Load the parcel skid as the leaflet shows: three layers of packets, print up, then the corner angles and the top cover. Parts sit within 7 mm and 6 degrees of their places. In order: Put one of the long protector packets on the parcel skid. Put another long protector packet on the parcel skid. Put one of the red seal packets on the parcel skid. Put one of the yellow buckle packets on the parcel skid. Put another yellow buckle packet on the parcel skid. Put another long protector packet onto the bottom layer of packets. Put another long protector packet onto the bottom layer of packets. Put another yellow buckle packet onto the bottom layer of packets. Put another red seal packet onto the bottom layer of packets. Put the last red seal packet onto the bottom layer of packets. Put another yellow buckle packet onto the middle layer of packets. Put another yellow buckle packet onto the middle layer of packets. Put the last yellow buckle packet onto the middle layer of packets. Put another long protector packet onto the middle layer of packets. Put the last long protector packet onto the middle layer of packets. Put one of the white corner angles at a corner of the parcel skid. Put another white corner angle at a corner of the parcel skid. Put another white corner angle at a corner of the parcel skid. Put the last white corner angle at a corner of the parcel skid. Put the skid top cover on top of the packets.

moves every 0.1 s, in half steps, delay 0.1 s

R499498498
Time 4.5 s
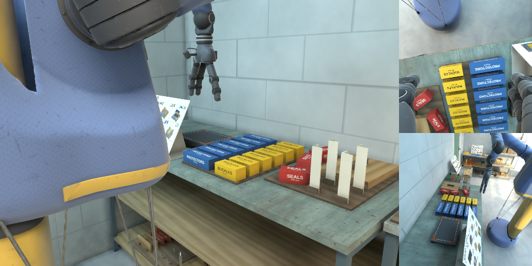C515 R505544550500600500455500589152t500408677i515590678m485590678e562430463

R499498498t500498499i500503499m500503499
Rt500490494i500510495m500510495
Rt500480487i500520488m500520488
Rt500476483i500523485m500523485
Rt500480484i500520486m500520486
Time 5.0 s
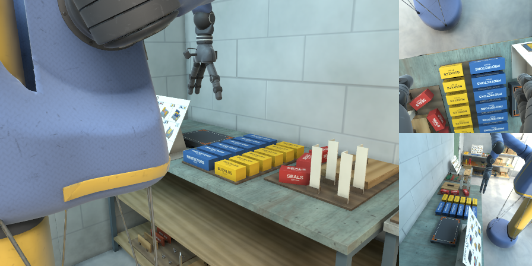C515 R505544550500600500455500589152t500395669i515603672m485603672e563430463

hold
Rt500496495
Rt500500499
hold
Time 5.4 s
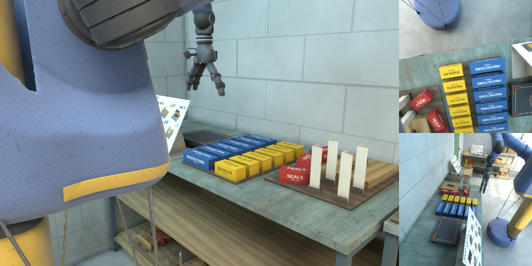C515 R505544550500600500455500589152t500381656i515618660m485618660e563430463

hold
Re502500503
R497500500
Re504496505
Re505492506
Re506488508
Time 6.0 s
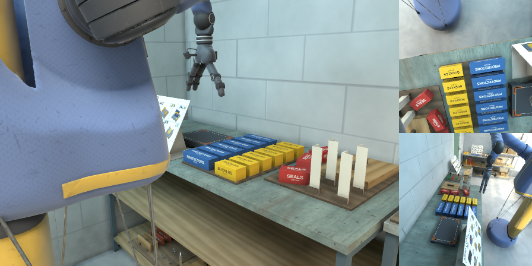C515 R505545550500600500455500589152t500381656i515618660m485618660e563429463

Re507490509
Re506488508
Re506488508
Re506490508
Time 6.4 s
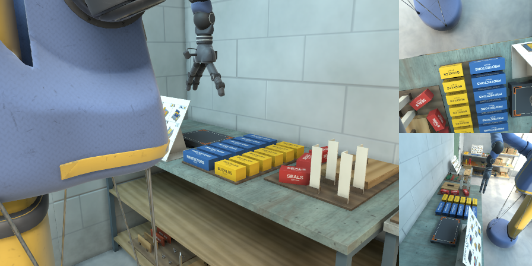C515 R505544550500600500455500589152t500381656i515618660m485618660e563426465

Re506488508
Re506488508
Re506486508
Re505488506
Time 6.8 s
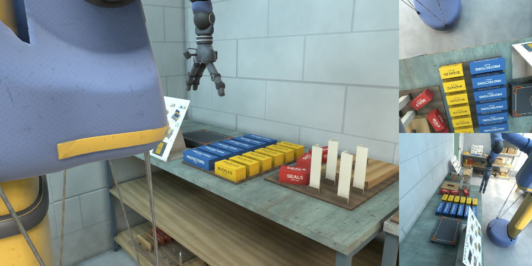C515 R505544550500600499455501589152t500381656i515618660m485618660e564423467

R499496498e504490505
Re504494502
Re504496502
hold
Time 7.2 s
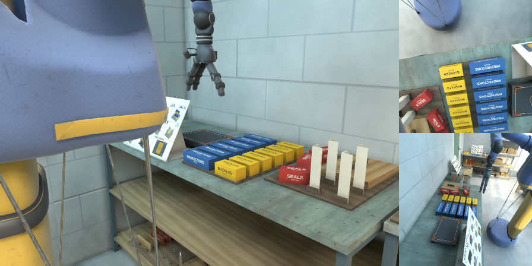C515 R505544550500600500455501589152t500381656i515618660m485618660e565420469

hold
hold
hold
hold
hold
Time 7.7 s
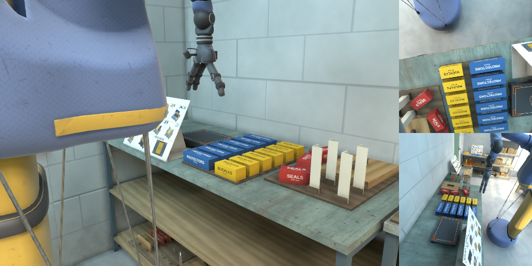C515 R505544550500600500455500589152t500381656i515618660m485618660e565420469

B502503505
B505508515
B509514527
B512521538
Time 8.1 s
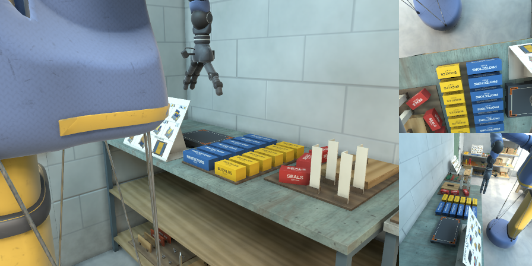C515 R501544554500600500452500588152t500381656i515618660m485618660e564420473

B515527549
B518533559
B521537567
B522540573
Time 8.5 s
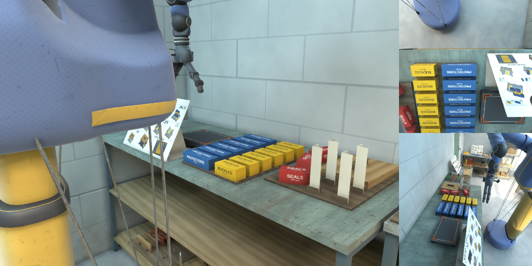C515 R479544578500600500440500580152t500381656i515618660m485618660e554420504

B523543578
B524544580
B524544579
B523543577
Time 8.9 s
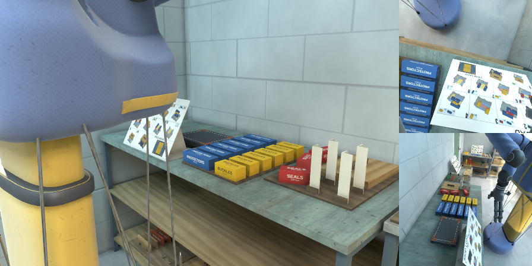C515 R440544605500600500423500564152t500381656i515618660m485618660e531420549

B522540572
B520536566
B517532558
B515527548
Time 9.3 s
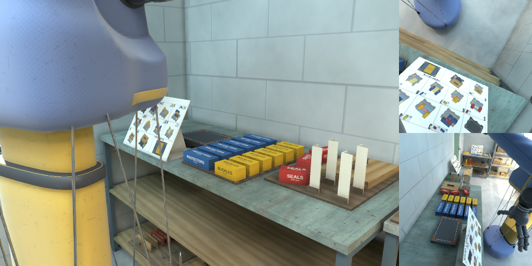C515 R400544622501600500412501547152t500381656i515618660m485618660e500419587

B512520537
B508513525
B504507513
hold
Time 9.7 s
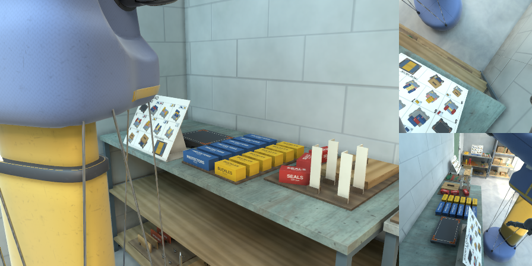C515 R380544627501600500407501538152t500381656i515618660m485618660e480419604

hold
hold
hold
hold
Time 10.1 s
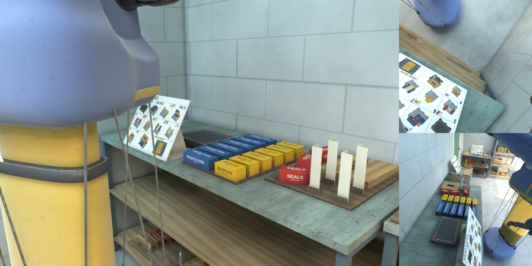C515 R380544627500600500407500537152t500381656i515618660m485618660e478419605

hold
hold
hold
hold
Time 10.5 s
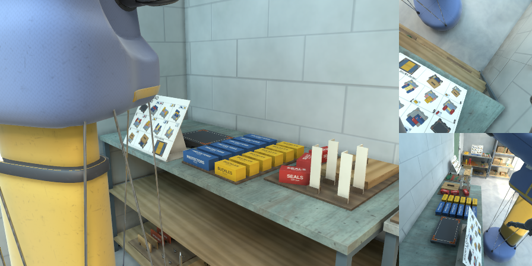C515 R380544627500600500407500538152t500381656i515618660m485618660e478420605

E489500
E465501
E431502
E397504
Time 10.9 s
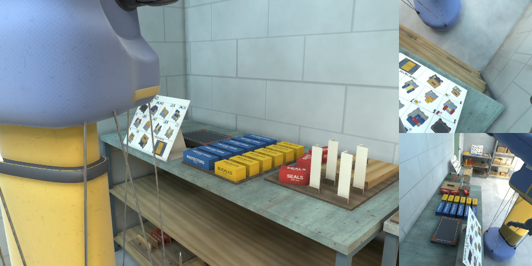C515 R380544627500600500407500538152t500381656i515618660m485618660e479420605

E372505
E360505
E363505
E380504
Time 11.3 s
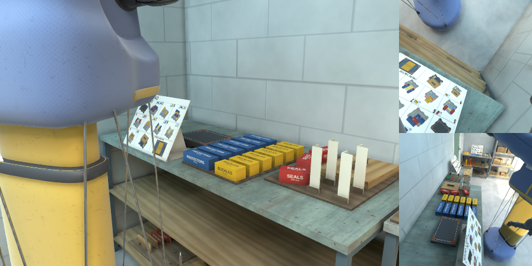C515 R380544627500600500407500538152t500381656i515618660m485618660e479420605

E409503
E445502
hold
hold
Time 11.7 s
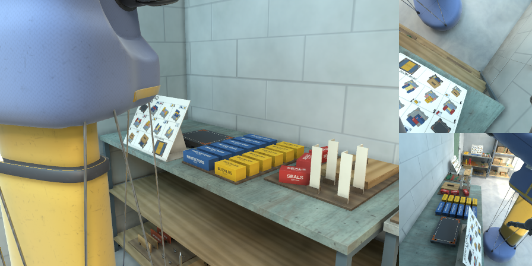C515 R380544627500600500407500538152t500381656i515618660m485618660e479420605

hold
hold
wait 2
R512500501500498500500t500505505i500494503m500494503
R528500506500494500500t500512510i500487508m500487508
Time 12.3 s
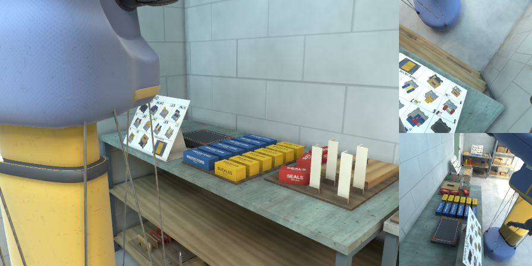C515 R380544627500600500407500537152t500381656i515618660m485618660e479420605

R552502513500486500500t500511510i500488508m500488508
R577504519500480500500t500501501i500499500m500499500
R602504527500476500500t500509505i500493504m500493504e584488487
R616504530500472500500t500502501i500498501m500498501e593484481
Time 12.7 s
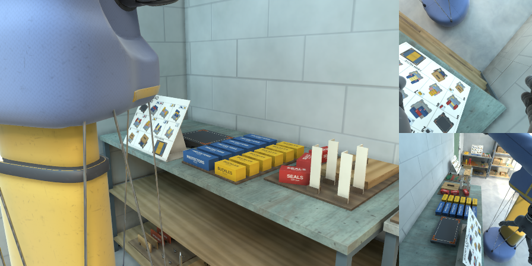C515 R393545631500600500404500527152t500390665i515608666m485608666e487419605

R622506532500470500500t500510506i500490505m500490505e596486476
R622506532500470500500t500516508i500486507m500486507e593488474
R623506535500470500500t500521510i500482508m500482508e590488472
R623506535500470500500t500495498i500504499m500504499e583490471
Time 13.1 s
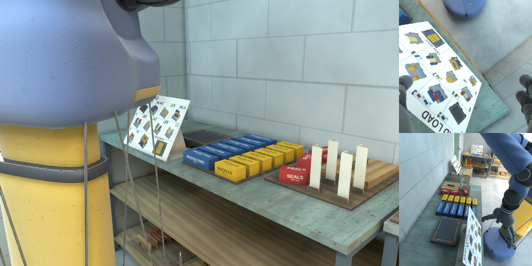C515 R419547638500600500400500505152t500404672i515597672m485597672e507415600

R621508534501470498500t500495498i500504499m500504499e577490469
R621506534501470498500t500487495i500510497m500510497e570490469
R621506534501470498500t500493496i500506497m500506497e565492468
R620506535501470498500e562494469
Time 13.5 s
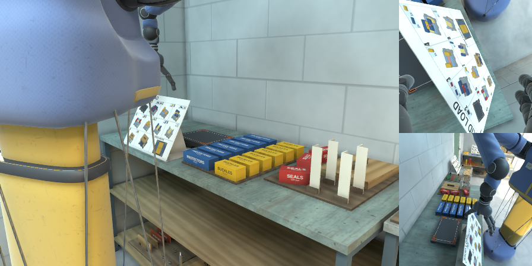C515 R446549646499600500402499482152t500399671i515600672m485600672e525412593

R620506535501472498500e556496471
R621506534501472498500e550496472
R620508533501470498500t500499500e547496473
R617508533501470498500e540500475
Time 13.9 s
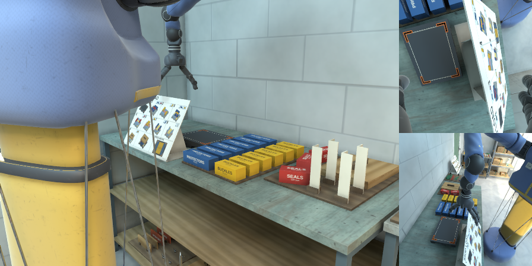C515 R473551654499600500408499461152t500395668i515604670m485604670e537410586

R610510533501472498500e547522480
R599520527501476498500e549544486
R582542523501480498500e538552495
R564564517501484498500e535578503
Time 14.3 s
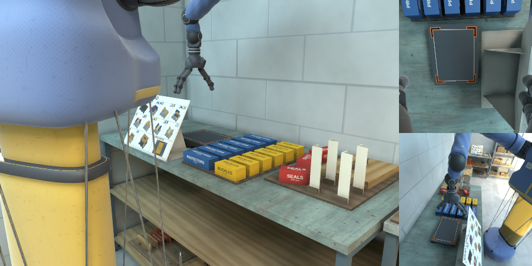C515 R496555661499600500418499443152t500394668i515604670m485604670e548414581

R536590511501490498500
R515614503
R500628500
R496632499e487594528
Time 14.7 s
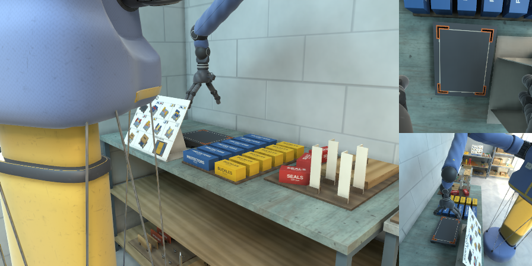C515 R504576663499600499421499438152t500394668i515604670m485604670e553430583

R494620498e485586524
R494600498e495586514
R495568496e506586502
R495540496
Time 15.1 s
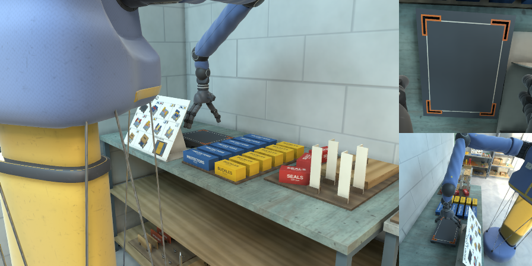C515 R503600663500600499421499438152t500394668i515604670m485604670e551448588

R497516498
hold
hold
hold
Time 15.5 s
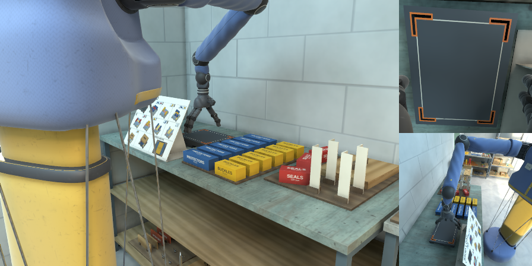C515 R503604663500600500421500438152t500394668i515604670m485604670e552455587

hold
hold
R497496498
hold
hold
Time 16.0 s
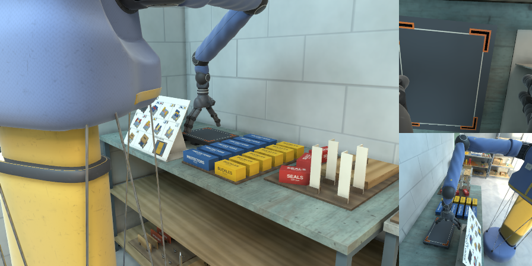C515 R503604663500600500421500438152t500394668i515604670m485604670e552455587

hold
R496484499
R496468499
R498442499
R498418499
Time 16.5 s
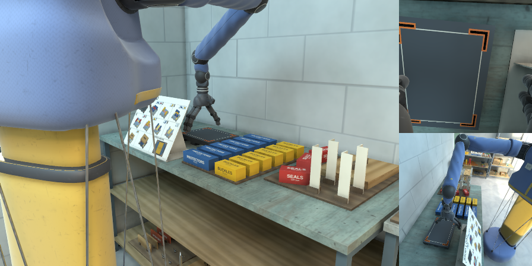C515 R503601663500600500421500438152t500394668i515604670m485604670e552453587

R498392499e507432488
R496376499
R496370499
R497372498
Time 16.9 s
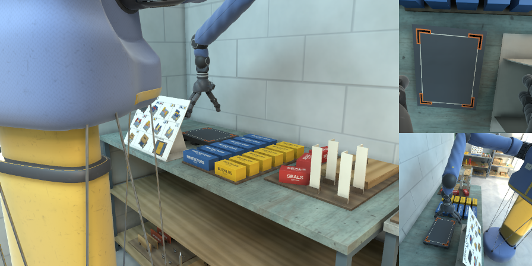C515 R503580663500600501421500438152t500394668i515604670m485604670e555439583

R498384499e496432485
R497404500
R497432500
R497458500
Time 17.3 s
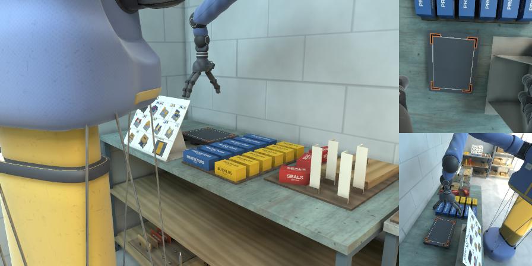C515 R503556663500600501421500438152t500394668i515604670m485604670e556424579

R498482499
R498494499
hold
hold
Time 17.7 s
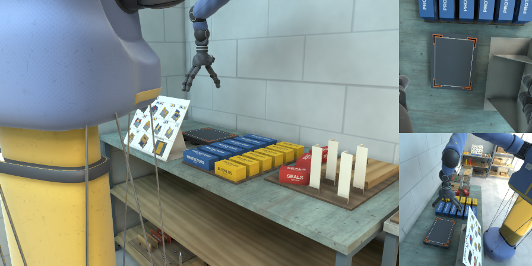C515 R503551663500600500421500438152t500394668i515604670m485604670e556421578

hold
hold
R494496498
hold
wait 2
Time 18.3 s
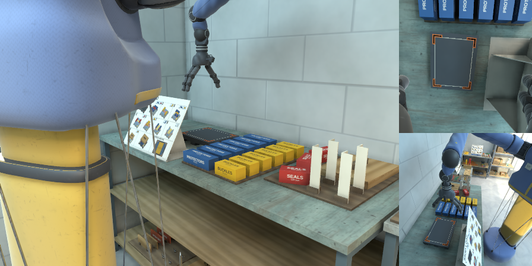C515 R503551663500600500421500438152t500394668i515604670m485604670e556421578

B502504497
B508515489
B516528478
B522538469
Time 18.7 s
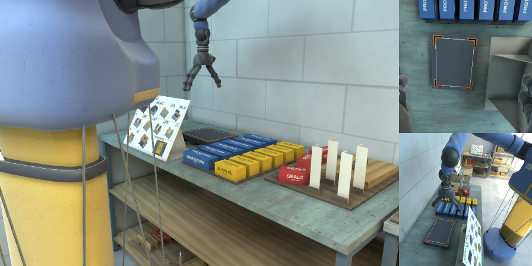C515 R505551663500600500420500440152t500394668i515604670m485604670e555421578

B524541466
B522538469
B516528478
R504494489500500500500 B508514489
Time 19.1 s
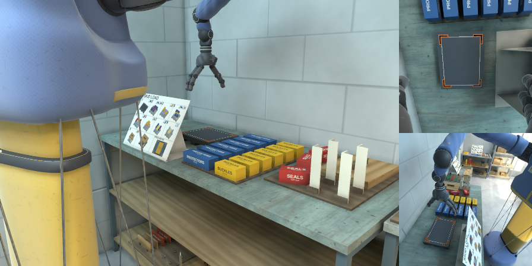C515 R509551671500600500415500448152t500394668i515604670m485604670e552421580

hold
R503494490
hold
hold
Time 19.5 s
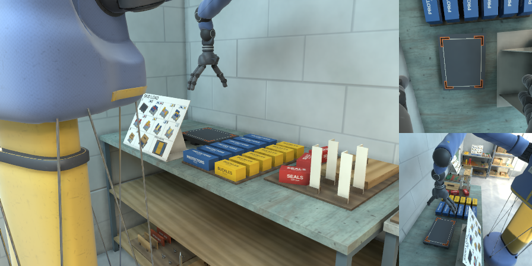C515 R511551670500600500414500449152t500394668i515604670m485604670e553421579

hold
hold
hold
hold
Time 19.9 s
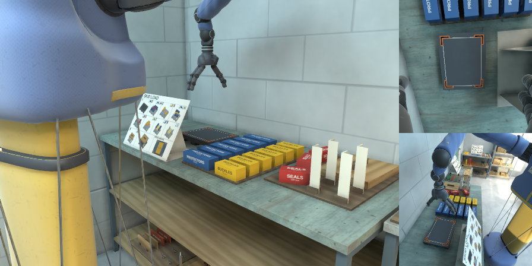C515 R510551671500600499414500449152t500394668i515604670m485604670e552421580

hold
hold
R507506495t500509506i500493505m500493505
R520516488500498500500t500513508i500488507m500488507
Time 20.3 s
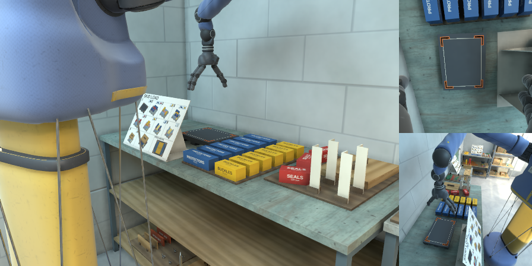C515 R511551670500600500414500449152t500394668i515604670m485604670e552421580

R542534478500496500500t500513508i500488508m500488508
R564550467500496500500t500512504i500488505m500488505
R584566455500496500500t500509502i500489503m500489503e545538463
R598572451501494498500t500506500i500488501m500488501e549540456
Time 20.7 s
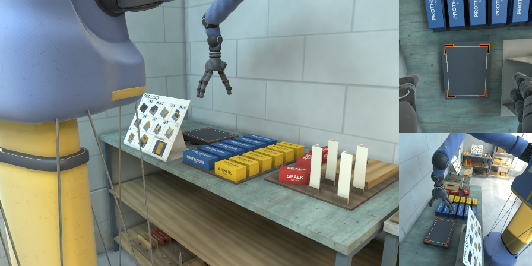C515 R522560665500600499415499447152t500410677i515590678m485590678e558425576

R600576450503492499500t500501500i500488500m500488500e554554452
R600578448500492500500t500502500i500489500m500489500e560576444
R601578449500494500500t500510500i500489500m500489500
R601580449501494498500i500489500m500489500
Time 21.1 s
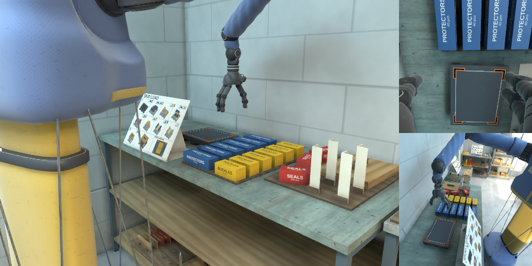C515 R544577655499600499419499442138t500415677i515575678m485575678e570436565

R599578449501494498500t500510500i500489500m500489500
R597576449501494498500t500508500i500489500m500489500e541574447
R587570454501494498500t500508500i500489500m500489500e535570453
R572564460501496498500t500508499i500489500m500489500e522550469
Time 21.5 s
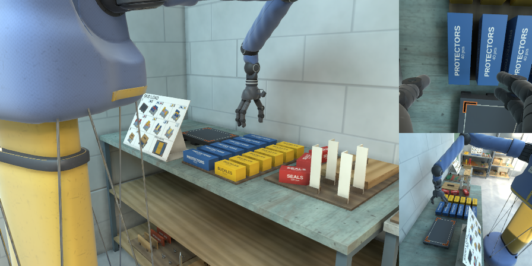C515 R566594644500600499421499438112t500428677i515562678m485562678e579449554

R545544477501496498500t500509499i500489500m500489500
R523528488t500509500i500488500m500488500
R506508497t500510500i500495500m500495500
R499502497t500510500i500495500m500495500
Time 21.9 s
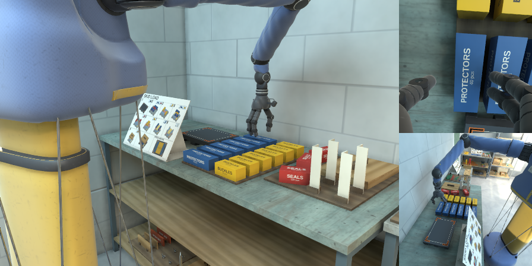C515 R575604640500600500423499436088t500438677i515549678m485549678e582456550

Rt500510500i500497500m500497500
Rt500510500
Rt500502500i500497500m500497500
Rt500509499i500490499m500490499
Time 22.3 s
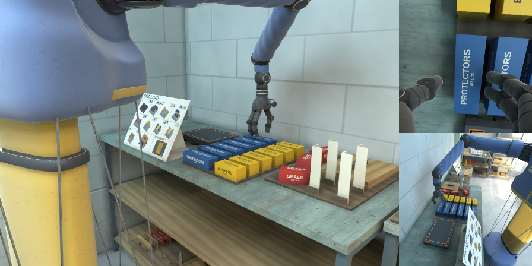C515 R575604640500600500423500436073t500450677i515546678m485546678e582456550

Rt500502500i500499500m500499500
Rt500511499i500493499m500493499
R498496499t500500501i500504500m500504500
Rt500499500
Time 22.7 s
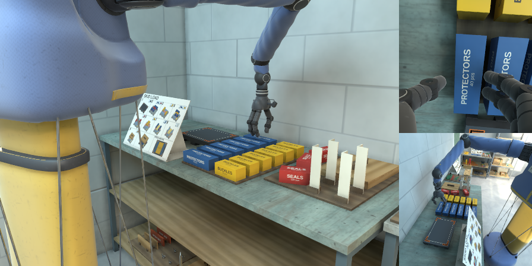C515 R575604640500600500423500436061t500456676i515540678m485540678e582456550

hold
hold
hold
R496506500
R494518499
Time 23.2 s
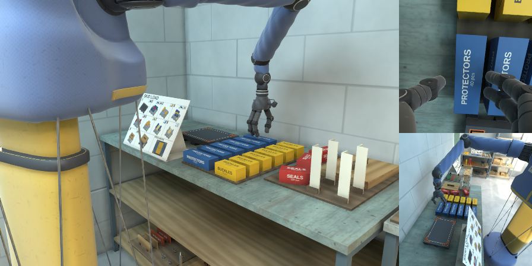C515 R575604640500600500423500436068t500454677i515544678m485544678e582456550

R494524499
R496522500
R496514500
R496508500
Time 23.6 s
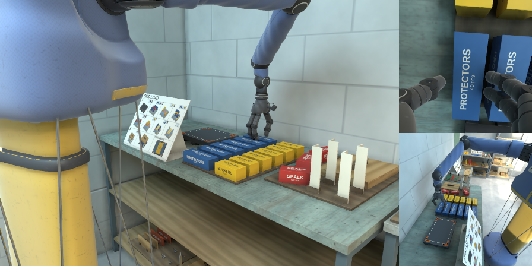C515 R575609640500600500423500436068t500454677i515544678m485544678e581459551

R498502499
R502500501
R508498507
R514496512
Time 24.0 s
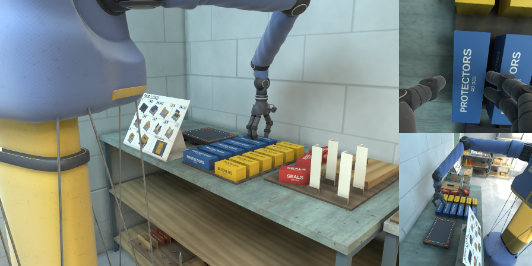C515 R575610640500600500423500436068t500454677i515544678m485544678e581460552

R517496514
R516498513
R509496509
R501496503
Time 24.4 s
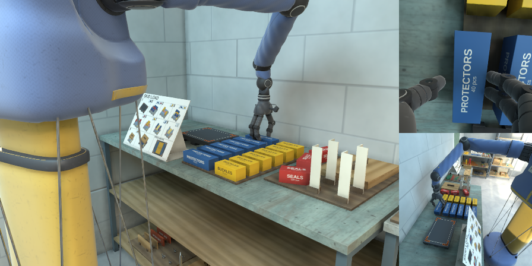C515 R578610643500600500423500436069t500454677i515545678m485545678e580461553

hold
hold
R491506495
R487514491
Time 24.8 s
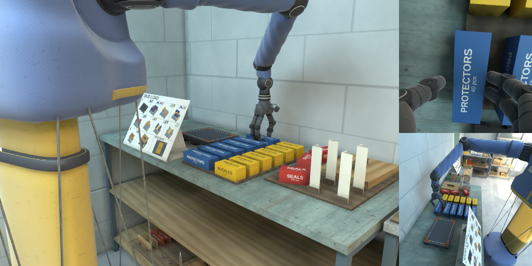C515 R579610644500600500423500436069t500454677i515545678m485545678e580461554

R489518491
R496516495
hold
hold
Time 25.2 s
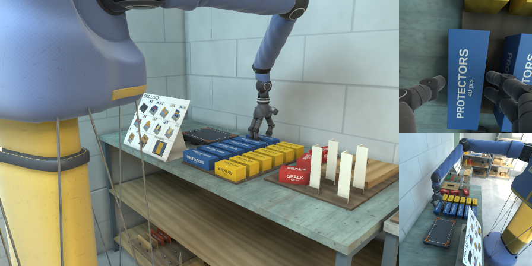C515 R577614642500600500423500436069t500454677i515545678m485545678e580464554

hold
Rt500504500i500496500m500496500
Rt500512500i500488500m500488500
Rt500512500i500488500m500488500
Rt500502500i500499500m500499500
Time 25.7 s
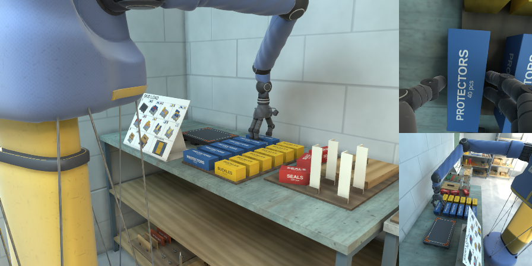C515 R577615642500600500423500436061t500457677i515541678m485541678e580464554

Rt500504499i500498499m500498499
Rt500509497i500494498m500494498
R496496500t500512497i500491498m500491498
R496482500e497492505
R495464502t500511498i500490499m500491499
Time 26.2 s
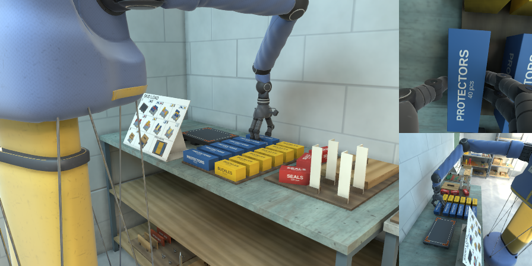C515 R577615642500600500423500436051t500463676i515537678m485537678e580464554

R483442511500502500500
R467426523m500491499
R437432543500502500500
R413448559e467482555
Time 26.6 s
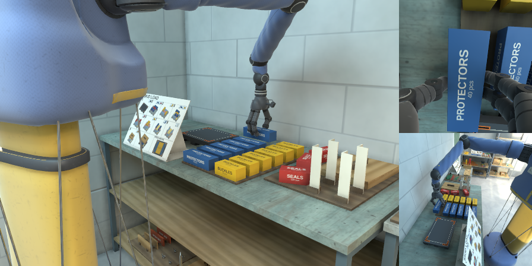C515 R573603646500600500422500437051t500463676i515536678m485536678e580458554

R392462575500502500500e450490578
R383472584
R378488584500504500500
R381496583500504500500
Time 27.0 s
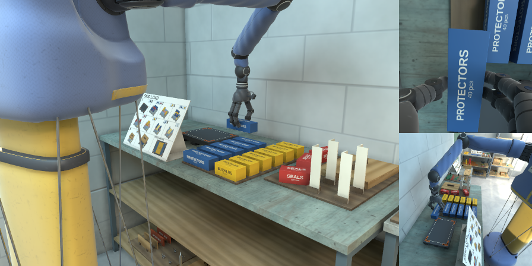C515 R550596662500600500421500438051t500463676i515536678m485536678e571454567

R393506574
R408512563500502500500
R435512544e449520554
R459506525
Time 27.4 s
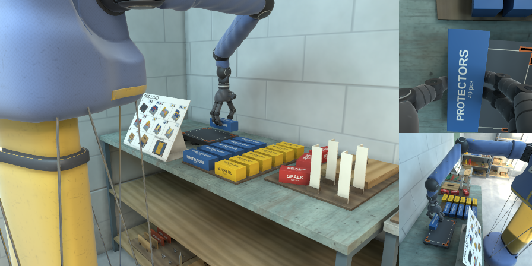C515 R529599677500600500420500440051t500463676i515536678m485536678e557460583

R481500510
hold
hold
hold
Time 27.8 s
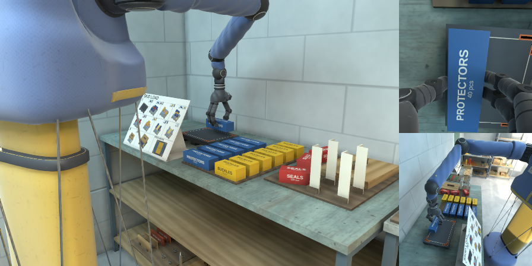C515 R526600679500600500420500440051t500463676i515536678m485536678e552460587

R497506501
R497518501498500499500
R496524498
R497522501498500499500e481518517
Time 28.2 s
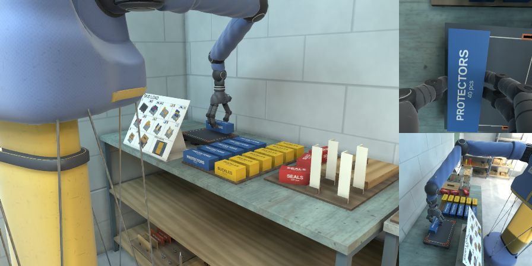C515 R526603679500600499420500440051t500463676i515536678m485536678e551462588

R498514499
R496506498
hold
hold
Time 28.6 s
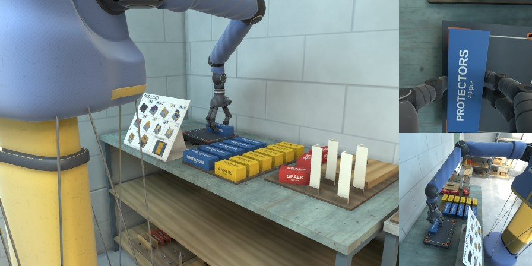C515 R526606679500600498420499440051t500463676i515536678m485536678e550464590

hold
R497496501
R497498501t500509498i500493498m500493498
Rt500503500i500498500m500498500
R496494498t500499500i500501500m500501500
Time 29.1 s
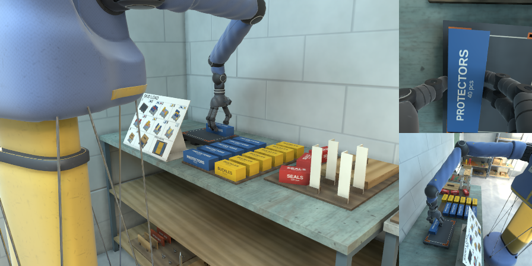C515 R526606679500600499420499440051t500462676i515536678m485536678e550464590

Rt500498500i500502500m500502500
R498492499t500497500i500503500m500503500
R498482499t500496500i500504500m500504500
R499468497t500494500i500507500m500506500
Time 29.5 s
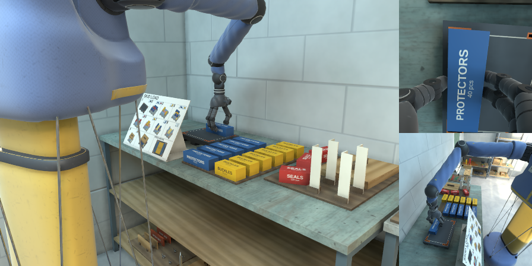C515 R526606679500600499420500440056t500460677i515538678m485538678e550464590

R501450494i500505500
R506438485m500504500
R516448468
R530470446500500500500i500501500
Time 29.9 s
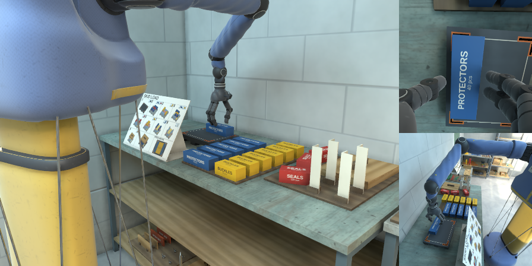C515 R527597678501600499420500440067t500454677i515544678m485544678e553458587

R545486422502498501500e561482435
R559496402e570488420
R565510390502498501500e574496408
R565520387499496502500e565506410
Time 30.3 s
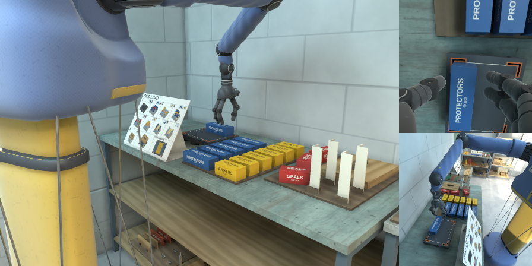C515 R536593663501600500420501440068t500454677i515544678m485544678e566453573

R565522390e561506410
R561528394500498500500e553512413
R554526406500498500500e543512423
R544526421e532514438
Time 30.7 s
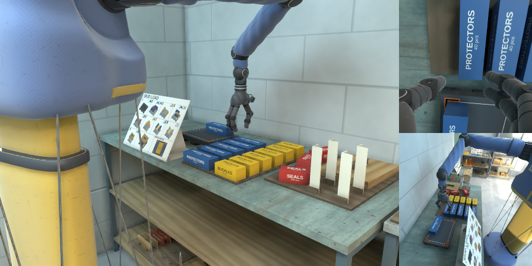C515 R551598640500600501422500438068t500454677i515544678m485544678e580453553

R531516448
R516512470
R505506487
hold
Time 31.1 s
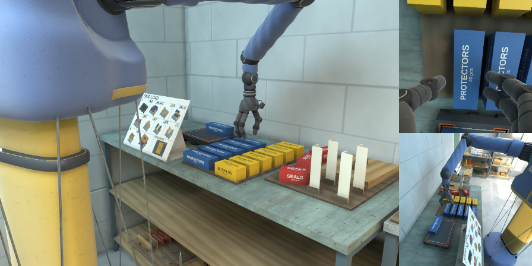C515 R558603627500600500422500437068t500454677i515544678m485544678e585454543

hold
hold
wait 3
R498496499
hold
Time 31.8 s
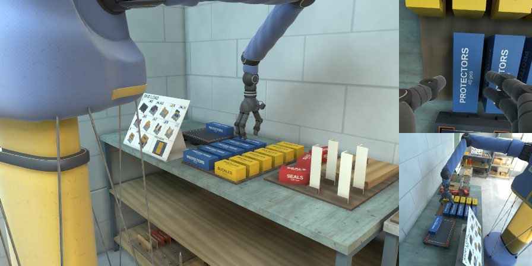C515 R558604627500600500422500437068t500454677i515544678m485544678e585455542

hold
R498498499
R500502500500498500500
R499512502
R499518502
R499522502
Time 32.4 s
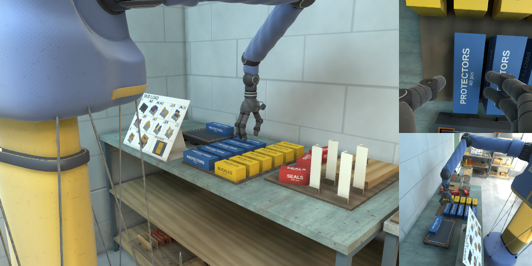C515 R559605627500600500423500437068t500454677i515544678m485544678e585455543

R500518500
R498512499
R500504500501500498500
R500500500
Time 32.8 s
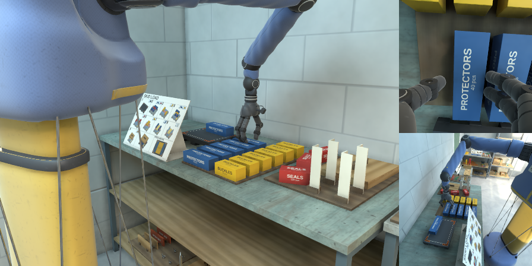C515 R559609628499600500423500437068t500454677i515544678m485544678e585458544

R506498506
R512496511
R519496515
R519498515
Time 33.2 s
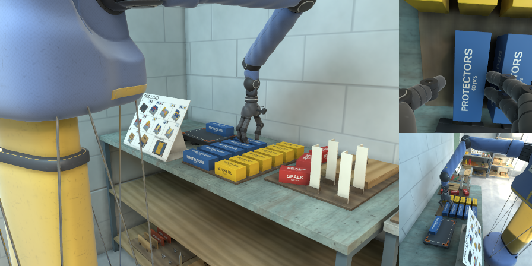C515 R561610629500600500423500437069t500454677i515545678m485545678e584459545

R514498512m500499500
R503496506
hold
hold
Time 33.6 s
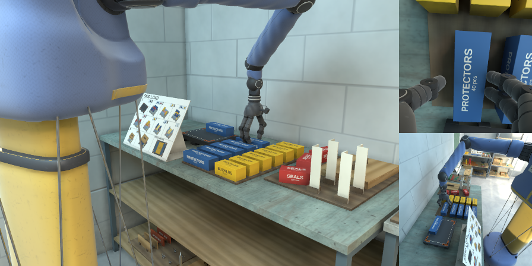C515 R564610631500600500423500437069t500454677i515545678m485545678e584459546

hold
R493502496
R490506492
R490514492
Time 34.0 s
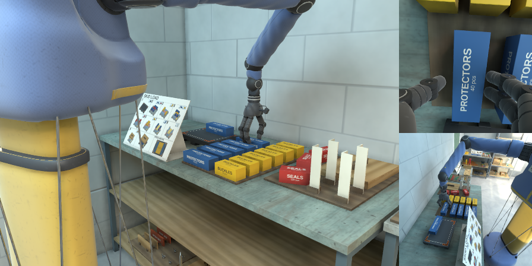C515 R564610631500600500423500437068t500454677i515545678m485545678e584459546

R492520493e496516511
R495520497
R496510498
R498502499
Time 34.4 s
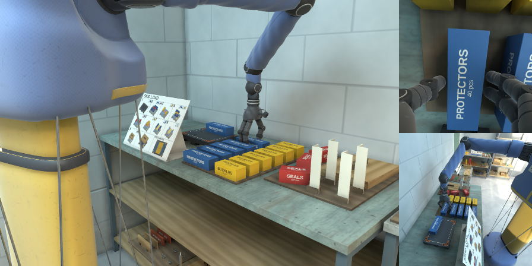C515 R563615630500600500423500437068t500454677i515545678m485545678e583461547

hold
hold
hold
Rt500508500i500491500m500491500
Rt500512500i500488500m500488500
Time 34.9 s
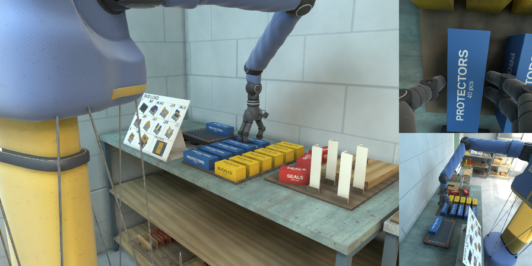C515 R563615630500600500423500437068t500454677i515545678m485545678e583462546

Rt500512500i500488500m500488500
Rt500503499i500498499m500498499
Rt500506498i500497498m500496498
Rt500510497i500493498m500493498
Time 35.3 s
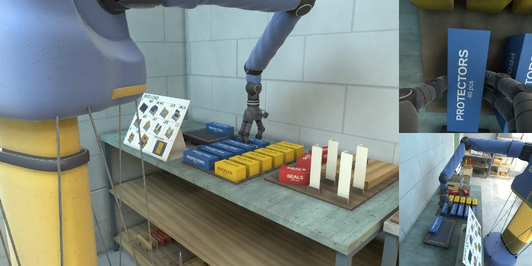C515 R563615630500600500423500437053t500461677i515537678m485537678e583461546

R496490500t500511497m500492498
R496474500t500512498i500491499m500490499
R495450502
R488424505i500490498m500490498
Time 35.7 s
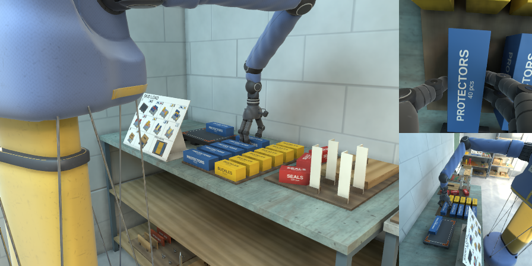C515 R563612630500600500423500437051t500463676i515537678m485537678e584461546

R468406517e497450505
R442402534i500491498e485450528
R420414550e474462547
R408440554497502501500e466480561
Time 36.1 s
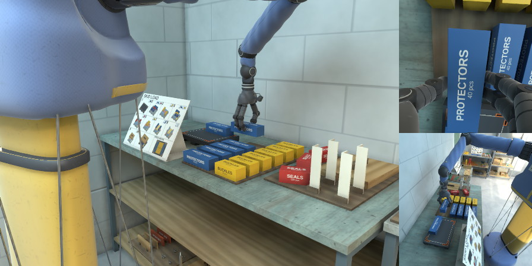C515 R554594635500600501423501437051t500463677i515536678m485536678e583450547

R402460562e456494576
R389484569500502500500e448506586
R381504571500502500500e440518592
R379510575500504500500e430526598
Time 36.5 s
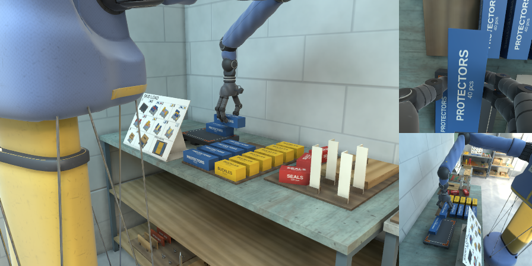C515 R533588649500600500422500438051t500463677i515536678m485536678e574447561

R378522572e427538595
R381532571e422542592
R391538565502502501500
R405536557
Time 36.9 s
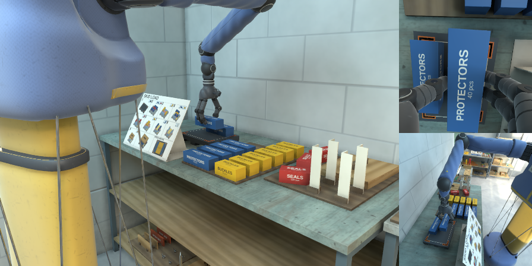C515 R508594665500600499421500439051t500463677i515536678m485536678e558453582

R428528543
R452514529
R474506513
R489500503500502500500
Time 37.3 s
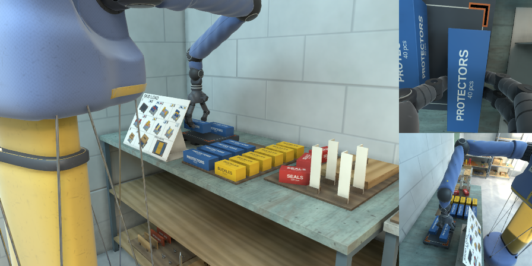C515 R494600673500600500420500440051t500463677i515536678m485536678e546461593

hold
hold
hold
R498506499
R498518499501500498500e490512510
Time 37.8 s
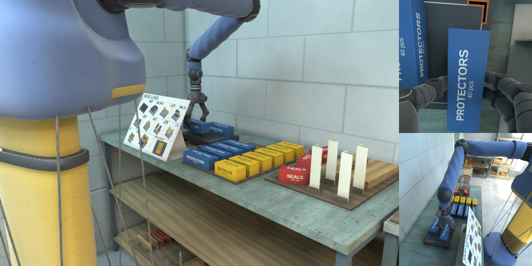C515 R494600673500600500420500440051t500463677i515536678m485536678e545461594

R496524498
R496522500
R498516499
R498508499
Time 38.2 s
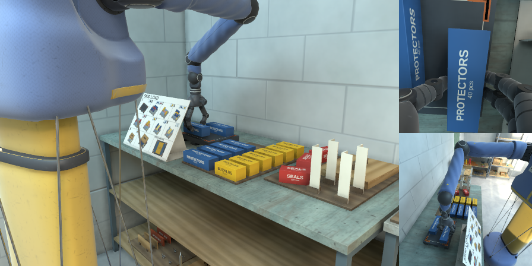C515 R494605673500600500420500440051t500463677i515536678m485536678e544464595

hold
hold
R498496499
hold
R498498499498500499500t500509498i500494499m500493499
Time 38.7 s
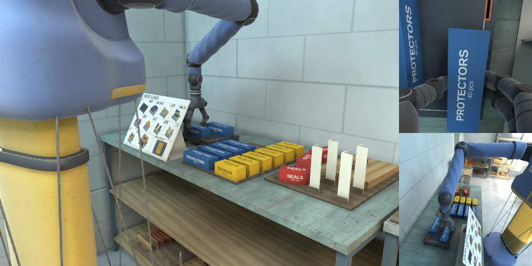C515 R494607673500600500420500440051t500463677i515536678m485536678e544465595

R498496499t500503500i500498500m500498500
Rt500499500i500501500m500501500
R498494499t500498500i500502500m500502500
R498492499t500497500i500503500m500503500
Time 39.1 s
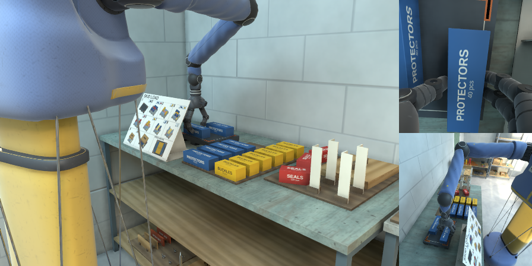C515 R494607673501600499420500440054t500461677i515538678m485538678e543465595

R498480499t500496500i500504500m500504500
R496468498t500488500i500511500m500511500
R499448493t500481500i500519500m500519500
R507438483500502500500t500475500i500525500m500525500
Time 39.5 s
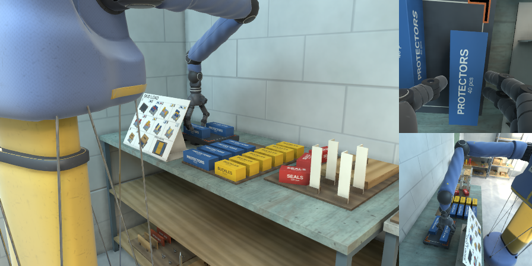C515 R494602673501600499420500441068t500454677i515545678m485544678e544463595

R519448465500506500500t500476500i500526500m500526500
R534470443500512500500t500483499e552482456
R549488415500516500500e571492434
R563494398502520501500i500503499m500503499e580496416
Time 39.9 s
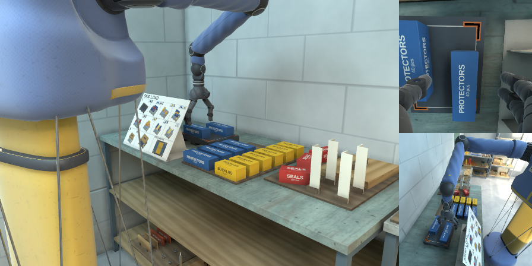C515 R500593664501600500416501446122t500427677i515572679m485572679e552456588

R569498387499522502500e584498405
R567498386499522502500t500499500e580500400
R567504384498522499500e575508397
R569494387498522499500e571496393
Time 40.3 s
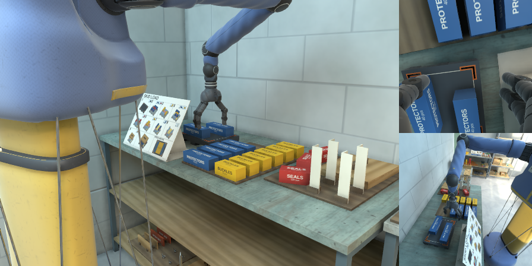C515 R515593640500600501409501460125t500425676i515573678m485573678e570455568

R568500385497522501500e563502391
R568500385497524501500e562502383
R570500386498524499500e556506378
R569496387500522500500e550500372
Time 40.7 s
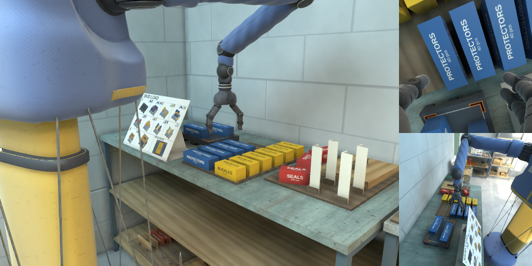C515 R530593616500600500403500476126t500425676i515573678m485573678e585455544

R569504383498522499500e544504371
R570496386498522499500e535500366
R568498385498522499500e529502365
R568502385498522499500e523508359
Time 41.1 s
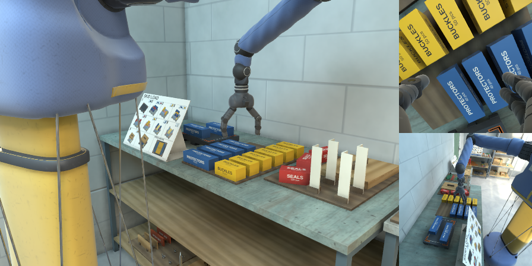C515 R546594591500600501400500492126t500425676i515573678m485573678e595454516

R572496387500522500500e515504353
R569500383500522500500e507510351
R569498383498524499500e498512350
R570496386498524499500e490508357
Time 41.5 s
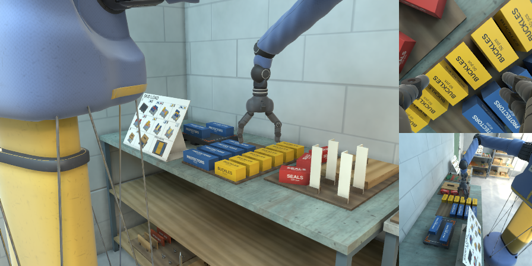C515 R561594567500600501400500509126t500425676i515573678m485573678e598455484

R568500385498522499500e482512355
R568498385498522499500
R567504386498522499500
R563512393498522499500
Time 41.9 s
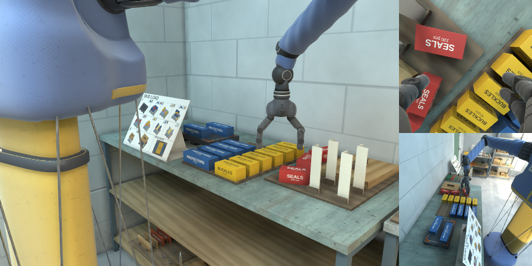C515 R576594543500600500403500525126t500425676i515573678m485573678e595458452

R552524414498518499500
R536534440499512497500
R519536469
R504530489500502500500
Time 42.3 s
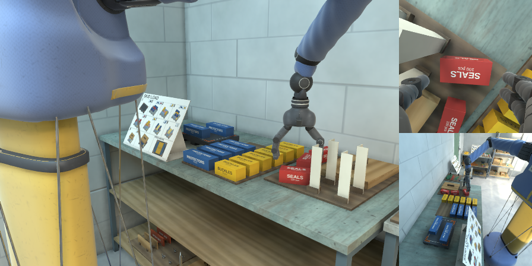C515 R587601526500600500407500536126t500425676i515573678m485573678e589461433

R498516499
hold
hold
R496496500
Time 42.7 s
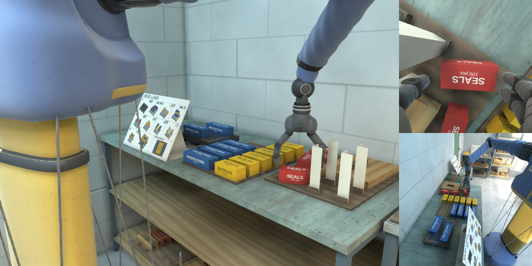C515 R587604526500600500407500537126t500425676i515573678m485573678e589462433

hold
hold
hold
R496498503
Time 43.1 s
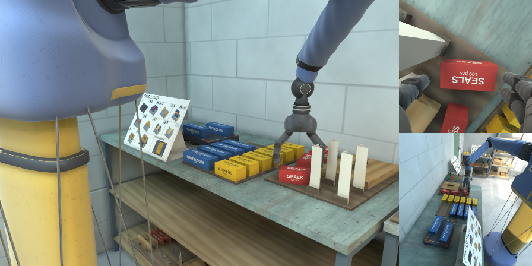C515 R587604526500600500407500537126t500425676i515573678m485573678e589462433

hold
R497496501
hold
hold
R492508498
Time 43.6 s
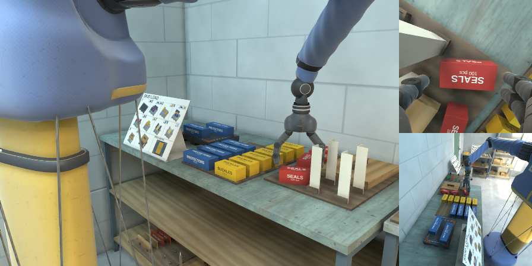C515 R587604526500600500407500537126t500425676i515573678m485573678e589462434

R489522499
R491538500501502498500e504514518
R494544499e505518521
R496536498e503516515
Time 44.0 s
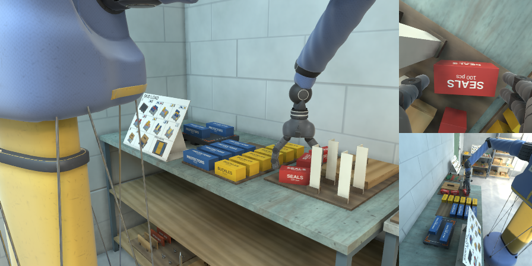C515 R586611526500600500407500537126t500425676i515573678m485573678e590463436

R496520500e501512507
R496508500500500500500e501508503
R496500498
hold
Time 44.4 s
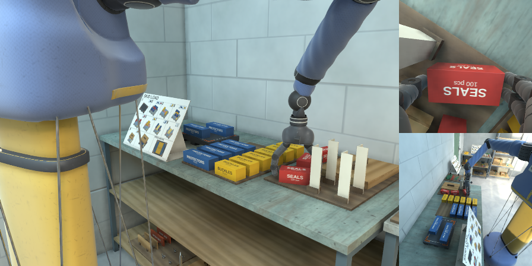C515 R586615526500600500407500537126t500425676i515573678m485573678e591466438

hold
Rt500505500i500495500m500495500
Rt500513500i500487500m500488500
Rm500488500
Rt500502501i500498501m500498501
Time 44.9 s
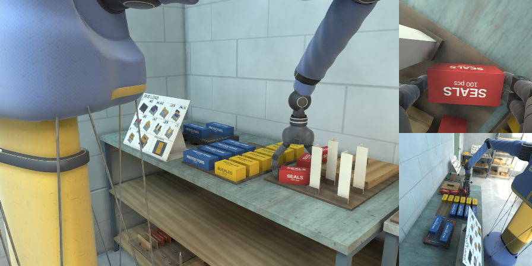C515 R586615526500600500407500537112t500432676i515566678m485567678e591466438

Rt500504501i500498501m500498501
Rt500510501i500494501m500494501
R497494501t500511501i500492501m500493501
R497484501t500512500i500490500m500490500
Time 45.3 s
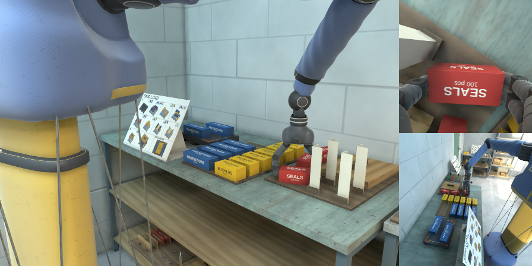C515 R586615526500600500407500537110t500433677i515566678m485566678e591466438

R497466501t500512500i500489500m500489500
R496434498
R496402498
R496376498
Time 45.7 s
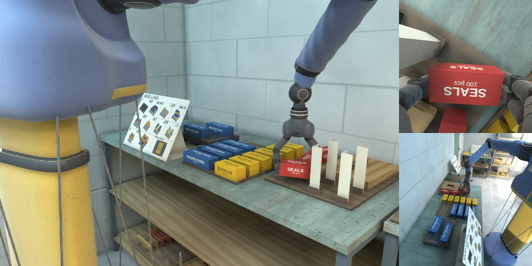C515 R586606526500600500407500538108t500433677i515564678m485564678e590464435

R498364499
R497376501
R495398509
R485428528497504501500
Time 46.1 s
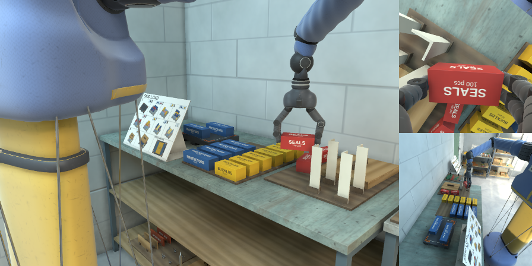C515 R585580526501600501407500537108t500433677i515564678m485564678e586461424

R472452555497506501500
R454478587498508499500
R443492610500510500500
R437504623500512500500
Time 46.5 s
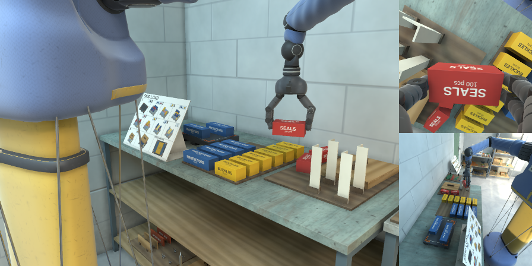C515 R579573540501600500409501542108t500433677i515564678m485564678e590460435

R434508624500514500500
R432510623500514500500
R434510624502512501500
R434510624502512501500
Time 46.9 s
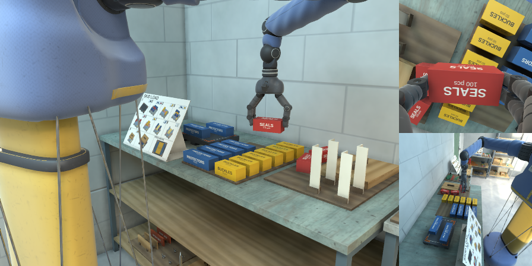C515 R566575566501600499414501551108t500433677i515564678m485564678e597461466

R435510622502512501500
R434508624502512501500e495462655
R434510624500512500500e485458656
R434506628501512498500e476482651
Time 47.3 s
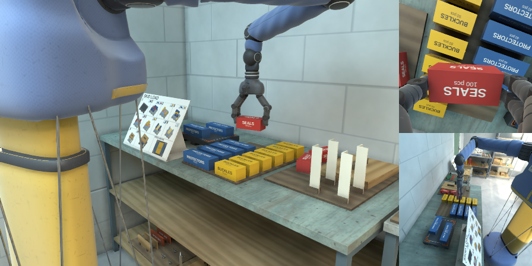C515 R552579592500600499419501558108t500433677i515564678m485564678e598462498

R433510625503512499500e470512637
R435508622503512499500e465516622
R435510622502514501500e457520623
R434510624502514501500e449522625
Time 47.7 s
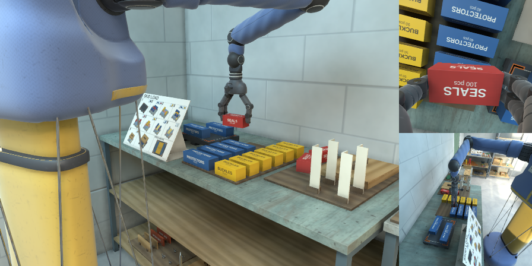C515 R538582619501600499425501566108t500433677i515564678m485564678e591460530

R436508624503512499500e444518618
R433512621503512499500e437520618
R435510622503512499500e432520615
R435512622502512501500e426524610
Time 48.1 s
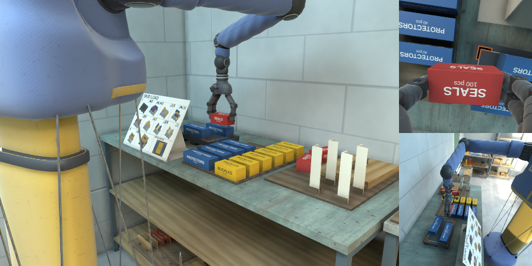C515 R525585646500600499432501573108t500433677i515564678m485564678e578464556

R439510619502512501500e421518602
R444512606503510499500e419492597
R452518588504510497500e426494585
R468516558e450510553
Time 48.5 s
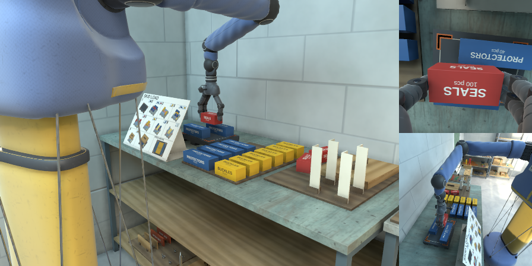C515 R513589670500600499438501578108t500433677i515564678m485564678e561465579

R484512530503504499500e473514524
R495508509
hold
hold
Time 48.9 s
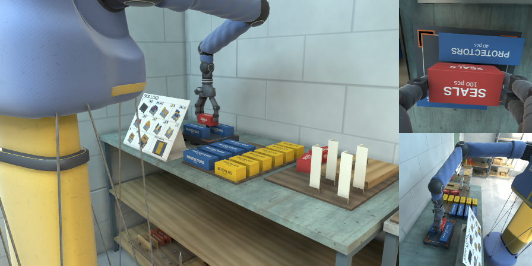C515 R509592676500600499440501580108t500433677i515564678m485564678e553466586

hold
hold
hold
hold
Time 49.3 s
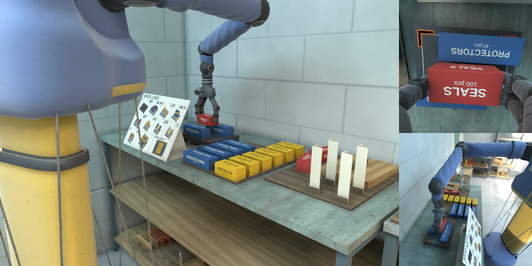C515 R509592677501600500440500580108t500433677i515564678m485564678e553467586

R497494496
hold
hold
hold
R496500500499500497500
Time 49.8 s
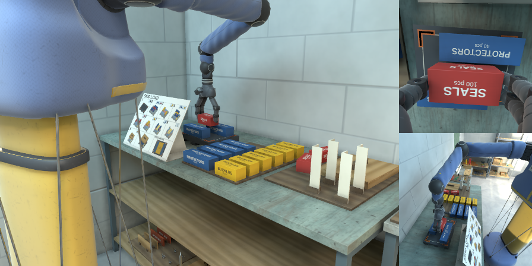C515 R510592676501600500440500580108t500433677i515564678m485564678e553466586

R496504500500500496500
R496510500
R498514499
R498528499
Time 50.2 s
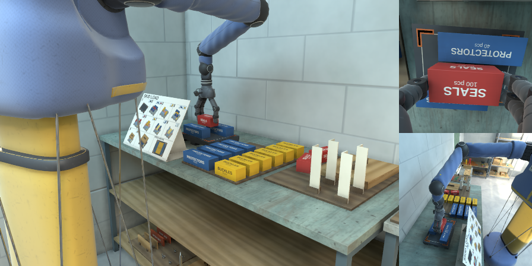C515 R509594676502600500440501580108t500433677i515564678m485564678e552467587

R498542499
R496546498
R496536500
R496522500
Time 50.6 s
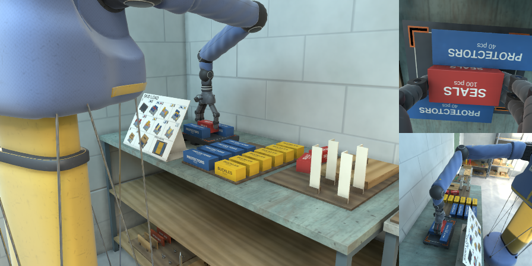C515 R509603676502600500440502580108t500433677i515564678m485564678e551473588

R496510498
R496502498
hold
hold
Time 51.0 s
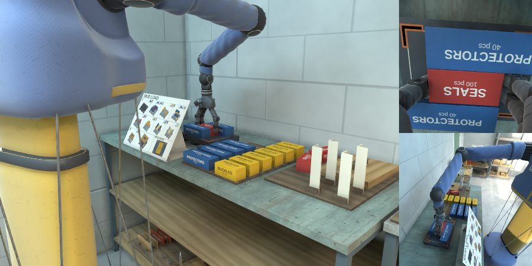C515 R509607676502600500440501580108t500433677i515564678m485564678e550476588

Rt500510501i500493501m500494501
Rt500503500i500498500m500498500
R498494499t500499500i500501500m500501500
R498490499t500498500i500502500m500502500
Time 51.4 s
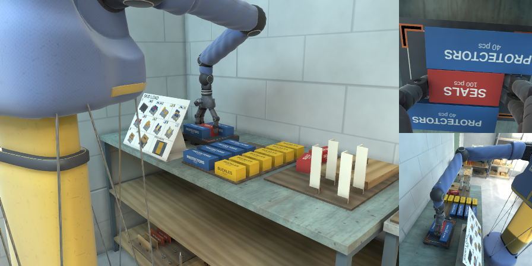C515 R509607676502600500440501580109t500433677i515565678m485565678e550476588

R497480501t500497500i500503500m500503500
R498468499t500496500i500504500m500504500e501482503
R506456489t500493500i500507500m500507500e508472498
R517448477
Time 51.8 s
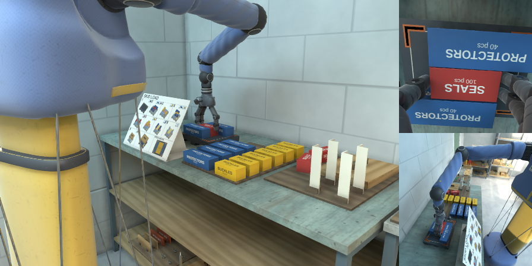C515 R509603676502600500440501580116t500430677i515568678m485568678e551473588

R539454453499500502500t500497500
R563466427
R581478410499498502500e578484413
R586488401498498504500e576484407
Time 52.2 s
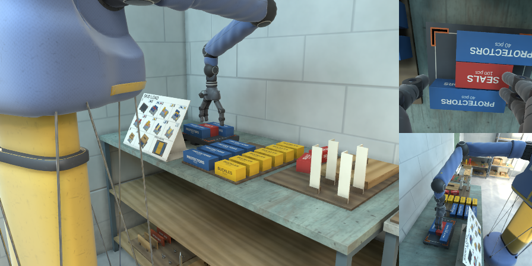C515 R518594667502600500440501580126t500425677i515573678m485573678e561467578

R588494398498498504500e574490399
R588496398499498502500e568492398
R590502399e561496399
R588508398498498499500e553502399
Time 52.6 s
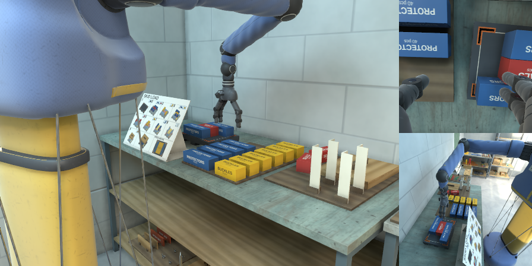C515 R537593646500600500439500579126t500425677i515573678m485573678e578463556

R588512398e548502396
R590514399e543498398
R590518399498498499500e537502395
R587516400e532506397
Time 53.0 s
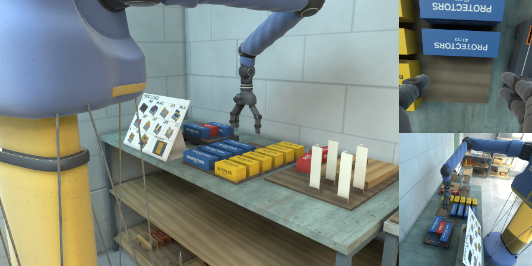C515 R557596625500600500438500578126t500425677i515573678m485573678e589463534

R587512400500498500500e528502396
R586518399e523504401
R576516412e517504411
R562514429e511506431
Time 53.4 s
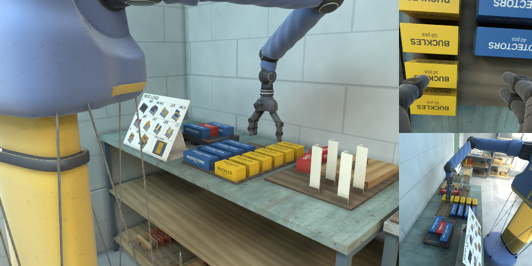C515 R576600603500600500437500577126t500425677i515573678m485573678e596463511

R542512453498498499500
R524508472
R509504489
hold
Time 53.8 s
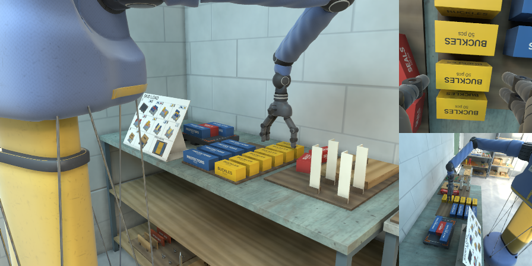C515 R586604592500600500436500577126t500425677i515573678m485573678e597463500

hold
hold
R498510499
R497524501
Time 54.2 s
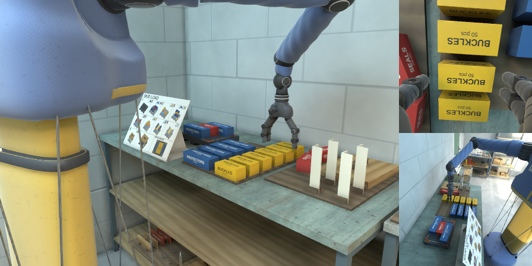C515 R587604592500600499436501577126t500425677i515573678m485573678e597463499

R496538500501502498500
R496544500
R497536501
R498520499
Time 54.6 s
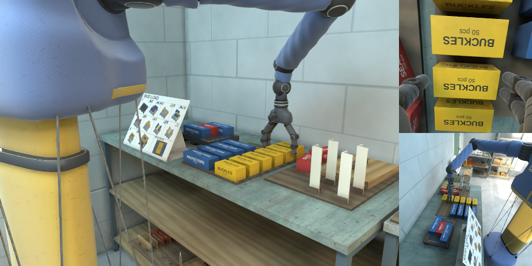C515 R587612592501600499437501577126t500425677i515573678m485573678e597468502

R498506499
hold
hold
Rt500507500i500496500m500497500
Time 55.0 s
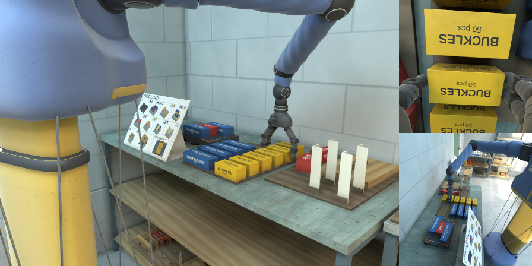C515 R587615592501600500437501577126t500425677i515573678m485573678e597469502

Rt500513500i500488500m500489500
Rm500489500
Rt500501500i500501500m500501500
Rt500500501i500501501m500501501
Rt500505501i500497501m500497501
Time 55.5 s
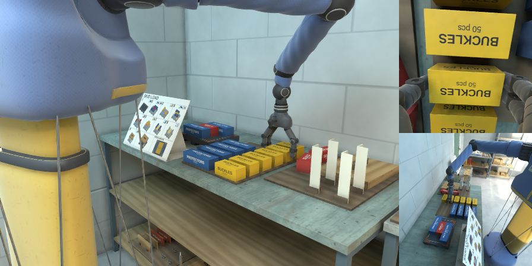C515 R587615592501600500437501577113t500432677i515568678m485568678e597469502

Rt500511501i500490501m500490501
R496484498t500511500e500492500
R496466500t500511500i500490500m500491500e501482498
R495438504500498500500t500511500m500491500
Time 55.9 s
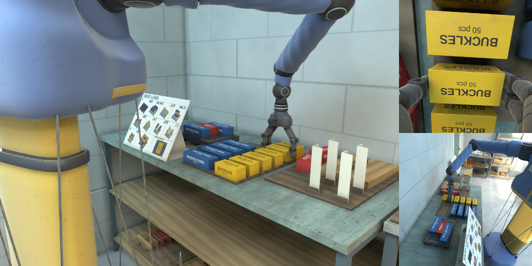C515 R587613592501600500437501577109t500434677i515566679m485566679e597469502

R491422509500496500500i500490500
R480426523500490500500t500511500
R466444545500482500500i500491500
R450462570500474500500e491484575
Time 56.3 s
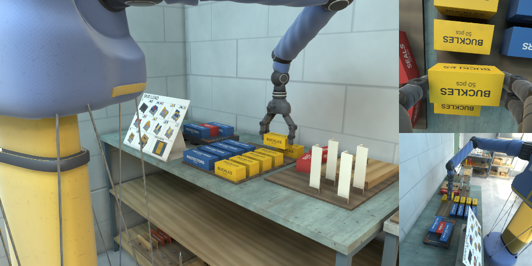C515 R584600596501600501432500574108t500434677i515565678m485565679e597462501

R436472590500466500500e484488594
R427476599498462499500e478494606
R425478598500462500500e474494605
R427476599500462500500e468488608
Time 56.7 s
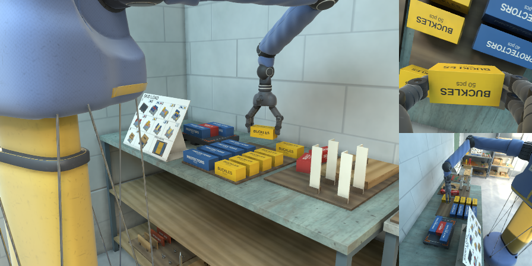C515 R571595615501600500416500555108t500434677i515565678m485565679e594459518

R428474597500462500500e464490606
R425476598500460500500e460494606
R425480598500460500500e456496604
R426478601503462499500e449492600
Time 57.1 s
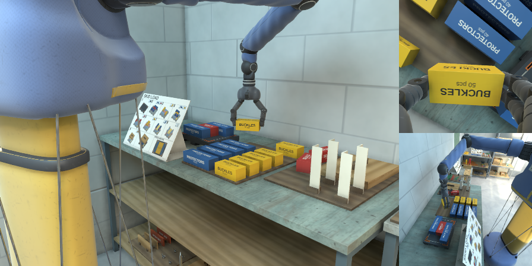C515 R556590636500600500404500528108t500434677i515565678m485565678e586457541

R427482599503462499500e446492598
R427484599502462501500e439494599
R427490599500462500500
R425498598501460498500
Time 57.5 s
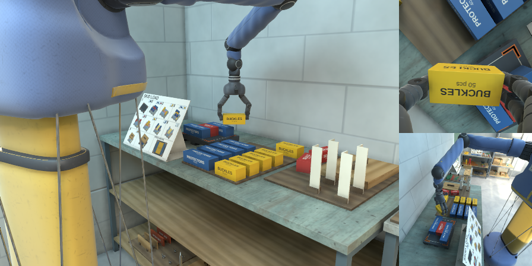C515 R541588657500600500400500500108t500434677i515565678m485565678e574454562

R426492601503460499500
R427498599503462499500
R427500599501462498500e408506596
R426500601501462498500e397504596
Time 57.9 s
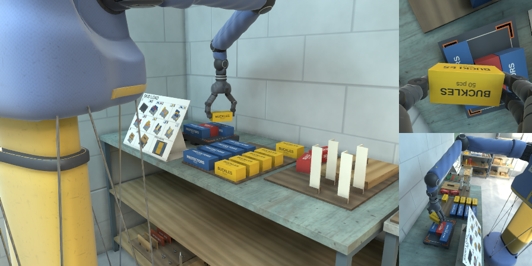C515 R525588679500600500404500471108t500434677i515565678m485565678e558455582

R427500599503462499500
R435506585503466499500
R448506569503472499500
R463510546503480499500
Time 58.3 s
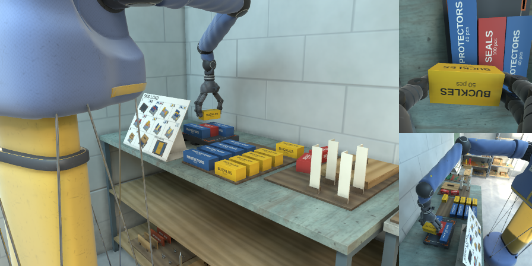C515 R511590699500600500415500447108t500434677i515565678m485565678e536456600

R479512525503488499500
R491508509
hold
hold
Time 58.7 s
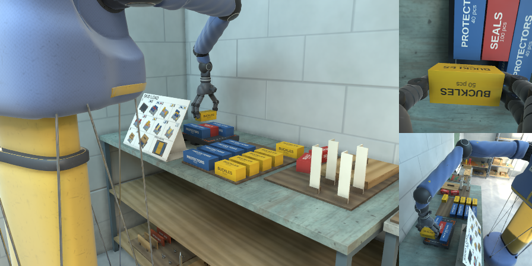C515 R508592704500600501420500441108t500434677i515565678m485565678e528459605

hold
R498506499
R499518497
R499532497
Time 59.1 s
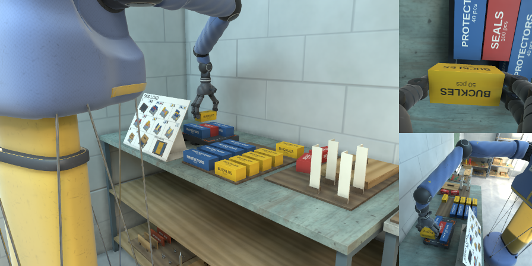C515 R508593704500600501419501441108t500434677i515565678m485565678e528459605

R499540497
R498542495503500499500
R498534495
R501524494503502499500
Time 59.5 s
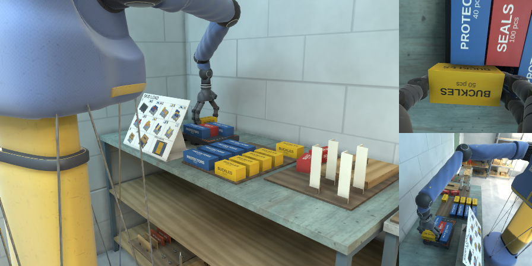C515 R508602704500600502419501441108t500434677i515565678m485565678e527465606

R502518492
R501510494
R499504497
R498500499
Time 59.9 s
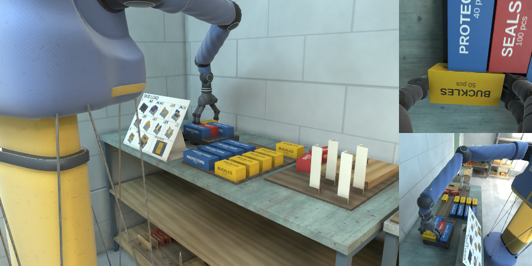C515 R509606703500600502419502441108t500434677i515565678m485565679e528469605

R498498499
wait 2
Rt500506500i500496500m500496500
R496498498t500501500i500500501m500500501
Rt500499500i500502500m500502500
Rt500497500i500503500m500503500
Rt500496500i500503500m500503500
Ri500503500m500503500
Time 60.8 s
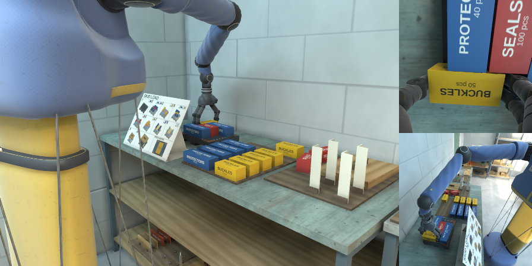C515 R509607702500600502419501441113t500432677i515567678m485567679e528469605

Rt500497500m500501500
Rm500501500
R500490500495500504500
R502476501490500515500
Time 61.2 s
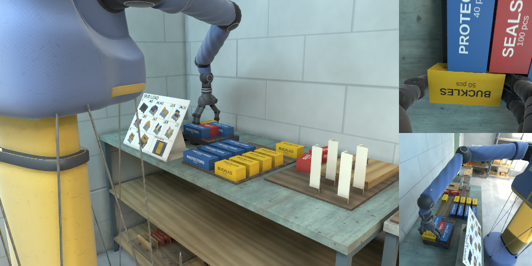C515 R509607702500600502419501441119t500428677i515570678m485570679e528469605

R502470501484500521500i500501500
R502474501482500524500
R494482499487500520500
R488488493
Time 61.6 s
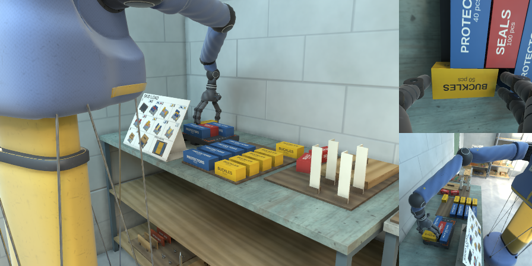C515 R509602703485598491420482442120t500428677i515570678m485570679e522471608

R483494486m500501499
R482496483
R479496484
R481496485t500501500
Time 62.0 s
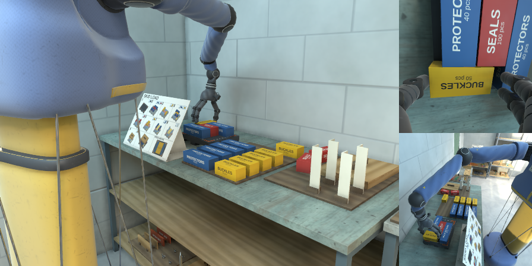C515 R506601701483598490421480442121t500427677i515570678m485571678e523471607

R483498486e496498503
R483498489e494498503
R485496490e494504503
R489498491e494510503
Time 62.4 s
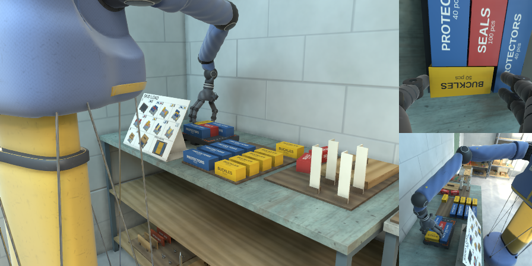C515 R503601698483598490421480442121t500427676i515570678m485571678e525468606

Rt500502500
hold
hold
hold
hold
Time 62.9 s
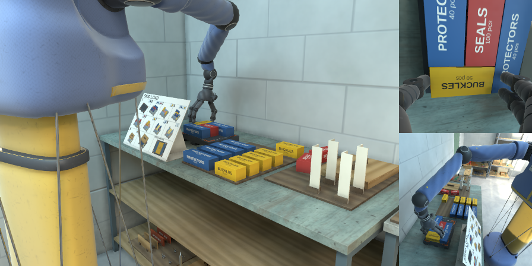C515 R502601698483598490421480443120t500428676i515570678m485571678e526469606

Rt500500501
R497496496501500498500t500497501i500503500m500503500
R499492497503500495500t500496501
R498486499506500489500t500497500
R498478499511500483500m500501500
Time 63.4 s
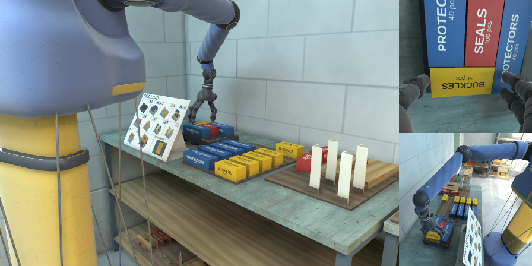C515 R503600698485599491420483442125t500425677i515573678m485573678e527468606

R500474496510500485500
R505472487507504492500
R515474469501512498500
R532476442498522499500
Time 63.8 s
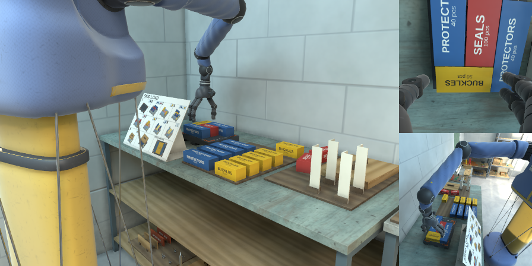C515 R504595696493600498418493443126t500425677i515573678m485573678e532462603

R546482416497530496500
R558488395498536495500e593492426
R560492387499540493500e592494416
R561494385500540491500e587498413
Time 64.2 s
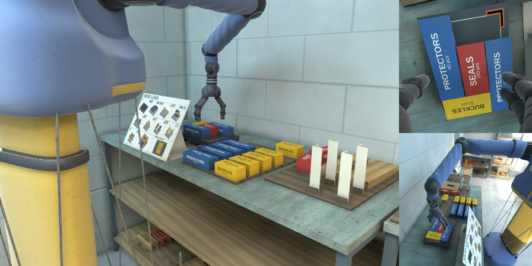C515 R515593678496600499407496464126t500425677i515573678m485573678e550459590

R560498387501540494500
R560502387499542497500
R562508388498542499500e570510406
R562510388498540499500e564506405
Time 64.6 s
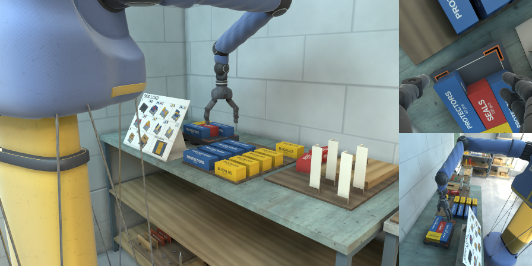C515 R528593654500600501400500494126t500425677i515573678m485573678e569459569

R562510388497540501500
R563512386497540501500
R563512386499540502500
R563514386500542500500e548512385
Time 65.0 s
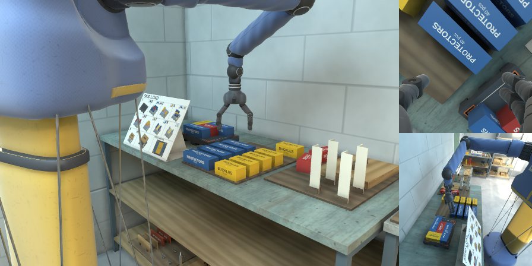C515 R543596630500600500403500524126t500425677i515573678m485573678e583460546

R562512388498542499500e539508391
R561512390498540499500e535508387
R560514387499540502500e531510382
R562510388500540500500
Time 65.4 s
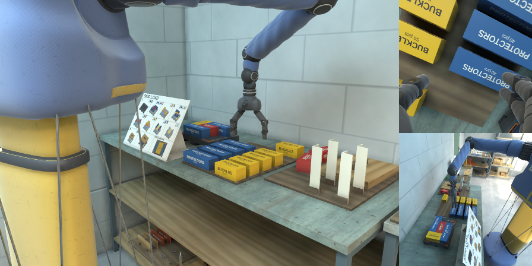C515 R557599606500600500415500552126t500425677i515573678m485573678e593463521

R559512393498538499500
R552512405498534499500
R541510426500526500500
R524510452500518500500
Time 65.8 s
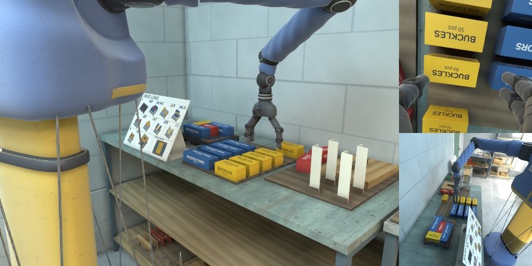C515 R569602585500600500432500573126t500425677i515573678m485573678e598464497

R512506475498510499500
hold
hold
hold
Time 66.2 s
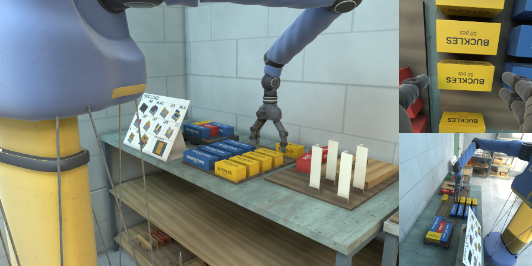C515 R572604580500600500437500577126t500425677i515573678m485573678e598465490

R496510498e500502504
R496524498e499508511
R498538499e498520512
R498546499e498526512
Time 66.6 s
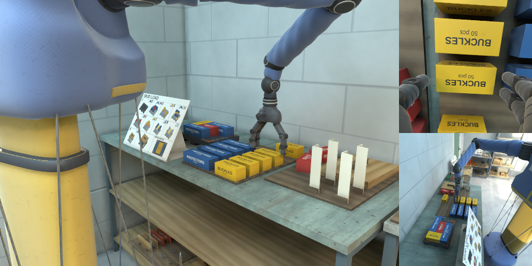C515 R572607580500600500436500577126t500425677i515573678m485573678e598465491

R497536501e498520512
R496520500e499512506
R496508498
hold
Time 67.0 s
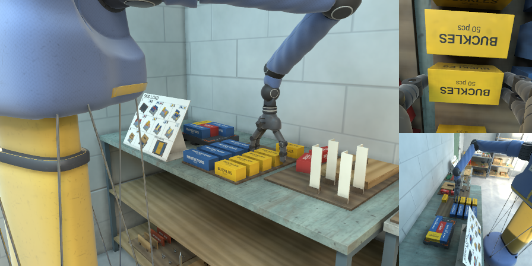C515 R572615580500600499436501577126t500425677i515573678m485573678e598469494

hold
Rt500505500i500496500m500495500
Rt500513500i500489500m500488500
Ri500489500m500488500
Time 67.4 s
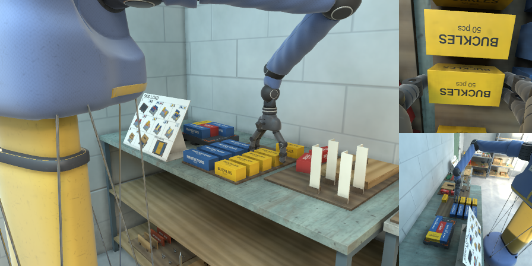C515 R572615580500600500436500577122t500427677i515571678m485571678e598469494

Ri500496500m500494500
Rt500496500m500498500
Rt500501501i500496501m500495501
Rt500507501i500492501m500491501
Rt500511501i500491501m500491501
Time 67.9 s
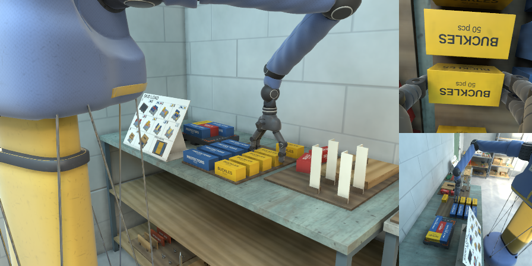C515 R572615580500600500436500577112t500431677i515566678m485565678e598469494

R498494499t500514500i500490500m500489500
R498482499i500490500
R496464500m500489500
R493436505500496500500i500490500
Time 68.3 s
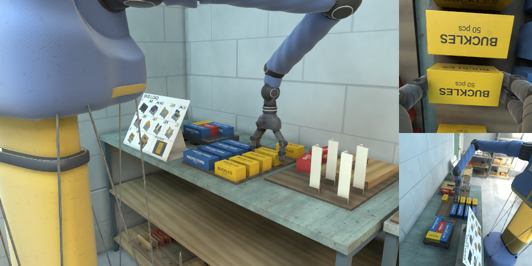C515 R572613580500600500436500577108t500433677i515563679m485563678e598469493

R485418510500492500500e502464496
R473422528500482500500e501466514
R460442544500472500500e497480542
R446466561498462499500e494488572
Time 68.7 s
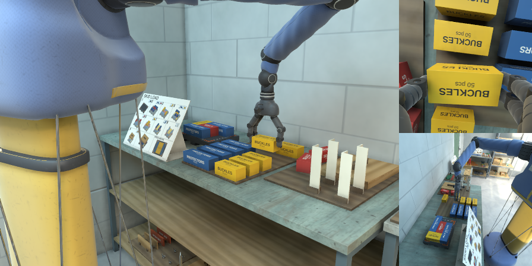C515 R568599584500600501429500571108t500433677i515563678m485563678e598463492

R436480574498456499500e490494593
R428486581500450500500e484496599
R425486582500448500500e481496601
R424484584500446500500e475492607
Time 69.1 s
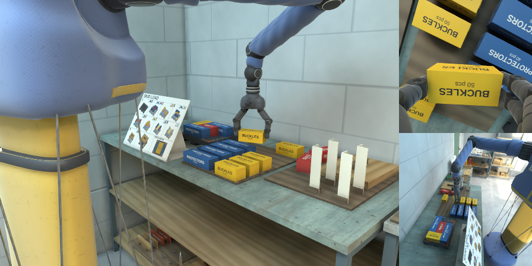C515 R555595600500600500410500543108t500433677i515563678m485563678e596461510

R422490583500446500500e471498607
R422482587502446501500
R421486585500446500500
R424486584500448500500
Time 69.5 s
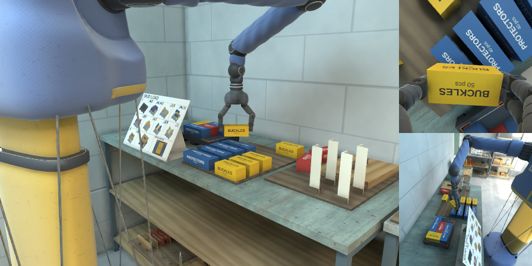C515 R539593618500600500400500504108t500433677i515563678m485563678e589458533

R423486585502448501500e456490597
R424488584502446501500e450486596
R425488582503446499500
R430492573501452498500
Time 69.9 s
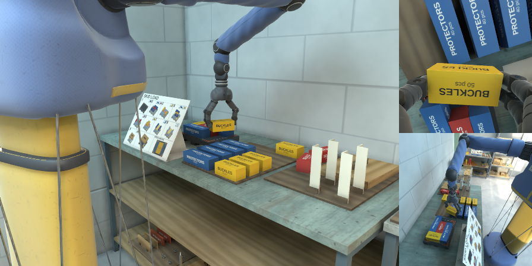C515 R523591636500600500406500465108t500433677i515563678m485563678e579456555

R441494566500460500500
R458502543500472500500
R476508523502484501500
R489504508
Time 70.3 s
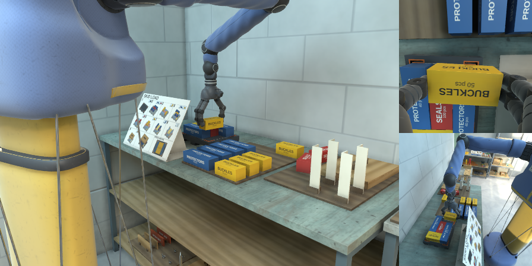C515 R512592648500600499419500442108t500433677i515563678m485563678e569456570

hold
R498496499
R497496501501500498500
hold
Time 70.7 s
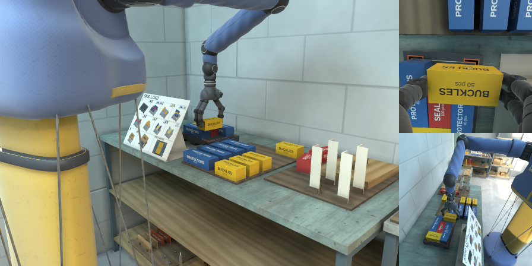C515 R512592648500600500420500441108t500433677i515563678m485563678e568456571

hold
R496506498
R497518496
R497532496e496522507
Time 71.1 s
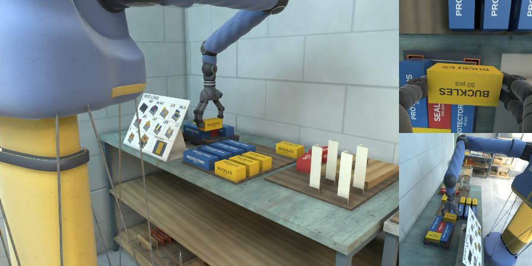C515 R512593649500600500420500441108t500433677i515563678m485563678e568457571

R496540500502500501500e494526506
R495540502
R494532503
R493530501500498500500
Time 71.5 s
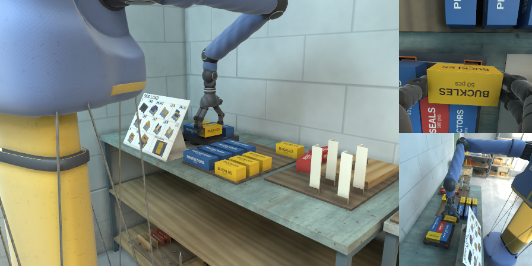C515 R511602649499600500420500441108t500433677i515563678m485563678e567461572

R494518506
R494512503
R496506500
hold
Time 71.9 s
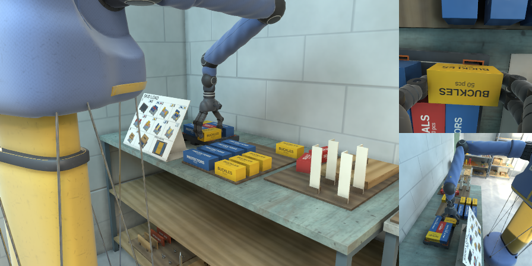C515 R510607650499600500420500440108t500433677i515563678m485563678e565465574

R498496499
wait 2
Rt500506500i500495500m500495500
Rt500499500i500500501m500499500
Rt500499500i500502500m500502500
Rt500498500i500503500m500503500
R498498499t500497500i500504500m500504500
Rt500496500i500505500m500506500
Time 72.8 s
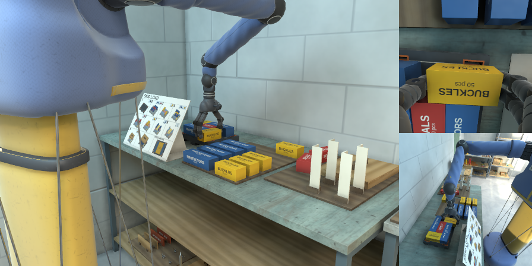C515 R511607650499600501420500440113t500430676i515565679m485565678e565465574

Rt500497500
Rt500499500m500503500
Rt500501500
hold
R496488498503500495500
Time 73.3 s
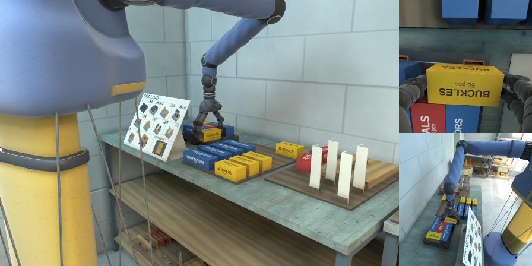C515 R511607650499600501420500440120t500427676i515570679m485570678e565466574

R493474496510500485500
R490468497516500479500
R491474495518500476500
R498482499513500480500
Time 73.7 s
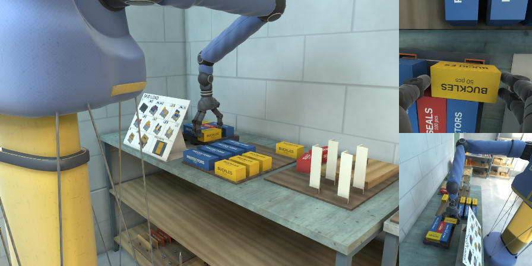C515 R510603649508599507421511440120t500428676i515570679m485570678e565462574

R506490506e492490510
R512496511
R515498510
R515496510
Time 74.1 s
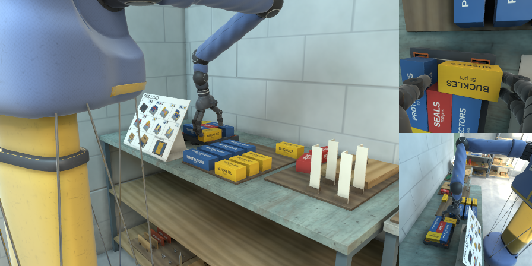C515 R512601651516598513422521441120t500428676i515571678m485571678e564460576

R514496512i500500499
R512496511
R511496509
R510496508
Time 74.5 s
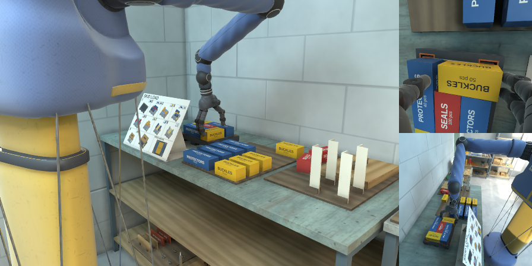C515 R515601653516598513422521441121t500428676i515571678m485571678e564460575

R506496506
hold
hold
R498496499
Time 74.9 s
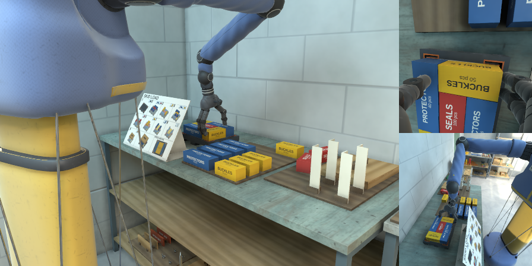C515 R517601654516598513422521441121t500428676i515571677m485571678e564460575

Ri500500501
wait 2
R496494498498500504500
R495486497492500510500
R496478498489500517500
R497474501490500515500
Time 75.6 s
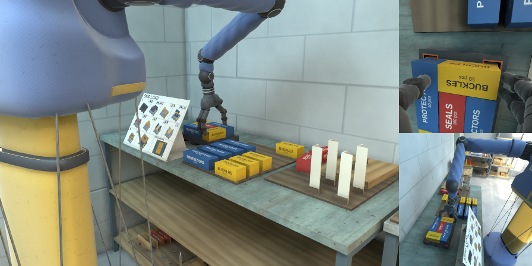C515 R517600654513599511421517441121t500428676i515571678m485571678e565459574

R499474502493502508500
R497474501494500506500
R497476501490500510500
R498480499489500512500
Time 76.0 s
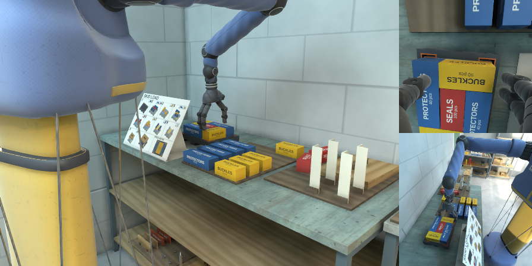C515 R517595654505600505420507440121t500428676i515571678m485571678e566457573

hold
hold
hold
hold
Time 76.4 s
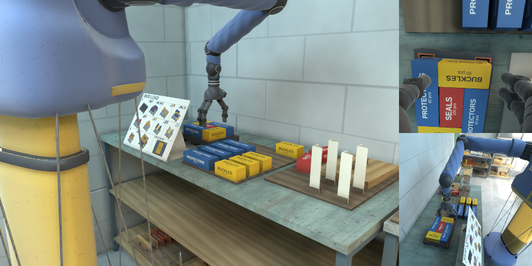C515 R517593654500600500420500440121t500428676i515571678m485571678e567457572

R507498488t500504500i500497500m500495500
R519500469t500512500i500489500m500488500e520496477
R538506439500498500500m500488500e539494451
R555512414500496500500t500509500i500489500m500488500
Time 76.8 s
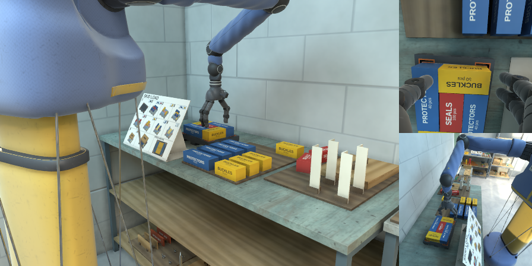C515 R520593650500600500420500440107t500435677i515565678m485564678e569456570

R570522390500496500500t500505500i500489500m500488500
R575526384500496500500t500504500i500489500m500488500
R571530388500496500500t500505500i500488500m500489500e554510397
R559530405t500507500i500495500m500495500e541508413
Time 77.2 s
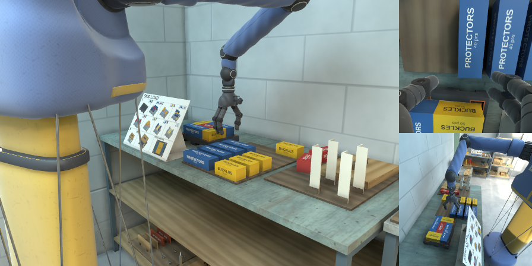C515 R535599627500600500422500437087t500442677i515552678m485550678e581457551

R540524435500498500500t500508500i500495500m500496500
R523518462498498499500t500510500i500496500
R509508484t500502500m500496500
Rt500502500m500499500
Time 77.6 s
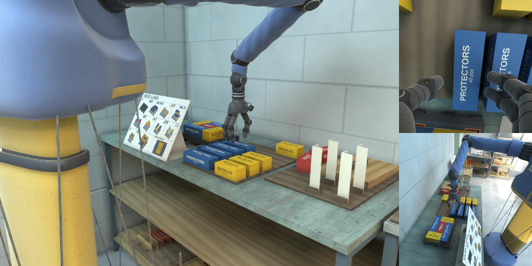C515 R543604615500600500423500436072t500451677i515546678m485545678e588458537

Rt500503500i500498500m500498500
Rt500508499i500495499m500495499
Rt500501500i500499500m500499500
R500506500t500500501i500501500m500502500
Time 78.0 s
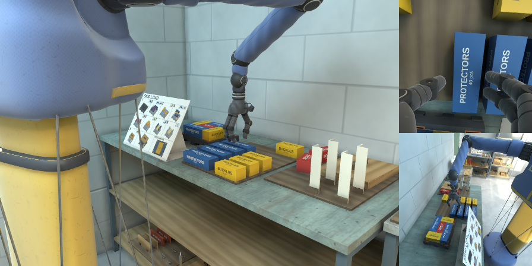C515 R544604615500600500423500436064t500456676i515542678m485542678e588458536

R502516501t500498500
R502522501
R502520501
R500514500
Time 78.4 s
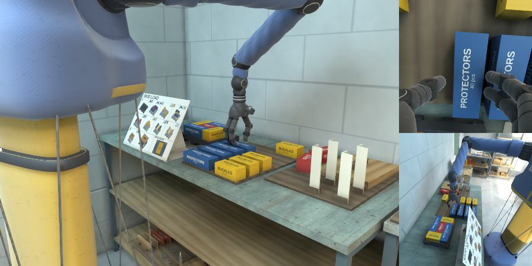C515 R544608615500600500423500436068t500454676i515544678m485544678e588461537

R498508499
R498502499
R501498503
R507498508
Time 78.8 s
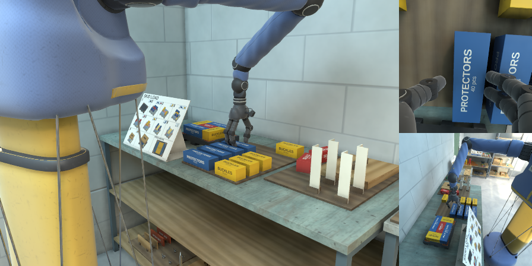C515 R545610615500600500423500436068t500454676i515545678m485545678e588462538

R514498512
R517498514
R516496516
R509496509m500499501
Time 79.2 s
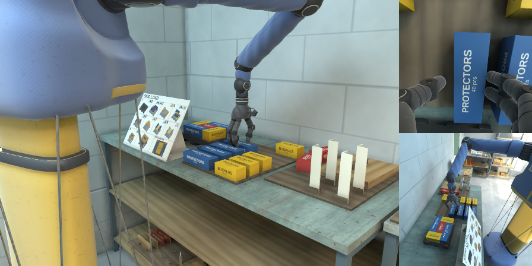C515 R548610618500600500423500436069t500454676i515545678m485546678e587462538

Rm500498501e499500502
hold
Rm500499500
hold
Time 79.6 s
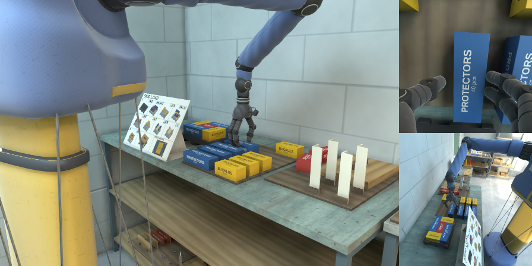C515 R549610619500600500423500436068t500454676i515545678m485545679e587462539

hold
R491508495
R486518492500498500500
R488522493
R494516499
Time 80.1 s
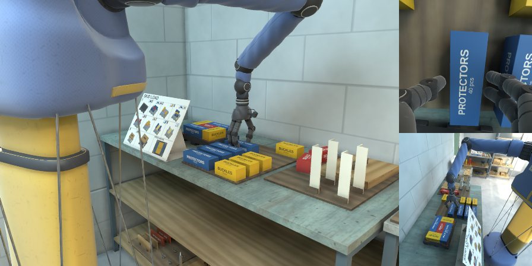C515 R548612618500600500423500436068t500454676i515545678m485544679e587463539

R498508499
hold
hold
hold
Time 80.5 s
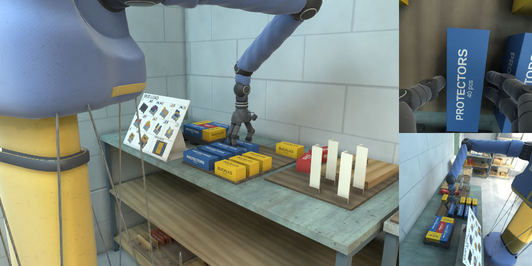C515 R548615618500600500423500436068t500454676i515545678m485544679e586465540

Rt500504501i500496500m500495500
Rt500512501i500488500m500488500
Ri500488500m500488500
Rt500502499i500498499m500498499
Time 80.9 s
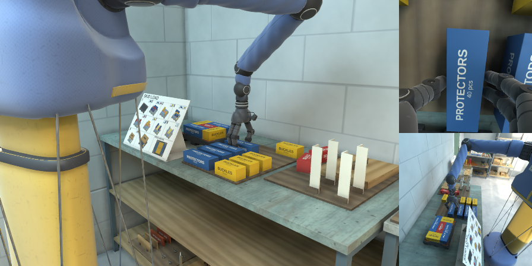C515 R548615618500600500423500436056t500460677i515539678m485538679e587465539

Rt500503498i500499499m500497498
Rt500508497i500495498m500494498
Rt500511497i500493498m500492498
R496484500t500510498i500493499
R496466500t500511498i500491499m500490499e503482495
R493438505e505464496
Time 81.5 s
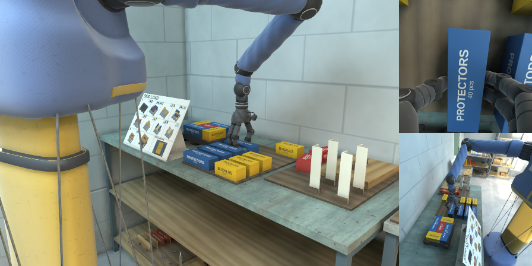C515 R547614618500600500423500436052t500463676i515537677m485537678e587465539

R486416513t500511498e502454501
R464406533
R443404553500502500500
R430426564
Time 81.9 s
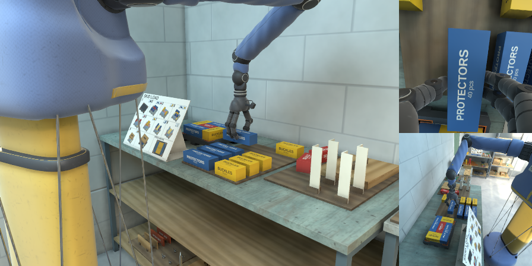C515 R544599621500600500423500436051t500463676i515536678m485536678e587455540

R428446568498504499500e466476570
R421470577e455492585
R410486585500504500500e441506598
R401496592500504500500e435518601
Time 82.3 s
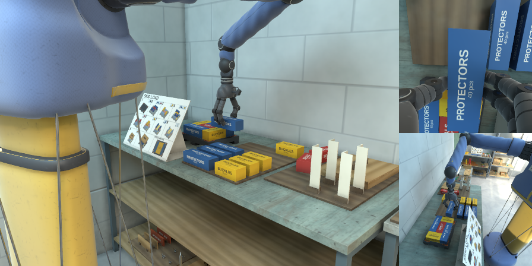C515 R529588636500600500422500437051t500463676i515536678m485536678e579451555

R401496592500504500500e429518600
R411496583e437512586
R424498568502502501500
R447498546502502501500
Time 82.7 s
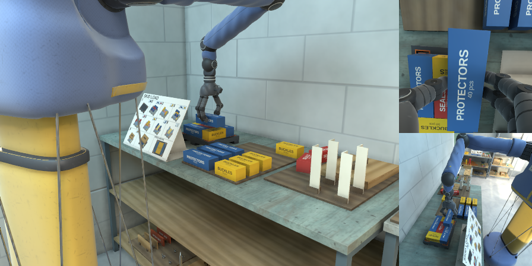C515 R510588655500600499420500440051t500463676i515536678m485536678e564453576

R469496527
R487496511
R494496503
R496496500
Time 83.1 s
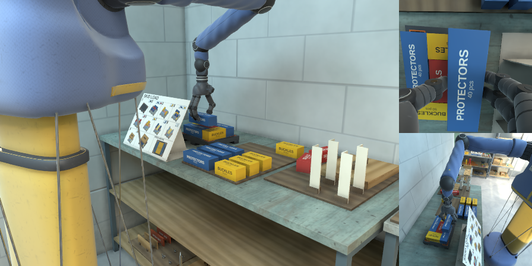C515 R502588662500600500420500440051t500463676i515536678m485536678e558455582

hold
R496498498
R498508499
R498518499498502499500
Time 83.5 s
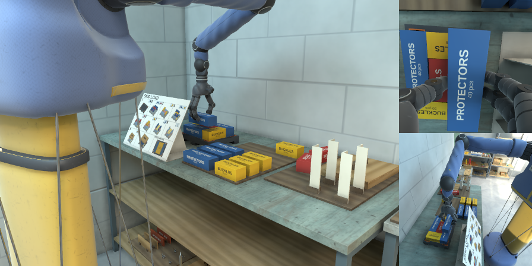C515 R502588662500600500420500440051t500463676i515536678m485536678e558455582

R498522499
R498522499498500499500
R496516498
R496508498
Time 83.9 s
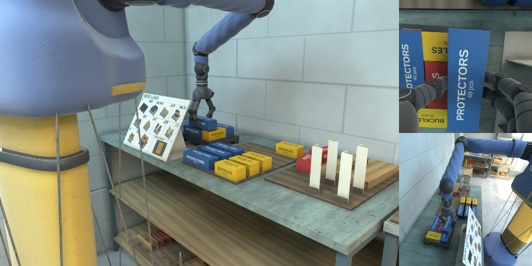C515 R502594662500600498420499441051t500463676i515536678m485536678e557458583

hold
hold
hold
Rt500505499i500496499m500495499
Rt500501500i500500501m500499500
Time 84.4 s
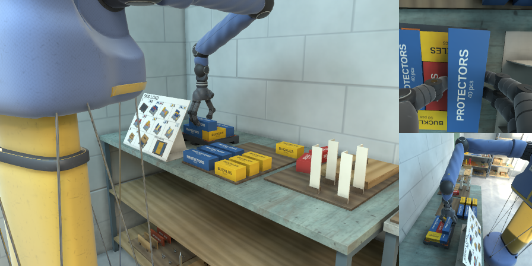C515 R502595662500600499420499441051t500462676i515536678m485536678e556459584

R497494501t500499500i500502500m500502500
R497492501t500498500i500503500m500503500
R496482498t500496500i500504500m500504500
R497468496t500493500i500506500m500507500
R504450489
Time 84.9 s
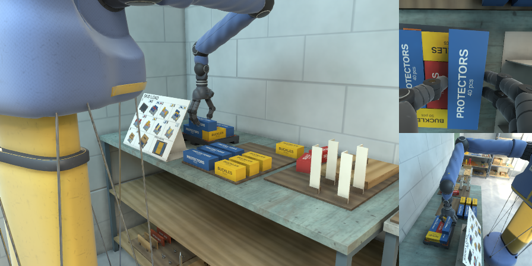C515 R502592662500600499419499441058t500459676i515540678m485540678e557458583

R514442475t500496500
R532452447500498500500
R548470421e558476432
R556488407502498501500e563488418
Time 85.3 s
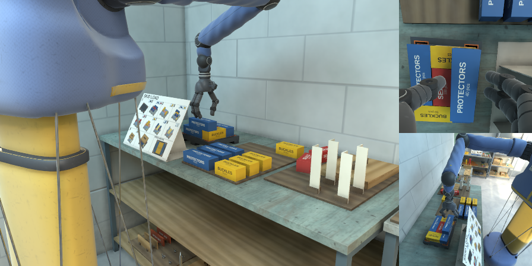C515 R507582654500600499420500440068t500454676i515544678m485545679e563452577

R552502405e563496414
R542516395
R528526387498498499500
R511538373498498499500
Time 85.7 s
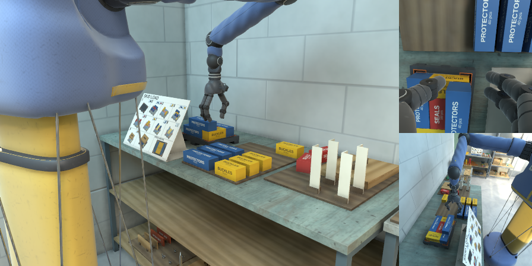C515 R518584633500600500420500439068t500454676i515544678m485545678e576450559

R495538369e541526422
R475538367500498500500e535528433
R460538370e526528444
R443536379498498499500
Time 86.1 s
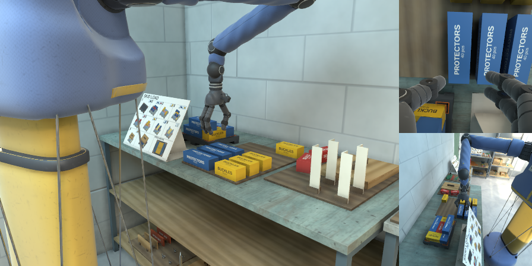C515 R516593605500600501421501438068t500454676i515544678m485545678e585455543

R433536385497498501500
R430530404
R436530421e496536503
R455524450498498499500
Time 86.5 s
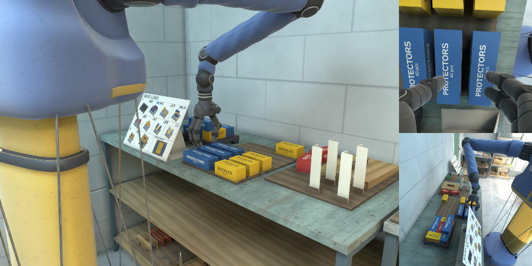C515 R503600582500600501422500437068t500454676i515544678m485545678e587464538

R472518473
R486510488
hold
hold
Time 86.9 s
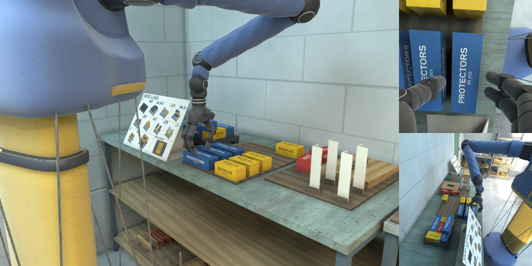C515 R498604577501600500423501437068t500454676i515544678m485545679e586468541

R496510498
R495524497
R495538497
R498542499
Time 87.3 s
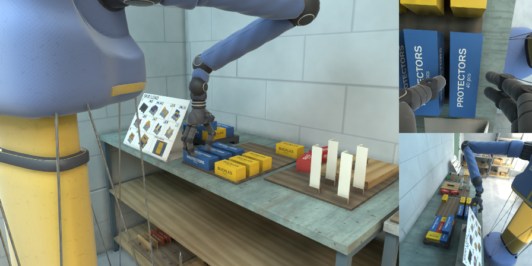C515 R498608576500600500423500437068t500454676i515544678m485545679e585470541

R498536499
R498522499
R497508501502500501500
hold
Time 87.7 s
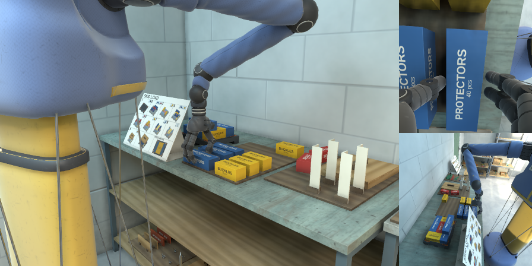C515 R498614576501600500423500437067t500455676i515544678m485545679e585476541

hold
Rt500499501
Rt500504501i500496500m500495500
Rt500512500i500488500m500488500
Rt500512500m500488500
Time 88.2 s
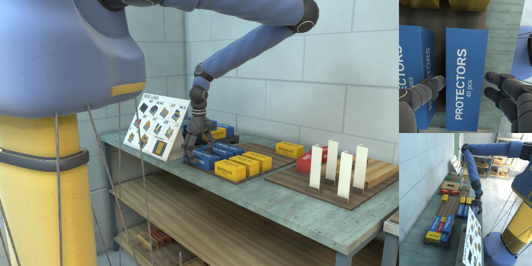C515 R498614577500600500423500437067t500454677i515544678m485544679e585476540

Rt500502499i500498499m500498499
Rt500503499i500499499m500499499
Rt500508497i500495498m500496498
R498496499t500511497i500493498m500493498
R498484499t500513497i500490498m500490498
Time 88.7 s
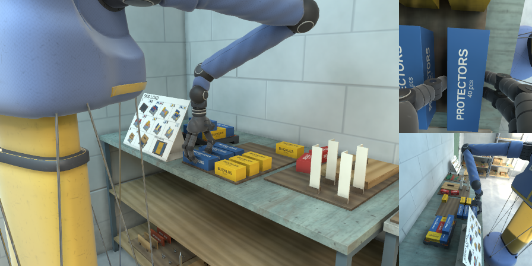C515 R498615576500600500423500437053t500461677i515537678m485537678e585476540

R497468501t500511498
R502444505t500511498
R512424516
R533414539e512430482
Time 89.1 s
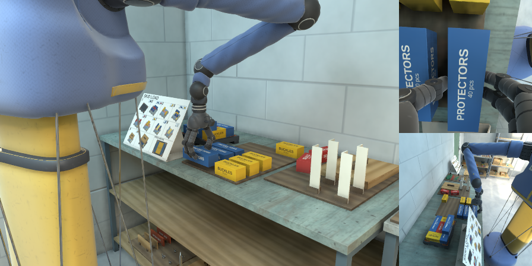C515 R498609577500600501423500437051t500463676i515536678m485536678e586472539

R553418566e512424482
R565424586498502499500e508434486
R568432599e503446495
R566438607500502500500e498450504
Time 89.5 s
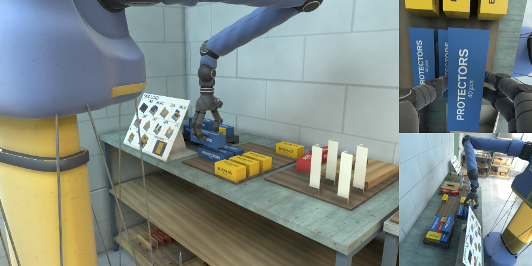C515 R508592589500600500422500437051t500463676i515536678m485536678e588458537

R563440610
R553442611
R544442618501502498500e477466546
R532462620e471478561
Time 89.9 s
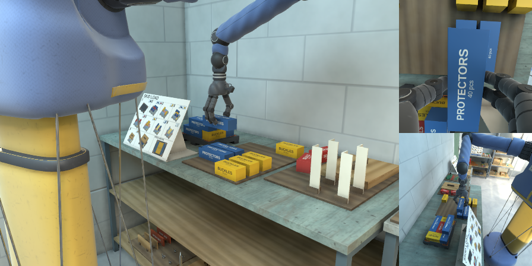C515 R522580613499600500422499438051t500463676i515536678m485536678e586448540

R520476625501502498500e461490574
R511492629501502498500e453502586
R503502634501502498500e447516592
R493510638e435520601
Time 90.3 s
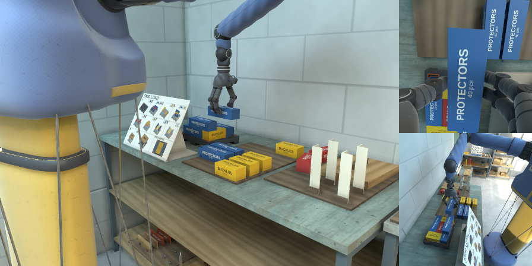C515 R528575640499600499421499439051t500463676i515536678m485536678e578445556

R479524633503502499500e428526602
R466536628
R460538622504502497500
R460538606
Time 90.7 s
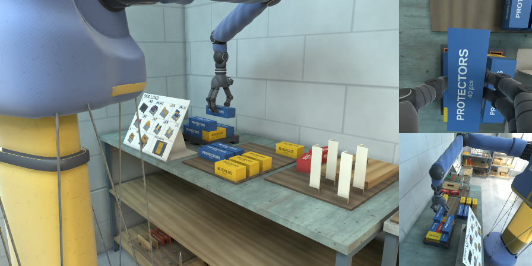C515 R525580669499600499420498440051t500463676i515536678m485536678e562450577

R465530588
R475520562
R484512537503502499500
R492504514
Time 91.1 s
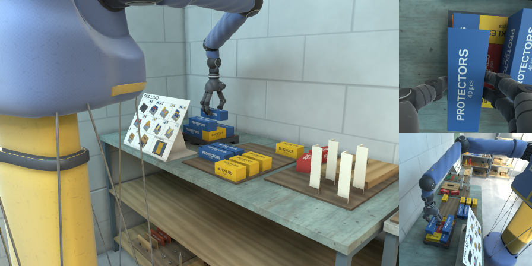C515 R518587688499600499420499440051t500463676i515536678m485536678e546457593

hold
hold
R496508500501500498500
R495520502500500496500
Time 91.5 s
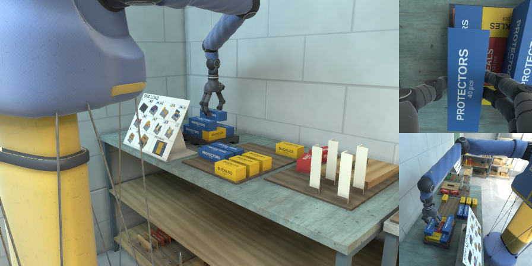C515 R517588690499600500419499441051t500463676i515536678m485536678e545458594

R495526502
R496524500499500497500
R499516497
R499508497
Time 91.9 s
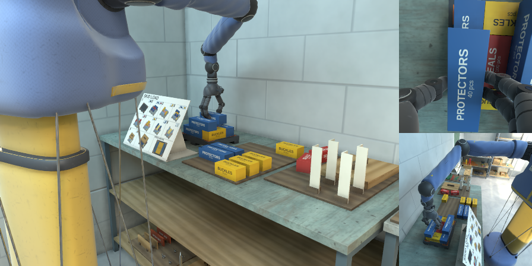C515 R517593691501600500419501441051t500463676i515536678m485536678e542462596

hold
R496498498
hold
hold
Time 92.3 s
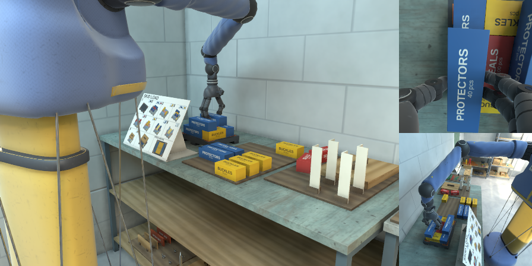C515 R517595691501600500419501441051t500463676i515536678m485536678e542462596

Rt500509498i500493499m500494499
Rt500503500i500498500m500498500
R496496498t500499500i500501500m500501500
R498492499t500498500i500502500m500502500
R498482499t500497500i500503500m500503500
R498466499t500496500i500504500m500504500
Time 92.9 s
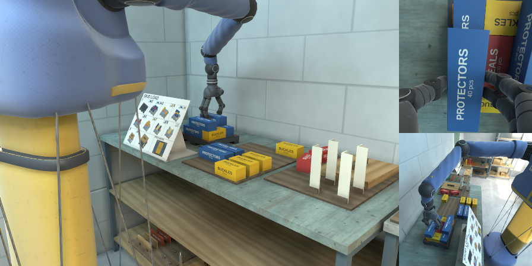C515 R517594691501600499419501441055t500460677i515538678m485538678e542462596

R501446494500502500500t500488500i500512500m500512500
R508436486500506500500t500481500i500519500m500519500
R523450471500512500500t500475500i500525500m500525500
R540472456499520502500t500474500i500526500m500525500
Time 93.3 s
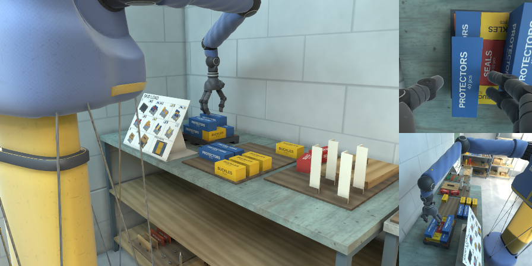C515 R519583689502600500417501444083t500446677i515552678m485552678e546457593

R561490435499530502500t500483500i500518500
R575496422501538503500t500490500
R580500414502542501500
R581504412500544500500t500499500
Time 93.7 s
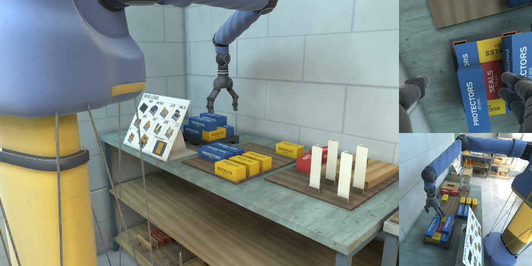C515 R533582675500600501406501465125t500425677i515573678m485572678e560456580

R577510415497544501500m500501500
R579518416497542501500
R579524416500542500500e552508423
R580526416500542500500
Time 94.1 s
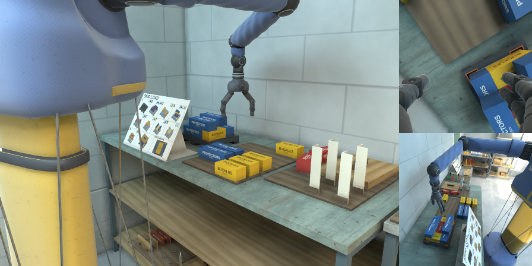C515 R550585657500600500400500496126t500425677i515573678m485573678e575459562

R579524416500542500500
R578524413498542499500
R580524414498542499500
R580524416500542500500e532516422
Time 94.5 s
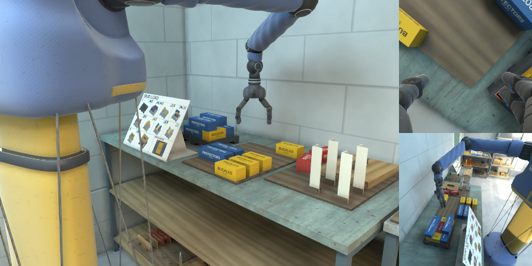C515 R568591639501600500404501527126t500425677i515573678m485573678e585462543

R580526414500542500500
R579524415500542500500
R580526414500542500500
R578524417500540500500
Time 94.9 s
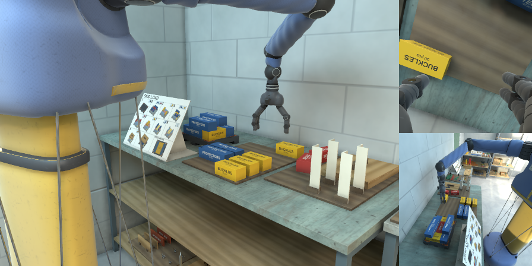C515 R586597621500600500417500556126t500425677i515573678m485573678e592465525

R568524426500536500500e513514439
R554522439498530499500
R538518457498522499500
R521512475501512498500
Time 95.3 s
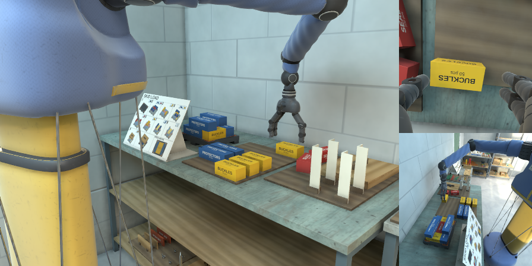C515 R600603607500600499433500575126t500425677i515573678m485573678e595468511

R508504490501504498500
hold
hold
hold
hold
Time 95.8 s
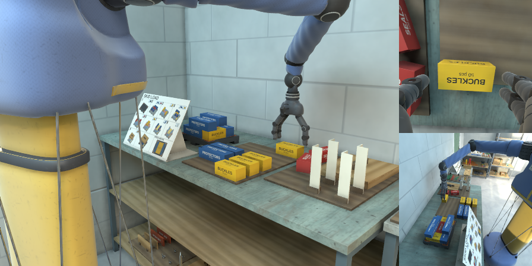C515 R602604605500600500436500577126t500425677i515573678m485573678e596469508

hold
R496510498e499520502
R496524500e497526505
R496540498e495530513
R497540501e494524519
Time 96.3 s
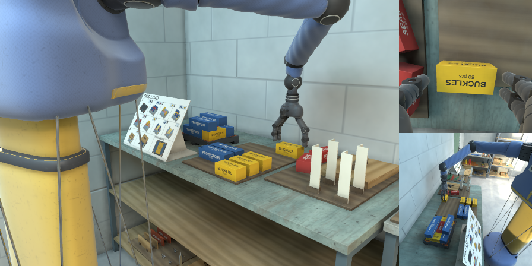C515 R602607604500600500436500577126t500425677i515573678m485573678e596472508

R496536500500502500500
R497520501
R498508499
hold
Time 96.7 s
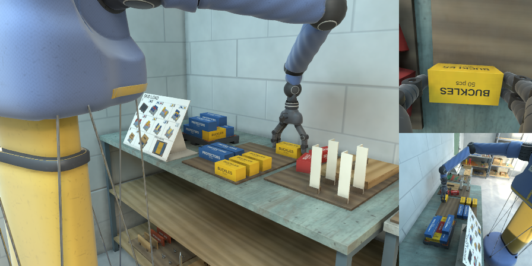C515 R602615605500600499437500577126t500425677i515573678m485573678e595476511

hold
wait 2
Rt500509500i500492500m500492500
Rt500512500i500489500m500488500
Ri500489500m500488500
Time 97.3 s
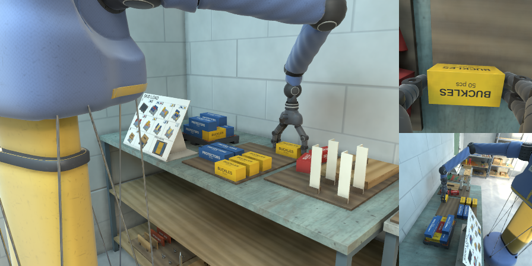C515 R602615605500600500437500577124t500426677i515572678m485572678e595476510

Rt500504500i500495500m500495500
Rt500498500i500499500m500498500
Rt500503501i500496501m500495501
Rt500509501i500492501m500491501
Rt500511501
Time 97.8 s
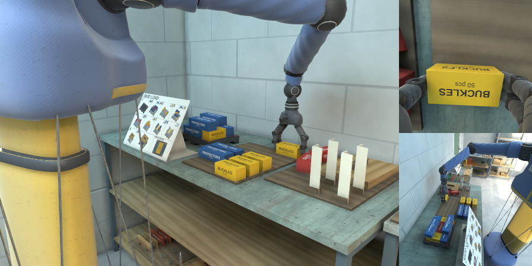C515 R602615605500600500437500577110t500431677i515564678m485564678e595476511

R496490500t500514500i500490500m500489500
R495478502i500490500
R482460513m500489500
R459442528i500490500
R433434547
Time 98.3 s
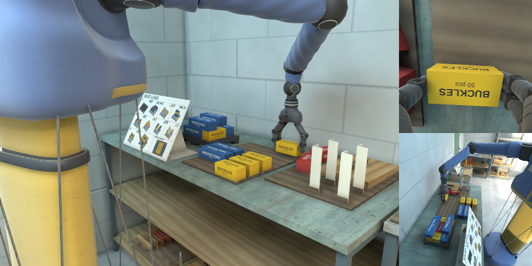C515 R601612606500600500437500577108t500433677i515563678m485563678e595474510

R410436567500502500500e489484560
R397442578e484484574
R394448581e480488582
R394448581500502500500e476488585
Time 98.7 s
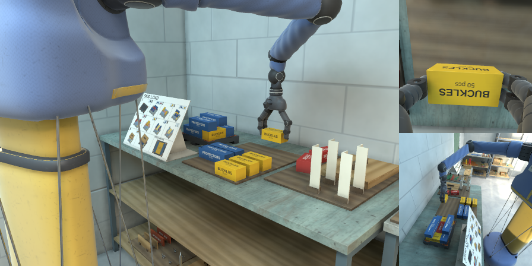C515 R584599619500600500437500578108t500433677i515563678m485563678e593470520

R394450581
R394448581499502502500
R392450580499502502500e460470601
R391452582e453436611
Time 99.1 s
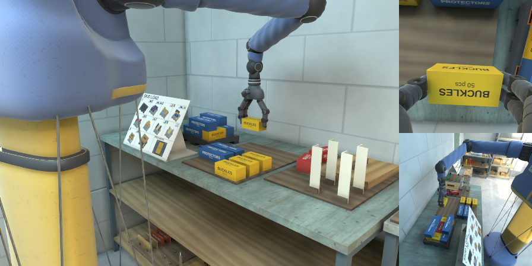C515 R562589636500600500438500579108t500433677i515563678m485563678e587468538

R393448582500502500500e448434606
R398452576e446458594
R406462571e442460589
R407476570500502500500e437470589
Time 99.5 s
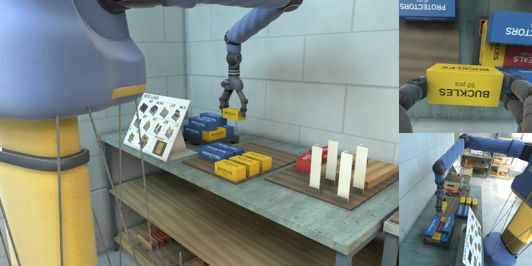C515 R539579653500600500440501580108t500433677i515563678m485563678e576455559

R401486576e433492589
R399500575e430510585
R409508566e433520575
R432508549502502501500e450522553
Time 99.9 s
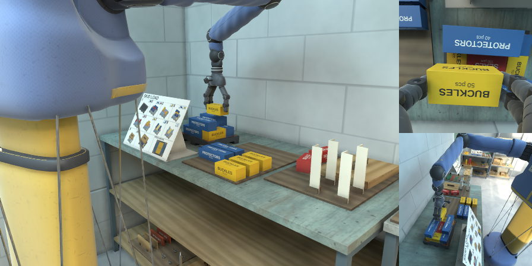C515 R519577669500600499441501580108t500433677i515563678m485563678e561452578

R459512528e469520531
R481514510
R492504502
hold
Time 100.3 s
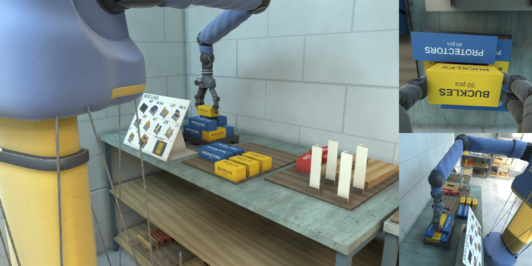C515 R509581676500600499441501581108t500433677i515563678m485563678e554455586

hold
hold
hold
R496502500501500498500
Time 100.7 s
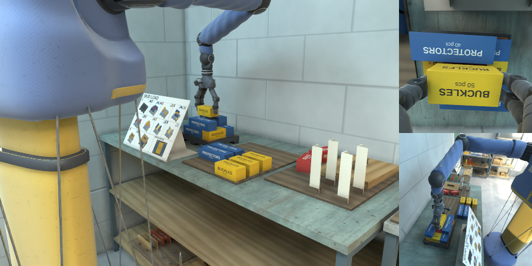C515 R509581676500600500441500581108t500433677i515563678m485563678e554455586

R496508500500500496500
R496512500
R497514501501500498500
R498530499
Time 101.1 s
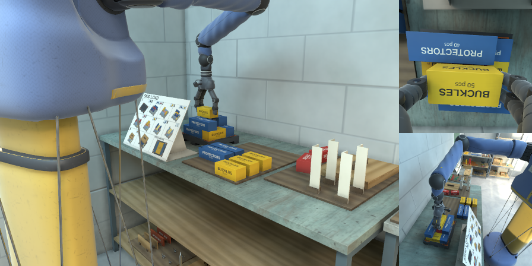C515 R509583677502600500441501581108t500433677i515563678m485563678e553456587

R499544497
R497548496
R498538499
R496524500
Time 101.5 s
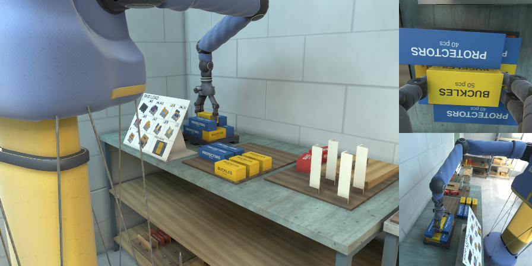C515 R509591676502600500441501581108t500433677i515563678m485563678e552462588

R496512500
hold
hold
Rt500510501i500493500m500492500
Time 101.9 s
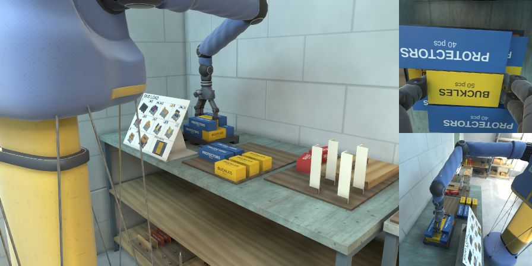C515 R509595677502600500441501581108t500433677i515563678m485563678e552464588

Rt500503500i500498500m500497500
R498496499t500499500i500501500m500501500
R498492499t500498500i500502500m500502500
R496480498t500497500i500503500m500503500e497488505
R497466496t500496500i500504500m500504500
R505452491500496500500t500494500i500507500m500507500
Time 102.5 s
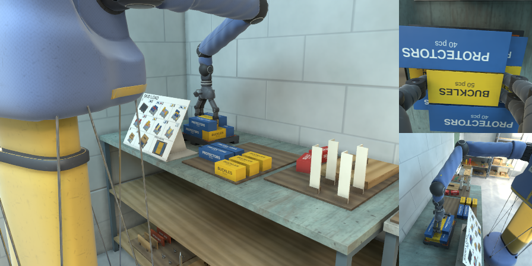C515 R509594676502600500441501581113t500430677i515566678m485566678e552463588

R516446479500490500500t500497500
R534452455500480500500
R554464431497470501500t500501500m500501500e554466443
R568480414497462501500e561466431
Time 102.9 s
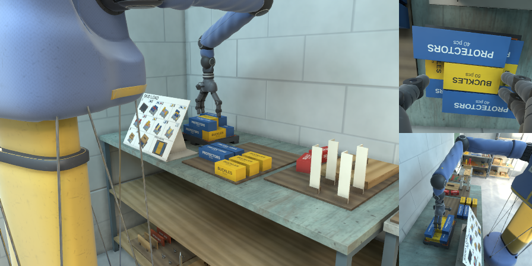C515 R513584672502600501435500576124t500426677i515572678m485572678e558456582

R573488410499458502500
R575496406499456502500
R576496407497456501500e560480412
R575504406498458499500e550482418
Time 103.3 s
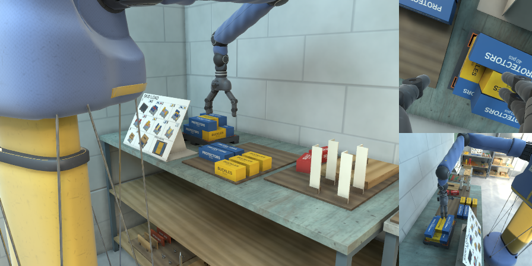C515 R528582653501600501415500553123t500426677i515572678m485572678e572449565

R572510407498458499500
R572514407498458499500
R575518406500458500500e542496411
R575520406500458500500
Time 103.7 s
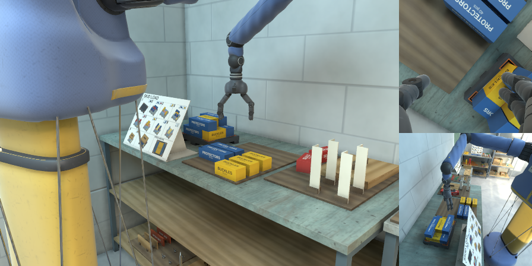C515 R545584634501600500403500524123t500426677i515572678m485572678e583446546

R575520406498458499500
R574520408498458499500e537524399
R574520408500458500500e536538390
R575520406500458500500e531550387
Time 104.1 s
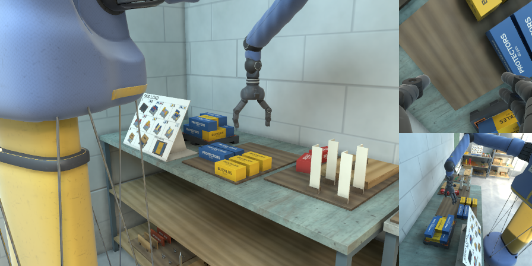C515 R561589614500600500400500493123t500426677i515572678m485572678e591447526

R575520406499456497500
R573520405499456497500
R571520409500458500500e513526398
R572520407500458500500e509530397
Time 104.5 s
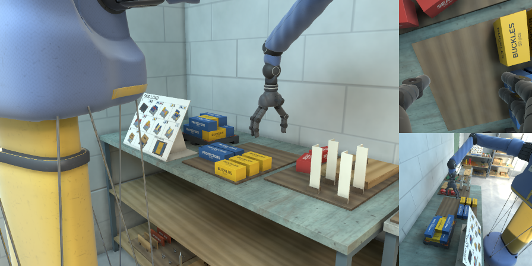C515 R578594594500600501408500461123t500426677i515572678m485572678e597453502

R576520405501458498500
R575520406501458498500
R571520409498458499500
R562518420498462499500
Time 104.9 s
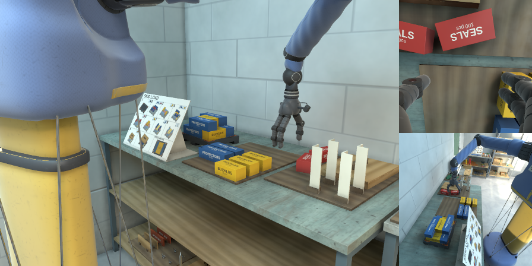C515 R594599574500600501424500435123t500426677i515572678m485572678e598457480

R553516433501470498500e494524440
R537514454501480498500
R521514470499488497500
R506506489
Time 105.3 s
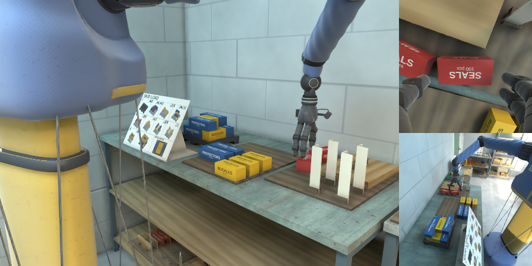C515 R606603560499600501441500419123t500426677i515572678m485572678e598461467

R497500496500498500500
hold
hold
R498506499
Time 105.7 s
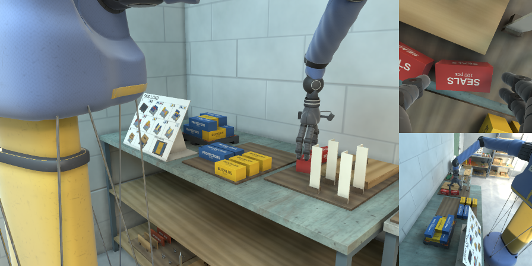C515 R607604558500600501443500418123t500426677i515572678m485572678e597461466

R497520501
R496532500498500499500
R495536502
R496528500
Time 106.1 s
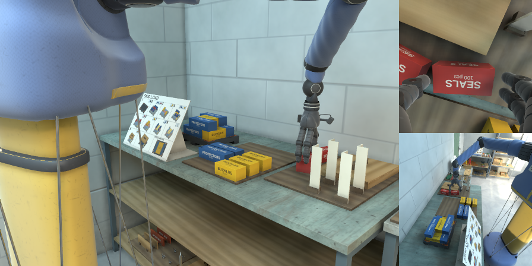C515 R607609558500600500443500418123t500426677i515572678m485572678e598462469

R496516500
hold
R498498499
hold
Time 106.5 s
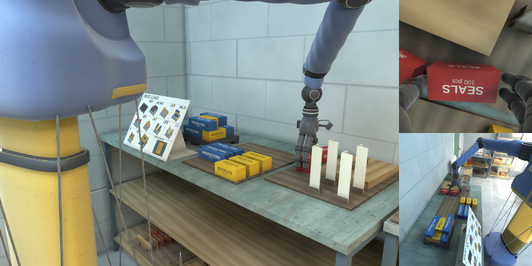C515 R607614559500600500443500418123t500426677i515572678m485572678e598464471

hold
Rt500505500i500496500m500496500
Rt500512500i500488500m500488500
Rt500504501i500497501m500497501
Rt500506501i500497501m500497501
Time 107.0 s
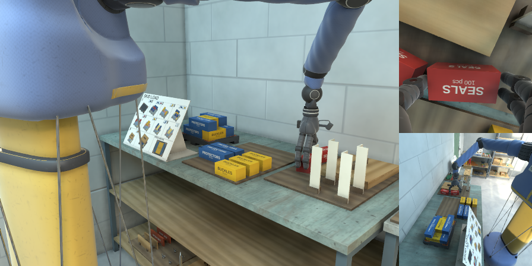C515 R607614559500600500443500418116t500430676i515568678m485568678e598464471

Rt500509501i500495501m500495501
Rt500510501m500493501
R496494498t500511500i500491500m500491500
R496484498t500511500i500490500m500490500
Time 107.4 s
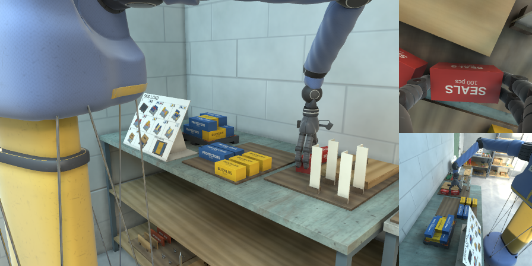C515 R607613559500600500443500418110t500434677i515566679m485567679e598464471

R496468503t500511500
R491448511t500512500
R483432523500502500500e502476505
R463434550500506500500
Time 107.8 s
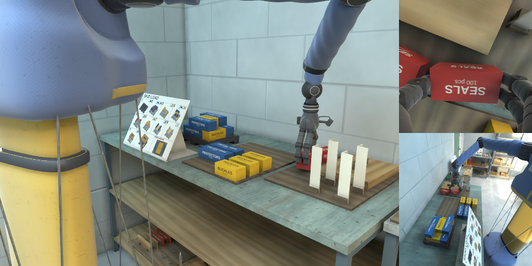C515 R607608559500600500443500418109t500434677i515565678m485565678e598463469

R445442579500508500500
R430458601500508500500
R425464611500508500500
R421468614497510501500
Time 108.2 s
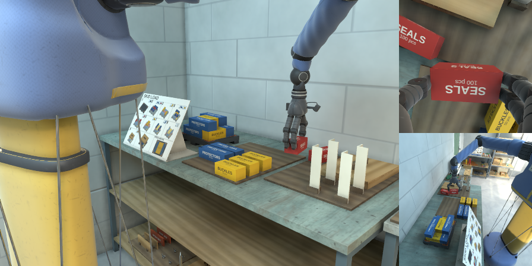C515 R597597574500600501439501421108t500434677i515565678m485565678e598459479

R422468612499510502500
R422470612500510500500e490486618
R421470610500510500500e484482619
R421466614500508500500
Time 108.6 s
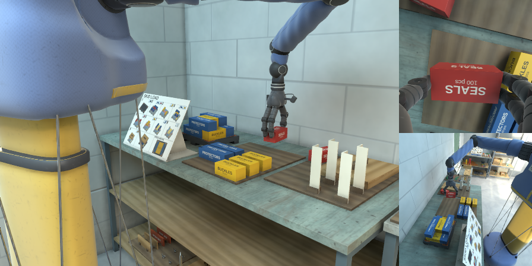C515 R581592598500600500433500426108t500434677i515565678m485565678e597458503

R421468614502508501500
R422470612502510501500
R425470612500510500500e461494616
R424468613500510500500e456490617
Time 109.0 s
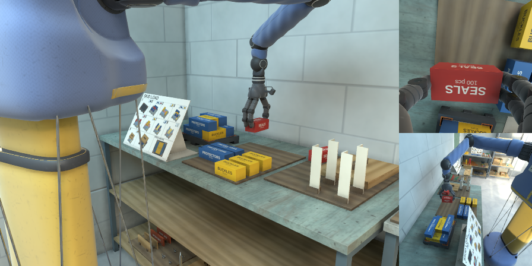C515 R564586623500600500428500430108t500434677i515565678m485565678e591457528

R421468614501510498500
R422470612503510499500
R424472609502510501500
R432476598500508500500
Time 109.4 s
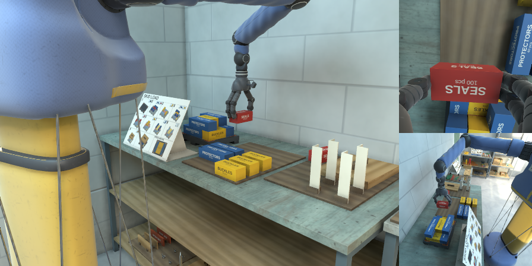C515 R548581647500600500423500436108t500434677i515565678m485565678e581455552

R441484582501506498500
R458494555503504499500
R476502530
R491502509500502500500e479468525
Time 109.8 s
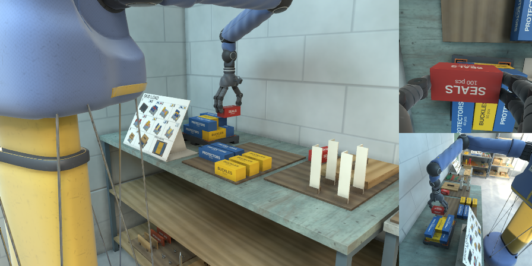C515 R536578665500600500420500440108t500434677i515565678m485565678e570456568

hold
R497492501
hold
hold
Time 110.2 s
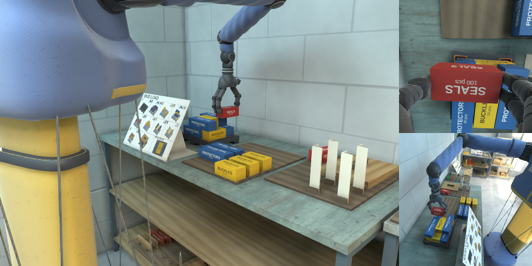C515 R535579666500600500420500441108t500434677i515565678m485565678e567452571

R499504497503500499500
R499516497
R496530498
R496538500501500498500
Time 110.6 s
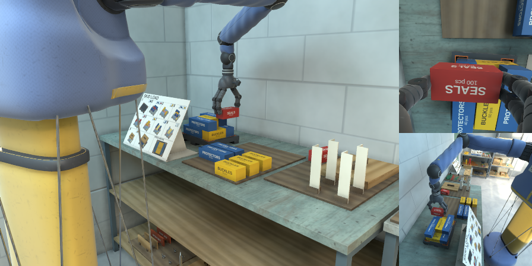C515 R536581666500600501420501441108t500434677i515565678m485565678e568453571

R495540502
R494532503503500499500
R494524503
R494518503
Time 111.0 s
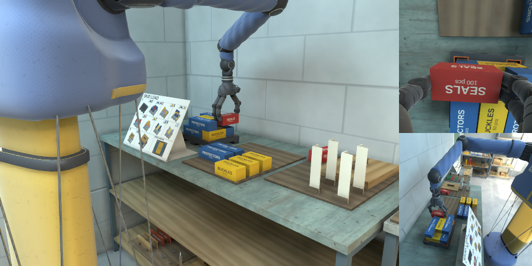C515 R535590667501600501420501441108t500434677i515565678m485565678e567459572

R494510503
R495504502
hold
hold
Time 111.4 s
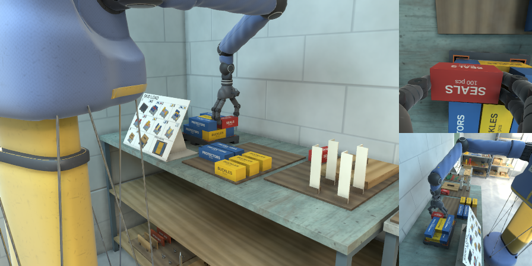C515 R535593668501600502420502441108t500434677i515565678m485565678e566461573

hold
R496498498t500506500i500495500m500495500
Rt500499500i500500501m500500501
Rt500499500i500502500m500502500
Rt500498500i500503500m500503500
Rt500497500i500504500m500504500
Rt500497500
Ri500502500m500502500
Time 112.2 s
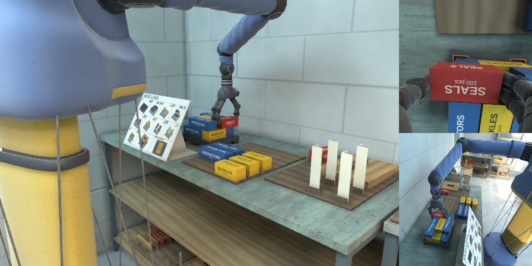C515 R534593668500600502420501441116t500430677i515569678m485569679e566461573

Rt500498500
R500494500495500504500
R502486501488500514500
R501480503484500521500
R501478503483500523500
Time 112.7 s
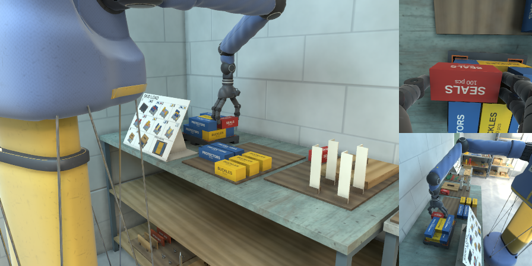C515 R535592668496600498420496441119t500428677i515570678m485570679e565461574

R496482498488500518500
R486488492
R480494487
R476494482500500500500e502496501
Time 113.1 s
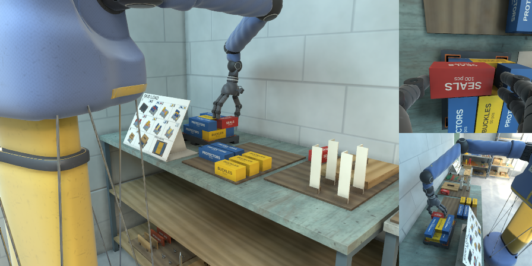C515 R534589667484598489421481442120t500427677i515570678m485570678e563462577

R477494483e502496501
R478494486t500502500e503504499
R482498488e502508501
R484496491t500503500
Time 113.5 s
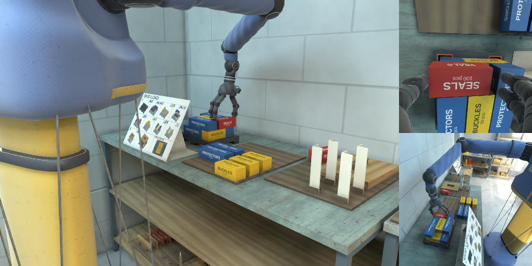C515 R530589664484598489421481442121t500426676i515570678m485570678e564461575

R491496495
hold
hold
Rt500502501
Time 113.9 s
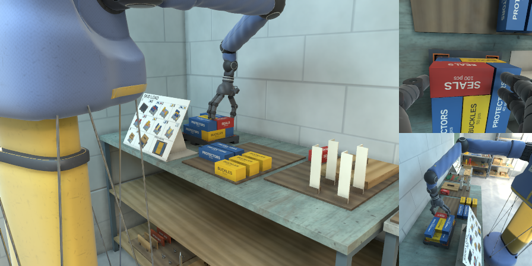C515 R528589663484598489421481442120t500428676i515570678m485570678e565461575

Rt500499501i500503500m500503500
R498494499502500496500t500498501
R498490499504500493500t500497500
R498482499509500487500
R498476499511500483500
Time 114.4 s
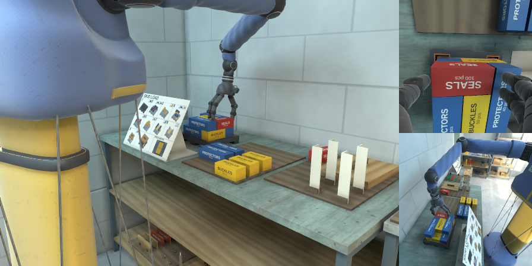C515 R528588663486599491421483441124t500426677i515572678m485573679e565460574

R500470496509500487500
R508470490
R533476473500502500500
R559484455500504500500
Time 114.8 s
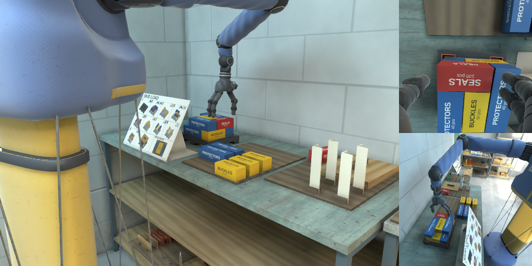C515 R530583662494600497420494441125t500425677i515573678m485573679e568456571

R582498434502504496500
R599512420504504493500e553496417
R606520412504504493500
R607522413504504493500
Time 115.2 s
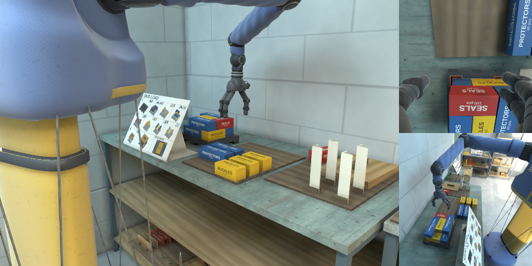C515 R547583650496600498418496443125t500425677i515573678m485573679e578454556

R608526411501504494500
R607524413e538508414
R609522414499504497500e532508417
R609522414e529510418
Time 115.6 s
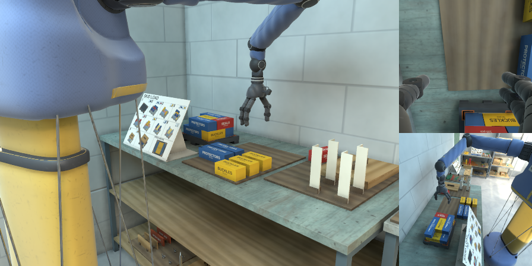C515 R570589632500600500417500445125t500425677i515573678m485573679e588455536

R610524412500504500500e528514417
R610520412500504500500e523512421
R610522412501504498500e517510427
R607524413501504498500
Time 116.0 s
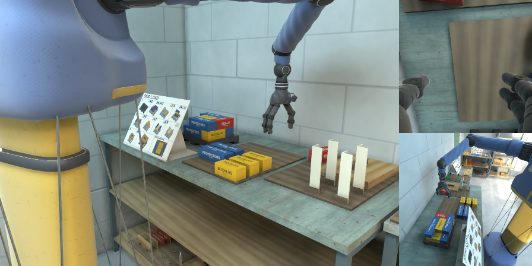C515 R595594613500600500415500447125t500425677i515573678m485573679e594457517

R609522414500504500500
R606522415498504499500
R597520423499504497500e505514462
R579518436501504498500e505508475
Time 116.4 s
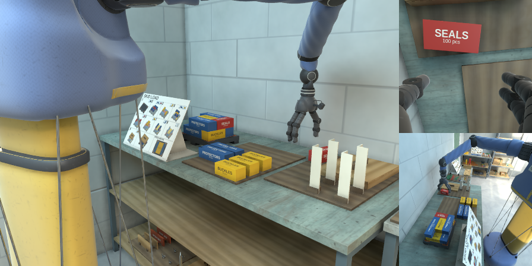C515 R619600595499600500414499450125t500425677i515573678m485573679e597459503

R555514455e502512485
R531508474
R514504487
hold
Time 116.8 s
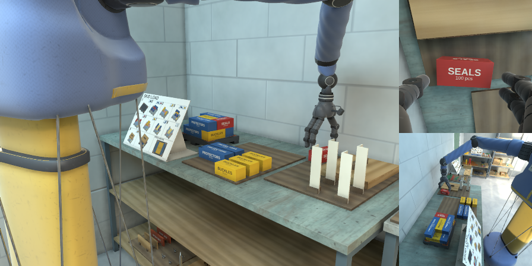C515 R632604585499600501413500451125t500425677i515573678m485573679e598460498

hold
hold
hold
R496508498
R496522498
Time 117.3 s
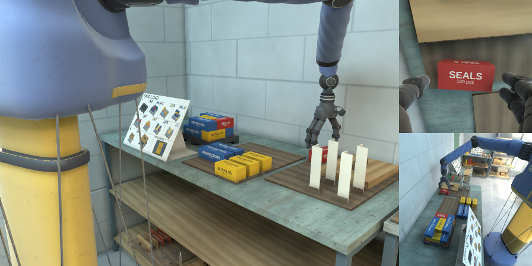C515 R633604585500600500413500451125t500425677i515573678m485573679e598461497

R496538500498502499500
R496544500
R494536499
R496520498
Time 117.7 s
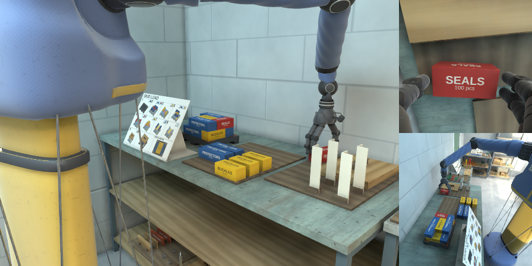C515 R632612585500600499412500452125t500425677i515573678m485573679e597465500

hold
hold
hold
hold
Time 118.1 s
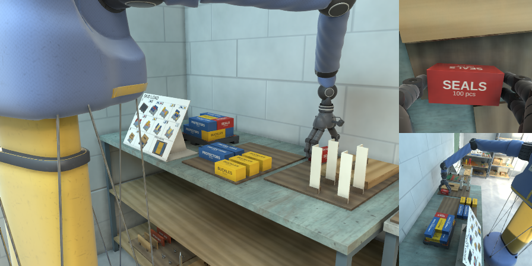C515 R632615584500600500412500452125t500425677i515573678m485573679e597466501

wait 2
Rt500510500i500493500m500493500
Rt500513500i500489500m500489500
Ri500489500
Rt500498500i500502500m500502500
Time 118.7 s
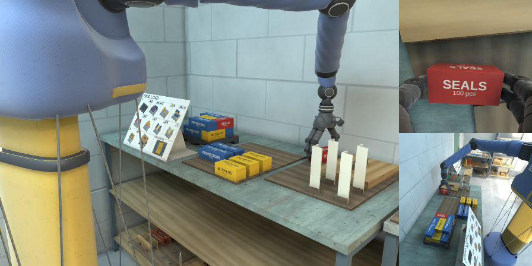C515 R632615584500600500412500452113t500432677i515567678m485568679e597466501

Rt500502501i500500501m500500501
Rt500508501i500496501m500496501
R493492501t500513501i500490501m500491501
R487482507t500512500m500491500
R471470519i500490500m500490500
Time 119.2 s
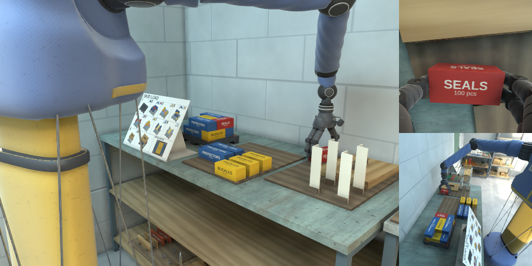C515 R632615584500600500412500452110t500434677i515566679m485567679e597466501

R448458535500498500500e498482520
R421452552t500511500
R401448567500496500500
R391450572
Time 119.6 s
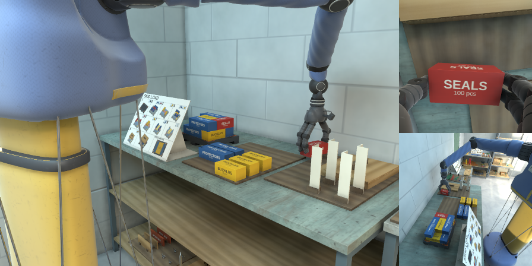C515 R622608592500600500413500451109t500434677i515565679m485565679e597462503

R389454576500498500500e491488557
R389456573e489484565
R388456575499496502500e486486570
R388454575
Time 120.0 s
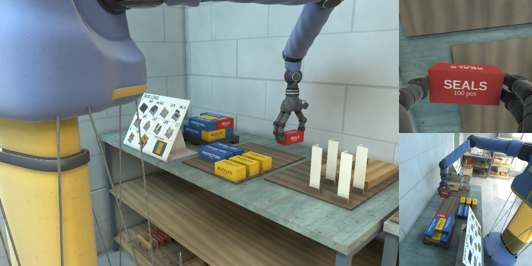C515 R599599607501600500414501450109t500434677i515565679m485565679e595459513

R388456575
R389452576500498500500e478486577
R389454573500496500500e473484581
R389454573
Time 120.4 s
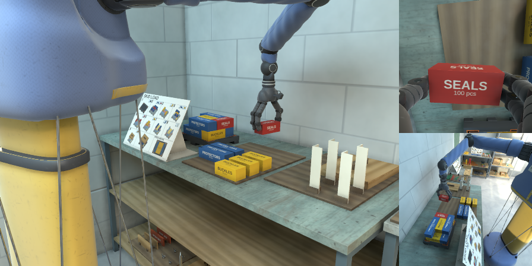C515 R576590623501600500415501448109t500434677i515565679m485565679e591455528

R388456575499498502500
R388456575499496502500e460486590
R388456575e454482591
R390458574
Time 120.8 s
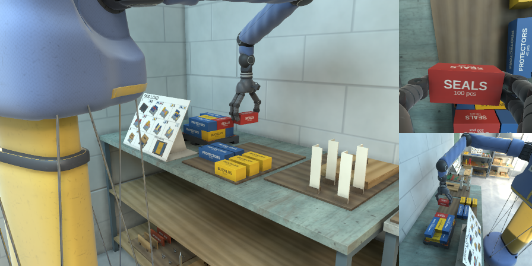C515 R552582639500600500416500446109t500434677i515565679m485565679e584452546

R391466573500498500500
R392478571500496500500
R388488575e435504592
R385494576502498501500e428508593
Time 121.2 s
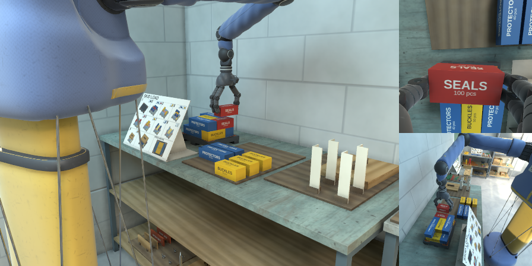C515 R530575655501600499417500444109t500434677i515565679m485565679e572450565

R381494578502496501500e422510592
R384498578e416518591
R384500578e413518587
R392502571502498501500e407496581
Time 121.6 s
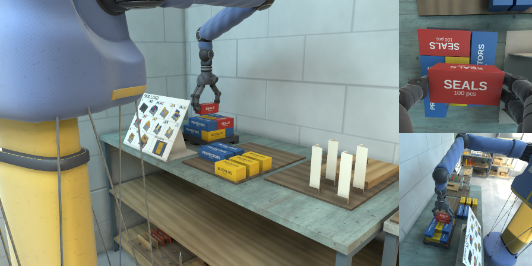C515 R505576672500600499418500443109t500434677i515565679m485565679e555452584

R405510560e407490574
R432510545501498498500e433500552
R459508528503498499500e455510532
R482514508
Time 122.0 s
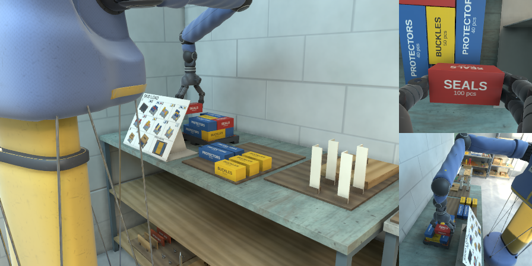C515 R486577685500600499419500442109t500434677i515565678m485565679e537451599

R495504502
hold
hold
hold
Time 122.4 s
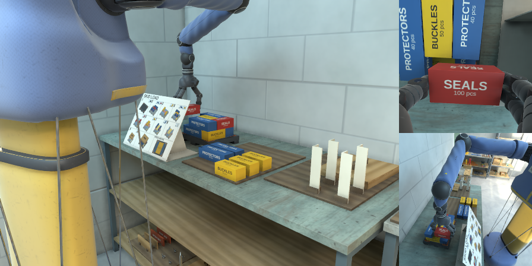C515 R484580686500600500419500441109t500434677i515565678m485565679e535452601

hold
R498506499
R498518499
R499532497499500497500
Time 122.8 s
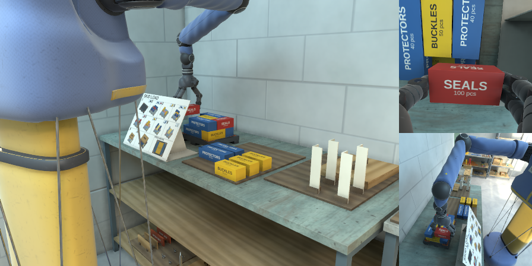C515 R483581686500600500419500441109t500434677i515565678m485565679e535453601

R499540497
R499540497
R500534496
R499526493
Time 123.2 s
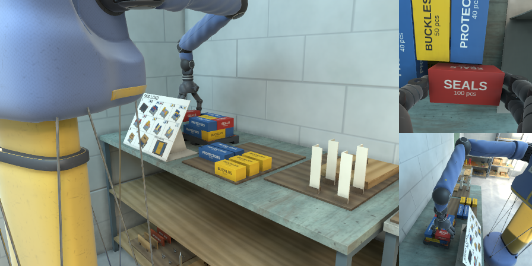C515 R484589686501600500419501441109t500434677i515565678m485565679e534458602

R502518492
R500508496
R499504497
hold
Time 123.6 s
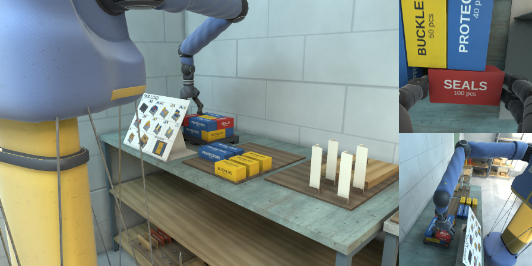C515 R485594685501600500419501441109t500434677i515565678m485565679e534461601

hold
R496496498498500499500
hold
hold
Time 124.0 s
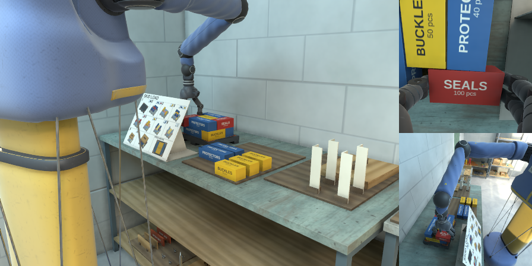C515 R485595685501600499419501441109t500434677i515565678m485565679e534462602

R498498499t500509500i500494500m500494500
Rt500503500i500498500m500498500
Rt500499500i500501500m500501500
Rt500498500i500502500m500502500
Rt500497500i500503500m500503500
Rt500497500i500503500m500503500
Rt500497500
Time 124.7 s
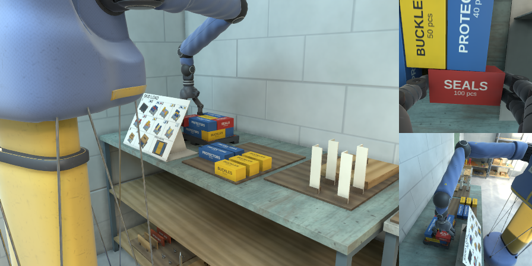C515 R485595685501600499419501441114t500431677i515568678m485569678e534462602

Rt500497500i500501500m500501500
hold
Ri500501500
R496496498501500498500
R495484497508500490500
R493472496515500481500m500501500
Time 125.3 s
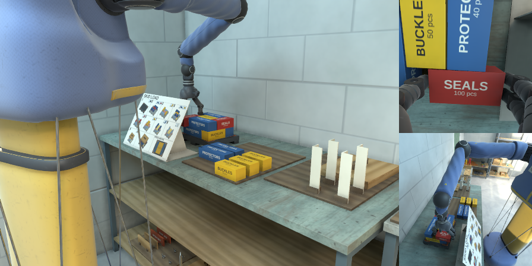C515 R485595685502600499419501441119t500428677i515570678m485570678e534462602

R491470495518500476500
R493478496515500476500e480470512
R503488504509500484500e484482509
R512492511
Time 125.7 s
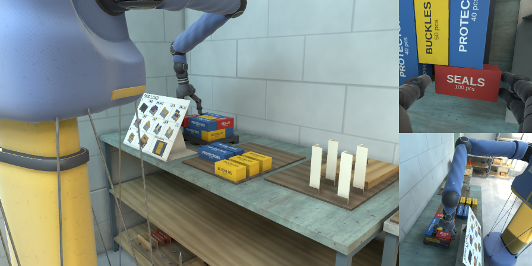C515 R484590684516598511421520442120t500428677i515570678m485570678e532455603

R520496513
R520498513m500499500
R518496512m500498500
R515496510i500498500
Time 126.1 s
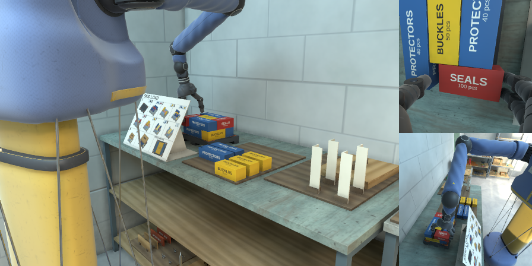C515 R488589687519597512421522443121t500428677i515572678m485572678e531454603

R511496509m500497500
R506496506
Ri500498500
Rm500498500
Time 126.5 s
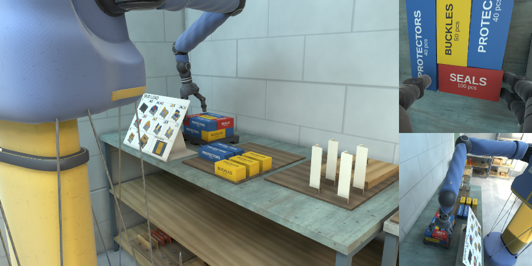C515 R491589689519597512421522443120t500428677i515571678m485571678e532455603

R498498499i500498500
hold
hold
R496494500498500504500t500497499i500502500m500502500
R496490500495500509500t500497499i500503500
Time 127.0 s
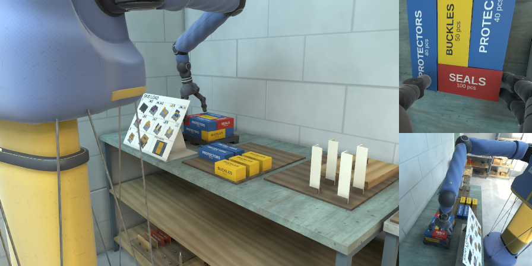C515 R491589690519598512421522443120t500428677i515570678m485570678e532455603

R496484498492500514500t500498500m500503500
R499478497489500517500i500502500
R501474494491502511500
R504474484497506505500
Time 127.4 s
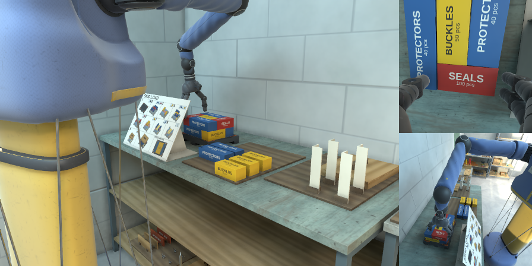C515 R491586689509599505419510442125t500425677i515573678m485573678e534455601

R518476460501514503500
R532478433501524503500e558490457
R547482411499532506500
R553488399497536510500
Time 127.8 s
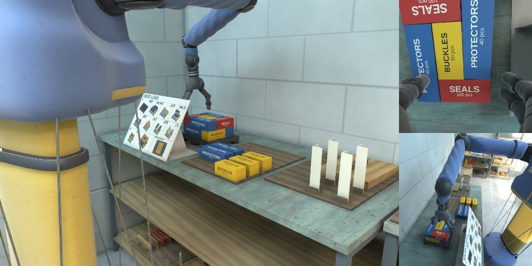C515 R496581679507600505412509453125t500425677i515573678m485573678e543452595

R557496392496538511500
R557498392494538511500e586512410
R555500391493538508500
R554504390496538503500
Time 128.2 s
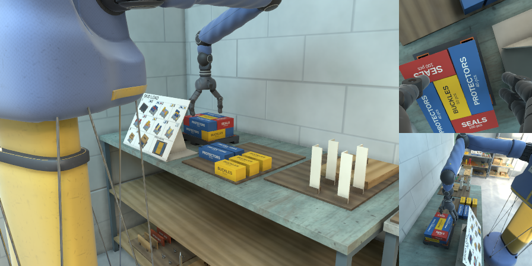C515 R509581657501600501402501479125t500425677i515573678m485573678e563453577

R554510390497538501500
R556512391499538502500
R555516393499538502500
R555522393498538499500e551512403
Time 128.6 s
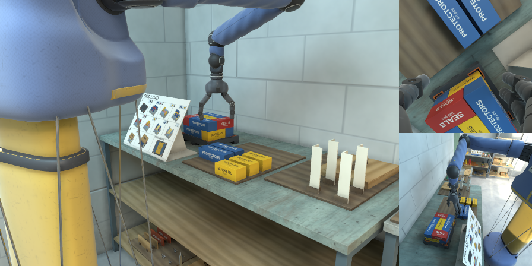C515 R521583633500600501400500507125t500425677i515573678m485573678e579456555

R554526395498538499500e545514402
R553528397498536499500e544520399
R552530394497536501500e538522393
R552530394497538501500e536524385
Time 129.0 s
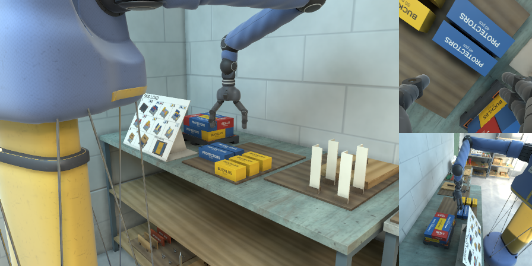C515 R533589611500600501406500534125t500425677i515573678m485573678e589460534

R555530393500538500500e531518382
R554534393500536500500
R554532395500536500500
R552526398498536499500
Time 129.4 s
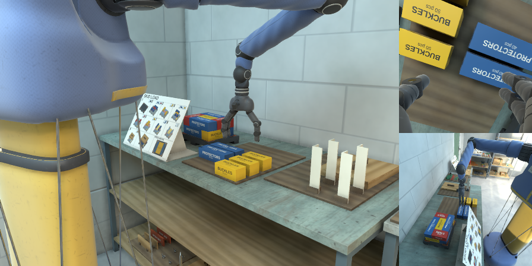C515 R545597588500600501419499559125t500425677i515573678m485573678e596464509

R544528408498532499500
R537524425500528500500e502510414
R526518448500518500500e502500439
R515512469498510499500e501504464
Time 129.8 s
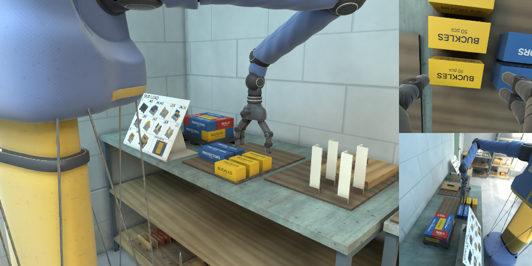C515 R555602570500600500435499576125t500425677i515573678m485573678e598467487

R505506487e501508482
R500498496500502500500e498500495
Re499496497
hold
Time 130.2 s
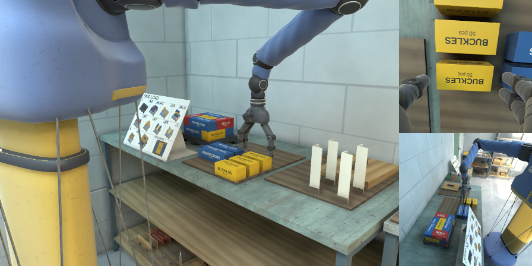C515 R557604568500600500437500578125t500425677i515573678m485573678e598467483

R496498498
R496510498
R498524499
R498538499499500497500
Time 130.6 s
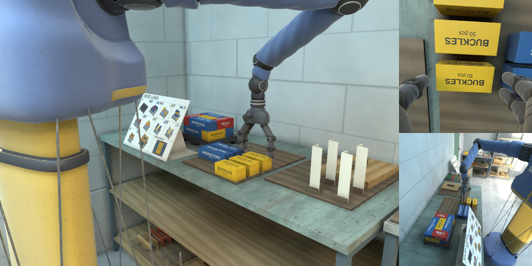C515 R556606567500600500437500578125t500425677i515573678m485573678e598467482

R498544499
R496536498
R496522498
hold
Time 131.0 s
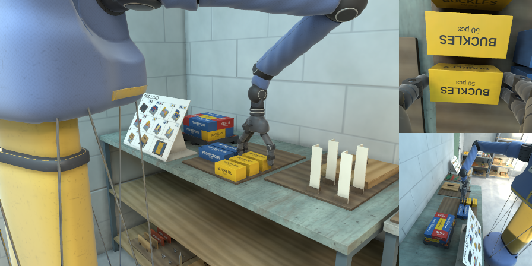C515 R557614567501600500437501578125t500425677i515573678m485573678e598472486

R496500498
R498498499500498500500
hold
hold
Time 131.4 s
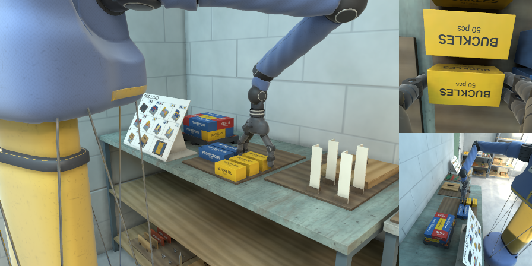C515 R557615567500600500436500577125t500425677i515573678m485573678e598472486

Rt500505500i500496500m500495500
R496496498t500513500i500488500m500488500
Rt500504501i500497501m500497501
Rt500499500i500498500m500497500
Rt500498500i500498500m500497500
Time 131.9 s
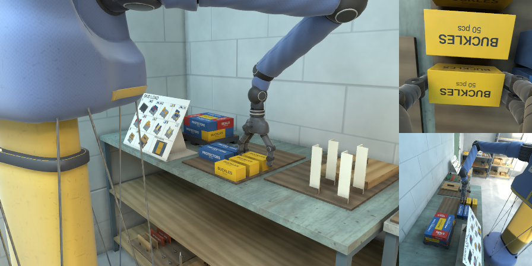C515 R557615567500600500436500577112t500432677i515567678m485566678e598472486

Rt500505500i500493500m500492500
Rt500511501i500490501m500490501
Rt500511501i500491501m500490501
R498494499t500513500i500489500m500488500
R498484499
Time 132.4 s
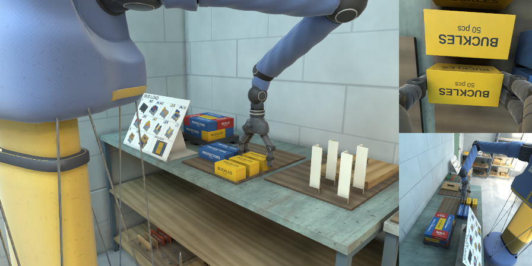C515 R557615567500600500436500577109t500432677i515564678m485563678e598472486

R497468501
R495442504t500513501e502474488
R491422513e503468490
R482422533e503470515
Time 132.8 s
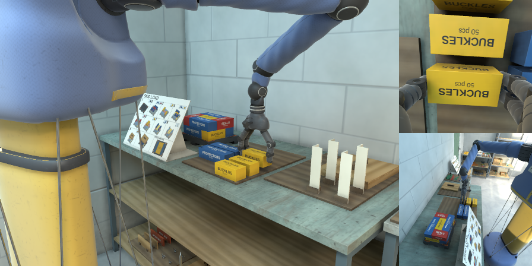C515 R557609568500600500436500577108t500432676i515562678m485562678e598469484

R473436558500502500500e499480552
R461446588e495482591
R451450610e491482616
R446452619e485482626
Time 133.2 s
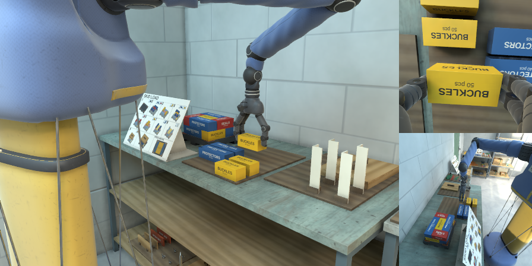C515 R551595579500600500437500578108t500432677i515562678m485562678e598464494

R445454620500502500500
R446454619
R446452619500502500500
R446454619500502500500e463484617
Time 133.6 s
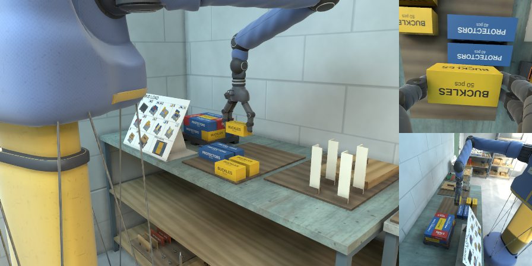C515 R540586605500600500438500578108t500432677i515562678m485562678e593460521

R446456619
R448462615e448452615
R448472606501502498500e445454609
R450476612503502499500e442478601
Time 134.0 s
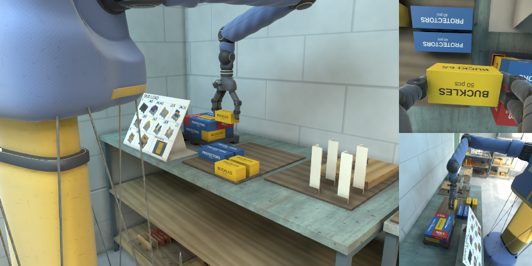C515 R529578630500600499439501579108t500432677i515562678m485562678e583454546

R446492614502502501500e438506600
R447498621e429514605
R445498620503502499500e423510602
R450498607e430514585
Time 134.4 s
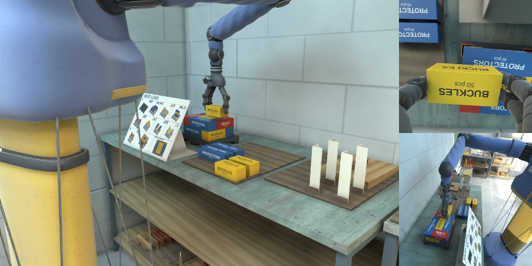C515 R519576655500600499440501580108t500432677i515563678m485562678e569451569

R458496589e440512567
R472496560
R482496536
R492496514
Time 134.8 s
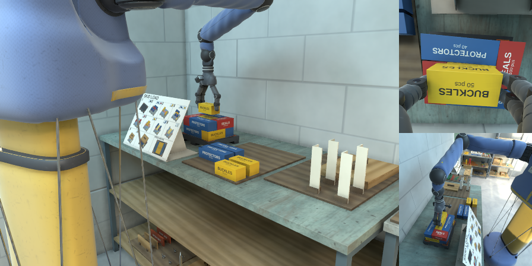C515 R510576674500600499440501580108t500432677i515563678m485562678e556453584

hold
hold
hold
R496508500
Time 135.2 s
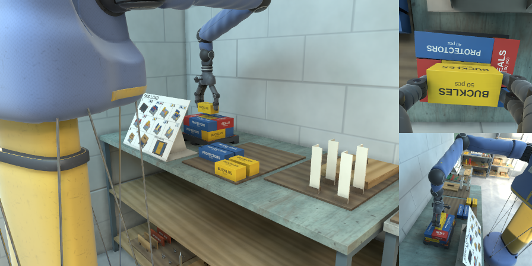C515 R509576676500600500440500580108t500432677i515563678m485562678e555453585

R493520501501500498500
R494526499
R496522500500500496500
R497514501
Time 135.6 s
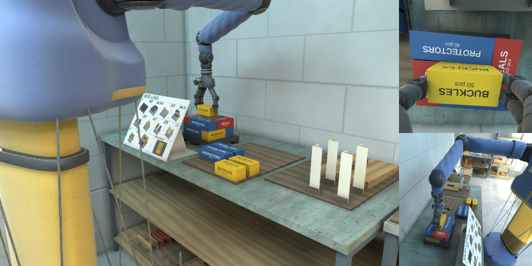C515 R509580676501600501440500580108t500432677i515563678m485562678e554456586

R496506500
R496502498
hold
hold
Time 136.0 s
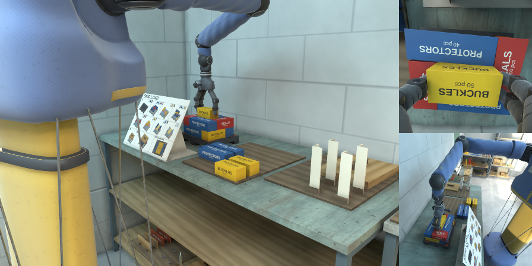C515 R509583677503600501440501580108t500432677i515563678m485562678e553457587

R498498499
Rt500510501i500493500m500493500
Rt500503500i500498500m500497500
Rt500499500i500501500m500501500
R496496498t500498500i500502500m500502500
R496492498t500497500i500503500m500503500
R498482499t500496500i500504500m500504500
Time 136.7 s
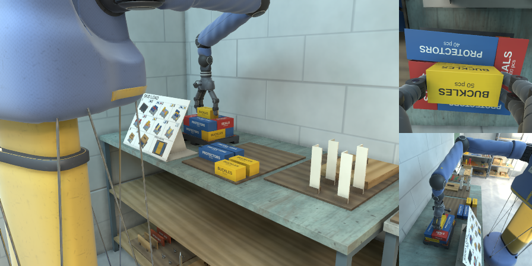C515 R509583676503600501440501580113t500429676i515565678m485565678e553457587

R498468499t500493500i500509500m500509500
R499450490t500496500e507462492
R502440476i500505500m500505500e510436485
R512448445499500502500t500501500e528438465
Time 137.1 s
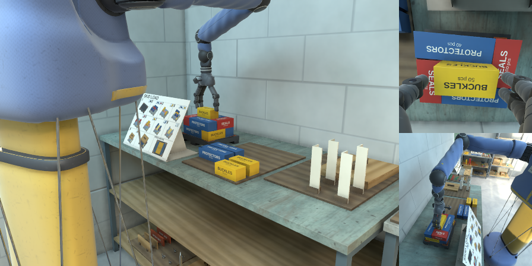C515 R509575675503600501440501580126t500424677i515573678m485573678e554453586

R520464410
R530480384498498504500
R535494371
R534510368e572506403
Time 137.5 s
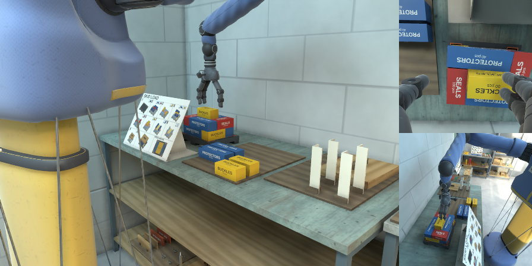C515 R514569655501600501440500580126t500425676i515573678m485573678e565443573

R531522369e563512407
R529534370497498501500e559518405
R528542371e556532403
R529544372497498501500e556550394
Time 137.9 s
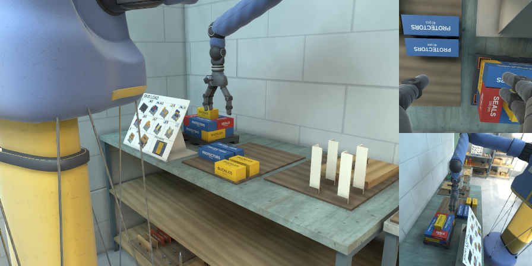C515 R522575628501600501439500579126t500425676i515573678m485573678e580444552

R532544376e548548396
R532546376e542536395
R530546375498498499500e538532391
R528544374e535528382
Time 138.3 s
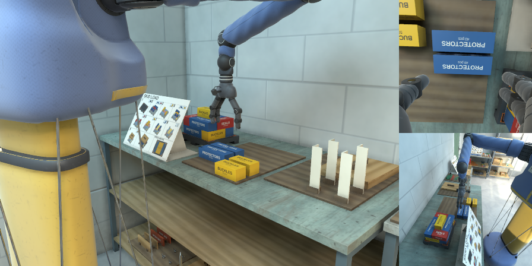C515 R529585601500600500438500579126t500425676i515573678m485573678e590453530

R530546371e530530379
R531544373500498500500e525526372
R530550375e517530370
R527542389
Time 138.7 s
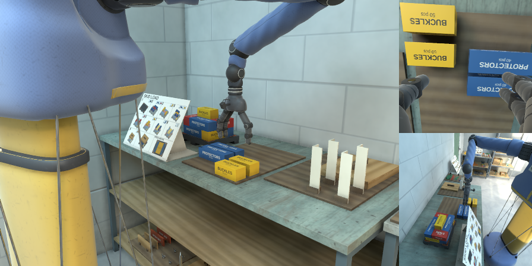C515 R536595574500600500437500578126t500425676i515573678m485573678e597458505

R523532408
R515528435
R505520462
R502510483
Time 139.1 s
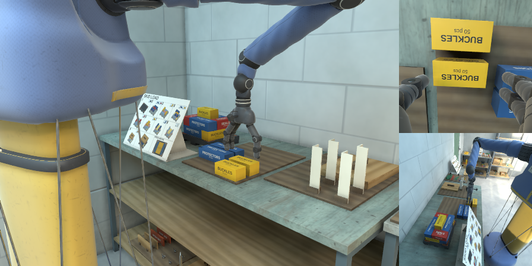C515 R541603557500600500437500578126t500425676i515573678m485573678e598464484

R498502495498498499500
hold
hold
R499510497
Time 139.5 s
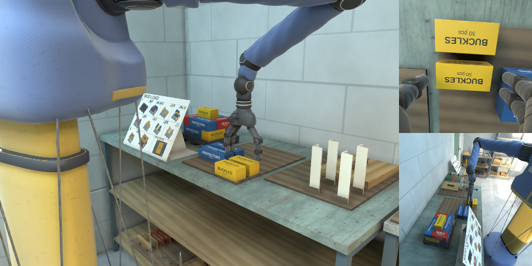C515 R541604555500600500436500577126t500425676i515573678m485573678e598464482

R500524496
R498540495e500534488
R498544499e498540492
R496536498
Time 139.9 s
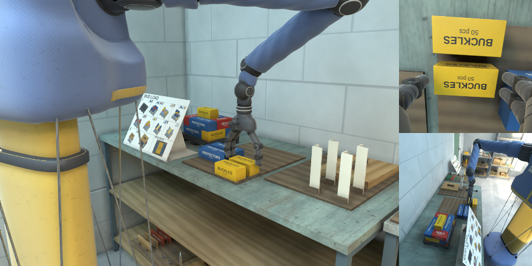C515 R542610555500600499436501577126t500425676i515573678m485573678e598468482

R497522501
hold
hold
hold
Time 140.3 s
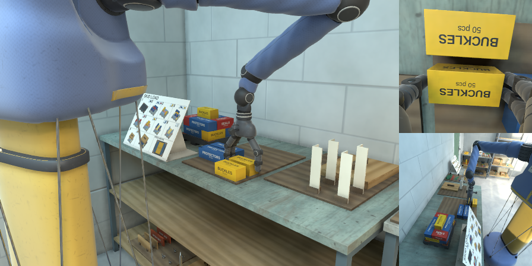C515 R542615555500600499436501577126t500425676i515573678m485573678e598472483

R498498499t500509500i500491500m500491500
Rt500513500i500488500m500488500
Ri500489500m500489500
Rt500500501i500500501m500500501
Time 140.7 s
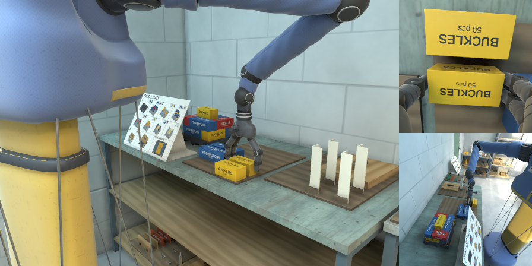C515 R542615555500600500436500577111t500432676i515566678m485566678e598472483

Rt500504501i500497501m500497501
Rt500509501i500493501m500493501
R496490498t500511501
R496478500t500513500i500490500m500489500
R496456503i500490500
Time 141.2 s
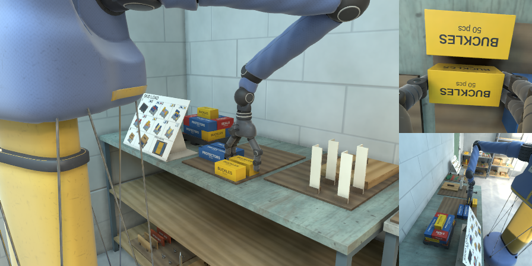C515 R542615555500600500436501577110t500433677i515565678m485565678e598472483

R494436506i500489500
R486426525500502500500e503466506
R474428556i500491501
R464436590
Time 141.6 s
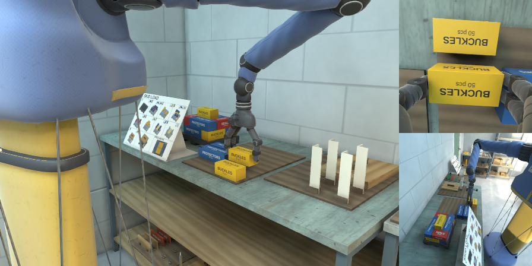C515 R540603557500600500437500577108t500433677i515564678m485564678e598467482

R454444612
R449450621500502500500e486478629
R447454621e480474631
R447454621500502500500
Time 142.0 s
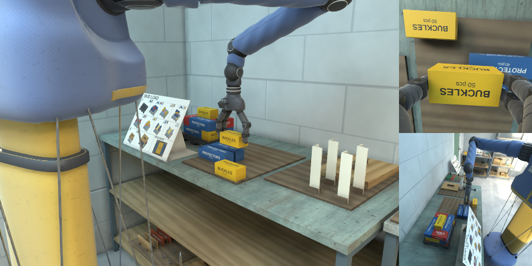C515 R532592579500600500437500578108t500434677i515564678m485564678e597462506

R448454622
R448454622
R447456621502502501500e457478611
R446456623e451476610
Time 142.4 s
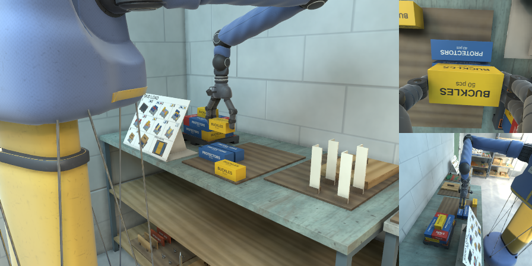C515 R522583605500600499438501579108t500434677i515564678m485564678e589457533

R448456624e446480607
R447458624501502498500e438460608
R448456622e429448607
R448456622e432458595
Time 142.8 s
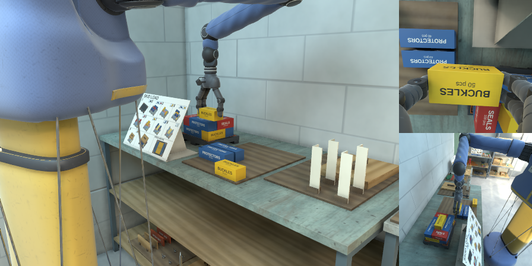C515 R511574631500600499439501580108t500434677i515564678m485564678e577450558

R448460620502502501500e431476588
R452470608e424462584
R460478592e432466570
R473492565e450488550
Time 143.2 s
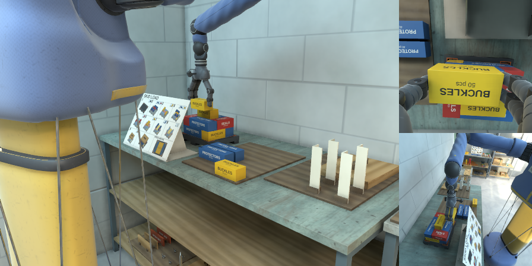C515 R500567657500600499440501580108t500434677i515564678m485564678e560441578

R486508533
R493512512
R496506503
hold
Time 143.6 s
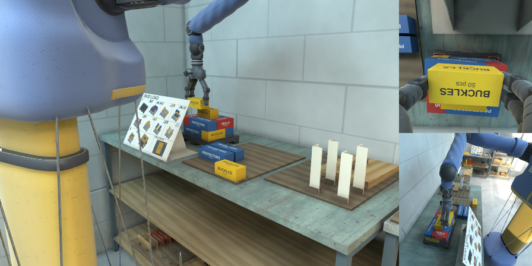C515 R496568666500600499440501580108t500434677i515564678m485564678e553440585

hold
hold
R496498498
hold
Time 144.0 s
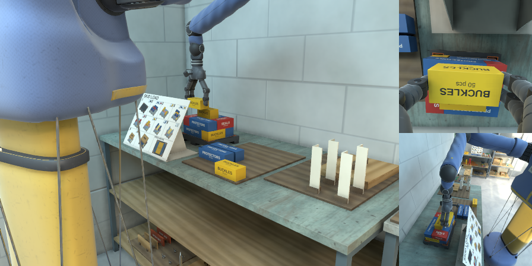C515 R496568667500600500440500580108t500434677i515564678m485564678e553440585

R496498498
R496498498
hold
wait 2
R496506498
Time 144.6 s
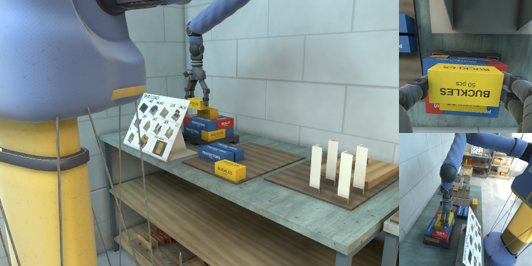C515 R496569667500600500440500580108t500434677i515564678m485564678e553441585

R496518498
R496532498499502497500
R497540501
R499538502
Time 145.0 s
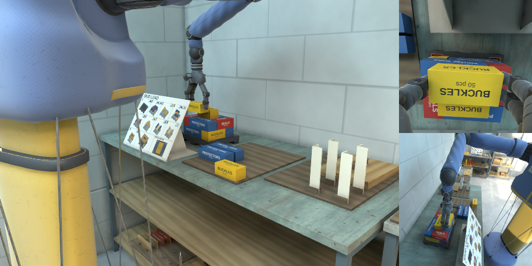C515 R496574666501600499441501581108t500434677i515564678m485564678e553443586

R502532501
R502524501e498514504
R504518502
R501510503
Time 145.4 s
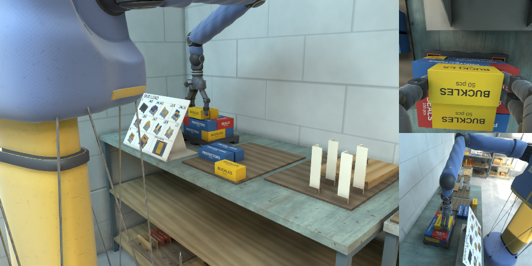C515 R497581667501600500441501581108t500434677i515564678m485564678e552448587

R499506502
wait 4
R496498498t500506500i500495500m500495500
Rt500499500i500500501m500500501
R496496498t500499500i500502500m500502500
R496492498t500498500i500503500m500503500
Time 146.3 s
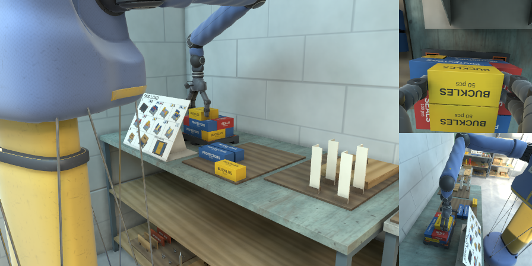C515 R498583668501600500441501581110t500433676i515565678m485565678e552449588

R498480499t500497500i500503500m500503500
R499466497t500492500i500508500m500507500
R501448489t500493500i500506500
R507438474t500496500
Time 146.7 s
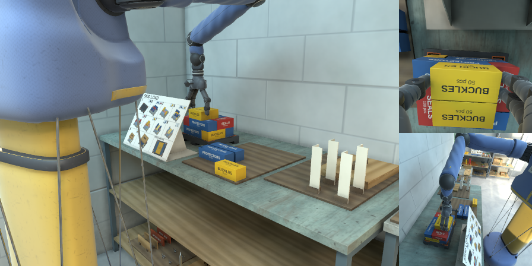C515 R498580667501600500441501581118t500429677i515569679m485569678e552447587

R519448444e538464457
R533468415500498500500
R543486389
R547496373499498502500e576496403
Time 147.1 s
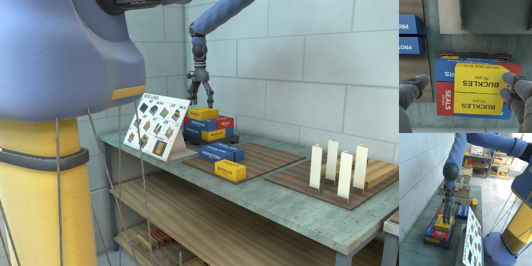C515 R502570657501600501441500580126t500425677i515573679m485573678e561440577

R543506373e573502401
R538518377e561512410
R534532377e556520412
R532542372497498501500
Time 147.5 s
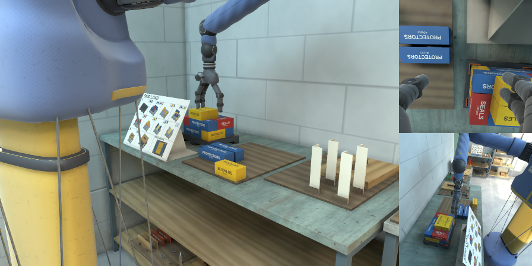C515 R512571630500600501440499580126t500425677i515573679m485573678e576440557

R531546366
R531544366498498499500e547534398
R527544364e545530394
R523544367498498499500e539534392
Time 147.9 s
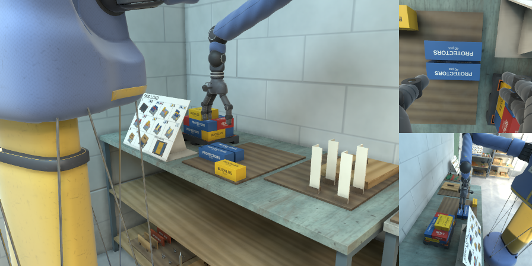C515 R519581602500600500439500579126t500425677i515573679m485573678e588446536

R520546365e535536387
R516548363e531538378
R515544365500498500500e526540370
R510546366e521542370
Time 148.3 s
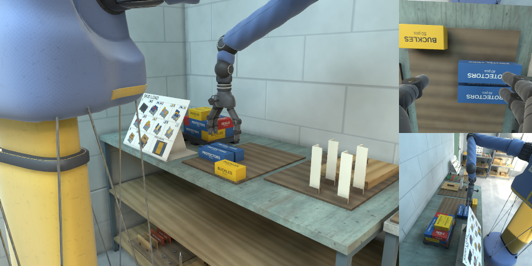C515 R525591573500600500438500579126t500425677i515573679m485573678e595453512

R507542380e511534381
R505538400
R502530435498498499500e503540417
R498520462e499540440
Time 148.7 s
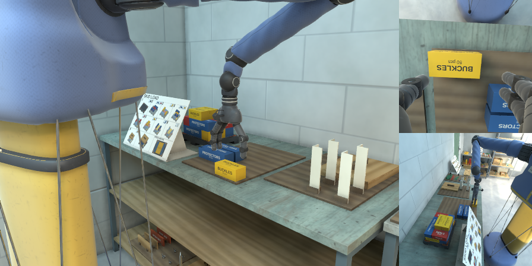C515 R527601548500600501437499578126t500425677i515573679m485573678e598461488

R498512483
hold
hold
hold
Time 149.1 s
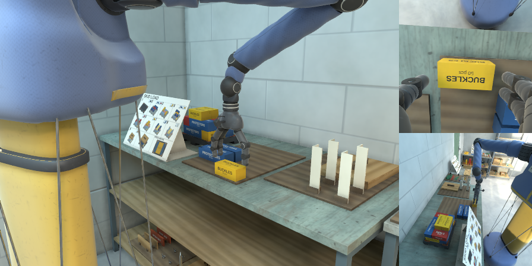C515 R527604543500600500437500577126t500425677i515573679m485573678e598466481

hold
hold
R497496501
hold
hold
R497496501
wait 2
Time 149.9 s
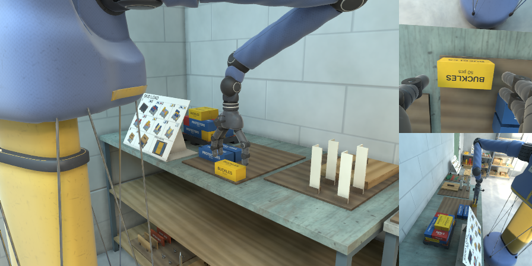C515 R528603543500600500437500577126t500425677i515573679m485573678e598466481

R495510497e496520486
R491526495e497538480
R494540494
R496546498
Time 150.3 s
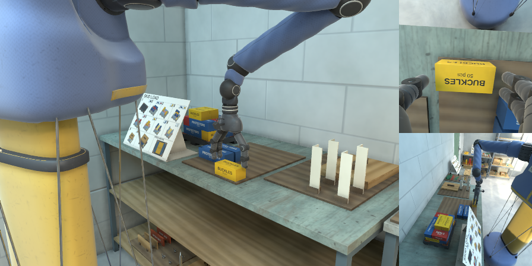C515 R527607543500600500437500577126t500425677i515573679m485573678e598469480

R496536500
R496522498
R498508499
hold
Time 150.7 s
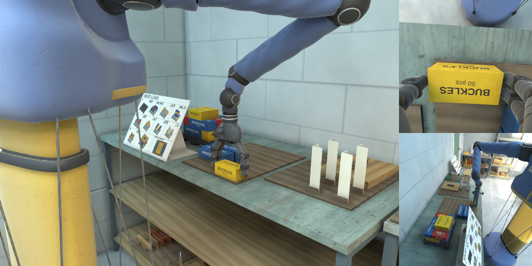C515 R527615543500600500437501577126t500425677i515573679m485573678e598474482

hold
Rt500505500i500497500m500497500
R496498500t500513500i500490500m500489500
Ri500489500m500489500
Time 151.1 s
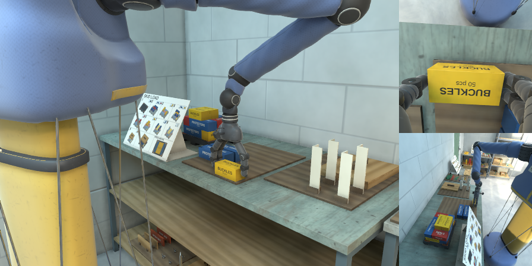C515 R527615542500600500437500577122t500427677i515572679m485572678e598474481

Rt500504501i500501500m500501500
Rt500499501i500501500m500501500
Rt500504501i500498501m500497501
R498494499t500511501i500490501m500490501
R498482499t500511500m500490500
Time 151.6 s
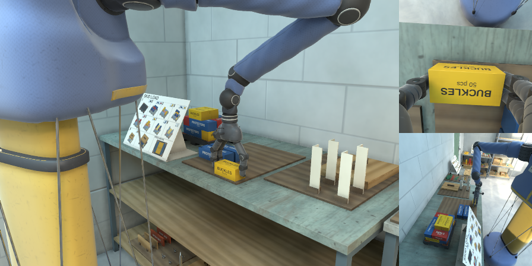C515 R527615543500600500437500577113t500432677i515568679m485568678e598475482

R496466503t500511500i500490500m500490500
R497442514t500511500e504470493
R497422530t500512500m500490500e505458507
R496420557
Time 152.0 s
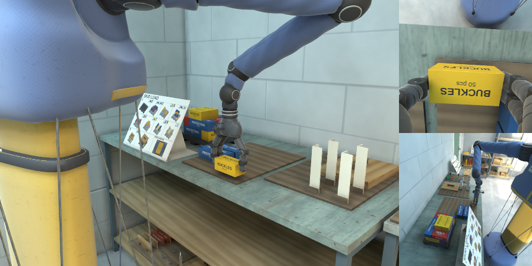C515 R527608544500600500437500577108t500434677i515565679m485565678e598471481

R495430584500502500500
R494442611
R494448627e493466612
R493450636498502499500e487464619
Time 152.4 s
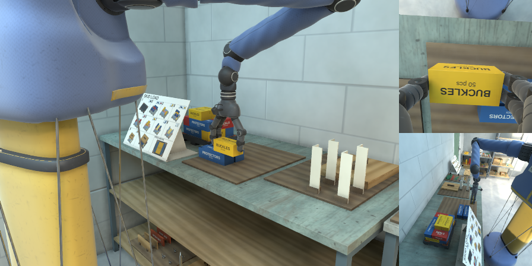C515 R526594560500600501437500578108t500434677i515565679m485565678e598464494

R494450636e482468611
R494448636e477466604
R493452633e475474596
R494450636503502499500e469476593
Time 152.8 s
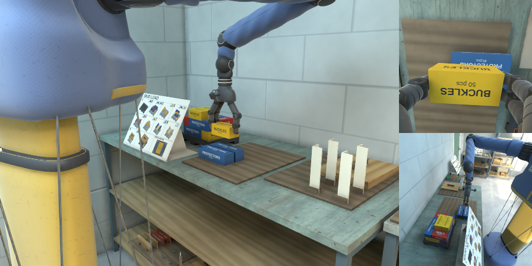C515 R525584589500600499438501579108t500434677i515565679m485565678e594456520

R495448637e466474591
R494450636e465474588
R494448636502502501500e457474590
R492450635e447450596
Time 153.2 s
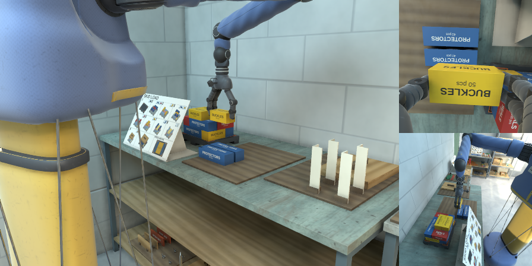C515 R525574618500600500439501579108t500434677i515565679m485565678e586450541

R493454633501502498500e443446594
R494458631e440464592
R494474627e441490586
R496488631503502499500e435504590
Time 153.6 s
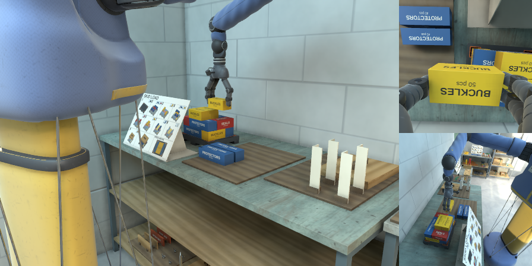C515 R523565648500600499440501580108t500434677i515565679m485565678e573440561

R495498634e428514593
R494508622e426522589
R495512605
R496514569503502499500
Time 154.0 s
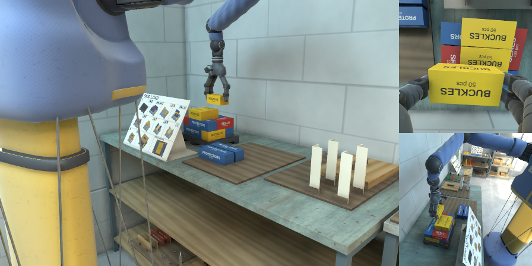C515 R522565676500600499441501580108t500434677i515565679m485565678e558441581

R497516535
R501510510
R500502500
hold
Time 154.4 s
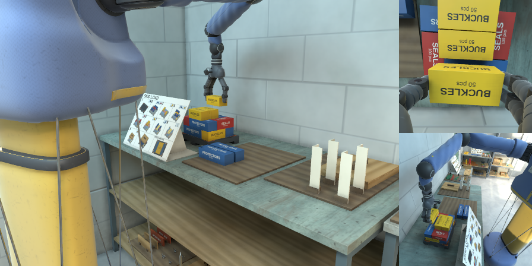C515 R522568686500600499441500581108t500434677i515565679m485565678e551445588

R496498500501500498500
R496500500
R495506497
R495516497
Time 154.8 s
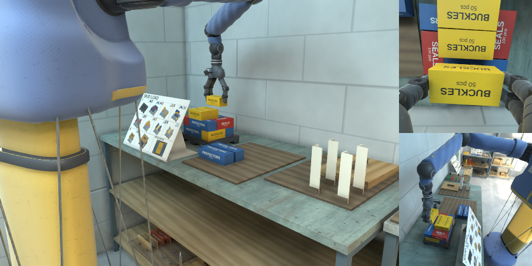C515 R522568686500600500441500581108t500434677i515565679m485565678e551445588

R496532495
R495542497501500498500
R495540497
R493532496e490520510
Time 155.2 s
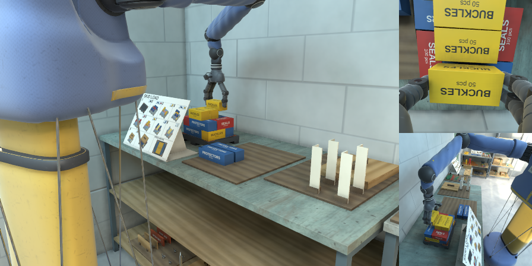C515 R522575686501600500441500581108t500434677i515565679m485565678e551450588

R491526495e490514510
R489518494501498498500e491520509
R494510494e495518504
R496510495e495518504
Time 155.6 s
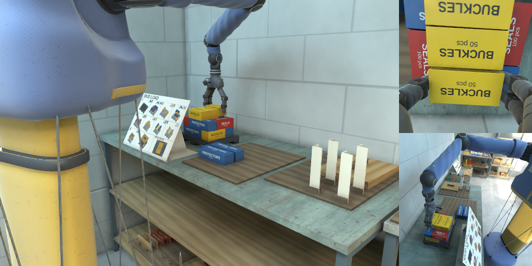C515 R521581685501600500441501581108t500434677i515565679m485565678e550452589

hold
hold
hold
hold
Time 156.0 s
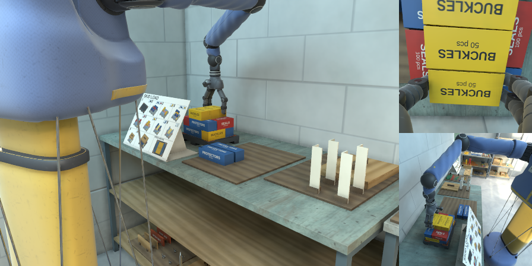C515 R521583685502600500441501580108t500434677i515565678m485565678e550453589

Rt500509501i500494501m500493501
R497496496t500503500i500498500m500498500
Rt500499500i500501500m500501500
R496492498t500498500i500502500m500502500
R497480501t500497500i500503500m500503500
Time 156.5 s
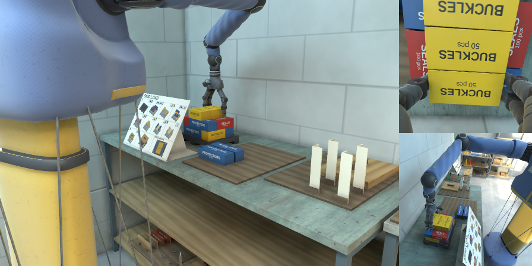C515 R521583685502600500441501580111t500433677i515567678m485567678e550453589

R496466498t500496500i500504500m500504500
R497448489t500487500i500512500m500511500
R500438475t500479499i500516500m500513501
R503448445t500476497i500525496m500524497e534466464
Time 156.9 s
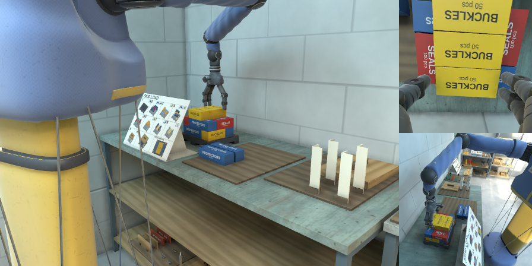C515 R521575683502600501441500580128t500424677i515575679m485574678e552450588

R505468412497498501500t500478493i500527490m500526491
R507482383t500484493i500519491m500521491
R509492368499498502500e575494409
R509502359499498502500t500494497i500504498e575500402
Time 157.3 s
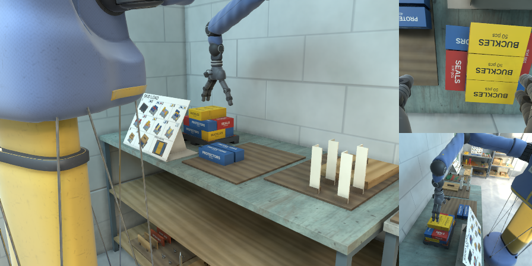C515 R523569663502600501440500580152t500399671i515602671m485601671e563443575

R508510361t500496497e566504406
R507520376497498501500t500499499e555512416
R505530391e544520428
R503550395497498501500e540532433
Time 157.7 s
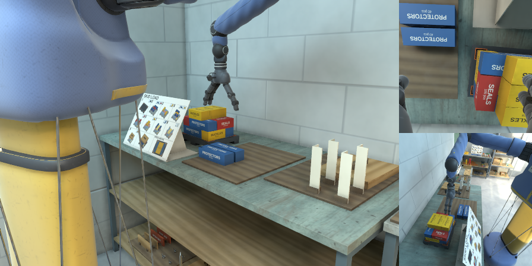C515 R525572636501600501439500579152t500394668i515604669m485604669e578443555

R504568393497498501500e536546435
R507580392e534552434
R508584395499498502500e532550433
R504584413
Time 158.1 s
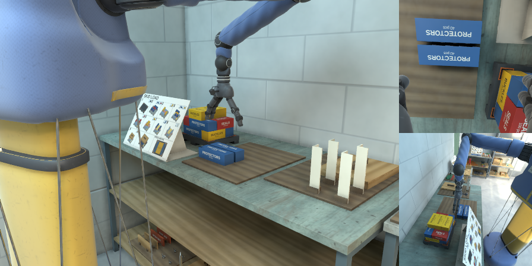C515 R527587613501600500438500578152t500395668i515604670m485604669e586451541

R503576437500498500500
R499562465
R497538489
R496516498
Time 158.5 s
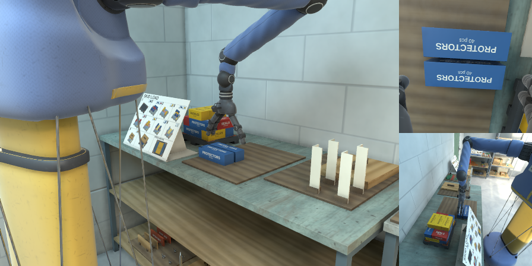C515 R528602602500600500437500577152t500395668i515604670m485604669e589461533

hold
R498496499
hold
R498500499
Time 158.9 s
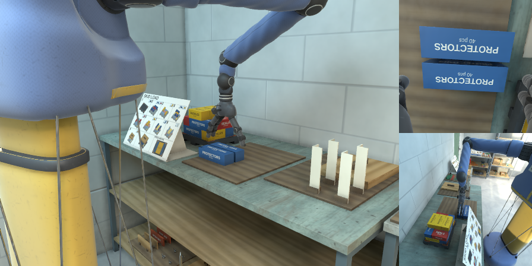C515 R528604602500600500437500577152t500395668i515604670m485604669e589462533

R498510499
R498522499
R498532499
R497538501
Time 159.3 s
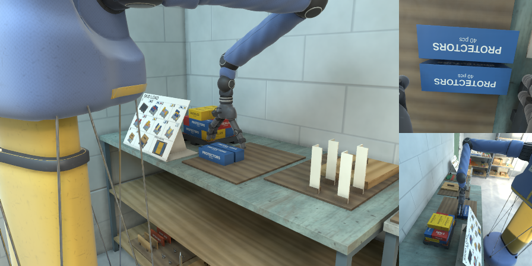C515 R528607602500600500437500578152t500395668i515604670m485604669e589464533

R496532498
R498520499
hold
hold
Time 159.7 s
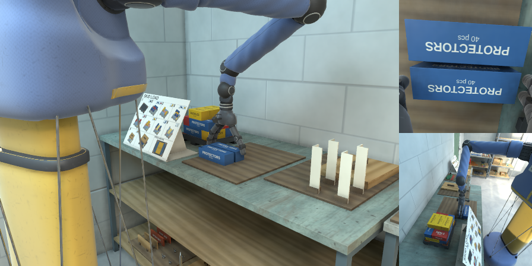C515 R528614602500600500437500577152t500395668i515604670m485604669e588469535

hold
R496498498t500509506i500491506m500493505
Rt500512508i500487508m500489507
Rt500512507i500487507m500489507
Rt500500499i500498501m500490505
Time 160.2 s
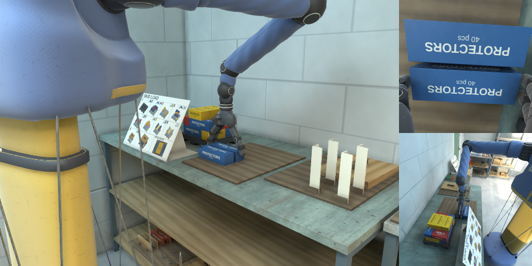C515 R528614602500600500437500577152t500400672i515599674m485599673e588469534

Rt500505501i500496501m500499500
Rt500511504i500492503m500495501
Rt500517507i500488504m500493502
Ri500489505m500491504
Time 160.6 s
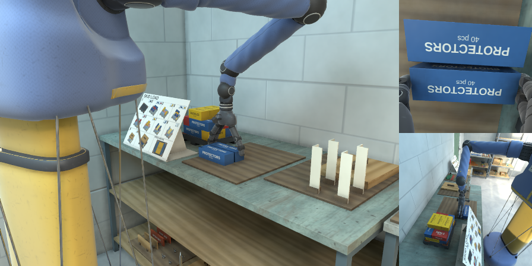C515 R528614602500600500437500577152t500403673i515596675m485597674e588469534

R497490501t500514506i500489505
R497474501i500489505e501484498
R498448499t500512505e505466491
R498416499e506452485
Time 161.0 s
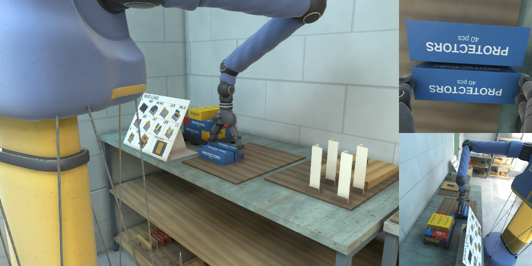C515 R528612602500600500437500577152t500405674i515596675m485596675e588468535

R494394511500494500500e507442488
R485388531500486500500e496440511
R477394554498476499500e484440537
R471402578498466499500e476438555
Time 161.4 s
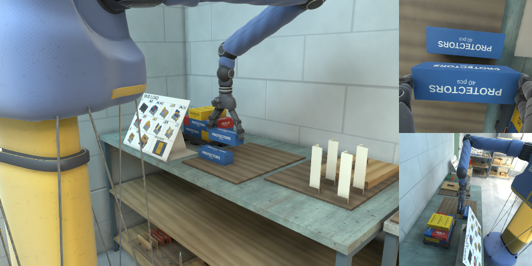C515 R527593604500600501433500574152t500405674i515596675m485596675e589456533

R467412589498458499500e469446565
R465410597500456500500e460444572
R463426592500456500500e460456569
R463432592500456500500e458460568
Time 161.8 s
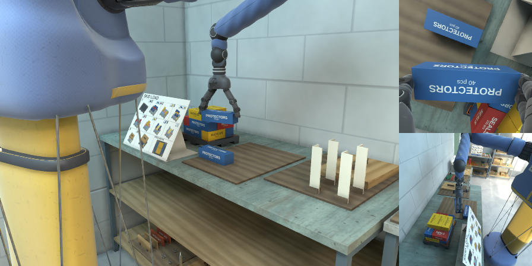C515 R521574622500600500415500552152t500405674i515596675m485596675e582443547

R463448596500454500500e449464577
R462468602500452500500
R458482609501450498500
R457490611503448499500
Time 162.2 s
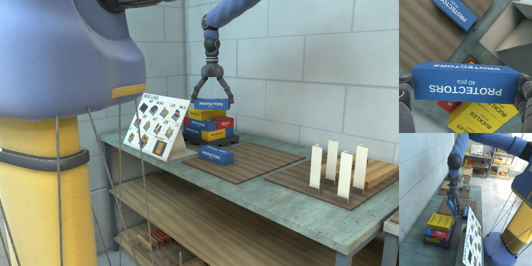C515 R514563643500600500402500521152t500405674i515596675m485596675e571435563

R458496609503448499500e429494584
R459496608503450499500e421494585
R458496609503450499500e418500583
R458498609503448499500e412502581
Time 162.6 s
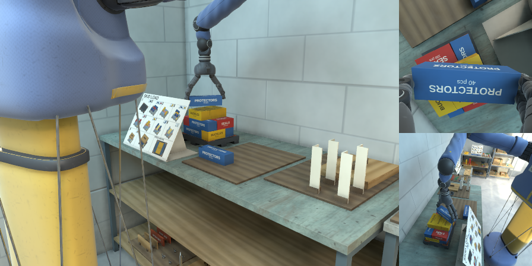C515 R505563667500600500402500482152t500405674i515596675m485596675e555433582

R462504602503450499500
R466506591503456499500
R474512568503468499500
R485516540503482499500
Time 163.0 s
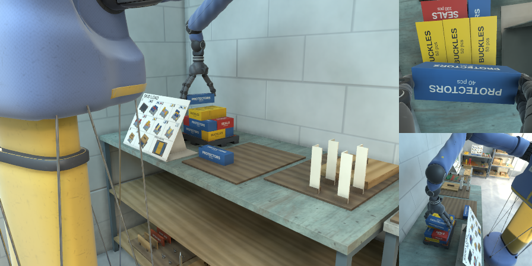C515 R497564689499600500414499448152t500405674i515596675m485596675e537433597

R493514517503492499500
hold
R498500499
hold
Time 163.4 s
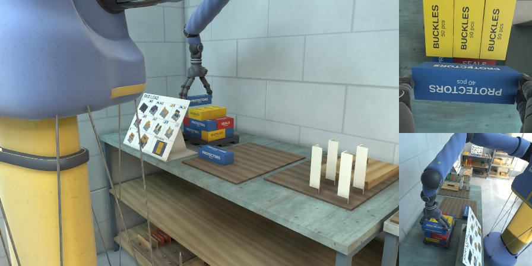C515 R495567695500600500419500441152t500405674i515596675m485596675e532436601

hold
hold
R498506499
R501516498
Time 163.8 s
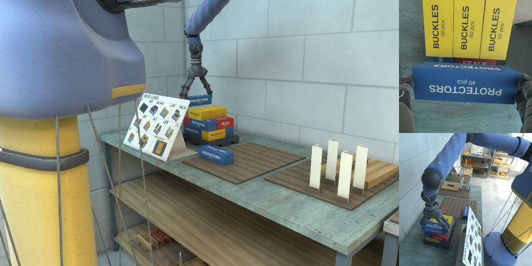C515 R495567695500600501419500441152t500405674i515596675m485596675e532436601

R502532496499500497500
R499540497
R497540496
R500532496
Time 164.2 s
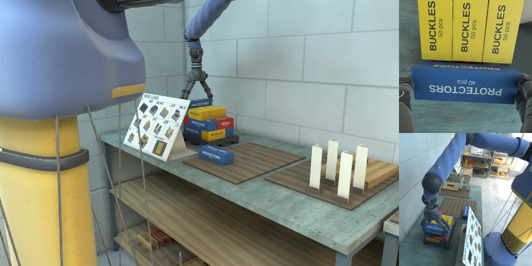C515 R496574695501600500419501441152t500405674i515596675m485596675e531440602

R501524494
R502518492e495512504
R499510493e495510504
R497504496
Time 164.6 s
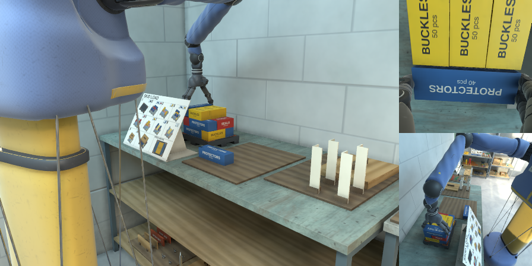C515 R497581694501600500419501441152t500405674i515596675m485596675e531444602

hold
R498500499
hold
Rt500511505i500487505
Rt500509504i500491504m500494503
Rt500503501i500497501m500498501
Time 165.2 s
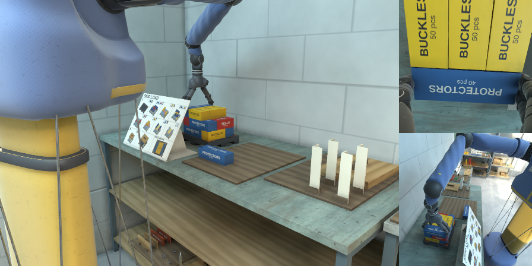C515 R497581694501600500419501441152t500404674i515596675m485596675e531444602

Rt500500499i500501500m500501500
R496498498t500498499i500502499m500502499
R496494498t500497498i500503498m500503498
R498482499t500496498i500504497m500504497
R499468497501502498500t500492495i500507495m500507495
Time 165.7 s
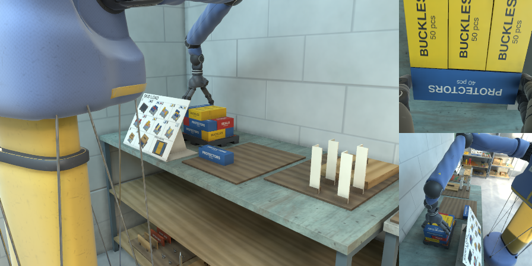C515 R497581693500600500419500441152t500401672i515599673m485599673e531444602

R499452490501504498500t500493496i500505497m500505497
R501444478500508500500t500496497i500503498
R510454457500518500500
R520474435499528502500
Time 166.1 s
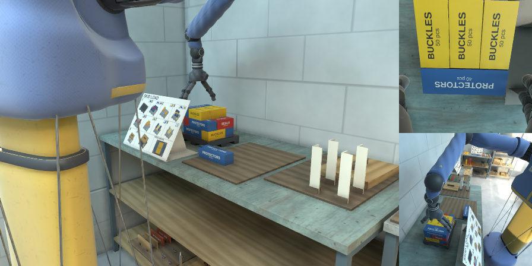C515 R497571690501600501417501445152t500394668i515604670m485605670e535439600

R533488415499536502500e568498446
R546496404499542502500e577500435
R552498401497546501500
R557500401497546501500
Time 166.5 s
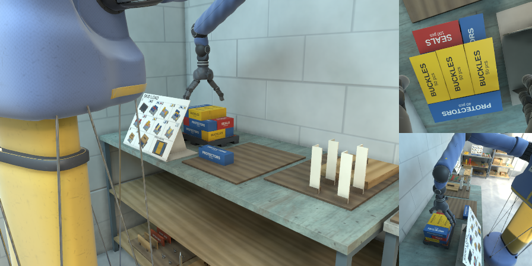C515 R506570672501600501405501470152t500395668i515604670m485605670e550436587

R559500402497544501500
R559500402499544502500e571510416
R555502400499544502500
R551508400498544499500
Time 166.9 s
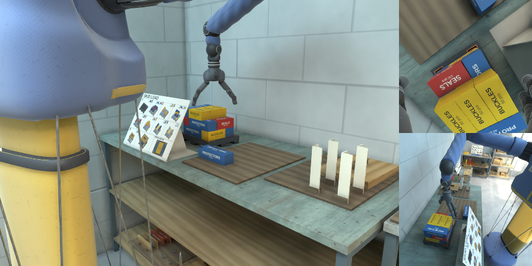C515 R519570652500600501400500503152t500395668i515604670m485605670e567438569

R542526400497544501500
R533542404497542501500e547534428
R522556402498542499500
R510560403498542499500
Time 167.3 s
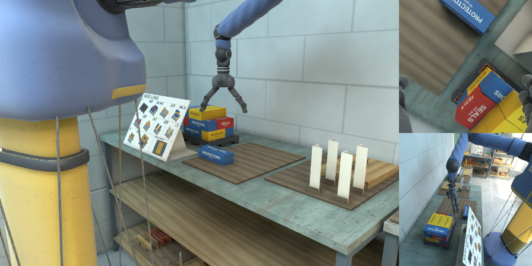C515 R528577631500600500406500535152t500395668i515604670m485605670e580443551

R492564402500540500500
R478562403500538500500e527548447
R462562404500536500500e519550462
R450562408500534500500e515550469
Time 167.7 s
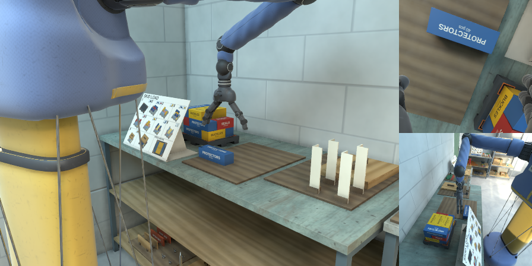C515 R526591610500600500421500561152t500395668i515604670m485605670e587453539

R449558419499528502500e508550477
R455544436499522502500
R468528455500516500500
R479516472500510500500
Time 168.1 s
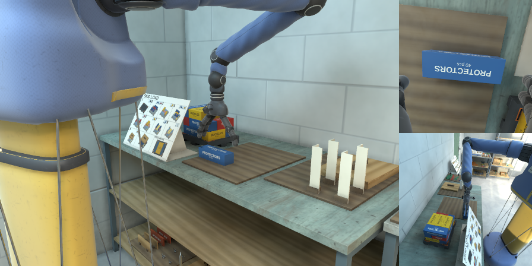C515 R517602594500600500435500576152t500395668i515604670m485605670e589462534

R489506487
hold
hold
R498510499
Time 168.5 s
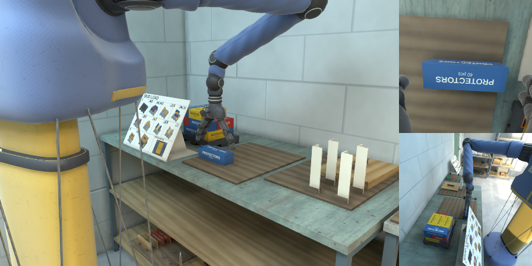C515 R515604591500600500437500577152t500395668i515604670m485605670e589465534

R498522499498500499500
R498534499
R497538501
R498532499
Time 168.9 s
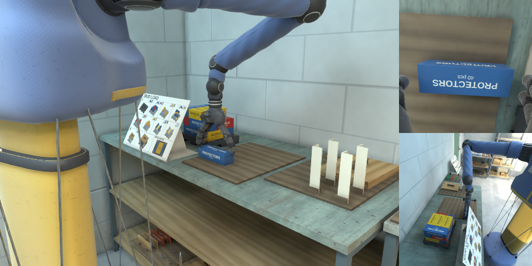C515 R515610591500600499437501577152t500395668i515604670m485605670e588468535

R500518500
R496506498
R496500498
hold
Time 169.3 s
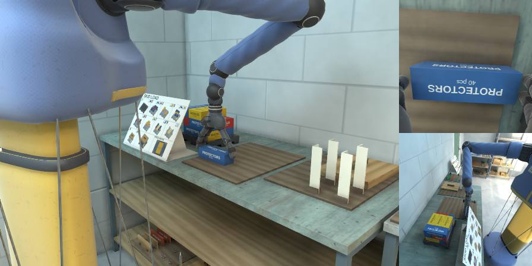C515 R516614591500600499437501577152t500395668i515604670m485605670e588472535

hold
Rt500506505i500491506m500490506
Rt500510507i500487508m500486508
Rt500511507i500487507m500487507
Rt500502500i500499500m500499500
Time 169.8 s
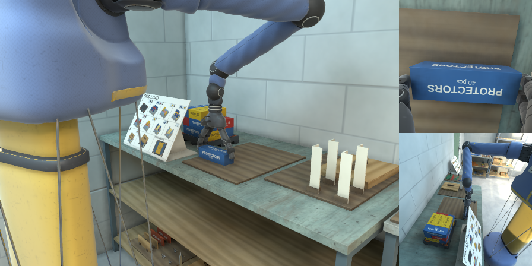C515 R516614591500600500437500577152t500400672i515597675m485597675e588472535

Rt500506502i500497500m500498500
Rt500511504i500493502m500493502
Rt500514506i500490504m500490504
Ri500490504m500490504
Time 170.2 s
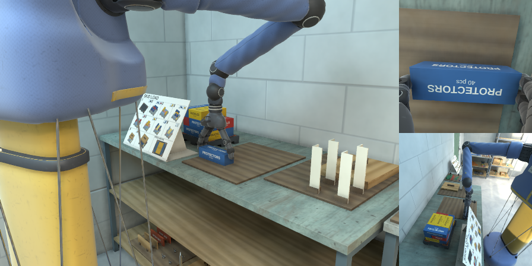C515 R516614591500600500437500577152t500403673i515596674m485596674e588472535

R499490502500498500500m500490504
R500480504500496500500e506484494
R508464514500488500500i500490504e506472494
R522450530500478500500e505460496
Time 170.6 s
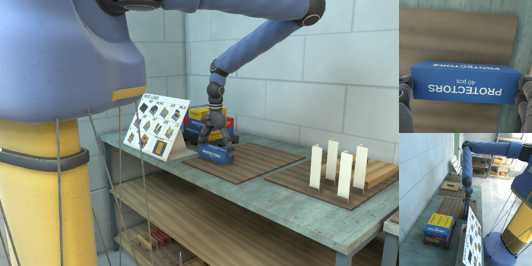C515 R516611592500600500435500576152t500404674i515595675m485595675e588470535

R535438549500466500500e503450499
R541432562500458500500e500446504
R541430571500452500500e495444513
R537432573501448498500
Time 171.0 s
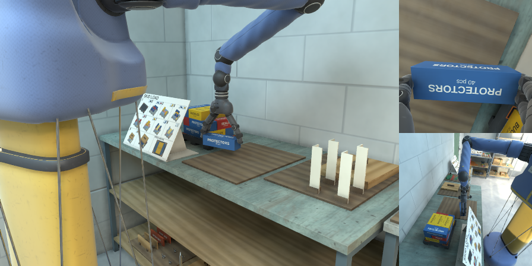C515 R524599603500600500417500556152t500404674i515595675m485595675e588460536

R533430577501448498500
R524430577499448497500
R516430579499446497500e476448544
R508432580500446500500e472448546
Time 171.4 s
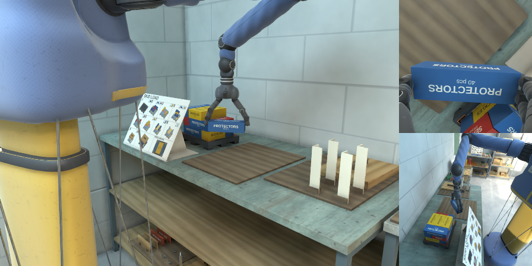C515 R531585620500600500402500520152t500404674i515595675m485595675e586449541

R498436581500446500500
R488442585501446498500
R478452586501446498500
R470454587501446498500
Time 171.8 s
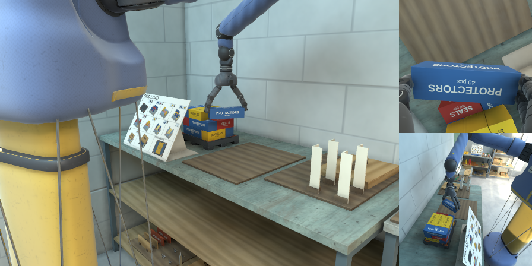C515 R530573638500600500402500479152t500404674i515595675m485595675e579439552

R467460580501450498500t500510504m500490504e453472565
R469468569501456498500e454474559
R475482553503466499500
R484498530502480501500
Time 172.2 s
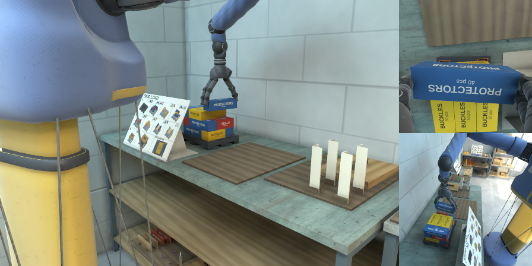C515 R524566654501600500416500446152t500404673i515594675m485594675e568432566

R492504514500490500500
hold
R496498500
hold
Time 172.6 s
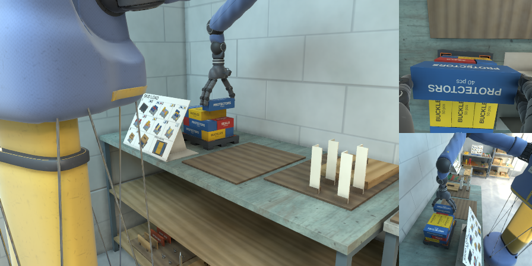C515 R523567657500600500420500440152t500403673i515594675m485594675e565432570

hold
hold
R496506498
R498518499
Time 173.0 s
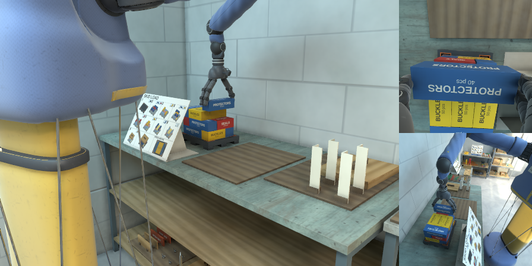C515 R523567657500600500420500441152t500403673i515594675m485594675e565432570

R497530501502500501500
R496538503
R495540502
R494534503
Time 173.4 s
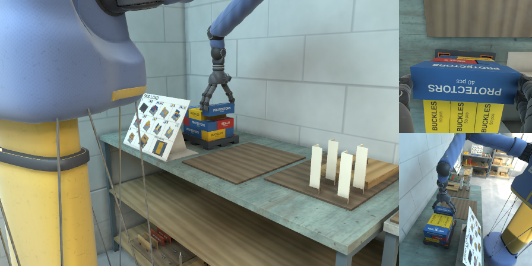C515 R523575657500600500420500441152t500403673i515594675m485594675e566437571

R493522505
R492518502e494514511
R495510502
R496504503
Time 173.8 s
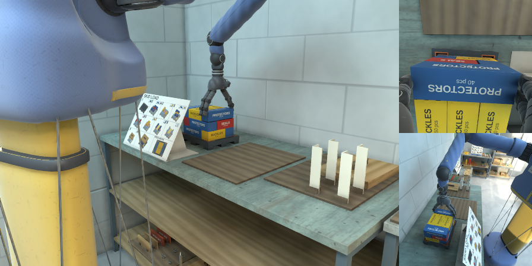C515 R522581658500600500420500441152t500403673i515594675m485594675e564441573

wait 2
Rt500508503i500493503m500493503
Rt500503501i500498501m500498501
Rt500499500i500501500m500501500
R496492498t500498499i500502499m500502499
R496480498t500497498i500503497m500503497
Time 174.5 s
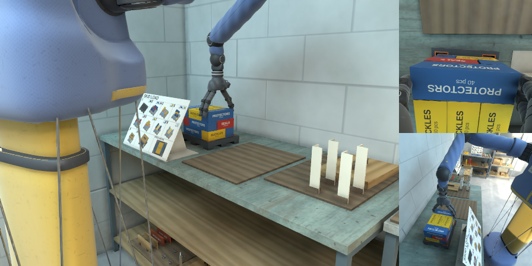C515 R522582659500600501420500441152t500402672i515595675m485595675e564441574

R498468499t500497498i500504497m500504497
R498462499t500496497
R496464498t500496498
R496476500498498499500i500502499m500502499
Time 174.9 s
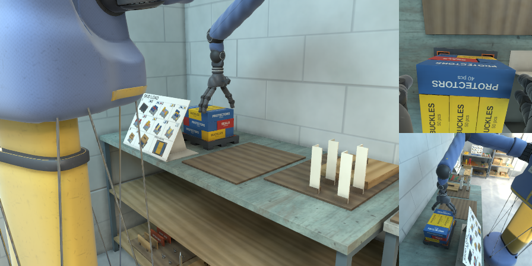C515 R522576659500600501419500441152t500398670i515599672m485599672e565438572

Ri500502499m500502499
Ri500502499m500502499
hold
Ri500502500m500502500
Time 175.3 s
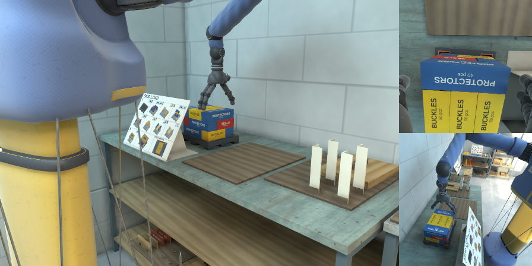C515 R522574659500600500420500440152t500395669i515601671m485601671e564437572

R497496496500502500500t500505504i500499502m500499502
R503488490t500513508i500490507m500490507
R510482478500506500500t500514507i500487507m500487507
R525480454500512500500t500514504i500485505m500485505e530490457
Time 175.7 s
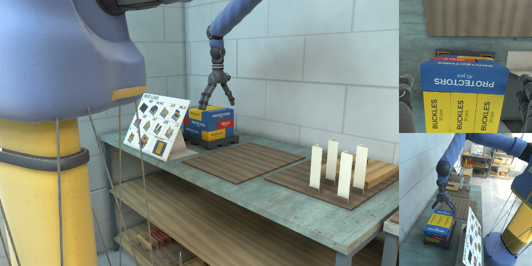C515 R523572658500600500419500441152t500403674i515598674m485598674e565437572

R541486429500518500500t500509501i500486502m500486502e544492437
R558492407500526500500t500503500i500488500m500488500e556498415
R568496394500530500500t500497500i500488500m500488500
R571500388500530500500t500499500i500488500m500488500
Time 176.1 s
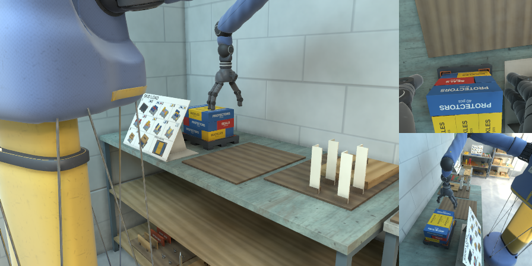C515 R533570642500600501411501454144t500413677i515580678m485580678e574434558

R569502387498530499500t500508500i500488500m500488500e556512390
R569502387497530501500t500512500i500488500m500488500e550512388
R568502389497530501500t500512500i500488500m500488500e545508381
R569502387498532499500t500511500i500488500m500488500e540512378
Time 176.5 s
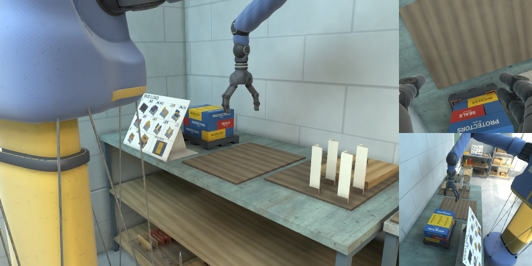C515 R549571618500600501403500475122t500421677i515566678m485566678e587436533

R569502387498532499500t500510500i500488500m500488500e534520377
R571500388498530499500t500510499i500488500m500488500e528520374
R569502387498530499500t500510499i500488500m500488500e522518368
R571500388498530499500t500510500i500488500m500488500e515520369
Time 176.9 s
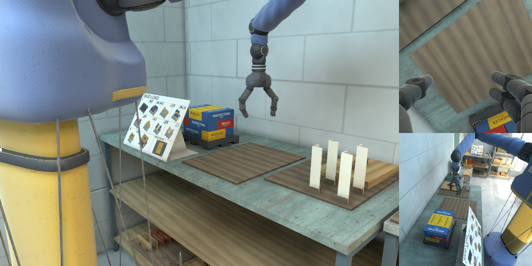C515 R564572594500600500400500498096t500433677i515552678m485552678e595439506

R569502387498530499500t500511500i500488500m500488500e509526368
R570500390498530499500t500511500i500488500m500488500e503530367
R569500387498532499500t500511500i500489500m500489500e495530369
R569502387498532499500t500512500i500495500m500495500e488532368
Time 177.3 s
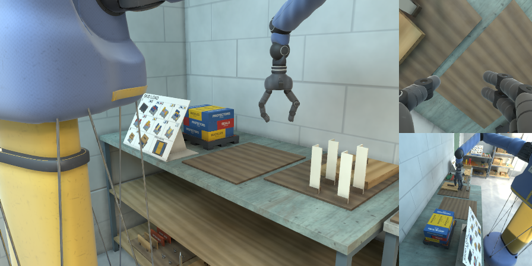C515 R580573570500600500402500521069t500446676i515538678m485538678e597443476

R569502387498530499500t500512500i500496500m500496500e482536371
R568500389498530499500t500512500e476538377
R569500387498530499500t500507500i500499500m500499500e471542383
R569502387498532499500t500503499i500496499m500496499
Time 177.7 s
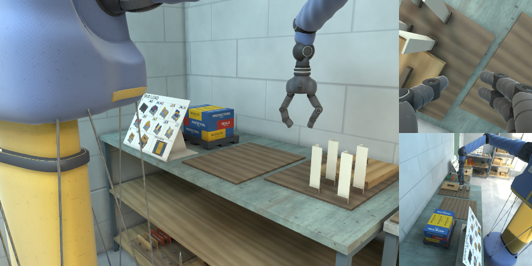C515 R595574547500600500409499542050t500460677i515533678m485533678e594451448

R568502389498530499500t500503500i500499500m500499500
R561502401498528499500t500503500i500498500m500498500
R552500419499522497500t500509499i500495499m500495499
R535502444499516497500t500501500i500501500m500501500
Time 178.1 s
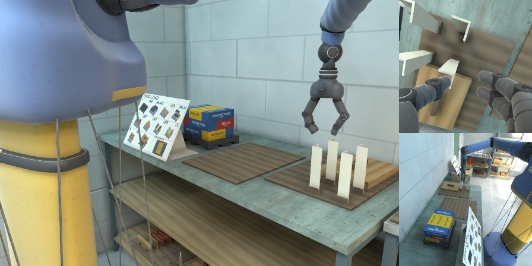C515 R609575525499600501420499561045t500464676i515531678m485531678e586461425

R521502466498510499500t500501500
R509500484
hold
hold
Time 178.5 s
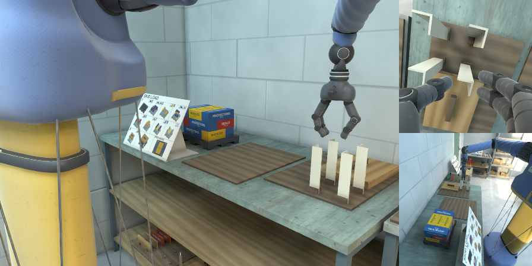C515 R614576518499600500424499565043t500466676i515531678m485531678e583464419

hold
R496508500
R496520500
R496534500
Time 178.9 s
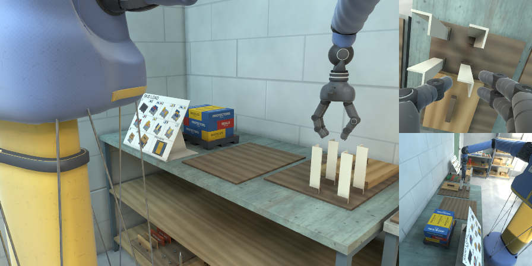C515 R614578518500600500424500565043t500466676i515532678m485532678e583464419

R497540501501502498500
R497532501
R496518500501500498500
hold
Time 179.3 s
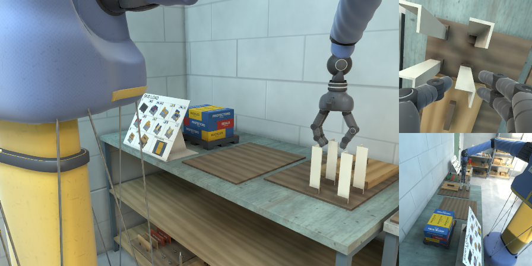C515 R614585518500600500425500566043t500466676i515532678m485532678e584463421

hold
hold
hold
Rt500503500i500497500m500497500
Rt500511500i500489500m500489500
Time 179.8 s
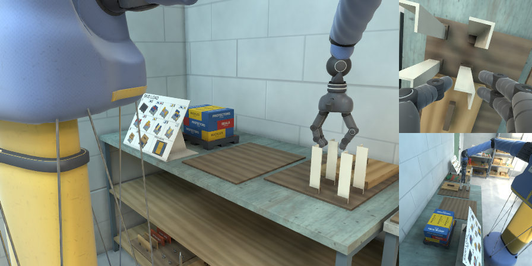C515 R614586518500600500425500566043t500466676i515532678m485532678e584463421

hold
Rt500511500i500489500m500489500
Rt500501499i500500499m500499499
Rt500507497i500498498m500494497
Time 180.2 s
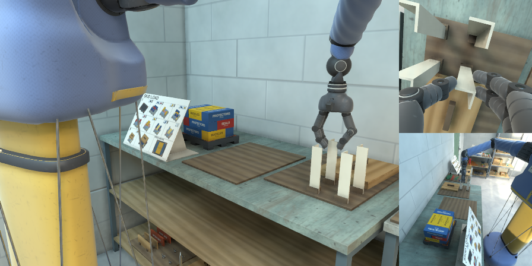C515 R614586518500600500425500566026t500474677i515521678m485525679e584463421

Rt500513494i500494497m500488495
Rt500514494i500492497
Rt500515495i500492498m500485496
R496482498m500483496
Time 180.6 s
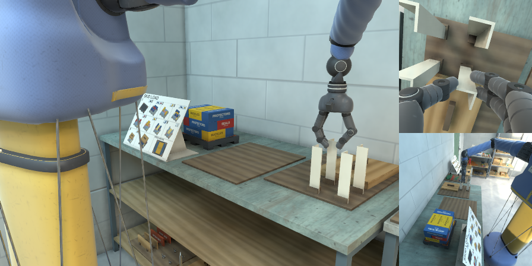C515 R614586518500600500425500566022t500477675i515515675m485526678e584463421

R496464498t500513496m500483495
R497436501t500513496i500498500m500481494
R495418504i500498500m500480494
R485418524498506499500
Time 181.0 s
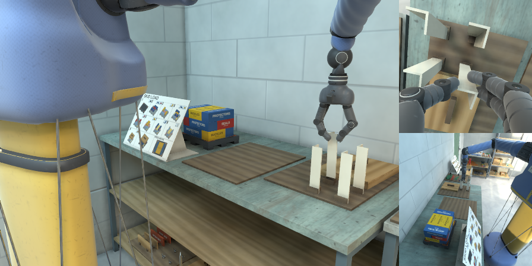C515 R614577518501600501425500566019t500478675i515512674m485527678e583464419

R471432548497512501500
R457444581499518502500
R444454606499522502500
R437462618500526500500
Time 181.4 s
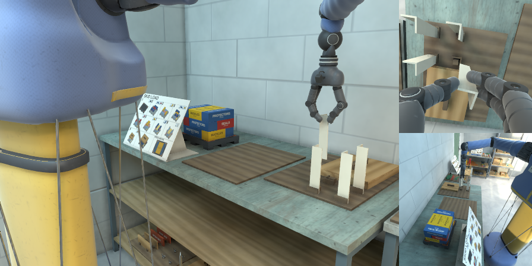C515 R607564531500600500432500573018t500478675i515510674m485527678e586460425

R433468621500528500500
R434468619500528500500
R434470619502526501500
R434470619502528501500
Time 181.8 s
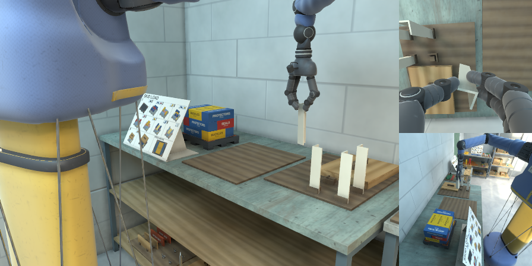C515 R594557556501600499448501585018t500478675i515510674m485527678e594451449

R434470619501528503500
R435470617501526503500e509454621
R436470616502526501500e499444625
R438468617503528499500e494454622
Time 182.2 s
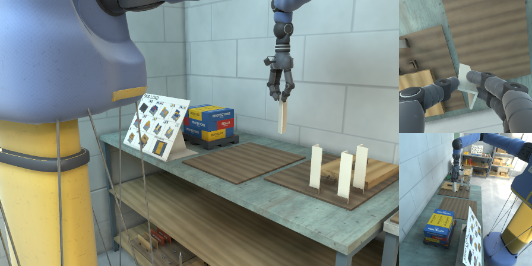C515 R581552581500600499466501594018t500478675i515510674m485527679e597444476

R435468617502528501500m500479493e491472620
R435470617502526501500e484480624
R435470617500526500500e479482625
R435470617500526500500e474484621
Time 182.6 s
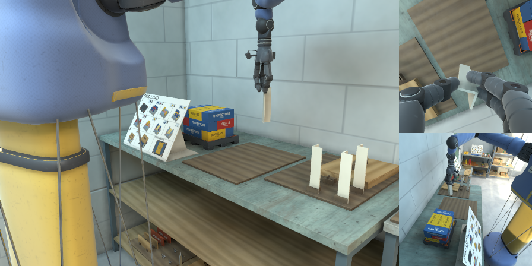C515 R567546607500600499485501599018t500478675i515510674m485527678e595435504

R436470616502526501500e466474616
R435472613502526501500e456458613
R437470614503526499500e451466614
R436468616503526499500e450484612
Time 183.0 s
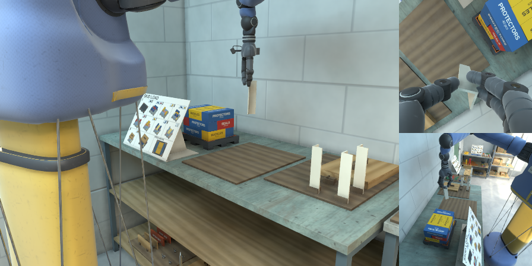C515 R554541632500600499505501600018t500478675i515510674m485527678e586428530

R436472616502528501500e446496610
R437472618503528499500e439496610
R434474619501528498500
R432482620501528498500
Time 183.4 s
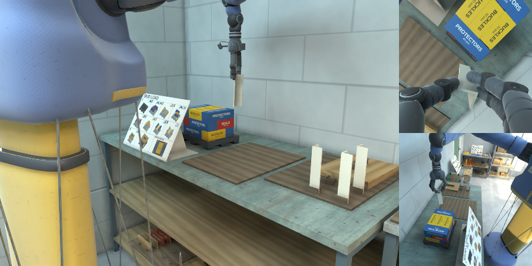C515 R541535657500600499525501597018t500478675i515510674m485527678e574424554

R432492620502526501500
R434496619503526499500e412516609
R434498619503528499500
R434498619501528498500
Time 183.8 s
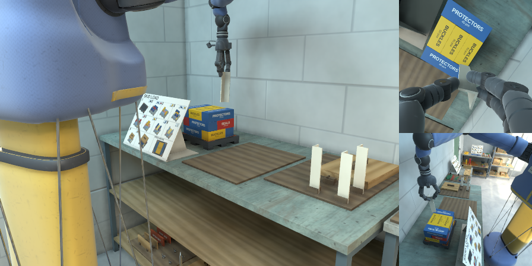C515 R527534683499600499544502590018t500478675i515510674m485527678e556426578

R436498616501528498500
R440502609503524499500
R445506600504522497500e379534586
R452518588504520497500e372534583
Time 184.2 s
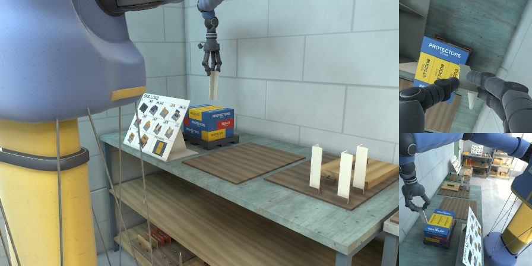C515 R514534707499600498561502579018t500478675i515510674m485527678e533432599

R461538570502516496500e382532565
R473566549503512499500e408544550
R488598525503506499500e451564530
R499622506t500511497m500478493e478588520
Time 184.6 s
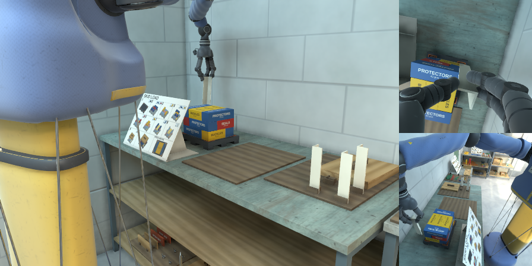C515 R507545721499600498570502572018t500478675i515510674m485527678e509438612

R504622497e492596514
R503604495e489584508
R500572496t500513495
R496540495
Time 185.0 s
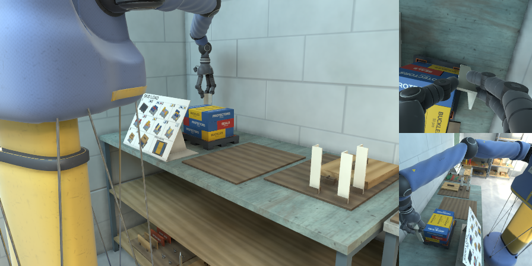C515 R507569722499600499570502572019t500477676i515510674m485526678e507454615

R496512495
R498502495
hold
hold
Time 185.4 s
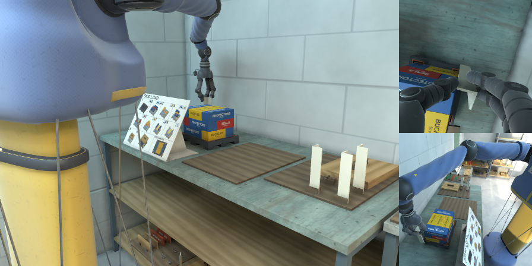C515 R507572722499600499569501572018t500477676i515510674m485526678e507457615

hold
hold
R496498495
R497498494
hold
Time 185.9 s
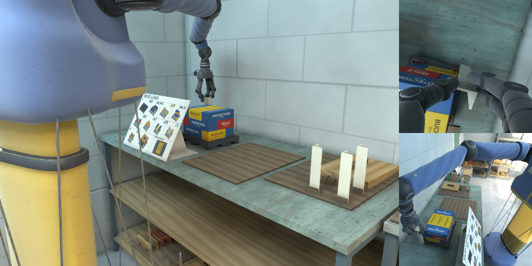C515 R507573722499600499569501572018t500477676i515510674m485526678e507457615

hold
hold
R492498489498496495500
R488500480496492491500
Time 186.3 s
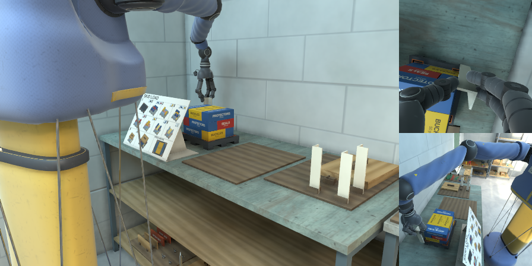C515 R507573721500600499569501572018t500477676i515510674m485526678e508457615

R483504472494490490500
R482508470493492492500e479502509
R485508473496494495500e490500506
R488508480
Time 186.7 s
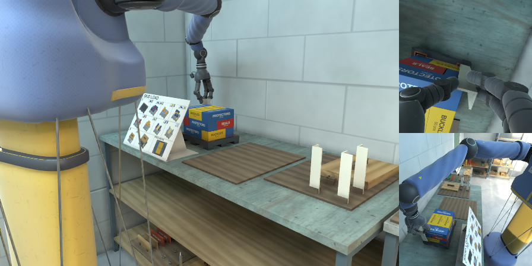C515 R505574716506600496565499576018t500477676i515510674m485526678e508455615

R494510485
R496506491
R496500495
hold
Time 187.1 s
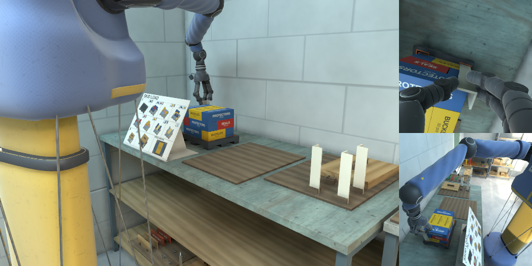C515 R504576714506600496564499577018t500477676i515510674m485526678e510454614

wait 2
R496498498
R496502498
R496504498
R496504498
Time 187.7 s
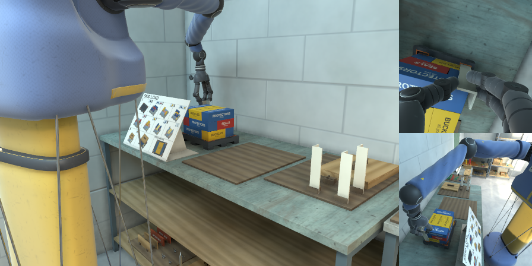C515 R504577714506600496564499577018t500477676i515510674m485526678e510455614

R496504498
R497504496
R497504496
R497506496
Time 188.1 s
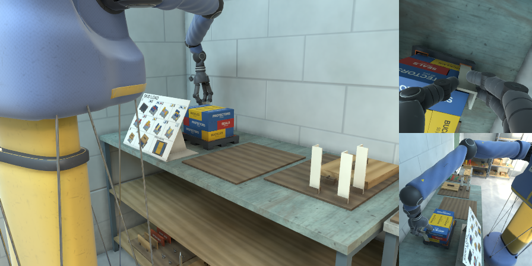C515 R504578714506600496564499577018t500477676i515510674m485526678e510456614

R496508498
R496510498
R497510496
R497508496
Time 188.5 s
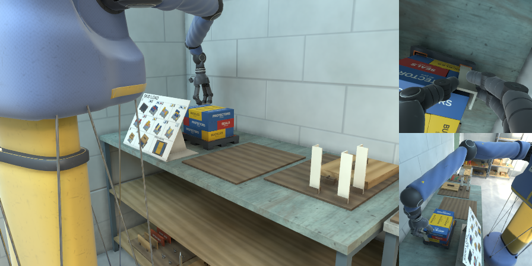C515 R504581714506600496564499577018t500477676i515510674m485526678e509457614

R497506496
hold
hold
hold
R496500500t500509497m500485495
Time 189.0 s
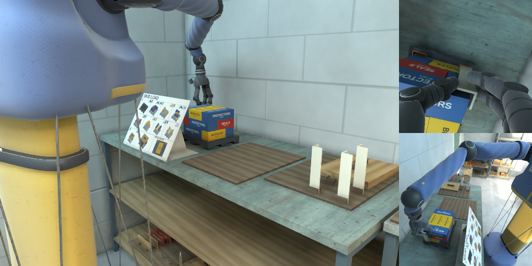C515 R504582714507600496564499577018t500477676i515510674m485526678e509459614

Rt500502499m500495499
R495496502t500499500i500501500m500501500
R495494502t500498500i500503500m500502500
R495484502t500497500i500504500m500503500
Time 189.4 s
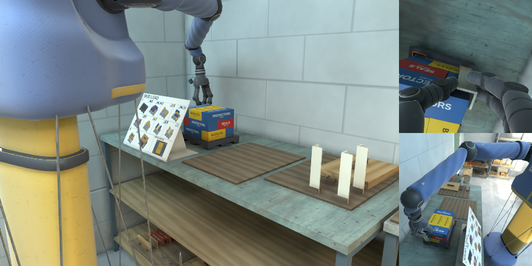C515 R503582714506600496564499577021t500476676i515511674m485528679e508459615

R496474500t500496500i500507501m500504500
R497466496t500495500i500512502
R501464489i500513503m500501499
R511456472500496500500i500511503m500498499
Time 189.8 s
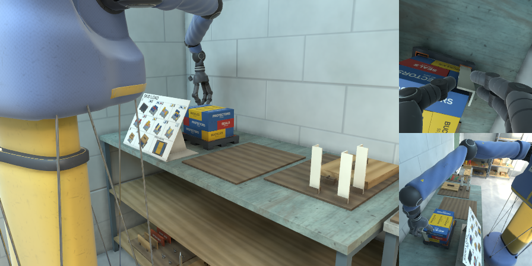C515 R503577714506600496564499577032t500471676i515520675m485532679e509456614

R518452451500490500500e559454471
R529462427501484503500m500498500e588448453
R535476412502482505500e600450439
R540486399502480508500i500501500e609462427
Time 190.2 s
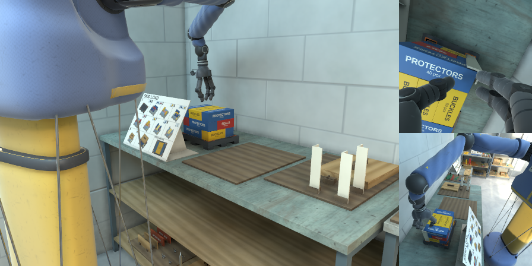C515 R508569703506600497557499582036t500470676i515528678m485530678e524446607

R544490392501478510500e613472416
R545494385501476510500e608480411
R547498382502476505500e598482410
R547498378499474502500e585480412
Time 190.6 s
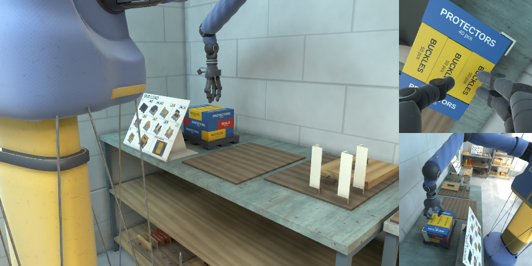C515 R518568680501600500543499590036t500470676i515528678m485529678e548437589

R548498376499474502500e580484409
R548498376497474501500e574486408
R550502377497474501500e568488405
R549502378497474501500e561486406
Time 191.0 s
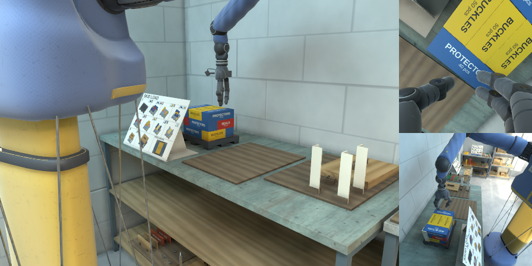C515 R529568654501600501525499597037t500470676i515528678m485529678e567432568

R551504375497474501500e560490400
R550500377498474499500e558494395
R548502376498476499500e552498394
R548504376498476499500e547498391
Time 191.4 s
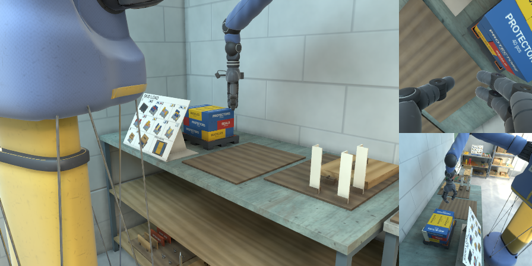C515 R540569628501600501506499600037t500470676i515529678m485529678e580429546

R549502378497474501500e542500386
R549502378497474501500e538500382
R549502378498476499500e535504375
R549502378498476499500e530510371
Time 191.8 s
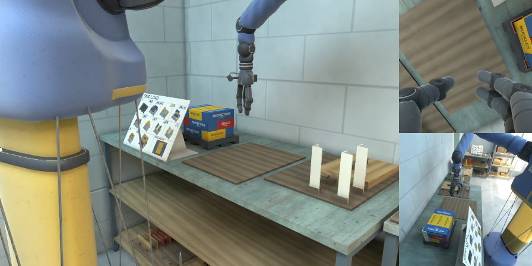C515 R551570602500600501487499599037t500470676i515529678m485529678e590428521

R548502376498474499500e524518369
R550502377498474499500e518524364
R549502378498476499500e511526355
R549504378498476499500e502532355
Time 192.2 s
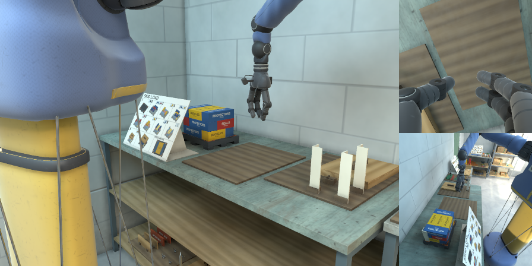C515 R562571576500600501469499595037t500470676i515529678m485529678e596431492

R546502384498476499500e496542354
R543500389498476499500e489548359
R542502395496478498500e483552365
R540502399496480498500e475564367
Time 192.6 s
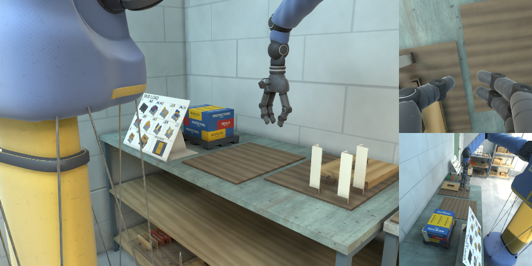C515 R572572551499600501452499588037t500470676i515529678m485529678e595439459

R538502402498482499500e467572374
R537500408499482497500e459578379
R535500412499482497500
R533502411496482498500e451582398
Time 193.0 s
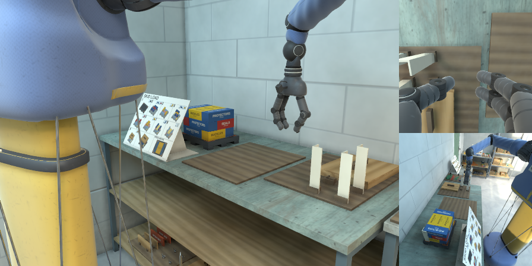C515 R581573531500600502440499580037t500470676i515529678m485529678e588454431

R538500407496482498500e448566405
R539500409496482498500e447548414
R540502403496482498500e443540413
R538500407499482497500e443524421
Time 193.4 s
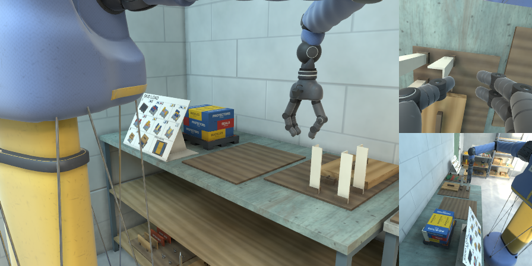C515 R588575514499600501430499572037t500470676i515529678m485529678e578469412

R524504436499488497500e464504450
R513506464498494499500e485488478
R507502488498496499500e497488494
R501498498
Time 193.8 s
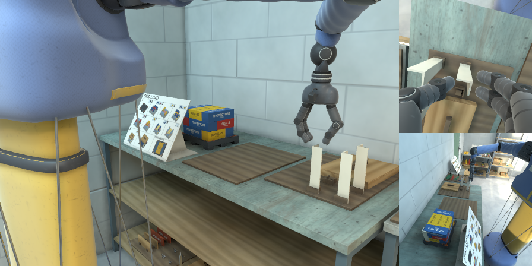C515 R593576501499600501425499566037t500470676i515529678m485529678e570472399

hold
hold
hold
hold
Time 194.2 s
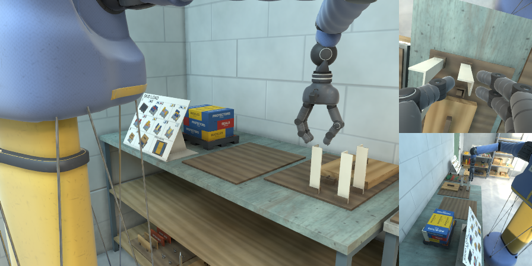C515 R594576501500600500424500565037t500470676i515529678m485529678e570471399

R497496501
hold
hold
hold
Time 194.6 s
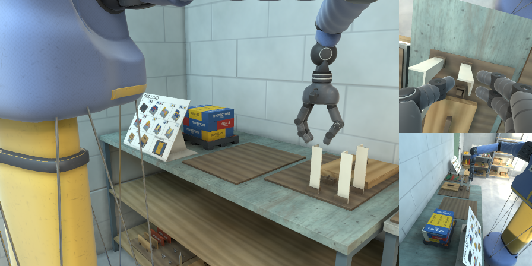C515 R594576501500600500424500565037t500470676i515529678m485529678e570471399

R497508501t500496500i500504500m500503500
R497522501e504488502
R496534500t500497500e509478509
R496538500e509480509
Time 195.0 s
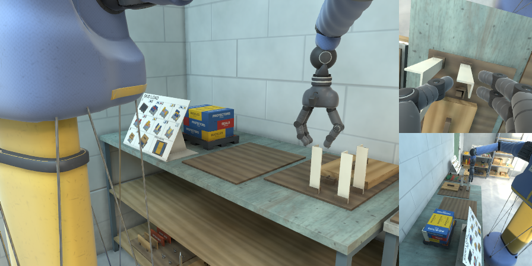C515 R594579502500600500424500565042t500467676i515532678m485531678e571470400

R497530501e506484506
R497518501e504488505
hold
hold
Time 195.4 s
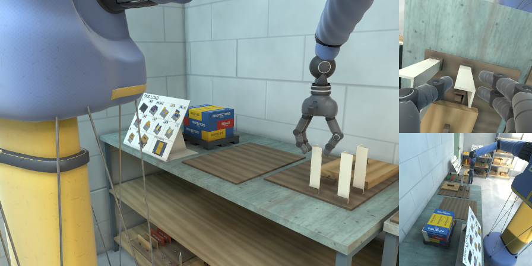C515 R594586502500600500424500565043t500466676i515532678m485532678e573466402

R496496498
hold
Rt500504500i500497500m500496500
Rt500512500i500489500m500488500
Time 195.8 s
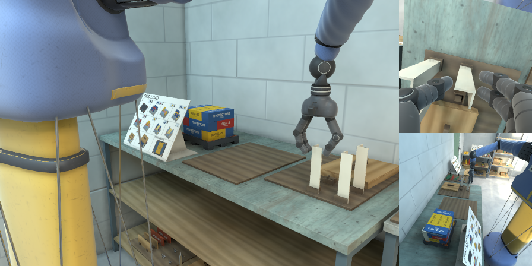C515 R594586502500600500424500566043t500466676i515532678m485532678e572466402

Rm500488500
Rt500510500i500489500m500490500
Rt500502498i500501499m500498498
Rt500508496i500498498m500492496
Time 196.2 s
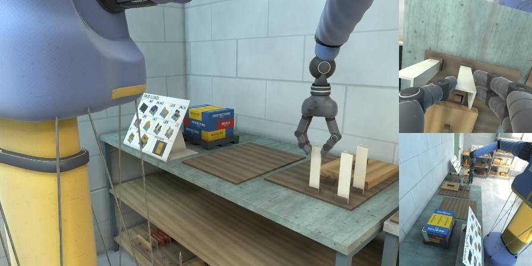C515 R594586502500600500424500565026t500475677i515521678m485526679e572466402

Rt500514493i500495496m500487494
Ri500493497
R497494501t500515495i500492498m500484495
R496482500t500513496m500483495
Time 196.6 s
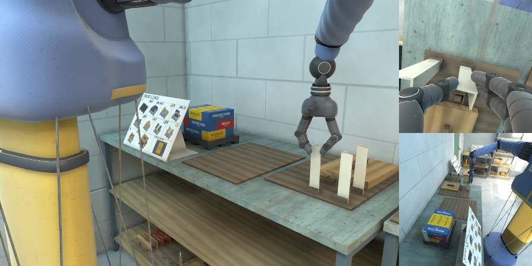C515 R594586502500600500424500565022t500477675i515517674m485527678e572466402

R496466500i500497500e499486497
R496440498t500513496i500498500m500481495e497476494
R498420504e498474495
R504418523e510474510
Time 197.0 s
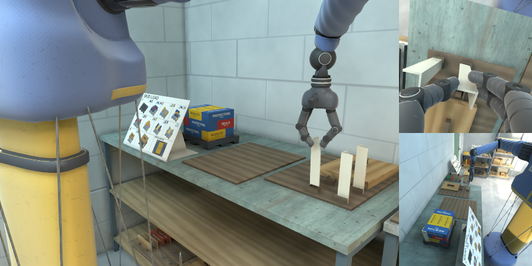C515 R594577502500600501424500566019t500478675i515513674m485528678e572463401

R512430545t500513496i500499500m500479494e528478536
R523446583
R529460605
R522478581i500499500m500478493
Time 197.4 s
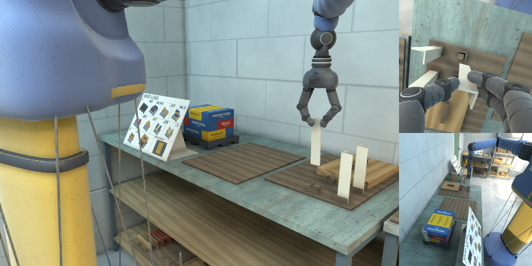C515 R597564514500600501424500565019t500479676i515512674m485528679e577459408

R508490539
R499492511501502498500
R497490505
R499494511
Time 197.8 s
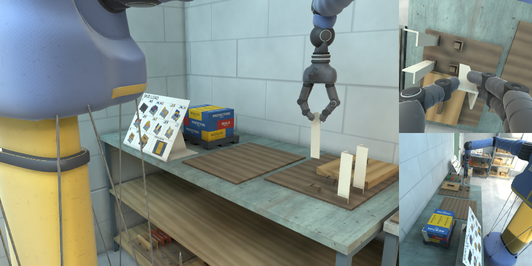C515 R600562523500600500425500566018t500479676i515511674m485528679e583459418

R498496515
R500496516
R501494514
R499494511
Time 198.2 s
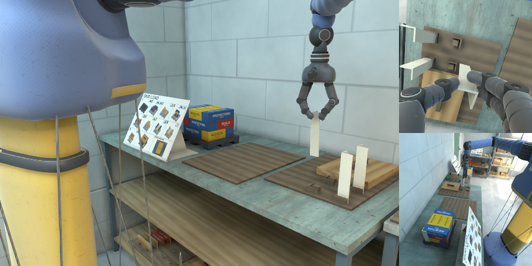C515 R600561526500600500425500566018t500479676i515511674m485528679e584459421

R499496511
R499496511
R500494512
R500492512
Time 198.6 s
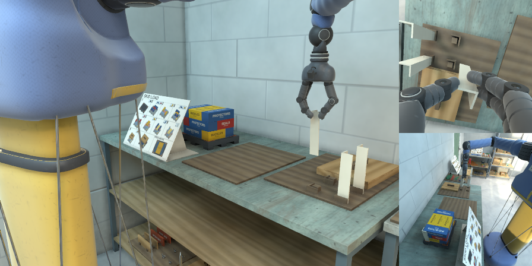C515 R601561528500600500425500566018t500479676i515511674m485528679e585459424

R500492512
R500494512
R499494513
R499494513
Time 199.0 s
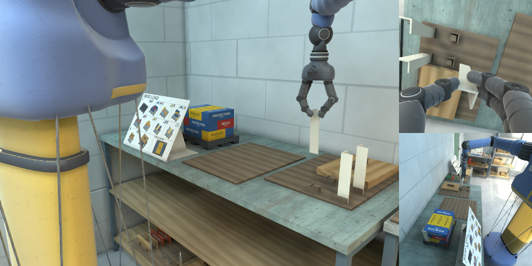C515 R602560531500600500425500566018t500479676i515511674m485528679e586459426

R500494512
R500494512
R499494513
R499492518
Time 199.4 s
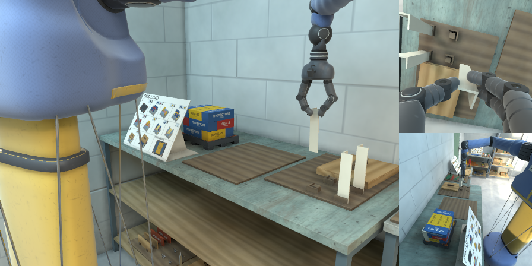C515 R602560534500600500425500566018t500479676i515511674m485528679e587459429

R502488549
R506482588
R501480617
R494476631
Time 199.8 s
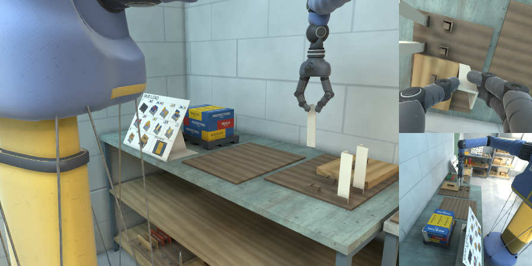C515 R604558547500600500425500566018t500479676i515511674m485528679e591458439

R480472635500502500500t500512496m500477492
R467470635e519420636
R451470630e509398637
R436460641e500382653
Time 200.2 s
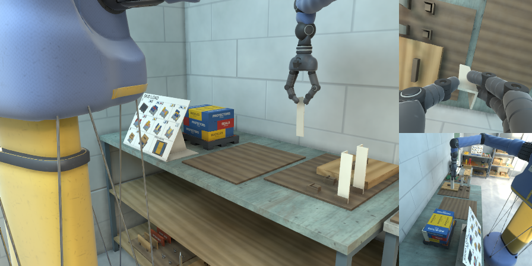C515 R600555572500600500426500567018t500478676i515511674m485527679e597453465

R416452657e493388670
R402458647e485418659
R397468617500502500500e483454621
R396472593e478456602
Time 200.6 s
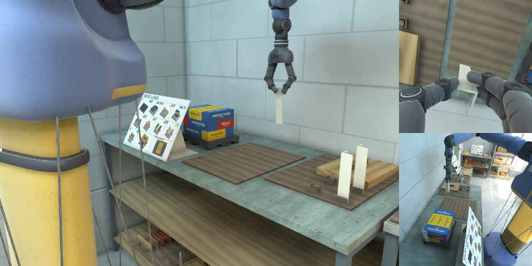C515 R583547602501600499426501567018t500478676i515511674m485527679e596433496

R392472584e472452601
R385470580e469464602
R380472577e469478597
R376472576500502500500e466486600
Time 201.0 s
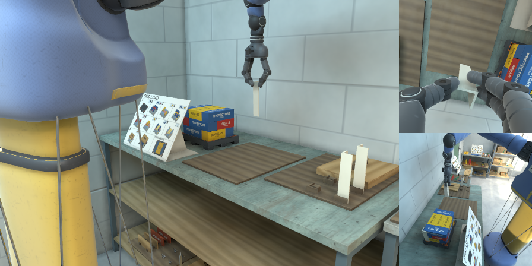C515 R560541620501600500426500568018t500478676i515511674m485527679e589423519

R375472573e462488598
R374474570e458490596
R375474568e452488595
R374476567e448490595
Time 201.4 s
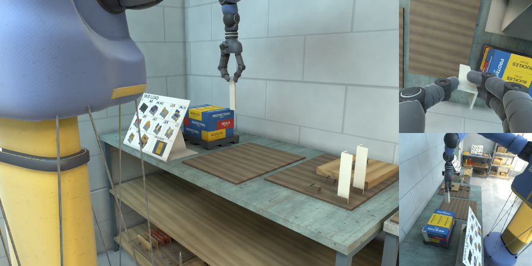C515 R534536635501600500427501568018t500478676i515511674m485527679e580419541

R372482566e442494596
R373488569e437500598
R375494573502502501500e431506599
R375496577e425508598
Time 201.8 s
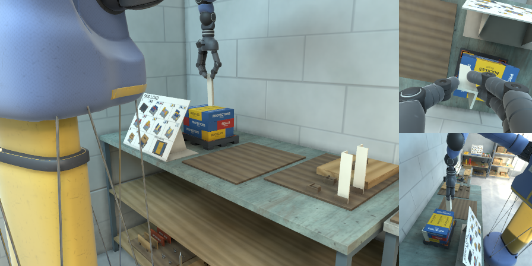C515 R508533650501600500427501569018t500478676i515511674m485527679e566416562

R379498579e420508595
R383498584e411512595
R390500588502502501500e407514590
R398510590e404522586
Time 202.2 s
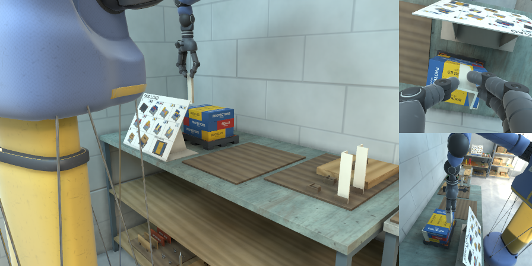C515 R483534668501600500428501569018t500478676i515511674m485527679e548417583

R414526581e408518575
R440550563e422512558
R467576539e449532543
R487606516e481566531
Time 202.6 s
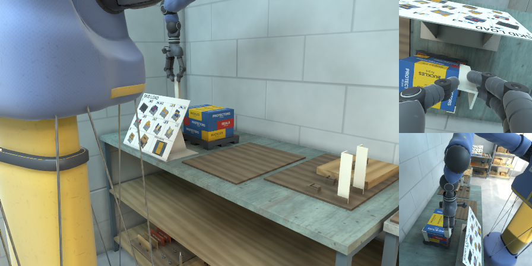C515 R467542683501600499428501570018t500478676i515511674m485527679e528419599

R499622502502500501500
R504616497e508598518
R502592496e507580513
R499562497e502554508
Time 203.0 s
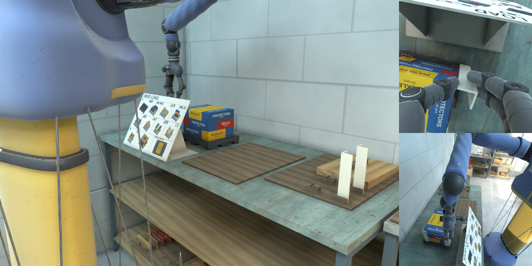C515 R466566685500600499428501570018t500478676i515511674m485527679e525435605

R496532498e497526505
R496512495e499512502
Re499508502
hold
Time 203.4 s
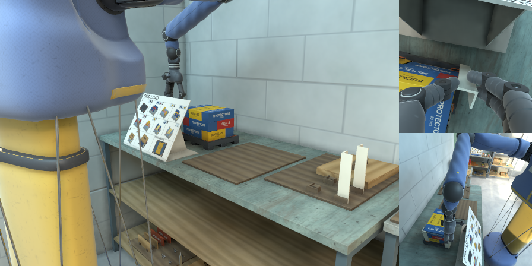C515 R466573684500600500428500570018t500478676i515511674m485527679e525441606

hold
hold
R505498496502498496500
R511500492505494491500
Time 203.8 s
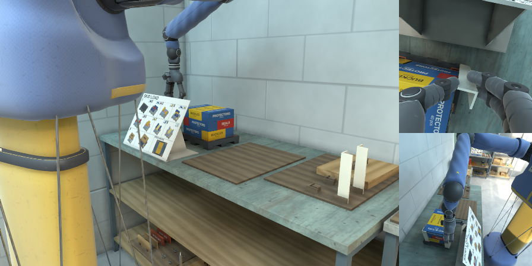C515 R466573685500600500428500570018t500478676i515511674m485527679e525441606

R518504487508492490500
R522506485507492492500
R521508487503496495500
R514510492
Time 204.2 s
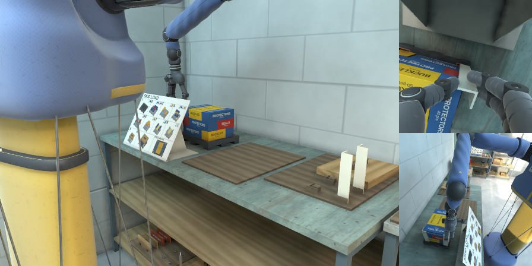C515 R471574682506600505425501566018t500478676i515511674m485527679e528440604

R506508497
R503504499
hold
hold
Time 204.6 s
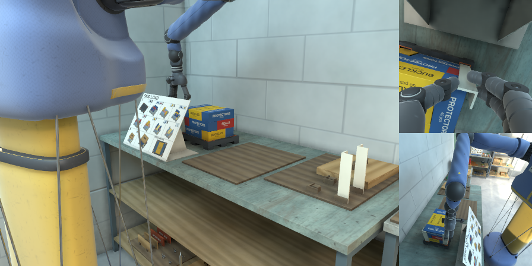C515 R473576682507600505425502566018t500478676i515511674m485527679e529441603

R496498498
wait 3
R496500498
R498504499t500512496m500477491
R498506499
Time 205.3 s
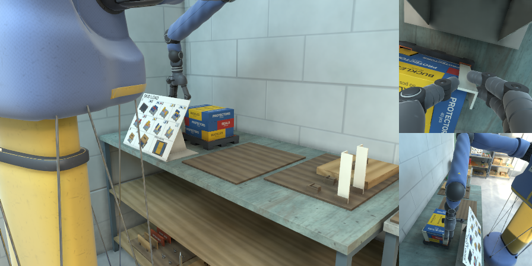C515 R473576682507600505425502566018t500478676i515511674m485527679e529441603

R498504499
R496502498
R496502498
R496506498
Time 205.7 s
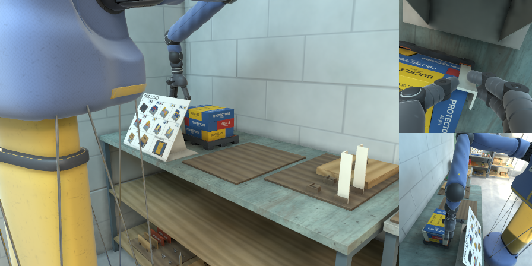C515 R473578681507600505425502566019t500478676i515511674m485526678e529442604

R498510499
R498496499
hold
R497498501
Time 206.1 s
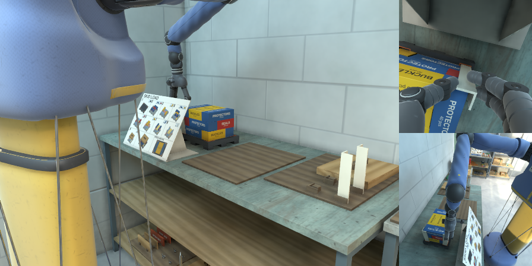C515 R473578681507600505425502566019t500477677i515511674m485525678e529442604

hold
hold
hold
R496498498
R496502498
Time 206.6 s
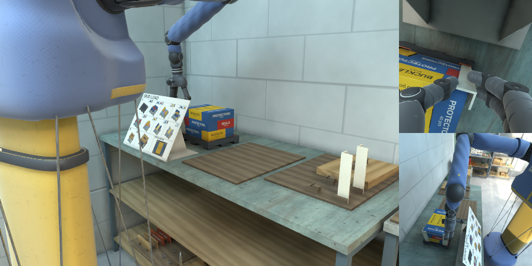C515 R473578681507600505425502566019t500477677i515511674m485525678e529442604

R496506498
R496508498
R498498499
Rt500515495m500480494
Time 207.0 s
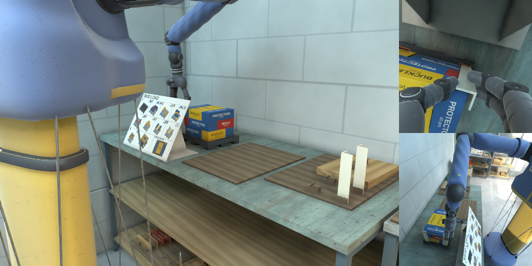C515 R473578681507600505425502566019t500477677i515511674m485525677e529443604

hold
hold
hold
hold
R496494498
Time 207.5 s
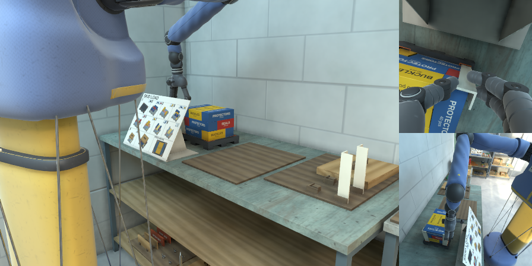C515 R473578681507600505425502566019t500477677i515511674m485526678e529443603

R496488498
R497484501
R497486501
R496492498
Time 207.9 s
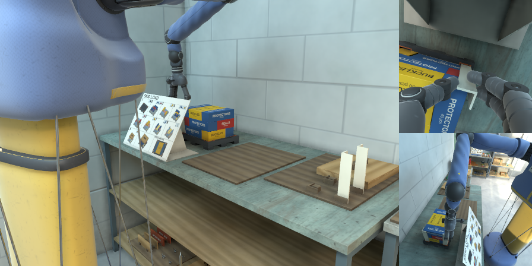C515 R473576682507600505425502566019t500477677i515511674m485526678e529442603

hold
R498500499
R498502499
hold
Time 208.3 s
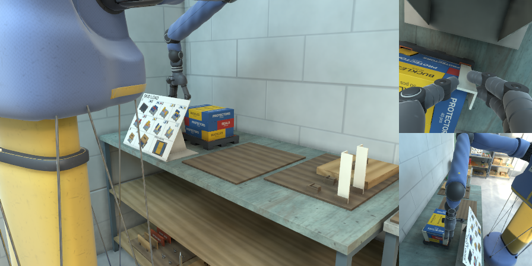C515 R473576681507600505425502566019t500477677i515511674m485526678e530441603

hold
hold
R495498502498500499500
R495500502496500495500
R495500502
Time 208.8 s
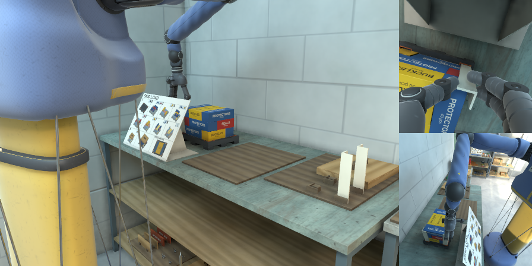C515 R473576682507600504425503566019t500477677i515511674m485526678e529442604

hold
hold
hold
hold
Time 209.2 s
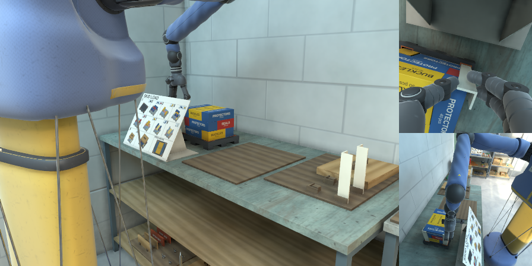C515 R473577682508600503425505566019t500477677i515511674m485526678e527442605

R496498498
R497500496
hold
hold
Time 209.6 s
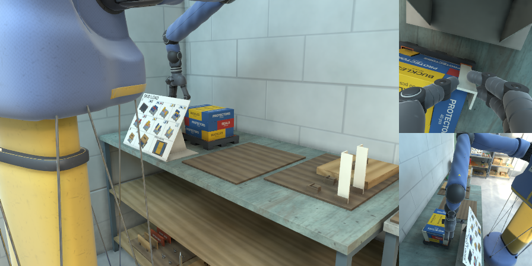C515 R473577681508600503425505566019t500477677i515511674m485526678e527442605

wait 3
R498500499
R497502501
R497504501
R496506498
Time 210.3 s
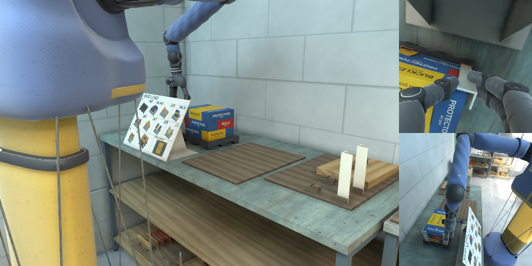C515 R473578682508600503425505566019t500477677i515511674m485526678e527442605

R496508498
R497508501
R497508501
R498510499
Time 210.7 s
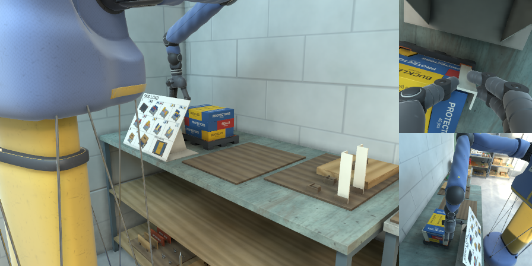C515 R473580682508600503425505566019t500477677i515511674m485526678e527444605

R496510498
R496508498
R496504498
hold
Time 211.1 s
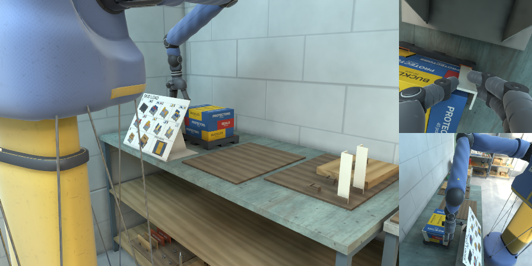C515 R473582682508600503425505566019t500477677i515511674m485526678e527445605

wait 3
R498498499
R498500499
hold
hold
Rt500513495
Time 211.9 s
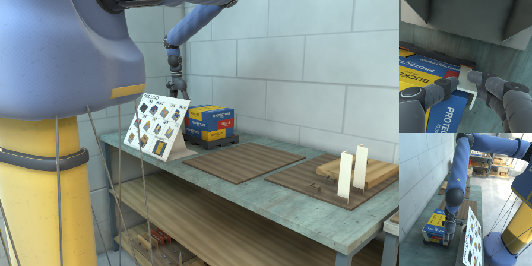C515 R473582682508600503425505566019t500477677i515511674m485526678e527446605

R496498498t500506498m500490497
R495498497t500499500m500500501
R493496496t500498500i500502500m500502500
R493494496t500498500i500503500m500503500
R495484497t500497499i500505500m500504499
R495474497t500494500i500511502m500505500e498484499
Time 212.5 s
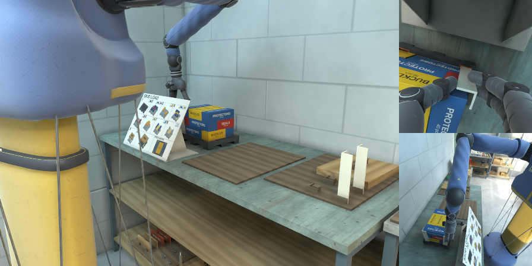C515 R472582681508600503425505566023t500475677i515512674m485529679e527446605

R496466495t500495500i500512503m500503500e499476497
R499464493i500511503m500499500
R510458485t500499500i500507502m500497500
R523458471499500502500i500505502
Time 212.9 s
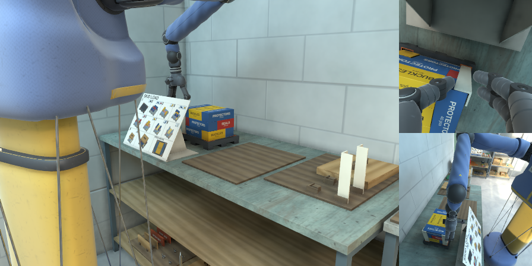C515 R472576680509600503425504566036t500470677i515524676m485532678e527441604

R545468447497500505500i500503501
R564482426498500508500e588490436
R581492407497500510500e604496418
R588496398496500511500e606496408
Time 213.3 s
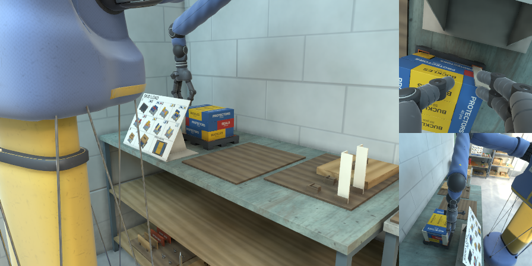C515 R481570670505600502425503566037t500469677i515528678m485530678e541436595

R589498392e600494402
R589496392e592498400
R589496394e583498400
R589498394e575496397
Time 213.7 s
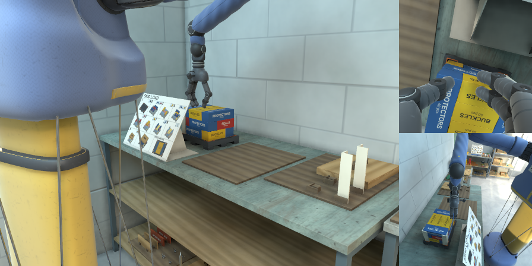C515 R501569648500600501424499566037t500469677i515529678m485529678e563434574

R590502392e572498391
R590500392498502499500e567502386
R589500394e563504382
R589502394e556504378
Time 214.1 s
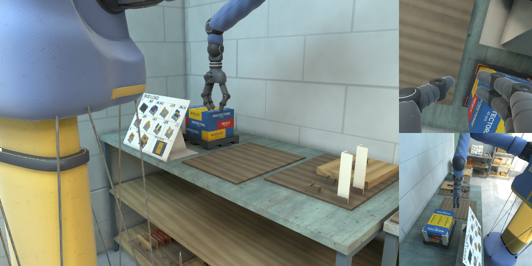C515 R521570625500600501425500566037t500469677i515529678m485529678e579433550

R591502393e550504372
R588500394e547510366
R587500393e541512360
R589500394498502499500e532514360
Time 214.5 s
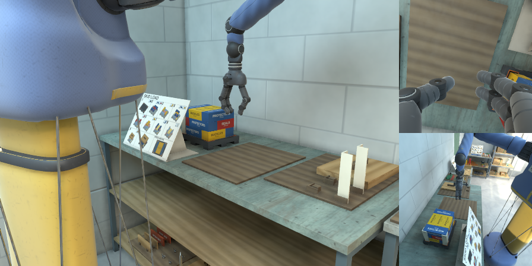C515 R540570603500600501425499566037t500469677i515529678m485529678e591433522

R589500392e524518358
R590500394e517522358
R589500394e509526356
R589502392e501530354
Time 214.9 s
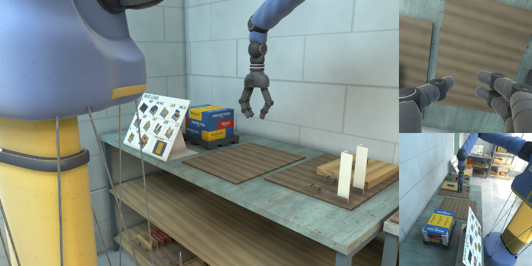C515 R560571580500600501425499567037t500469677i515529678m485529678e597437490

R589500394e492534361
R589500394e486536364
R589498394
R589500394
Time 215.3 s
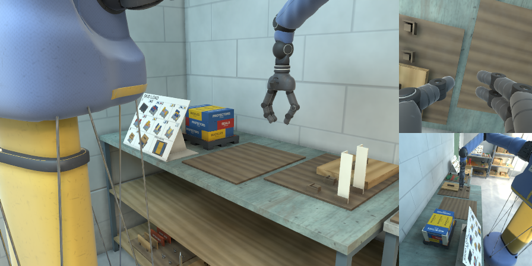C515 R580572557499600501425499567037t500469677i515529678m485529678e596444459

R589500396499502497500
R588500395
R588500395
R589498394
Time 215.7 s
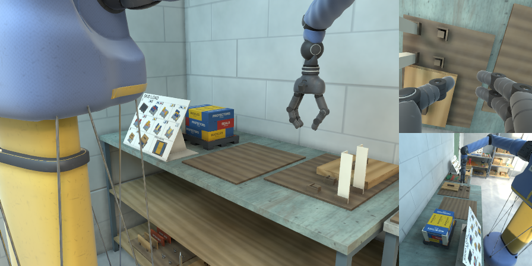C515 R599573535499600501426499567037t500469677i515529678m485529678e589455432

R590498394
R590500394496502498500
R582502406e470530451
R570502420e476528464
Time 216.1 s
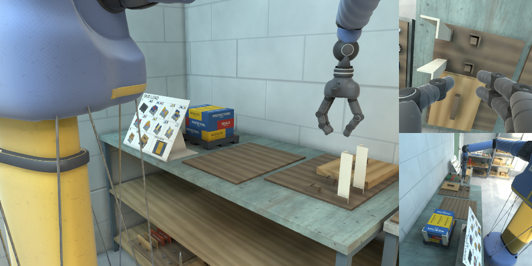C515 R618574513499600501426499567037t500469677i515529678m485529678e580465415

R547502444e489510483
R529502468e497490494
R512500486
hold
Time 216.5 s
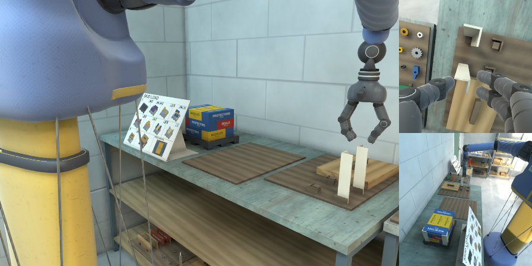C515 R630575500499600501426499568037t500469677i515529678m485529678e577468409

hold
R497496501
hold
hold
R497496501
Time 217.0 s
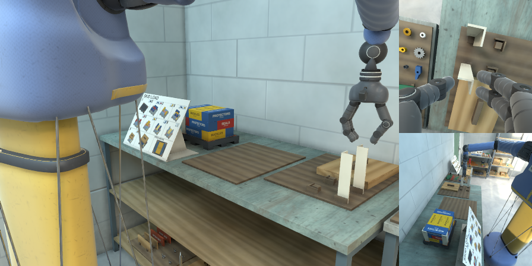C515 R630575499500600500426500568037t500469677i515529678m485529678e577467409

hold
R497494501
hold
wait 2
R494510499501498498500t500497500i500504500m500503500
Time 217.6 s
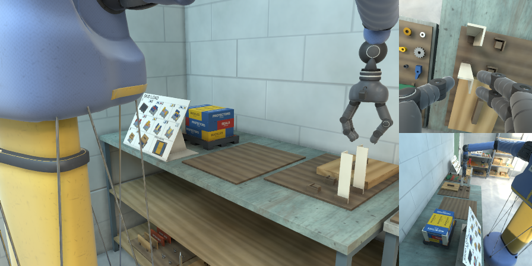C515 R630575500500600500426500568037t500469677i515529678m485529678e577467409

R492524498e504486502
R492536498500496500500i500503500e505484507
R494544499e512482516
R497536501
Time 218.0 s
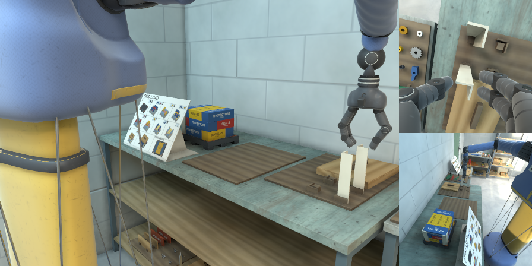C515 R630581499500600500425500566043t500467677i515532678m485532678e577466409

R496520498
R496506498
hold
hold
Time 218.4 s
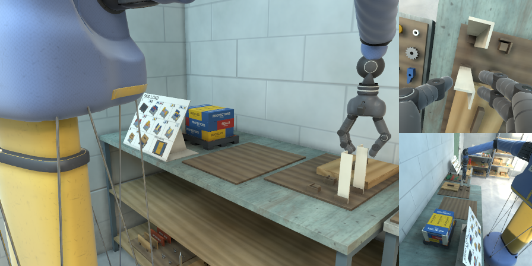C515 R630586499500600500425500566043t500466677i515532678m485532678e578464411

Rt500504500i500496500m500495500
Rt500512500i500488500m500487500
Rt500512500i500488500
Rt500504500i500497500m500497500
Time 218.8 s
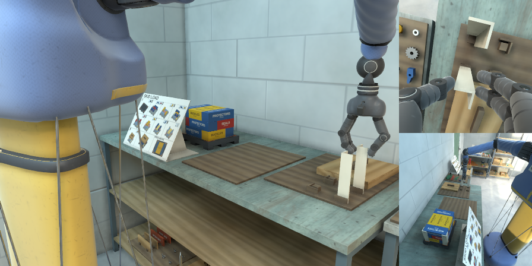C515 R630586499500600500425500566031t500473677i515526678m485526679e578464411

Rt500505497i500498498m500495497
Rt500511495i500495497m500489495
R496494500t500516493i500490496m500485494
R496482500
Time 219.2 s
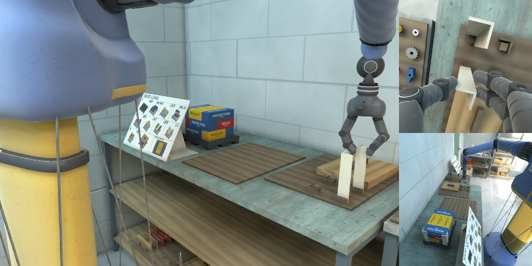C515 R630586499500600500425500566025t500476676i515520676m485526678e578464411

R496464498t500515495i500494498m500483495
R496438498t500513496m500482495
R496420503500498500500i500498500
R489426519500490500500i500498500m500480494
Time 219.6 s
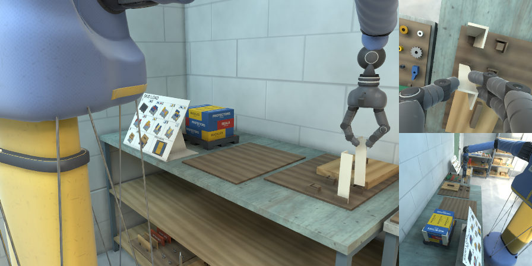C515 R630577499500600500425500566019t500478675i515513674m485527679e577464409

R480444539500480500500
R468464567498466499500
R458480589497454501500
R453492602499448502500t500513495i500499500m500479493
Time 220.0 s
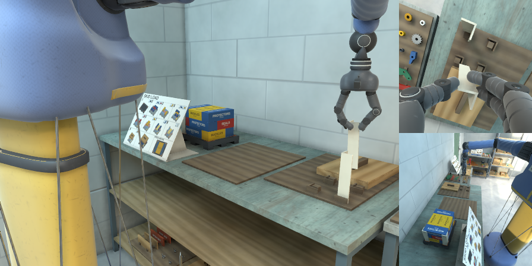C515 R625567510501600500414501551019t500478675i515511674m485527679e579463412

R452498604500446500500
R451500601500446500500
R451500601502446501500
R450498603502446501500
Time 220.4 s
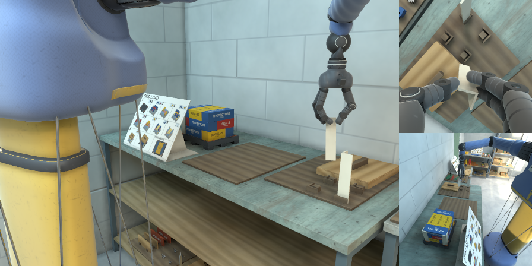C515 R615567531500600500401500513018t500478675i515511674m485527679e587459428

R450500603500446500500e531480593
R452500604500446500500e530480594
R451500605502446501500e526482594
R450502603502446501500e521486594
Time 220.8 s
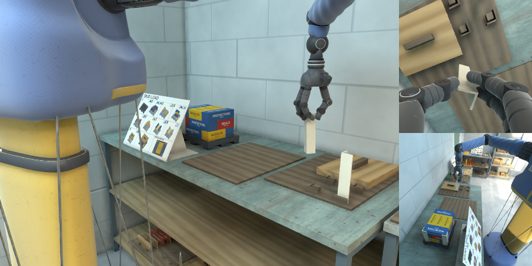C515 R605568554500600500404500473018t500478675i515511674m485527679e594455448

R450500603502446501500e517484601
R451500601500446500500
R450498603503448499500
R450500603503448499500
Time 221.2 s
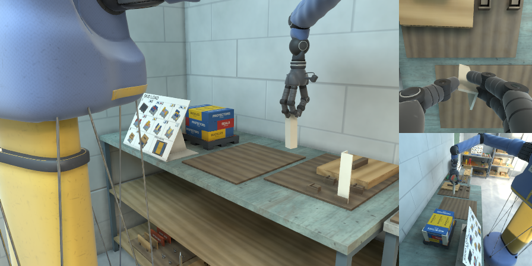C515 R595569576500600499422500437018t500478675i515511674m485527679e598451471

R451500601502446501500
R451500601500446500500e497492608
R450500603501446498500e492486610
R449500604503446499500
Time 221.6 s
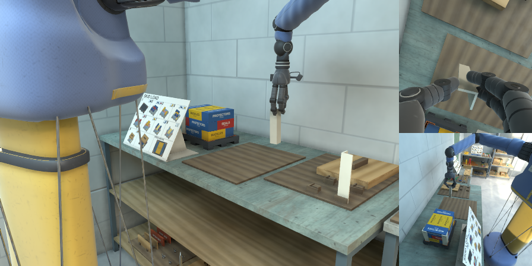C515 R585570598500600500452500412018t500478675i515511674m485527679e598449494

R450500603502446501500
R453498602502446501500
R453500602501446498500
R450500603501446498500t500512496m500478493e468492608
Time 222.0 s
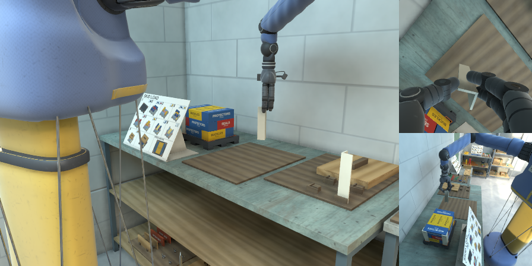C515 R575570620499600500491500400018t500478675i515511674m485527679e594447517

R450500603502446501500e461494611
R450498603502448501500e459494603
R451500601503448499500
R451502601501446498500
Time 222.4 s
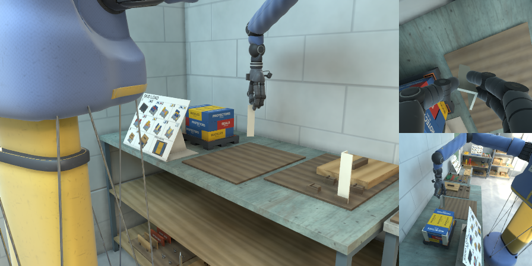C515 R565571642499600500530500405018t500478676i515511674m485527679e586445541

R452500599501446498500
R454500591503452499500
R462500577503460499500
R474502552503472499500
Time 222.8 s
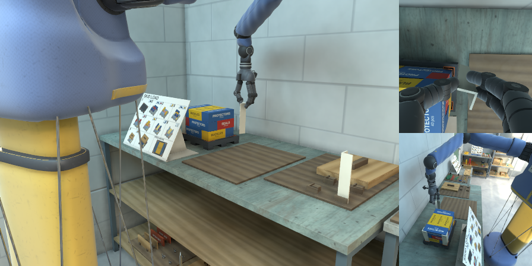C515 R556572663499600499563500422018t500478676i515511674m485527679e574444562

R484502530501482498500e481520531
R493498512e492520514
Re496512507
R496498500502500501500
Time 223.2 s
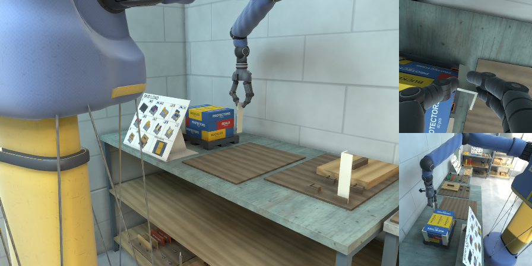C515 R553573669500600499572500430018t500478676i515511674m485527679e569446569

R496496500
hold
R489498503497498501500
R483500506495494504500
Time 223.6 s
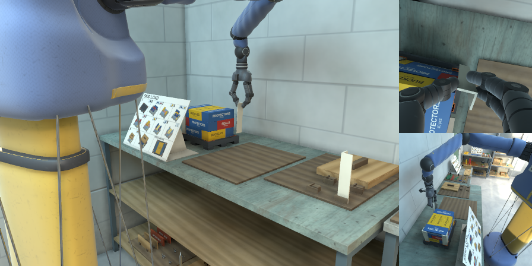C515 R553573669499600500572501430018t500478676i515511674m485527679e569446569

R474504511494492506500
R472506510494492506500
R473508508495496504500
R481508505
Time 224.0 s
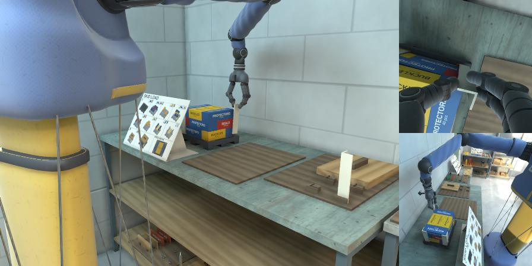C515 R548575671495600496575501434018t500478676i515511674m485527679e565447573

R487506502
R491504500
hold
hold
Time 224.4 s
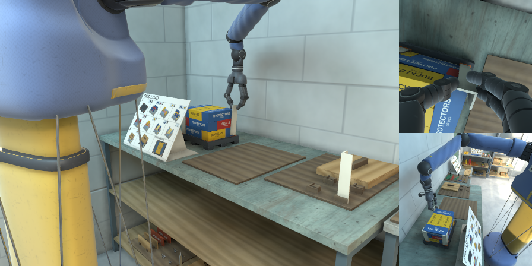C515 R546577671495600495575501434018t500478676i515511674m485527679e564449575

hold
R496498498
R496502498
R497504496
R496504498
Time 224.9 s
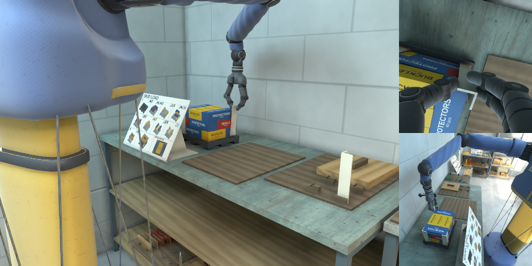C515 R546577671495600495575501434018t500478676i515511674m485527679e564449575

R496502498
R496502498
R498506499
R498496499
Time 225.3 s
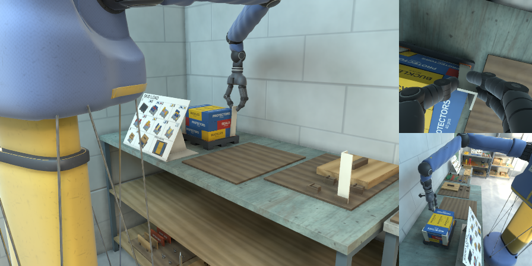C515 R546578671495600495575501434018t500478676i515511674m485527678e564450575

R496496498
hold
Rt500512496m500478492
hold
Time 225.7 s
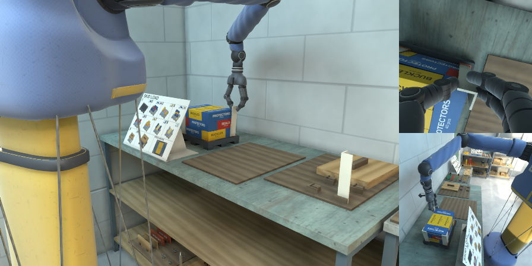C515 R546578671495600495575501434018t500478676i515511674m485527678e564450575

hold
R498494499
R498488499
R496486498
R496488498
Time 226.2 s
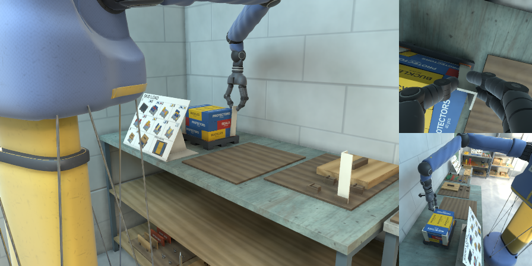C515 R546577671495600495575501434019t500477676i515511674m485526678e564450575

hold
hold
hold
R496500500
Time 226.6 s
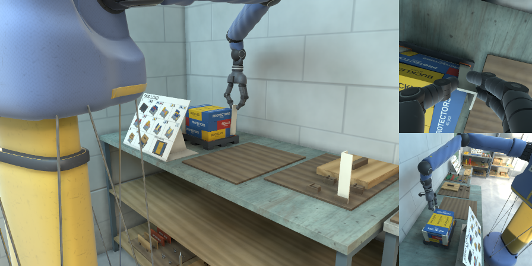C515 R546576671495600495575501434019t500477676i515511674m485526678e564449575

hold
hold
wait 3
R497498496
hold
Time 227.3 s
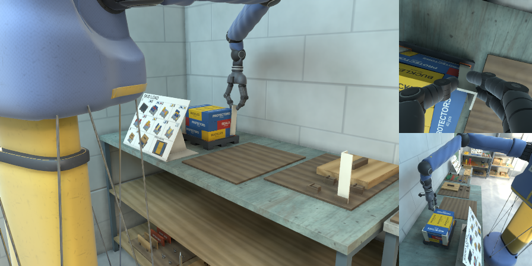C515 R546576671495600495575501434019t500477676i515511674m485526678e564449575

hold
hold
R499498502
R500500504
hold
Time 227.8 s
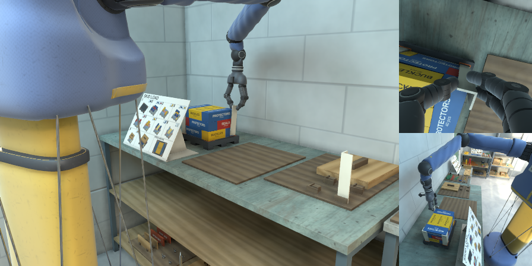C515 R546577671495600495575501434019t500477676i515511674m485526678e564449575

hold
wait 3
R498498499
hold
hold
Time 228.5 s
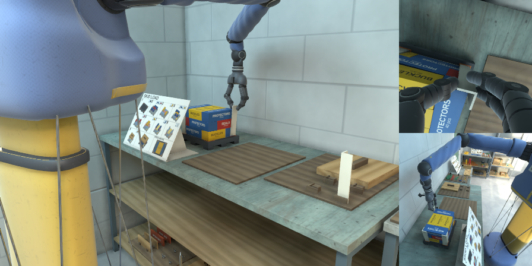C515 R547577672495600495575501434019t500477676i515511674m485526678e564450575

R496496498
hold
hold
R495496497
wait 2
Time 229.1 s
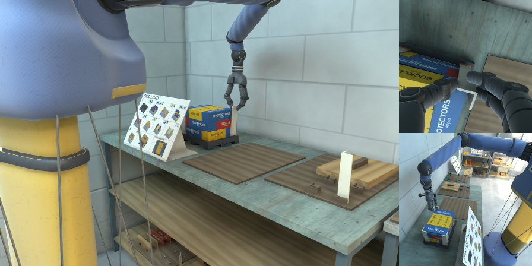C515 R546577671495600495575501434019t500477676i515511674m485526678e564450575

R498498499
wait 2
R496496498
R496498498
R496500498
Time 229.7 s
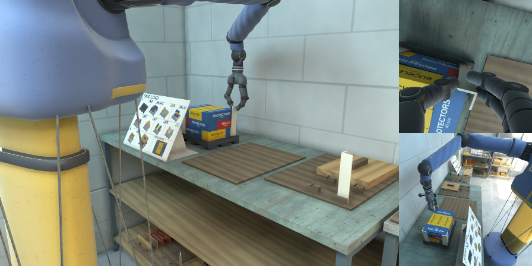C515 R546577671495600495575501434019t500477676i515511674m485526678e564450575

R497504501
R497504501
R496506498
R496506498
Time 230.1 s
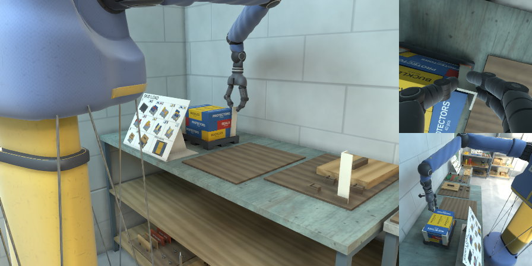C515 R546579671495600495575501434019t500477676i515511674m485526678e564450576

R496508498
R496506500
R496508500
R496508498
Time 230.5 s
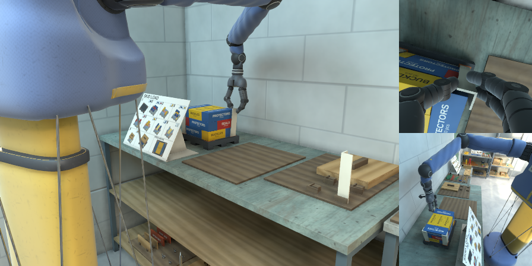C515 R546581671495600495575501434019t500477676i515511674m485526678e564452576

R496506498
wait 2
Rt500511497
R498498499t500505499m500489497
R500498500t500500499m500501500
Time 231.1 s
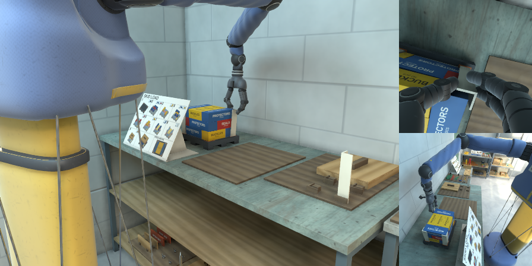C515 R546582671495600495575501434019t500477676i515511674m485526678e564453576

R502498501t500499499i500502500m500502500
R502494501t500498499i500503500m500503500
R499484502t500497500i500505500m500503500
R499472502t500495501i500511502m500504500
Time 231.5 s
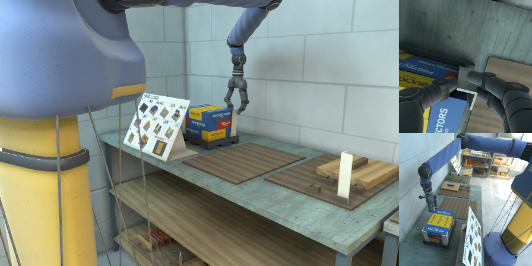C515 R547582672495600495575501434023t500475676i515512674m485529679e563453576

R498464499i500513503m500502500
R498460495500502500500i500512504m500499500
R504454480498508499500
R511454460498518499500i500504501
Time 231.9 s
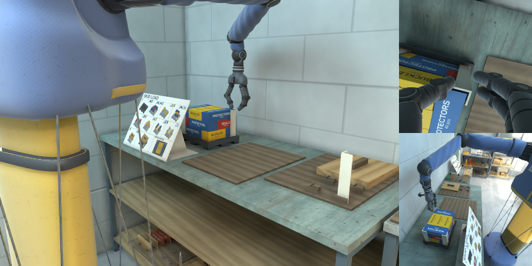C515 R547576672495600495575501434035t500470677i515524676m485531679e564449575

R518466434502530496500i500503501
R526482412504540493500i500502500
R530494396504548493500
R530498391504552493500e559506398
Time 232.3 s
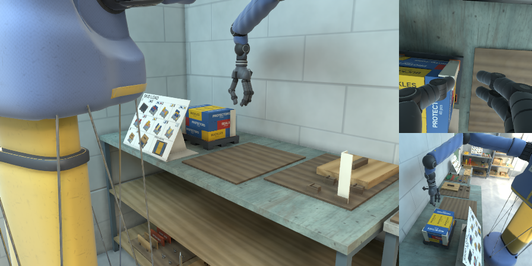C515 R551569659497600498560500420036t500470677i515528678m485530679e575446561

R531500389502552496500
R530500391500552500500
R532498392497552501500
R533500390497552501500
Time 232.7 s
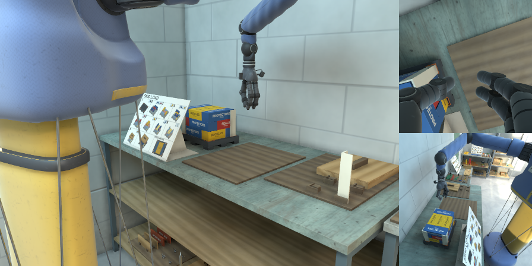C515 R559570636500600501525501403037t500470677i515529678m485530679e587447538

R533502390497552501500e535512396
R534502389500552500500e529510390
R533500390500550500500
R531502389497550501500
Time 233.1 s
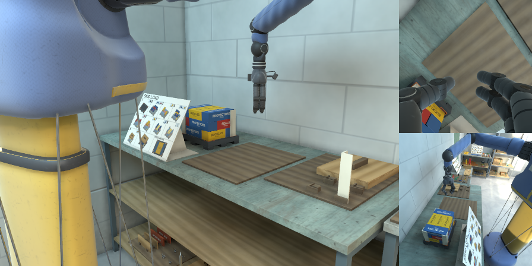C515 R567570613500600501487501401037t500470677i515529678m485530679e595449514

R532496392497552501500
R533500390497552501500
R533500390500552500500e504510381
R531500389500552500500e498508384
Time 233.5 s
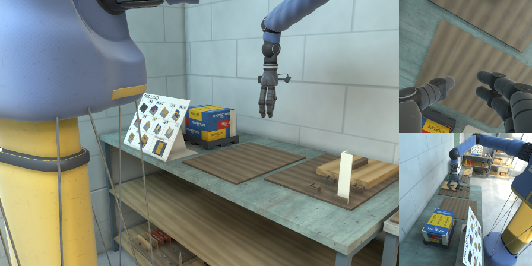C515 R575571589500600500451500413037t500470677i515529678m485530679e598453490

R531500389498552499500
R531500389497552501500
R533500390499552502500
R533500390500550500500
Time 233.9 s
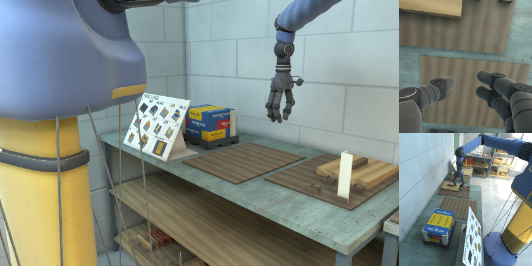C515 R582572566500600501421500438037t500470677i515529678m485530679e597455464

R533500390498550499500
R533500390498552499500
R531500389498552499500
R531500389500552500500
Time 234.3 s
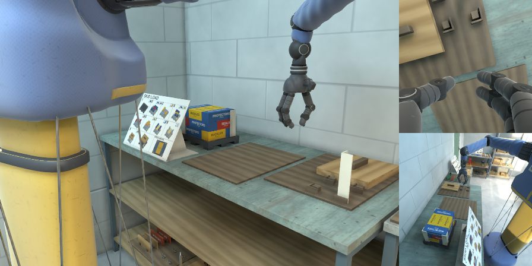C515 R590572543500600501404500472037t500470677i515529678m485530679e591458439

R533498390500552500500
R533498390498552499500
R531500389497552501500e446514408
R531502389500552500500e444520412
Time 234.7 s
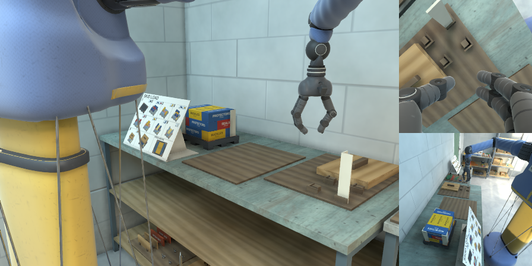C515 R598573519500600501401500511037t500470677i515529678m485530679e581461416

R532500392500552500500e442520415
R532500392498550499500
R529502402498546499500e453496440
R523504417498538499500e463482455
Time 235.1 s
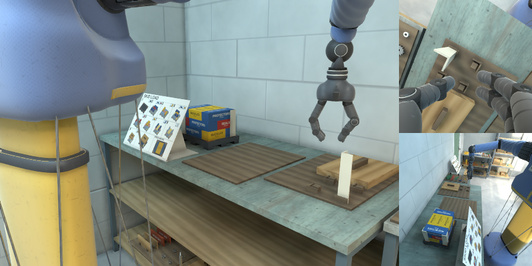C515 R605573496500600501412499547037t500470677i515529678m485530679e569465398

R516504442498526499500e477474471
R507504467500516500500e489482487
R502502485
hold
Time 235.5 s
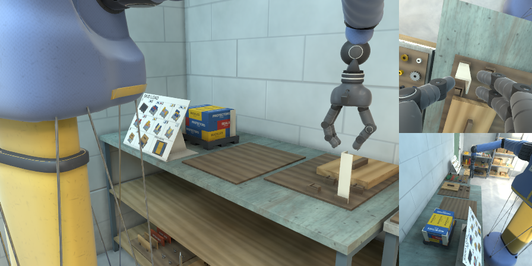C515 R609575483499600500424499565037t500470677i515529678m485530679e563461390

hold
hold
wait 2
R497498501
R496498503
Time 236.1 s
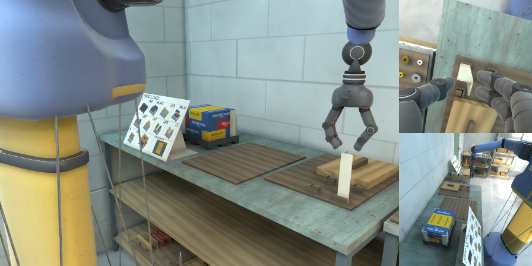C515 R610575482500600500424499565037t500470677i515529678m485530679e563461390

hold
R497496501
hold
hold
R496508500498502499500t500496500i500504500m500503499e506490506
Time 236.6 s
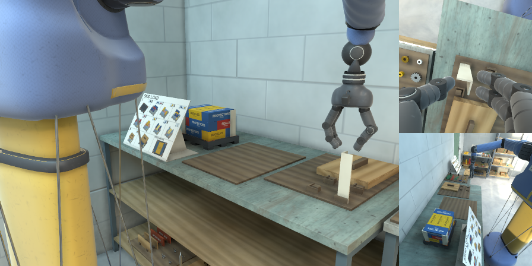C515 R610575483500600500424500565037t500470677i515529678m485530679e563461390

R496522500e510480510
R496536498i500503500e513484514
R498542499501500498500m500501500e510494510
R498534499
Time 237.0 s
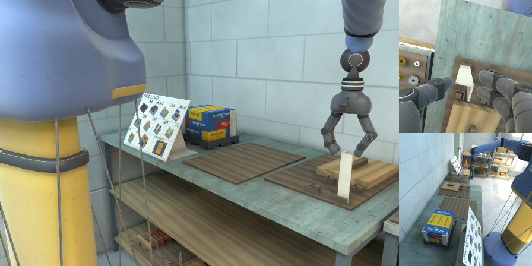C515 R610581482500600499425500566043t500466677i515532678m485532678e565458392

R498520499
hold
hold
hold
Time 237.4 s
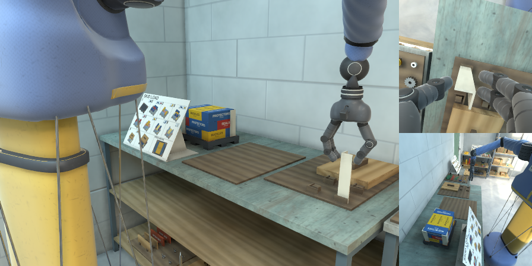C515 R610586482500600500425500566044t500466677i515532678m485532678e566458393

Rt500509500i500492500m500492500
Rt500512500i500488500m500489500
Rt500512500i500488500m500489500
R496498500t500502500i500499500m500499500
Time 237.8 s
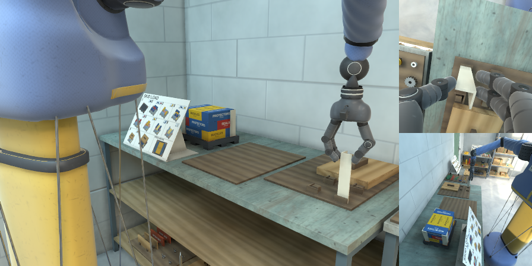C515 R610586482501600500425500566029t500474677i515525678m485526678e566458393

Rt500506497i500498499m500495498
Rt500512494i500495497m500489496
Rt500516493i500490496m500486495
Rt500514495i500492497
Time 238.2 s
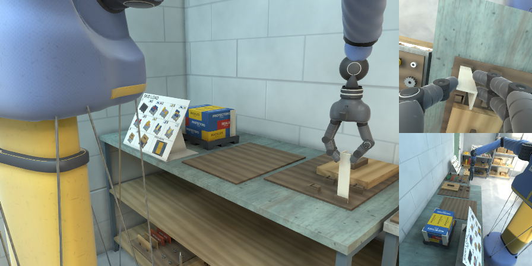C515 R610586482501600500425500566024t500477676i515520676m485527678e566458393

R498488499t500514495i500494498m500483495
R498474499m500482495
R496450500m500481495
R496426500t500513496
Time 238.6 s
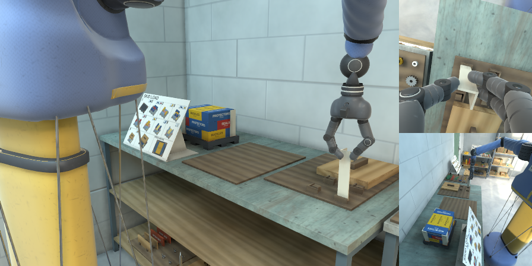C515 R610583483500600500425500566019t500479675i515513674m485528678e565458393

R490420510500498500500
R477436529499492502500i500499500m500480494
R461458558499484502500
R444476588500476500500i500498500m500478493
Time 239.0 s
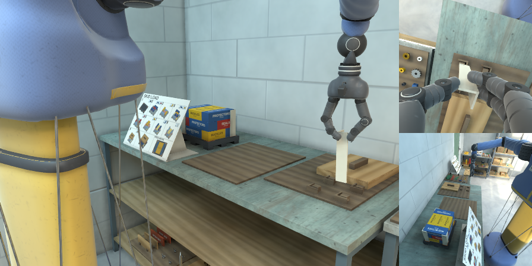C515 R607568486500600500422500563018t500479675i515512674m485528679e564456391

R432488606498470499500
R426496612497466501500
R424500616499466502500
R422504612502466501500
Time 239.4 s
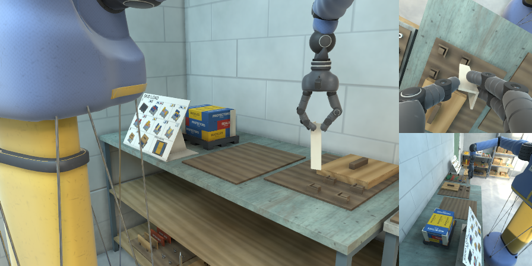C515 R593567509501600499410501544018t500479676i515510674m485528679e574457404

R422502612502468501500
R424500613502468501500
R423502615500466500500
R422504612499466502500e549514623
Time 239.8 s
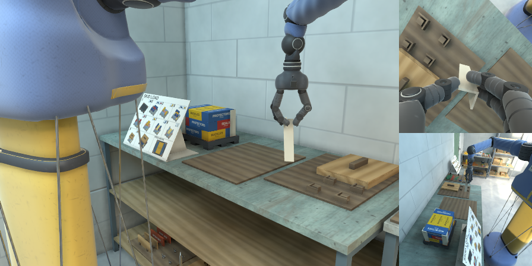C515 R577568533501600500402501521017t500479676i515510674m485528679e586460426

R424502613501466503500e541510628
R424500613502468501500e534510629
R423502611502468501500e527512634
R422500612502468501500e519512639
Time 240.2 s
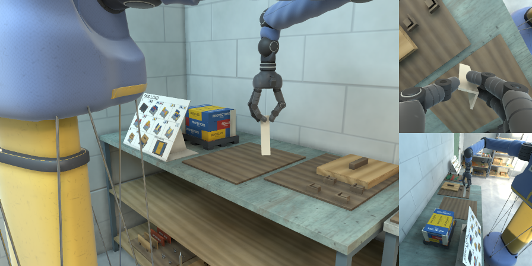C515 R561569557500600500400500496017t500479676i515510674m485528679e596463455

R424502613502466501500e512510639
R424502613500466500500
R425502612500468500500
R422500612503468499500
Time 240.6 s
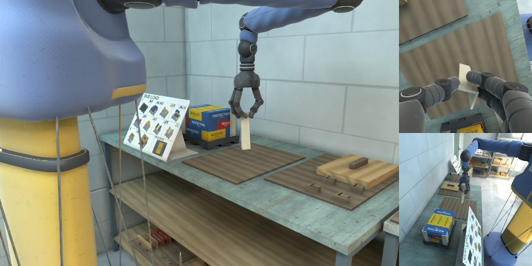C515 R545570581500600500404500472017t500479676i515510674m485528679e598465488

R423502611503468499500e481500634
R424500609502468501500e474462639
R427500608502468501500
R428500606502468501500
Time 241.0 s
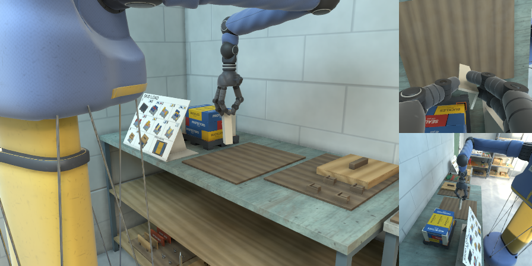C515 R530571605500600500413500450017t500479676i515510674m485528679e594463520

R431502601502470501500
R435502592503472499500
R447502576503478499500
R463502550501484498500
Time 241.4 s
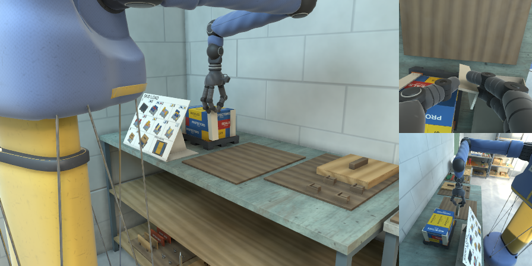C515 R515572626500600500426500432017t500479676i515510674m485528679e584463545

R478500527500490500500
R490500510502496501500
R497498501
Re482374524
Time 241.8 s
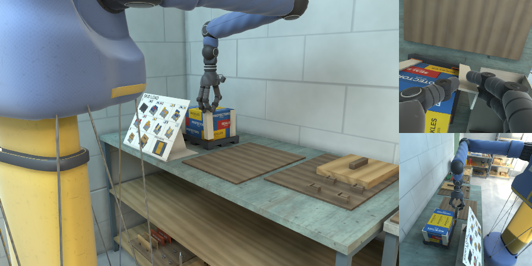C515 R512573632500600500431500428017t500479676i515510674m485528679e580464553

Rt500512496m500477492
Re480374528
Re480374528
Re480372528
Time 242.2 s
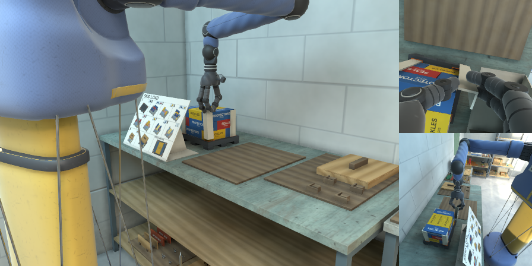C515 R512573632500600501430500428018t500479676i515510674m485527679e580464553

Re480372528
Re480372528
R497498496
hold
hold
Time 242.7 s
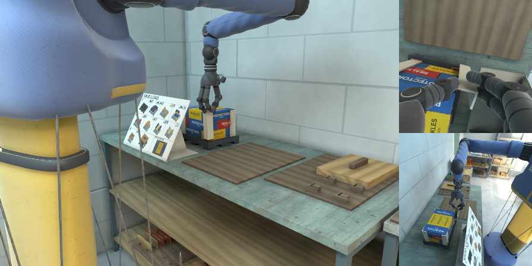C515 R512573631500600501430500428018t500478676i515510674m485527678e580464552

R498496499
Re480372528
Re480372528
Re480374528
Re480374528
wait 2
R499500506502498501500e504498493
R504500514505494503500e507490488
R509502521508492507500e509476489
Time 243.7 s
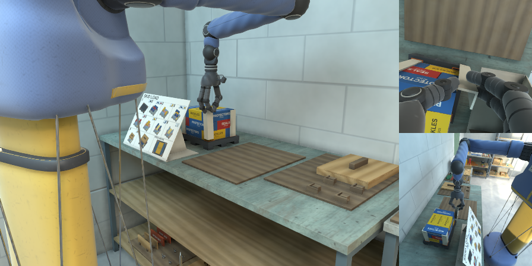C515 R512573632499600501431500427018t500478676i515510674m485527678e580464552

R510504524508492507500e507468492
R507506520e502476501
R502504517e499482506
R498508508e497496505
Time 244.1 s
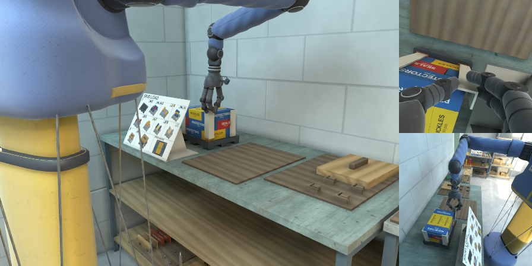C515 R515575637495600505434501424018t500478676i515510674m485527678e581457551

R499502506
hold
hold
hold
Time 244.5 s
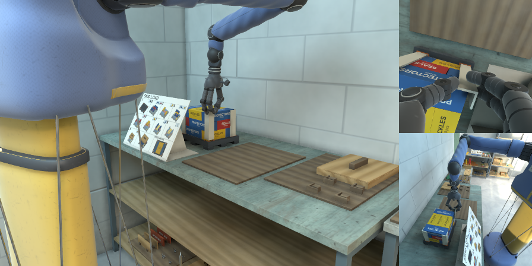C515 R515576638495600505434501425018t500478676i515510674m485527678e580457553

hold
hold
hold
R496498500
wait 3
R496498503
R498500504
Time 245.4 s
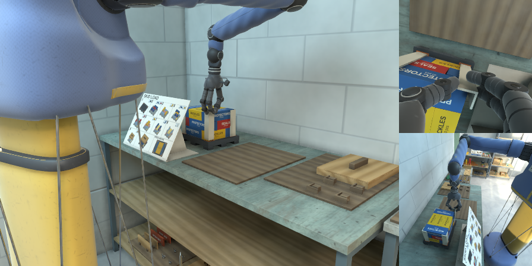C515 R515576638495600505434501425018t500478676i515510674m485527678e580457553

R498500504
hold
hold
hold
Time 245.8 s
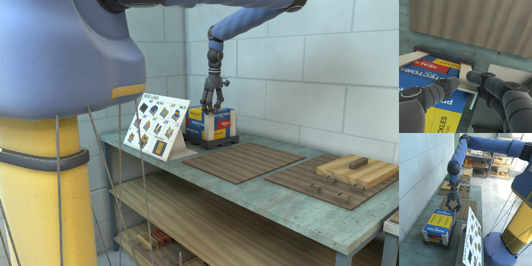C515 R515577639495600505434501425018t500478676i515510674m485527678e580457553

R493494484
R489490471
R485484464
R486480467
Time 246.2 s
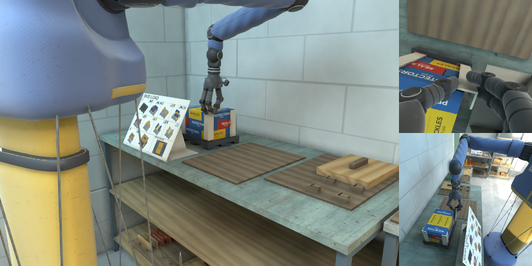C515 R514576635495600505434501425018t500478676i515510674m485527678e581457551

R496480470500502500500
R508484470500506500500
R526490453499514502500
R542492432497520501500
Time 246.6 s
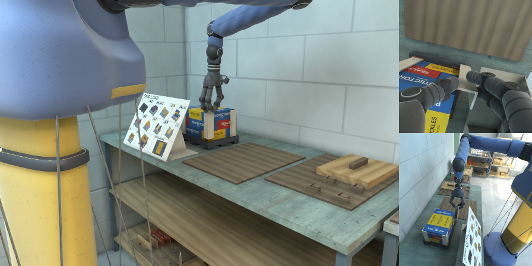C515 R514572628496600506432501427018t500478676i515510674m485527678e584456546

R556494410496526498500
R561496397493530496500e533490406
R565500390491532495500t500512496m500477491e529490406
R566500393489532494500e527496401
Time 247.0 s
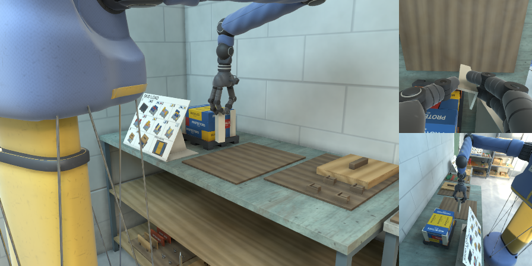C515 R527572609498600504419500442018t500478676i515510674m485527678e591455528

R566500393493532496500e527500385
R567502391496532498500
R568496389498532499500
R567504386498532499500
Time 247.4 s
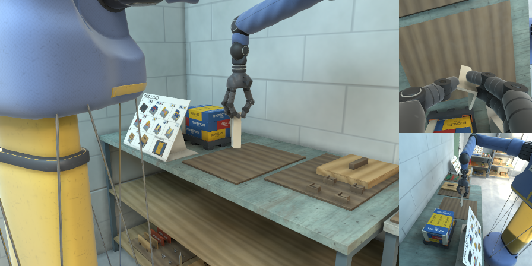C515 R542572586500600501407500463018t500478677i515510674m485526678e597454503

R567500391498532499500
R567500391498530499500e494506353
R567500391498530499500e485502353
R567500391498532499500
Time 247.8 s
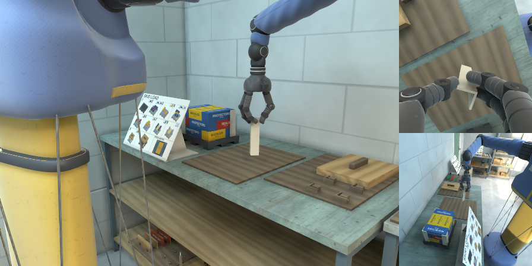C515 R557573562500600500401500485018t500477677i515510674m485526678e598457472

R567498391498532499500
R567498391500532500500
R566500388500532500500
R566500388498532499500
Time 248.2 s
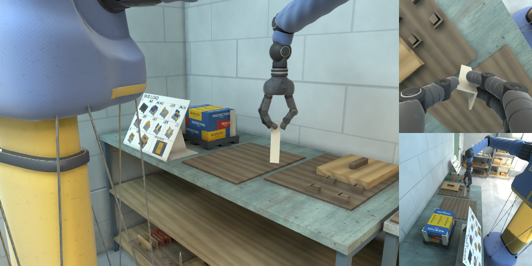C515 R572574539499600500400499509018t500477677i515510674m485526678e592459441

R567500391498532499500
R569500392498532499500
R567498391499532497500e438514397
R567498391499532497500e440514405
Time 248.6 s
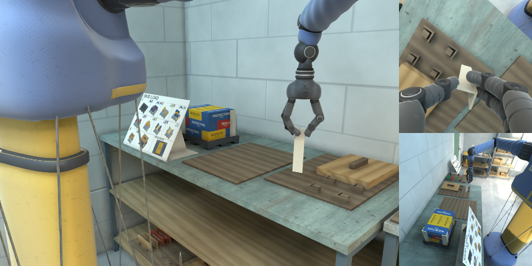C515 R588574516499600500405499532018t500477677i515510674m485526678e581460416

R565500390498532499500e439514412
R564500392498530499500e445508426
R559498405499528497500e452510442
R549498420499524497500
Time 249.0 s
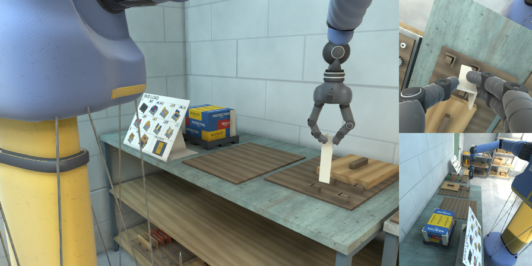C515 R602575493500600500415500553018t500477677i515510674m485526678e569463397

R533498445498516499500e478494474
R519498465498510499500e491482488
R508496486e499480497
Re500494500
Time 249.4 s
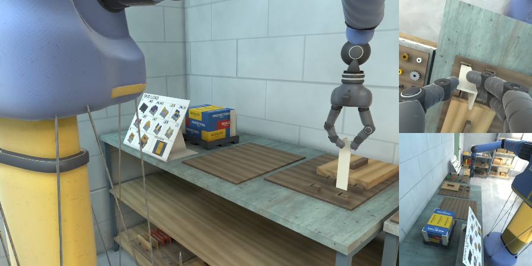C515 R609575482500600500421500562018t500477677i515510674m485526678e563462390

hold
hold
R498506499501498498500
R499514497e502488501
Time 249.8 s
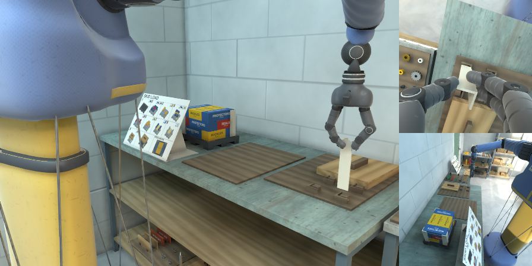C515 R610575482500600500421500562018t500477677i515510674m485526678e563462390

R499518497e506482506
R501516498e510482508
R500508500
hold
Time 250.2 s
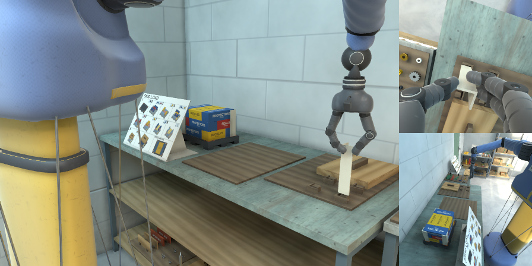C515 R610579481500600500421501561018t500477677i515510674m485526678e564459391

hold
hold
hold
R497502501
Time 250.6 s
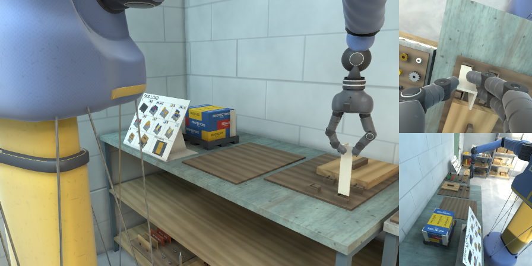C515 R610579482501600500421501561018t500477677i515510674m485526678e564458391

R497506501
R498506499
R496504498
R496504498
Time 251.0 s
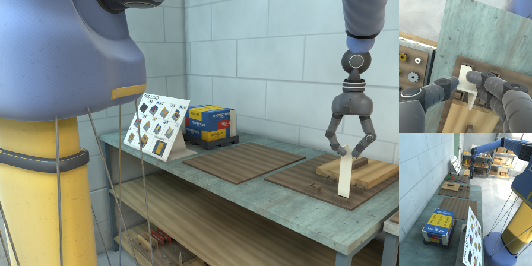C515 R610581482501600500421500561018t500477677i515510674m485526678e564458391

R496506500
R497506501
R497508501
R498508499
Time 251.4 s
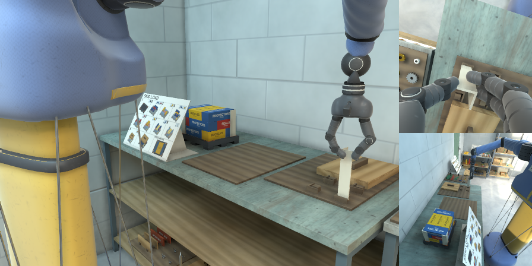C515 R610583482501600500421501561018t500477677i515510674m485526678e565458392

R496508498
R496508498
R496506500
R497504501
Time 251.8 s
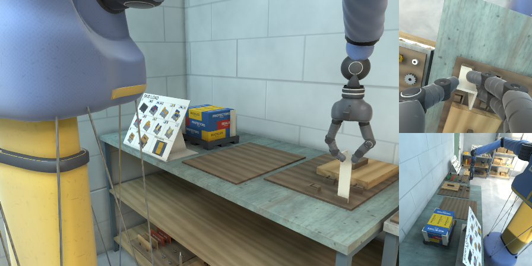C515 R610586482501600500421501561018t500477677i515510674m485526678e565458392

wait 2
Rm500480493
R496498498t500506498m500490497
Rt500499500m500500501
Rt500498500i500502500m500501500
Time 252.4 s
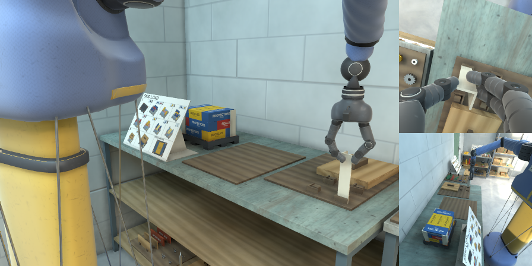C515 R610586482501600500421501561019t500477677i515510674m485527678e565458393

Rt500497500i500503500m500503500
Rt500497500i500505501m500503500
Rt500493500i500512502m500507500
Ri500514503m500505500
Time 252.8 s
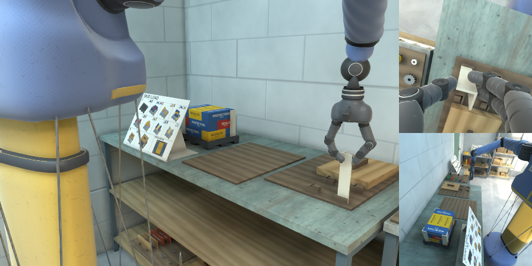C515 R610586482501600500421500561026t500473677i515514674m485530678e565458393

Rt500496500i500513503m500502500
Ri500509502m500497500
hold
Ri500503501
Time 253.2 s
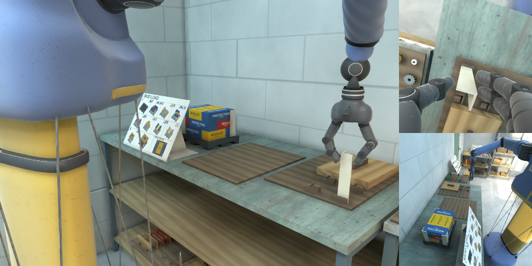C515 R610586482501600500421501561039t500468677i515528677m485532678e565458393

R498494499
R498490499
R497484501
R496478500
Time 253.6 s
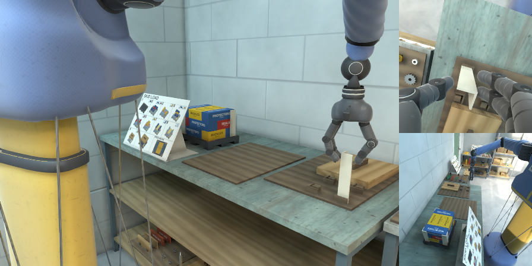C515 R610585481501600500421501561039t500468677i515530678m485530678e565458392

R496474500
R496470498
R498468499
R497476501499498502500
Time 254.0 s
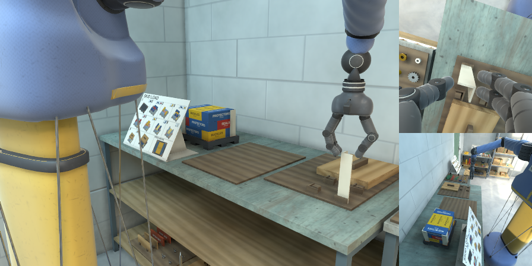C515 R610580481501600500421501561039t500468677i515530678m485530678e564458391

hold
R497496501
hold
Rt500501500i500499500m500499500
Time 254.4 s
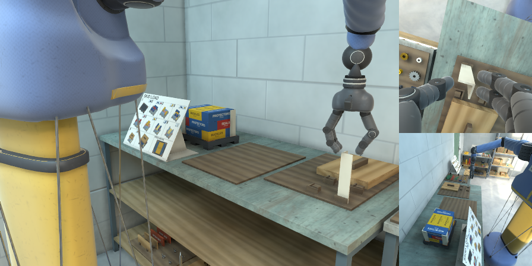C515 R610578482500600500420500560039t500468677i515530678m485530678e564457391

R493490505t500510500i500491500m500491500
R487482516t500503499i500498500m500498500
R472478539t500509498i500494499m500494499e515492518
R452480567500498500500t500505500i500495500m500495500
R433486596500496500500t500504500i500495500m500495500
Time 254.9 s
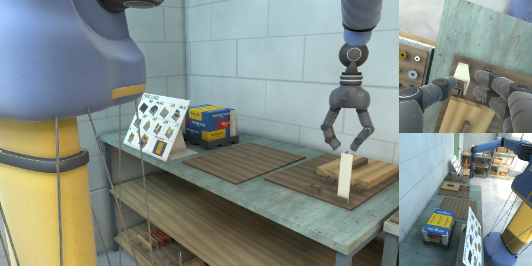C515 R608576485500600500420500560029t500474676i515525678m485526678e565457393

R421492614500494500500t500503501i500496501
R416494623500494500500t500502500i500499500
R414496622t500509497i500494498m500494498
R413496621502496501500t500501500i500498500m500498500
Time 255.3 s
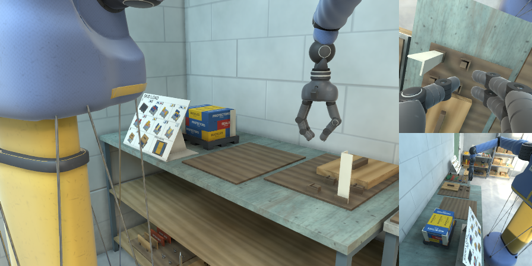C515 R592574508501600500418501558019t500479676i515520678m485521678e576457407

R413494624502494501500t500504499i500496499m500497499
R414494624501494503500t500497502i500502501m500502501
R413496621499494502500t500497501i500501501m500500501e555514633
R413496621500494500500t500497501
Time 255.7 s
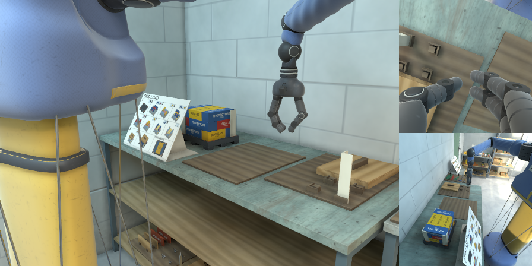C515 R574574534501600500416501555012t500483676i515517677m485518677e589461432

R413494625502494501500
R411496624
R414496622500496500500
R414496622500494500500e511510659
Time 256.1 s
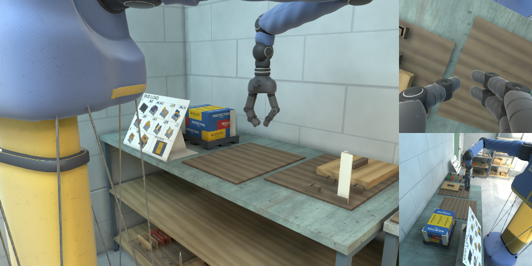C515 R556573560500600500414500552016t500480676i515519678m485518678e597464465

R414496622502494501500e500506653
R413494621502494501500e491510648
R413496621e481514650
R413496621500496500500e472512649
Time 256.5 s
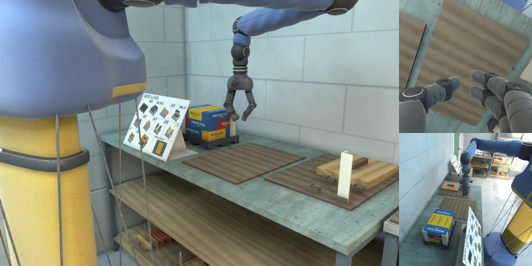C515 R539573586500600500412500548016t500480676i515519679m485518678e597466501

R413494621502494501500e463504646
R413494621502494501500
R415494620503494499500
R420496611e445482625
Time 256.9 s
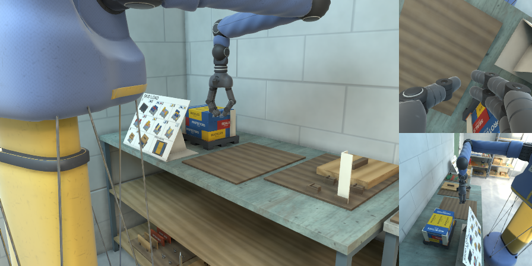C515 R520573612500600499411500545016t500480676i515519679m485518678e589467534

R427498599502496501500e444446613
R445498575502496501500
R464500549
R483502523
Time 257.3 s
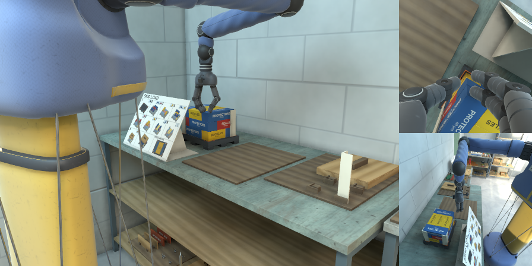C515 R506573633500600499409500542016t500480676i515519679m485518678e576461559

hold
hold
hold
R496500500e494440511
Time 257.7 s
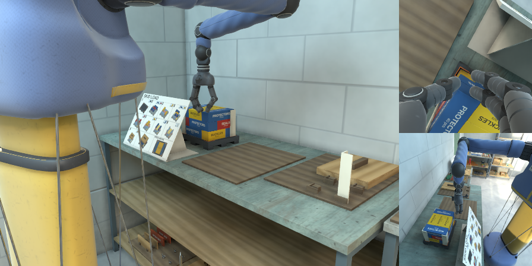C515 R504573636500600500409500542016t500480676i515519679m485518678e575461562

R496512498509500500500
R498522499517498502500
R499552493520500504500
R501574494520500504500
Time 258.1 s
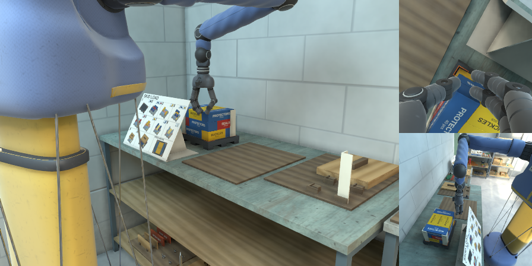C515 R503576637499600506409497541016t500480676i515519679m485518678e576456560

R500592496520500504500e523576454
R499594497520500504500e523574451
R496586498514500503500e512566466
R498572499e502552483
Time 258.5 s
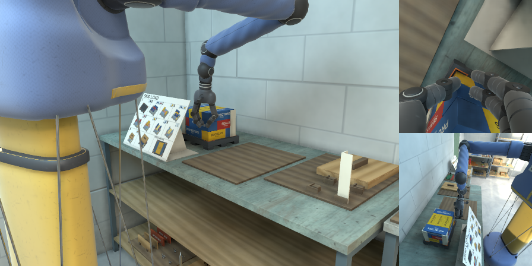C515 R504594636496598519409488540016t500480676i515519679m485518678e580470552

R499558502503500499500
R502544501
R504528502
R502516501
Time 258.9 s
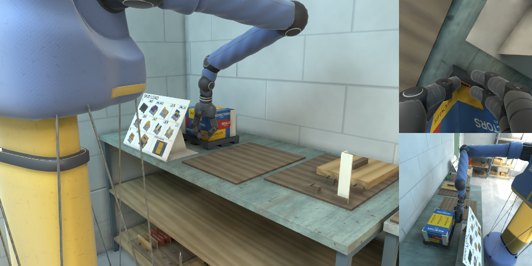C515 R504608637496598522409487540016t500480676i515519679m485518678e579479551

R502506501
R504500502
R504498505
R503498504
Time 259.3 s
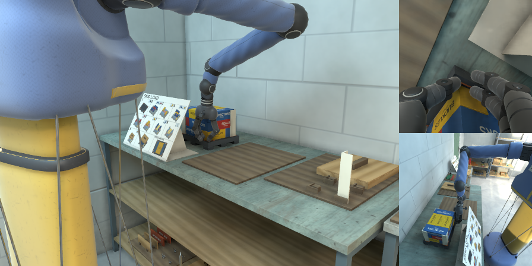C515 R505610637496597522409487540015t500481676i515519679m485518678e579480550

R503498504
Rt500499501
Rt500498501
hold
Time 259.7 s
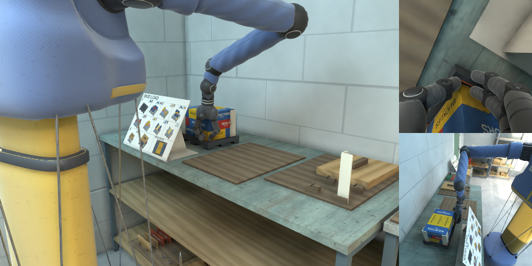C515 R506610638495597522409487540015t500481676i515519679m485519678e580480550

hold
R501498503
R503498504
R503498504
Rm500499499
R502498501t500497501
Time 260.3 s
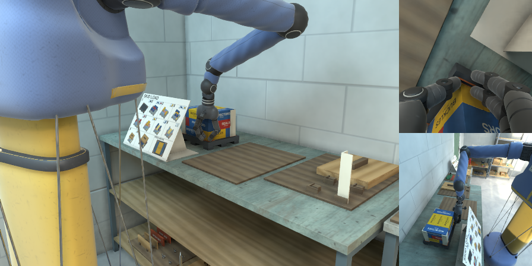C515 R507610638495597522409487540016t500481677i515519679m485520679e580480550

Rm500498499
hold
Rm500497499
R497498501t500493501i500504500m500501499
R491496495t500483500i500512500m500510499
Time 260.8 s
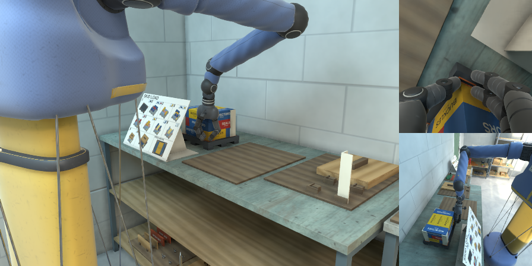C515 R507610638496597522409487540017t500480677i515519679m485520678e580480550

R485492490t500479500i500513500m500514499
R482478488t500486500m500513500
R484460491t500498499m500506500e505476498
R489438494498500499500t500504500m500501501e504458505
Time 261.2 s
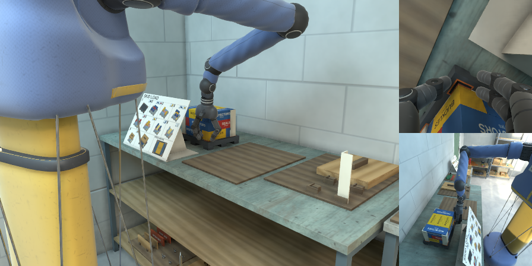C515 R505608637496597522409487540047t500462677i515530679m485532677e580479550

R491422495494500499500
R494410499488500498500
R496410503484500496500t500501500
R495426504488500498500e493450521
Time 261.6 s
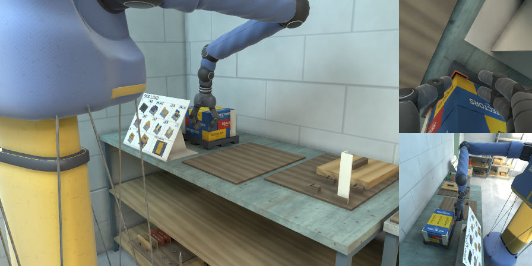C515 R504593636496598519409489540044t500466677i515532679m485533678e580469552

R498446499e500464504
R504448489
R513442477
R533450448492502498500
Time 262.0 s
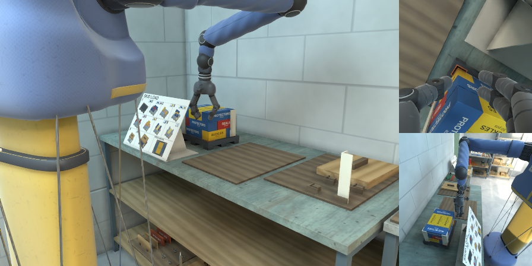C515 R504580636497599514409492541044t500466677i515532679m485533678e580460553

R553466417483504498500
R569482396481506497500e532474429
R577492385481506497500e536480415
R580496380488506498500e540492390
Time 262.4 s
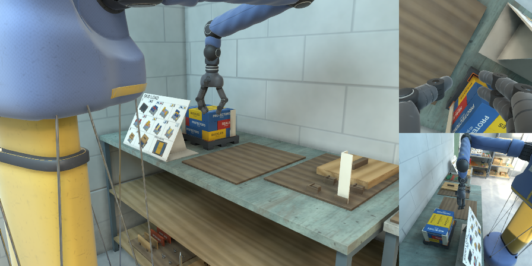C515 R515573620499600506410497544044t500466677i515532679m485533678e586454542

R580502375494506499500e545500365
R581500374498506499500
R582498376498506499500
R577504378498506499500
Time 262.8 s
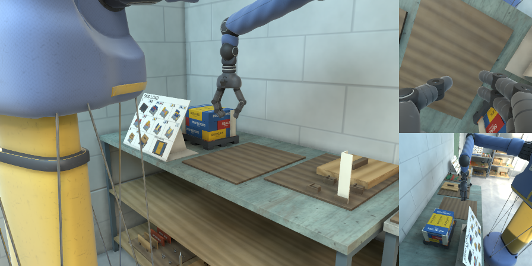C515 R533572594500600501412499548044t500466677i515532679m485533678e595452514

R576498384498506499500e510504346
R576498384498508499500e501504341
R577498385498508499500e492510336
R577498385498506499500e483510340
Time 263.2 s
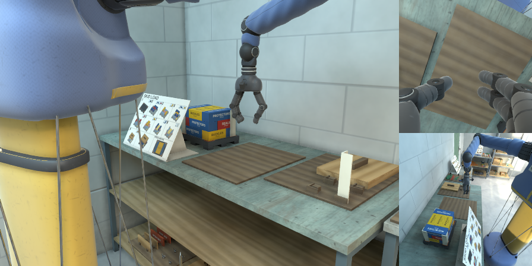C515 R550573569500600501414499552044t500466677i515532679m485533678e598454480

R575500384498506499500
R576498382498508499500
R578500379498508499500
R579498377499506497500
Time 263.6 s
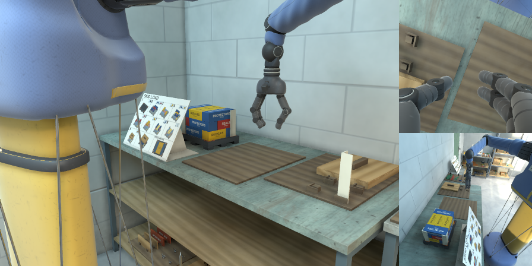C515 R567574544499600501417499556044t500466677i515532679m485533678e593457445

R579498377499506497500
R578498379498508499500e434520375
R580498380498508499500e434524388
R580498380499506497500e433526399
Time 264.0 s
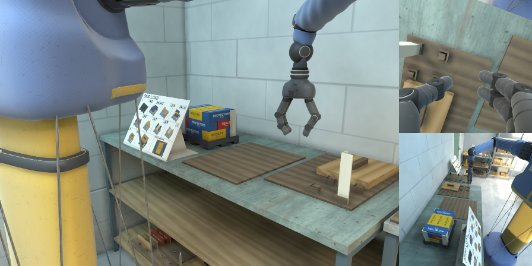C515 R585574518499600501420499560044t500466677i515532679m485533678e581461415

R578498379499506497500
R571500388499506497500
R563502402498506499500e453512444
R547504428498506499500e474498469
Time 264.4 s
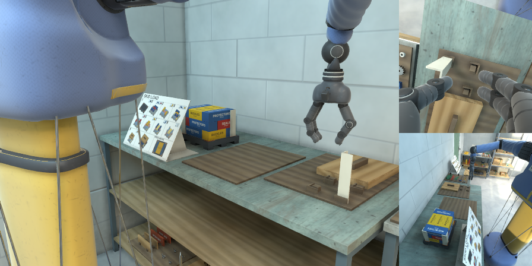C515 R602574493500600501423499564044t500466677i515532679m485533678e567465395

R529506456e486484483
R512504479e497484496
Re502488501
hold
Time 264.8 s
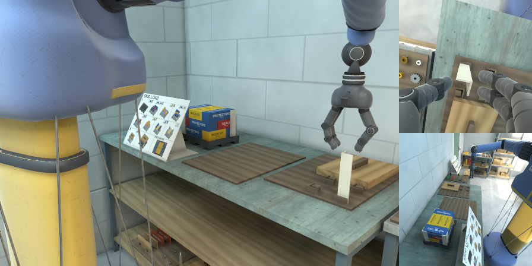C515 R609576482499600501425499566044t500466677i515532679m485533678e562464389

hold
hold
hold
R497510501
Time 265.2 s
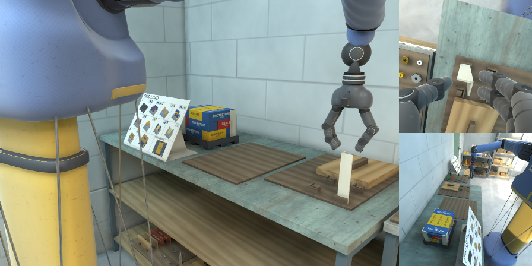C515 R610576482500600500425500566044t500466677i515532679m485533678e562463389

R497522501
R497534501e515482515
R497540501
R497532501
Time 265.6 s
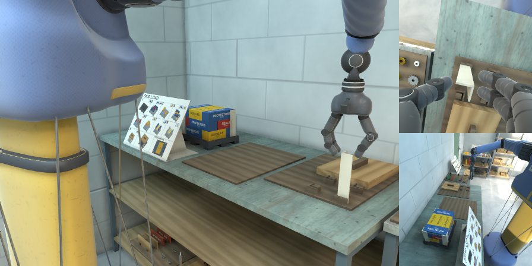C515 R610582482500600500425500566044t500466677i515532679m485533678e564461391

R497518501
hold
R496500498
hold
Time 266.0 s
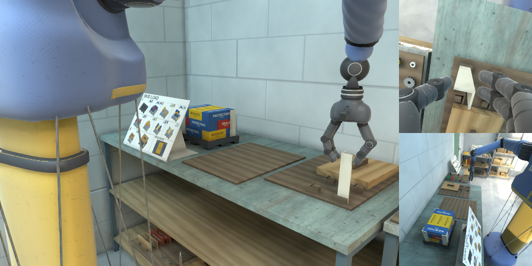C515 R610586483500600500425500566044t500466677i515532679m485533678e565460393

hold
Rt500504500i500495500m500495500
Rt500512500i500487500m500487500
Rt500512500i500487500
Rt500502499i500498499m500498499
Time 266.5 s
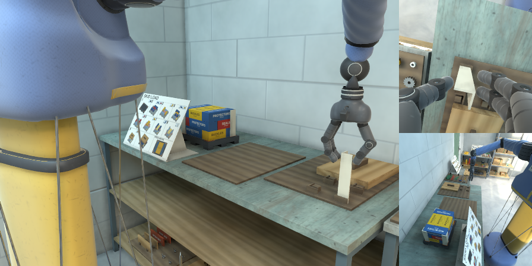C515 R610586482500600500425500566036t500470677i515528679m485529678e565460393

Rt500504498i500498498m500496498
Rt500511496i500494497m500490496
Rt500517494i500488496m500486495
Rm500486495
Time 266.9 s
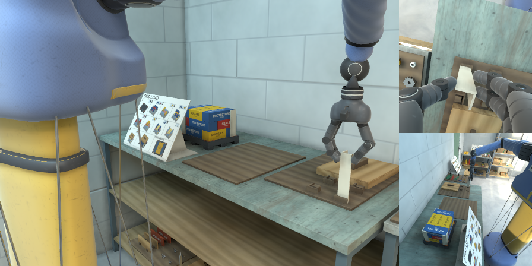C515 R610586482500600500425500566026t500474676i515521677m485526678e565460393

R496494500t500515495i500492498m500483495
R496480498m500481494
R498464499
R497438501m500480494
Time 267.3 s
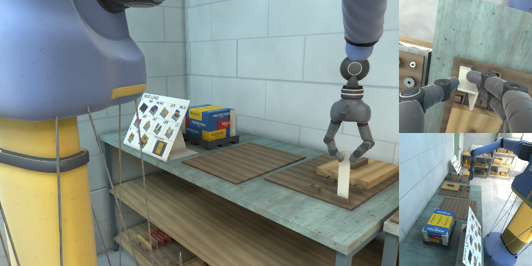C515 R610585482500600500425500566018t500478675i515510674m485527678e565460392

R494420503498500499500
R484426521498496499500
R470444543500488500500
R452466574500478500500
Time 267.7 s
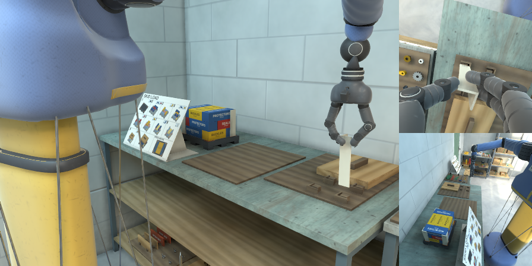C515 R609571484501600500424500565017t500478675i515509674m485527678e563459390

R437482598500472500500
R427494611497468501500
R424500613499468502500
R423502615499466502500
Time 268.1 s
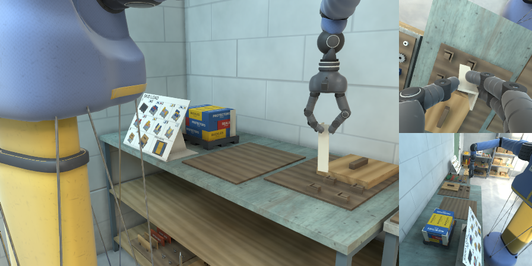C515 R597567502501600500413501549017t500478675i515509674m485527678e572458401

R424502613502466501500
R423502615502466501500
R422502612502468501500
R421502614500468500500
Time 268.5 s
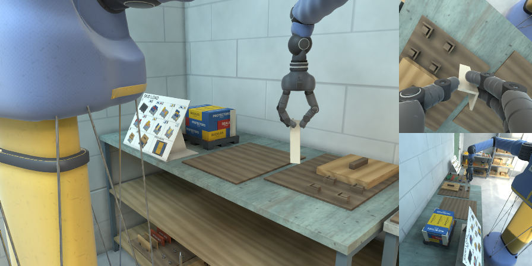C515 R581568527501600500404501526017t500478675i515509674m485527678e585460423

R424502613500466500500
R424500613502466501500e539496631
R424502613502466501500e532488636
R422500617502466501500
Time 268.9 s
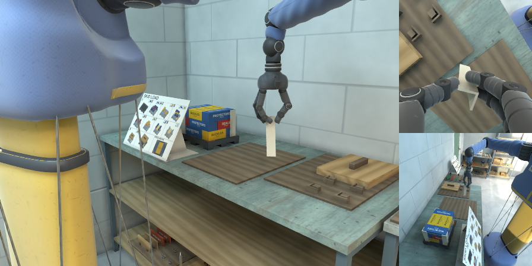C515 R565569550501600500400501502017t500478675i515509674m485527678e595462451

R420502616502466501500
R422502612502466501500
R423500611500468500500e501502640
R424500609500468500500
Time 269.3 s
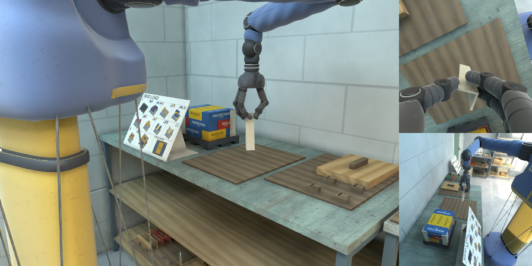C515 R549570575501600500403501477017t500478675i515509674m485527678e598462484

R426500610502468501500t500512496m500479494e484492637
R425502607502468501500e477464636
R428500606502468501500e468462633
R427500608502468501500
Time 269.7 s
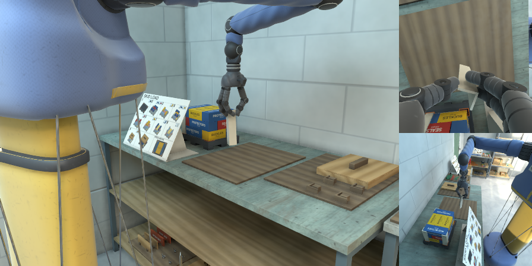C515 R533571599500600500411500455017t500478676i515509674m485527679e594458517

R424502609502468501500
R430500603503470499500e450468619
R437502589503474499500e442434614
R455500564503480499500e453444581
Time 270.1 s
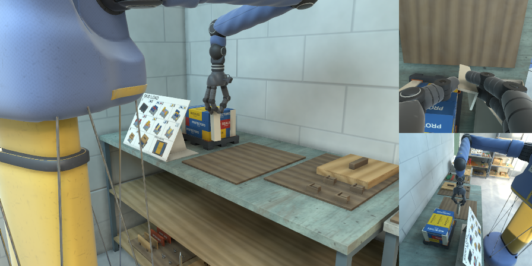C515 R518573621500600500424500435017t500478676i515509674m485527679e584454545

R473502537502488501500e475482541
R487500516502494501500e493502512
hold
hold
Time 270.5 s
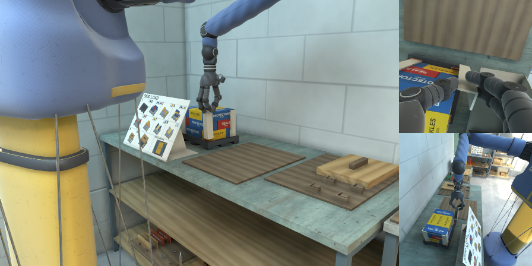C515 R511573632500600500431500428017t500478676i515509674m485527679e577446557

hold
R501498507504498502500
R504500514506494506500
R510502519508492507500
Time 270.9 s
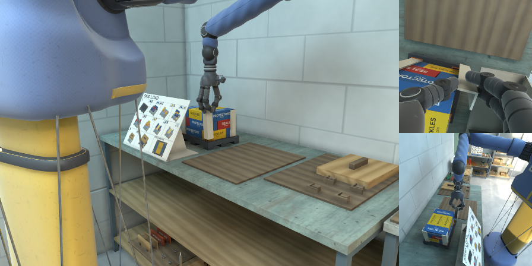C515 R512573632499600502432501427017t500478676i515509674m485527679e578447556

R512504523508494507500
R509506521505496503500
R503508515502498501500
R500508509
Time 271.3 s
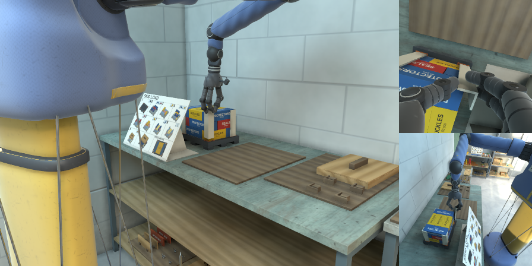C515 R514575637495600506435501424017t500478676i515509674m485527679e580449553

R497504505m500479493
R497500501
hold
hold
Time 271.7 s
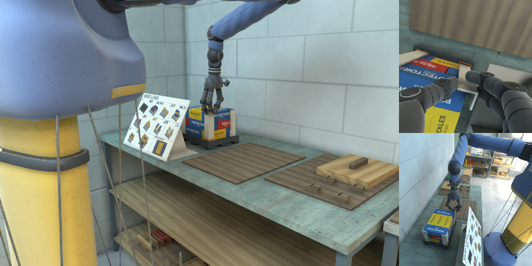C515 R515576638495600506435501424017t500478676i515509674m485527679e579450554

hold
R498500499
R499502497
hold
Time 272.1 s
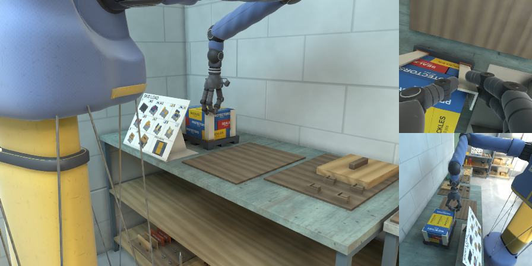C515 R515577638495600506435501424017t500478676i515509674m485527679e579450554

hold
hold
R496498498
R496502500
R496506500
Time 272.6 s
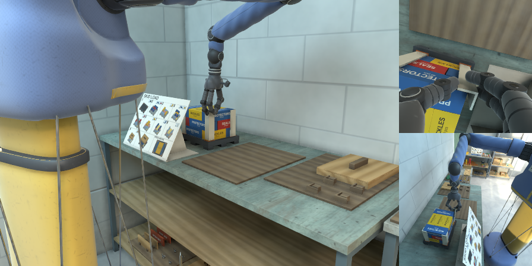C515 R515577638495600506435501424017t500478676i515509674m485527679e579451554

R496506500
R498506499
R498506499
R496508498
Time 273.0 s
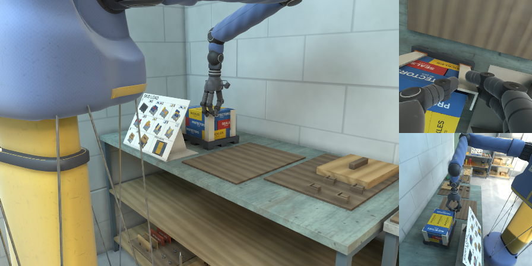C515 R515579638495600506435501424017t500478676i515509674m485527679e579452554

R496508500
R496508500
R496508500
R497506501
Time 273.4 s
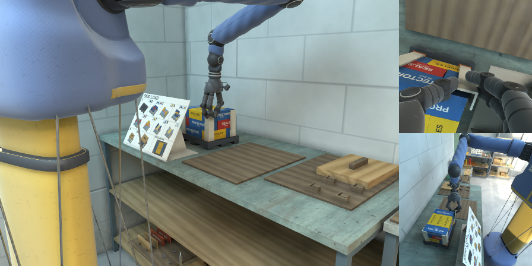C515 R515582638495600506435501424017t500478676i515509674m485527679e579453555

R497502501
hold
R496498498
Rt500512496m500478492
Rt500509497m500484495
R498498499t500503499m500495499
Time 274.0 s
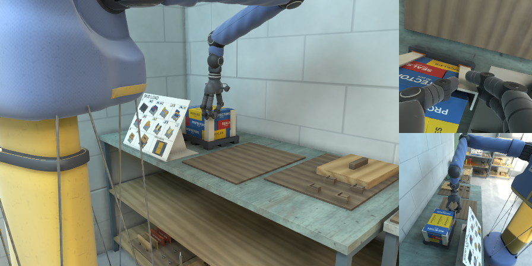C515 R515583638495600506435501424018t500477676i515509674m485527679e579454555

R499496497t500499500i500501500m500501500
R500494496t500498500i500503500m500502500
R500490496t500497500i500504501m500503500
R498482495t500496500i500507501m500504500e503486495
R498472495t500494500i500514502m500504499
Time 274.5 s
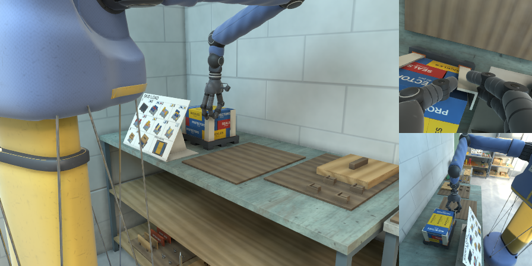C515 R515582638495600506435501424023t500475676i515511674m485529679e579454554

R503468495t500496500i500514503m500501499
R512468491500496500500i500512503m500498499
R534472475500490500500i500507502m500497500
R558480457499482497500
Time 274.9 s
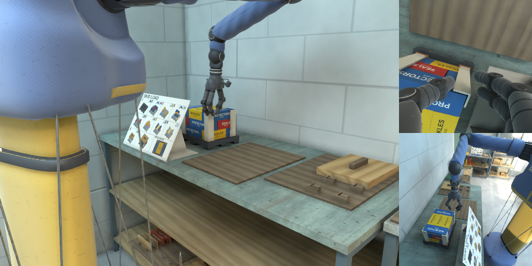C515 R517576636495600506436501423036t500470676i515525677m485532678e581449552

R584496439498476495500
R599508429495470493500i500501500e533490424
R606518424493468492500e528488429
R604520427493468492500
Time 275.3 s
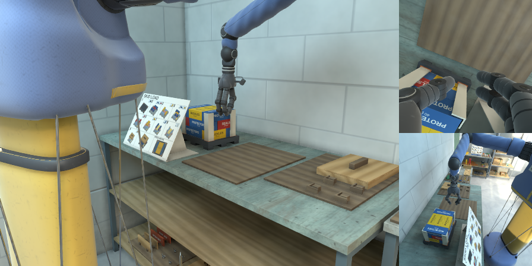C515 R534575625497600504450502413036t500470676i515528678m485529678e587447537

R605522426494470494500i500501500
R606524424497470496500
R607522422501470498500e523506405
R606522424500468500500
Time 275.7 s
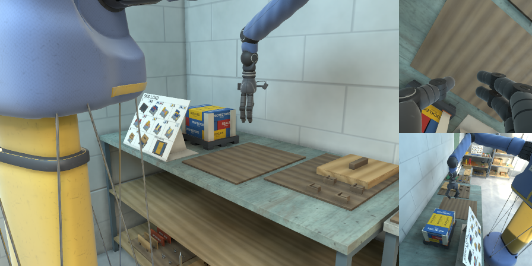C515 R557581609500600500471500404037t500470676i515529678m485529678e593447519

R606520424498468499500e517520407
R606520424499468497500e515536403
R606522424501470498500e510530407
R606524424501470498500e506518419
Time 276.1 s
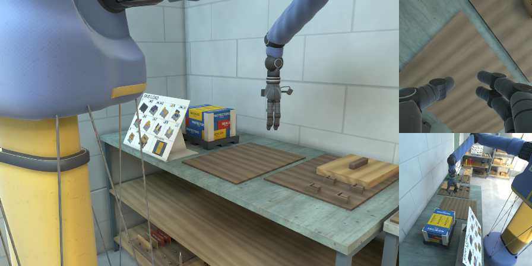C515 R580586593500600500494500400037t500470676i515529678m485529678e597450498

R607520427501468498500e502508435
R606522424499468497500
R605520426499468497500e500528438
R606520424501468498500e497532439
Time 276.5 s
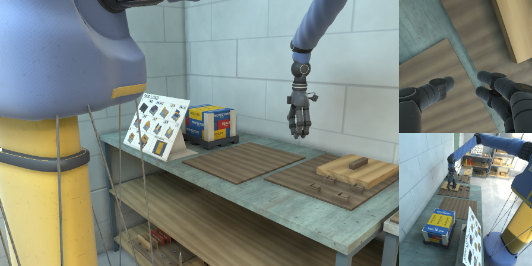C515 R604591577499600500517500402037t500470676i515529678m485529678e598452482

R607522422501470498500e498522453
R607522422499470497500e498514467
R605520426499468497500e499508481
R601524425499468497500e498512487
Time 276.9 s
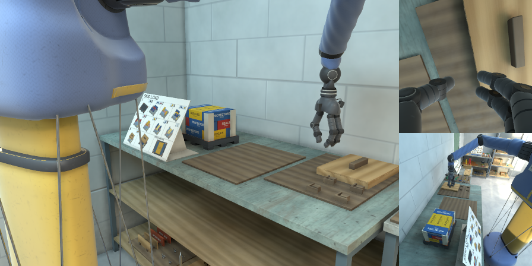C515 R627596561499600501539501408037t500470676i515529678m485529678e598456471

R592516437501472498500
R576516446501478498500
R552512460499484497500
R529508477499490497500
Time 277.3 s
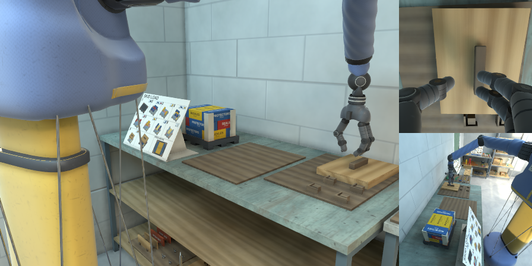C515 R648602547499600501557501418037t500470676i515529678m485529678e598458468

R509502491
hold
hold
hold
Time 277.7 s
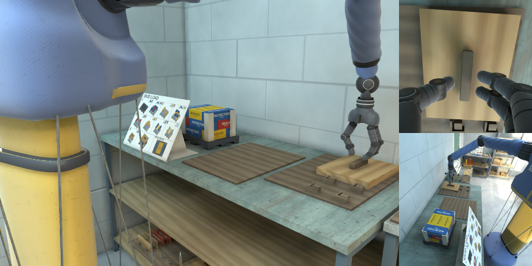C515 R652604544500600500561500421037t500470676i515529678m485529678e598459468

hold
R498506499
R498518499
R496530498
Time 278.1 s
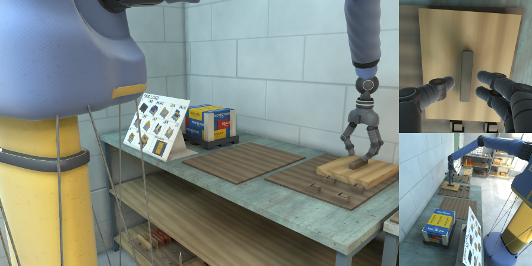C515 R652605544500600500561500421037t500470676i515529678m485529678e598459468

R496534498
R496528498
R496516498
R496504498
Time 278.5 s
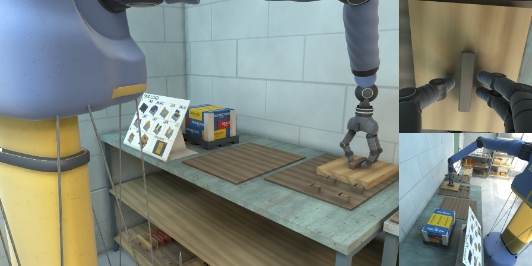C515 R652612544500600500561500421037t500470676i515529678m485529678e598462471

hold
hold
Rt500508500i500492500m500491500
R498498499t500511500i500489500m500488500
Rt500511500i500488500m500488500
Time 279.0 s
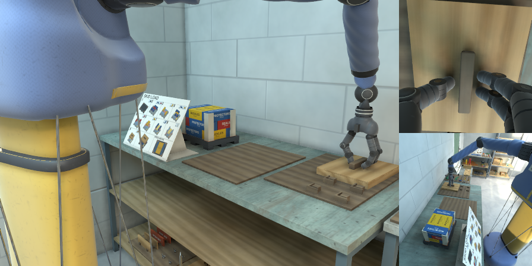C515 R652612544500600500561500421035t500471676i515528678m485529678e598463471

Rt500501500i500499500m500499500
Rt500505498i500497499m500497499
Rt500512495i500492496m500491496
Rt500518492i500486494m500486494
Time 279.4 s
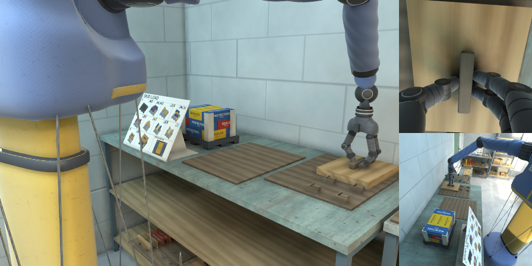C515 R652612544500600500561500421020t500478676i515521678m485521678e598463472

Ri500487495
R496488500t500517493i500487495m500486495
R496474500
R486456508500504500500
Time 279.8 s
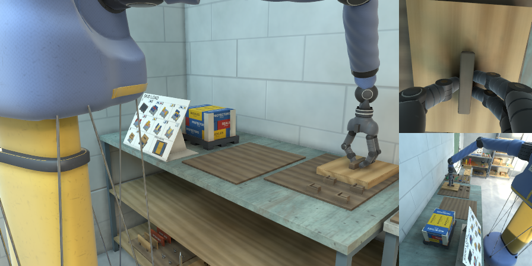C515 R652612544500600500561500421016t500480675i515519677m485519677e598462471

R470438525500510500500e500478500
R446430548500516500500
R427434570500522500500
R413444580499528502500
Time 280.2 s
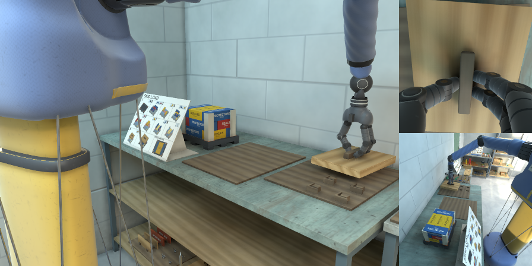C515 R646601549500600501556500417016t500481675i515519677m485519677e598458468

R407450586499530502500
R406452587500530500500
R406454587500528500500
R405454585499528502500
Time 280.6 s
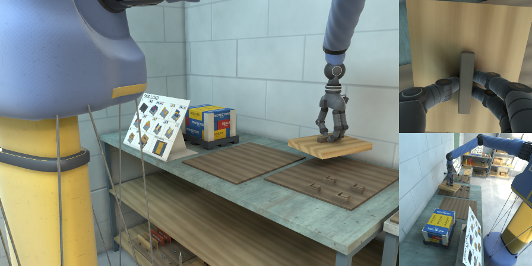C515 R628591567501600500537500407016t500481675i515519677m485519677e598456474

R404452586499530502500
R404452586499530502500e501476573
R405454585502530501500e497476576
R407452586502528501500e495482575
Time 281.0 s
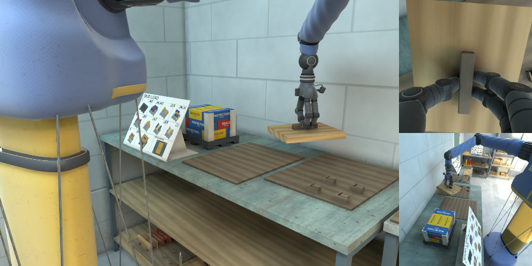C515 R608582585500600500516500401016t500481675i515519677m485519677e598453487

R405454585499528502500e494488577
R407452586499530502500e490488588
R405456585499530502500e487494589
R405454585500530500500e485486585
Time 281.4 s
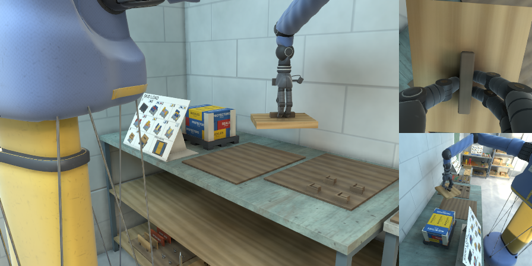C515 R588573603500600500494500400016t500481675i515519677m485519677e597449503

R404452587502528501500e476468597
R407454586502528501500e472460596
R410460580500528500500e469466593
R408472579500528500500e462464598
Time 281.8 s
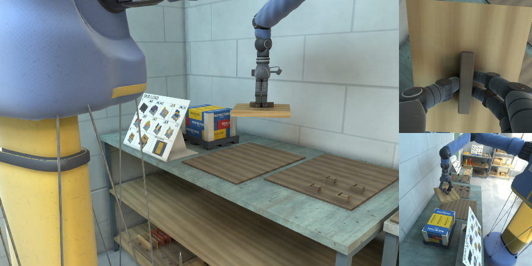C515 R569564622500600500473500404016t500481675i515519677m485519677e592442523

R407482586500530500500e456474604
R403492588500530500500e455500606
R401498589499530502500e452514604
R401496589502530501500e450518598
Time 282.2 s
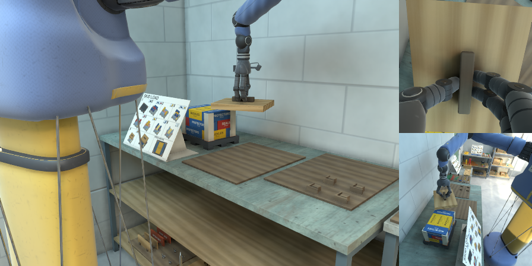C515 R549561640501600499453500412016t500481675i515519677m485519677e583437545

R401496589502530501500e441506598
R402496587502530501500e431488601
R401496589500532500500e424494600
R407498581501530498500e431514588
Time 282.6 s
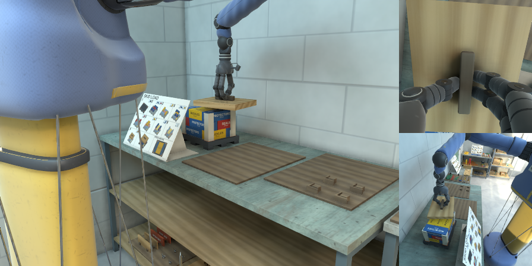C515 R528562659500600499434499425016t500481675i515519677m485519677e569437567

R419506572503524499500e438526575
R441508552502518501500e455524553
R463512530502512501500e469522535
R482510513
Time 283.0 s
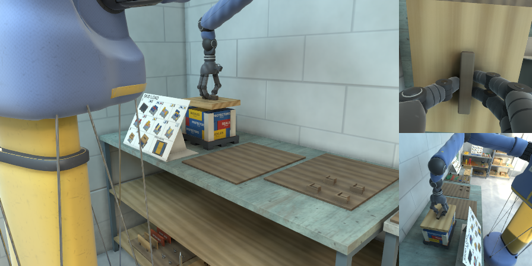C515 R512563674500600499421500438016t500481675i515519677m485519677e556440583

hold
R496496500
hold
hold
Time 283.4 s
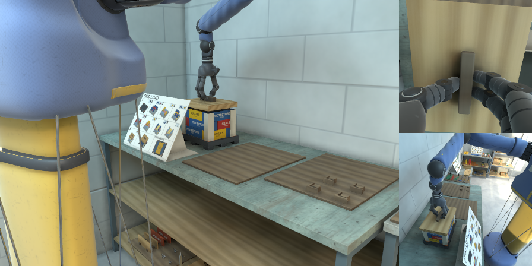C515 R510565676500600500420500440016t500481675i515519677m485519677e554441585

R497498501
R497502501
R497506501
R496508500499502497500
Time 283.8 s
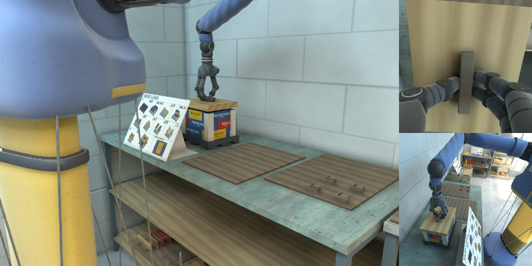C515 R509566677500600500420500440016t500481675i515519677m485519677e554442585

R496506500
R496506500
R498504499
R499506497
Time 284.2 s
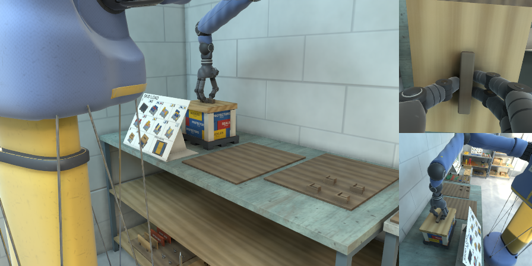C515 R509568677501600500419500441016t500481675i515519677m485519677e553443586

R499506497
R496508498
R496506500
R496508500
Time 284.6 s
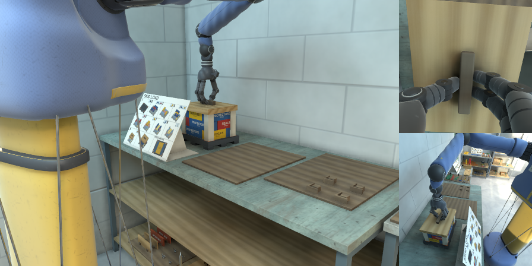C515 R510570677501600500419500441016t500481675i515519677m485519677e553445586

R498508499
R498508499
R498506499
R496506498
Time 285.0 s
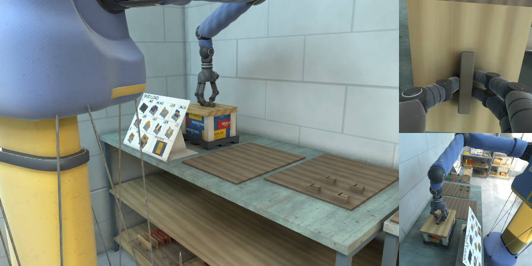C515 R509573677501600500419500441016t500481675i515519677m485519677e553446587

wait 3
Rt500514494i500488496m500488496
Rt500506498i500495499m500495499
Rt500499500i500501500m500501500
R498494499t500498500i500502500m500502500
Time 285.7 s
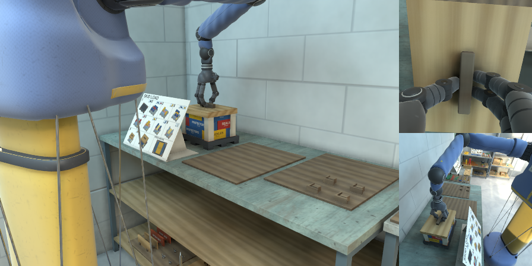C515 R509574677501600500419500441017t500480676i515520677m485520677e553447587

R498486499t500497500i500503500m500503500
R496472498t500497500i500504500m500504500
R496448498t500493500i500506500m500506500
R496428498
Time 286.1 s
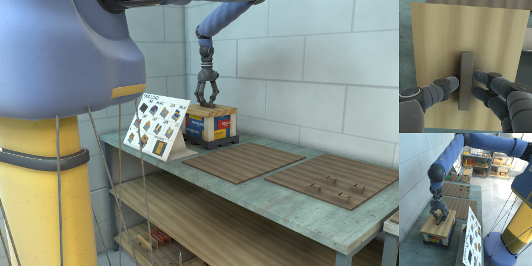C515 R510570677501600500419501441025t500476676i515523677m485523678e553446586

R496420500e496448495
R496424500t500498501e488430498
R496442500499498502500t500499501i500501501m500501501e487440499
R496464500
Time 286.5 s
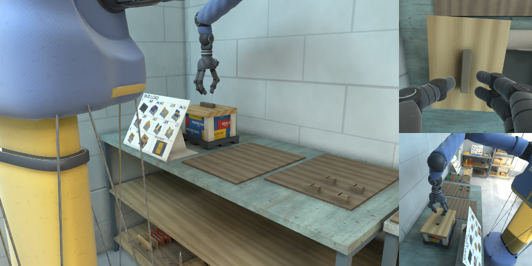C515 R509554677501600500419501441034t500471676i515528678m485528678e553434584

R498484499t500499500
hold
R498496499
hold
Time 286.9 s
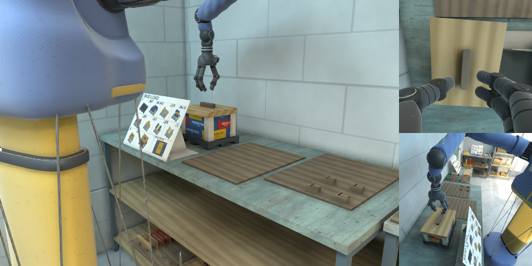C515 R510552677500600500420500440036t500470677i515528678m485528678e552429584

hold
hold
hold
hold
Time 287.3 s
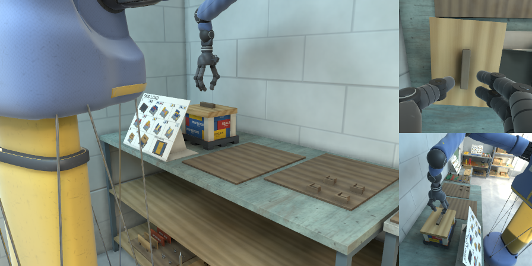C515 R509552677500600500420500440036t500470677i515528678m485528678e552429584

hold
hold
hold
hold
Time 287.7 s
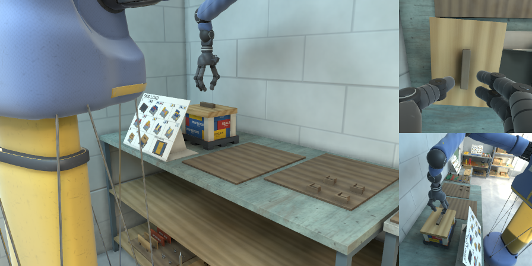C515 R509552677500600500420500440036t500470677i515528678m485528678e552429584

hold
hold
hold
hold
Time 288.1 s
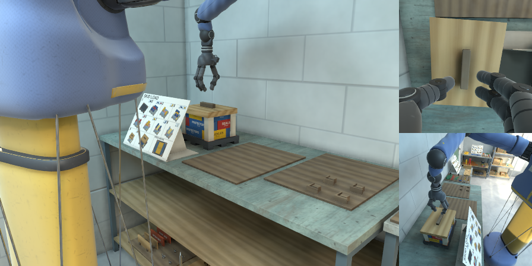C515 R509552677500600500420500440036t500470677i515528678m485528678e552429584

done
